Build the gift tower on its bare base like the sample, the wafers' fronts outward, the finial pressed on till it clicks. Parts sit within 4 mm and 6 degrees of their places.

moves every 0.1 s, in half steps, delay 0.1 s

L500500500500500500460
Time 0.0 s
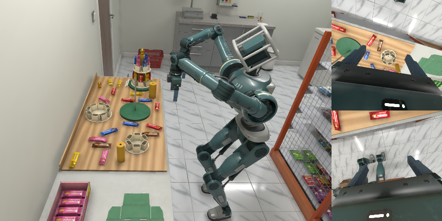C535 R544690635500600499488501599110e600629685 L526678544499600500511500401110e578636490

L511498495500498500460
L525496487500494497460
L552490473502478489460
L580484457505460479460
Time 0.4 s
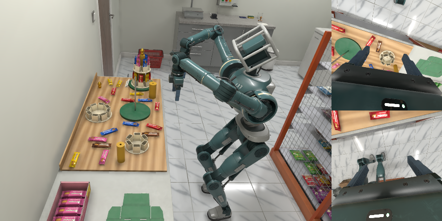C535 R544690635500600499488501599110e600629685 L532677541503600500519500402083e580635486

L591480455508450477466
L583482461510446476500e547496435
L561486471509456479500e538498450
L539492482507470485500e526502467
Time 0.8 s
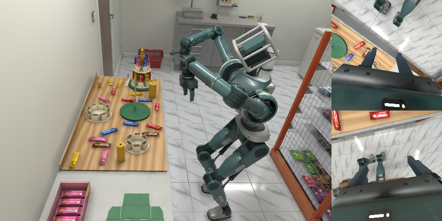C535 R544690635500600499488501599110e600629685 L550674533517598511553501415048e590634472

L520496490504484492500e514502482
hold
hold
hold
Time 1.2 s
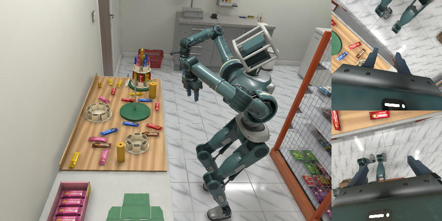C535 R544690635500600499488501599110e600629685 L552673532519597514559500419049e592635470

B501498499
B503492496
B505485492
B507478489
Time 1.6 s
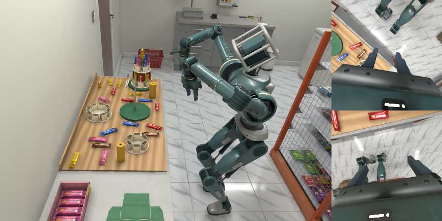C535 R544690639500600500489500599110e600629689 L550673536519597514557500418049e589635474

B509473486
B510469484
B511468484
B510468484
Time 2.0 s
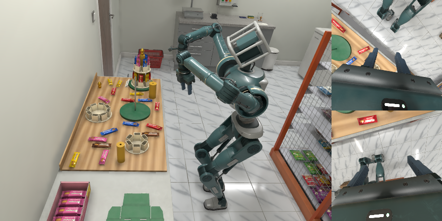C535 R541691657500600499494501600110e600629703 L543673553520597513554500416049e579635489

B509471485
B508475487
L502500499 B507481490
B504488494
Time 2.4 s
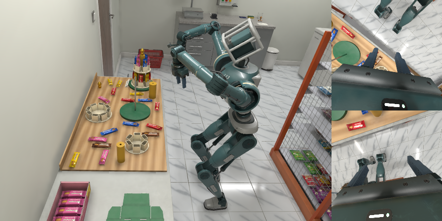C535 R540691672500600499498501600110e600629716 L537673568521597512550500413049e570635502

B502495498
B502496498
B504490494
B508482490
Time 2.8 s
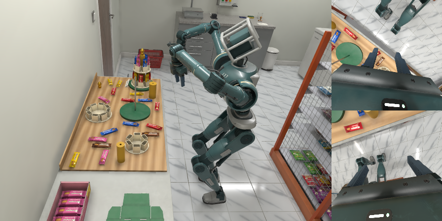C535 R539690675500600500499500600110e600629719 L536673571521597512549501413049e568635506

B511475487
B513470485
B514468484
B514468484
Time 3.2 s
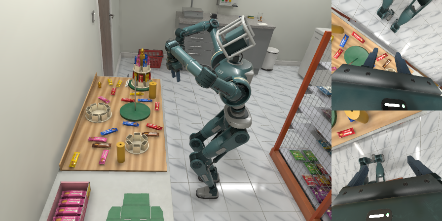C535 R537690692500600499503501600110e600629733 L529673589521597511545500411049e558635522

B513470485
B512474486
B509479489
B506486493
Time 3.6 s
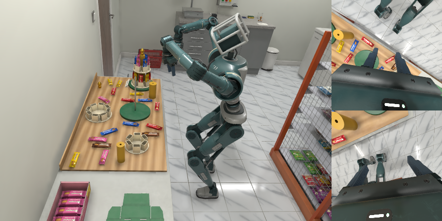C535 R536691708500600499508501600110e600629746 L523673605522597510541500409049e550635537

B503494496
B502496497
B505491495
B510483491
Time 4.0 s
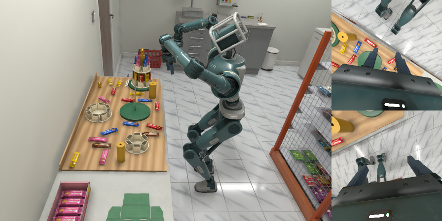C535 R536690712500600500509500600110e601629750 L522673609522597510540501408049e547635541

B514476486
B517471484
B518469483
B518468482
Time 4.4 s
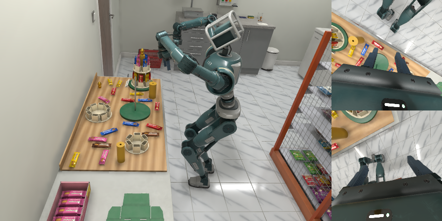C535 R534690729500600499513501599110e600629763 L515673627522597509536500407049e538635557

B517470483
B515475486
B511481489
B507488493
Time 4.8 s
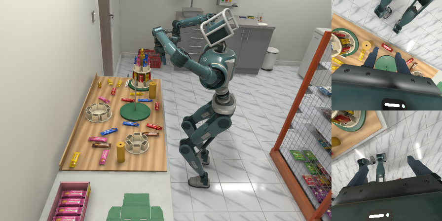C535 R533691745500600499518501598110e601629776 L510674644523597508532500405049e529635573

B503495497
B503495497
B508489493
B514480489
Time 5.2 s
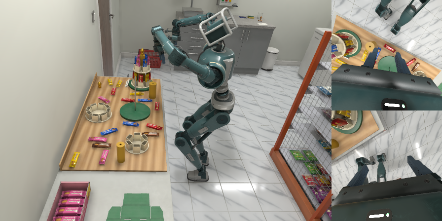C535 R533690749500600500519500598110e601629780 L508673648523597508530501405049e526635578

B518474485
B521470482
B522468482
B521469483
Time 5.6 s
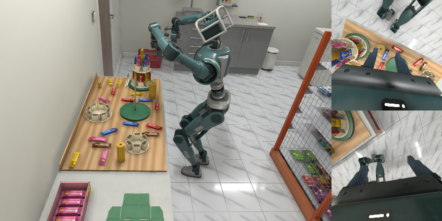C535 R531690767500600499524501597110e601629794 L502673668523597506526500403049e517635596

B519472484
B515478487
B510485491
B505493496
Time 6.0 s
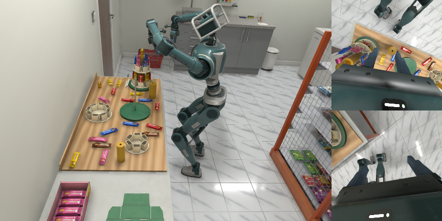C535 R531691782500600499528501596110e602629806 L498673684523597505522500402049e509635611

B504496497
B509491494
B516483489
B522475485
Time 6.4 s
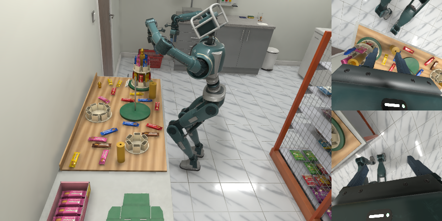C535 R531690788500600500530500595110e602629811 L495673690523597505520501402049e506635618

B526470482
B528468481
B527470482
B523474484
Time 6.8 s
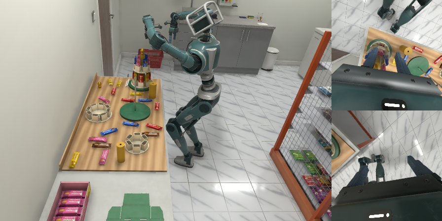C535 R529691808500600499535501594110e602629827 L488673713524597504514500401049e495635640

B517481488
B510488492
hold
hold
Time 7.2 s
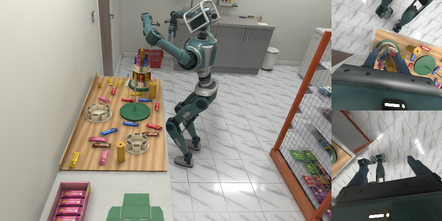C535 R529691817500600499538501593110e602629834 L486674723524597503512500401049e490635650

hold
hold
hold
hold
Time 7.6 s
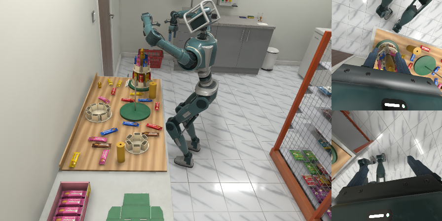C535 R529691817500600499537501593110e602629833 L486673722524597503512500401049e491635649

hold
L495496496500496500500
L486488490498490501500
L461476466498478504500
L437468442499468506500
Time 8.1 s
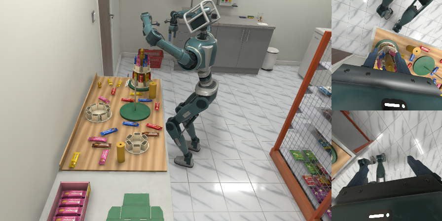C535 R529690817500600499537501593110e602629833 L484672721523597504517500401049e491634647

L423472423501460502500
L418480413502456496500e513512446
L421492407505454489500e512518445
L429504403508454484500e509530444
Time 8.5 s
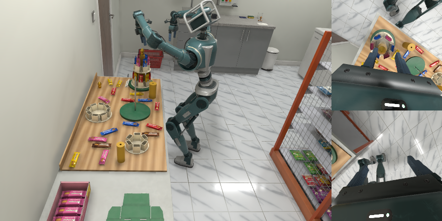C535 R529690817500600499537501593110e602629833 L467666703521597512547501412049e494637635

L435518402513454481500e510540441
L439526401518452480500e513544439
L446534401520452480500
L452542402523452481500
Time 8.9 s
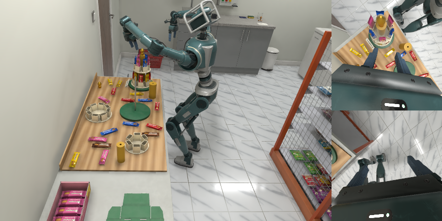C535 R529690817500600499537501593110e602629833 L453670682528591532575501434049e497647622

L455550402524450483500
L459556404523450488500
L464560405521450492500
L467564403518448494500
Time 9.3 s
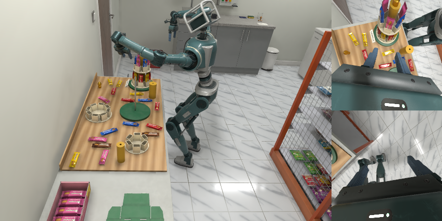C535 R529690817500600499537501593110e602629833 L444681660520579558594500466049e504660608

L470570403515446497500
L471574405512446499500
L473578404506444501500
L477580403500442500500
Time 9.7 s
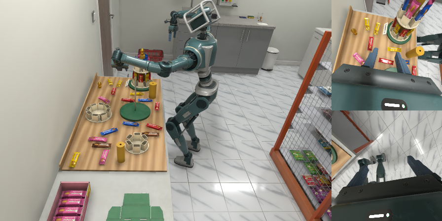C535 R529690817500600499537501593110e602629833 L438697639496572570600500507049e516671598

L480584404497436500500
L482586402493432497500
L485588403489430495500e555540480
L485588407487428492500e546532485
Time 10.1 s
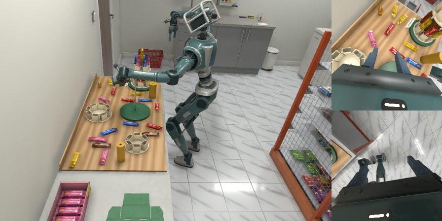C535 R529690817500600499537501593110e602629833 L434716617465574557585499553049e529679592

L488582418487428489500
L493578424488428487500
L491566440492434489500
L491556453495440489500
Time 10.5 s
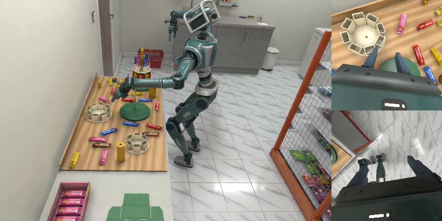C535 R529690817500600499537501593110e602629833 L431734600448581526545500589049e534681591

L491544467497450492500
L492536479498460494500
L493526487498472497500
L494514495500484500500
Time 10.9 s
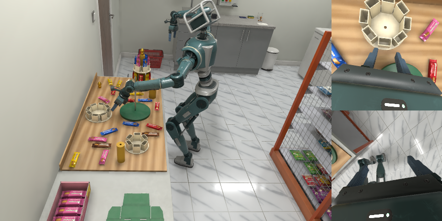C535 R529690817500600499537501593110e602629833 L429743593447585506512500599049e531679591

L496506498500492500500
hold
hold
hold
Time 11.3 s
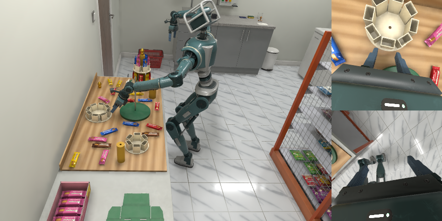C535 R529690817500600499537501593110e602629833 L429744593447585503507500600049e531678592

hold
L497504500
L494510499
L490518500
L486526500
L481530501
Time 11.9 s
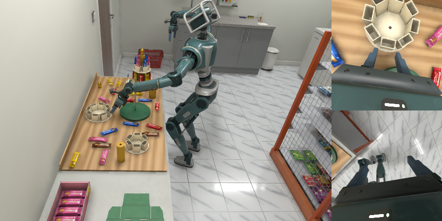C535 R529690817500600499537501593110e602629833 L427747592447585503507500600049e527678593

L481530501
L486524500
L490516500500500500493
L494510499
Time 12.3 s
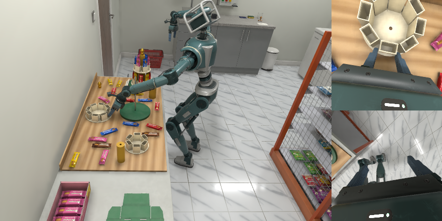C535 R529690817500600499537501593110e602629833 L423753593447585503507500600049e521677595

L496506501500500500494
hold
hold
L498504501500500500493
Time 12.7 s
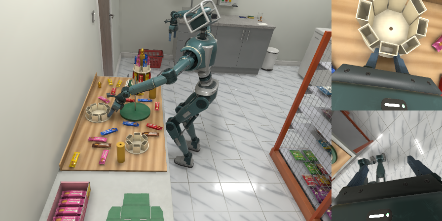C535 R529690817500600499537501593110e602629833 L423754593447585504507500600042e520676596

hold
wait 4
L497498500
L497490500
L498478501
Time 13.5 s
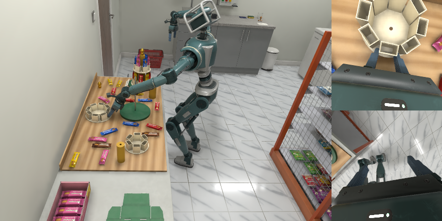C535 R529691817500600499538501593110e602629833 L423754593447585504507500600041e520677596

L498470501
L500472500
L500480500
hold
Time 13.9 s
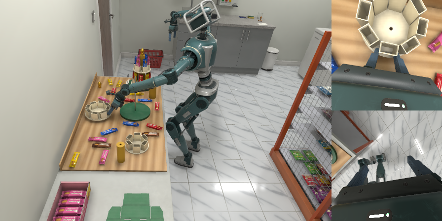C535 R529690817500600499537501593110e602629833 L423749593448585503507500600041e522677595

hold
hold
R500496500 L498494501
R500486500e500488500 L500484500e502486499
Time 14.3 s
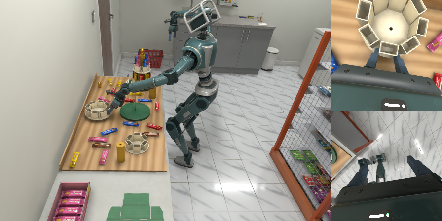C535 R529690817500600499537501593110e602629833 L423748593448585503507500600041e523677595

R500480500e500478500 L500476500e502476499
R501484502e500480500 L502480499e500480500
L500492500
R500498500
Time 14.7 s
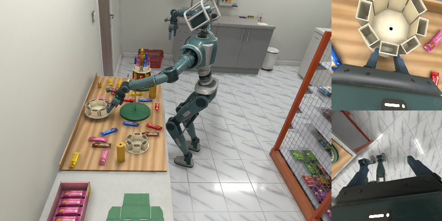C535 R529687817500600499537501593110e602625833 L423744593448585504507500600041e523673595

hold
hold
hold
B501499501
B506496503
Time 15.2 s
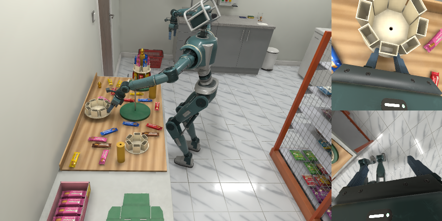C535 R529687817500600499537501593110e602625834 L423744593448585504507500600041e523673595

B510493505
L498498501500500503500 B509494504
hold
L502498499
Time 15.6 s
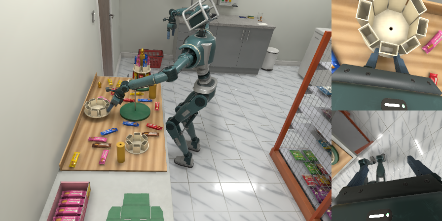C535 R525687820500600499536501593110e599625837 L422744595447585503506500600041e522673597

hold
hold
hold
hold
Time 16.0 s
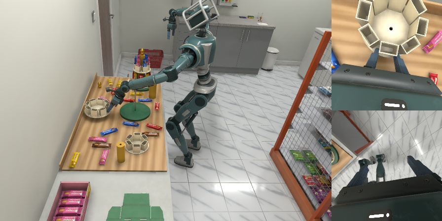C535 R526687819500600499536501593110e599625837 L422744594447585503506500600041e522673597

L502498499
L504492495501502504500
L509480489500502507500
L521458470502504516500
L532438455503506525500
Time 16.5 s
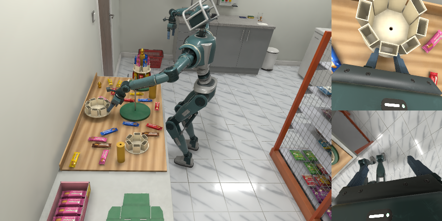C535 R526687819500600499536501593110e599625837 L423742592444583504507500600041e528673595

L543420447503508532500
L550408447504510534500
L554404452504510534500e595532489
L556402458506512533500e584538497
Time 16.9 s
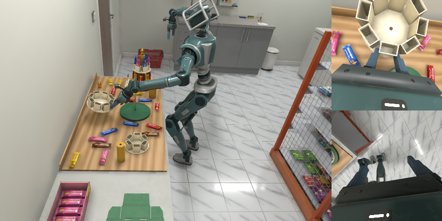C535 R526687819500600499536501593110e599625837 L434724581428568510514500599041e549678591

L557400467505512528500e568536503
L560396474505512524500e555528505
L562398487503514515500e542514504
L565400495503518508500e532504504
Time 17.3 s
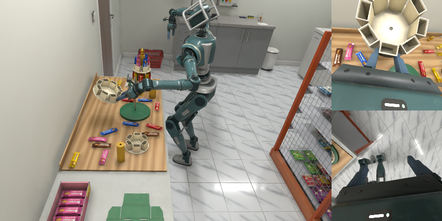C535 R526687819500600499536501593110e599625837 L447702574417553520523500597041e562684592

L569402507502520499500e523488501
L574408521497522490500e516474498
L578418540491526477500
L581432555484530467500
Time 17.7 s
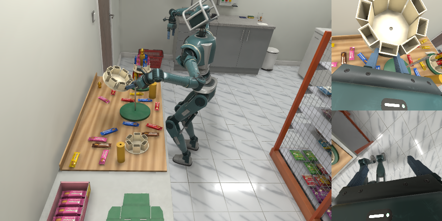C535 R526687819500600499536501593110e599625837 L463682577424557531538501592041e567678592

L574460570478532459500
L565486574475532459500
L543508563481528470500e489478498
L521522547489522481500
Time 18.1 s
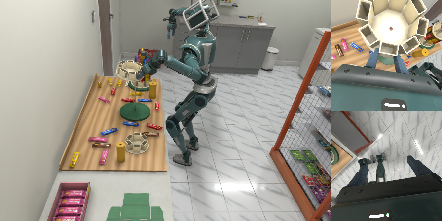C535 R526687819500600499536501593110e599625837 L478675591452581534559502581041e566669591

L505522528496514491500
L500514514
L499506506502502499500
hold
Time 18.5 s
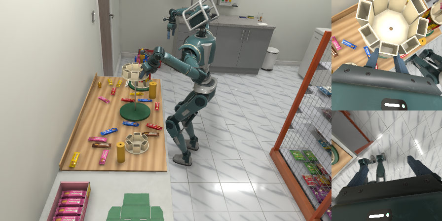C535 R526687819500600499536501593110e599625837 L480679596460585534566501575041e566669591

L498500501
L498498501501500502500
hold
L500498500
hold
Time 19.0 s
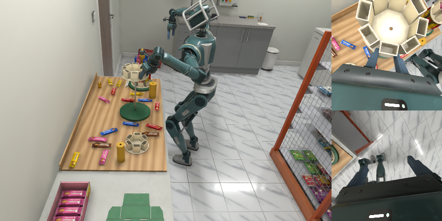C535 R526687819500600499536501593110e599625837 L479679596461585535566500575041e565669591

hold
L500500500
hold
L500504500
L501506502
L501510502
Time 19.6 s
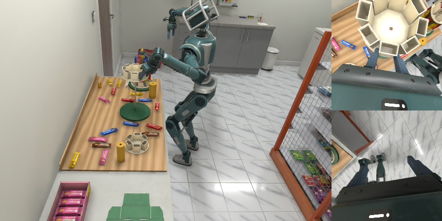C535 R526687819500600499536501593110e599625837 L479681596461585535566500575041e566669591

L500512500
L500514500
L500512500
L498508501501500502500
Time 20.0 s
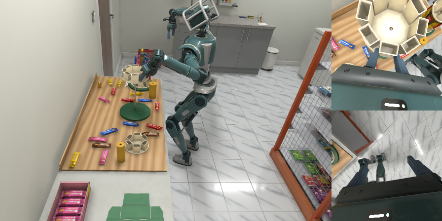C535 R526687819500600499536501593110e599625837 L480683596460585535566500575041e567670591

L497506502
L498502501
hold
hold
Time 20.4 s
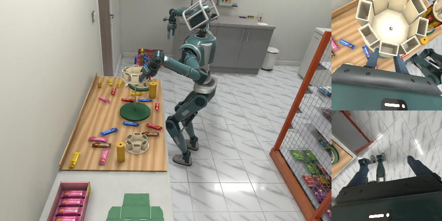C535 R526687819500600499536501593110e599625837 L480684596461585535567500575041e568670591

hold
L498506501
L500516500
L502530499
L500542500
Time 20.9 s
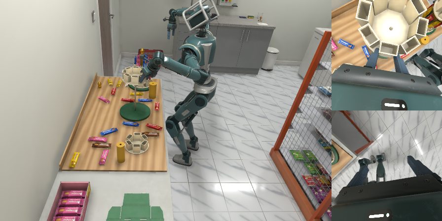C535 R526687819500600499536501593110e599625837 L480687596461585535566500575041e569671592

L500562500
L502580499e518524504
Re500498500 L502590499e519526506
L502588499e516524506
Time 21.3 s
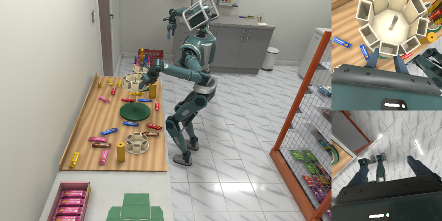C535 R526687819500600499537501593110e599626836 L480703596461585535566500575041e573675593

L501588502e513518505
L503590500e508522504
L502586499e505522504
L500588500e502522503
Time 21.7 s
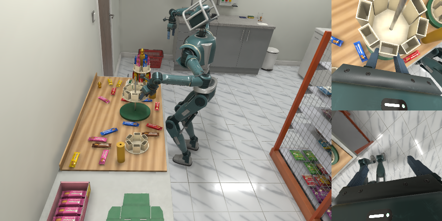C535 R526687819500600499536501593110e599625837 L480723596461585535566500575041e575680594

L502588499e500522503
L502586499e497522502
L500568500e494520502
L500548500e493512500
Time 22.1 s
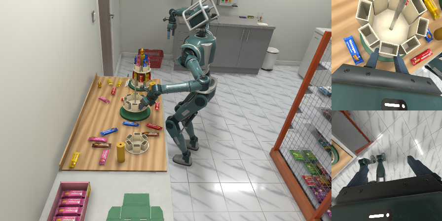C535 R526687819500600499536501593110e599625837 L480742596460585535566500575041e574684594

L503532500e496510501
L503520500e498508501
L502510499e501506502
L502506499
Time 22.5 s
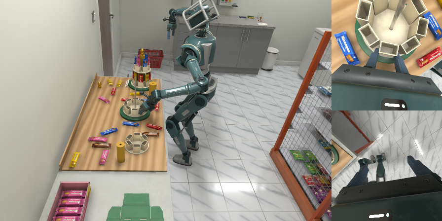C535 R526687819500600499536501593110e599625837 L480749596460585535566500575041e573686594

hold
hold
hold
L500500500500500500510
L500500500500500500508
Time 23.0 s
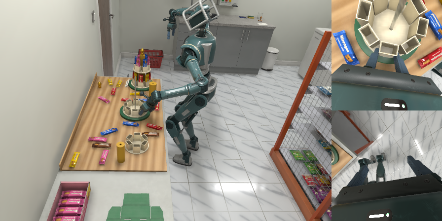C535 R526687819500600499536501593110e599625837 L480749596460585535566500575041e573686594

hold
hold
L502494499
L505488497
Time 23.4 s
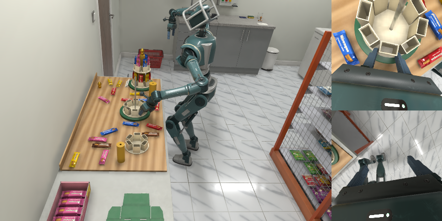C535 R526687819500600499536501593110e599625837 L480749596460585535566500575049e573686594

L511478492
L517464486
L519456489500504500521
L514452502502514503500e511494502
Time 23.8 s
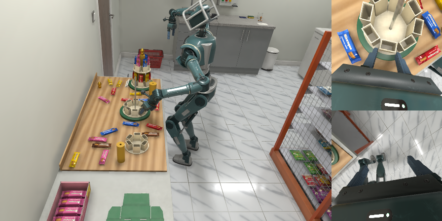C535 R526687819500600499536501593110e599625837 L483743594460585535567500575049e577683595

L512450531506530505500e503500500
L512448565509548506500e492506499
L515450590516560508500e483510497
L517458606523566511500e475514496
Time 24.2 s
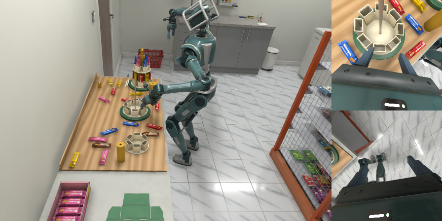C535 R526687819500600499536501593110e599625837 L486732603468581549584500554070e576684594

L518470615533562511500e470522497
L520480621544552510500e473530500
L521492623550538508500e483536504
L522506617551522506500e498544511
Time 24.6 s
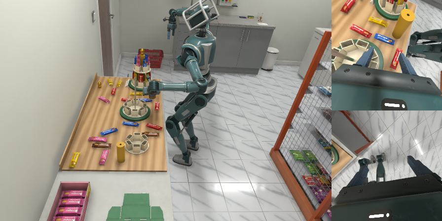C535 R526687819500600499536501593110e599625837 L490726629489561578599500514070e570690594

L520514604542508504500
L517520586531502502500
L511520563520502500500
L505514541510500500500
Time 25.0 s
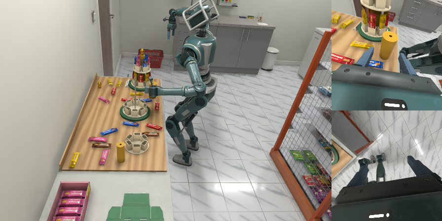C535 R526687819500600499536501593110e599625837 L494729650494537593600501506070e571697597

L502508523504500499500
hold
hold
hold
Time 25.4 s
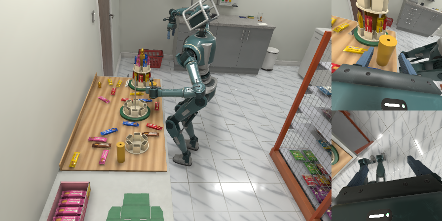C535 R526687819500600499536501593110e599625837 L494731654495534594600500505070e571698597

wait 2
L500504507
L499508516
L497512527
L498514536e492510503
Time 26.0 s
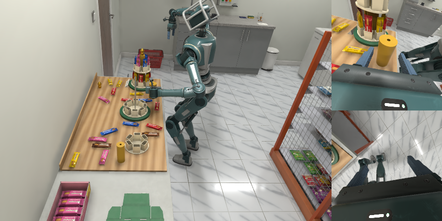C535 R526687819500600499536501593110e599625837 L494732656495534594600500506070e570699597

L499516543e492512503
L500516544e490510503
L498512536e490506500
L497508524500500500494e493504500
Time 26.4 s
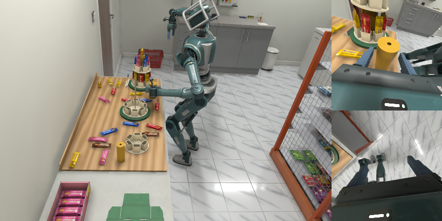C535 R526687819500600499536501593110e599625837 L494735666495534594600500505070e568701598

L499506513
L499504508500500500494
hold
L501500502500500500495
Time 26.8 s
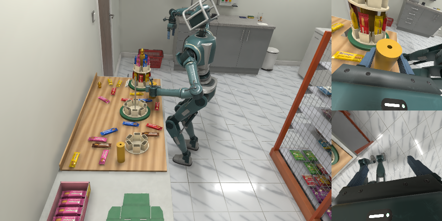C535 R526687819500600499536501593110e599625837 L493736669495534594600500505060e567701598

hold
L500500500500500500494
hold
L500500500500500500494
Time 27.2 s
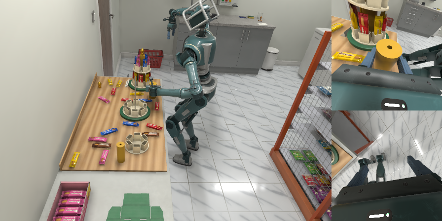C535 R526687819500600499536501593110e599625837 L493736669495534594600500505055e567701598

hold
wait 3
L500490500
L500478500
L499454498498498501500
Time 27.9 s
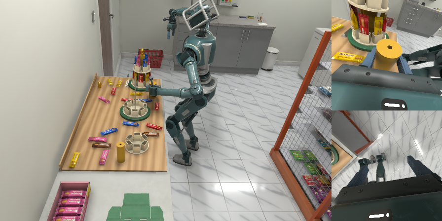C535 R526687819500600499536501593110e599625837 L493734669495534594600500505054e567700597

L499430491e514484495
L498406480499494498500e522482497
L497392465497490500500e522480499
L495390452497490500500e520480498
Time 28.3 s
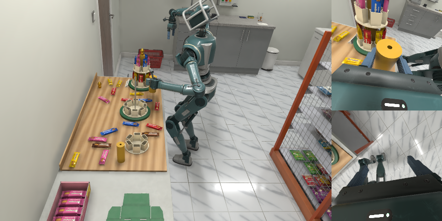C535 R526687819500600499536501593110e599625837 L493715664490536593599500510054e572696596

L492392444497490500500e512482496
L487396440497488500500e499484496
L485396437500486500500e494484495
L480400431502486499500e489482491
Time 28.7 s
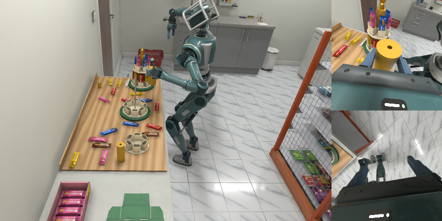C535 R526687819500600499536501593110e599625837 L491692651482539590598500520054e573692596

L475406427503484500500e480480490
L469408422504482502500e470482489
L462414419504482502500
L452422416506480501500
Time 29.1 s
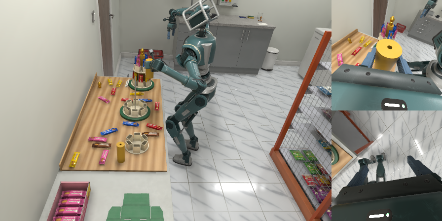C535 R526687819500600499536501593110e599625837 L485672634470537588595500532054e567687593

L444432415506478501500
L433444413504474502500
L425460419502474503500e447476494
L434484442501478502500
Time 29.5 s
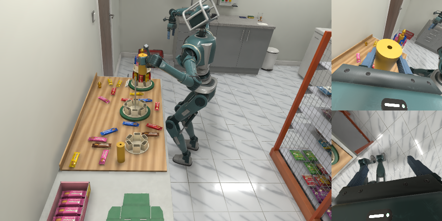C535 R526687819500600499536501593110e599625837 L471659615455533583588500548054e556681591

L451504469500484500500
L472510488
L489510498499496498500
L496506501
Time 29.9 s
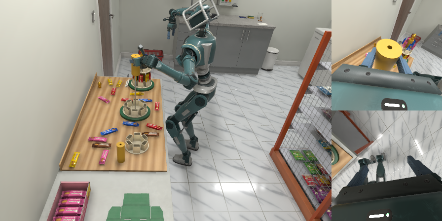C535 R526687819500600499536501593110e599625837 L464660611449534579584500554054e553679591

hold
hold
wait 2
L500502500500500503500
L500504500
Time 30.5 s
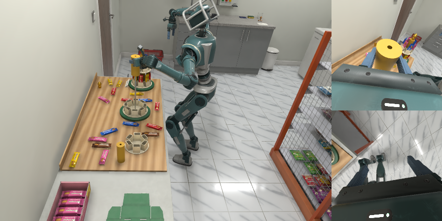C535 R526687819500600499536501593110e599625837 L464660611449534579584500555054e553679591

L500506500
L500510500
L500516500
L500520500
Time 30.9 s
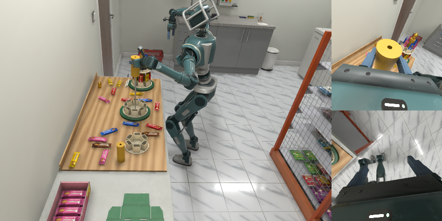C535 R526687819500600499536501593110e599625837 L464663611448533579584501555054e554680591

L500518500
L500516500
L500512500
L499510498
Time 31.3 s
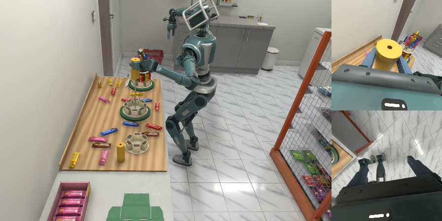C535 R526687819500600499536501593110e599625837 L464666611449533579584500554054e556681591

hold
hold
hold
L500508500
L500518500
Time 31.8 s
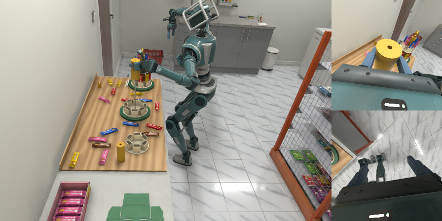C535 R526687819500600499536501593110e599625837 L464667611449533579584500554054e556681591

L500530500
L499542498
L499562498e515520504
L499582498e519526506
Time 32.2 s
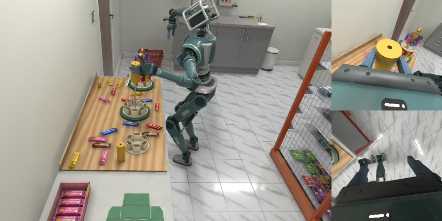C535 R526687819500600499536501593110e599625837 L464675611449533579584500554054e559684591

L500590500e519524506
L500590497499500498504e516520506
L500588497e512522506
L500588497
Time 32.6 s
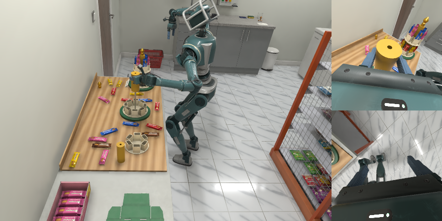C535 R526687819500600499536501593110e599625837 L464694611449534579584500554054e562689593

L499590498
L499590498
L500590497
L500586497e496526508
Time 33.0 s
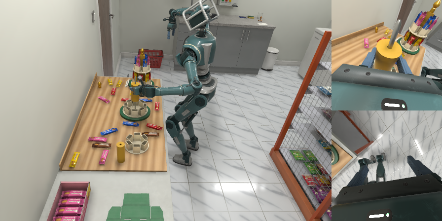C535 R526687819500600499536501593110e599625837 L464714611449534579584500554054e563693594

L500568497e496524508
L500550497e495518506
L500534497
L500522497
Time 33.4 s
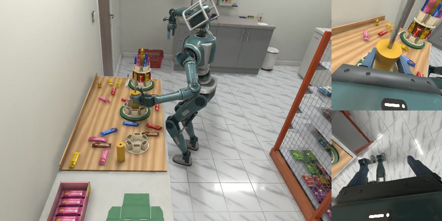C535 R526687819500600499536501593110e599625837 L464728611449534579584500554054e561698595

L500512497
L500506497
L500502497
hold
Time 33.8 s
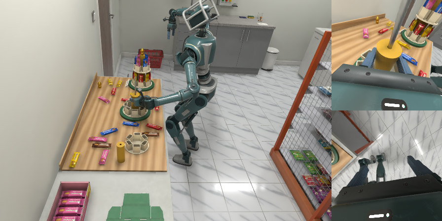C535 R526687819500600499536501593110e599625837 L464730611449534579584500554054e561698596

hold
hold
L500498497500498500516
hold
hold
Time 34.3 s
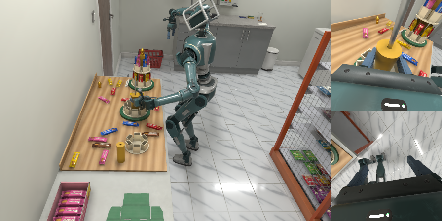C535 R526687819500600499536501593110e599625837 L464730611448534579584500555060e561699596

hold
hold
hold
L502498496
L507494490
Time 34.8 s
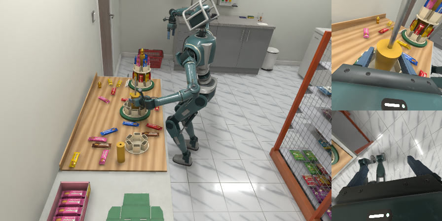C535 R526687819500600499536501593110e599625837 L464730611448534579584500555070e561698596

L515490477
L523486464
L527480456
L531476454500502500500
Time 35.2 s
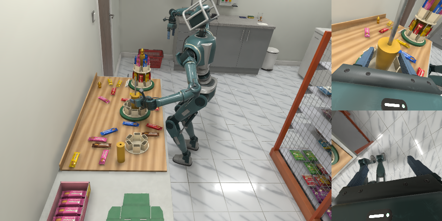C535 R526687819500600499536501593110e599625837 L468728605448534579583500555070e563697595

L532462470496506498494
L536442499491514494500
L545424525487520492500e528464495
L556416541481524491494e535464497
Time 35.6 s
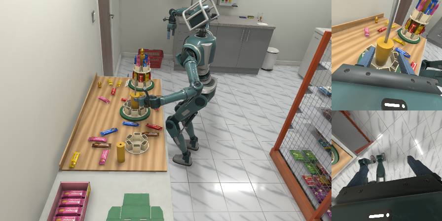C535 R526687819500600499536501593110e599625837 L476717601455539580587500549064e567690594

L566418554477530489500
L571424565473536490494
L565438577469542490500
L553454585463550492494
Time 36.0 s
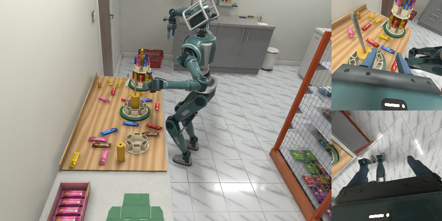C535 R526687819500600499536501593110e599625837 L490700613477557579596501528052e573680593

L537478586458558496500e457472489
L517502579456560500500
L494522568457560506500
L477540561460562509500
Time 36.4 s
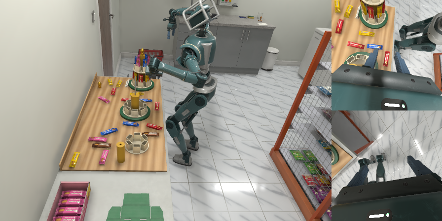C535 R526687819500600499536501593110e599624837 L496697631508581558599501485046e561674591

L462552550460562513500
L449564542464564518500
L436572534467564523500
L427576525471562525500
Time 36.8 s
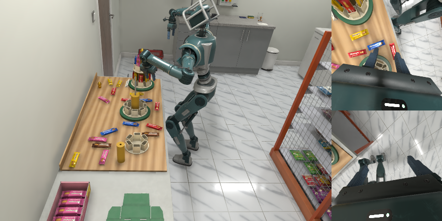C535 R526687819500600499536501593110e599625837 L487709641518595525580500441046e538670592

L420582518475562530500
L413584513479562532500
L410584508484564533500
L408586502488566535500
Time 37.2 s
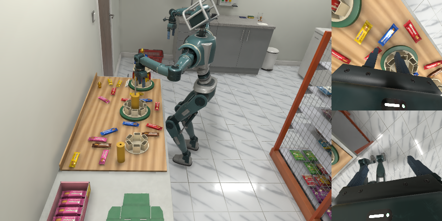C535 R526687819500600499536501593110e599625837 L469727645503600501544500410046e523671597

L417578498493560535500
L433564496497552530500
L455548495499540523500
L475530496500526517500
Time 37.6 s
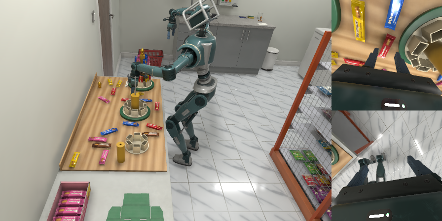C535 R526687819500600499536501593110e599625837 L452743646480598499501500400046e519672598

L488514497501512512500
L496504498501504504500
hold
hold
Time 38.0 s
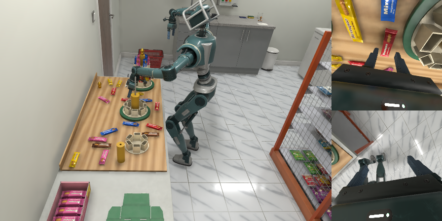C535 R526687819500600499536501593110e599625837 L450746645474597502492499400046e520672598

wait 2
L502506499
L503512498500498500500
L503520498
L502528499
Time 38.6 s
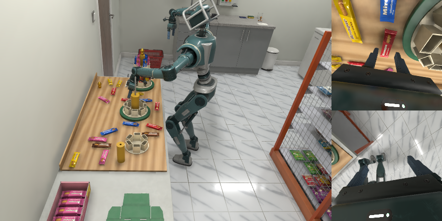C535 R526687819500600499536501593110e599625837 L450748645474597501493499400046e520672598

L500534500
L500534500
L500528500
L500518500500500500497
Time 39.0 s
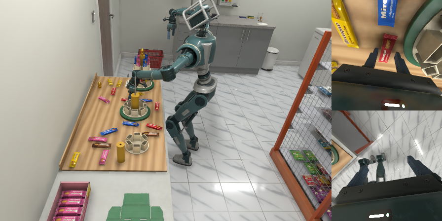C535 R526687819500600499536501593110e599625837 L450755645474597501493499400046e518674599

L500512500
L500508500500500500497
hold
L500500500500500500497
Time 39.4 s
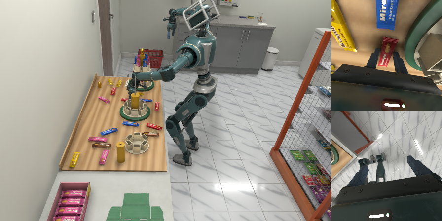C535 R526687819500600499536501593110e599625837 L450757645474597501493499400040e517674599

hold
L500500500500500500497
hold
L500500500500500500497
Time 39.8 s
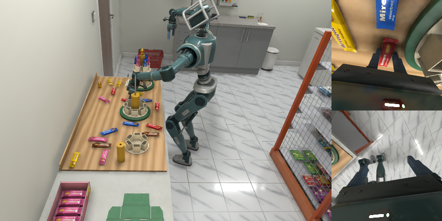C535 R526687819500600499536501593110e599625837 L450757645474597501493499400034e517674599

hold
hold
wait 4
L500490500
L500478500
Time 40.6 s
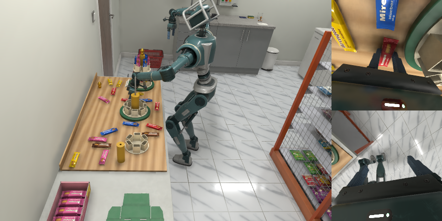C535 R526687819500600499536501593110e599625837 L450757645474597501493499400032e517674599

L503464500500496497500
L512454503501492492500
L541452510502482482500
L573456517501472470500
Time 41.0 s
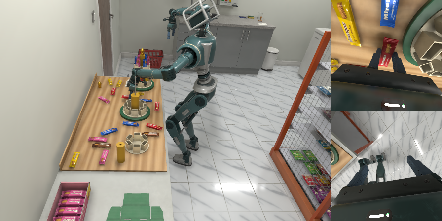C535 R526687819500600499536501593110e599625837 L455747646481598501500501400032e520672598

L601462521502464462500
L618466521506458457500
L625468514512454455500e540496484
Re502504499 L623468508516448454500e558498478
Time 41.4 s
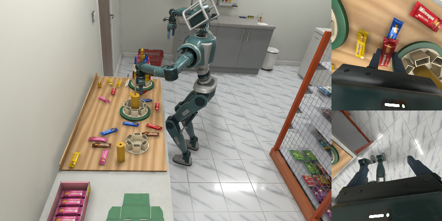C535 R526687819500600499536501593110e599625837 L479740650511599505531501405032e525671596

L611470497520444456500e573496475
L594470487523440459500
L577470477526436464500
L557470467528436470500
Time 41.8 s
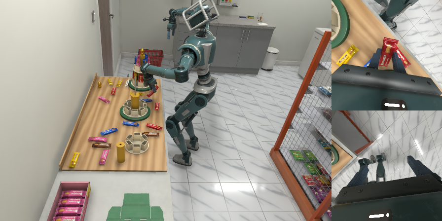C535 R526687819500600499536501593110e599625837 L500733648531590531569501428032e545669591

L537470456529436475500e607496495
L519470447528436480500
L502470437528432487500
L489472429526430491500
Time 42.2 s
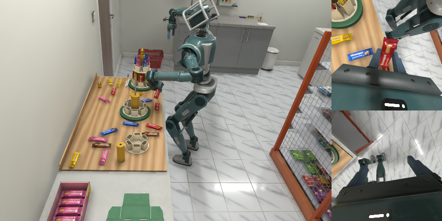C535 R526687819500600499536501593110e599625837 L505726636519575563595501470032e567668591

L474474423527432496500e561512513
L461476417524432500500e550522511
L449480411521430502500
L440484405520430503500
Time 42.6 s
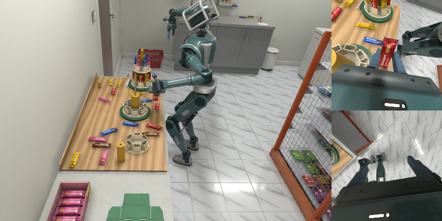C535 R526687819500600499536501593110e599625837 L497721618482561577597501523032e578671594

L428490406517430507500
L424498411514432510500
L435508436511444509500
L450514462507458507500
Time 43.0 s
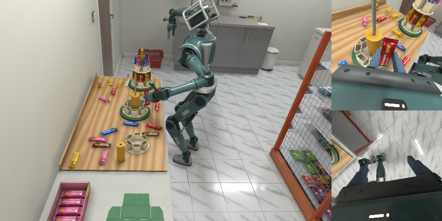C535 R526687819500600499536501593110e599625837 L482720600443550566575500566032e580676595

L468514483503474505500
L486510498502488503500
L494506502
hold
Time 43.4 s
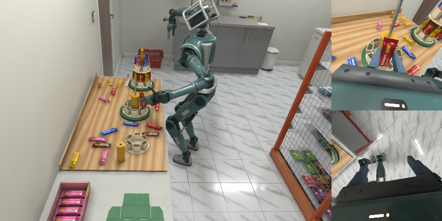C535 R526687819500600499536501593110e599625837 L478722597434547559566500575032e581679595

L500500503498500501500
L501500502
hold
hold
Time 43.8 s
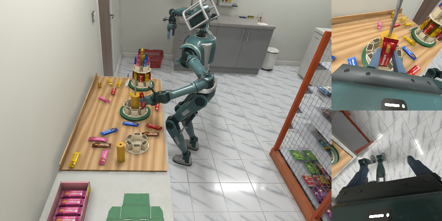C535 R526687819500600499536501593110e599625837 L478723598434547559566501575032e581679596

L500500500506500505500
L498500501512500513500
L500502503514500517500
L501504502517500517500
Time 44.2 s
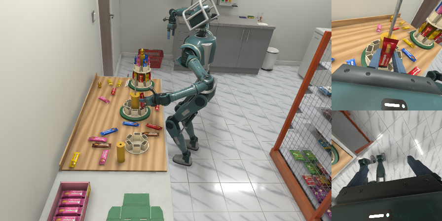C535 R526687819500600499536501593110e599625837 L478723598430537561566501575032e582685597

L501506502515502514500
L500510500510500510500
L500516500505500507500
L500522500
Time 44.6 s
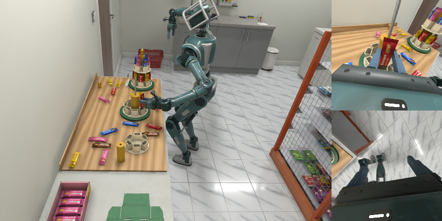C535 R526687819500600499536501593110e599625837 L478725598428526564567500575032e581692598

L500532500
L500540500
L500540500
L500536500
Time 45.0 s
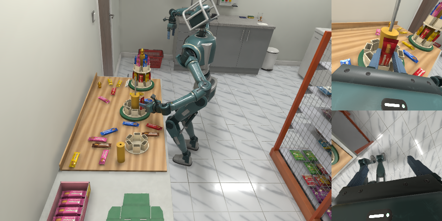C535 R526687819500600499536501593110e599625837 L478733598428525565567500574032e579695599

L500528500
L500518500
L500512500
L500508500
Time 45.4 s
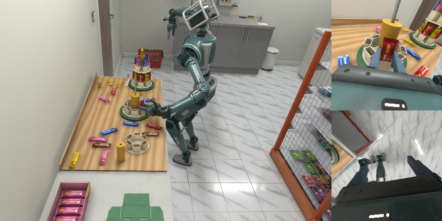C535 R526687819500600499536501593110e599625837 L478737598428525565567500574032e578698599

hold
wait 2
L500504500499500498513
hold
hold
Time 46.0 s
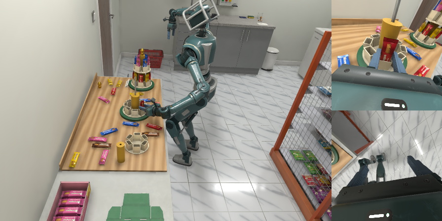C535 R526687819500600499536501593110e599625837 L478738598428526565567500574038e578698599

hold
L505498497
L512496489
L522492479
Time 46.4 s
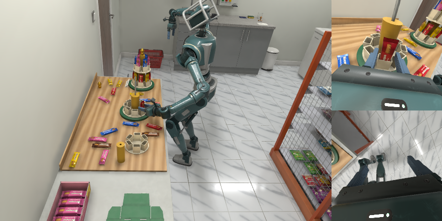C535 R526687819500600499536501593110e599625837 L478738598428526565567500574045e579697599

L532486470498500497500
L530484469487496485500e520462493
L517486476469492463500e520412483
L508490480456490448500e507376478
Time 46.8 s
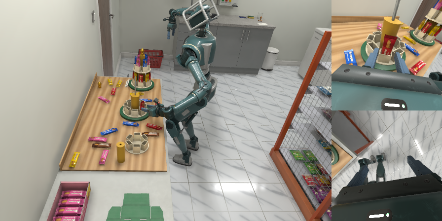C535 R526687819500600499536501593110e599625837 L484735591429537561565500576045e583687597

L507492478454488442500
L510494473457486443500
L515496472459484443500
L519496474462482443500
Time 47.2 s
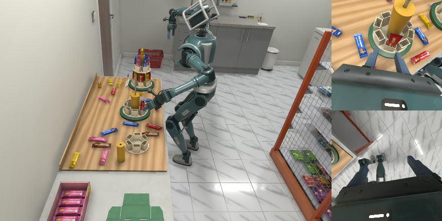C535 R526687819500600499536501593110e599625837 L486733586451580535558500582045e575656595

L523496477465478444500
L529496479469472443500e418414519
L536496484474466443500e417434522
L542498497479458443500e421454520
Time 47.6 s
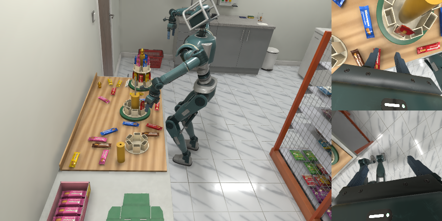C535 R526687819500600499536501593110e599625837 L492732582487599506541500591045e558637598

L547500511484448447500e428472517
L550504528491440453500e439486511
L547508545497434461500e453496506
L541512557501430467500e465504503
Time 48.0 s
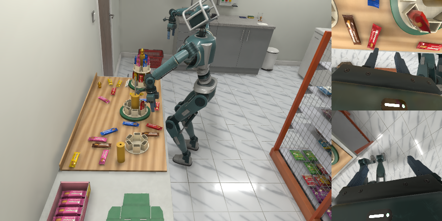C535 R526687819500600499536501593110e599625837 L502733586524597500502499600045e544633601

L532514568506428471500
L523514574510426473500
L516516577513426476500
L509516577515426480500
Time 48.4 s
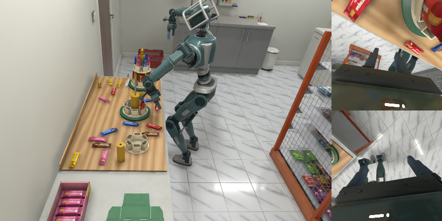C535 R526687819500600499536501593110e599625837 L508736601539589523450499586045e539635600

L500516576517428483500
L492518572518428484500
L487520568519428489500
L483522559519432492500
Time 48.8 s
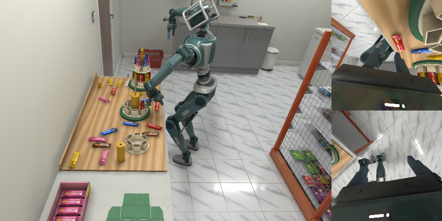C535 R526687819500600499536501593110e599625837 L507740617528579554411500547045e539639599

L483522542517440496500
L485520528513452498500
L492516516507470500500
L496510505503486500500
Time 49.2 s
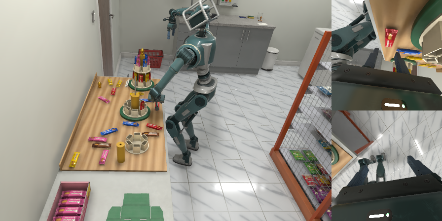C535 R526687819500600499536501593110e599625837 L504744626505571570400500507045e541642597

L498504501
hold
L500500500500500500500
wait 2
L500506497500498500500
L500512497
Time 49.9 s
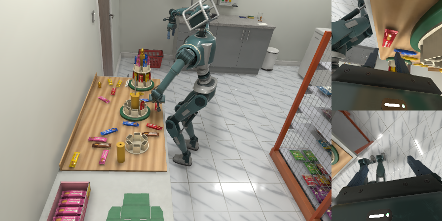C535 R526687819500600499536501593110e599625837 L504745626502571571400500503045e541643597

L500520500
L500528500
L500534500
L500534500
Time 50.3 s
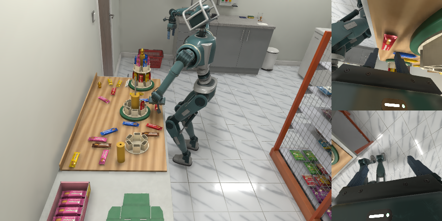C535 R526687819500600499536501593110e599625837 L504750626501571571400500502045e539647596

L500528500
L500520500500500500497
L500512500
L500508500500500500497
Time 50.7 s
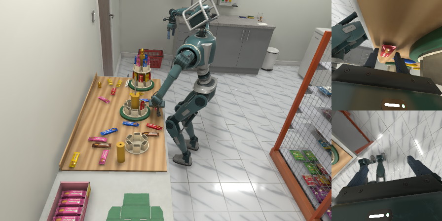C535 R526687819500600499536501593110e599625837 L504756626501571571400500502042e537650595

hold
L500500500500500500497
hold
L500500500500500500497
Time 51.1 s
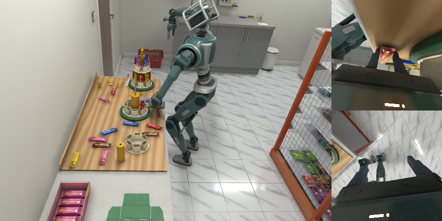C535 R526687819500600499536501593110e599625837 L504756626501570571400500502036e537651595

hold
L500500500500500500497
hold
hold
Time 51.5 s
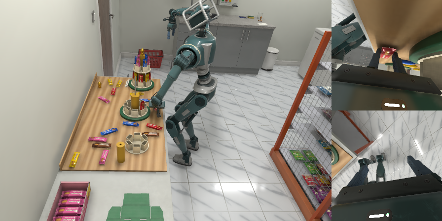C535 R526687819500600499536501593110e599625837 L504756626501570571400500502032e537651595

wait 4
L500492500
L500482500
L500466500498500501500
L504454499497502500500e526464506
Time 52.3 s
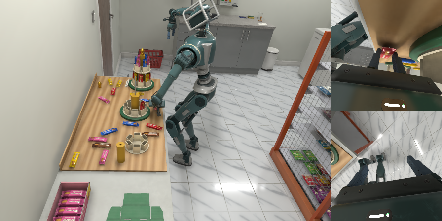C535 R526687819500600499536501593110e599625837 L504752626501571571400499502032e539647595

L515452497494508499500
L522458497490514500500
L524470495488514501500
L518480494491510501500
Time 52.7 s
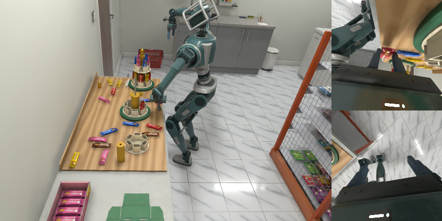C535 R526687819500600499536501593110e599625837 L508743625507576565401500510032e543638598

hold
L503498500
hold
hold
hold
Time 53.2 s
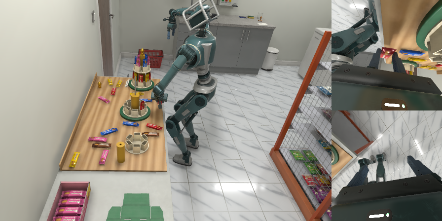C535 R526687819500600499536501593110e599625837 L509742625508577564401500512032e544636599

B502496500
B504490500
B507483500
B510478500
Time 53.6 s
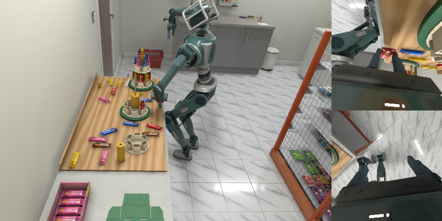C535 R526687823500600499536501593110e599625841 L509742629508577564401500512032e544637603

B512473500
B514469500
B515466500
B515466500
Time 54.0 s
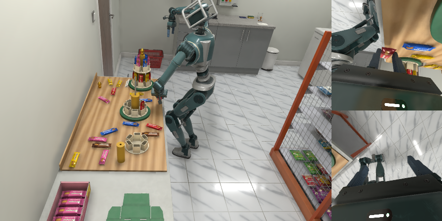C535 R525687838500600499536501593110e598625855 L508742643508577564401500512032e543637617

B514468500
B513471500
B512474500
B509479500
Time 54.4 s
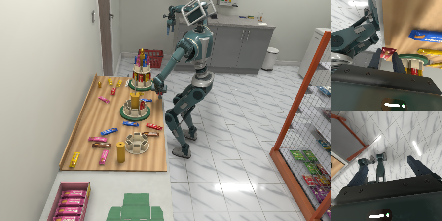C535 R525687852500600499536501593110e598625870 L508742658508577564401500512032e543637632

B506486500
B503493500
hold
hold
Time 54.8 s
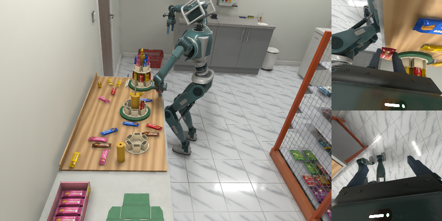C535 R525687857500600499536501593110e598625874 L508742662508577564401500512032e543636636

hold
hold
hold
L496496501500506500500
L488488504502514499500
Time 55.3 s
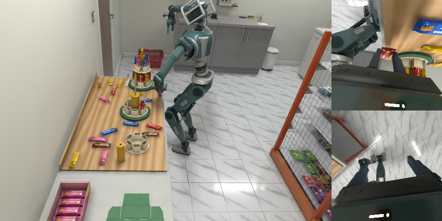C535 R525687856500600499536501593110e598625874 L508742662508577564401500513032e542637636

L465474513512528496500
L439460521523542494500
L415452522524546493500
L402448518519544492500
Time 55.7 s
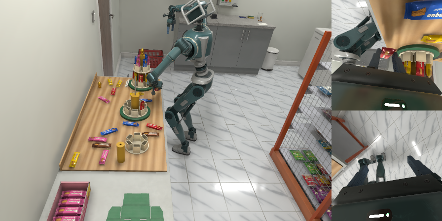C535 R525687856500600499536501593110e598625874 L498735665526569567407500536032e533645634

L397450507500540500500
L399454493480534514500
L415462474462524530500
L437472459449516542500e512482499
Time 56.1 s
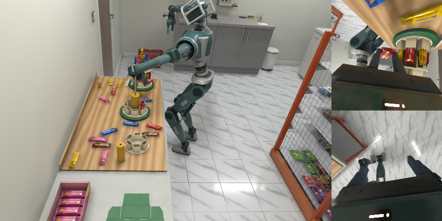C535 R524687856500600499536501593110e598625874 L476725665541574554421500561032e525659634

L457476447440512550500e539440499
L474482440441508552500
L492486434442504553500
L503486429442502553500
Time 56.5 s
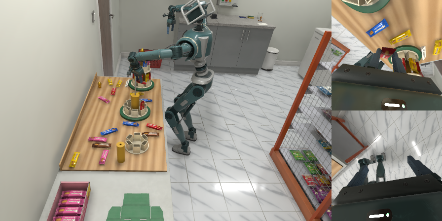C535 R525687856500600499536501593110e598625874 L468720652511599512426500567032e535643635

L514486426444500550500
L519488427449500546500e565430530
L522490435457500540500
L524494444464500533500
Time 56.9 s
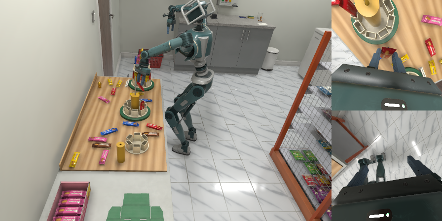C535 R525687857500600499536501593110e597625874 L471718637475593472425500567032e549627641

L523498449470500526500
L521500453475500523500
L517502458480500520500
L511506467482500516500
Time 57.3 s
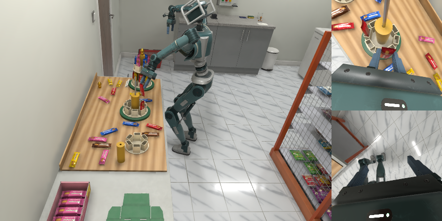C535 R525687856500600499536501593110e598625874 L476718626459578454425500566032e556626642

L504508478487500509500
L498508487492502506500
hold
hold
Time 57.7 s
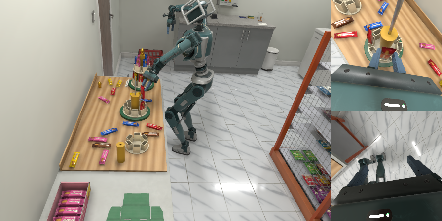C535 R525687856500600499536501593110e598625874 L477719622453571448426500567032e558630639

hold
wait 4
L500500497
hold
hold
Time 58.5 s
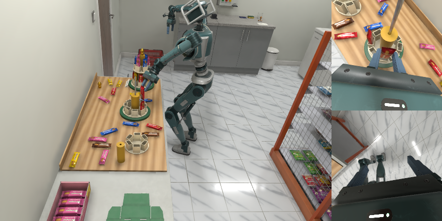C535 R525687856500600499536501593110e598625874 L477719622453571448426500567032e558630639

hold
L500508500
L500516497500498500500
L499522498
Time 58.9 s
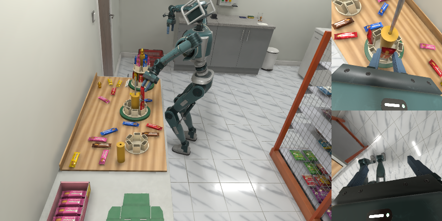C535 R525687857500600499536501593110e598625874 L477721621453571447425501567032e557631638

L500526500
L501532502
L503540500
L500540500
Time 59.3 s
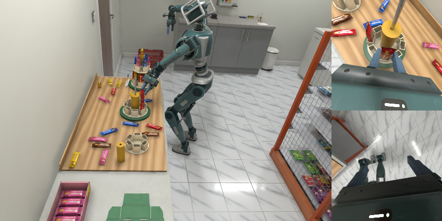C535 R525687856500600499536501593110e598625874 L477728621453571447425500566032e554636636

L500536500
L500528500
L500518500
L500512500
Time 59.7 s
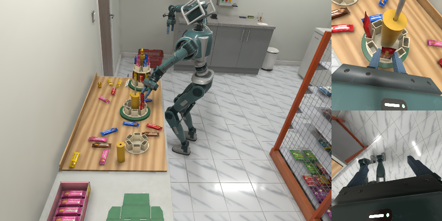C535 R525687856500600499536501593110e598625874 L477734621453571447425500566032e552640634

L500508500
hold
hold
hold
L500508500502500499513
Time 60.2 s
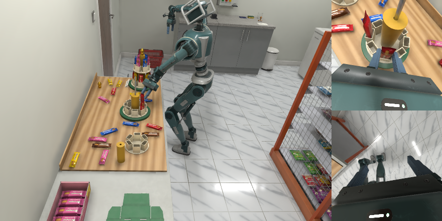C535 R525687857500600499536501593110e598625874 L477734621453570447425500566032e551641633

hold
L500504500
hold
L502494503
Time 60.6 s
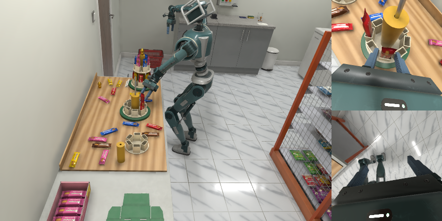C535 R525687856500600499536501593110e598625874 L477735621453571447425500566045e551641633

L506488508
L514478517
L522466524502500499500e525468514
L517464527505494497500e514464517
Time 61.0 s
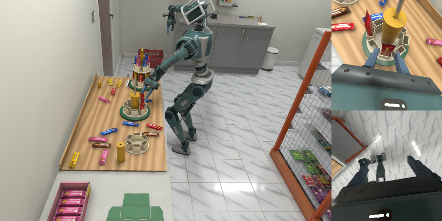C535 R525687856500600499536501593110e598625874 L480730625454571447425500566045e555637635

L505470528511484492500
L492486537520478486500
L480506554528472480500
L468522572535468477500
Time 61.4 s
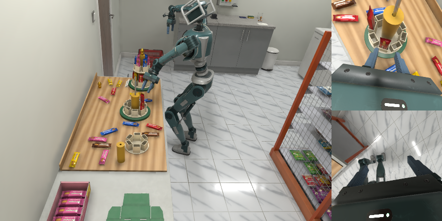C535 R525687857500600499536501593110e598625874 L479727633469582452416499554045e550635636

L457532585544466476500
L445534596554464476500
L434532604561462476500
L423526606565464481500
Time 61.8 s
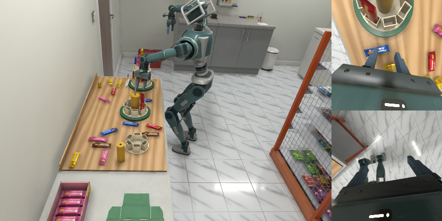C535 R525687856500600499536501593110e598625874 L467734653495598483404500529045e533652632

L414520603566466485500
L408514598562468490500
L403510594558470495500
L399508589553472499500
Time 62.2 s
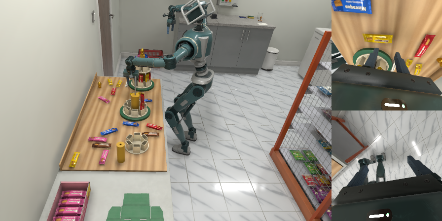C535 R525687856500600499536501593110e598625874 L447737675501595530400500505045e517674636

L397504586547472501500
L395504580541472503500
L393506577533472506500
L390510573526474506500
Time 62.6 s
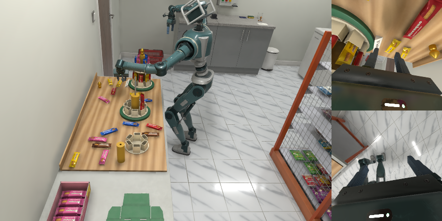C535 R525687856500600499536501593110e598625874 L424737693491580559401501485045e503691649

L391514571519474506500
L405522560513476505500
L430530543509480506500
L457530523503486505500
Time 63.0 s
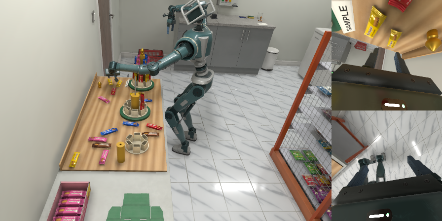C535 R525687857500600499536501593110e598625874 L404742707479572567405501469045e491697666

L479522508501492504500
L492512499
L498506497501498502500
hold
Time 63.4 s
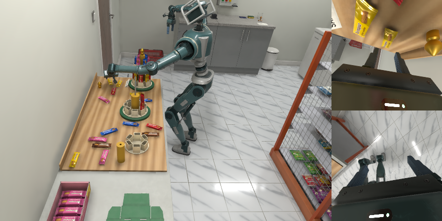C535 R525687856500600499536501593110e598625874 L402745708476571567406500466045e490699668

hold
hold
hold
L501504502
L501512502499502498500
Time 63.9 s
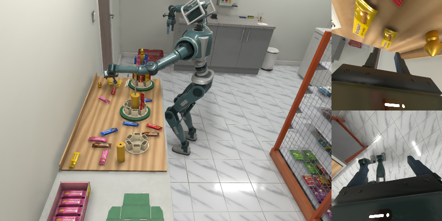C535 R525687856500600499536501593110e598625874 L402745708475570567406500466045e490699668

L501522502
L500528500500502500500
L500534500
L500534500
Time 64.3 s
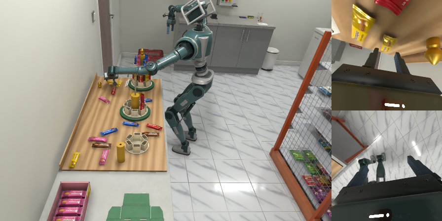C535 R525687856500600499536501593110e598625874 L402751708477571567406500467045e489700671

L500528500
L500518500500500500497
L500510500
L500506500498500501497
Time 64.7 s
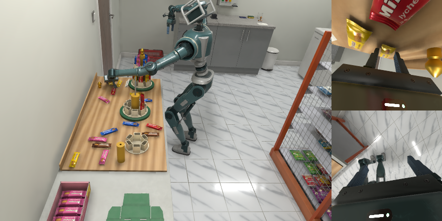C535 R525687856500600499536501593110e598625874 L402755708477571567406500467042e488702674

L500504500
L500502500500500500497
hold
L500500500500500500497
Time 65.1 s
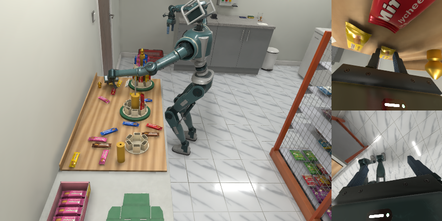C535 R525687856500600499536501593110e598625874 L402756708476571567406500467036e488702674

L500500500
L500500500500500500497
hold
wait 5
L500490500
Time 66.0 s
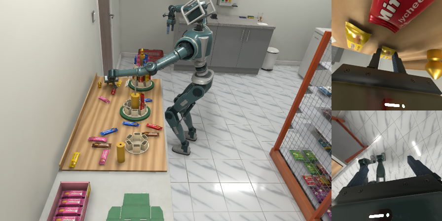C535 R525687856500600499536501593110e598625874 L402756708476571567406500467032e488702674

L502478499
L502462496496500498500
L506448488489502495500
L524438465478508493500
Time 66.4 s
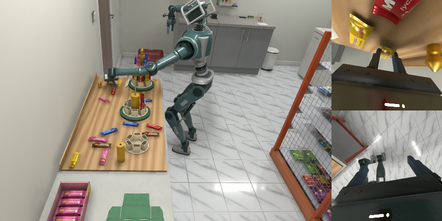C535 R525687856500600499536501593110e598625874 L402750708477573565406500467032e489699669

L542434438466514490500
L556438416460516489500
L564446407457518489500
L571454400456518490500
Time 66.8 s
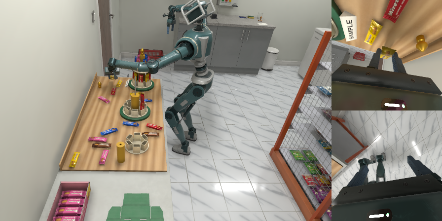C535 R525687857500600499536501593110e598625874 L412736693488588546403499477032e494688657

L572458397454518491500
L574464393453516492500
L575466395451514493500
L576470397449512494500
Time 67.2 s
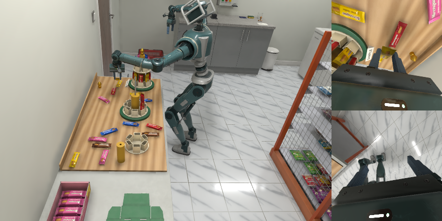C535 R525687856500600499536501593110e598625874 L428728671498599513401499489032e504680645

L578472395447508494500
L580474396445506495500
L583474396442504495500
L584476398439502494500
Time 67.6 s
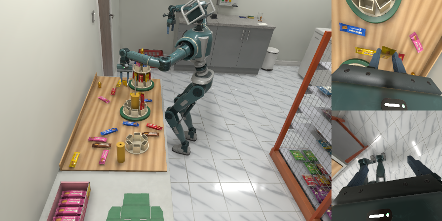C535 R525687856500600499536501593110e598625874 L445722648501596473400499494032e517672636

L583480404440498496500
L569488421449498497500
L554496442458500496500
L530504466473500497500
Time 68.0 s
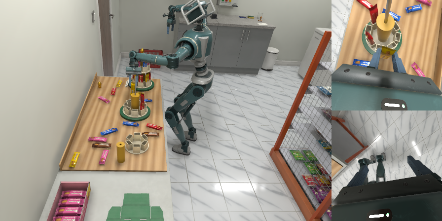C535 R525687856500600499536501593110e598625874 L462718629503577436400499494032e528665632

L510506483487500499500
hold
hold
hold
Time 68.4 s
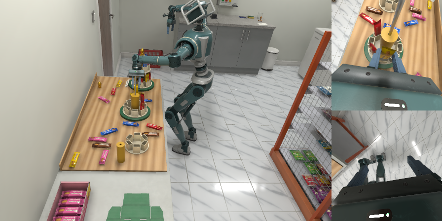C535 R525687856500600499536501593110e598625874 L465719626504571429400500494032e528664632

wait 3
L498506501
L498512501500500503500
L500518500
L500522500
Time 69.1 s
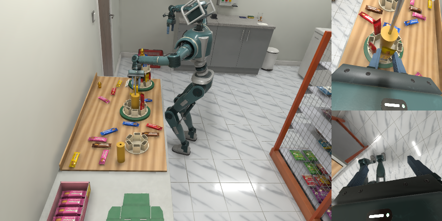C535 R525687856500600499536501593110e598625874 L464721626503571429400499494032e528665632

L500532500
L500540500
L502540499
L500536500
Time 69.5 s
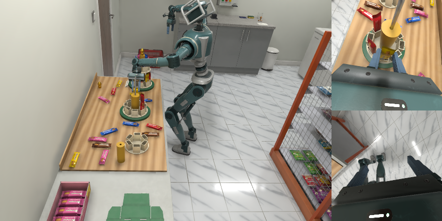C535 R525687856500600499536501593110e598625874 L464728626503571429400499494032e526666632

L500528500
L500518500
L501512502
L501508502
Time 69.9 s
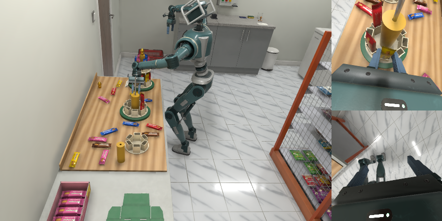C535 R525687856500600499536501593110e598625874 L464734626503570429400499494032e525667633

hold
hold
hold
L500500500500500500513
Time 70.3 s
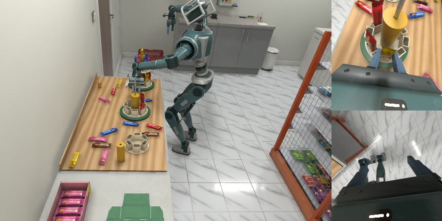C535 R525687856500600499536501593110e598625874 L464734626503570429400499494032e524668633

hold
hold
hold
L500500503503500500504
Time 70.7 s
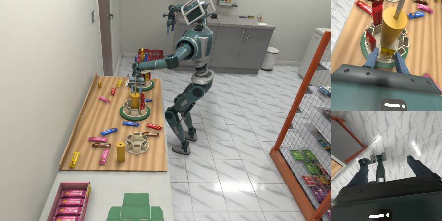C535 R525687856500600499536501593110e598625874 L464734626503570429400499494045e524668633

L499504506506500498500
L500516510513500498500
L499534513522500499500
L500548510524500500500
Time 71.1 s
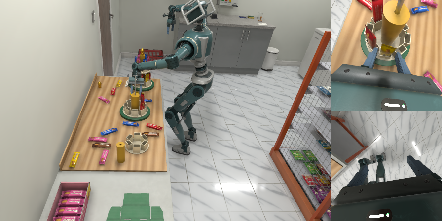C535 R525687857500600499536501593110e598625874 L464738628504577437400500494049e525667633

L501556504523500501500
L500550500521500502500
L500534497516500501500
L500518497508498501497
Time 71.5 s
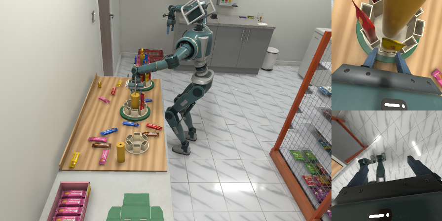C535 R525687856500600499536501593110e598625874 L464748629503586449400500494049e525667632

L497508500503496500500
L492502499502488499500
L484498499500478500497
L476500497500468500500
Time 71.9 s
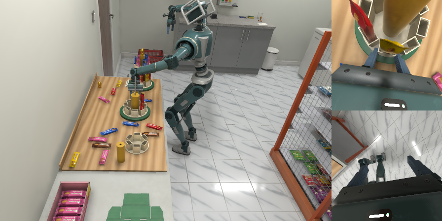C535 R525687857500600499536501593110e598625874 L463749628508587451401501485044e523670633

L468500493500462500497
L469500490500458500500
L472500488498456501497
L473500487498456501500e460524526
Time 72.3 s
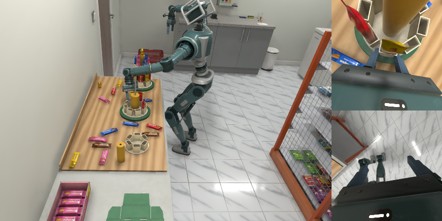C535 R525687856500600499536501593110e598625874 L457749626523587456411501455042e514678638

L474500484498458501500e458522530
L476500483498462501500
L481500484500464500500
L486500488500474500500
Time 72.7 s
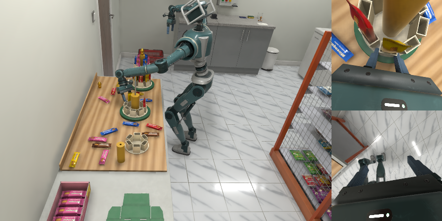C535 R525687857500600499536501593110e598625874 L452749623535587464428500430042e505683645

L494500492500484500500
L498500494
L500500497500498500500
hold
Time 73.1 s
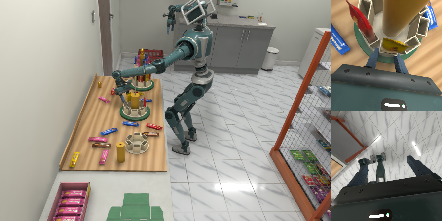C535 R525687857500600499536501593110e598625874 L451749622537587467434500425042e503684647

hold
L500500500500500500507
hold
hold
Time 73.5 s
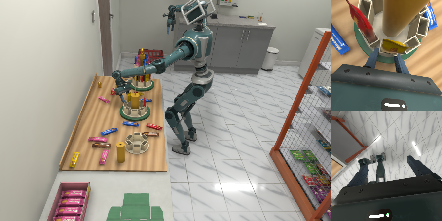C535 R525687856500600499536501593110e598625874 L451749622537587467434500425049e503684647

L500500500
L498496501
L493486505
L488472511
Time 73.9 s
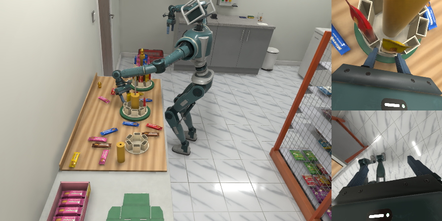C535 R525687856500600499536501593110e598625874 L450748622537587467434500425049e503683647

L481458518
L480454527507504507497
L484462536518512519500
L485476555532520531500
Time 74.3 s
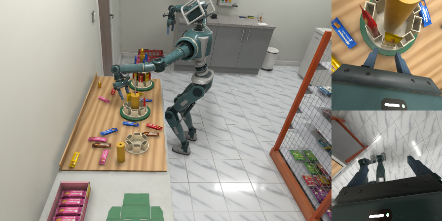C535 R524687857500600499536501593110e598625874 L446739628530591471430500428046e505680645

L479492581545528539500
L472502606555534542500
L467508619561536540500
L462510626562538535500
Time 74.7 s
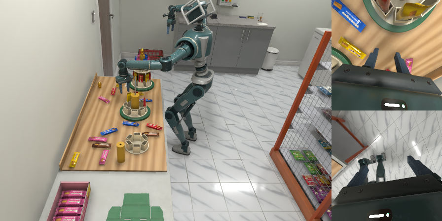C535 R525687857500600499536501593110e598625874 L441738649498600505415501447046e516674637

L456510632560540529500
L452508635556542524500
L450506634552542517500
L450504629544540510500
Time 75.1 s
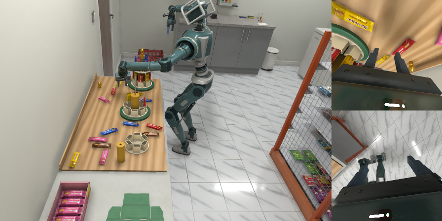C535 R525687856500600499536501593110e598625874 L431740677489588547403501476046e510679641

L447506626539540507500
L456512607532536504500
L471520577523528501500
L483520544516518501500
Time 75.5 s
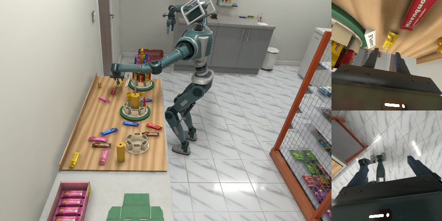C535 R524687857500600499536501593110e598625874 L421742700502573568400500503046e494691658

L493516517508510501500
L499512506
hold
hold
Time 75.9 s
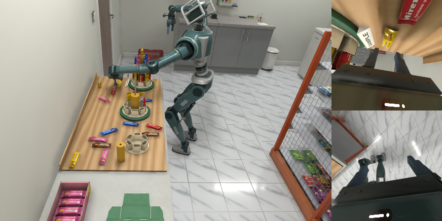C535 R525687856500600499536501593110e598625874 L420745703505571571400500508046e492693662

hold
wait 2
L500506500
L502512499
L502520499
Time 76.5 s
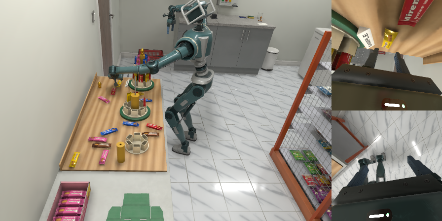C535 R525687856500600499536501593110e598625874 L420746703505571570400500508046e492693662

L500528500
L498534501
L500534500
L500528500
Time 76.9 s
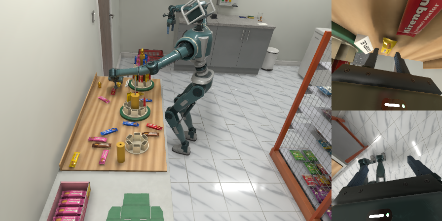C535 R525687857500600499536501593110e598625874 L420753703505571570400500508046e491696665

L500520500500500500497
L500512500
L500506500500500500497
L500504500
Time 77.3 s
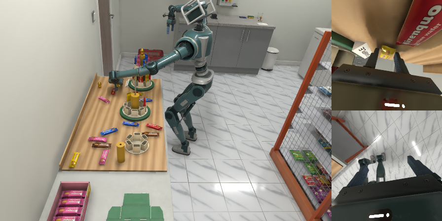C535 R525687856500600499536501593110e598625874 L420756703505571571400500508040e490697667

L500502500500500500497
hold
L500498500500500500497
hold
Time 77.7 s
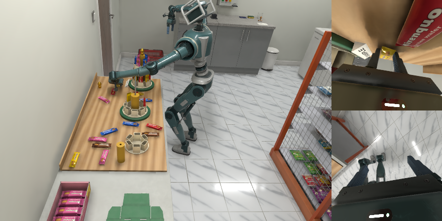C535 R525687856500600499536501593110e598625874 L421756703505571571400500508034e490698667

L500500500500500500497
hold
hold
hold
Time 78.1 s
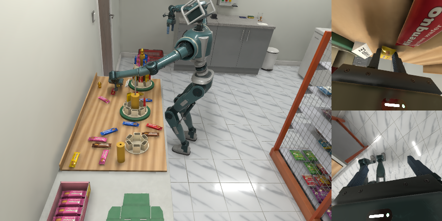C535 R525687856500600499536501593110e598625874 L421756703505571571400500508032e490698667

hold
hold
hold
hold
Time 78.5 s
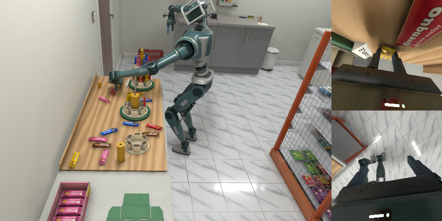C535 R525687856500600499536501593110e598625874 L421756703505571571400500508032e490698667

L500492500
L500480500
L500460497496500501500
L505444489491502501500
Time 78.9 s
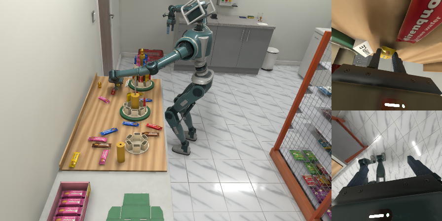C535 R525687856500600499536501593110e598625874 L421752703505572570400500508032e491695664

L520430469478508503500
L536422447463512504500
L552420431456514504500
L561424424455514505500
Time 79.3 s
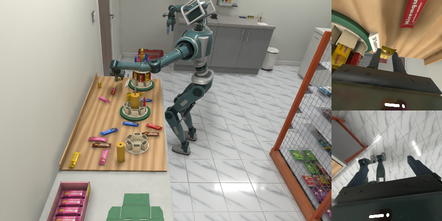C535 R525687856500600499536501593110e598625874 L428735692507586550401500515032e498684651

L566432421454516508500
L571438420455518510500
L574442418455518510500
L576448417455518513500
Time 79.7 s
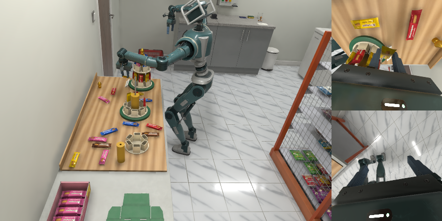C535 R525687856500600499536501593110e597625874 L443722675504598517404499527032e511674639

L579454414456520514500
L579460414458520513500
L581468410457522516500e602464464
L579476407457522519500e617462471
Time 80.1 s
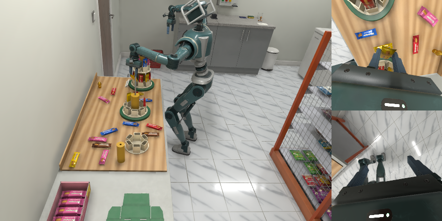C535 R525687856500600499536501593110e597625874 L461713656492598484409499541032e532665630

L575486405458524520500e631458480
L570496401459526522500e639458494
L555512402461526525500e633464508
L539524406463524527500e616476515
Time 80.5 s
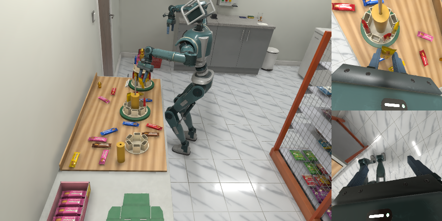C535 R525687856500600499536501593110e598625874 L475712635470586458418499557032e561657629

L520530424469520522500e575484515
L503528449478514518500e539496509
L495524472487510512500
L494516485492506506500
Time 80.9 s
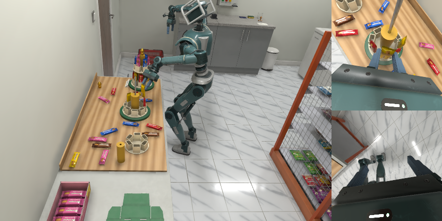C535 R525687856500600499536501593110e598625874 L477718623454572448425500567032e572656631

L495508493
hold
hold
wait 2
L499506498
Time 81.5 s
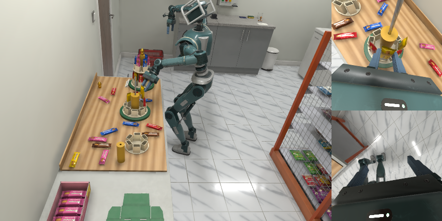C535 R525687856500600499536501593110e598625874 L477719622453571448426500567032e571656631

L500516497
L502522499
L500524500
L500530500
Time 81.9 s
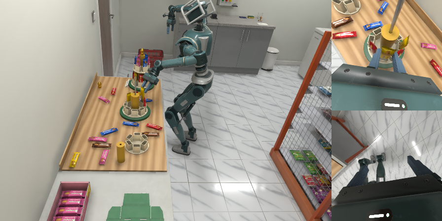C535 R525687856500600499536501593110e598625874 L477723622453571448426500567032e570657631

L500538500
L500540500
L500536500
L500528500
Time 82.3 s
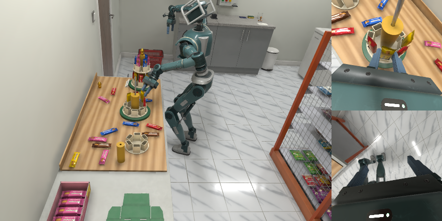C535 R525687856500600499536501593110e598625874 L477731621453571448426500567032e567659630

L500518500
L501512502
L501506502
hold
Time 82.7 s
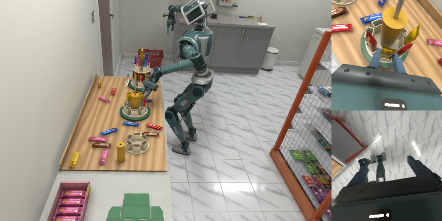C535 R525687856500600499536501593110e598625874 L477735621452571447426500567032e566660629

L500504500
hold
hold
hold
L500504500502500499513
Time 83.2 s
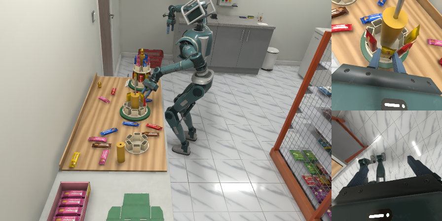C535 R525687857500600499536501593110e598625874 L477735622452570447426500567032e566660629

hold
hold
hold
L501500502502500499504
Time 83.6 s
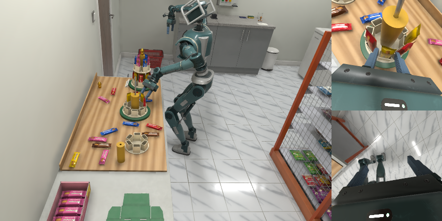C535 R525687856500600499536501593110e598625874 L477735622453571448426500567045e565660629

L505504504505500497500
L507514507509500491500
L509530509513500488500
L507546507517500486500
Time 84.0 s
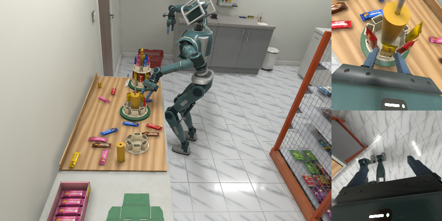C535 R525687856500600499536501593110e598625874 L478737623456576452426500567049e564659629

L505554504517500483500
L500546500516500484500
L499532498512500489500
L498518501507498495497
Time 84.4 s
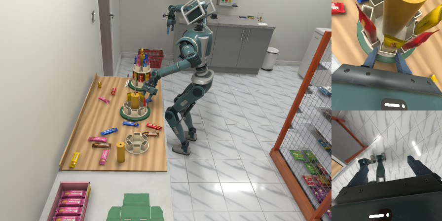C535 R525687856500600499536501593110e598625874 L478748623465585461426500567049e558660628

L498506501502496499500
L493500505500488500500
L489500508500478500497
L484500512500472500500
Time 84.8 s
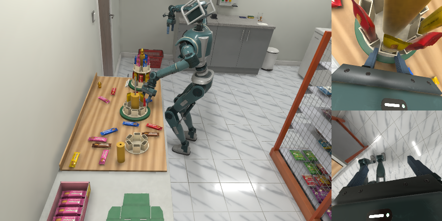C535 R525687856500600499536501593110e598625874 L478749624469586461422500562044e555661628

L480500514500472500497
L483500510500476500500
L487500507500486500497
L494502502500494500500
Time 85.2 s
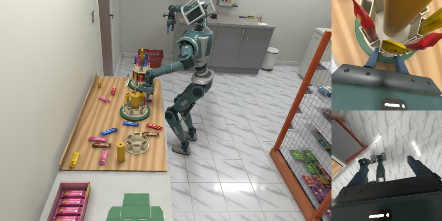C535 R525687857500600499536501593110e598625874 L475749626477587456411500546042e548664628

hold
L497502500
L497502500500500500500
hold
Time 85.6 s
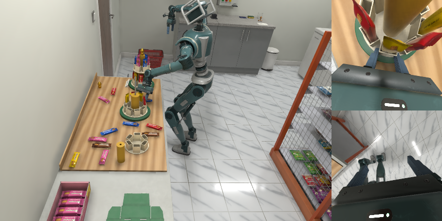C535 R525687857500600499536501593110e598625874 L474749626478587455410500544042e548664628

hold
L497502500500500500507
hold
hold
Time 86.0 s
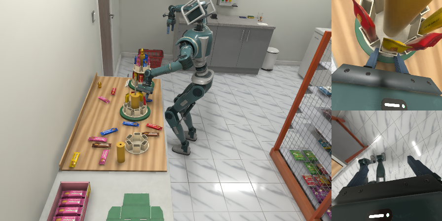C535 R525687857500600499536501593110e598625874 L474749626478587455410500544047e547664628

hold
L502494503
L505486507
L507472513e519504499
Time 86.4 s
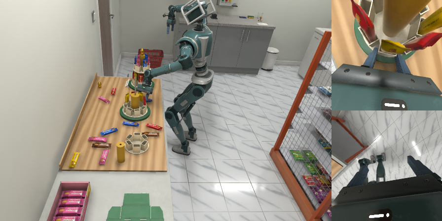C535 R525687856500600499536501593110e598625874 L474749627478587455410500544049e548664628

L511458522e528498497
L513448525502512499497e539490499
L515446524507530495500
L513452525511544492500
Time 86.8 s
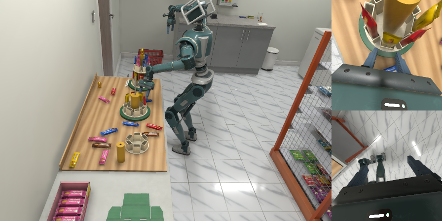C535 R525687856500600499536501593110e598625874 L477739631476587458414500550046e556662628

L514458530513552491500
L515464531512554489500
L513470532511556487500e536494506
L509474530508558487500
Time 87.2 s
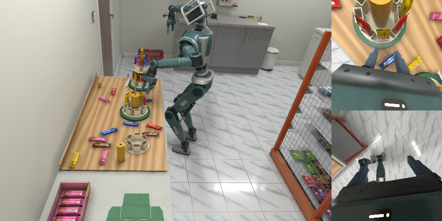C535 R525687857500600499536501593110e598625874 L480730638470592477439500579046e567659630

L507476530506558491500
L505478531504560492500
L502478530501564492500
L500480527500566493500e499510498
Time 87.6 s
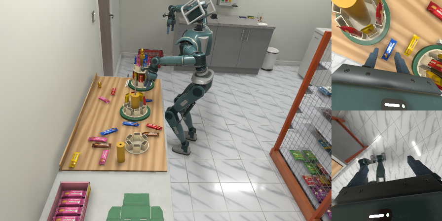C535 R525687857500600499536501593110e598625874 L481725645470595494480500598046e569658630

L497484530501568494500
L494486529500570497500
L493490527499570498500
L490492527499572498500e474512494
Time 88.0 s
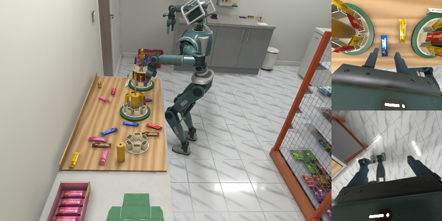C535 R525687856500600499536501593110e598625874 L480721651474596508531500595046e567660630

L486494525499574498500e465518493
L486496525499576498500e458518493
L486500525499578498500e454516494
L485506523497578500500
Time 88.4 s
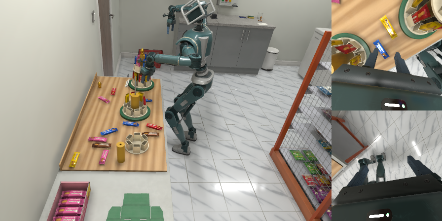C535 R525687856500600499536501593110e598625874 L478720657484597520577500564046e558663628

L483508522497578500500
L484512519494576499500
L483516517492576499500
L482518516488576501500
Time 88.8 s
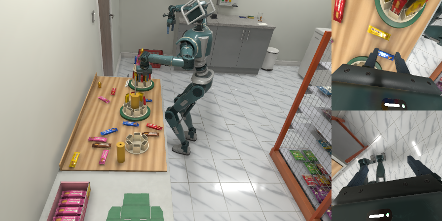C535 R525687856500600499536501593110e598625874 L474722661497598522599500510046e546665628

L483522514487576502500
L484526512485576506500
L484530512483574507500e465512506
L485534513482572513500e470514507
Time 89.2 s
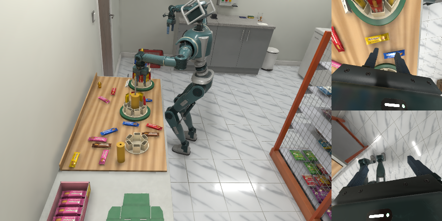C535 R525687856500600499536501593110e598625874 L470727664504599510589501454046e536667629

L483536514481572518500
L485540513482572520500
L488546514485572523500
L489546515489566525500
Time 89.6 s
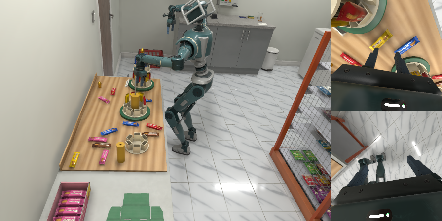C535 R525687856500600499536501593110e598625874 L467736667493600496552500414046e533667630

L492542513492556523500
L496536508496544518500
L499528506498532511500
L500516503499518506500
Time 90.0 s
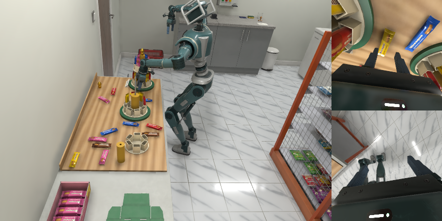C535 R525687856500600499536501593110e598625874 L465745669476597496514500401046e535666629

L500506500500506503500
hold
hold
hold
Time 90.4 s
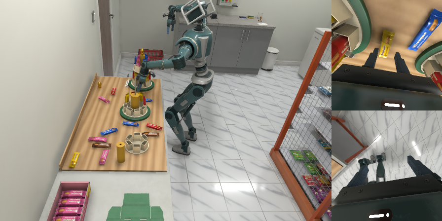C535 R525687856500600499536501593110e598625874 L465746670474597497509500400046e536666629

hold
L493504497
L489512495
L495522496
L499528498
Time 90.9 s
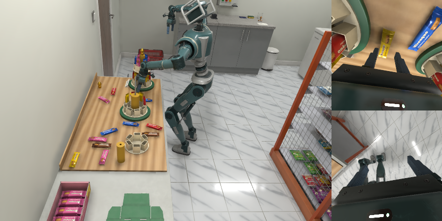C535 R525687856500600499536501593110e598625874 L464749669474597497509500400046e534666630

L500532500
L500534500
L500528500
L500520500
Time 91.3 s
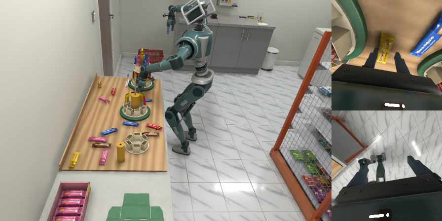C535 R525687856500600499536501593110e598625874 L463755669474597497509500400046e531667630

L500512500
L500506500500500500497
L500502503
L499502508500500500497
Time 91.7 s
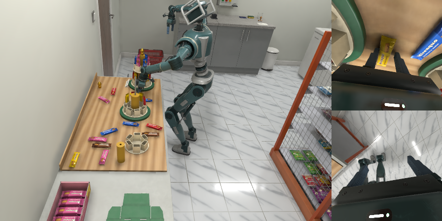C535 R525687856500600499536501593110e598625874 L464757669474597498509500400043e530668631

L499500508
L499500506500500500497
hold
L500500500500500500497
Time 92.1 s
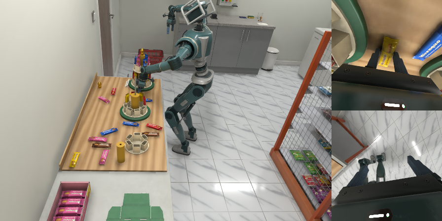C535 R525687856500600499536501593110e598625874 L463757671474597498509500400038e529668631

hold
L500500500500500500497
hold
L500500500500500500497
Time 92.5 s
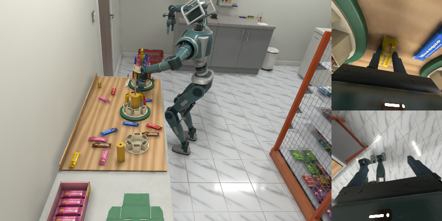C535 R525687856500600499536501593110e598625874 L463757670474597497509500400032e529668631

hold
hold
hold
hold
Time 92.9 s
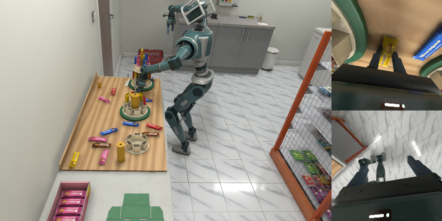C535 R525687856500600499536501593110e598625874 L463757671474597497509500400032e529668631

hold
hold
L500488500
L502474499
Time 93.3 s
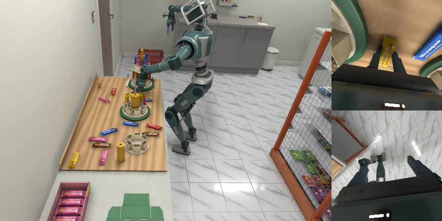C535 R525687856500600499536501593110e598625874 L463756670474597497509500400032e530668631

L505454497500492497500
L511434492501482492500e530496491
L531416475503468483500
L551404458507454475500
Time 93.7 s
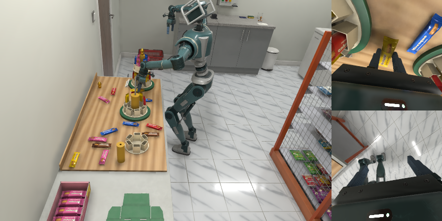C535 R525687857500600499536501593110e598625874 L467742668481598496523500403032e537666629

L565404444511446470500
L571412437515442470500
L572418432520438469500e564494496
L569426428524436468500
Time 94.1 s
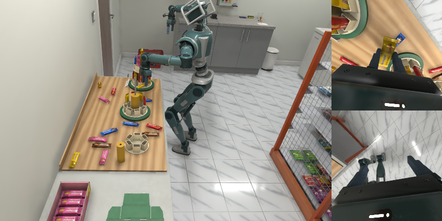C535 R525687857500600499536501593110e598625874 L482723655503600504561501421032e551663628

L563438426528432470500
L554450427531432475500
L540460429535432480500
L530470432536432484500e532502504
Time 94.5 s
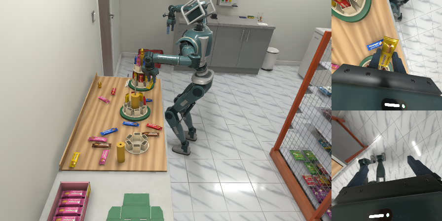C535 R525687857500600499536501593110e598625874 L494711639512594533592501462032e562661629

L518482433535430490500e530510503
L508490433534430496500e524512503
L498498432534430500500e518516502
L488506435532430504500e514528500
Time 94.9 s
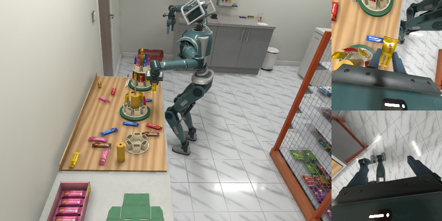C535 R525687856500600499536501593110e598625874 L496708625491580559599501514032e567664629

L477514433531430510500e516536501
L470522430529430513500
L461530432527428517500
L454536435524430520500
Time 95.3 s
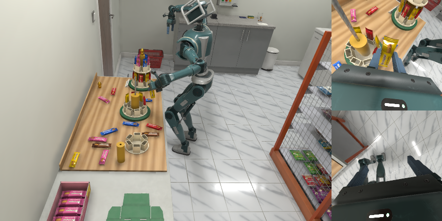C535 R525687856500600499536501593110e598625874 L490713610451563560578500563032e570673630

L450542447518440522500
L453542462514452520500
L466534480508468514500
L482520496503484508500
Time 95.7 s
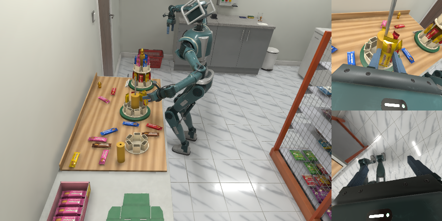C535 R525687856500600499536501593110e598625874 L481721601424548544550500587032e573683631

L491508501
hold
hold
hold
hold
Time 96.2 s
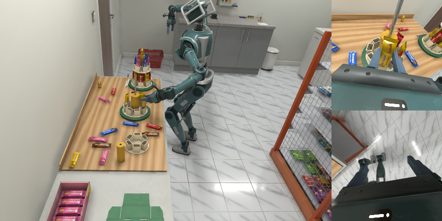C535 R525687856500600499536501593110e598625874 L480723601422547542548500588032e574684632

L500500500503500508500
L498502501509500516500
L498502501511500519500
L500502503511500522500
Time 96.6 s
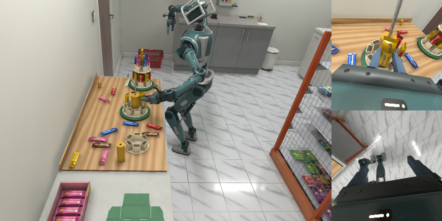C535 R525687856500600499536501593110e598625874 L479723601418537544548500588032e573689633

L501506502510500517500
L500510500507500513500
L500516500503500508500
L500522500
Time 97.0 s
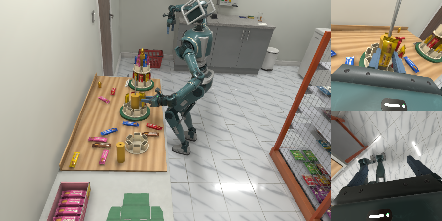C535 R525687856500600499536501593110e598625874 L479725601415526546548501588032e572696634

L500532500
L500538500
L502540499
L500536500
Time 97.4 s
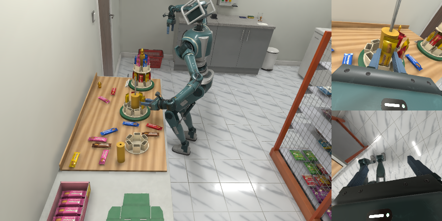C535 R525687856500600499536501593110e598625874 L480733601415525546547501588032e569699635

L500528500
L500518500
L500510500
L500508500
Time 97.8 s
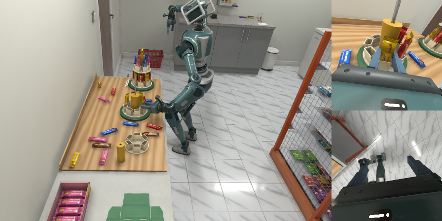C535 R525687856500600499536501593110e598625874 L480737601415525546548501588032e567701635

hold
hold
hold
hold
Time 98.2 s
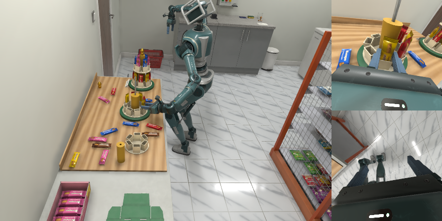C535 R525687857500600499536501593110e598625874 L480738601415525546548501588032e567701635

hold
hold
L500502500500500500513
hold
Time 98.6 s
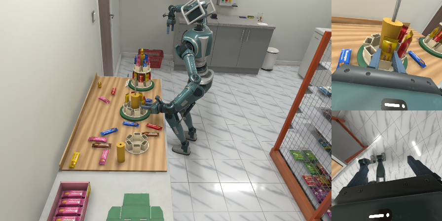C535 R525687857500600499536501593110e598625874 L480738601415525546548501588032e567701635

hold
hold
L503498498
L510496493
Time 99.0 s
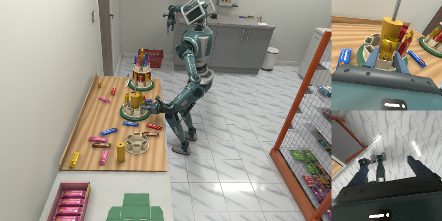C535 R525687856500600499536501593110e598625874 L480738601415525546548501588045e567702635

L521492488
L535488480
L535480477
L520466480499498498500
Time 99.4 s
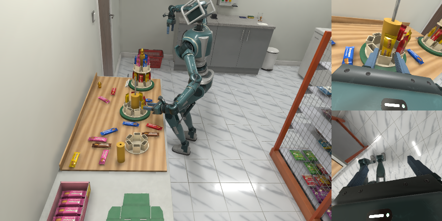C535 R525687856500600499536501593110e598625874 L486735597415525546547501588045e569699635

L506448474499494496500
L498428452499488496500
L484426440498486494500
L468440442497484492500
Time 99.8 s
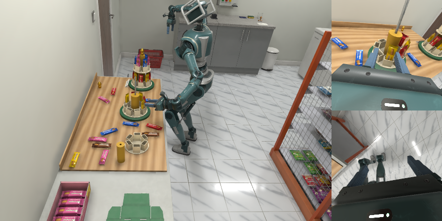C535 R525687857500600499536501593110e598625874 L486721588413529539541500591045e568691632

L454466459496484491500
L447496481496486491500
L445520502497488492500
L447532516498490494500
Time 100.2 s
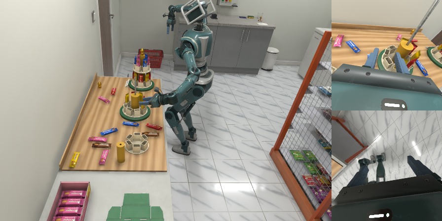C535 R525687856500600499536501593110e598625874 L475719583411536529531500595045e563687630

L457530519497492495500
L472520513498494497500
L487510507
L496504501
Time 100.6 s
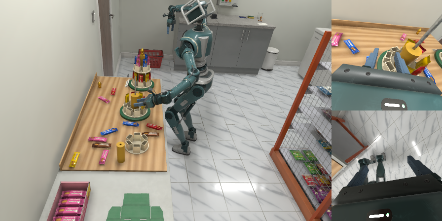C535 R525687856500600499536501593110e598625874 L468723586411539525527500596045e563688630

hold
hold
hold
R500496500 L500496500
R500484500e500484500 L500484500e500486500
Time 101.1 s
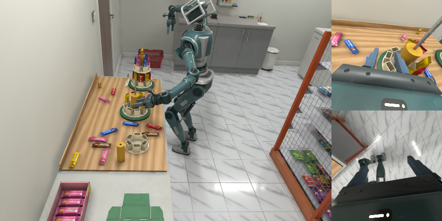C535 R525687856500600499536501593110e598625874 L468723586411539525527500596045e563688630

R500466500e500466500 L500468500e500468500
R500454500e500456500 L501454502e502456499
R500448500e502454499 L501446502e503452500
R500450500e502454499 L500450500e502452499
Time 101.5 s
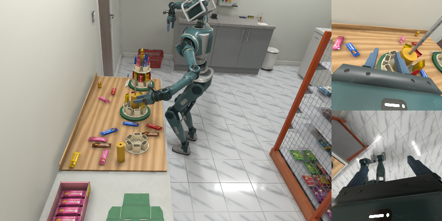C535 R525677856500600499536501593110e598616874 L468714586411539525527500596045e563679630

R500454500e500456500 L500454500e499454498
R500460500e500458500 L500460500e497458500
R500468500e498460501 L500468500e496464501
R500484500e498476501 L500484500e496478501
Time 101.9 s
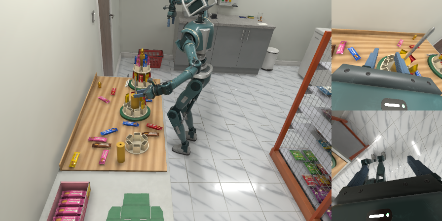C535 R525668856500600499536501593110e598606874 L468705586411539525527500596045e563670630

Le497496500
hold
hold
hold
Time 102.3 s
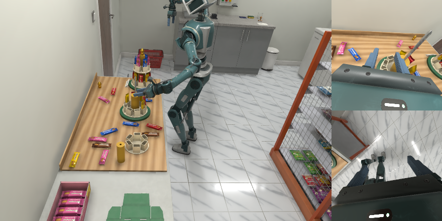C535 R525668856500600499536501593110e598606874 L468704586411539525527500596045e563670630

B498502498
B495505495
B491508491
B487511487
B482515483
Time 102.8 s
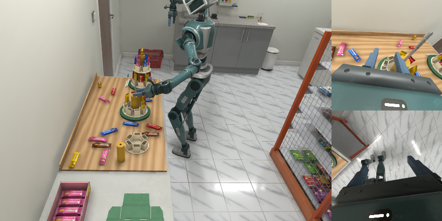C535 R528668854500600499538501592110e603606869 L466704585412539527529500596045e562670627

B479519479
B475522475
B472525471
B469528468
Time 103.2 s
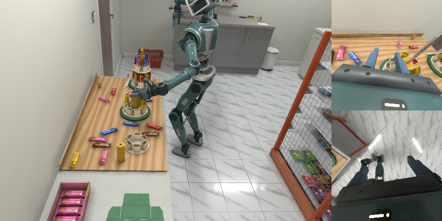C535 R541668846500600499545501590110e618606855 L461704582414539533536500593045e558670616

B467530466
B465533464
B462535461
B460537459
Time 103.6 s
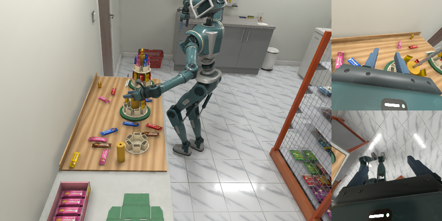C535 R560668832500600499554501584110e637606831 L451704578418539542545500589045e552670601

B459538457
B458539456
B457540456
B457541455
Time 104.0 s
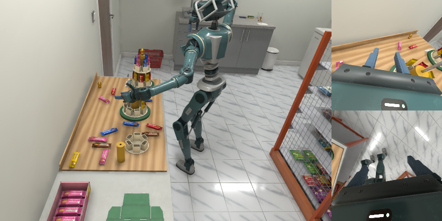C535 R580668812500600499565501576110e657606801 L440704574424539552557500582045e542670583

B457541455
B457539456
B458538457
B459538457
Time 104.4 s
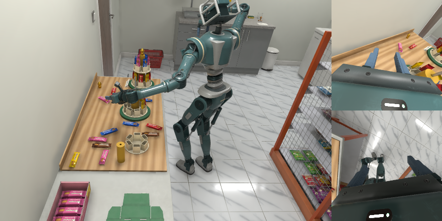C535 R599668788500600499574501567110e674606767 L427704572432539562567500574045e530670567

B461537459
B462535461
B464533463
B467530466
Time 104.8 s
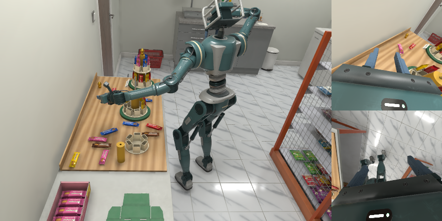C535 R612668765499600499582501557110e684606735 L415704571440539570576500565045e517670554

L500500500 B470527469
B473525472
B476521476
B480518479
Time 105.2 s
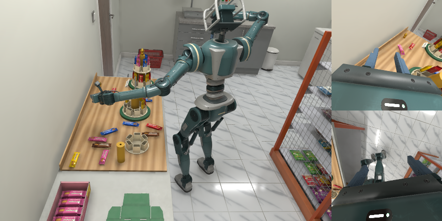C535 R621667746499600500587501549110e689606712 L406704572447539575582500558045e507670546

B484514483
B487511487
B491508492
B495504496
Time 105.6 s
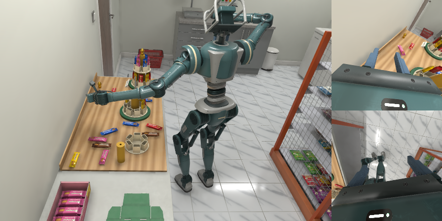C535 R624668737499600500589501545110e691606701 L402704573451539578584500554045e502670543

hold
B500500499
B499501498
B498502498
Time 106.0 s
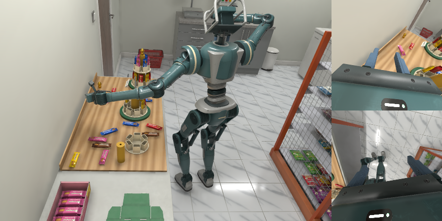C535 R625668736499600499590501545110e691605700 L401704573451539578585500553045e501670542

B497503497
B496503497
B496504496
B495504495
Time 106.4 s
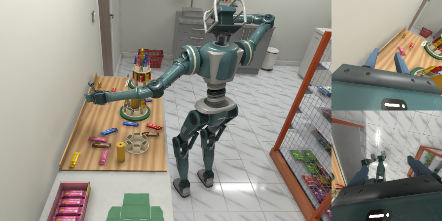C535 R625668734499600499590501544110e691605697 L401704573452539578585500553045e500670541

B495505494
B494505494
B494505494
B493505494
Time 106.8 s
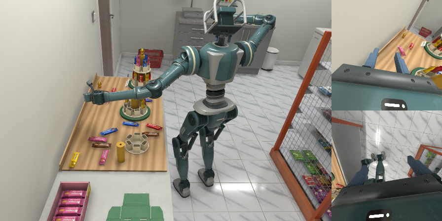C535 R627668730499600499591501542110e692605692 L399704574453539579586500551045e498670540

B493506493
B493507493
B493507492
B492507492
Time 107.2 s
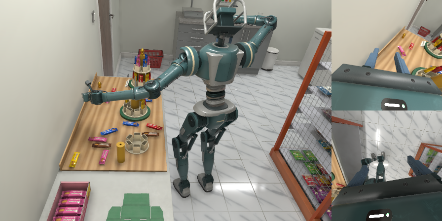C535 R628668726499600499592501540110e692605686 L397704574455539580587500549045e495670538

B492507492
B492507492
B492507492
B492507492
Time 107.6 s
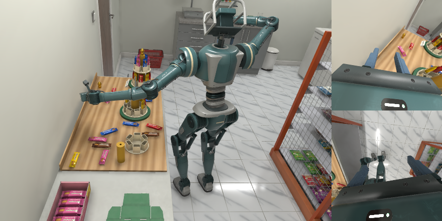C535 R629668721499600500592501538110e692605679 L395704574457539581588500547045e492670536

B492507492
B492506492
B492506492
B493506493
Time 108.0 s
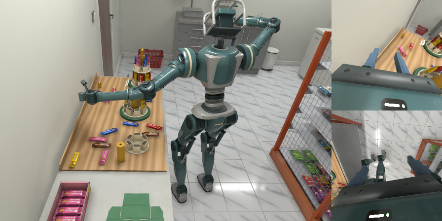C535 R631668715499600500593501536110e693606672 L392704575459539582589500545045e489670535

B493506493
B493506494
B494506494
B495505494
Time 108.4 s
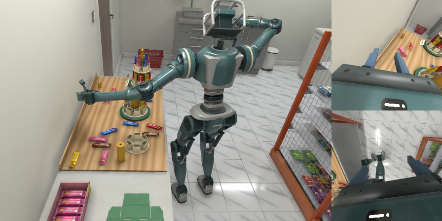C535 R632668711499600500594501534110e693606667 L391704575460539583590500543045e486670533

B495504495
B495504496
B496503496
B497503496
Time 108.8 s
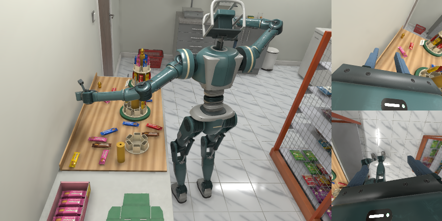C535 R632668708499600500595501532110e693605663 L389704576462539584591500542045e484670532

B498502497
B498502498
hold
hold
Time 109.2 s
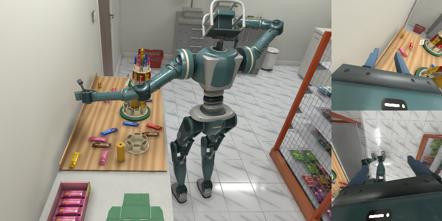C535 R633668706499600500595501532110e693605661 L388704576462539584591500541045e483670532

hold
hold
hold
hold
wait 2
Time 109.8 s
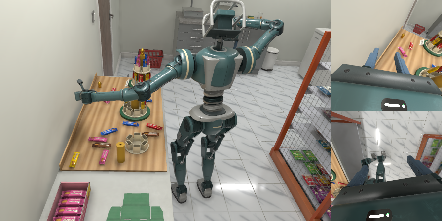C535 R633668706499600500595501532110e693605661 L388704576462539584591500541045e483670532

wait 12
L498500501497494500500
L501502504496488498500
L504508512495478496500
L505516521492470496500
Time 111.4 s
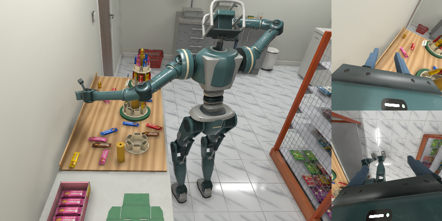C535 R633668706499600500595501532110e693605661 L389705578455542579587500549045e487668528

L508524529492466496500
L510528532495464496500
L510530532495464496500
L510530532495466496500
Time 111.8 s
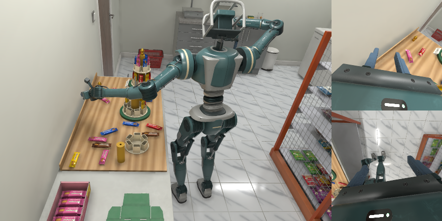C535 R633668706499600500595501532110e693605661 L391711584438547563571500570045e491661524

L512530533497466495500
L510528532497466495500
L512530533497464495500
L514532537495462493500
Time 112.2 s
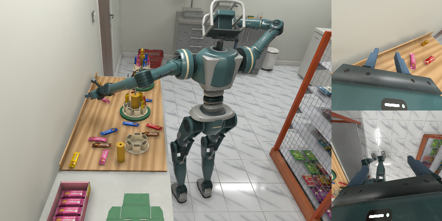C535 R633668706499600500595501532110e693605661 L393717592426551544551499586045e481644531

L516536536494460492500
L516536536495458489500
L517534537495458486500
L521536539496454483500
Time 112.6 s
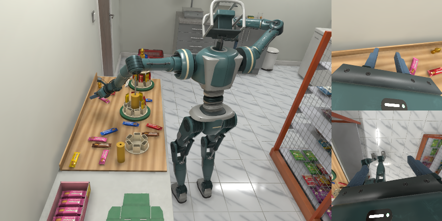C535 R633668706499600500595501532110e693605661 L397725601421559518522499598045e469638548

L523538545498448480500
L526540553500444476500
L529540558502440469500
L533538563506438464500
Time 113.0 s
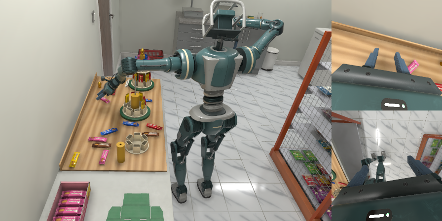C535 R633668706499600500595501532110e693605661 L402734612433573487480499598045e461650562

L536534568512438462500
L536532570518440460500
L531526571525442460500
L527522572531444461500e497524561
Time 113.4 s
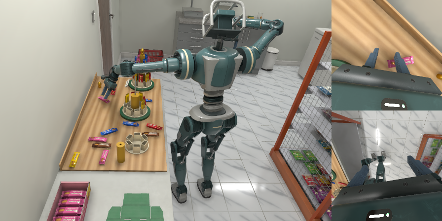C535 R633668706499600500595501532110e693605661 L409740627467591476439499579045e458661579

L525518573538446463500
L522512575542448465500
L519510575546450467500
L516506574549452472500
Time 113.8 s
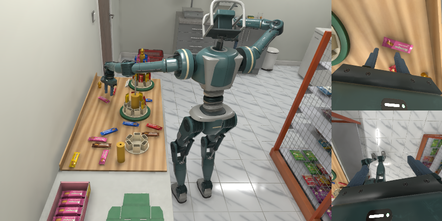C535 R633668706499600500595501532110e693605661 L414743644499600499413500549045e458665588

L512504575555454478500
L507500576558456481500
L504498571558456485500
L502500568559458490500
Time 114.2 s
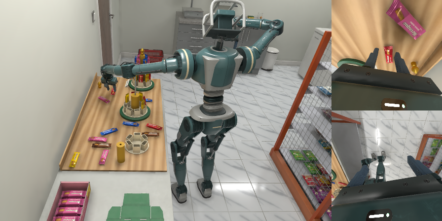C535 R633668706499600500595501532110e693605661 L416744660507591542401500517045e458667584

L500502554554464496500
L495502538542472500500
L498504521527480500500
L500508510516488501500
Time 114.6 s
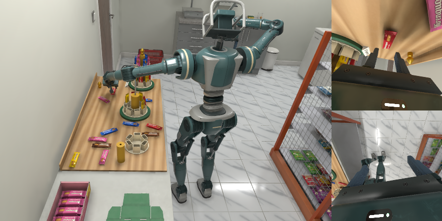C535 R633668706499600500595501532110e693605661 L415744669496573569400500494045e459669579

hold
hold
hold
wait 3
L501504502500502500500
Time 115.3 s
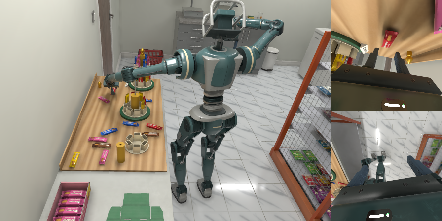C535 R633668706499600500595501532110e693605661 L415745670494571571400500492045e459670579

L501512504502504499500
L500522503
L500530500500502500500
L500532500
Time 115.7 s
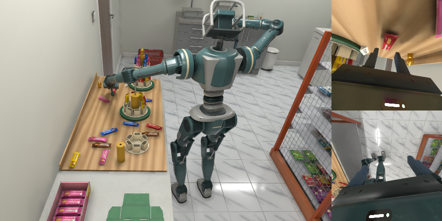C535 R633668706499600500595501532110e693605661 L415749670496570571400500494045e460674581

L500534500
L500528500
L500518500500500500497
L499512498
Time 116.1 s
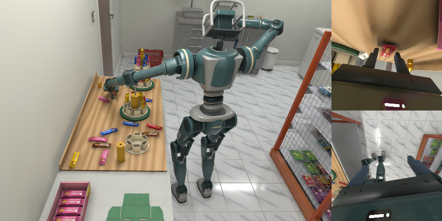C535 R633668706499600500595501532110e693605661 L415755670496570571400500495045e461678583

L502508499
L500504500500500500497
hold
L500500500500500500497
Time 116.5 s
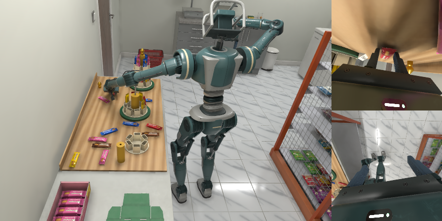C535 R633668706499600500595501532110e693605661 L415756670496570571400500495039e462679584

hold
L500500500500500500497
hold
L500500500500500500497
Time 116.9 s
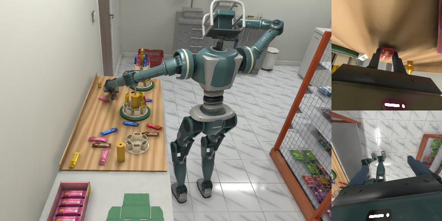C535 R633668706499600500595501532110e693605661 L415756670496570571400500495033e462679584

hold
hold
hold
hold
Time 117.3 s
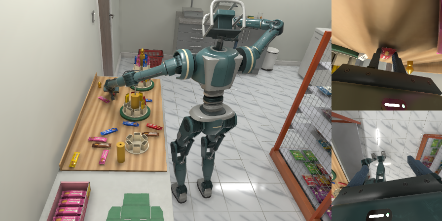C535 R633668706499600500595501532110e693605661 L415756670496570571400500495032e462679584

hold
hold
hold
hold
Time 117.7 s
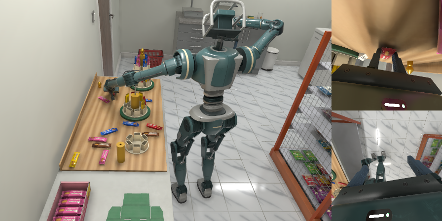C535 R633668706499600500595501532110e693605661 L415756670496570571400500495032e462679584

L501500502
hold
hold
hold
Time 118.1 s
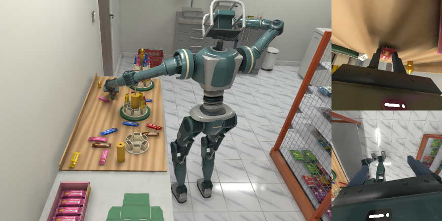C535 R633668706499600500595501532110e693605661 L415756670496570571400500495032e462679584

hold
hold
hold
L500490500
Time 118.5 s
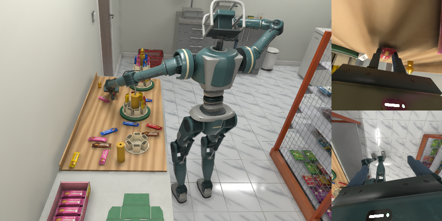C535 R633668706499600500595501532110e693605661 L415756670496570571400500495032e462679584

L500476500
L496462498496496501500
L492454496490494500500
L477456485479490498500
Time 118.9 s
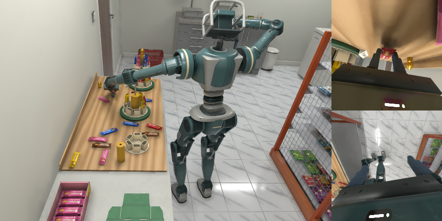C535 R633668706499600500595501532110e693605661 L414749670494573568400500492032e460673581

L467464467468484496500
L464464447458478493500
L469462426451474490500
L484452406446466487500
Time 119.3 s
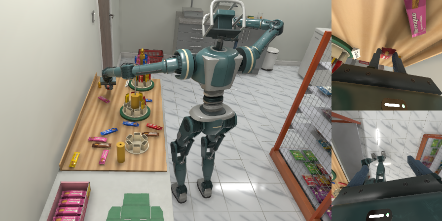C535 R633668706499600500595501532110e693605661 L408741659490590543403500477032e458664581

L504444392443458482500
L524440385447450477500
L540442388451446473500
L553446396456444470500
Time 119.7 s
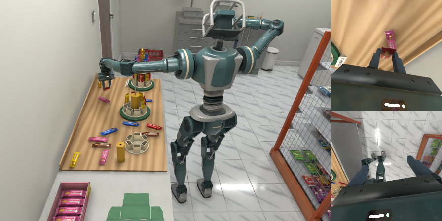C535 R633668706499600500595501532110e693605661 L412728635498600503417501444032e458657575

L564450403461440466500
L570456416469436463500
L573464423475436461500
L574472435480436462500
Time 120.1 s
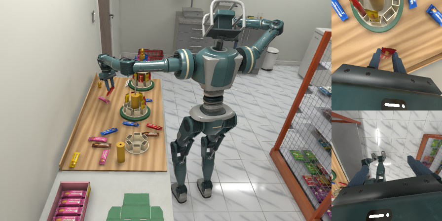C535 R633668706499600500595501532110e693605661 L426719616528595485451501413032e459652568

L575480444485434462500
L572490456491432460500e515480452
L567498467497432461500
L558508481502440464500
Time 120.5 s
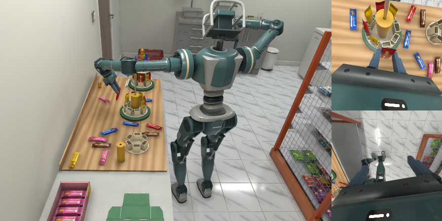C535 R633668706499600499595501532110e693606661 L441716605557582501500501400032e463647557

L545514490503450470500
L530514501503466480500
L517512503502480489500
L507508503501490494500
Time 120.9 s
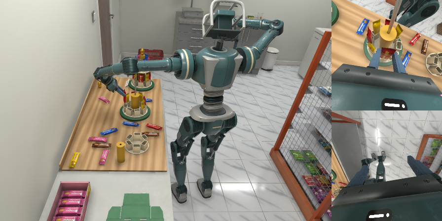C535 R633668706499600500595501532110e693606661 L449719604567572519527500404032e465645554

hold
L500500500
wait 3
L501506502503500500500
L500512503
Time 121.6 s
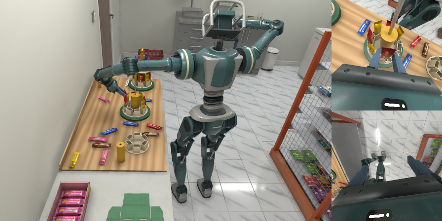C535 R633668706499600500595501532110e693606661 L449720604567571520528501404032e465645554

L500520503
L500524500
L502532499
L500538500
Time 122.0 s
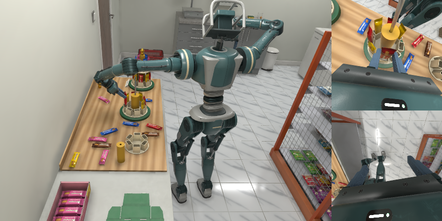C535 R633668706499600500595501532110e693606661 L449724605567571521528501404032e464646556

L500540500
L500536500
L500528500
L500520500
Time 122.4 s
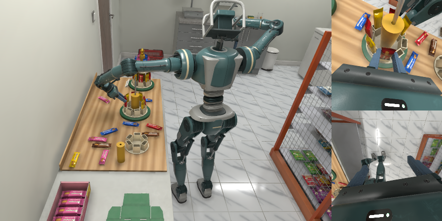C535 R633668706499600500595501532110e693606661 L449733605567571521528501404032e462649559

L500512500
L500506500
hold
hold
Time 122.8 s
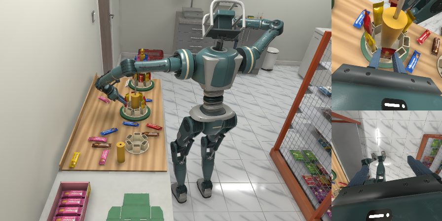C535 R633668706499600500595501532110e693606661 L449735605567571521529501404032e462650560

hold
hold
hold
hold
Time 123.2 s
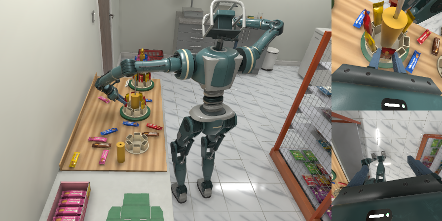C535 R633668706499600500595501532110e693606661 L449735605567571521528501404032e462650560

hold
hold
hold
L500500500500500500513
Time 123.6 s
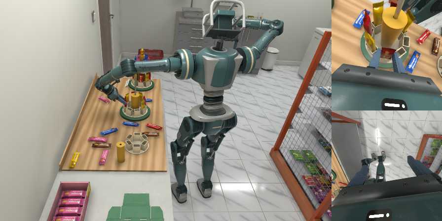C535 R633668706499600500595501532110e693606661 L449735605567571521528501404032e462650560

hold
hold
hold
L497498500
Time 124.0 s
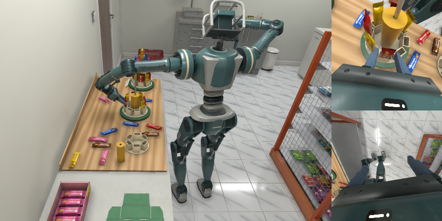C535 R633668706499600500595501532110e693606661 L449735605567571521528501404045e462650560

L490490497
L479478495
L466466490
L465456486498498504540
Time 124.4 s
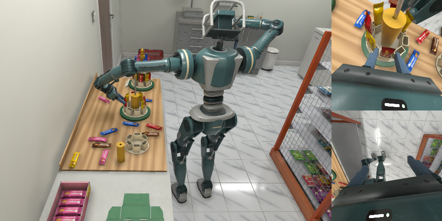C535 R633668706499600500595501532110e693606661 L446732604567571521529502404045e462650560

L476450483495494511540
L489452481495490513540
L498464484497490512540
L501480492497494510532
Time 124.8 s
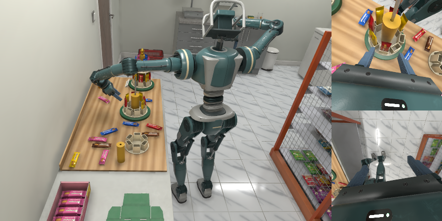C535 R633668706499600500595501532110e693606661 L441721600560577522534501406074e465643552

L500492497
Le503506493
hold
hold
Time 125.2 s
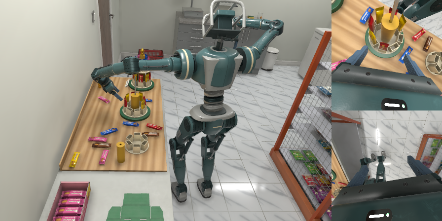C535 R633668706499600500595501532110e693606661 L441720599558579523535501406101e467643550

hold
hold
B498500500
B493502500
B484504500
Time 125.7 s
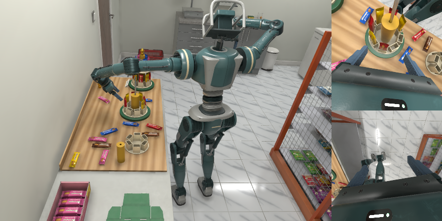C535 R633668706499600499595501532110e693606660 L441720599558578522535501406101e467643549

B475507500
B467509500
B459510501
B452512501
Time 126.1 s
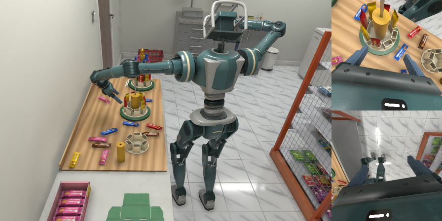C535 R633668694499600499595501532110e694606646 L442720586558578522535501406101e468643535

B447514501
B442515500
B437516500
B435517501
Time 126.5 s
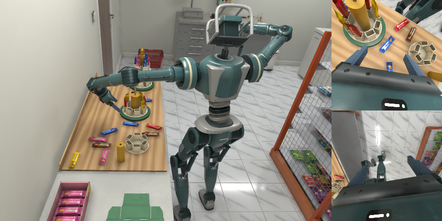C535 R635668669499600499595501532110e695606620 L444720561558578523535501406101e469643509

B434517501
B434517501
B435517500
B437516500
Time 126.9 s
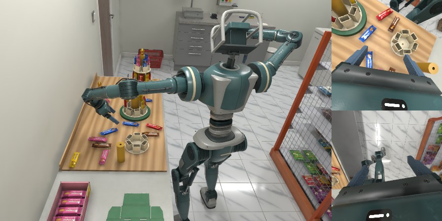C535 R636668638499600500595501532110e697606590 L446720530558578523536501407101e471643478

B439515501
B443515501
B449513500
B454512500
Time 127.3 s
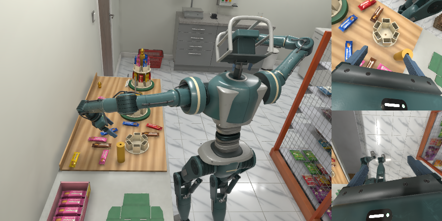C535 R638667611499600500595501532110e699606564 L448720503558578523536501407101e473643452

B462510501
B470508501
B479505500
B487503500
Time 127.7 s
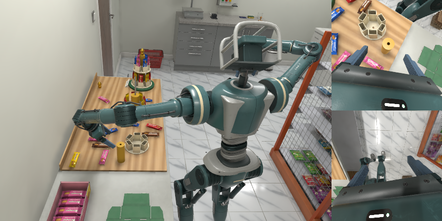C535 R639667595499600500595501532110e700606550 L449720487558578523536501407101e474643438

hold
hold
hold
hold
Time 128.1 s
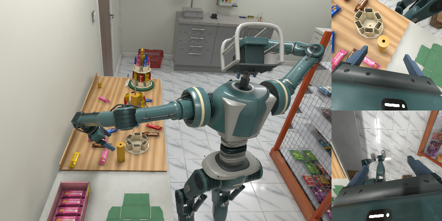C535 R639668593499600500595501532110e700606549 L449720485558578523536501407101e474643437

hold
L497500500500506503500
L488504501497512507500
L468520503496528515500
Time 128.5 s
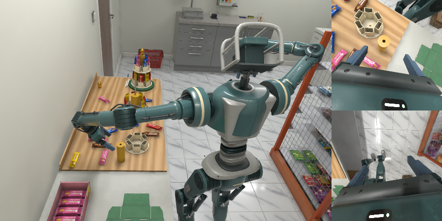C535 R639668593499600500595501532110e700606549 L448720485557579521533501406101e474644437

L445538505496544522500
L425548505497556524500
L414550503498564521500
L414544500501568519500
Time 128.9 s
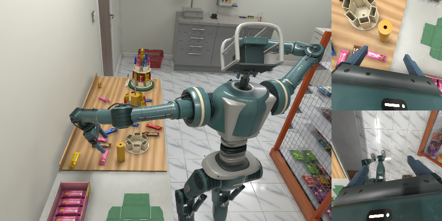C535 R639668593499600500595501532110e700606549 L435728486548588501498502400101e468653451

L420536495503566518500
L425528492507566520500
L430524491511568522500
L434520490516568523500
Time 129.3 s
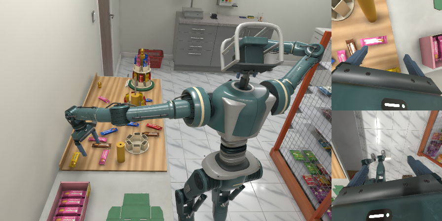C535 R639668593499600500595501532110e700606549 L418735485531594484450501413101e465659463

L441518490522566524500
L453516492527564525500
L462516495532560524500
L473516497534552520500
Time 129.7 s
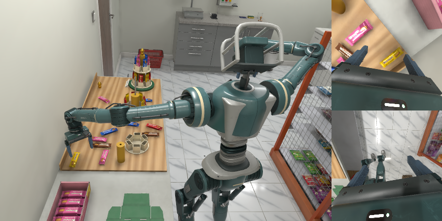C535 R639668593499600500595501532110e700606549 L407739483506599492415501448101e466656456

L483516497533546516500
L490516500530540511500
L493516500526536506500
L497516500520528503500
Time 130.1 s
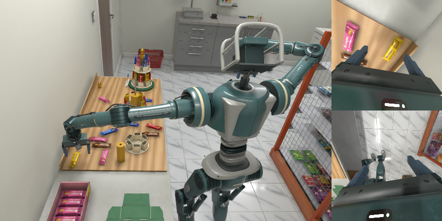C535 R639668593499600500595501532110e700606549 L403743482496599515402500479101e468653452

L500514500517522503500
L500512503511516502500
L501510502506510501500
hold
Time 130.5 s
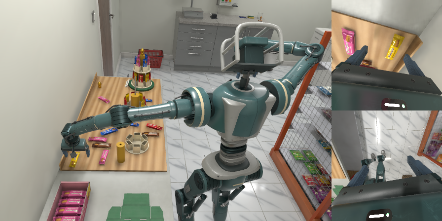C535 R639668593499600500595501532110e700606549 L403746483498597526400499494101e467655453

hold
L500500500
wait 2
L502506499500502500500
L503512498500504500500
L502520496
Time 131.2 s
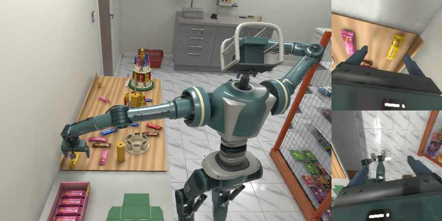C535 R639668593499600500595501532110e700606549 L403747482498596526400499496101e467656453

L500528497
L500534500
L500536500
L500528500
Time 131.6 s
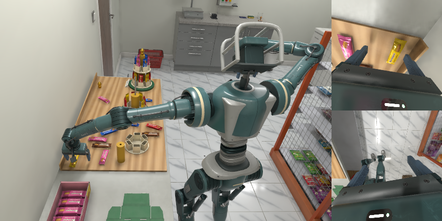C535 R639668593499600500595501532110e700606549 L403753482498596526400499496101e467661457

L500518500500500500497
L500510500
L500506500
L500504500500500500497
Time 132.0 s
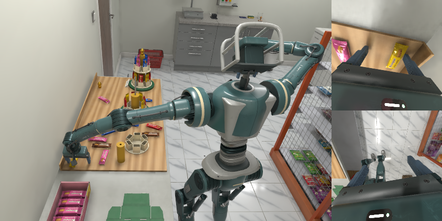C535 R639668593499600500595501532110e700606549 L403757482498596526400499496098e467663458

hold
L500500500500500500497
hold
L500500500500500500497
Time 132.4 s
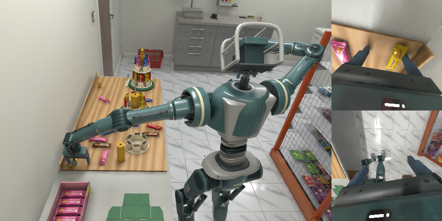C535 R639668593499600500595501532110e700606549 L403758482498596526400499496092e467663458

hold
L500500500500500500497
hold
L500500500500500500497
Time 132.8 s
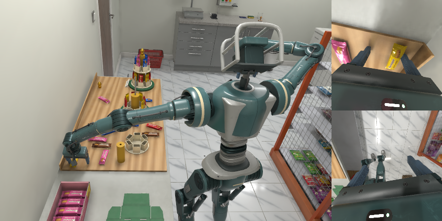C535 R639668593499600500595501532110e700606549 L403758482498596526400499496086e467663458

hold
L500500500500500500497
hold
L500500500500500500497
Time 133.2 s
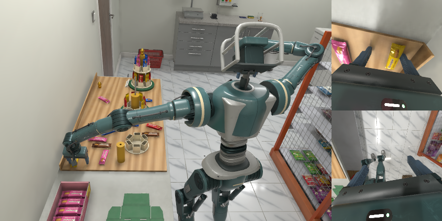C535 R639668593499600500595501532110e700606549 L403758482498596526400499496080e467663458

hold
L500500500500502500497
hold
L500500500500500500497
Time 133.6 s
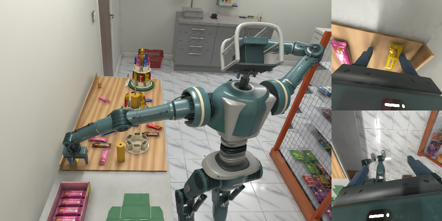C535 R639668593499600500595501532110e700606549 L403757482499596526400499497074e467664458

hold
L500500500500500500497
hold
L500500500500500500497
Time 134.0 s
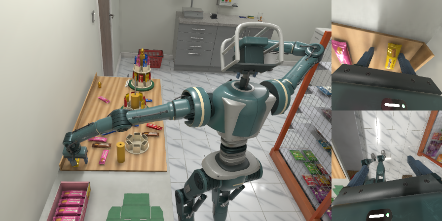C535 R639668593499600500595501532110e700606549 L403757482498596526400499497068e467664458

hold
L500500500500500500497
hold
L500500500500500500497
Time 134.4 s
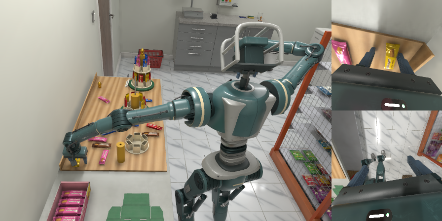C535 R639668593499600500595501532110e700606549 L403757482498596526400499497062e467664458

hold
L500500500500500500497
hold
L500500500500500500497
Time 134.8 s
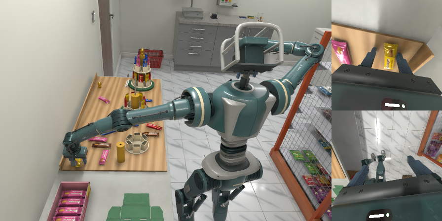C535 R639668593499600500595501532110e700606549 L403757482498596526400499497056e467664458

hold
L500500500500500500497
hold
L500500500500500500497
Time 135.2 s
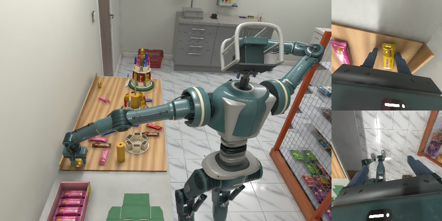C535 R639668593499600500595501532110e700606549 L403757482498596526400499497050e467664458

hold
L500500500500500500497
hold
L500500500500500500497
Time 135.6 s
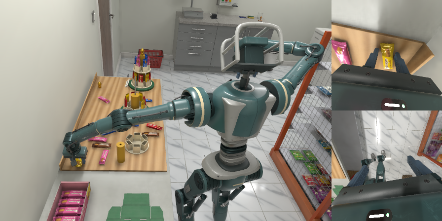C535 R639668593499600500595501532110e700606549 L403757482498596526400499497044e467664458

hold
L500500500500500500497
hold
L500500500500500500497
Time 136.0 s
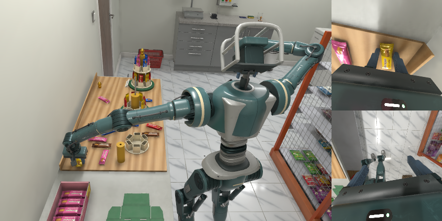C535 R639668593499600500595501532110e700606549 L403757482498596526400499497038e467664458

hold
L500500500500500500497
hold
L500500500500500500497
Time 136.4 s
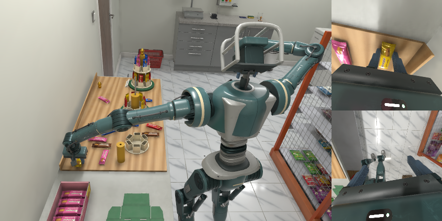C535 R639668593499600500595501532110e700606549 L403757482498596526400499497033e467664458

hold
hold
hold
hold
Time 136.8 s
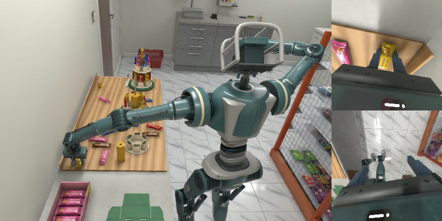C535 R639668593499600500595501532110e700606549 L403757482498596526400499497033e467664458

hold
hold
L500490500
L500478500499498498500
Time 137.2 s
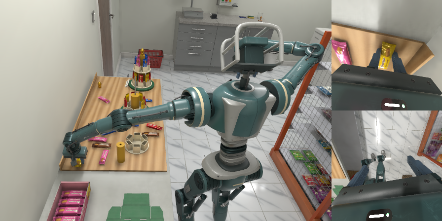C535 R639668593499600500595501532110e700606549 L403757482499596526400499497033e467663458

L501462502497494500500
L502452506494488499500
L507458513492480499500
L511468522489472498500
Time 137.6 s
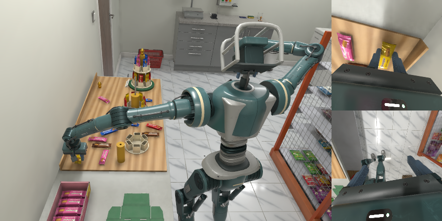C535 R639668593499600500595501532110e700606549 L404749483497597523400500490033e467655453

L514476530486468498500
L517482534485466496500
L521484539485464493500
L524484544484460492500
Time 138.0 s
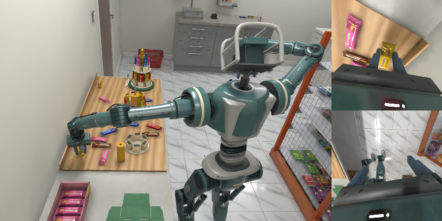C535 R639668593499600500595501532110e700606549 L407744490496599512406500467033e467653452

L530486550481456491500
L536484558480452490500
L543482570482446486500
L550480580482438481500e489526564
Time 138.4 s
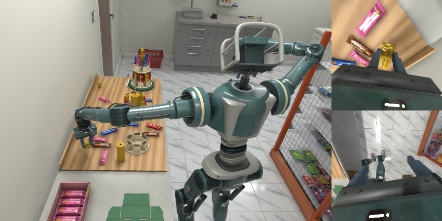C535 R639668593499600500595501532110e700606549 L414740502502600498422500437033e466657459

L558478589481434477500
L563474598481430474500
L566474600485428469500
L568472606490428468500
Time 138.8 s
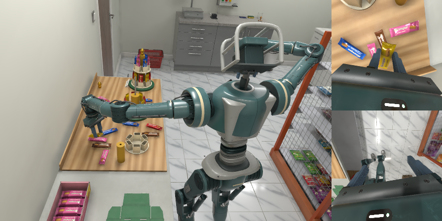C535 R639668593499600500595501532110e700606549 L427735522523597491463501407033e465663477

L568470609494428467500
L567468612500428466500
L564464614506430467500
L560464619508432467500e506504518
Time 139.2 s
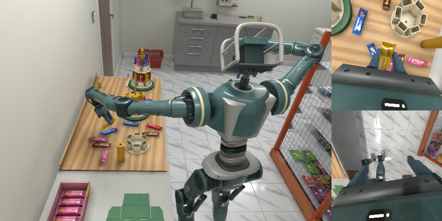C535 R639668593499600500595501532110e700606549 L441728546548587509516501401033e467666489

L558462623514432465500
L551462626519430464500
L542466625524432465500
L534472623530436469500
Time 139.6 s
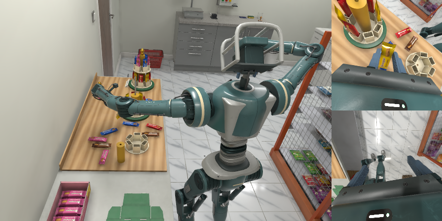C535 R639668593499600500595501532110e700606549 L453719573555570545563501422033e467669488

L523488604529448475500
L513504577524460483500
L505514545517474490500
L501514522509486496500
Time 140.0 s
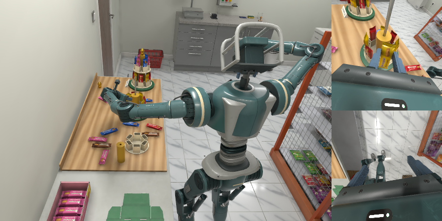C535 R639668593499600499595501532110e700606549 L458718593545549575586500449033e469675488

L501508509504494499500
hold
hold
hold
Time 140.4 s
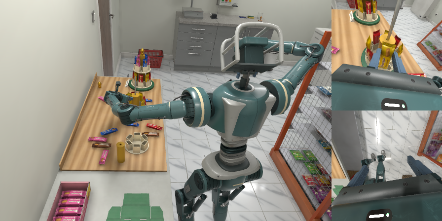C535 R639668593499600500595501532110e700606549 L458719595542546578588500453033e469676487

hold
L500500500508500497500
L500500500515500494500
L500502500520500490500e513534498
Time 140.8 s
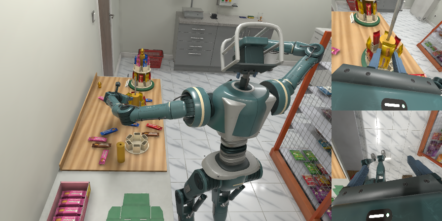C535 R639668593499600500595501532110e700606549 L458719595543541581588501453033e470678487

L498500501523500491500
L498506501519500492500e518536504
L497508500513500493500
L500516500508500497500
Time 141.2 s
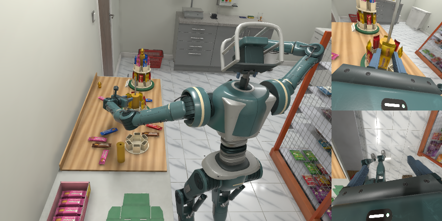C535 R639668593499600499595501532110e700606549 L458720595545527585588502453033e473685488

L500522500e513522508
L502532499e517526513
L500538500e520526518
L500540500e520524520
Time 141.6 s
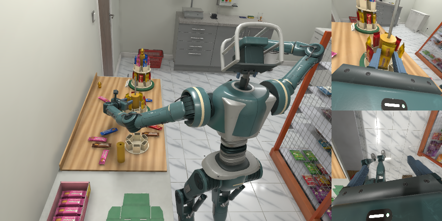C535 R639668593499600500595501532110e700606549 L458726595545526585588503453033e477691491

L500538500e520522520
L500528500
L500520500
L500510500
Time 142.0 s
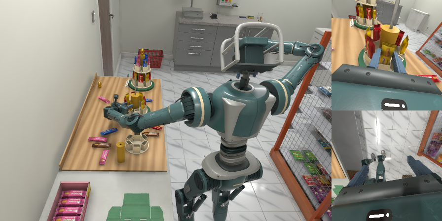C535 R639668593499600500595501532110e700606549 L458733595545526585588503453033e480694495

L500506500
hold
hold
hold
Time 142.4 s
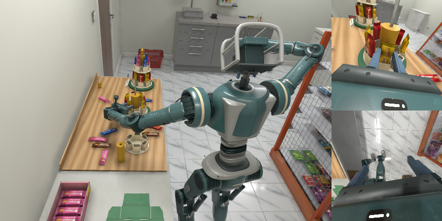C535 R639668593499600500595501532110e700606549 L458734595545525586588503453033e480694495

hold
L498502501498500501513
hold
hold
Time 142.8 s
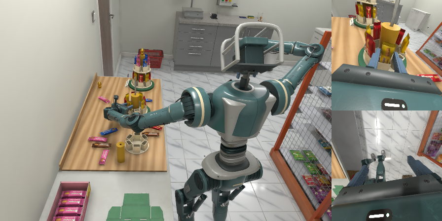C535 R639668593499600500595501532110e700606549 L457734595545526585588503453045e480694495

hold
L499498496
L493496487
L484490474
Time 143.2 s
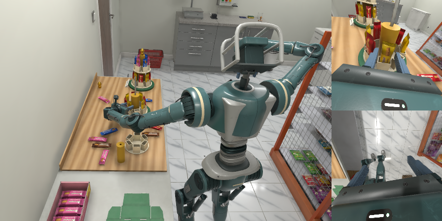C535 R639668593499600500595501532110e700606549 L457733594545526585588503453046e480694494

L479486461
L481478460487506507500
L490466468465514520500
L503464473449520532500
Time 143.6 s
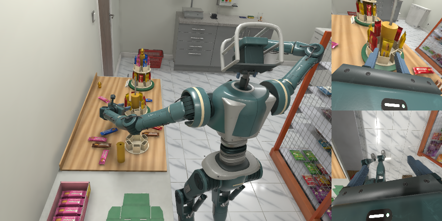C535 R639668593499600500595501532110e700606549 L453728586547539579586503448046e474688486

L514480468442522539500
L523494464443526543500
L535502463444528545500
L546508465448530547500
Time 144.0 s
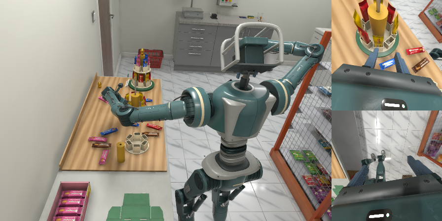C535 R639668593499600500595501532110e700606549 L459726579539581544573502432046e468674486

L556510465451532552500
L566514468455536554500
L572516470461540555500
L577518474466544556500
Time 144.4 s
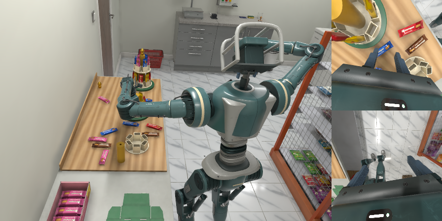C535 R639668593499600500595501532110e700606549 L473729572508599507552501414046e469671493

L583518478472546557500e518502553
L583520482479548557500
L581524486485552555500
L576528490491556553500
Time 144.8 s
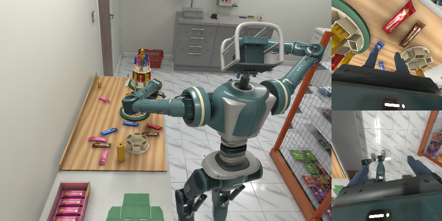C535 R639668593499600500595501532110e700605549 L491733568465593495517501401046e474673505

L573530495497558551500
L560534499503554545500
L546540502506548535500e530522532
L527536503506534525500
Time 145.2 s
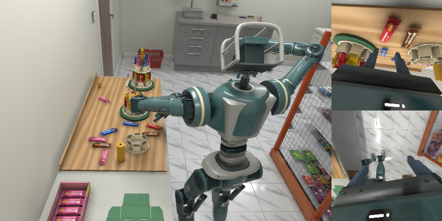C535 R639668593499600500595501532110e700605549 L504741567437576516476500403046e482679515

L512526503504522517500
L503516500502510506500
L500506500501504502500
hold
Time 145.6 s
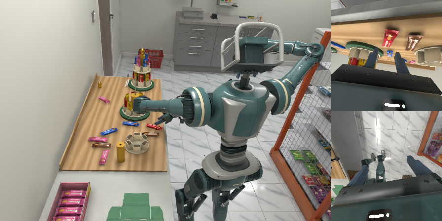C535 R639668593499600500595501532110e700605549 L506745568433570524466500406046e483681516

hold
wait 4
L498502501
hold
hold
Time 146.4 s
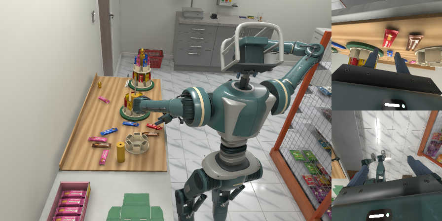C535 R639668593499600500595501532110e700605549 L506745568433570524466500406046e483681516

hold
L502504499
L502512499
L502522499
L500528500
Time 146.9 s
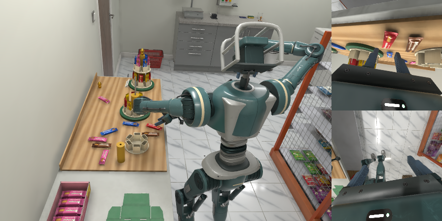C535 R639668593499600500595501532110e700605549 L506748568433570524466500406046e484683516

L500532500
L500534500
L500528500
L500518500500500500497
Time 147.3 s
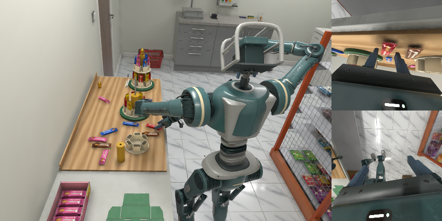C535 R639668593499600500595501532110e700605549 L506754568433570524466500406046e486686515

L502512499
L500508500499500498497e501498504
hold
L500500500500500500497
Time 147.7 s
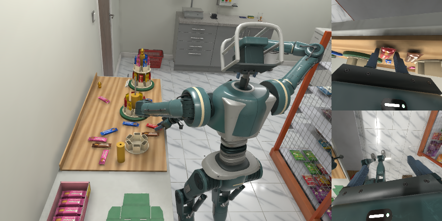C535 R639668593499600499595501532110e700606549 L506756568433571524466500406040e486686516

hold
L500500500500500500497
hold
L500500500500500500497
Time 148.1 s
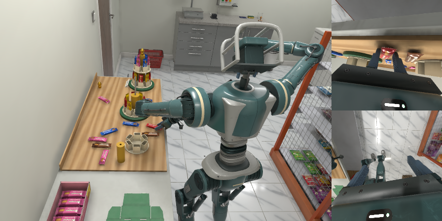C535 R639668593499600500595501532110e700606549 L506756568433571524466500406034e486686516

hold
L500500500500500500497
hold
hold
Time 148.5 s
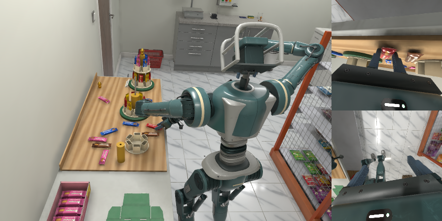C535 R639668593499600500595501532110e700606549 L506756568433571524466500406032e486686516

hold
hold
hold
L500488500
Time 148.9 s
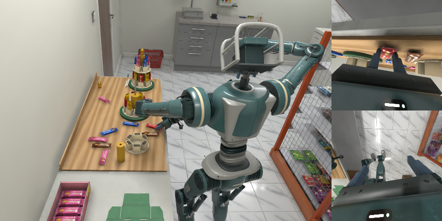C535 R639668593499600500595501532110e700606549 L506756568433571524466500406032e486686516

L500476500
L501458502497510492500
L502446503493526483500
L503448500486542473500e444436456
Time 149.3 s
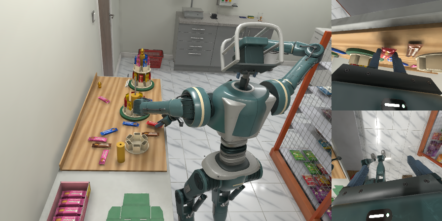C535 R639668593499600499595501532110e700606549 L506748568440575528458500409032e481681513

L504456499480554468500
L503466498475556469500
L500472497476554473500
L499474498477550477500
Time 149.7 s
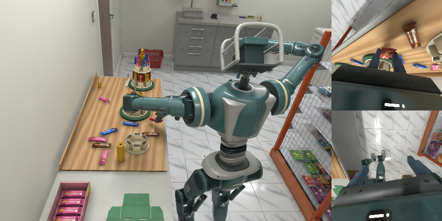C535 R639668593499600500595501532110e700606549 L507740567472590532425500434032e470668500

L499478498476548483500
L498480497476546487500
L497482495477546489500e495470496
L494482495476548490500e498472504
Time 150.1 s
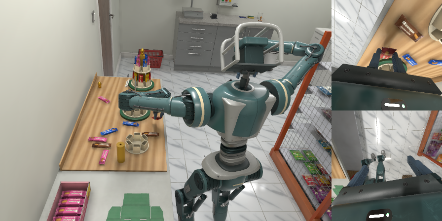C535 R639668593499600500595501532110e700606549 L506735567492597522407500464032e468661496

L492480496474550494500e502482513
L490480497473554497500
L486478498472558498500
L483478497471562501500
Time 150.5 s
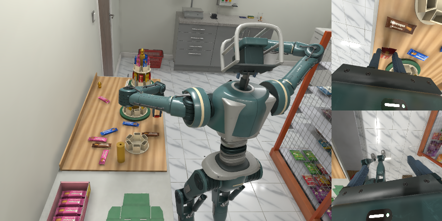C535 R639668593499600499595501532110e700606549 L504730566500600503400500503032e469658500

L481476501472568505500
L478476503473570510500
L473476504475572513500
L470476507479574515500e516480533
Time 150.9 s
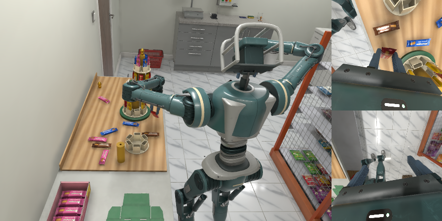C535 R639668593499600500595501532110e700606549 L499725566490598485415499553032e472655509

L468478510482574516500e514478527
L466478514486574518500e512480523
L464480518488576521500e509482516
L463480521491576521500e502480503
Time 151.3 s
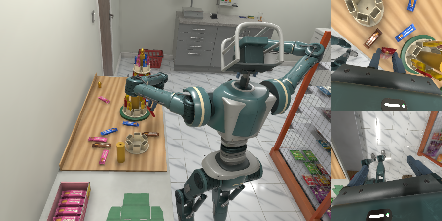C535 R639668593499600499595501532110e700605549 L492720569467593485457499590032e475651513

L464482526494576519500e497478492
Re500502500 L464486528498574518500
L463486531501574519500
L464486533503576518500
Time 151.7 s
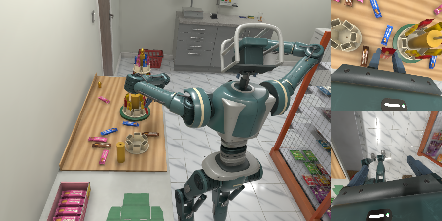C535 R639667593499600500595501532110e700605549 L484717575451587507512499599032e473646511

L466492534504576517500
L466494539509576516500
L466498539510576515500
L467502540512576513500
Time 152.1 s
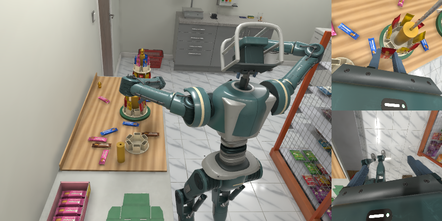C535 R639668593499600499595501532110e700606549 L476715583453579540564499576032e468647499

L470506541513574511500
L477512536511562509500
L482514530511548505500
L491514521508534501500
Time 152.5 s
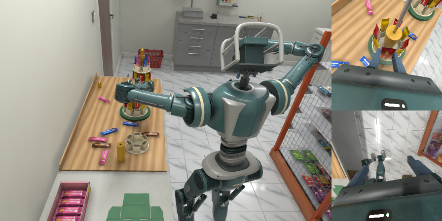C535 R639668593499600500595501532110e700606549 L471717591473572564592500538032e466649490

L495512513506522501500
hold
hold
L500500500500500500500
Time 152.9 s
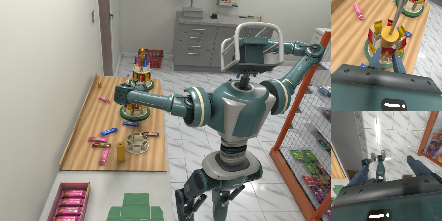C535 R639668593499600500595501532110e700606549 L470719593479570568596500529032e466650489

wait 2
L501504502
L503508500
L502516499500502500500
L502524499
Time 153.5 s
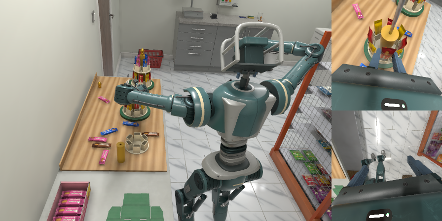C535 R639668593499600500595501532110e700606549 L471721593480570568596500528032e466650489

L500532500
L500536500
L500540500
L500538500
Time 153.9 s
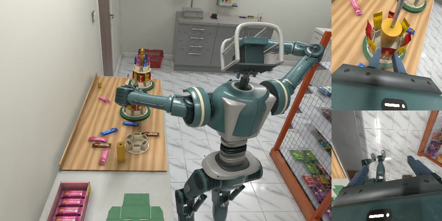C535 R639668593499600500595501532110e700606549 L471729593480570568596500528032e466654492

L500528500
L500518500
L500510500
L500506500
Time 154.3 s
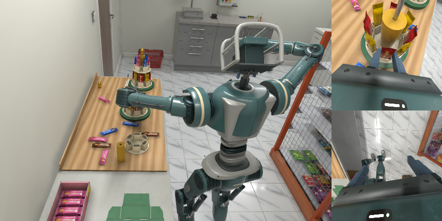C535 R639668593499600500595501532110e700606549 L471733593480570568596500528032e467656493

hold
hold
L500500500
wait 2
L500500500500500500513
hold
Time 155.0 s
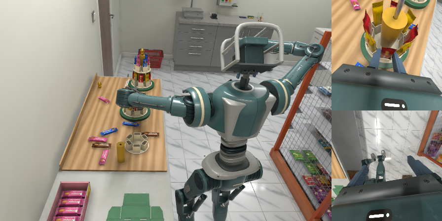C535 R639668593499600500595501532110e700606549 L471734593480570568596500528033e467657493

hold
hold
L502496496
L503490490
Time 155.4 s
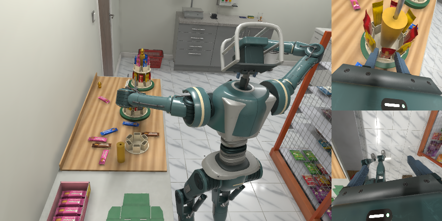C535 R639668593499600500595501532110e700606549 L471734593480570568596500528045e467657493

L505478479
L510466469
L515460470496494498504
L524460478489484495500
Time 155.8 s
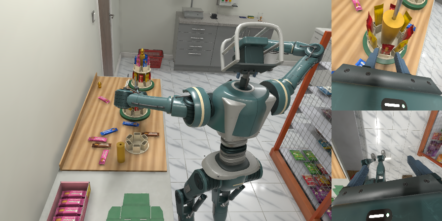C535 R639668593499600500595501532110e700606549 L473727587479571567595500530049e465654486

Re502500499 L539474489481470491500e507474534
L557496494472456488500
L560522509470444485500
L552544532477434485500
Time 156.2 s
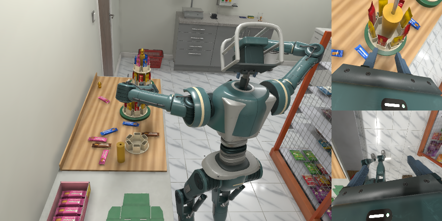C535 R639668593499600500595501532110e700606549 L483726586469584545582499558049e469650501

L536556548487434489500
L520558552498442497500
L506546543502460503500
L499528523502480503500
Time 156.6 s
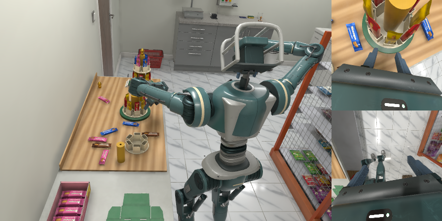C535 R639668593499600500595501532110e700606549 L489737597457587525551500586049e481658522

L496514508501492502500
hold
hold
hold
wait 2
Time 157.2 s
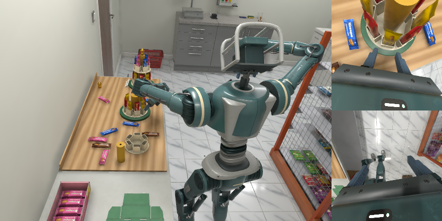C535 R639668593499600500595501532110e700606549 L488739598456586524548500588049e482659524

L497504502
L495510503
L492520506
L487526507
L484530509e509510509
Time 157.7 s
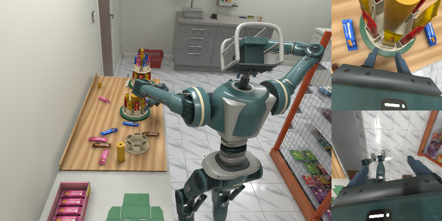C535 R639668593499600500595501532110e700606549 L487742599456586524548500588049e483661524

L484530509
L487522507
L492516503
L495510503
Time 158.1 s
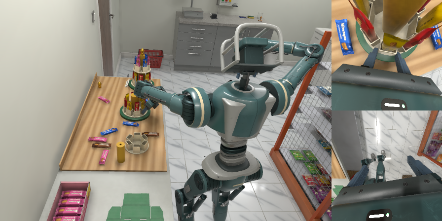C535 R639668593499600499595501532110e700606549 L484748600456586524548500588049e485663526

L497506502500502500497
L498504501500504500500
L498502497500506500497
L496500491500512500500
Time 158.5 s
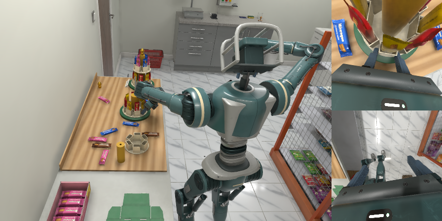C535 R639668593499600500595501532110e700606549 L483749600456586525550500587043e484664525

L491500487500520500497
L486500483500524500500
L487500485500524500500
L490500490500516500500
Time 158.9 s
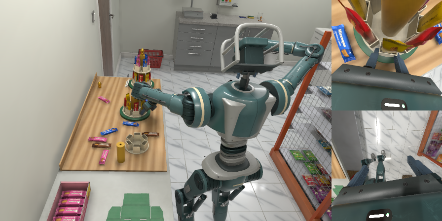C535 R639668593499600500595501532110e700606549 L481749598461586532562499578042e480662520

L494500495500510500500
hold
hold
hold
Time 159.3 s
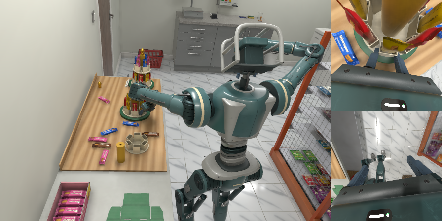C535 R639668593499600500595501532110e700606549 L481749597463586534567499574042e478662518

L497502500500500500507
hold
hold
L503500500
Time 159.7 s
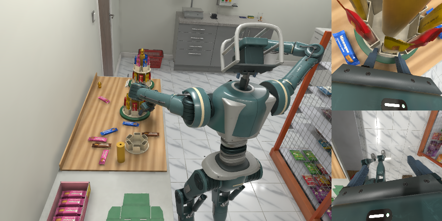C535 R639668593499600500595501532110e700606549 L480749597463586534567499574049e478662518

L504494499
L507486495
L512472489
L517456483
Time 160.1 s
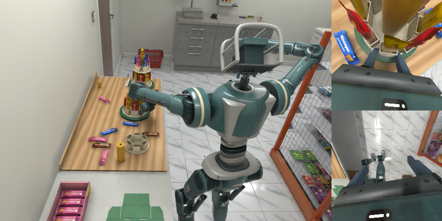C535 R639668593499600500595501532110e700606549 L481747596463586534567499574049e477660517

L517448476500488500500
L513452464499468498500
L508460450499446498500e499480498
Re500496500 L507472431498432497500e501486502
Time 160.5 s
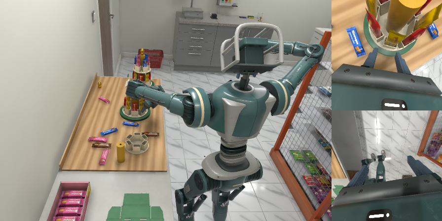C535 R639668593499600500595501532110e700605549 L485737589459587528554499584049e475656514

L508486418498424497500e498498497
L504492416498422497500e497504495
L499494420498420497500
L494498423499420498500
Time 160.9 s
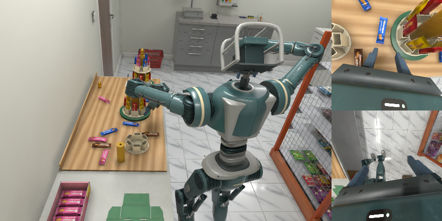C535 R639668593499600499595501532110e700606549 L486733572453588501501499600049e474655513

L490500428499422498500
L488502432499422498500
L484500436498420501500
L480502441498420501500e487504472
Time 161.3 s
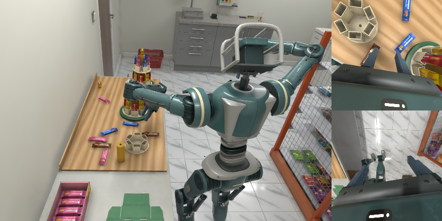C535 R639668593499600500595501532110e700606549 L484733557462589475444499583049e472658507

L477502447498422501500e487498472
L472504451497422502500
L469504456494422502500
L467504460494424502500
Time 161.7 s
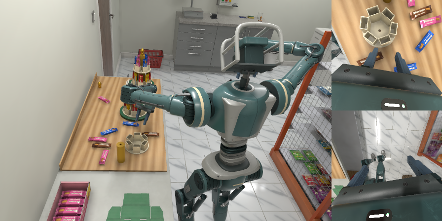C535 R639668593499600499595501532110e700606549 L478734545482588456407500537049e469659501

L463506465494424502500
L461510469496424501500
L457512474494422499500
L456514480493422497500e497508485
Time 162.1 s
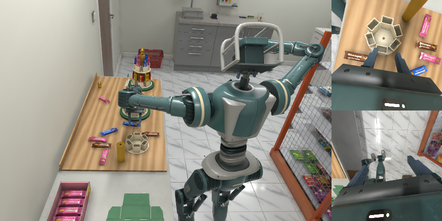C535 R639668593499600500595501532110e700606549 L470736537511586450402500478049e467661495

L456518483493424497500
L456522487496424498500
L465526488496430498500
L475530493498438497500
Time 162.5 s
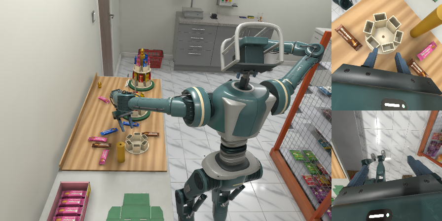C535 R639668593499600500595501532110e700605549 L461740534541583462431501428049e467665492

L488526497499454498500
L498518497500474500500
L503510498500488500500
hold
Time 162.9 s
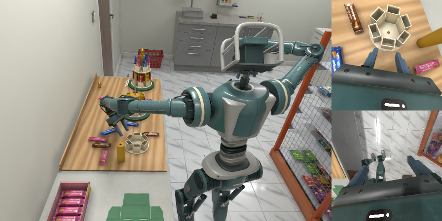C535 R639668593499600500595501532110e700605549 L458745533551582475455501411049e467667490

hold
hold
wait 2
L502504496
L505510494
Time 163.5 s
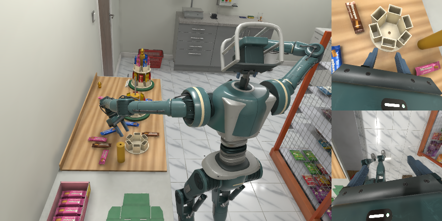C535 R639668593499600500595501532110e700605549 L459745533552582475456501410049e467667489

L511518492
L516524491
L517528490
L517530490
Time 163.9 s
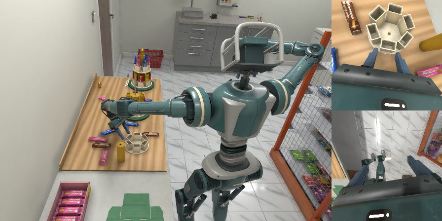C535 R639668593499600500595501532110e700605549 L462750531552582475456501410049e467669488

L514524492
L510516497501500502493
L506510498e498496501
L503506498500500500495
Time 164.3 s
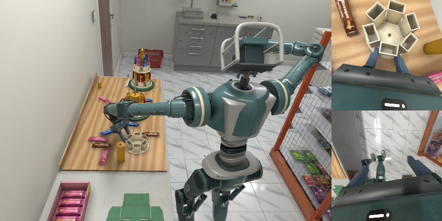C535 R639668593499600500595501532110e700605549 L464754530551582476456501410042e467669487

hold
hold
L502502499500500500493
hold
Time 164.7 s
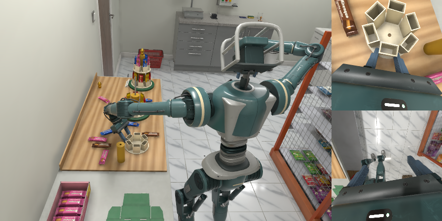C535 R639668593499600500595501532110e700605549 L464754530551582476456501410042e467669487

hold
hold
hold
hold
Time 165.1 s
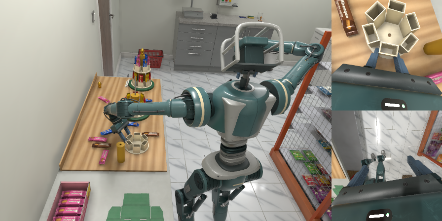C535 R639668593499600500595501532110e700605549 L464754530551582476456501410041e467669487

hold
hold
hold
hold
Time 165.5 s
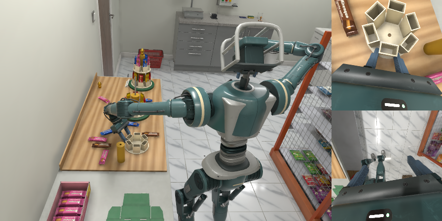C535 R639668593499600500595501532110e700605549 L464754530551582476456501410041e467669487

hold
hold
hold
L502492499
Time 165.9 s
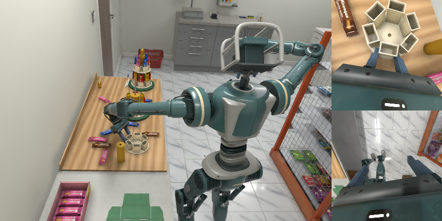C535 R639668593499600500595501532110e700605549 L464754530551582476456501410041e467669487

L502480499
L502452503500496500500
L505428511500490500500
L508404529500480500500
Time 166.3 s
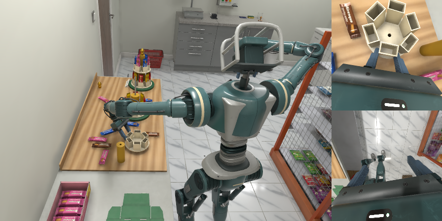C535 R639668593499600500595501532110e700605549 L465745531551583478459501409041e466664483

L511390543500472500500
L512388555500466500500
L511390561500464500500
L509390567499462498500e499472506
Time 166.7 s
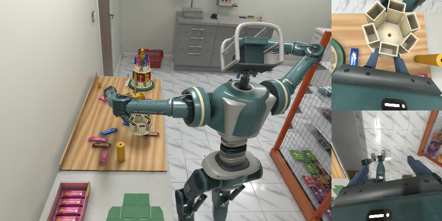C535 R639668593499600500595501532110e700605549 L467721542554584491482501402041e465658479

L506394570499462496500e500470514
L501396573501460494500
L496398577501458494500
L491402580501458494500
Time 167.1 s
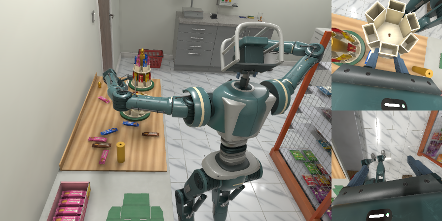C535 R639668593499600500595501532110e700605549 L467698558557582508513501401041e465652483

L486404586503456493500
L477412595503454493500
L470426600502452496500e519468565
L465450606500450500500
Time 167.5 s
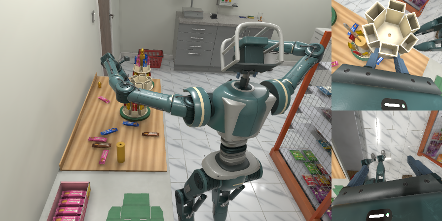C535 R639668593499600500595501532110e700606549 L462679578554579529546501411041e467646496

L462474606498450504500
L471502587496458505500
L481520563496470505500
L491524536498480504500
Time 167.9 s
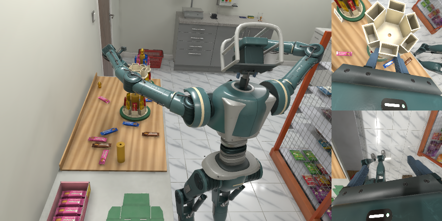C535 R639668593499600500595501532110e700606549 L456677596541581541571500430041e474644511

L497518517501490502500
L498510504501496502500
hold
hold
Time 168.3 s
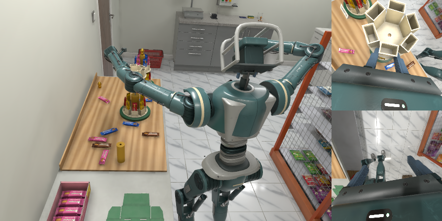C535 R639668593499600500595501532110e700606549 L456679599538582543574501433041e474645511

L500500500502500499500
hold
hold
hold
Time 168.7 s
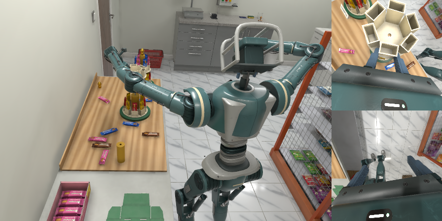C535 R639668593499600500595501532110e700606549 L456680599538582543574501433041e474645511

hold
L500502500
L500504500
L500506500
L502510499
L502514499
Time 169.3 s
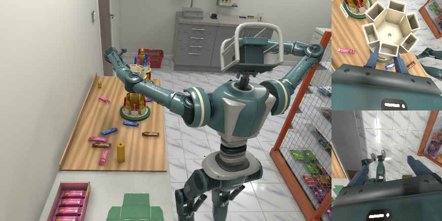C535 R639668593499600500595501532110e700606549 L456681599538582543574501433041e474646511

L500512500
L501510502
L501508502
L500506500
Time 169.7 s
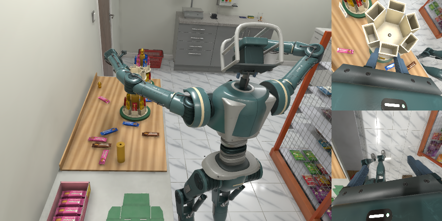C535 R639668593499600500595501532110e700606549 L456684599538582543574501433041e473647510

hold
hold
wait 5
L500504500
L500514500
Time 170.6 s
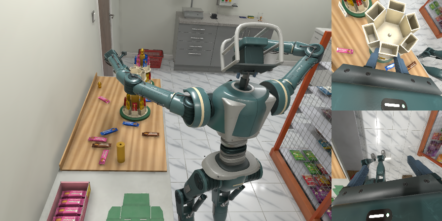C535 R639668593499600500595501532110e700606549 L456684599538582543574501433041e473647510

L500528500
L500540500
L500560500e495522493
L500576500e499526498
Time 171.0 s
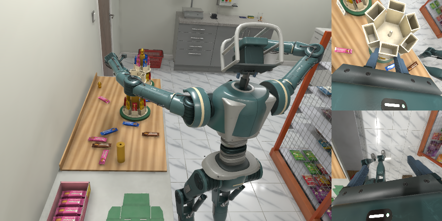C535 R639668593499600500595501532110e700605549 L456692599538582544574501433041e473651510

L500582500
L500580500
L500564500
L500548500
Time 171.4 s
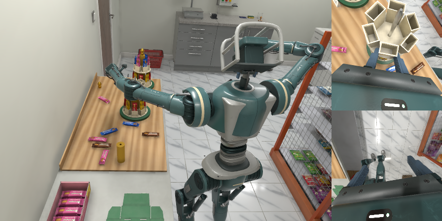C535 R639668593499600499595501532110e700605549 L456709599538582543574501433041e474658511

L502530499
L500518500
L500510500
L500506500
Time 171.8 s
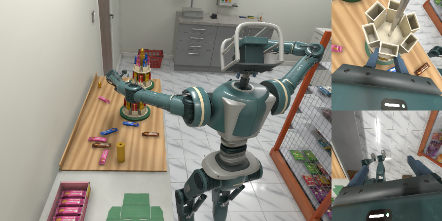C535 R639668593499600500595501532110e700605549 L456716599538582543574501433041e474661511

hold
hold
hold
L500500500500500500510
L500500500500500500508
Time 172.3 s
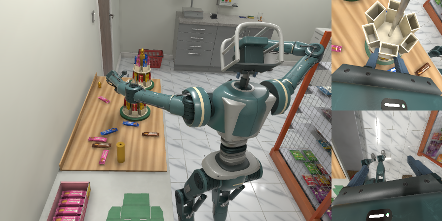C535 R639668593499600500595501532110e700605549 L456717599538582543574501433041e474661512

hold
hold
L498496497
L495488493
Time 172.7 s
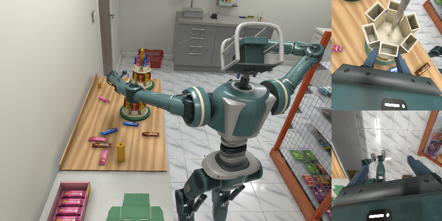C535 R639668593499600500595501532110e700605549 L456716599538582543574501433049e474661511

L488474487
L480460480
L482454471500500500507
L488456462498500501500
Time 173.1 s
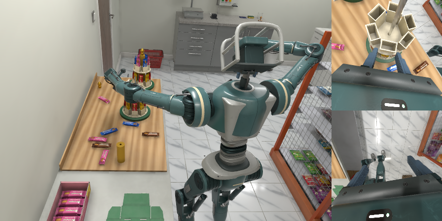C535 R639668593499600500595501532110e700605549 L453710595538582544574501433049e471658507

L491468443497500502500e471474435
L493482411495500503500
L495498386495500503500
L495508376495500503500
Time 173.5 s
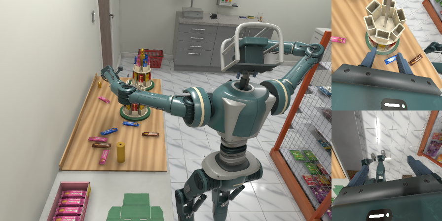C535 R639668593499600499595501532110e700606549 L451704580535584542575501433056e465654486

L498516374493500505500
L502522376493500505500
L504526374495500503500
L505528376495500503500
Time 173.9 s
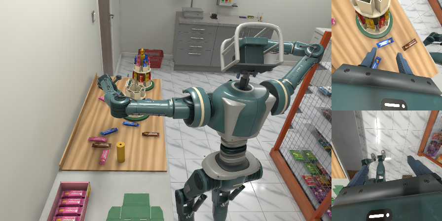C535 R639668593499600499595501532110e700606549 L451708552532586539575502434056e465653460

L505528373
L507528375497500500500
L506528378497500500500e538492409
L506526378e545498411
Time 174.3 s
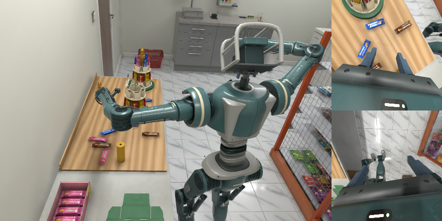C535 R639668593499600499595501532110e700606549 L453714525531588537575501434056e473651438

L504524379
L503526377500502497500
L503524390502502496500
L500522411502500496500
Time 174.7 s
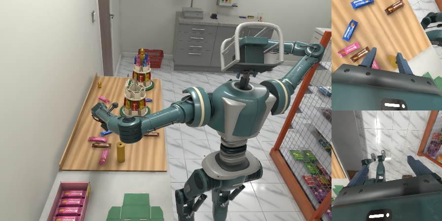C535 R639668593499600500595501532110e700605549 L454720498532587537575501434056e484649422

L501520443
L501514474
L501508494500502500500
hold
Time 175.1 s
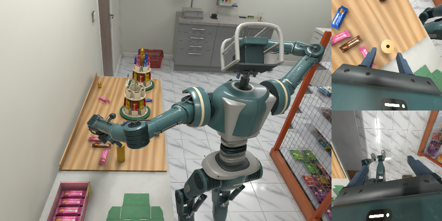C535 R639668593499600500595501532110e700605549 L454724488533587538575501434056e487649419

L500502503500500500500
hold
L500500500
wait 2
L503506500
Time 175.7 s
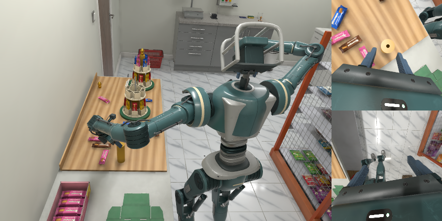C535 R639668593499600500595501532110e700605549 L454724488533587538575501433056e487649419

L507514503
L511526509
L513534515
L514538517e490512510
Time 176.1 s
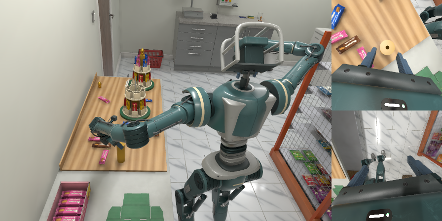C535 R639668593499600500595501532110e700605549 L457729490533587538575501433056e486650420

L516540518e488514511
L513532515
L509522509500500500494
L506514505
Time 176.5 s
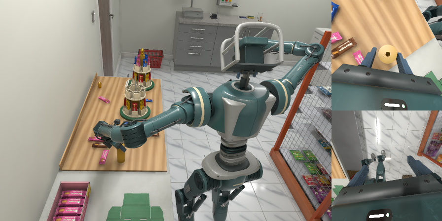C535 R639668593499600500595501532110e700605549 L459736493533586538574501433056e484652422

L502508503
L501504502500500500494
hold
L500500500500500500497
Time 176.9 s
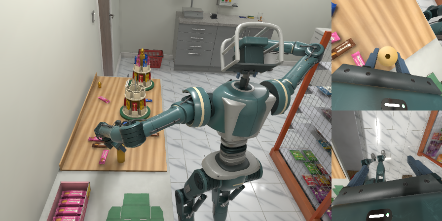C535 R639668593499600500595501532110e700605549 L460737493533586538574501433044e483652423

L500500500500500500494
hold
hold
L500500500500500500494
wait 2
L500490500
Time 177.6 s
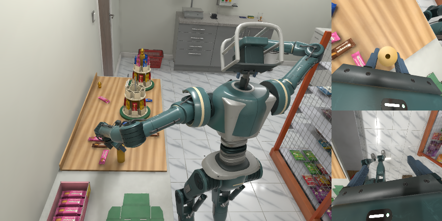C535 R639668593499600500595501532110e700605549 L460737493533586538574501433042e483652423

L500478500500502500500
L500464500500512500500
L503460500500528500500
L503464508498550501500
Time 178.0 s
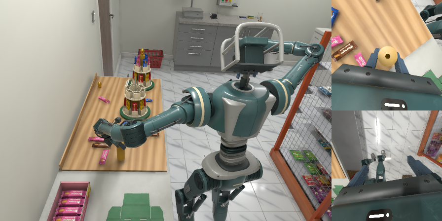C535 R639668593499600500595501532110e700605549 L460731493537587534567501426041e484651423

L503474515498566504500
L502478520497574507500
L500480524497576507500
L500480527497576507500
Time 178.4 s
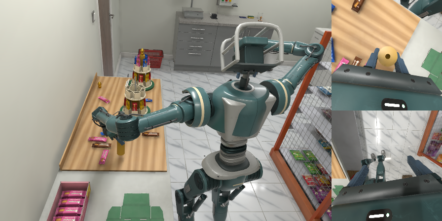C535 R639668593499600500595501532110e700605549 L460725498545589510520501402041e476651434

L498480531499576508500
L496480535503576510500
L493480539503576510500
L494478543505574511500
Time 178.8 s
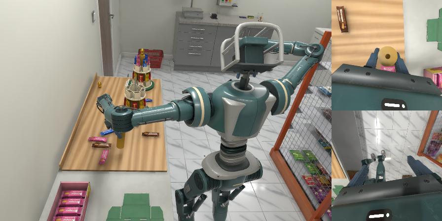C535 R639668593499600500595501532110e700605549 L459721505536592486462501407041e469652446

L494476546507574510500
L493474549509574509500
L492472555511574509500
L493472559511574509500
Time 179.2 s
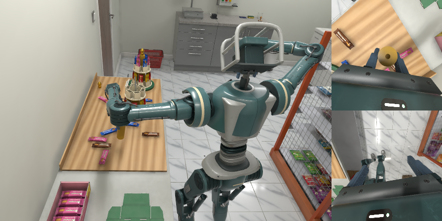C535 R639668593499600500595501532110e700605549 L458715516518596477419501442041e466653457

L494468563512574506500
Re500500500 L495464565512574503500e493490545
L496462570513576501500
L498458573513574501500
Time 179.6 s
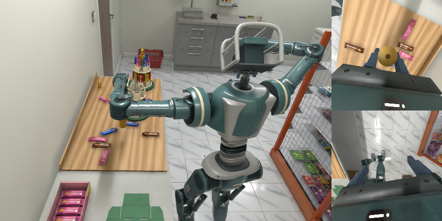C535 R639668593499600500595501532110e700605549 L457707531501598480400500496041e465651467

L500456576512574499500
L503450579509576499500
L505446583506576498500
L507442586502576499500
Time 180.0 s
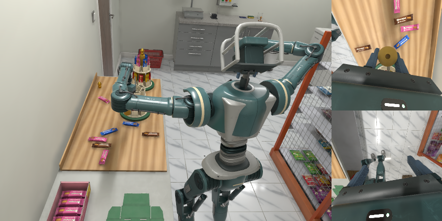C535 R639668593499600500595501532110e700605549 L457696548493599488413500550041e464649479

L507438589498578501500e513470577
L511434591496576505500
L513430594497576510500
L515430597495574513500
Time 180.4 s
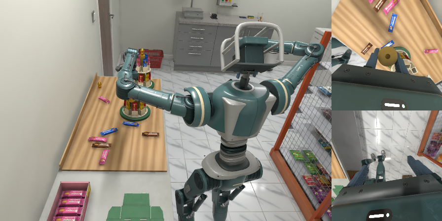C535 R639668593499600500595501532110e700605549 L459682568484598493455499589041e468642498

L515426600494572519500
L519428602497570524500
L520432604500568527500e550460567
L519438609504566529500e552462559
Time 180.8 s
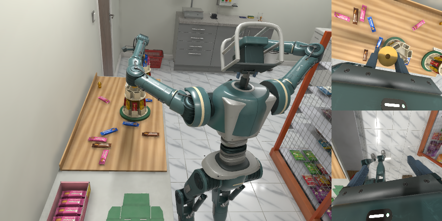C535 R639668593499600500595501532110e700605549 L463666590466594502506500600041e479634516

L517448610508562529500e548472550
L510474586508548521500
L499498557507532513500
L492510530503518505500
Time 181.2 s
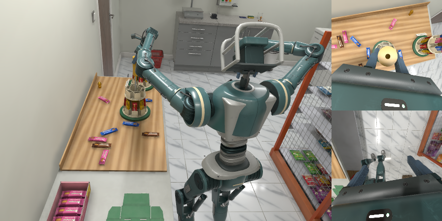C535 R639668593499600500595501532110e700606549 L465659608455587521541500591041e486631524

L494510512501508502500
L498506504
L498502501500502500500
hold
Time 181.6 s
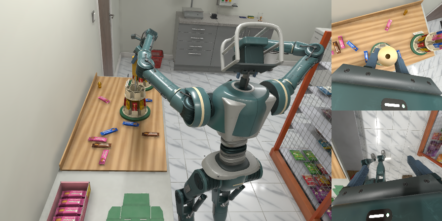C535 R639668593499600500595501532110e700605549 L464661610455586523545500589041e486631525

hold
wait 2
L499502498
L499504498
L500508500
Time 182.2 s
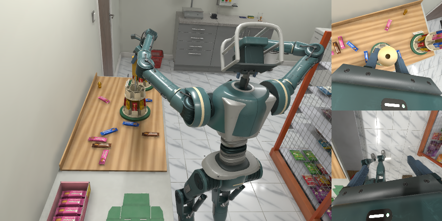C535 R639668593499600500595501532110e700606549 L464661610455586523545500589041e486632524

L503510500
L502516499
L500520500
L498520501
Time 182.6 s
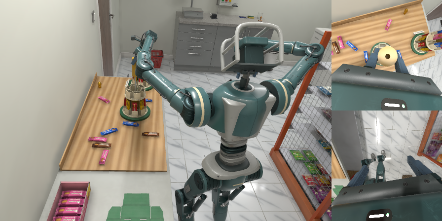C535 R639668593499600500595501532110e700606549 L464664610455586523545500589041e485633524

L500516500
L500512500
L500508500
hold
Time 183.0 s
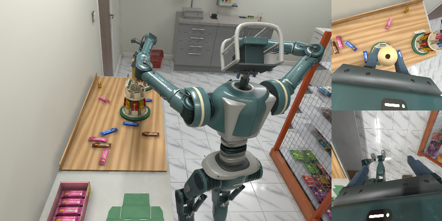C535 R639668593499600500595501532110e700606549 L464667610455586523545500589041e485635524

hold
hold
L500506500
L500516500
L500528500
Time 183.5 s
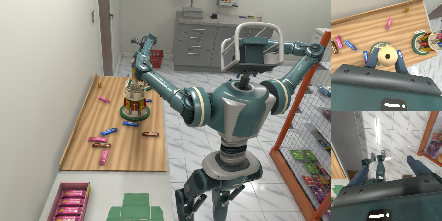C535 R639668593499600500595501532110e700606549 L464668610455586523545500589041e484635524

L500540500
L500556500
L500572500
L500580500e491528494
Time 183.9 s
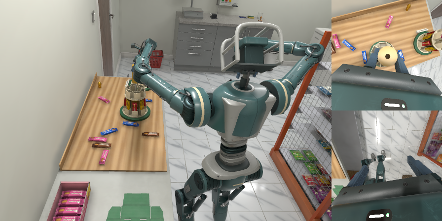C535 R639668593499600500595501532110e700606549 L464679610455586523545500589041e482641523

L500580500
L502562499
L500548500
L500530500
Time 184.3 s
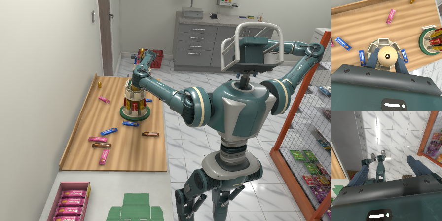C535 R639668593499600500595501532110e700605549 L464694610455586523545499589041e481646523

L500520500
L500510500
L500506500
hold
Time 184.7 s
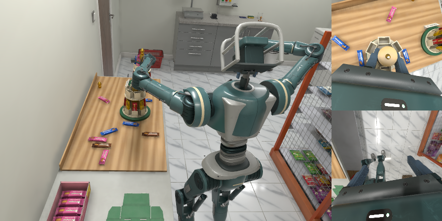C535 R639668593499600500595501532110e700605549 L464698610455586523545499589041e481648523

hold
hold
L500500500500500500515
hold
hold
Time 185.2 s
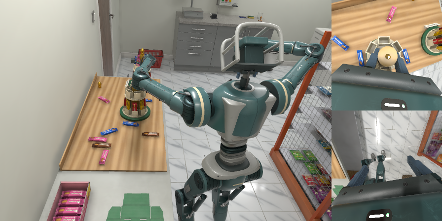C535 R639668593499600500595501532110e700605549 L464698610455586523545499589047e481648523

hold
L503496498
L508488497
L513472493
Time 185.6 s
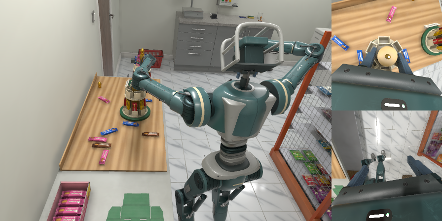C535 R639668593499600500595501532110e700605549 L465698610455586523545500589056e481647522

L522458489
L525448487500498500500
L527444486499496498500
L528452480496482488494
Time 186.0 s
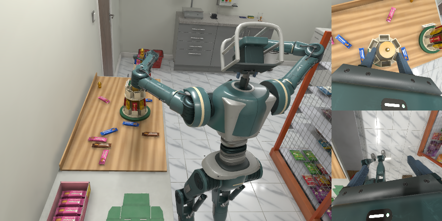C535 R639668593499600500595501532110e700605549 L469688608455586523545499589056e480643521

L529468472490462473500e517478517
L532488465489448464494e517488517
L534510458491442460495e505504507
L533524454495438459500
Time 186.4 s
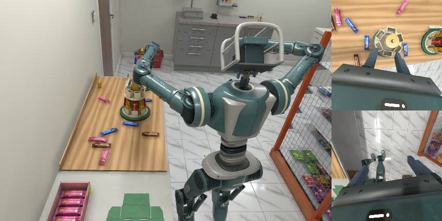C535 R639668593499600499595501532110e700606549 L476683601470595506516498599045e483641523

L531532454499434461500
L526538454504434468500
L521540458507434473500
L515542460510432476500e461530442
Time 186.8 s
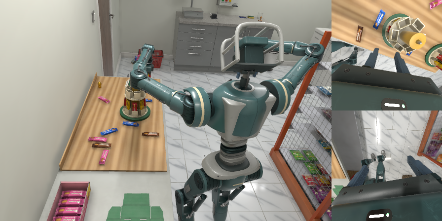C535 R639668593499600500595501532110e700605549 L483690591497600500466499594045e476647515

L510544463510432480500e464526435
L504546465511430485500e466522436
L500546468512430489500
L496546471511430492500
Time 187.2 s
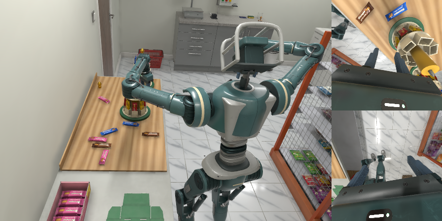C535 R639668593499600499595501532110e700606549 L484700583508599511424499565045e469653501

L493546473511432492500
L488544477511432495500
L485544479510432497500
L484542482509436499500
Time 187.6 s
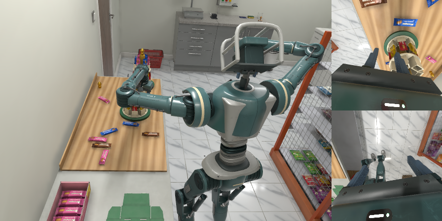C535 R639668593499600500595501532110e700606549 L483710578504597523402499519045e466657490

L483542483509436499500
L482542486508438501500e497506482
L481542487508438501500e500506493
L479540491510440503500e500508497
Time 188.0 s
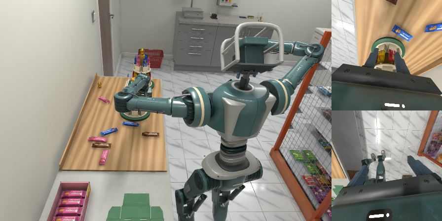C535 R639667593499600500595501532110e700605549 L479719574492595529404500472045e465658486

L477542492508440504500
L478542493509440506500
L477544495509438509500
L477546495509436509500
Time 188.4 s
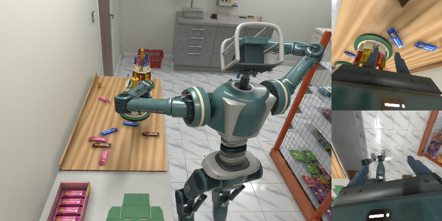C535 R639668593499600500595501532110e700605549 L474729572475593528426500432045e466662488

L476548497508434511500
L477550499507438513500
L481548501507444513500
L486542500504454512500
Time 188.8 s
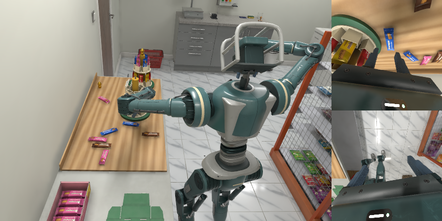C535 R639668593499600500595501532110e700605549 L469739572457589516465500406045e469669496

L493532500503468508500e515516531
L497518500501482504500
L497506500
L500502500
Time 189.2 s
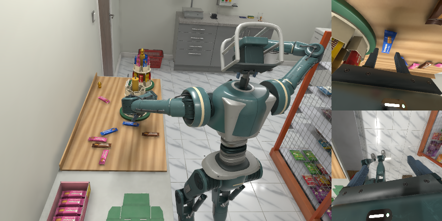C535 R639668593499600500595501532110e700605549 L467745572450586508486501401045e472672501

hold
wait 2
L500504500500498500500
L499512498
L499522498500498500500
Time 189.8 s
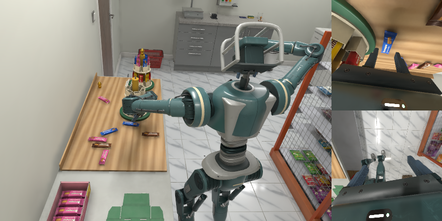C535 R639668593499600500595501532110e700605549 L467746572450586507487501401045e472672501

L500528500
L501532502
L500534500
L500528500
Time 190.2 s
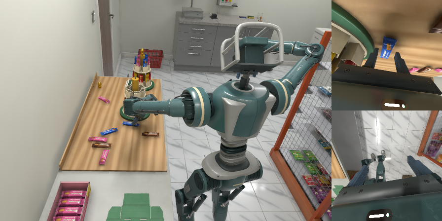C535 R639668593499600500595501532110e700605549 L467753572450586507487500401045e474676503

L500520500502500499497
L500512500
L500506500500500500497
hold
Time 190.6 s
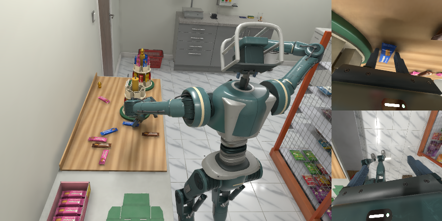C535 R639668593499600500595501532110e700605549 L467756572450587507487501401039e474677503

L500502500500500500497
hold
L500500500500500500497
hold
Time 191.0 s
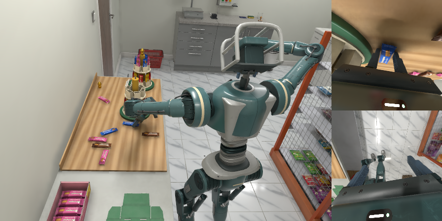C535 R639668593499600500595501532110e700605549 L467757572450587507487501401034e474677503

L500498500500500500497
hold
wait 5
L500492500
L500480500499500498500
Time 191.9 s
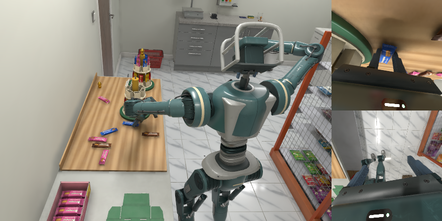C535 R639668593499600500595501532110e700605549 L467756572450587507487501401032e474677503

L502458499498496494500
L503438493500490486500e482466486
L505416479500478468500e474454467
L507402468500466451500e473454455
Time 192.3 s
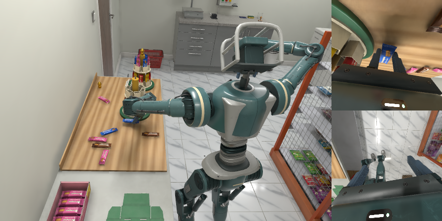C535 R639668593499600499595501532110e700606549 L468746571458591504493501400032e470670499

L506396471501460443500e476456453
L503394480506458439500
L499390496512458437500
L496390508516460440500
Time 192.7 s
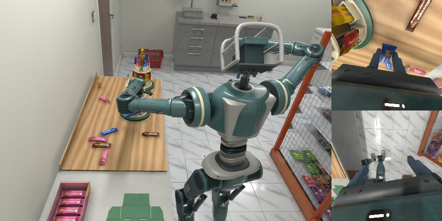C535 R639668593499600499595501532110e700606549 L468722566499600502523502403032e466662489

L490392527521460440500
L483396544526462440500
L476402563530464442500
L471414580533464447500
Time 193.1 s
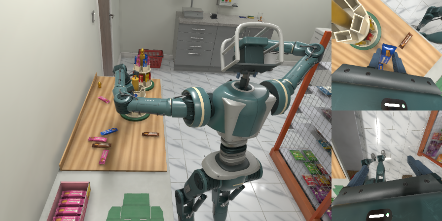C535 R639668593499600500595501532110e700606549 L465699573539589524551501414032e466660489

L465430596537466452500
L464450604537468456500
L472478589532476465500
L484500563523484477500
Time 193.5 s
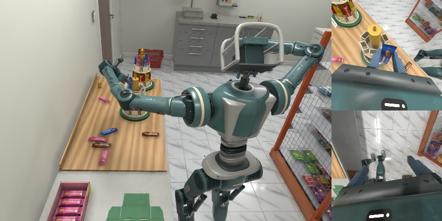C535 R639668593499600500595501532110e700606549 L458685593557560556570500429032e470662502

L494510536513490488500
L500510517507494495500
hold
hold
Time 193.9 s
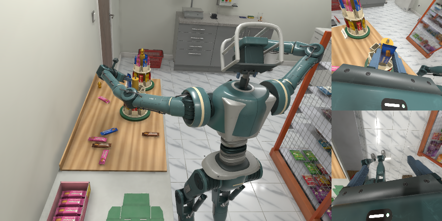C535 R639668593499600500595501532110e700606549 L457686600558549565574500433032e472665505

hold
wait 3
L500506500
L499512498
L500518500e499498498
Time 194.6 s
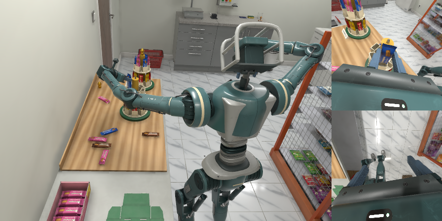C535 R639668593499600500595501532110e700606549 L457687600558549565575501433032e472665505

L500524500e500502497
L499532498
L500540500
L501540502
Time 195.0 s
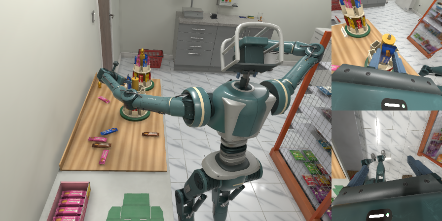C535 R639668593499600500595501532110e700605549 L457693599558549565575501433032e472667505

L500536500
L500528500
L500518500
L500510500
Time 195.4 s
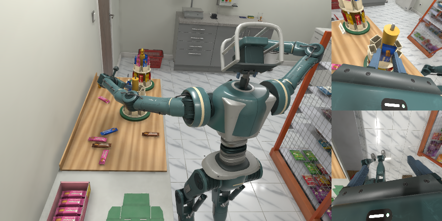C535 R639668593499600500595501532110e700605549 L457700600558549565574501433032e473669507

L500506500
hold
hold
hold
L500500500499500498513
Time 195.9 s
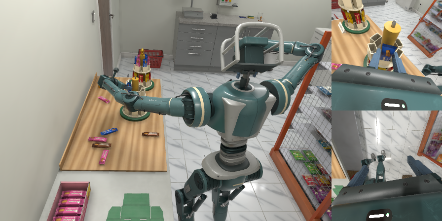C535 R639668593499600500595501532110e700605549 L457702600558549565575501433032e474670507

hold
hold
hold
L498498497
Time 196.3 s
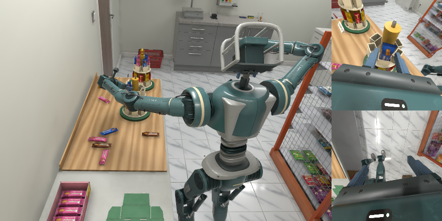C535 R639668593499600500595501532110e700605549 L457702600558549565575500433045e474670507

L491494491
L482486481
L474476470
L470478465491500509500
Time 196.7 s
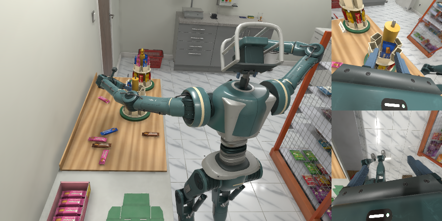C535 R639668593499600500595501532110e700605549 L453699596558549565575500433045e472668505

L475492469476504522500
L477518465464508536500
L471548452454512545500
L463570438450512553500
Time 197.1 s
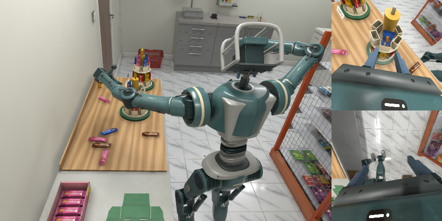C535 R639668593499600500595501532110e700605549 L447702587546576546571500430045e471662504

L463582431449512556500
L465588424449512556500e490494475
L469592422450514558500
L472594419451514559500
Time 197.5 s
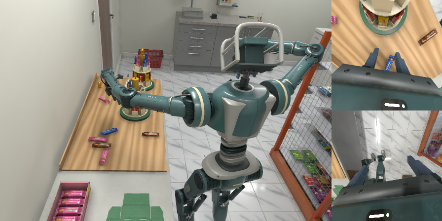C535 R639668593499600499595501532110e700606549 L440721571509599509564501423045e469661499

L477596416454512560500
L481586425459510556500
L484576440466508549500
L490556463474508536500
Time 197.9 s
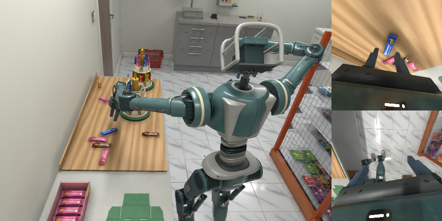C535 R639668593499600500595501532110e700606549 L436740555469593479557501418045e469666497

L496534481483504522500
L498516494493502510500
L499508498
hold
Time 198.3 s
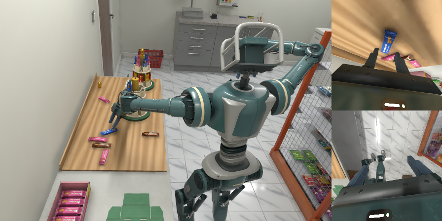C535 R639668593499600500595501532110e700606549 L435745553458587473555500417045e470669499

hold
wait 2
L499504498
L499510498500502500500
L499520498
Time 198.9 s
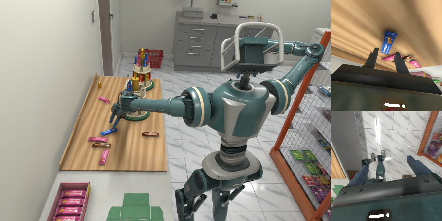C535 R639668593499600500595501532110e700606549 L435746553459587473555500417045e470669499

L500528500
L500534500
L500536500e509510513
L500528500
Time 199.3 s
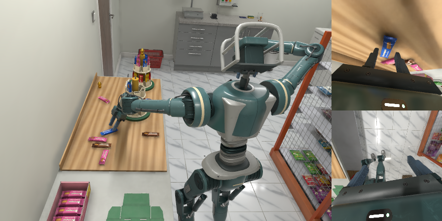C535 R639668593499600500595501532110e700605549 L435753552459587473555500416045e472672502

L500518500501500502497
L500512500
L500506500500500500497
L500504500
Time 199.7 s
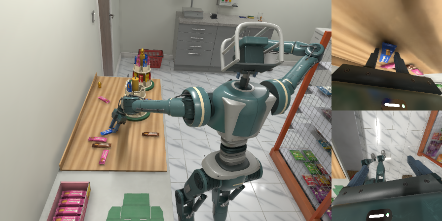C535 R639668593499600500595501532110e700605549 L435756553458587474555501416039e473673503

L500502500500500500497
hold
L500498500500500500497
hold
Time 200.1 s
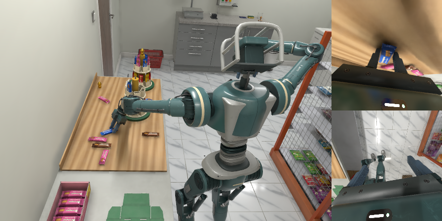C535 R639668593499600500595501532110e700605549 L435757553458587474555501416033e473673503

L500500500500500500497
hold
hold
hold
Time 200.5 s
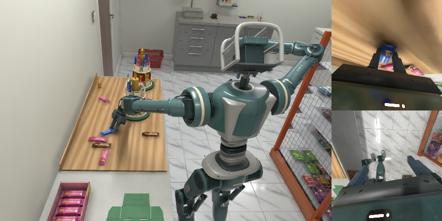C535 R639668593499600500595501532110e700605549 L435757553458587473555501416032e473673503

hold
hold
hold
hold
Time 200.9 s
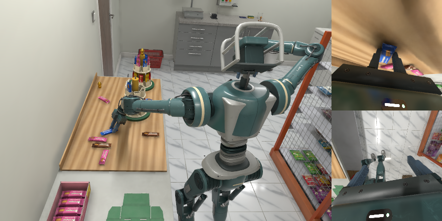C535 R639668593499600500595501532110e700605549 L435757553458587473555501416032e473673503

L500502500
hold
hold
hold
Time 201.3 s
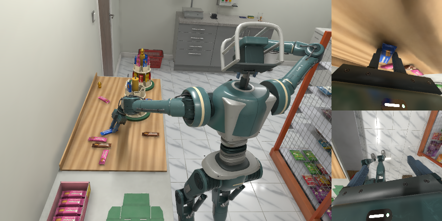C535 R639668593499600500595501532110e700605549 L435757553458587473555501416032e473673503

L500492500
L500478500500502500500
L498456501502514499500
L501440504502532496500
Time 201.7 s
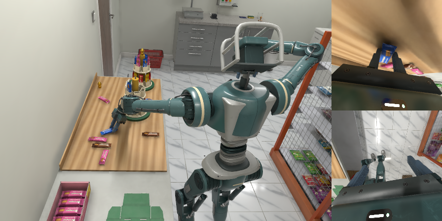C535 R639668593499600499595501532110e700605549 L435753553458587474553501415032e471671500

L506436508503552493500
L513442511502568489500
L517448510501576487500
L523448511501578487500
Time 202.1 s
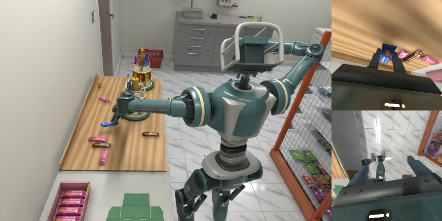C535 R639668593499600499595501532110e700605549 L437740554456590495513501401032e466662485

L527454510498574487500
L527458510496572488500e494472460
L528460512496570488500
L530460511495566489500
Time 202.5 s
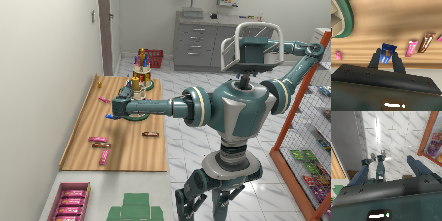C535 R639668593499600499595501532110e700605549 L443730557467593516458500409032e464657475

L533464508493564490500
L534464510490566490500
L538462512489568491500
L541460513488570494500
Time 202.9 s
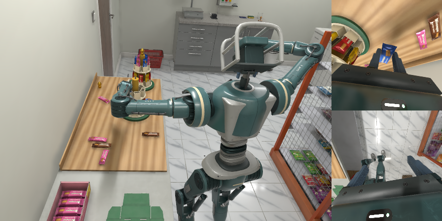C535 R639668593499600500595501532110e700605549 L450721559484596522420501440032e464655473

L544460513485574496500
L546458516484576494500
L547458518483576497500
L550458521481578501500e503486552
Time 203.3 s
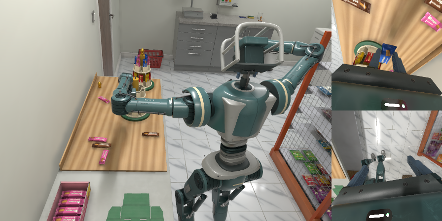C535 R639668593499600500595501532110e700605549 L460712562499599516400500492032e464654479

L551458523481578504500e505482563
L551458527480576507500e513482570
L550460533480574510500e517484576
L550462538480574514500e524480581
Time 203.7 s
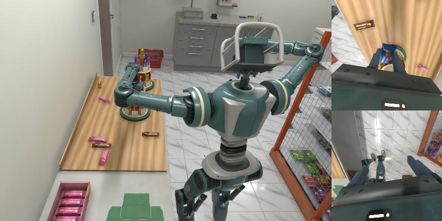C535 R639667593499600500595501532110e700605549 L471703568500600501413499549032e467650494

L548462547480574520500e532476586
L546462553480572524500e541472591
L539464561480568531500
L530464567483564539500
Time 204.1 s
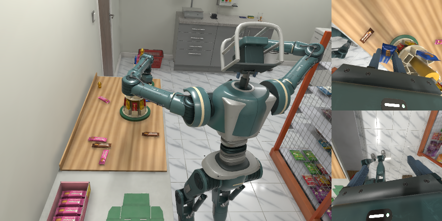C535 R639668593499600500595501532110e700606549 L481695578481598490451499587032e475644513

L522466573486560549500
L511470573491554556500
L497474576494550561500
L483478573500544562500e546480541
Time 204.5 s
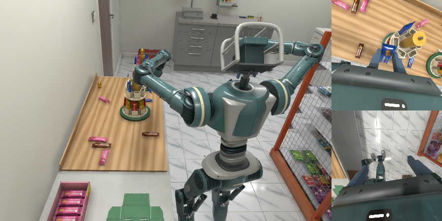C535 R639668593499600500595501532110e700605549 L485688594442582497493499600032e488639528

L475488562503534556500
L473500544505526545500
L477510526505518528500
L485512510503510515500
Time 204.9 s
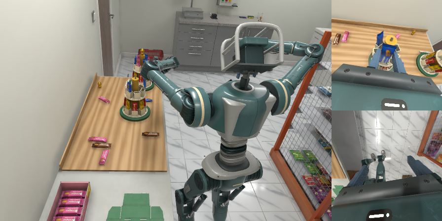C535 R639668593499600500595501532110e700606549 L480686606417554515517500598032e492639533

L492506503502504506500
L497502500
hold
hold
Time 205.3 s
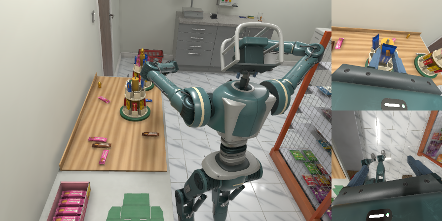C535 R639668593499600500595501532110e700606549 L478687607415550518520500598032e492639533

hold
L500506500502500499500
L500512500
L500518500
L500524500
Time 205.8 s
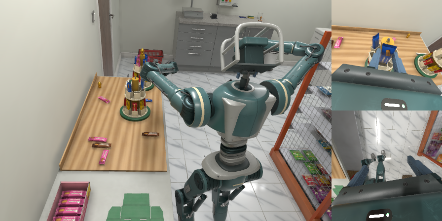C535 R639668593499600500595501532110e700606549 L478689607415550518520499598032e492641533

L500532500
L500538500
L500540500
L500536500
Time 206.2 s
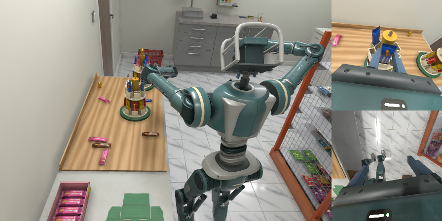C535 R639668593499600500595501532110e700606549 L478697607415550518520499598032e492645534

L502528499
L500518500
L500512500
L500506500
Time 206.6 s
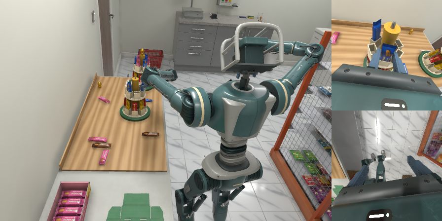C535 R639668593499600500595501532110e700606549 L478702607415550518520499598032e493648534

hold
hold
hold
hold
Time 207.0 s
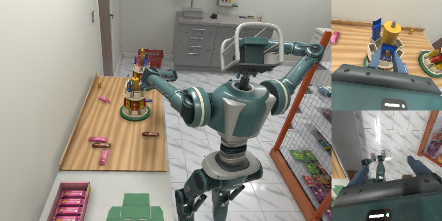C535 R639668593499600500595501532110e700606549 L478702607415550518520499598032e493648534

hold
hold
hold
L500502500
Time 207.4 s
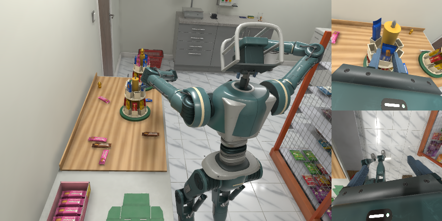C535 R639668593499600500595501532110e700606549 L478702607415550518520499598032e493648534

hold
hold
hold
hold
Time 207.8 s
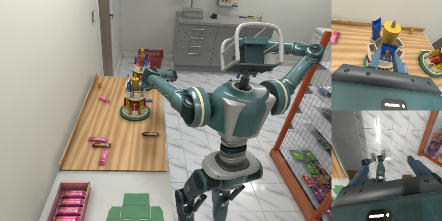C535 R639668593499600500595501532110e700606549 L478702607415550518520499598032e493648534

hold
hold
hold
L500502500500500500513
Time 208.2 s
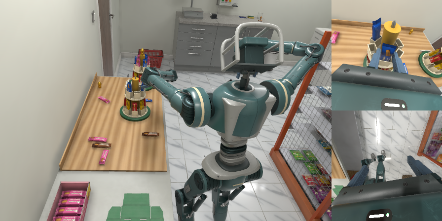C535 R639668593499600500595501532110e700606549 L478702607415550518520499598032e493648534

hold
hold
hold
L500500500500500497504
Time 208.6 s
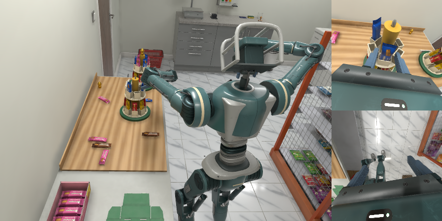C535 R639668593499600500595501532110e700606549 L478702607415550518520499598045e493648534

L504504499499500491500
L509510499494500482500
L512526499492500469500
L513542498490500455500
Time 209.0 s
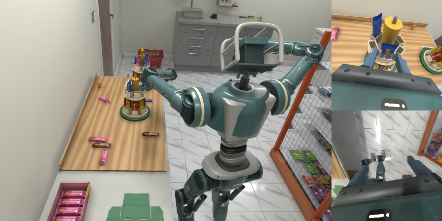C535 R639668593499600500595501532110e700606549 L480705607423562516520499598049e491648533

L509552499490500451500e482514486
L502552499490500455500e486514483
L500540500493500466500
L500526500495502476497
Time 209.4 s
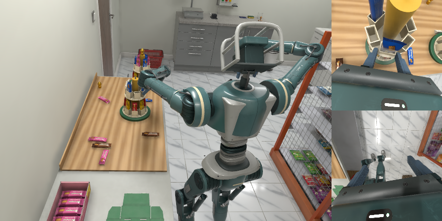C535 R639668593499600499595501532110e700606549 L481715606447584511520500598049e488652530

L499508498499504488500
L498504494500508497500
L497500490500518500497
L495500486500528500500
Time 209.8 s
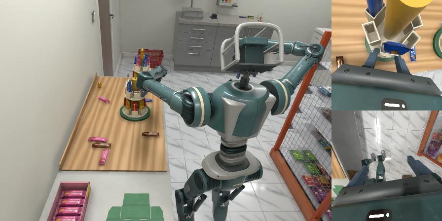C535 R639668593499600500595501532110e700606549 L481716605452587515528499596043e485652527

L492500481500536500497
L490500480500542500500
L486500480500544500497
L486500480500542500500
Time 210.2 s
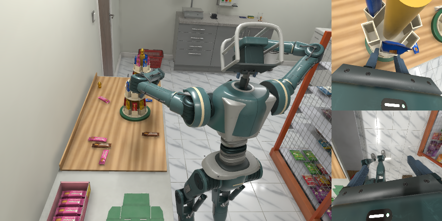C535 R639668593499600500595501532110e700606549 L479716601459586528555499583042e477651517

L484500482500542500500
L484500484500542500500e473492448
L485500486500536500500
L487500489500530500500
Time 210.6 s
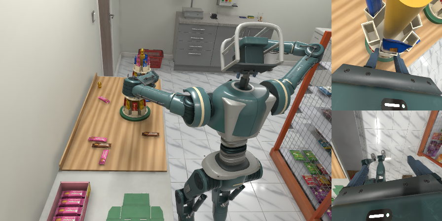C535 R639667593499600500595501532110e700605549 L476716597469586540578499562042e471650506

L491500494500520500500
L493502497500510500500
hold
hold
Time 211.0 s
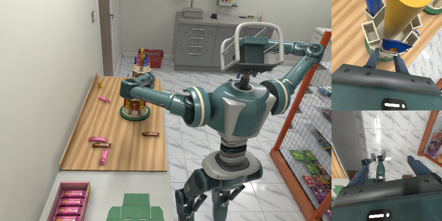C535 R639668593499600500595501532110e700605549 L474716597473586543584499554042e470650503

hold
L500500500500500500507
hold
hold
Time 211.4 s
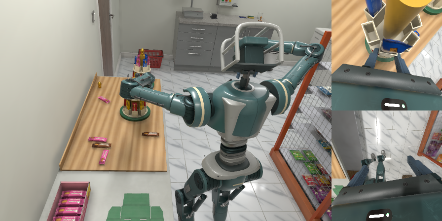C535 R639668593499600500595501532110e700605549 L474717597473586543584500554049e470650503

L500494497
L504486492
L510470486
L515456480500500500497
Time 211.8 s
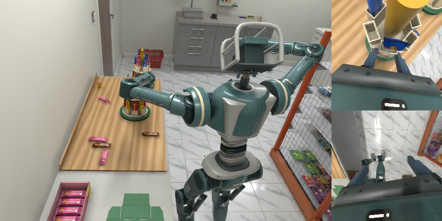C535 R639668593499600500595501532110e700605549 L475713595473586543584499554049e469649501

L512454472496490498500
L504460465491476494500
L496482446486458488500
L488508418482442481500
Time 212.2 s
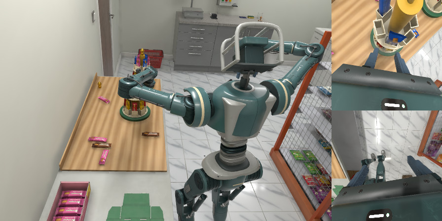C535 R639668593499600499595501532110e700605549 L476705586470590533573499568046e468646498

L480530396480434475500e488502459
L476544387482430471500e485510444
L470552386485430469500e484516430
L464556388490430468500
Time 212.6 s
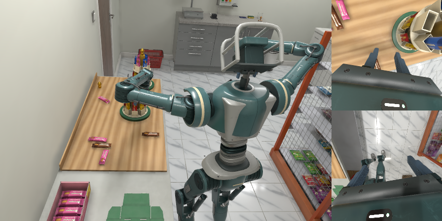C535 R639667593499600500595501532110e700605549 L471714563481598508530498595046e465648486

L459556391493430470500
L456552394498430470500
L453550396503432473500
L451548400505432477500
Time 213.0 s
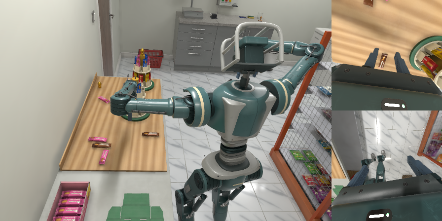C535 R639668593499600499595501532110e700605549 L462726539501600502477498597046e465652465

L449544401506432481500
L445542402508432484500
L442540401508432487500
L438538399507430490500e531502424
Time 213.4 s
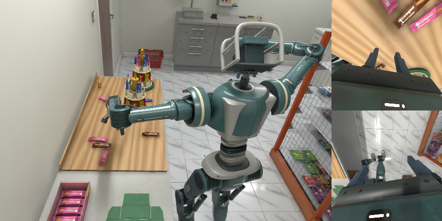C535 R639668593499600499595501532110e700605549 L450735518511599512431499573046e469653446

L438536399508428494500e535504428
L438532399509428496500e535504436
L446530411508434497500
L459530429506442498500
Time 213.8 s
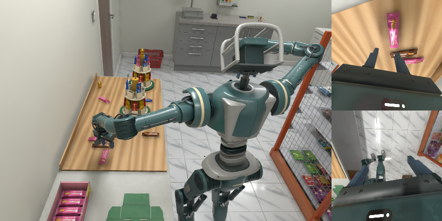C535 R639667593499600500595501532110e700606549 L437743496506597524404499527046e476653432

L476522456504458499500
L488514479503476500500
L497508495500490500500
hold
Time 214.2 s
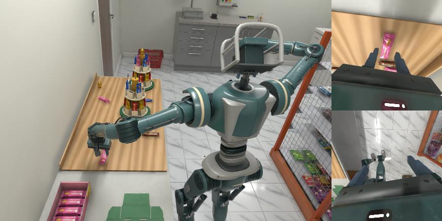C535 R639668593499600500595501532110e700606549 L434746490501596527400500505046e478653430

hold
hold
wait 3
L501506502500498500500
L501512502
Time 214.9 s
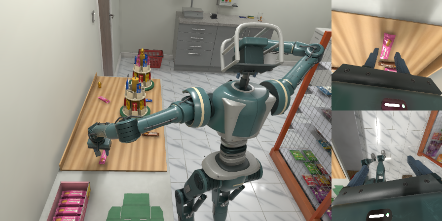C535 R639668593499600500595501532110e700606549 L434747490501596527400500505046e478653430

L500520500
L500528500
L498534501
L500534500
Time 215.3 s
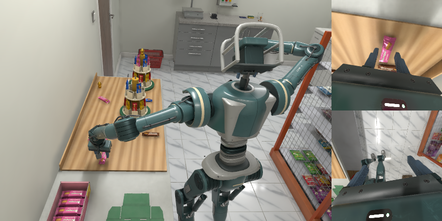C535 R639668593499600500595501532110e700606549 L434753490501596527400500505046e476654434

L500526500
L500518500500500500497
L500512500
L500508500500498500497
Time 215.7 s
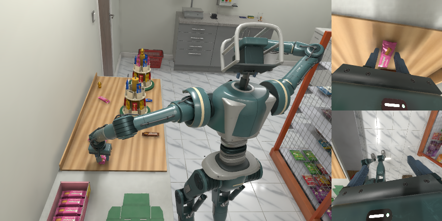C535 R639668593499600500595501532110e700606549 L434757490501596527400500505043e474655436

hold
L500500500500500500497
hold
L500500500500500500497
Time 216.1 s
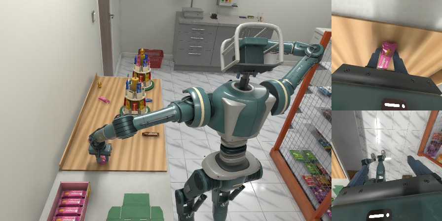C535 R639668593499600500595501532110e700606549 L434758490501596527400500504037e474655437

hold
L500500500500500500497
hold
L500500500500500500497
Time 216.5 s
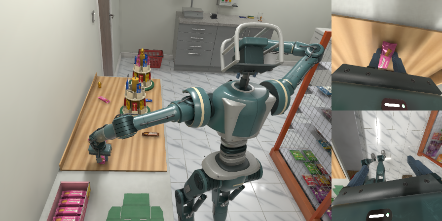C535 R639668593499600500595501532110e700606549 L434758490501596527400500504032e474655437

hold
hold
hold
hold
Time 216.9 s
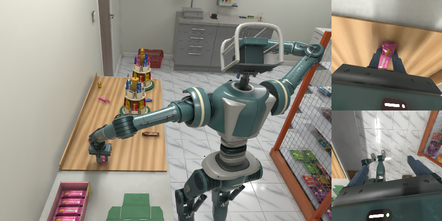C535 R639668593499600500595501532110e700606549 L434758490501596527400500504032e474655437

hold
hold
L500490500
L500476500500502500500
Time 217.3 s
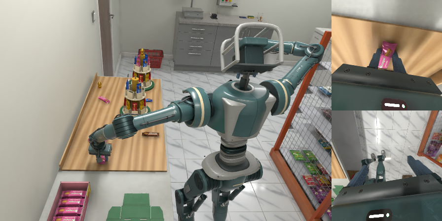C535 R639668593499600500595501532110e700606549 L434757490501596527400500504032e474654436

L504456502500506500500
L507440510498514501500
L518428536498530501500
L533422563497546500500
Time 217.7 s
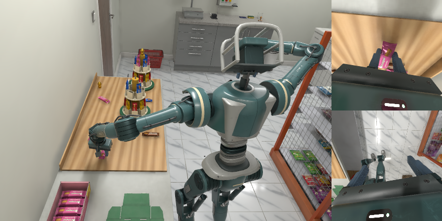C535 R639668593499600500595501532110e700606549 L436745494503597526401499516032e477653432

L544424582496552501500
L549430590496550501500
L553434595494546502500
L552438593495542503500
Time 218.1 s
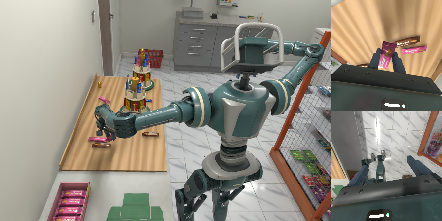C535 R639668593499600500595501532110e700606549 L446729513511598519414499551032e473652438

L553440595493542505500
L553442595492538506500
L554442597491536509500
L552444593491534511500
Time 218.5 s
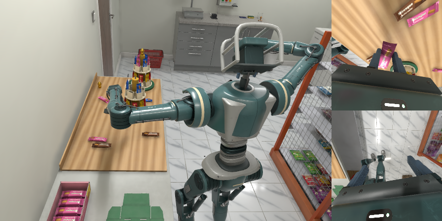C535 R639668593499600500595501532110e700606549 L458715534510599510433499574032e467653455

L552444593489532513500e481490604
Re500496500 L551444596490532514500e490480613
L550446597490530517500
L548446598490528520500
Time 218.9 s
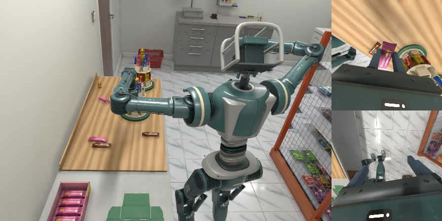C535 R639668593499600499595501532110e700605549 L469703554500600500453499588032e464649479

L546448600492526523500
L545450601491524526500
L542450603491524529500e551464626
L538454605490524534500e567460624
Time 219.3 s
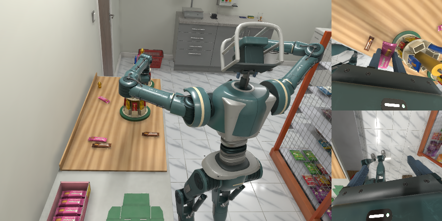C535 R639668593500600500595501532110e700605549 L478692577480598495471499596032e472643507

L532458610490522544500
L525464615491520553500
L508480605491518563500
L492494589491516570500
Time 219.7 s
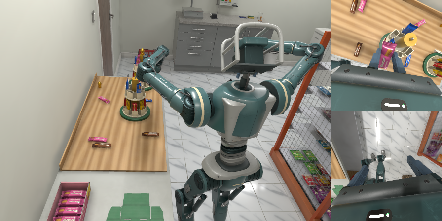C535 R639668593499600500595501532110e700605549 L483684600444582492485500599032e493638533

L481506563494514568500
L475514537496510557500
L477516519499508540500e530518521
L486514508499506523500
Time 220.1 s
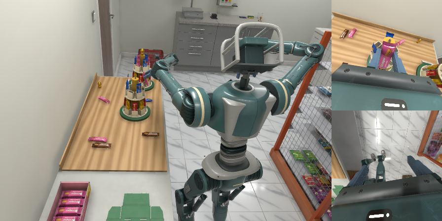C535 R639668593499600500595501532110e700605549 L479686610414551494493499600032e506642542

L493508500500502510500
L497504500501500504500
hold
hold
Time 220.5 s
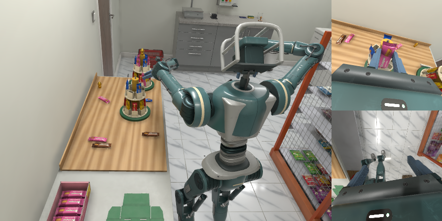C535 R639668593499600500595501532110e700605549 L478687610412547495494499600032e507643543

hold
L497500500499500508500
L497502500497500517500
L499502498498500521500
L500502500499502523500
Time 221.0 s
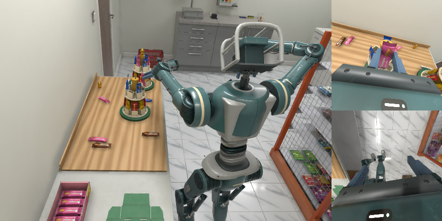C535 R639668593499600500595501532110e700605549 L477687610408539494494500600032e508645544

L498502501500502520500
L498508501499500516500
L500516500
L500524500500500503500
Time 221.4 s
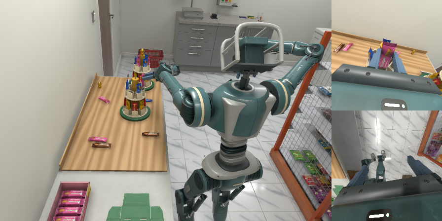C535 R639668593499600500595501532110e700605549 L477689610404527495494500600032e511648545

L500532500
L500538500
L500538500
L500538500
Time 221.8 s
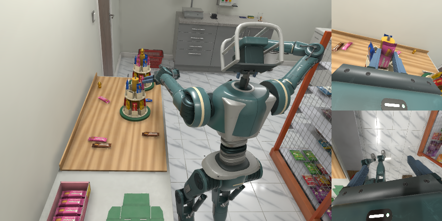C535 R639668593499600500595501532110e700605549 L477696610404526495494500600032e513654546

L500528500
L500518500
L500510500
L500508500
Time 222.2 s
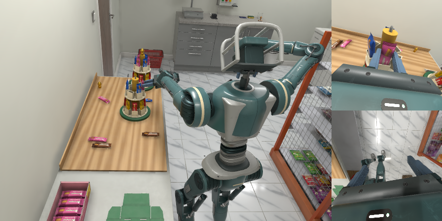C535 R639668593499600500595501532110e700605549 L477701610404526495494500600032e514657546

hold
hold
hold
hold
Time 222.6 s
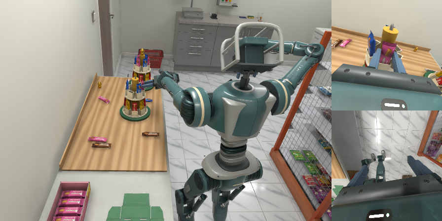C535 R639668593499600500595501532110e700605549 L477702610404526495494500600032e514657546

hold
hold
L500500500500500500513
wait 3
L504498499
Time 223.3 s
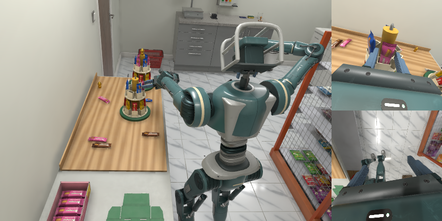C535 R639668593499600500595501532110e700605549 L477702610404526495494500600045e514657546

L514496500
L530492501
L544486503
Re500500500 L540470501501500484500e501464502
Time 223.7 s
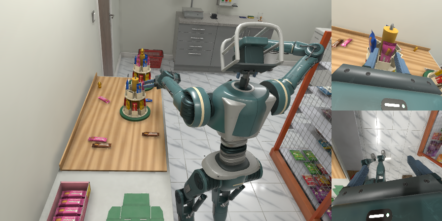C535 R639668593499600500595501532110e700605549 L482700610404526495495500600045e516656547

L522444497502498464500e468428486
L504428485502498444500
L496428471504498430500
L484436453504500423500
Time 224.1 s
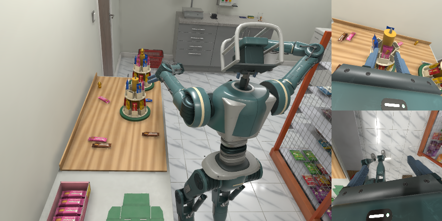C535 R639668593499600499595501532110e700606549 L486688608416554495494500600045e504640541

L468450434504500423500
L450468420504498430500
L436492410503498442500
L428514406502500454500e415514391
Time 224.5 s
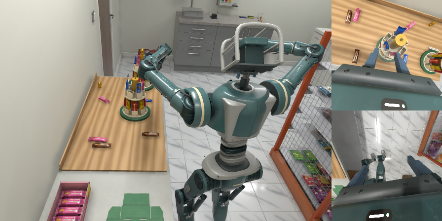C535 R639668593499600499595501532110e700606549 L479679593455589498494499600045e481636519

L424530407501502467500
L423540413501502477500
L422548418500500483500
L421556421499500488500
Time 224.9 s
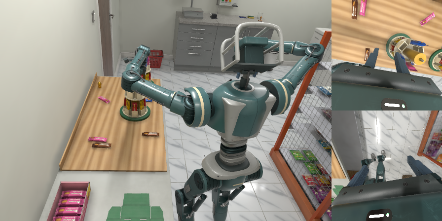C535 R639668593499600500595501532110e700605549 L462686574477597500495499600045e468642497

L423562423499502491500
L425568426500502493500
L426572430500502493500
L425576433500502493500
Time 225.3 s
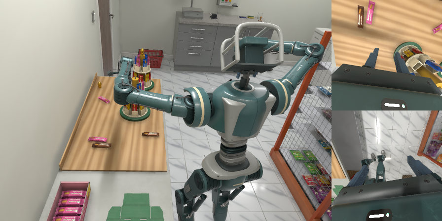C535 R639668593499600499595501532110e700605549 L445700557484599500496499600045e464649481

L429580438500502493500
L431586438501502494500e497514468
L434588442501502494500
L434590446500504493500
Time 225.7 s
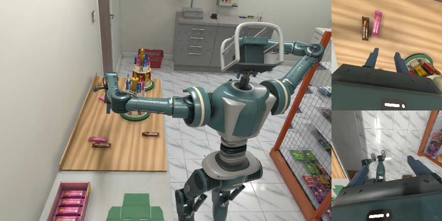C535 R639667593499600500595501532110e700605549 L430718543489599501498499600045e464653474

L438594451500504490500
L445592458501504492500
L457584467500502493500
L471566477500502493500
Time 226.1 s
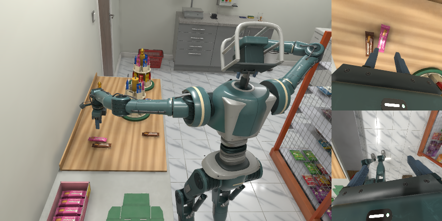C535 R639668593499600500595501532110e700605549 L417738533496600501501499600045e465660479

L485542489501502494500
L494522495
hold
hold
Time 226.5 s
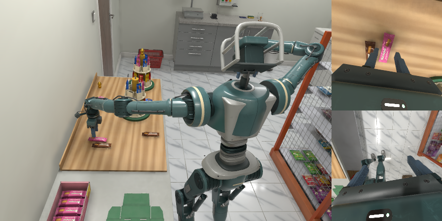C535 R639668593499600500595501532110e700605549 L414747530500600501501499600045e466663483

hold
L500500500
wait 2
L501506502
L502512503
L502520503
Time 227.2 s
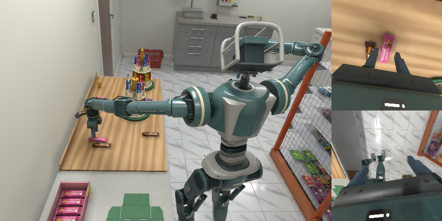C535 R639668593499600500595501532110e700605549 L414748531499600501501499600045e466664483

L501528502
L500534500
L500534500
L502528499
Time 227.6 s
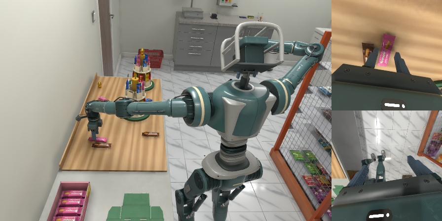C535 R639668593499600500595501532110e700605549 L414754531500600501501499600045e467668487

L500518500
L498512501
L500508500500500500497
L502504499500500500497
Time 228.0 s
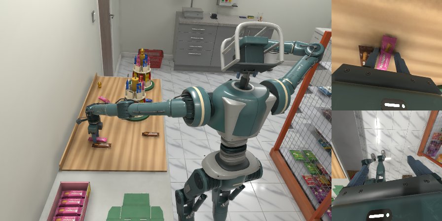C535 R639668593499600500595501532110e700605549 L414758531500600501501499600045e468670488

L500500497
hold
hold
hold
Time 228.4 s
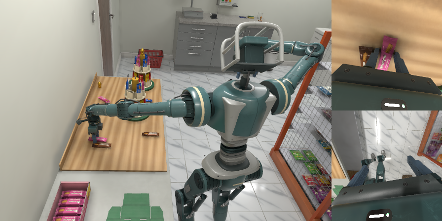C535 R639668593499600500595501532110e700605549 L415758531500600501501499600042e468670488

hold
L499500498500500500497
hold
L500500500499500498497
Le500496507
L500500500500500500497
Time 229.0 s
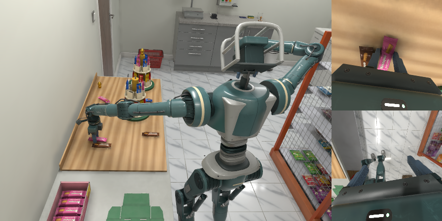C535 R639668593499600500595501532110e700605549 L415758530500600501501499600036e468670489

hold
L500500500500500500497
hold
hold
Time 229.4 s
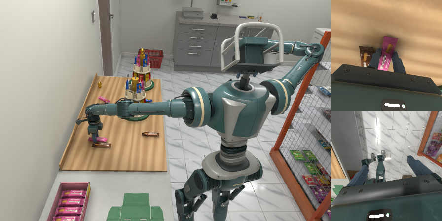C535 R639668593499600500595501532110e700605549 L414758530500600501501499600032e468670489

hold
hold
hold
L500492500
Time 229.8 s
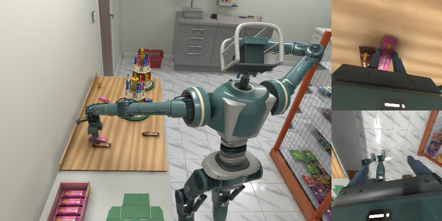C535 R639668593499600500595501532110e700605549 L414758530500600501501499600032e468670489

L502480499
L502460499
L508446501
L529446509501496504500
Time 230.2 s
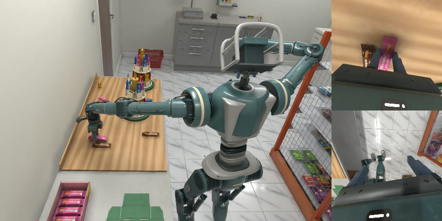C535 R639668593499600500595501532110e700605549 L415752531500600501501499600032e466664484

L549456514499494506500
L560468516499492506500
L560480516499492506500
L548490512501494504500
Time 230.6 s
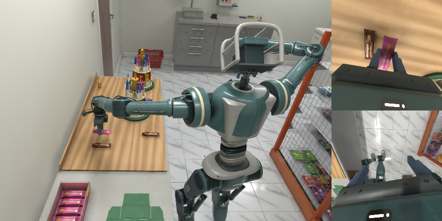C535 R639668593499600499595501532110e700605549 L426743533495600500497500600032e464658474

L531494510
L515498504500498500500
L504500502
L500500500500500500500
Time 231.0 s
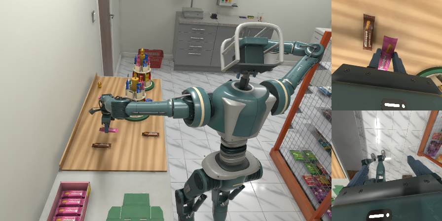C535 R639668593499600500595501532110e700605549 L431742535494600500494499600032e464658472

hold
B501500501
B503497505
B508493514
B514488525
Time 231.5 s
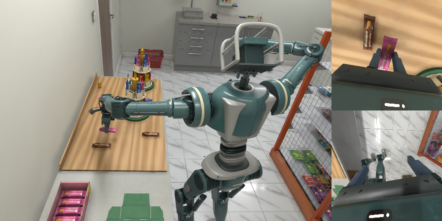C535 R638667595499600500594501533110e699605552 L431742534494600501493499600032e465658471

L501502502 B519484535
B524480544
B529476553
B533473560
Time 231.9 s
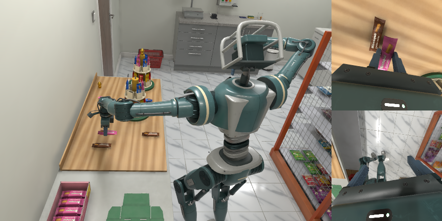C535 R629667609499600500590501544110e693605577 L430742525494600500482499598032e472658466

B537471566
B540469571
B542467575
B543467577
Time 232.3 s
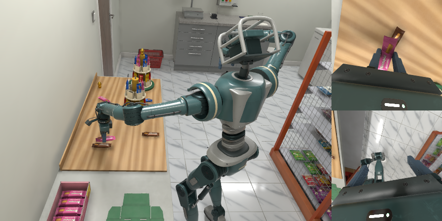C535 R608668633500600499579501561110e677605615 L431742510494600498462499593032e485658461

B543466578
B542467576
B541468575
B540469571
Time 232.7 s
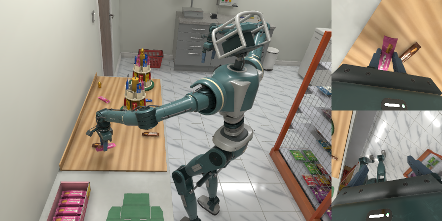C535 R580668653500600499562501578110e651605652 L436742492494600497441499581032e499658457

B537471566
B533473560
B529477553
B524480545
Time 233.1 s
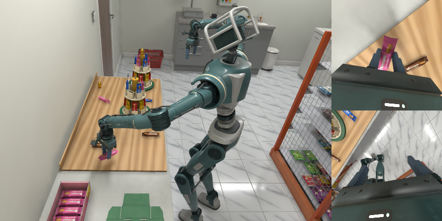C535 R552668665500600499546501589110e624605677 L443742479495600496427499568032e511658457

B519484536
B514488525
B508493515
hold
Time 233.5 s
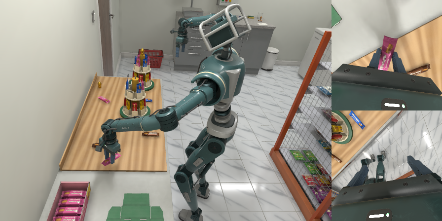C535 R537668669500600499537501593110e610605686 L447742473495600495420499560032e517658457

hold
hold
hold
hold
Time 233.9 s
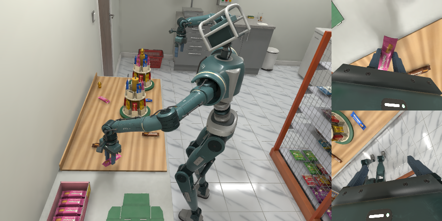C535 R537668669500600499536501593110e610605686 L447742472495600495420499560032e517658457

hold
hold
L498496504497508502500
L495488511491516509500
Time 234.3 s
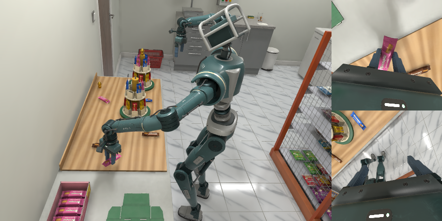C535 R537668669500600499536501593110e610605686 L447742473495600495422499562032e517658457

L489474533483530517500
L482460557476544525500
L476450581473554534500
L475448592475558540500
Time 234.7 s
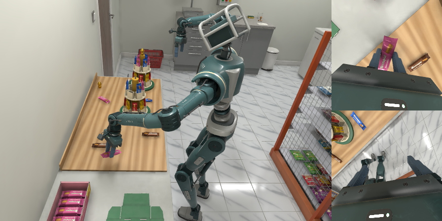C535 R537668669500600499536501593110e610605686 L444734484473595483444499583032e518656456

L475446599480558544500
L477448602484558546500
L480446606489560547500
L483446608495560545500
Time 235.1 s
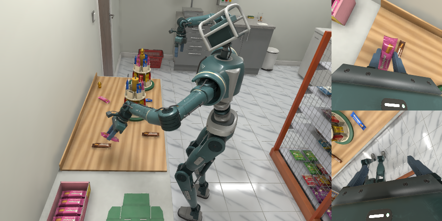C535 R537668669500600499536501593110e610605686 L439722507437577491486499599032e518656456

L487446610500562544500
L491446612504562544500
L496446616511564539500
L504446615513566532500e495498503
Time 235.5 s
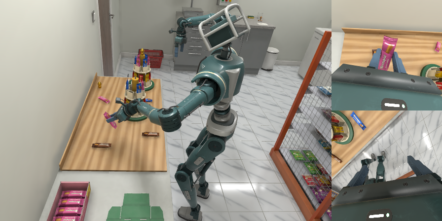C535 R537668669500600499536501593110e610605686 L437710532420553528533500595032e519657456

L508446615515568528500e490494507
L513448614516570523500
L519452609513570515500
L523452604511568509500
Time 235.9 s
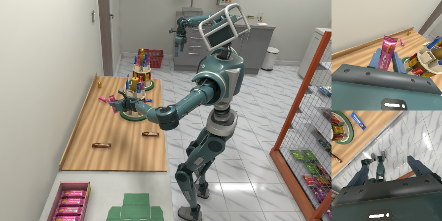C535 R537668669500600499536501593110e610605686 L440699557439535571576501565032e514656459

L528452601508568504500
L531456596501570502500e443440565
L537462589494570499500
L543468587488570497500
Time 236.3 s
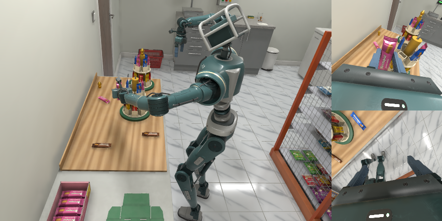C535 R537668669500600499536501593110e610605686 L447690578482534592598501518032e502645473

L546476582484570499500
L550484577483570500500
L545500563485560503500
L535512546491546504500e475498589
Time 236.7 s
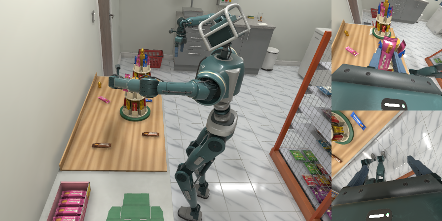C535 R537668669500600499536501593110e610605686 L457686594527545585595501469032e492639496

L523514528496528501500e484506560
L512512516500514500500
hold
L503502500
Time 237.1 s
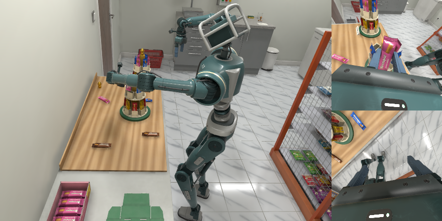C535 R537668669500600499536501593110e610605686 L460689598539547579590501456032e490640504

L500500500500500500500
L500500500
hold
hold
hold
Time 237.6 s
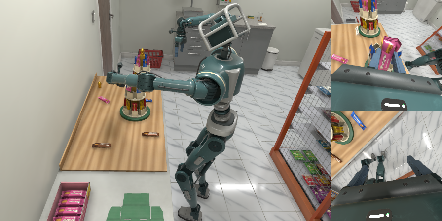C535 R537668669500600499536501593110e610605686 L460689598539547579590501455032e489640504

hold
L498500501511500495500
L500500503522500489500
L500502500530500484500
L500500500536500482500
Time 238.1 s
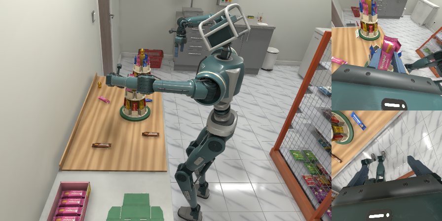C535 R537668669500600499536501593110e610605686 L460689599541536584589501455032e489648503

L500500500536500482500
L500500500534500483500
L500504500527500486500
L502510499520500490500e501530512
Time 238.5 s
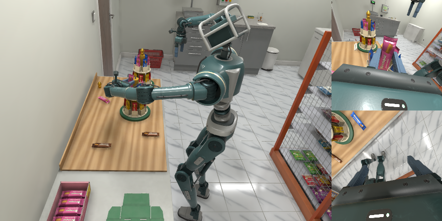C535 R537668669500600499536501593110e610605686 L460689599544508589589501455032e489660504

L502516499e500520510
L501522502e500516510
L501530502
L500538500
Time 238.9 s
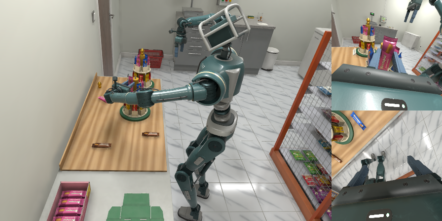C535 R537667669500600499536501593110e610605686 L460693599545501589589501455032e489664506

L500542500
L500538500
L500528500
L500518500
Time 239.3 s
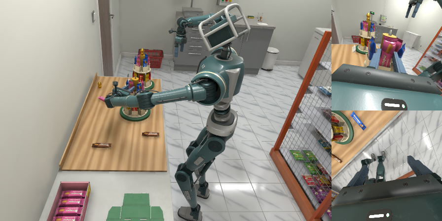C535 R537668669500600499536501593110e610605686 L460702598545501590589501455032e490669509

L500510500
L500508500
hold
hold
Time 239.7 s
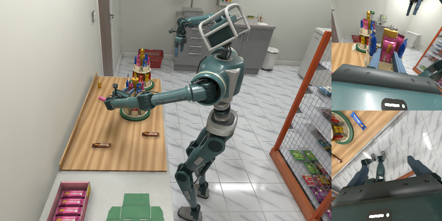C535 R537668669500600499536501593110e610605686 L460704599545501590589501455032e490670510

hold
hold
hold
hold
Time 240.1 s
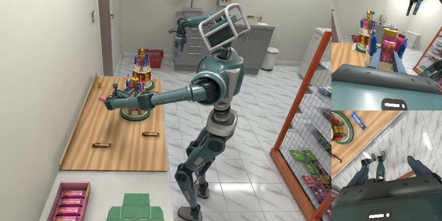C535 R537668669500600499536501593110e610605686 L460704599545501590590501455032e490670510

hold
hold
hold
hold
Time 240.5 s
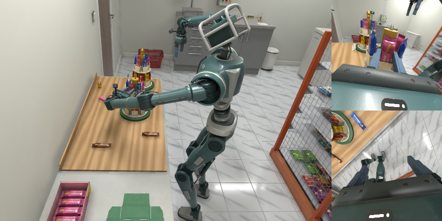C535 R537668669500600499536501593110e610605686 L460704599545501590590501455032e490670510

hold
hold
hold
hold
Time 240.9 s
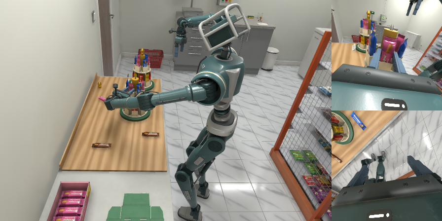C535 R537668669500600499536501593110e610605686 L460704599545501590590501455032e490670510

hold
hold
R502498503498504501500
R507496510498508504500
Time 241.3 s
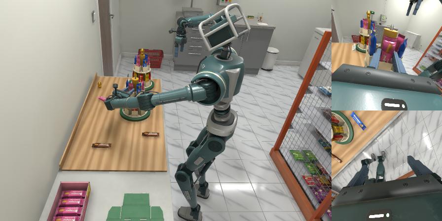C535 R537668669500600499537501593110e611606686 L460704598545501590590501455032e490670510

R512494516496514505500
R516492523493522507500e536516506
R521490527490528510500e548520505
R523492525487530509500e553528509
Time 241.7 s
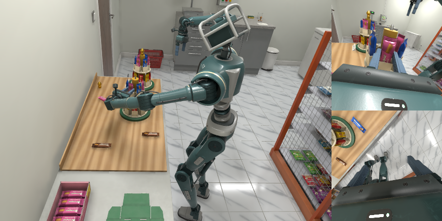C535 R540666673495600495549507587110e619609688 L460704598545501590589501455032e490670510

R525494524484532512500e553538512
R523498523479534512500e555548512
R522502517477534512500e549558514
R516506508474532511500e542564514
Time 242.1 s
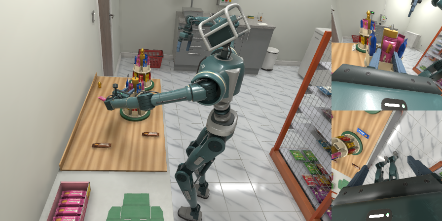C535 R545665678483597484567523570110e630620691 L460704598545501590590501455032e490670510

R508508501471530511500e533570516
R501510492468526510500e523574515
R494510482469520508500e512574516
R489510474467516506500e497574517
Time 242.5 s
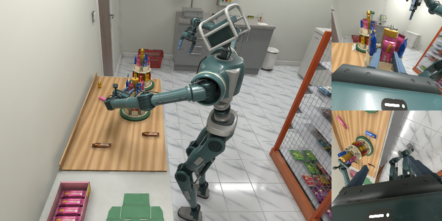C535 R547666677471590467577543547110e636636694 L460704599545501590590501455032e490670510

R482508468471510504500e487570517
R478504462472506503500e477564516
R477500460477504502500e472556513
R477498460478500501500e469546512 Le500502500
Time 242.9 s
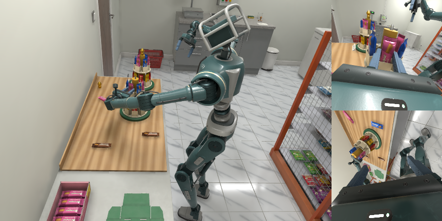C535 R543668670466580450579553531110e632650698 L460704599545501590590501455032e490670510

R478496462483498500500e464536511
R480494465487498499500e467528509
R484496470489498498500e477520506
R489496478492498499500e481512504
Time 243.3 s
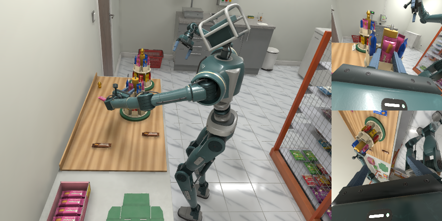C535 R538667662467574441579556525110e625657699 L460704599545501590590501455032e490671509

R492496486496498501500e487508502
Re496502501
hold
hold
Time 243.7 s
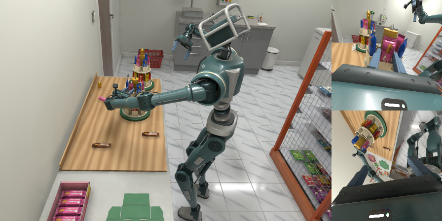C535 R537666659467572438579557524110e623658700 L460704599545501590590501455032e490671510

hold
hold
R499502498505498497460 L500500500500500500513
R498510497508498494460
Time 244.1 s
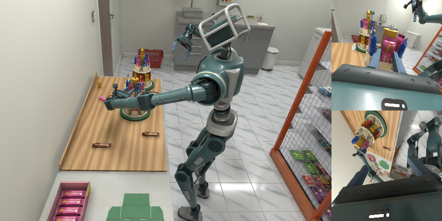C535 R537666659468572439579556525110e622658700 L460704599545501590590501455032e490671509

R489542491514498492460 L495500493
R481576484519498492460 L490500483
R473600480520498490460 L484500467e498496497
R466610480521498492463 L480496458
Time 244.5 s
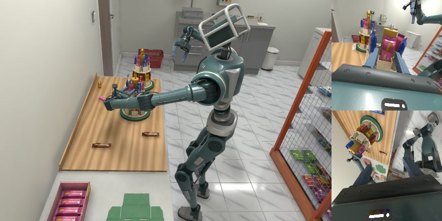C535 R534678657473580447582548532077e615664700 L459704596545501590590501455045e490670509

R462612478520498493500 L489476464495506503500
R458612479520496493500 L503456470487512507500
R453608479522494497500 L525442455478524513500
R447608481523492498500 L540438429468536520500
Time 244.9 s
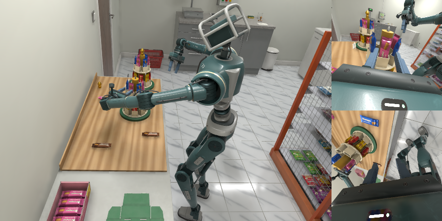C535 R525702652479589459583539541044e603676698 L458697588550508586586501450045e489661503

R441604483526488499500 L551446410464542528500e508400453
R435598485530482501500e422544470 L558458399461544535500
R429592490535474504500 L563466396460544541500
R421584493537466508500 L566470396462544547500e537424432
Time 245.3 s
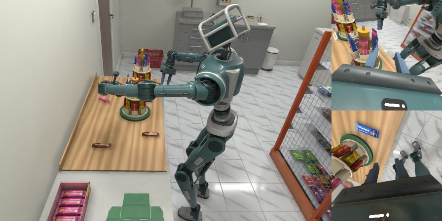C535 R512725648482595476577529557045e587686691 L470687568567543561567501426045e493640491

R420570495537456510500 L566472396463540551500e547440422
R422552501535446512500 L564470400466538556500
R434534508528442512500 L564468403470536558500
R444524511523440511500 L564466407474534560500
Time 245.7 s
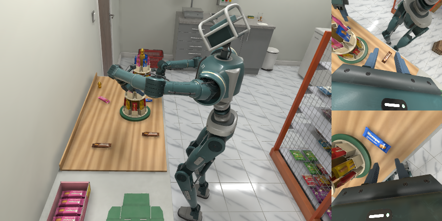C535 R495739646480598495550515586045e572688683 L484680546554580527543501410045e506629473

R458516513519440509500 L562466411478534562500
R469512512515444507500 L558470419483532562500
R481514511511454505500 L546480437487528551500
R489516508508464501500 L531492458491522539500
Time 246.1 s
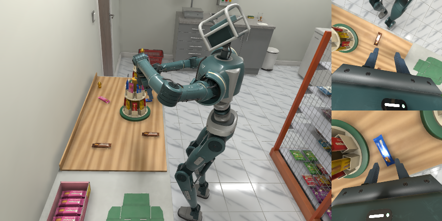C535 R487743648475597497508505600045e569686682 L497674528516599505521501402045e521632457

R493518505506476501500 L515500477493514525500
R497516502504486502500 L506504491497508512500
R501510502504494502500 L502504499
R501504502
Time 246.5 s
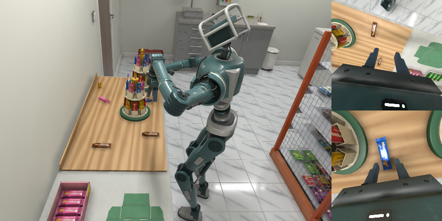C535 R486746649474597497492501600045e568687681 L500674524500600500511500401045e523635454

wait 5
L502500499
hold
hold
hold
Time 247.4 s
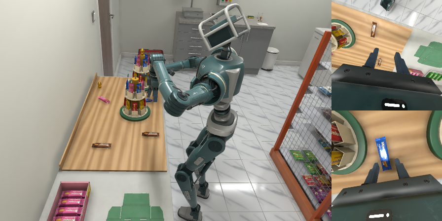C535 R486746649474597498492500600045e568687681 L500674524500600500511500401045e523635454

R499500496
R499500491
R497506490499502498500
R497512492
R499522496
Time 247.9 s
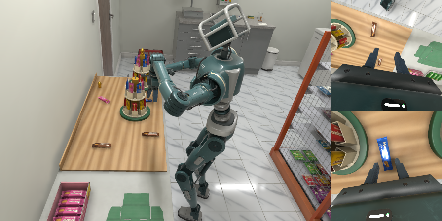C535 R485747648475597498493501600045e567687680 L500674524500600500511500401045e523635454

R499528498
R500532500
R500534500
R500530500
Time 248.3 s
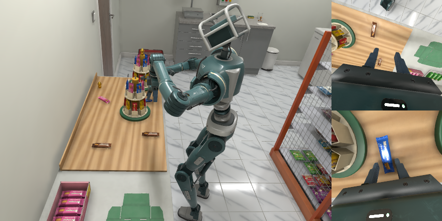C535 R485754647475597498493501600045e567690678 L500674524500600500511500401045e523635454

R501520502501500502497
R500510500
R500506500500500500500
R500504500500500500497
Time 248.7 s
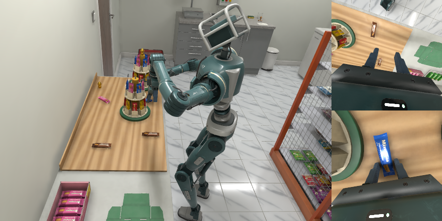C535 R485757647474597498493500600042e567691678 L500674524500600500511500401045e523635454

hold
R500500500500500500497
hold
R500500500500500500497
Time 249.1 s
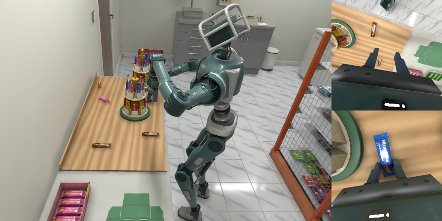C535 R485758647474597498493500600036e567691678 L500674524500600500511500401045e523635454

hold
R500500500500500500497
hold
hold
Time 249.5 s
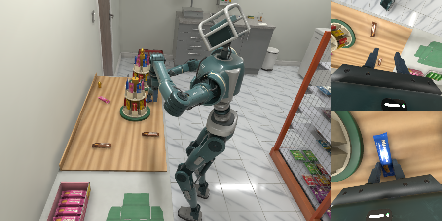C535 R485758647474597498493500600032e567691678 L500674524500600500511500401045e523635454

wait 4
R500490500
R500478500
R503460500499506496500
R511446502500514490500
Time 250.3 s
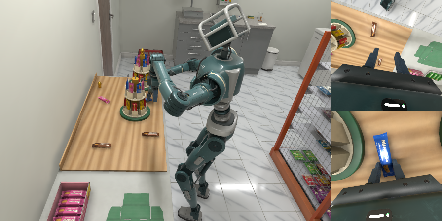C535 R485753647475597498494501600032e567689679 L500674524500600500511500401045e523635454

R531444502498530477500
R550452501495544462500
R556462497491554457500e480492490
R556466492487560455500e485500489
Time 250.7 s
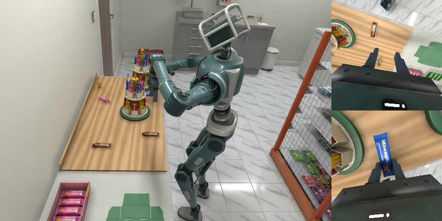C535 R495742648499600499524501597032e564685679 L500674524500600500511500401045e523635454

R548466485483560458500 L500500500e503494500
R538462480480560462500
R526456474477564467500e495488503
R515448470476564473500e501486509
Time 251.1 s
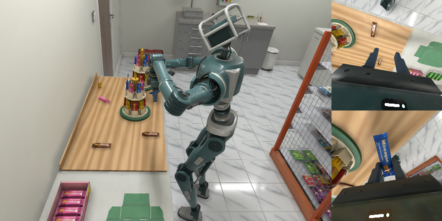C535 R503734644523595478566501575032e562684678 L500674524500600500511500401045e524634454

R498438467474564477500e502492506
R485432462472566481500
R467424457470566485500
R453414455467568489500
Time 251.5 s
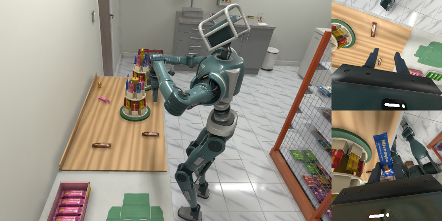C535 R500719635519583448594500535032e563683679 L500674524500600500511500401045e524634454

R439410455467566494500
R426406455464564498500
R417408456462560502500
R414412458463556507500
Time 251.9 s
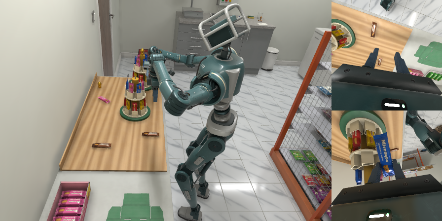C535 R485698626490566425599500487032e562683678 L500674524500600500511500401045e524634454

R423432464467550509500
R439456473473540510500
R461478483481526508500
R483494490492512506500
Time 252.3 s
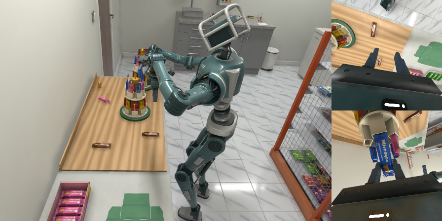C535 R472687620464548420591499458032e561686676 L500674524500600500511500401045e524634454

R495502496497506502500
hold
hold
R500500500
hold
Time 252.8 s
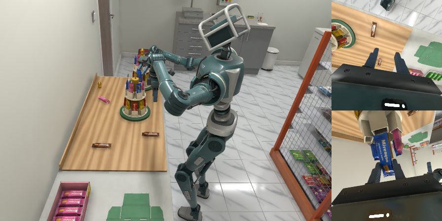C535 R471688619461547420590500456032e562687676 L500674524500600500511500401045e524634454

hold
R500500500492500506500
R499500498484500509500
R500500500480500510500
R500498500478500511500
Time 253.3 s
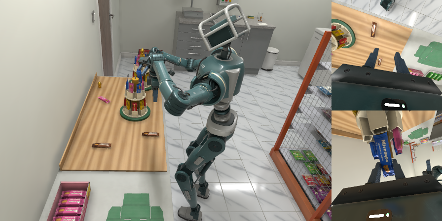C535 R471687619459536416590500456032e564691675 L500674524500600500511500401045e524634454

R499504498480500510500
R499508498486500508500
R500516500
R502524499498500501500
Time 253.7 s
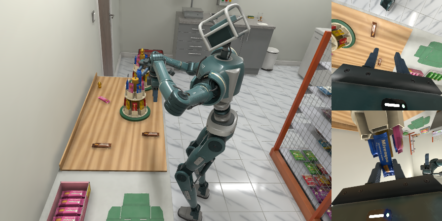C535 R471689619457525413590500456032e566696672 L500674524500600500511500401045e524634454

R502532499
R500538500
R500540500
R500538500
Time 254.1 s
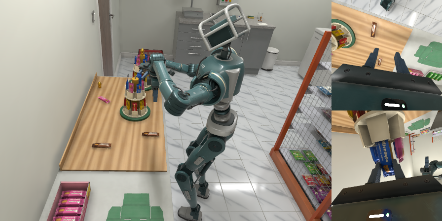C535 R471697619457525413590500456032e568699671 L500674524500600500511500401045e524634454

R500528500
R500520500
R500510500
R500506500
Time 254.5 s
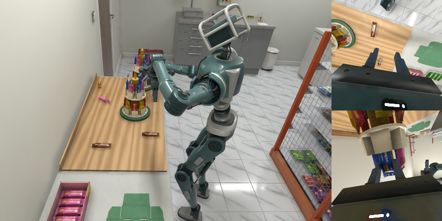C535 R471702619457525413590500456032e568701670 L500674524500600500511500401045e524634454

hold
hold
hold
R500500500500500500513
hold
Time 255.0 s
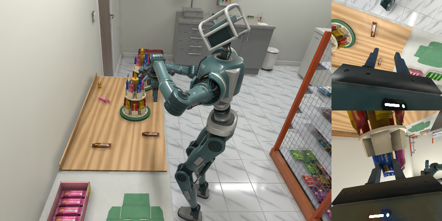C535 R471702619457525413590500456033e568701670 L500674524500600500511500401045e524634454

hold
hold
R502498503
R505496511
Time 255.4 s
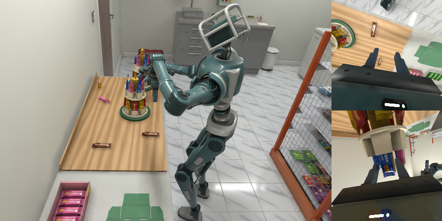C535 R471702619457525413590500456045e568701670 L500674524500600500511500401045e524634454

R514492527
R523486545
R532476566502502499500
R546462585507506495500
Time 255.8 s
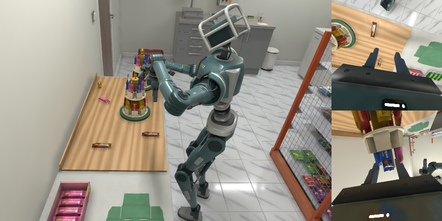C535 R476699629457526414589500455045e573699675 L500674524500600500511500401045e524634454

R554452597511510495500
R557446597513514493500
R557444597513514491500
R557444597515514490500e554454545
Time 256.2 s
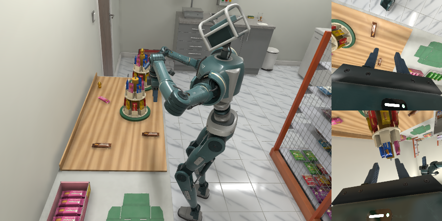C535 R488687650450536421585500447045e586690688 L500674524500600500511500401045e524634454

R551448589513514491500
R546454578511514492500
R535464559510510493500
R522476538507506495500
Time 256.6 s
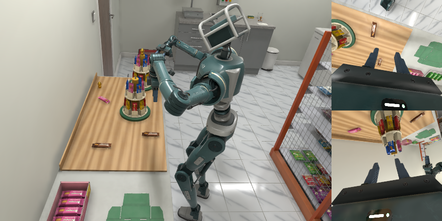C535 R498678667446546430579500439045e595682695 L500674524500600500511500401045e524634454

R511488522
hold
R501500502502500499500
hold
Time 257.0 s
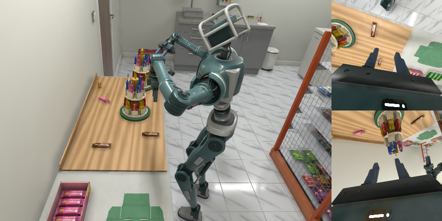C535 R499676670445548431578500438045e597680695 L500674524500600500511500401045e524634454

hold
B500500502
B499498507
B499496514
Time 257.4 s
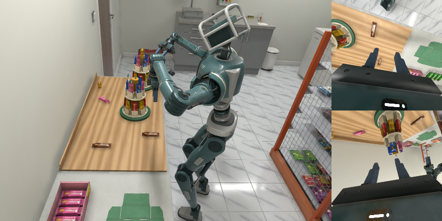C535 R498676669446548431579500438045e596680696 L501674523500600500512500401045e525634454

B499493523
B499491531
B498489538
B497488545
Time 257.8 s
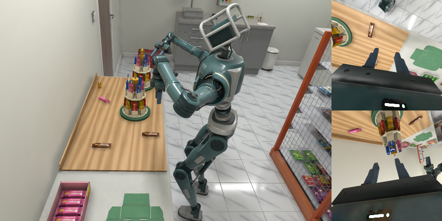C535 R491676663452548426584500446045e586680698 L507674518500600500521500402045e537634451

B497486552
B498484557
B498482562
B497481568
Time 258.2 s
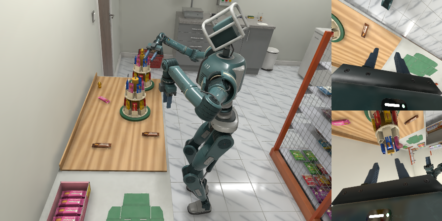C535 R480676650466548419592500461045e567680700 L520674509500600500537500407045e561634448

B497480572
B497479575
B497478578
B497477580
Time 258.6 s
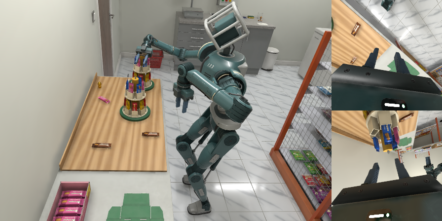C535 R468676629485548414599500483045e541680698 L539674501500600500557500418045e593634451

B497476582
B497477583
B497477582
B497477581
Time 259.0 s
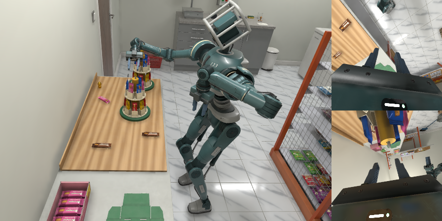C535 R461676604507548413600500508045e515680689 L562674498500600500576500435045e627634463

B497477580
B497479576
B497480574
B497480570
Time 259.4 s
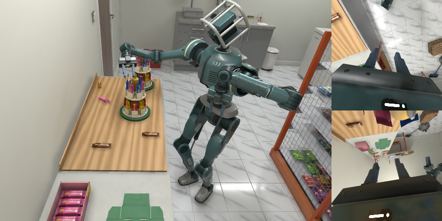C535 R460676579528548417595500531045e493680674 L583674500500600500589500455045e655634481

B497481565
B497483559
B497485554
B498487549
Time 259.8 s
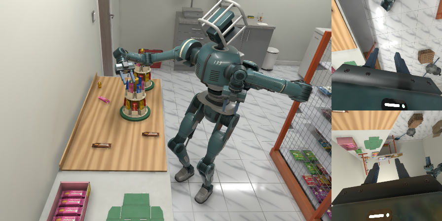C535 R464676560542548423587500548045e478680660 L599674505500600500596500472045e673634500

B498489542
B498491534
B499492526
B499494519
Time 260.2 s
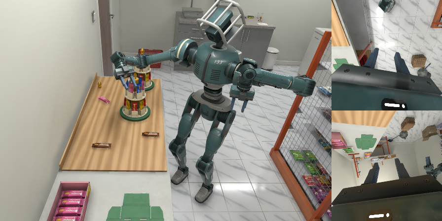C535 R468676549550548428582500558045e471680650 L609674509500600500598500483045e682634512

B499497511
hold
hold
hold
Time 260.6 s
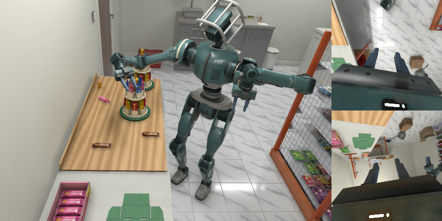C535 R469676547552548429581500559045e470680648 L610674510500600500599500485045e683634515

hold
hold
R496504505506500505500
R487514512515498511500
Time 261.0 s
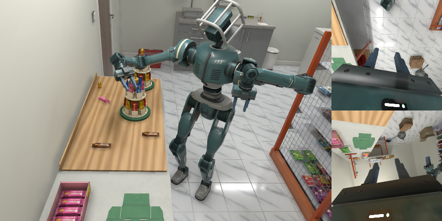C535 R468676548551550430581500559045e470679648 L610674510500600500599500485045e683634515

R464542533531496522500
R442570553545496532500
R428584568548494537500
R421586576546494536500
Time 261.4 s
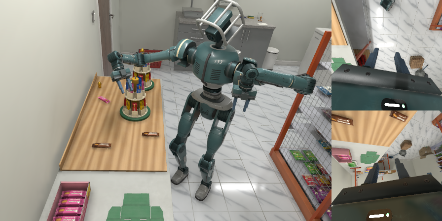C535 R457690558539578450578500562045e468674648 L610674510500600500599500485045e683634515

R423584582540494533500
R424580586538494529500
R426578589534494527500
R429574590529492526500
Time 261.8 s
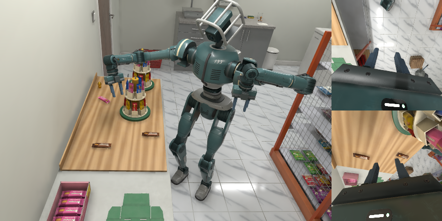C535 R440708576520595477575500566045e467671652 L610674510500600500599500485045e683634515

R434570594526492523500
R435566598523492523500
R439562600521492519500
R441560603518492519500
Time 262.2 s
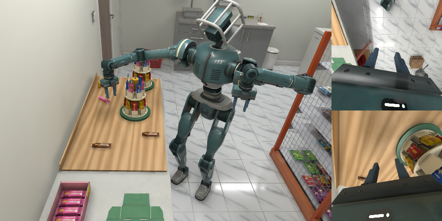C535 R426723597505600495571500571045e469670660 L610674510500600500599500485045e683634515

R445560606518490519500
R449558608517490517500
R452556608514492517500
R456556607514492517500
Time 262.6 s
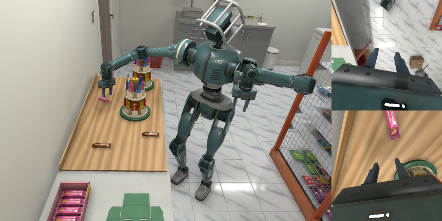C535 R414736621492599507566500575045e471668669 L610674510500600500599500485045e683634515

R466552593514492517500
R475546575510492515500
R484532543507496510500
R493518517505498507500
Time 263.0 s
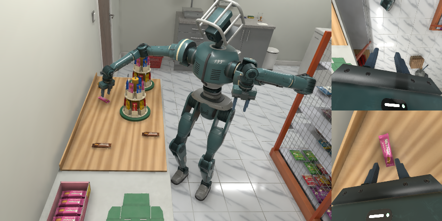C535 R408746637481597514562501579045e473667674 L610674510500600500599500485045e683634515

R500508503
hold
hold
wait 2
R502506499
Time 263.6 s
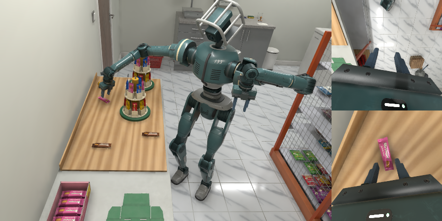C535 R408747637480597515561501579045e473667674 L610674510500600500599500485045e683634515

R502512499500498500500
R502522499
R500528500
R500534500
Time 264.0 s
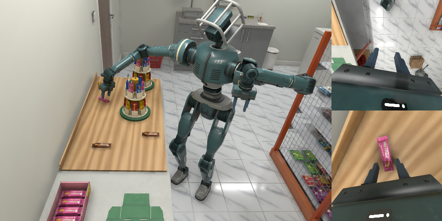C535 R408751637480597515561501579045e473669673 L610674510500600500599500485045e683634515

R500534500
R500528500
R500518500502500499497
R500512500
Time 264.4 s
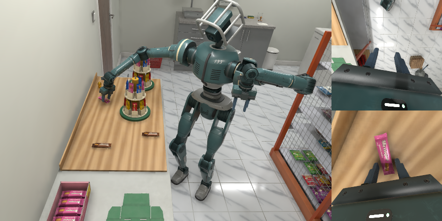C535 R408757637480597515561500579045e473672670 L610674510500600500599500485045e683634515

R500508500
R500504500498500501497
R500502500
R500500500500500500497
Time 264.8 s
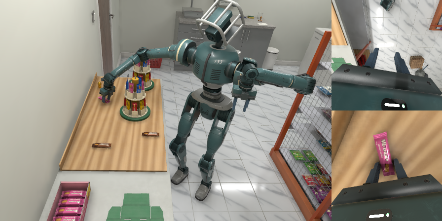C535 R408758637480597515561501579039e473673670 L610674510500600500599500485045e683634515

hold
R500500500500500500497
hold
R500500500500500500497
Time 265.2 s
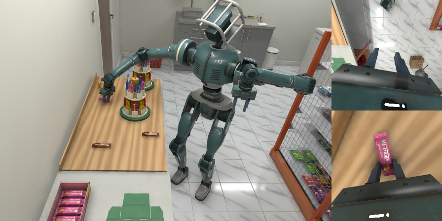C535 R408758637480597515561500579033e473673670 L610674510500600500599500485045e683634515

hold
hold
hold
hold
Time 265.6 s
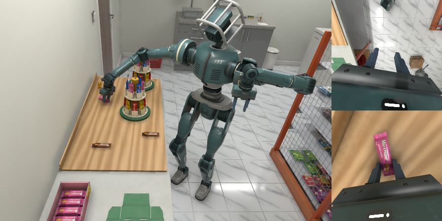C535 R408758637480597515561500579032e473673670 L610674510500600500599500485045e683634515

hold
hold
hold
hold
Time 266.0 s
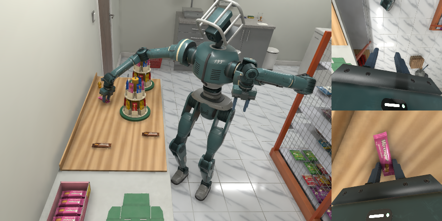C535 R408758637480597515561500579032e473673670 L610674510500600500599500485045e683634515

R500488500
R501476502
R504454502499506498500
R513432501499516498500
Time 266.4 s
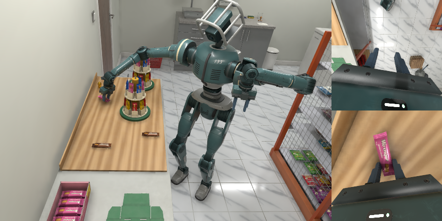C535 R408753637481597515562500578032e473670672 L610674510500600500599500485045e683634515

R532408504499534498500
R556398509498548497500
R572396515495552496500
R579400517491552494500
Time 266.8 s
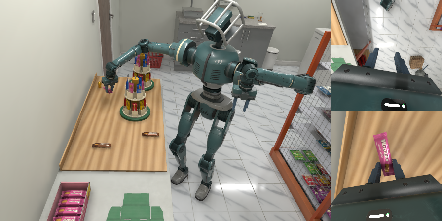C535 R419732639487598518583501556032e476656681 L610674510500600500599500485045e683634515

R583404517487548492500
R585408516480542490500
R587410512467534489500
R590410505456526487500e592412560
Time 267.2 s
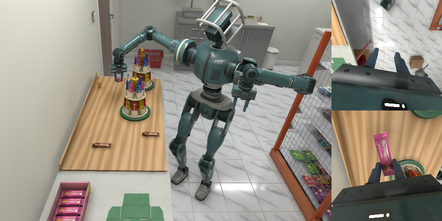C535 R437711643498600505596501527032e487634693 L610674510500600500599500485045e683634515

R586410493444512483500e603444564
R579416480433498482500e597482561
R563428465427484481500
R546444450429474480500
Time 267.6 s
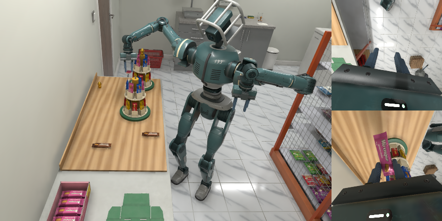C535 R454693639511591461596499527032e507628705 L610674510500600500599500485045e683634515

R528458436431466476500
R514470426436462472500
R504484426445468475500
R501498436457478477500
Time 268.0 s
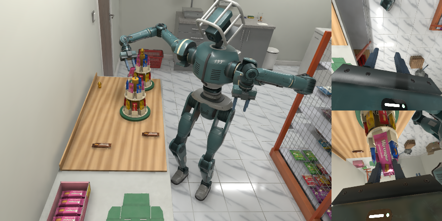C535 R459686624541560431586500551032e498641704 L610674510500600500599500485045e683634515

R501506457472488485500
R502508479487496492500
R503504493495500496500
hold
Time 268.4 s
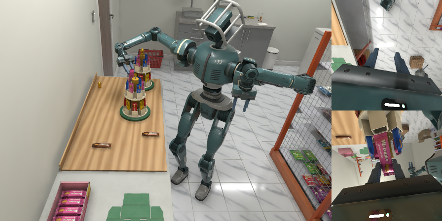C535 R459687618549546426583500555032e493644700 L610674510500600500599500485045e683634515

hold
R498500501
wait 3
R500500500492500496500
R502502499486500490500
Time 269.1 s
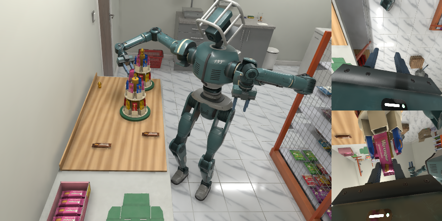C535 R459687618549546426583500555032e493644700 L610674510500600500599500485045e683634515

R502502499482498488500
R500502500479498488500
R499504498482500488500
R500508500489500491500
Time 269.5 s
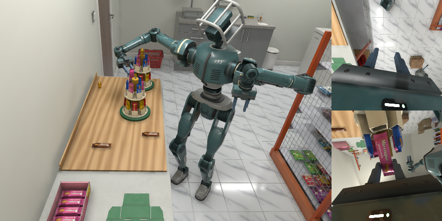C535 R459688618553530421583500556032e491646698 L610674510500600500599500485045e683634515

R500516500495500496500
R502524499
R502532499
R500538500
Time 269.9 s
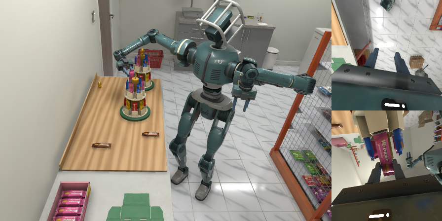C535 R459692618554526420583500556032e489647697 L610674510500600500599500485045e683634515

R500540500
R500538500
R501528502
R500518500
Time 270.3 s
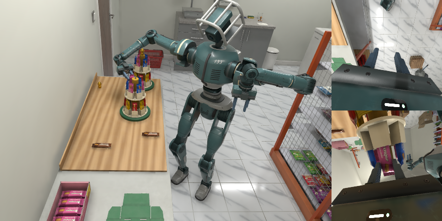C535 R459700618554526420583500556032e486648695 L610674510500600500599500485045e683634515

R500512500
R500508500
hold
hold
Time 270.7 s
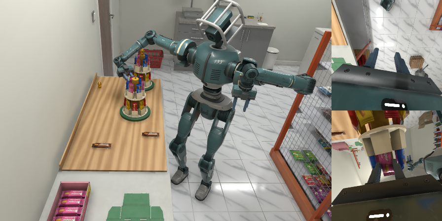C535 R459702618554526420583500556032e486649694 L610674510500600500599500485045e683634515

hold
hold
hold
hold
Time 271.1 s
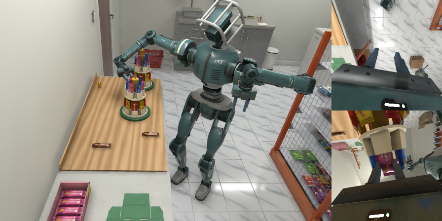C535 R459702618554526420583500556032e486649694 L610674510500600500599500485045e683634515

R500502500500500500513
hold
hold
hold
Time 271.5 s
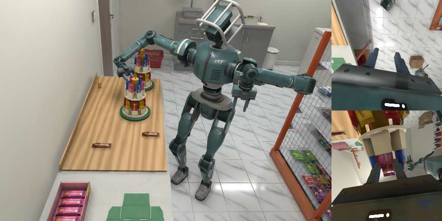C535 R459702618554526420583500556045e486649694 L610674510500600500599500485045e683634515

R498500501504500502504
R496504505510500507500
R494512509523500515500
R494524512536500523500
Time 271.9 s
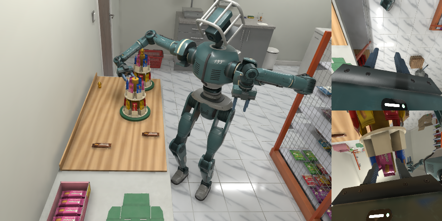C535 R459703619553532421583500556049e487648695 L610674510500600500599500485045e683634515

R494534512545500529500
R494542509550500533500
R496544505550500533500
R500540503545500529500e500496500
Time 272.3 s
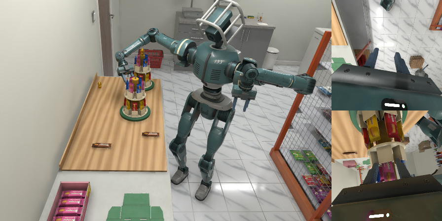C535 R457711621541568439583500556049e490644697 L610674510500600500599500485045e683634515

R500532500536500523500
R499520498524500517500
R498510501514498510497
R497504500505494504500
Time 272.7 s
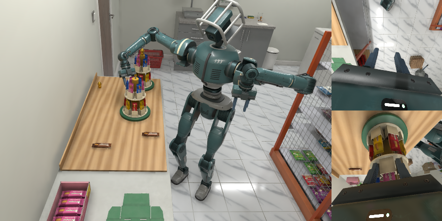C535 R457717621529586457583500556049e489644697 L610674510500600500599500485045e683634515

R495502496500486500500
R490500493500476500497
R485500486500464500500
R483500483500456500497
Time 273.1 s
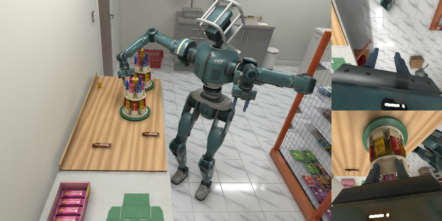C535 R456717620534586463574500567043e484647692 L610674510500600500599500485045e683634515

R483500480500454500500
R487500478500454500497
R488500477500452500500
R490500475500454500500
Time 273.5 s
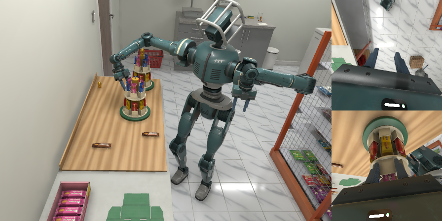C535 R452717615545586476546500589041e476653681 L610674510500600500599500485045e683634515

R491500474500454500500
R494500475500454500500
R495500476500456500500
R498500480500462500500
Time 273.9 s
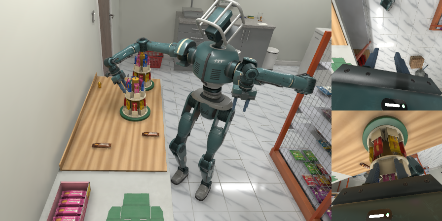C535 R451717610550586494512500599041e470658669 L610674510500600500599500485045e683634515

R501500484501472502500
R500500490501484502500
R499502496500492500500
hold
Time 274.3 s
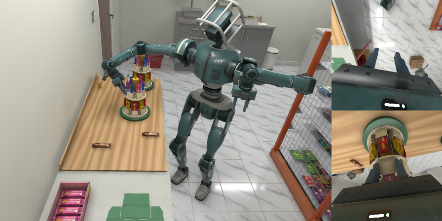C535 R451717607550586503493500600041e468660664 L610674510500600500599500485045e683634515

hold
hold
R501500502500500500508
hold
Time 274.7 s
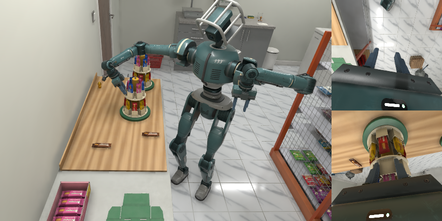C535 R450717607550586503493500600041e468660664 L610674510500600500599500485045e683634515

hold
hold
R497496500
R494490499
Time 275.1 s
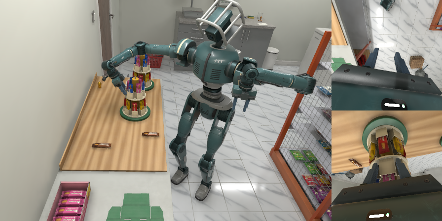C535 R451717607550586503493500600049e468660665 L610674510500600500599500485045e683634515

R486476498
R479462498
R476452500501506504540
R472444503500518510500
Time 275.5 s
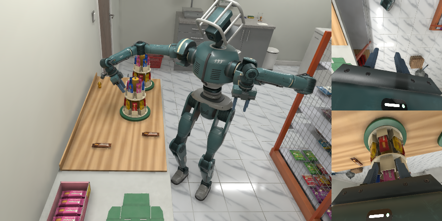C535 R447711607550586503493500600049e468659663 L610674510500600500599500485045e683634515

R481436511501530512500
R496426522501540512500
R512426531500544507500
R526434530500538503500
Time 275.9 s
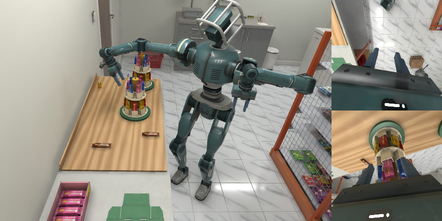C535 R444696610542591492518500598084e471653673 L610674510500600500599500485045e683634515

R528448522500526500500
R521466512500516497500
R511484505500508497500
hold
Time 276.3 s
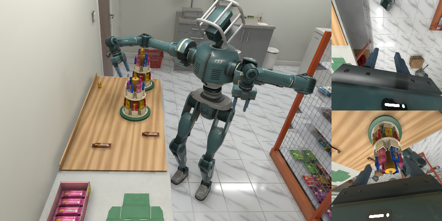C535 R449686614540591485535500594089e475651680 L610674510500600500599500485045e683634515

hold
R500500500
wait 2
B501501500
B502503499
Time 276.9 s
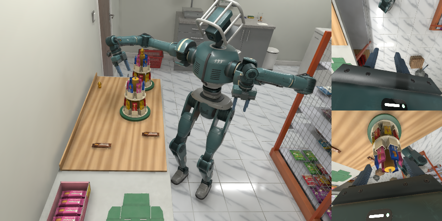C535 R449686614540590485536500593089e475651680 L610674510500600500599500485045e683634514

B504505497
B506508495
B509511494
B511514493
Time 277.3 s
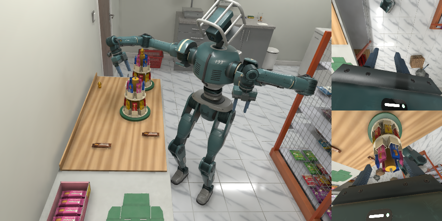C535 R451686612540590484537500593089e477651677 L610674506500600500599500483045e683634509

B513517492
B515519491
B517521490
B519523488
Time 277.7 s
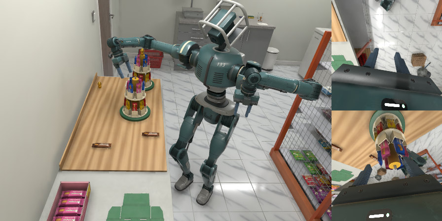C535 R453686606539590483539500592089e481651670 L609674496500600500598500481045e683634497

B521526487
B522528486
B523530485
B525532484
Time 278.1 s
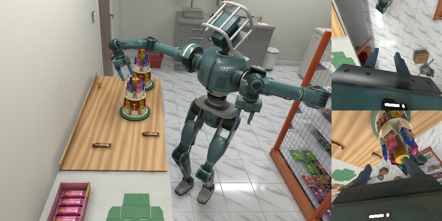C535 R457686597538590481543500590089e487651660 L608674480500600500597500476045e681634478

B527533484
B528534483
B529536482
B529537482
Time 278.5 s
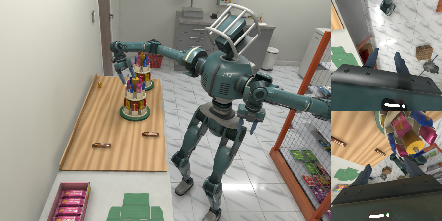C535 R460686586537590480548500588089e494651647 L605674461500600500596500471045e679634455

B530538481
B531538481
B531538481
B531538481
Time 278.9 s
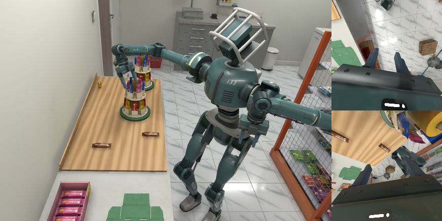C535 R464686572536590477553500585089e501651632 L601674439500600500594500466045e674634429

B531539480
B531539480
B531538481
B530537481
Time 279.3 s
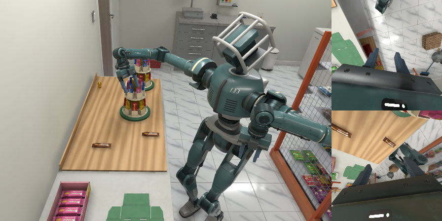C535 R467686559535590475558500581089e508651616 L596674418500600500592500460045e668634404

B529537482
B529536482
B528535483
B527533483
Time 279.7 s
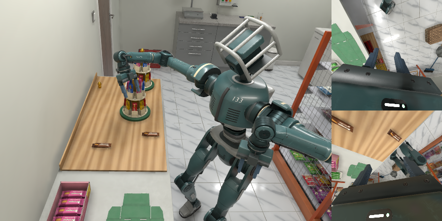C535 R469686546533590473562500578089e513651601 L590674398500600500589500455045e661634380

B525532484
B524531485
B523529486
B522526487
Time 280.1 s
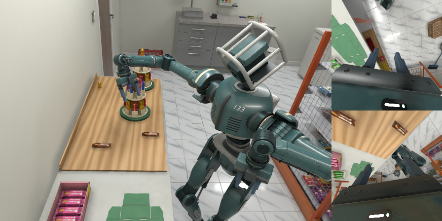C535 R470686535532590472566500575089e516651588 L584674382500600500587500451045e654634361

B520524487
B517522489
B515520490
B514517491
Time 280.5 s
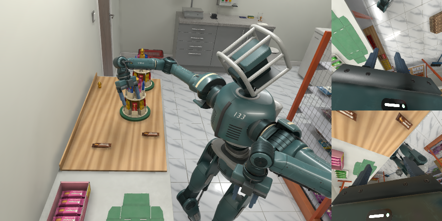C535 R470686528531590471569500573089e519651578 L579674370500600500586500448045e648634346

B512515493
B509512494
B507509495
B505506497
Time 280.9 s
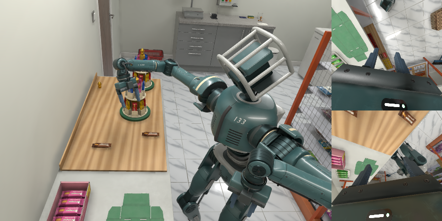C535 R470686523530590470570500571089e520651573 L576674364500600500584500446045e645634339

B503504499
hold
hold
hold
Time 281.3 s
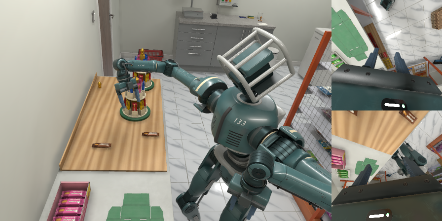C535 R470686523530590470570500571089e520651572 L576674363500600500584500446045e644634337

hold
hold
hold
hold
R500496500500510500497
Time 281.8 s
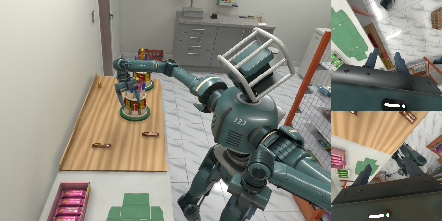C535 R470686523530590470570500571089e520651572 L576674363500600500584500446045e644634337

R499492498500524500500
R502484499500542500500
R503480500501556502497
R501478504503566500500
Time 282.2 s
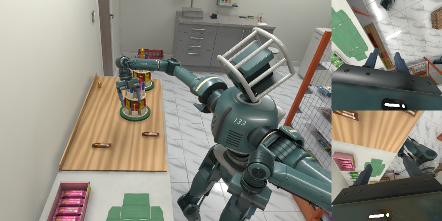C535 R470683523520591463588500548083e525649576 L575674363500600500584500446045e644634337

R500478507503572500497
R500480510500574500500
R500484514500574500497
R502488520500574500500
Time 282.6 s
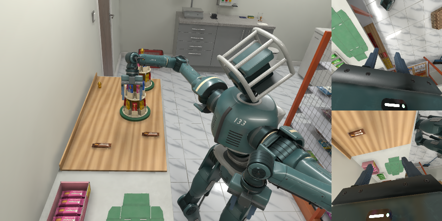C535 R470679525498591459600500495077e537646581 L576674363500600500584500446045e644634337

R502490523497574500497e557490518
R501494529496574501500e558492515
R502498533497574502497e558490513
R502500540497576502500e559488510
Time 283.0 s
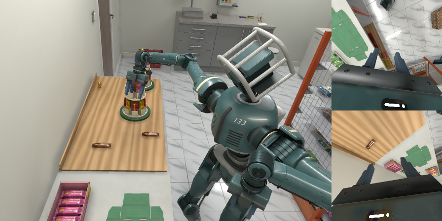C535 R471677531475590465581500442071e549644585 L575674363500600500584500446045e644634337

R503502545495574503497
R502508550496574505500
R503510556496574505497
R505512563496572508500e548484498
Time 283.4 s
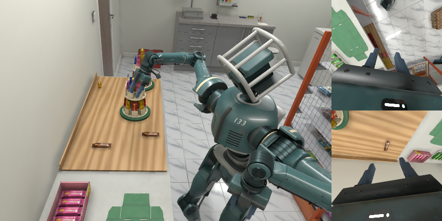C535 R471679542457588482538500407065e562640586 L576674363500600500584500446045e644634337

R504516568497570510497e545484497
R506520574500570510500e537484496
R507522579501570509497e528488497
R508526587503570510500
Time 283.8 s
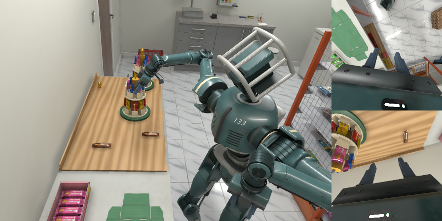C535 R472683558447584507486500401059e570637585 L576674363500600500584500446045e644634337

R511530595503570510497
R514534606504572509500
R513538608506572508497
R510538601506564505500
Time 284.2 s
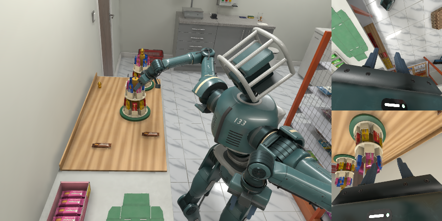C535 R474690580453580537437499422053e570634585 L576674363500600500584500446045e644634337

R508534580505552504497
R506524553504536502500
R501514526503522500497
R500506510
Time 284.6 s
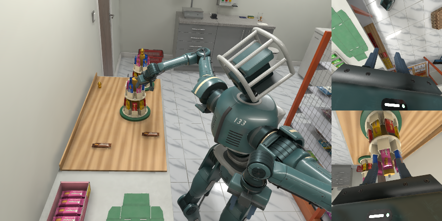C535 R475696593464578551418500443047e565635585 L576674363500600500584500446045e644634337

R500502503500502500500
R500500500
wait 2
R497504502
R495510506
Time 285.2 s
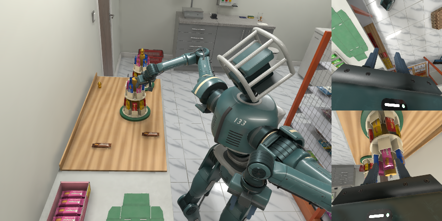C535 R475696593465578552417500444047e565635585 L576674363500600500584500446045e644634337

R489520513
R487524517e487512502
R490522514
R494516512
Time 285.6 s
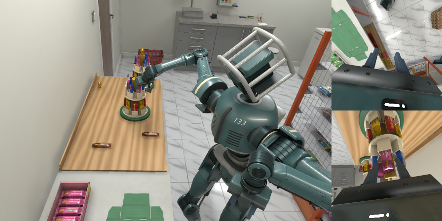C535 R472700596465578552417500444047e562637585 L575674363500600500584500446045e644634337

R496512508
R496506505
hold
R500502500
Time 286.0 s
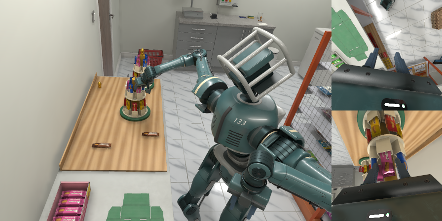C535 R472702597465578552417500444047e561637585 L575674363500600500584500446045e644634337

R500500500500502500497
R500500500
hold
R500500500500500500497
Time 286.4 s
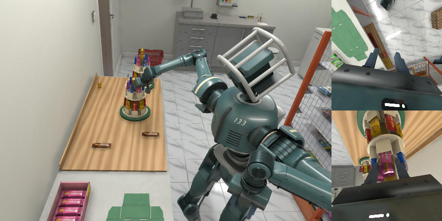C535 R472702597465578552417500445044e561637585 L575674363500600500584500446045e644634337

hold
R500500500500500500497
hold
R500500500500500500497
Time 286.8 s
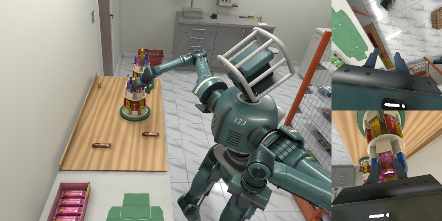C535 R472702597465578552417500445038e561637585 L576674363500600500584500446045e644634337

hold
R500500500500500500497
hold
R500500500500500500497
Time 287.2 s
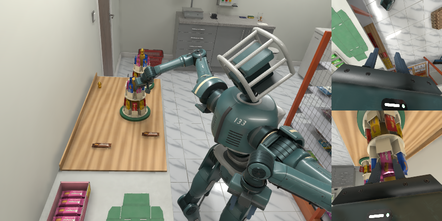C535 R472702597465578552417500445033e561637585 L576674363500600500584500446045e644634337

hold
hold
hold
hold
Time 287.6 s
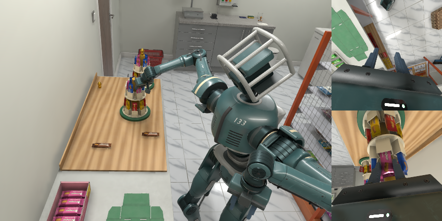C535 R472702597465578552417500445032e561637585 L576674363500600500584500446045e644634337

hold
R500498500
R502494499
R502494499505500504500
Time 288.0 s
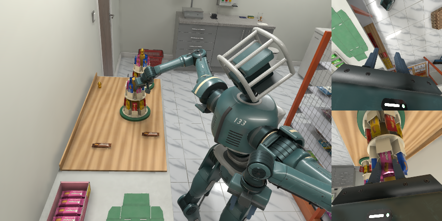C535 R472702597465578552417500445032e561637585 L575674363500600500584500446045e644634337

R502496496512500506500
R504500495512500506500
R504502495510500507500
R500504497506500505500
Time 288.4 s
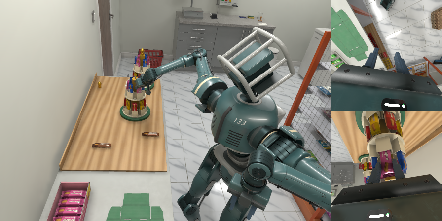C535 R472702597462573557417500445032e562637585 L575674363500600500584500446045e644634337

R500506497
hold
R500502500
hold
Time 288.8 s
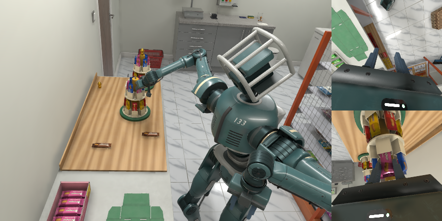C535 R472702596461571559417500445032e561637585 L575674363500600500584500446045e644634337

hold
hold
R500502500500500500513
hold
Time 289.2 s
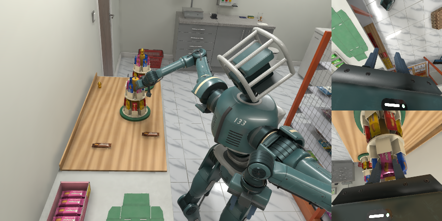C535 R472702596461571559417500445032e561637585 L576674363500600500584500446045e644634337

hold
hold
R500496497
R504488492
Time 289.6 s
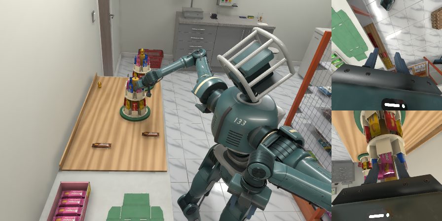C535 R472703596461571559417500445045e561637585 L576674363500600500584500446045e644634337

R512478482
R517466473
R511456470500498500500
R493452470499496498500
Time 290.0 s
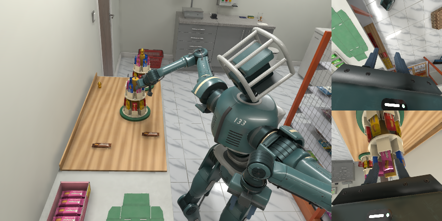C535 R475697592460571559417500444045e565635585 L576674363500600500584500446045e644634337

R467456460499492498500
R435464443500486500500e441520500
R412480445501478502500e427528498
R401500465501472502500
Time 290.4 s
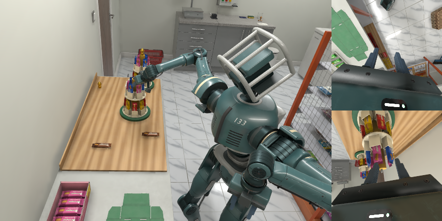C535 R465688581456571555422500437045e555639585 L576674363500600500584500446045e644634337

R405516491501468502500
R419526514500468500500
R442526522500474500500
R466516517500484500500
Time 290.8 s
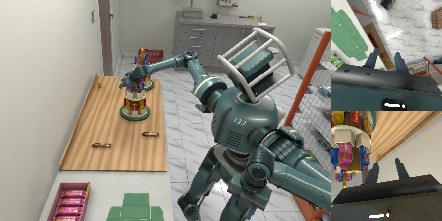C535 R446692580445571544438500422045e546641584 L575674363500600500584500446045e644634337

R484508509500492500500
hold
hold
R500500503
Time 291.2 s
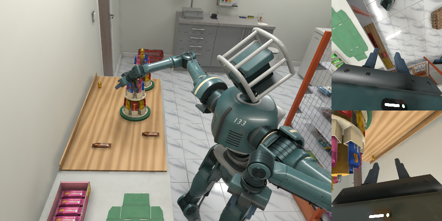C535 R443693582443571540442500418045e545641583 L576674363500600500584500446045e644634337

hold
R500500500
B499499500
B498497501
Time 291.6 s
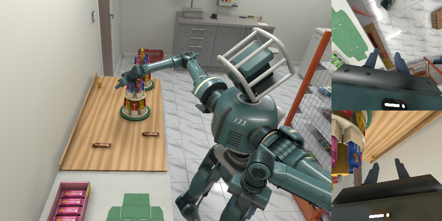C535 R443693582443571540442500418045e545641584 L576674363500600500584500446045e645634337

B496495503
B493492505
B491488506
B489485507
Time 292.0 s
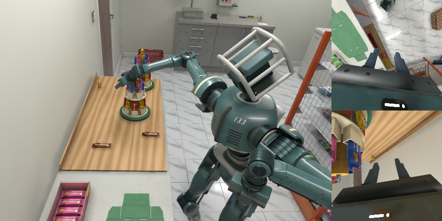C535 R442693583442571540443500418045e544641587 L577674366500600500585500447045e647634342

B487483509
B485481510
B483478512
B481475513
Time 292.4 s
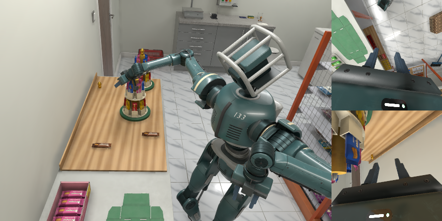C535 R441693589441571538445500416045e542641596 L581674375500600500586500450045e652634354

B479473514
B478472515
B477470516
B475467517
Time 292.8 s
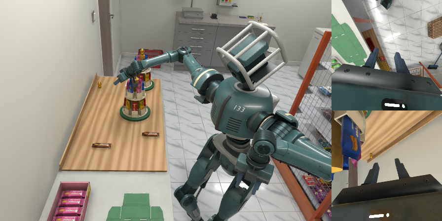C535 R437693596440571536449500414045e538641608 L587674389500600500589500453045e659634372

B473465518
B472464518
B472463519
B471462520
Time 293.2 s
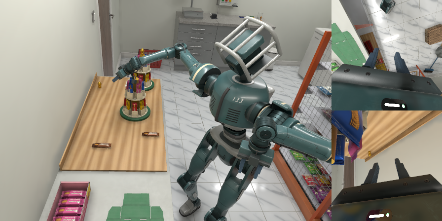C535 R433693607438571532454500411045e533641624 L594674408500600500591500458045e667634395

B471461520
B470461520
B470460520
B470460521
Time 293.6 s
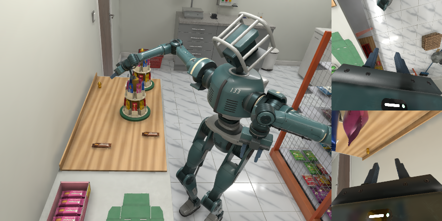C535 R427693617436571528459500409045e526641641 L600674428500600500593500464045e674634420

B470460521
B470461521
B470461520
B471462519
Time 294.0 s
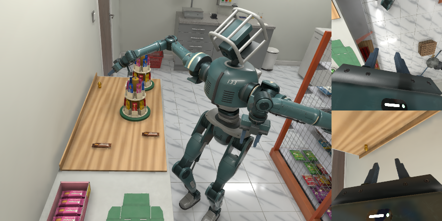C535 R420693627434571524465500406045e517641657 L605674450500600500595500470045e679634447

B471462519
B472463519
B474465518
B475467517
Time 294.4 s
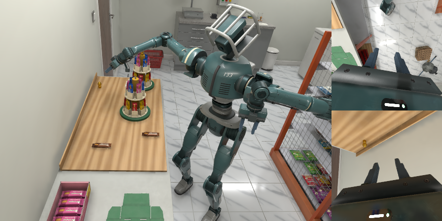C535 R414693637433571520471500404045e509641672 L609674471500600500597500476045e682634471

B476469517
B477470516
B479472514
B480475513
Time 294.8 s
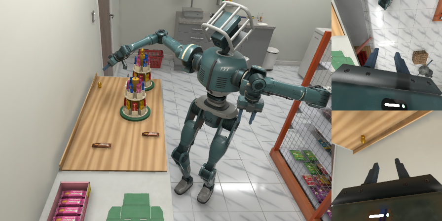C535 R408693644432571517476500403045e501641684 L611674488500600500598500481045e684634492

B482477512
B484479511
B486482510
B488485508
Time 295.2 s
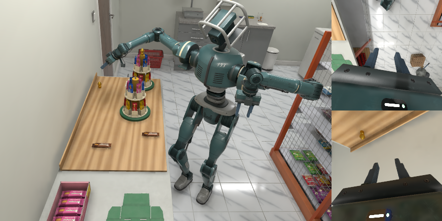C535 R403693649431571514479500402045e496641692 L612674501500600500599500484045e685634506

B490487506
B492490505
B495493504
B497496502
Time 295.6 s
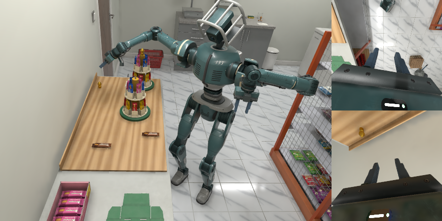C535 R401693652431571513481500402045e493641696 L612674508500600500599500486045e685634513

hold
hold
hold
hold
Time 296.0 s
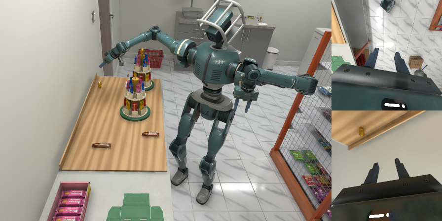C535 R400693652431571513481500402045e493641696 L612674508500600500599500486045e685634514

hold
R500506503499502496500
R499518506499504491500
R494548516497508485500
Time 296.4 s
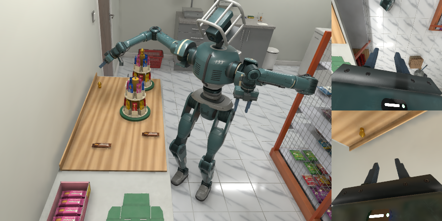C535 R400695653434573514480500402045e492642696 L612674508500600500599500486045e685634514

R489578530495512479500
R485594540493512480500
R483600552494512485500
R481596563497508490500
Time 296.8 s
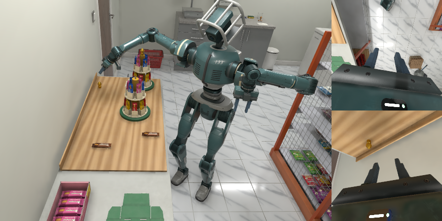C535 R397715662446583516471499404045e487644691 L612674508500600500599500486045e685634514

R480590568499506496500
R480586576499504498500
R483578576
R485564565499500498500
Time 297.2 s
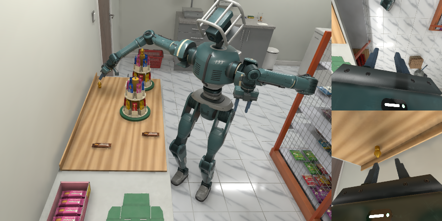C535 R392734677449584517468499405045e482648687 L612674508500600500599500486045e685634514

R486550549
R489532530
R493518515502500499500
hold
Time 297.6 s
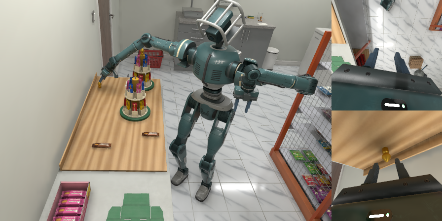C535 R390742685450585516468499405045e479652683 L612674508500600500599500486045e685634514

R498502501
hold
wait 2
R497504500
R493512500
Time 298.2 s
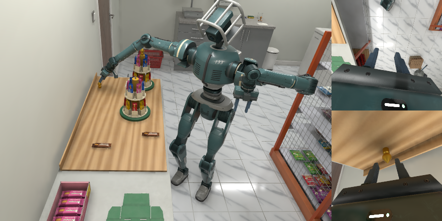C535 R390742685450585517468500405045e478653682 L612674508500600500599500486045e685634514

R488522504
R483530507
R480536507
R479534505
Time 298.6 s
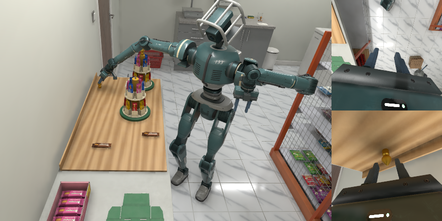C535 R387748686450585517468500405045e475658676 L612674508500600500599500486045e685634514

R482526506
R488518504500500500494
R492512503
R495508503500500500494
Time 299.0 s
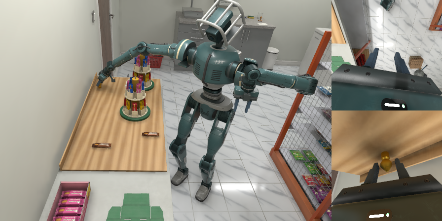C535 R384753687450585517468500405039e473665671 L612674508500600500599500486045e685634514

R498504501500500500494
R500502500500500500494
R500500500500500500496
R500500500500500500494
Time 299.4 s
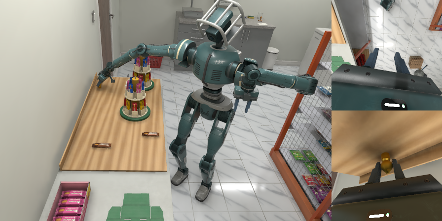C535 R383754687450585516468500405031e473666670 L612674508500600500599500486045e685634514

hold
R500500500500500500494
hold
hold
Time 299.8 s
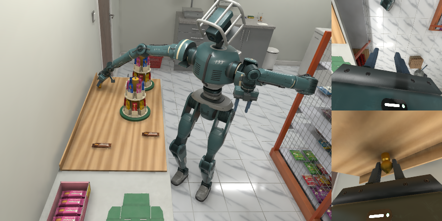C535 R383754687450585516468500405031e473666671 L612674508500600500599500486045e685634514

hold
hold
hold
hold
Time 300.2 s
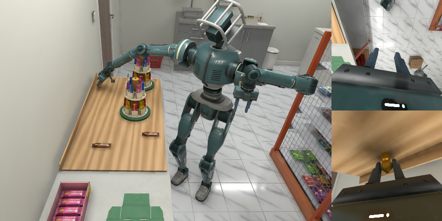C535 R383754687450585516468500405031e473666671 L612674508500600500599500486045e685634514

hold
hold
R500494500
R500486500
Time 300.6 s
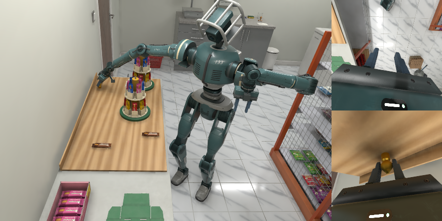C535 R383754687450585516468500405031e473666671 L612674508500600500599500486045e685634514

R500476500
R500472500
R500478500
R500486500
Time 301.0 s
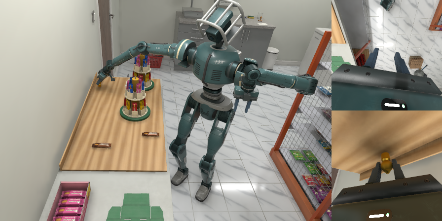C535 R383749687450585517468500405031e474661674 L612674508500600500599500486045e685634514

R500494500
hold
hold
hold
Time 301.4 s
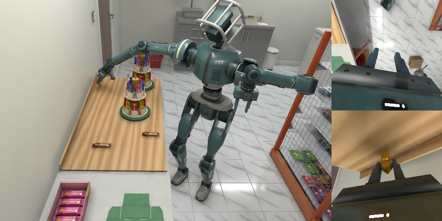C535 R383748687450585516468500405031e474661674 L612674508500600500599500486045e685634514

hold
hold
hold
B496497497
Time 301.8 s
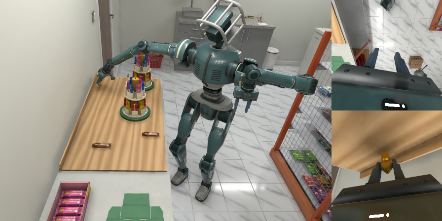C535 R383748687450585516468500405031e474661674 L612674508500600500599500486045e685634514

B493493495
B493493495
hold
hold
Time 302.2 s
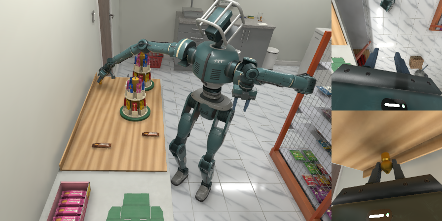C535 R383748694451585517467499406031e474661679 L610674512500600500599500485045e683634516

hold
hold
hold
hold
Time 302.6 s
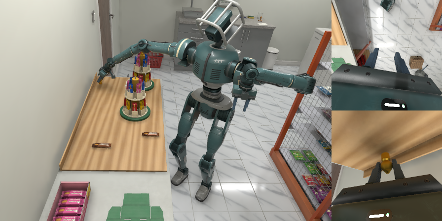C535 R384748693451585517467500406031e474661679 L610674511500600500599500485045e683634516

hold
R502494496500494500500
R507486493500488500500
R519466479500478500500
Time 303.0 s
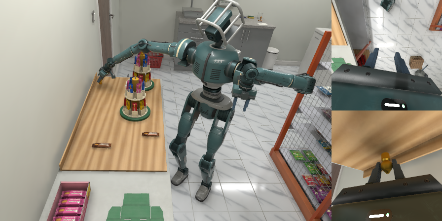C535 R384747692450585516470500405031e475659680 L610674511500600500599500485045e683634516

R534446461500468500500
R548430446499460498500
R558422434499456498500
R565420429497454500500
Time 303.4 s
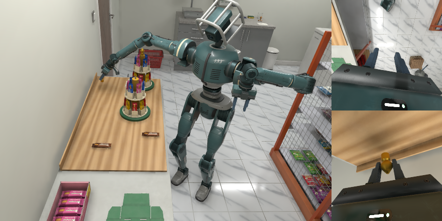C535 R392734683448585503495500400031e485645694 L610674511500600500599500485045e683634516

R567420428497454500500
R568422427500454500500
R570426426500454500500e557472535
R570428423499454498500e555482532
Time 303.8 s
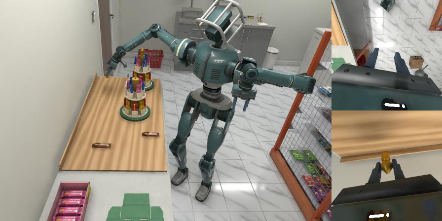C535 R407717668449585485529500404031e498635703 L610674511500600500599500485045e683634516

R571430424499454498500e547486525
R573430423499454498500e545488522
R575432422499454498500e537496518
R575434419499452498500e529500513
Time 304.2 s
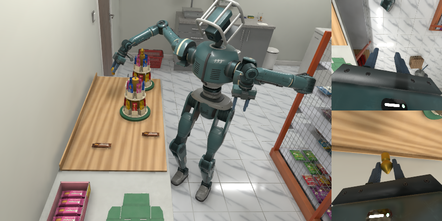C535 R423701652457585469559501419031e508632708 L610674511500600500599500485045e683634516

R577436418499452498500e519504509
R578440420499452498500e509510506
R580442419499450498500
R580446416499448498500
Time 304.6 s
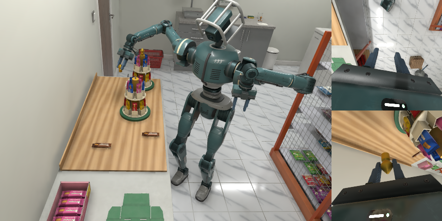C535 R440687635470585456584501445031e511633710 L610674511500600500599500485045e683634516

R582450412499446498500
R584458411499446498500
R580468413499446498500
R564486427499452498500
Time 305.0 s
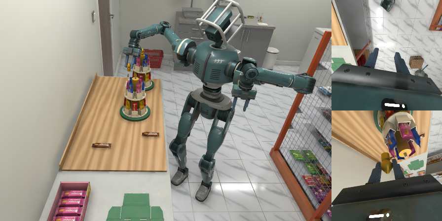C535 R458677617490585448598501482031e504636707 L610674511500600500599500485045e683634516

R543500447499464498500
R524508468499478498500
R508508484500488500500
R501504494
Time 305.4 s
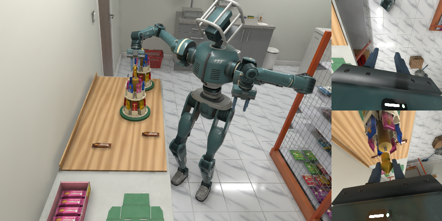C535 R466677607503585447600500506031e497638703 L610674511500600500599500485045e683634516

hold
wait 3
R500502500
R501504502
R501506502
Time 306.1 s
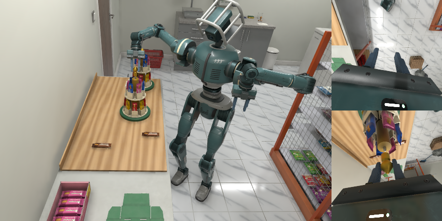C535 R466678606503585447600500507031e497638703 L610674511500600500599500485045e683634516

R500508500
R500512500
R500516500
R500516500
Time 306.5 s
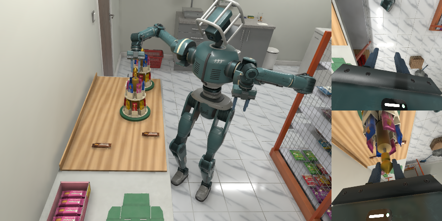C535 R467680606504585447600500507031e498638703 L610674511500600500599500485045e683634516

R500514500e498510501
R500510500e498510501
R500506500e499502498
Re500494497
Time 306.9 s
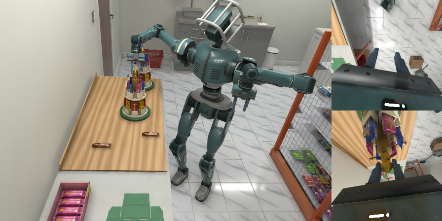C535 R467683606504585447600500507031e497639703 L610674511500600500599500485045e683634516

hold
hold
hold
hold
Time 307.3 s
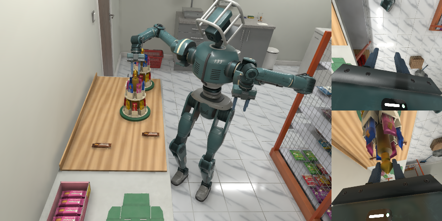C535 R467683606504585447600500507031e498639703 L610674511500600500599500485045e683634516

hold
R500502500500500500490
R500506500
R500510500
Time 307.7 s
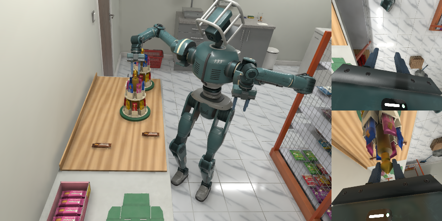C535 R467683606504585447600500507030e498639703 L610674511500600500599500485045e683634516

R501512502
R501512502502500499500
R502514503
R505520504505498497500
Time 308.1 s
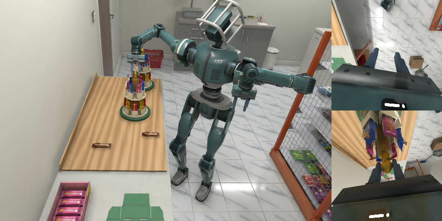C535 R467685606503585447600500507030e498638704 L610674511500600500599500485045e683634516

R506528505
R507534507507498495500
R510538507508498494500
R510540507
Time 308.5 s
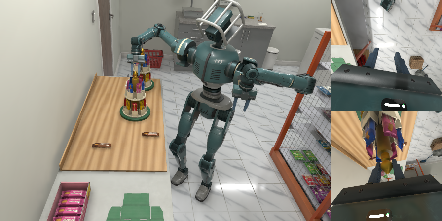C535 R467685606503584447600500507030e498638704 L611674511500600500599500485045e683634516

R510542507
hold
hold
hold
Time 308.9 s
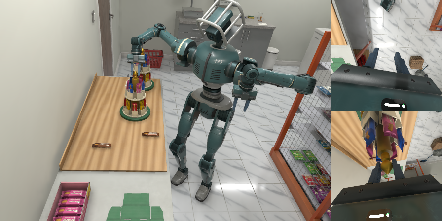C535 R467685606503584446600501507030e498638704 L611674511500600500599500485045e683634516

R507534507
R506526505508500494500
R503516505505500497500
R502508503503500498500
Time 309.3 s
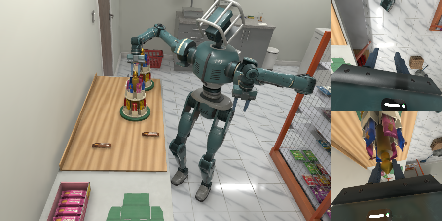C535 R467685606503584446600500507030e498638704 L610674511500600500599500485045e683634516

R501502502
R500498503502500499500
hold
hold
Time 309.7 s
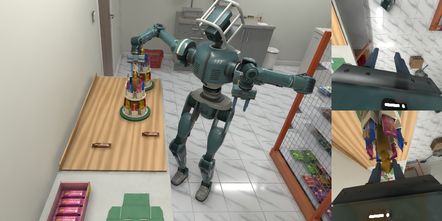C535 R467685606503585447600500507030e498638704 L610674511500600500599500485045e683634516

hold
hold
hold
hold
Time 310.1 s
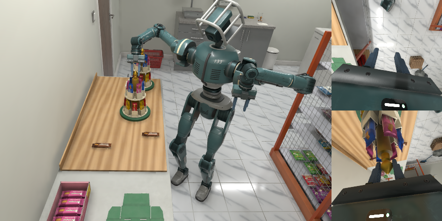C535 R467685606504585447600500507030e498638703 L610674511500600500599500485045e683634516

hold
R500498503502500499513
hold
hold
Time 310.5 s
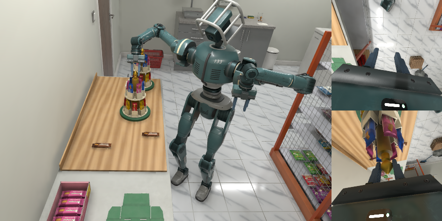C535 R467685606504585447600500507036e498638703 L610674511500600500599500485045e683634516

hold
R500496500
R501490504
R500478514
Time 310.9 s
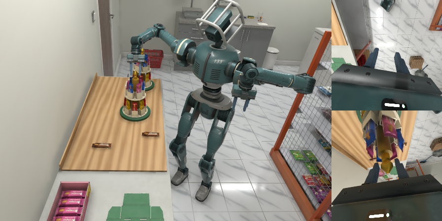C535 R467684607504585448600499507043e498638704 L610674511500600500599500485045e683634516

R499464523
R498454528e520502515
R502446533e520508515
R516446533500498500536e527504517
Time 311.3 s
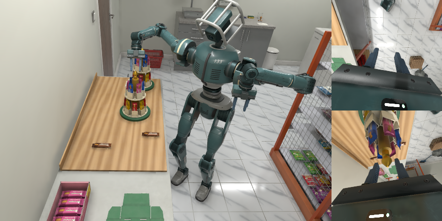C535 R466676612504585448600500506043e502639706 L610674511500600500599500485045e683634516

R539448531e540496521
R567452526500500500500e551494523
R590456522e561500527
R590464519e559504524
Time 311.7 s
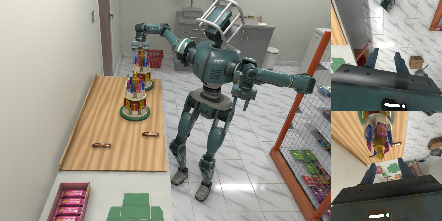C535 R477664619503585448600500507069e513638712 L610674511500600500599500485045e683634516

R579472515e547508518
R563480509
R543488506
R524494503
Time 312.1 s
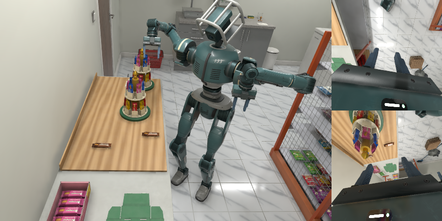C535 R493659622503585448600501506079e522639715 L610674511500600500599500485045e683634516

hold
hold
hold
hold
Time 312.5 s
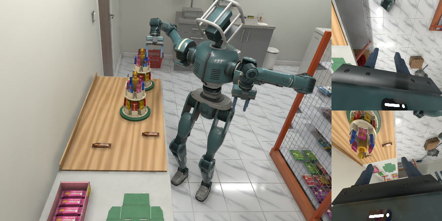C535 R495658622503585448600500507079e522640715 L610674511500600500599500485045e683634516

hold
hold
hold
hold
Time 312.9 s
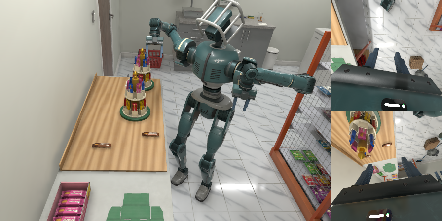C535 R495658622504585448600500507079e522640715 L610674511500600500599500485045e684634516

hold
hold
hold
hold
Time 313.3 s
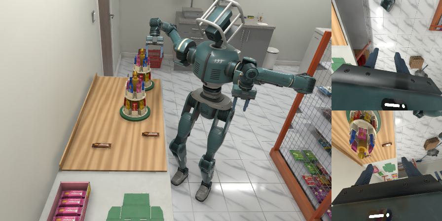C535 R495658622504585448600500507079e522640715 L610674511500600500599500485045e684634516

done
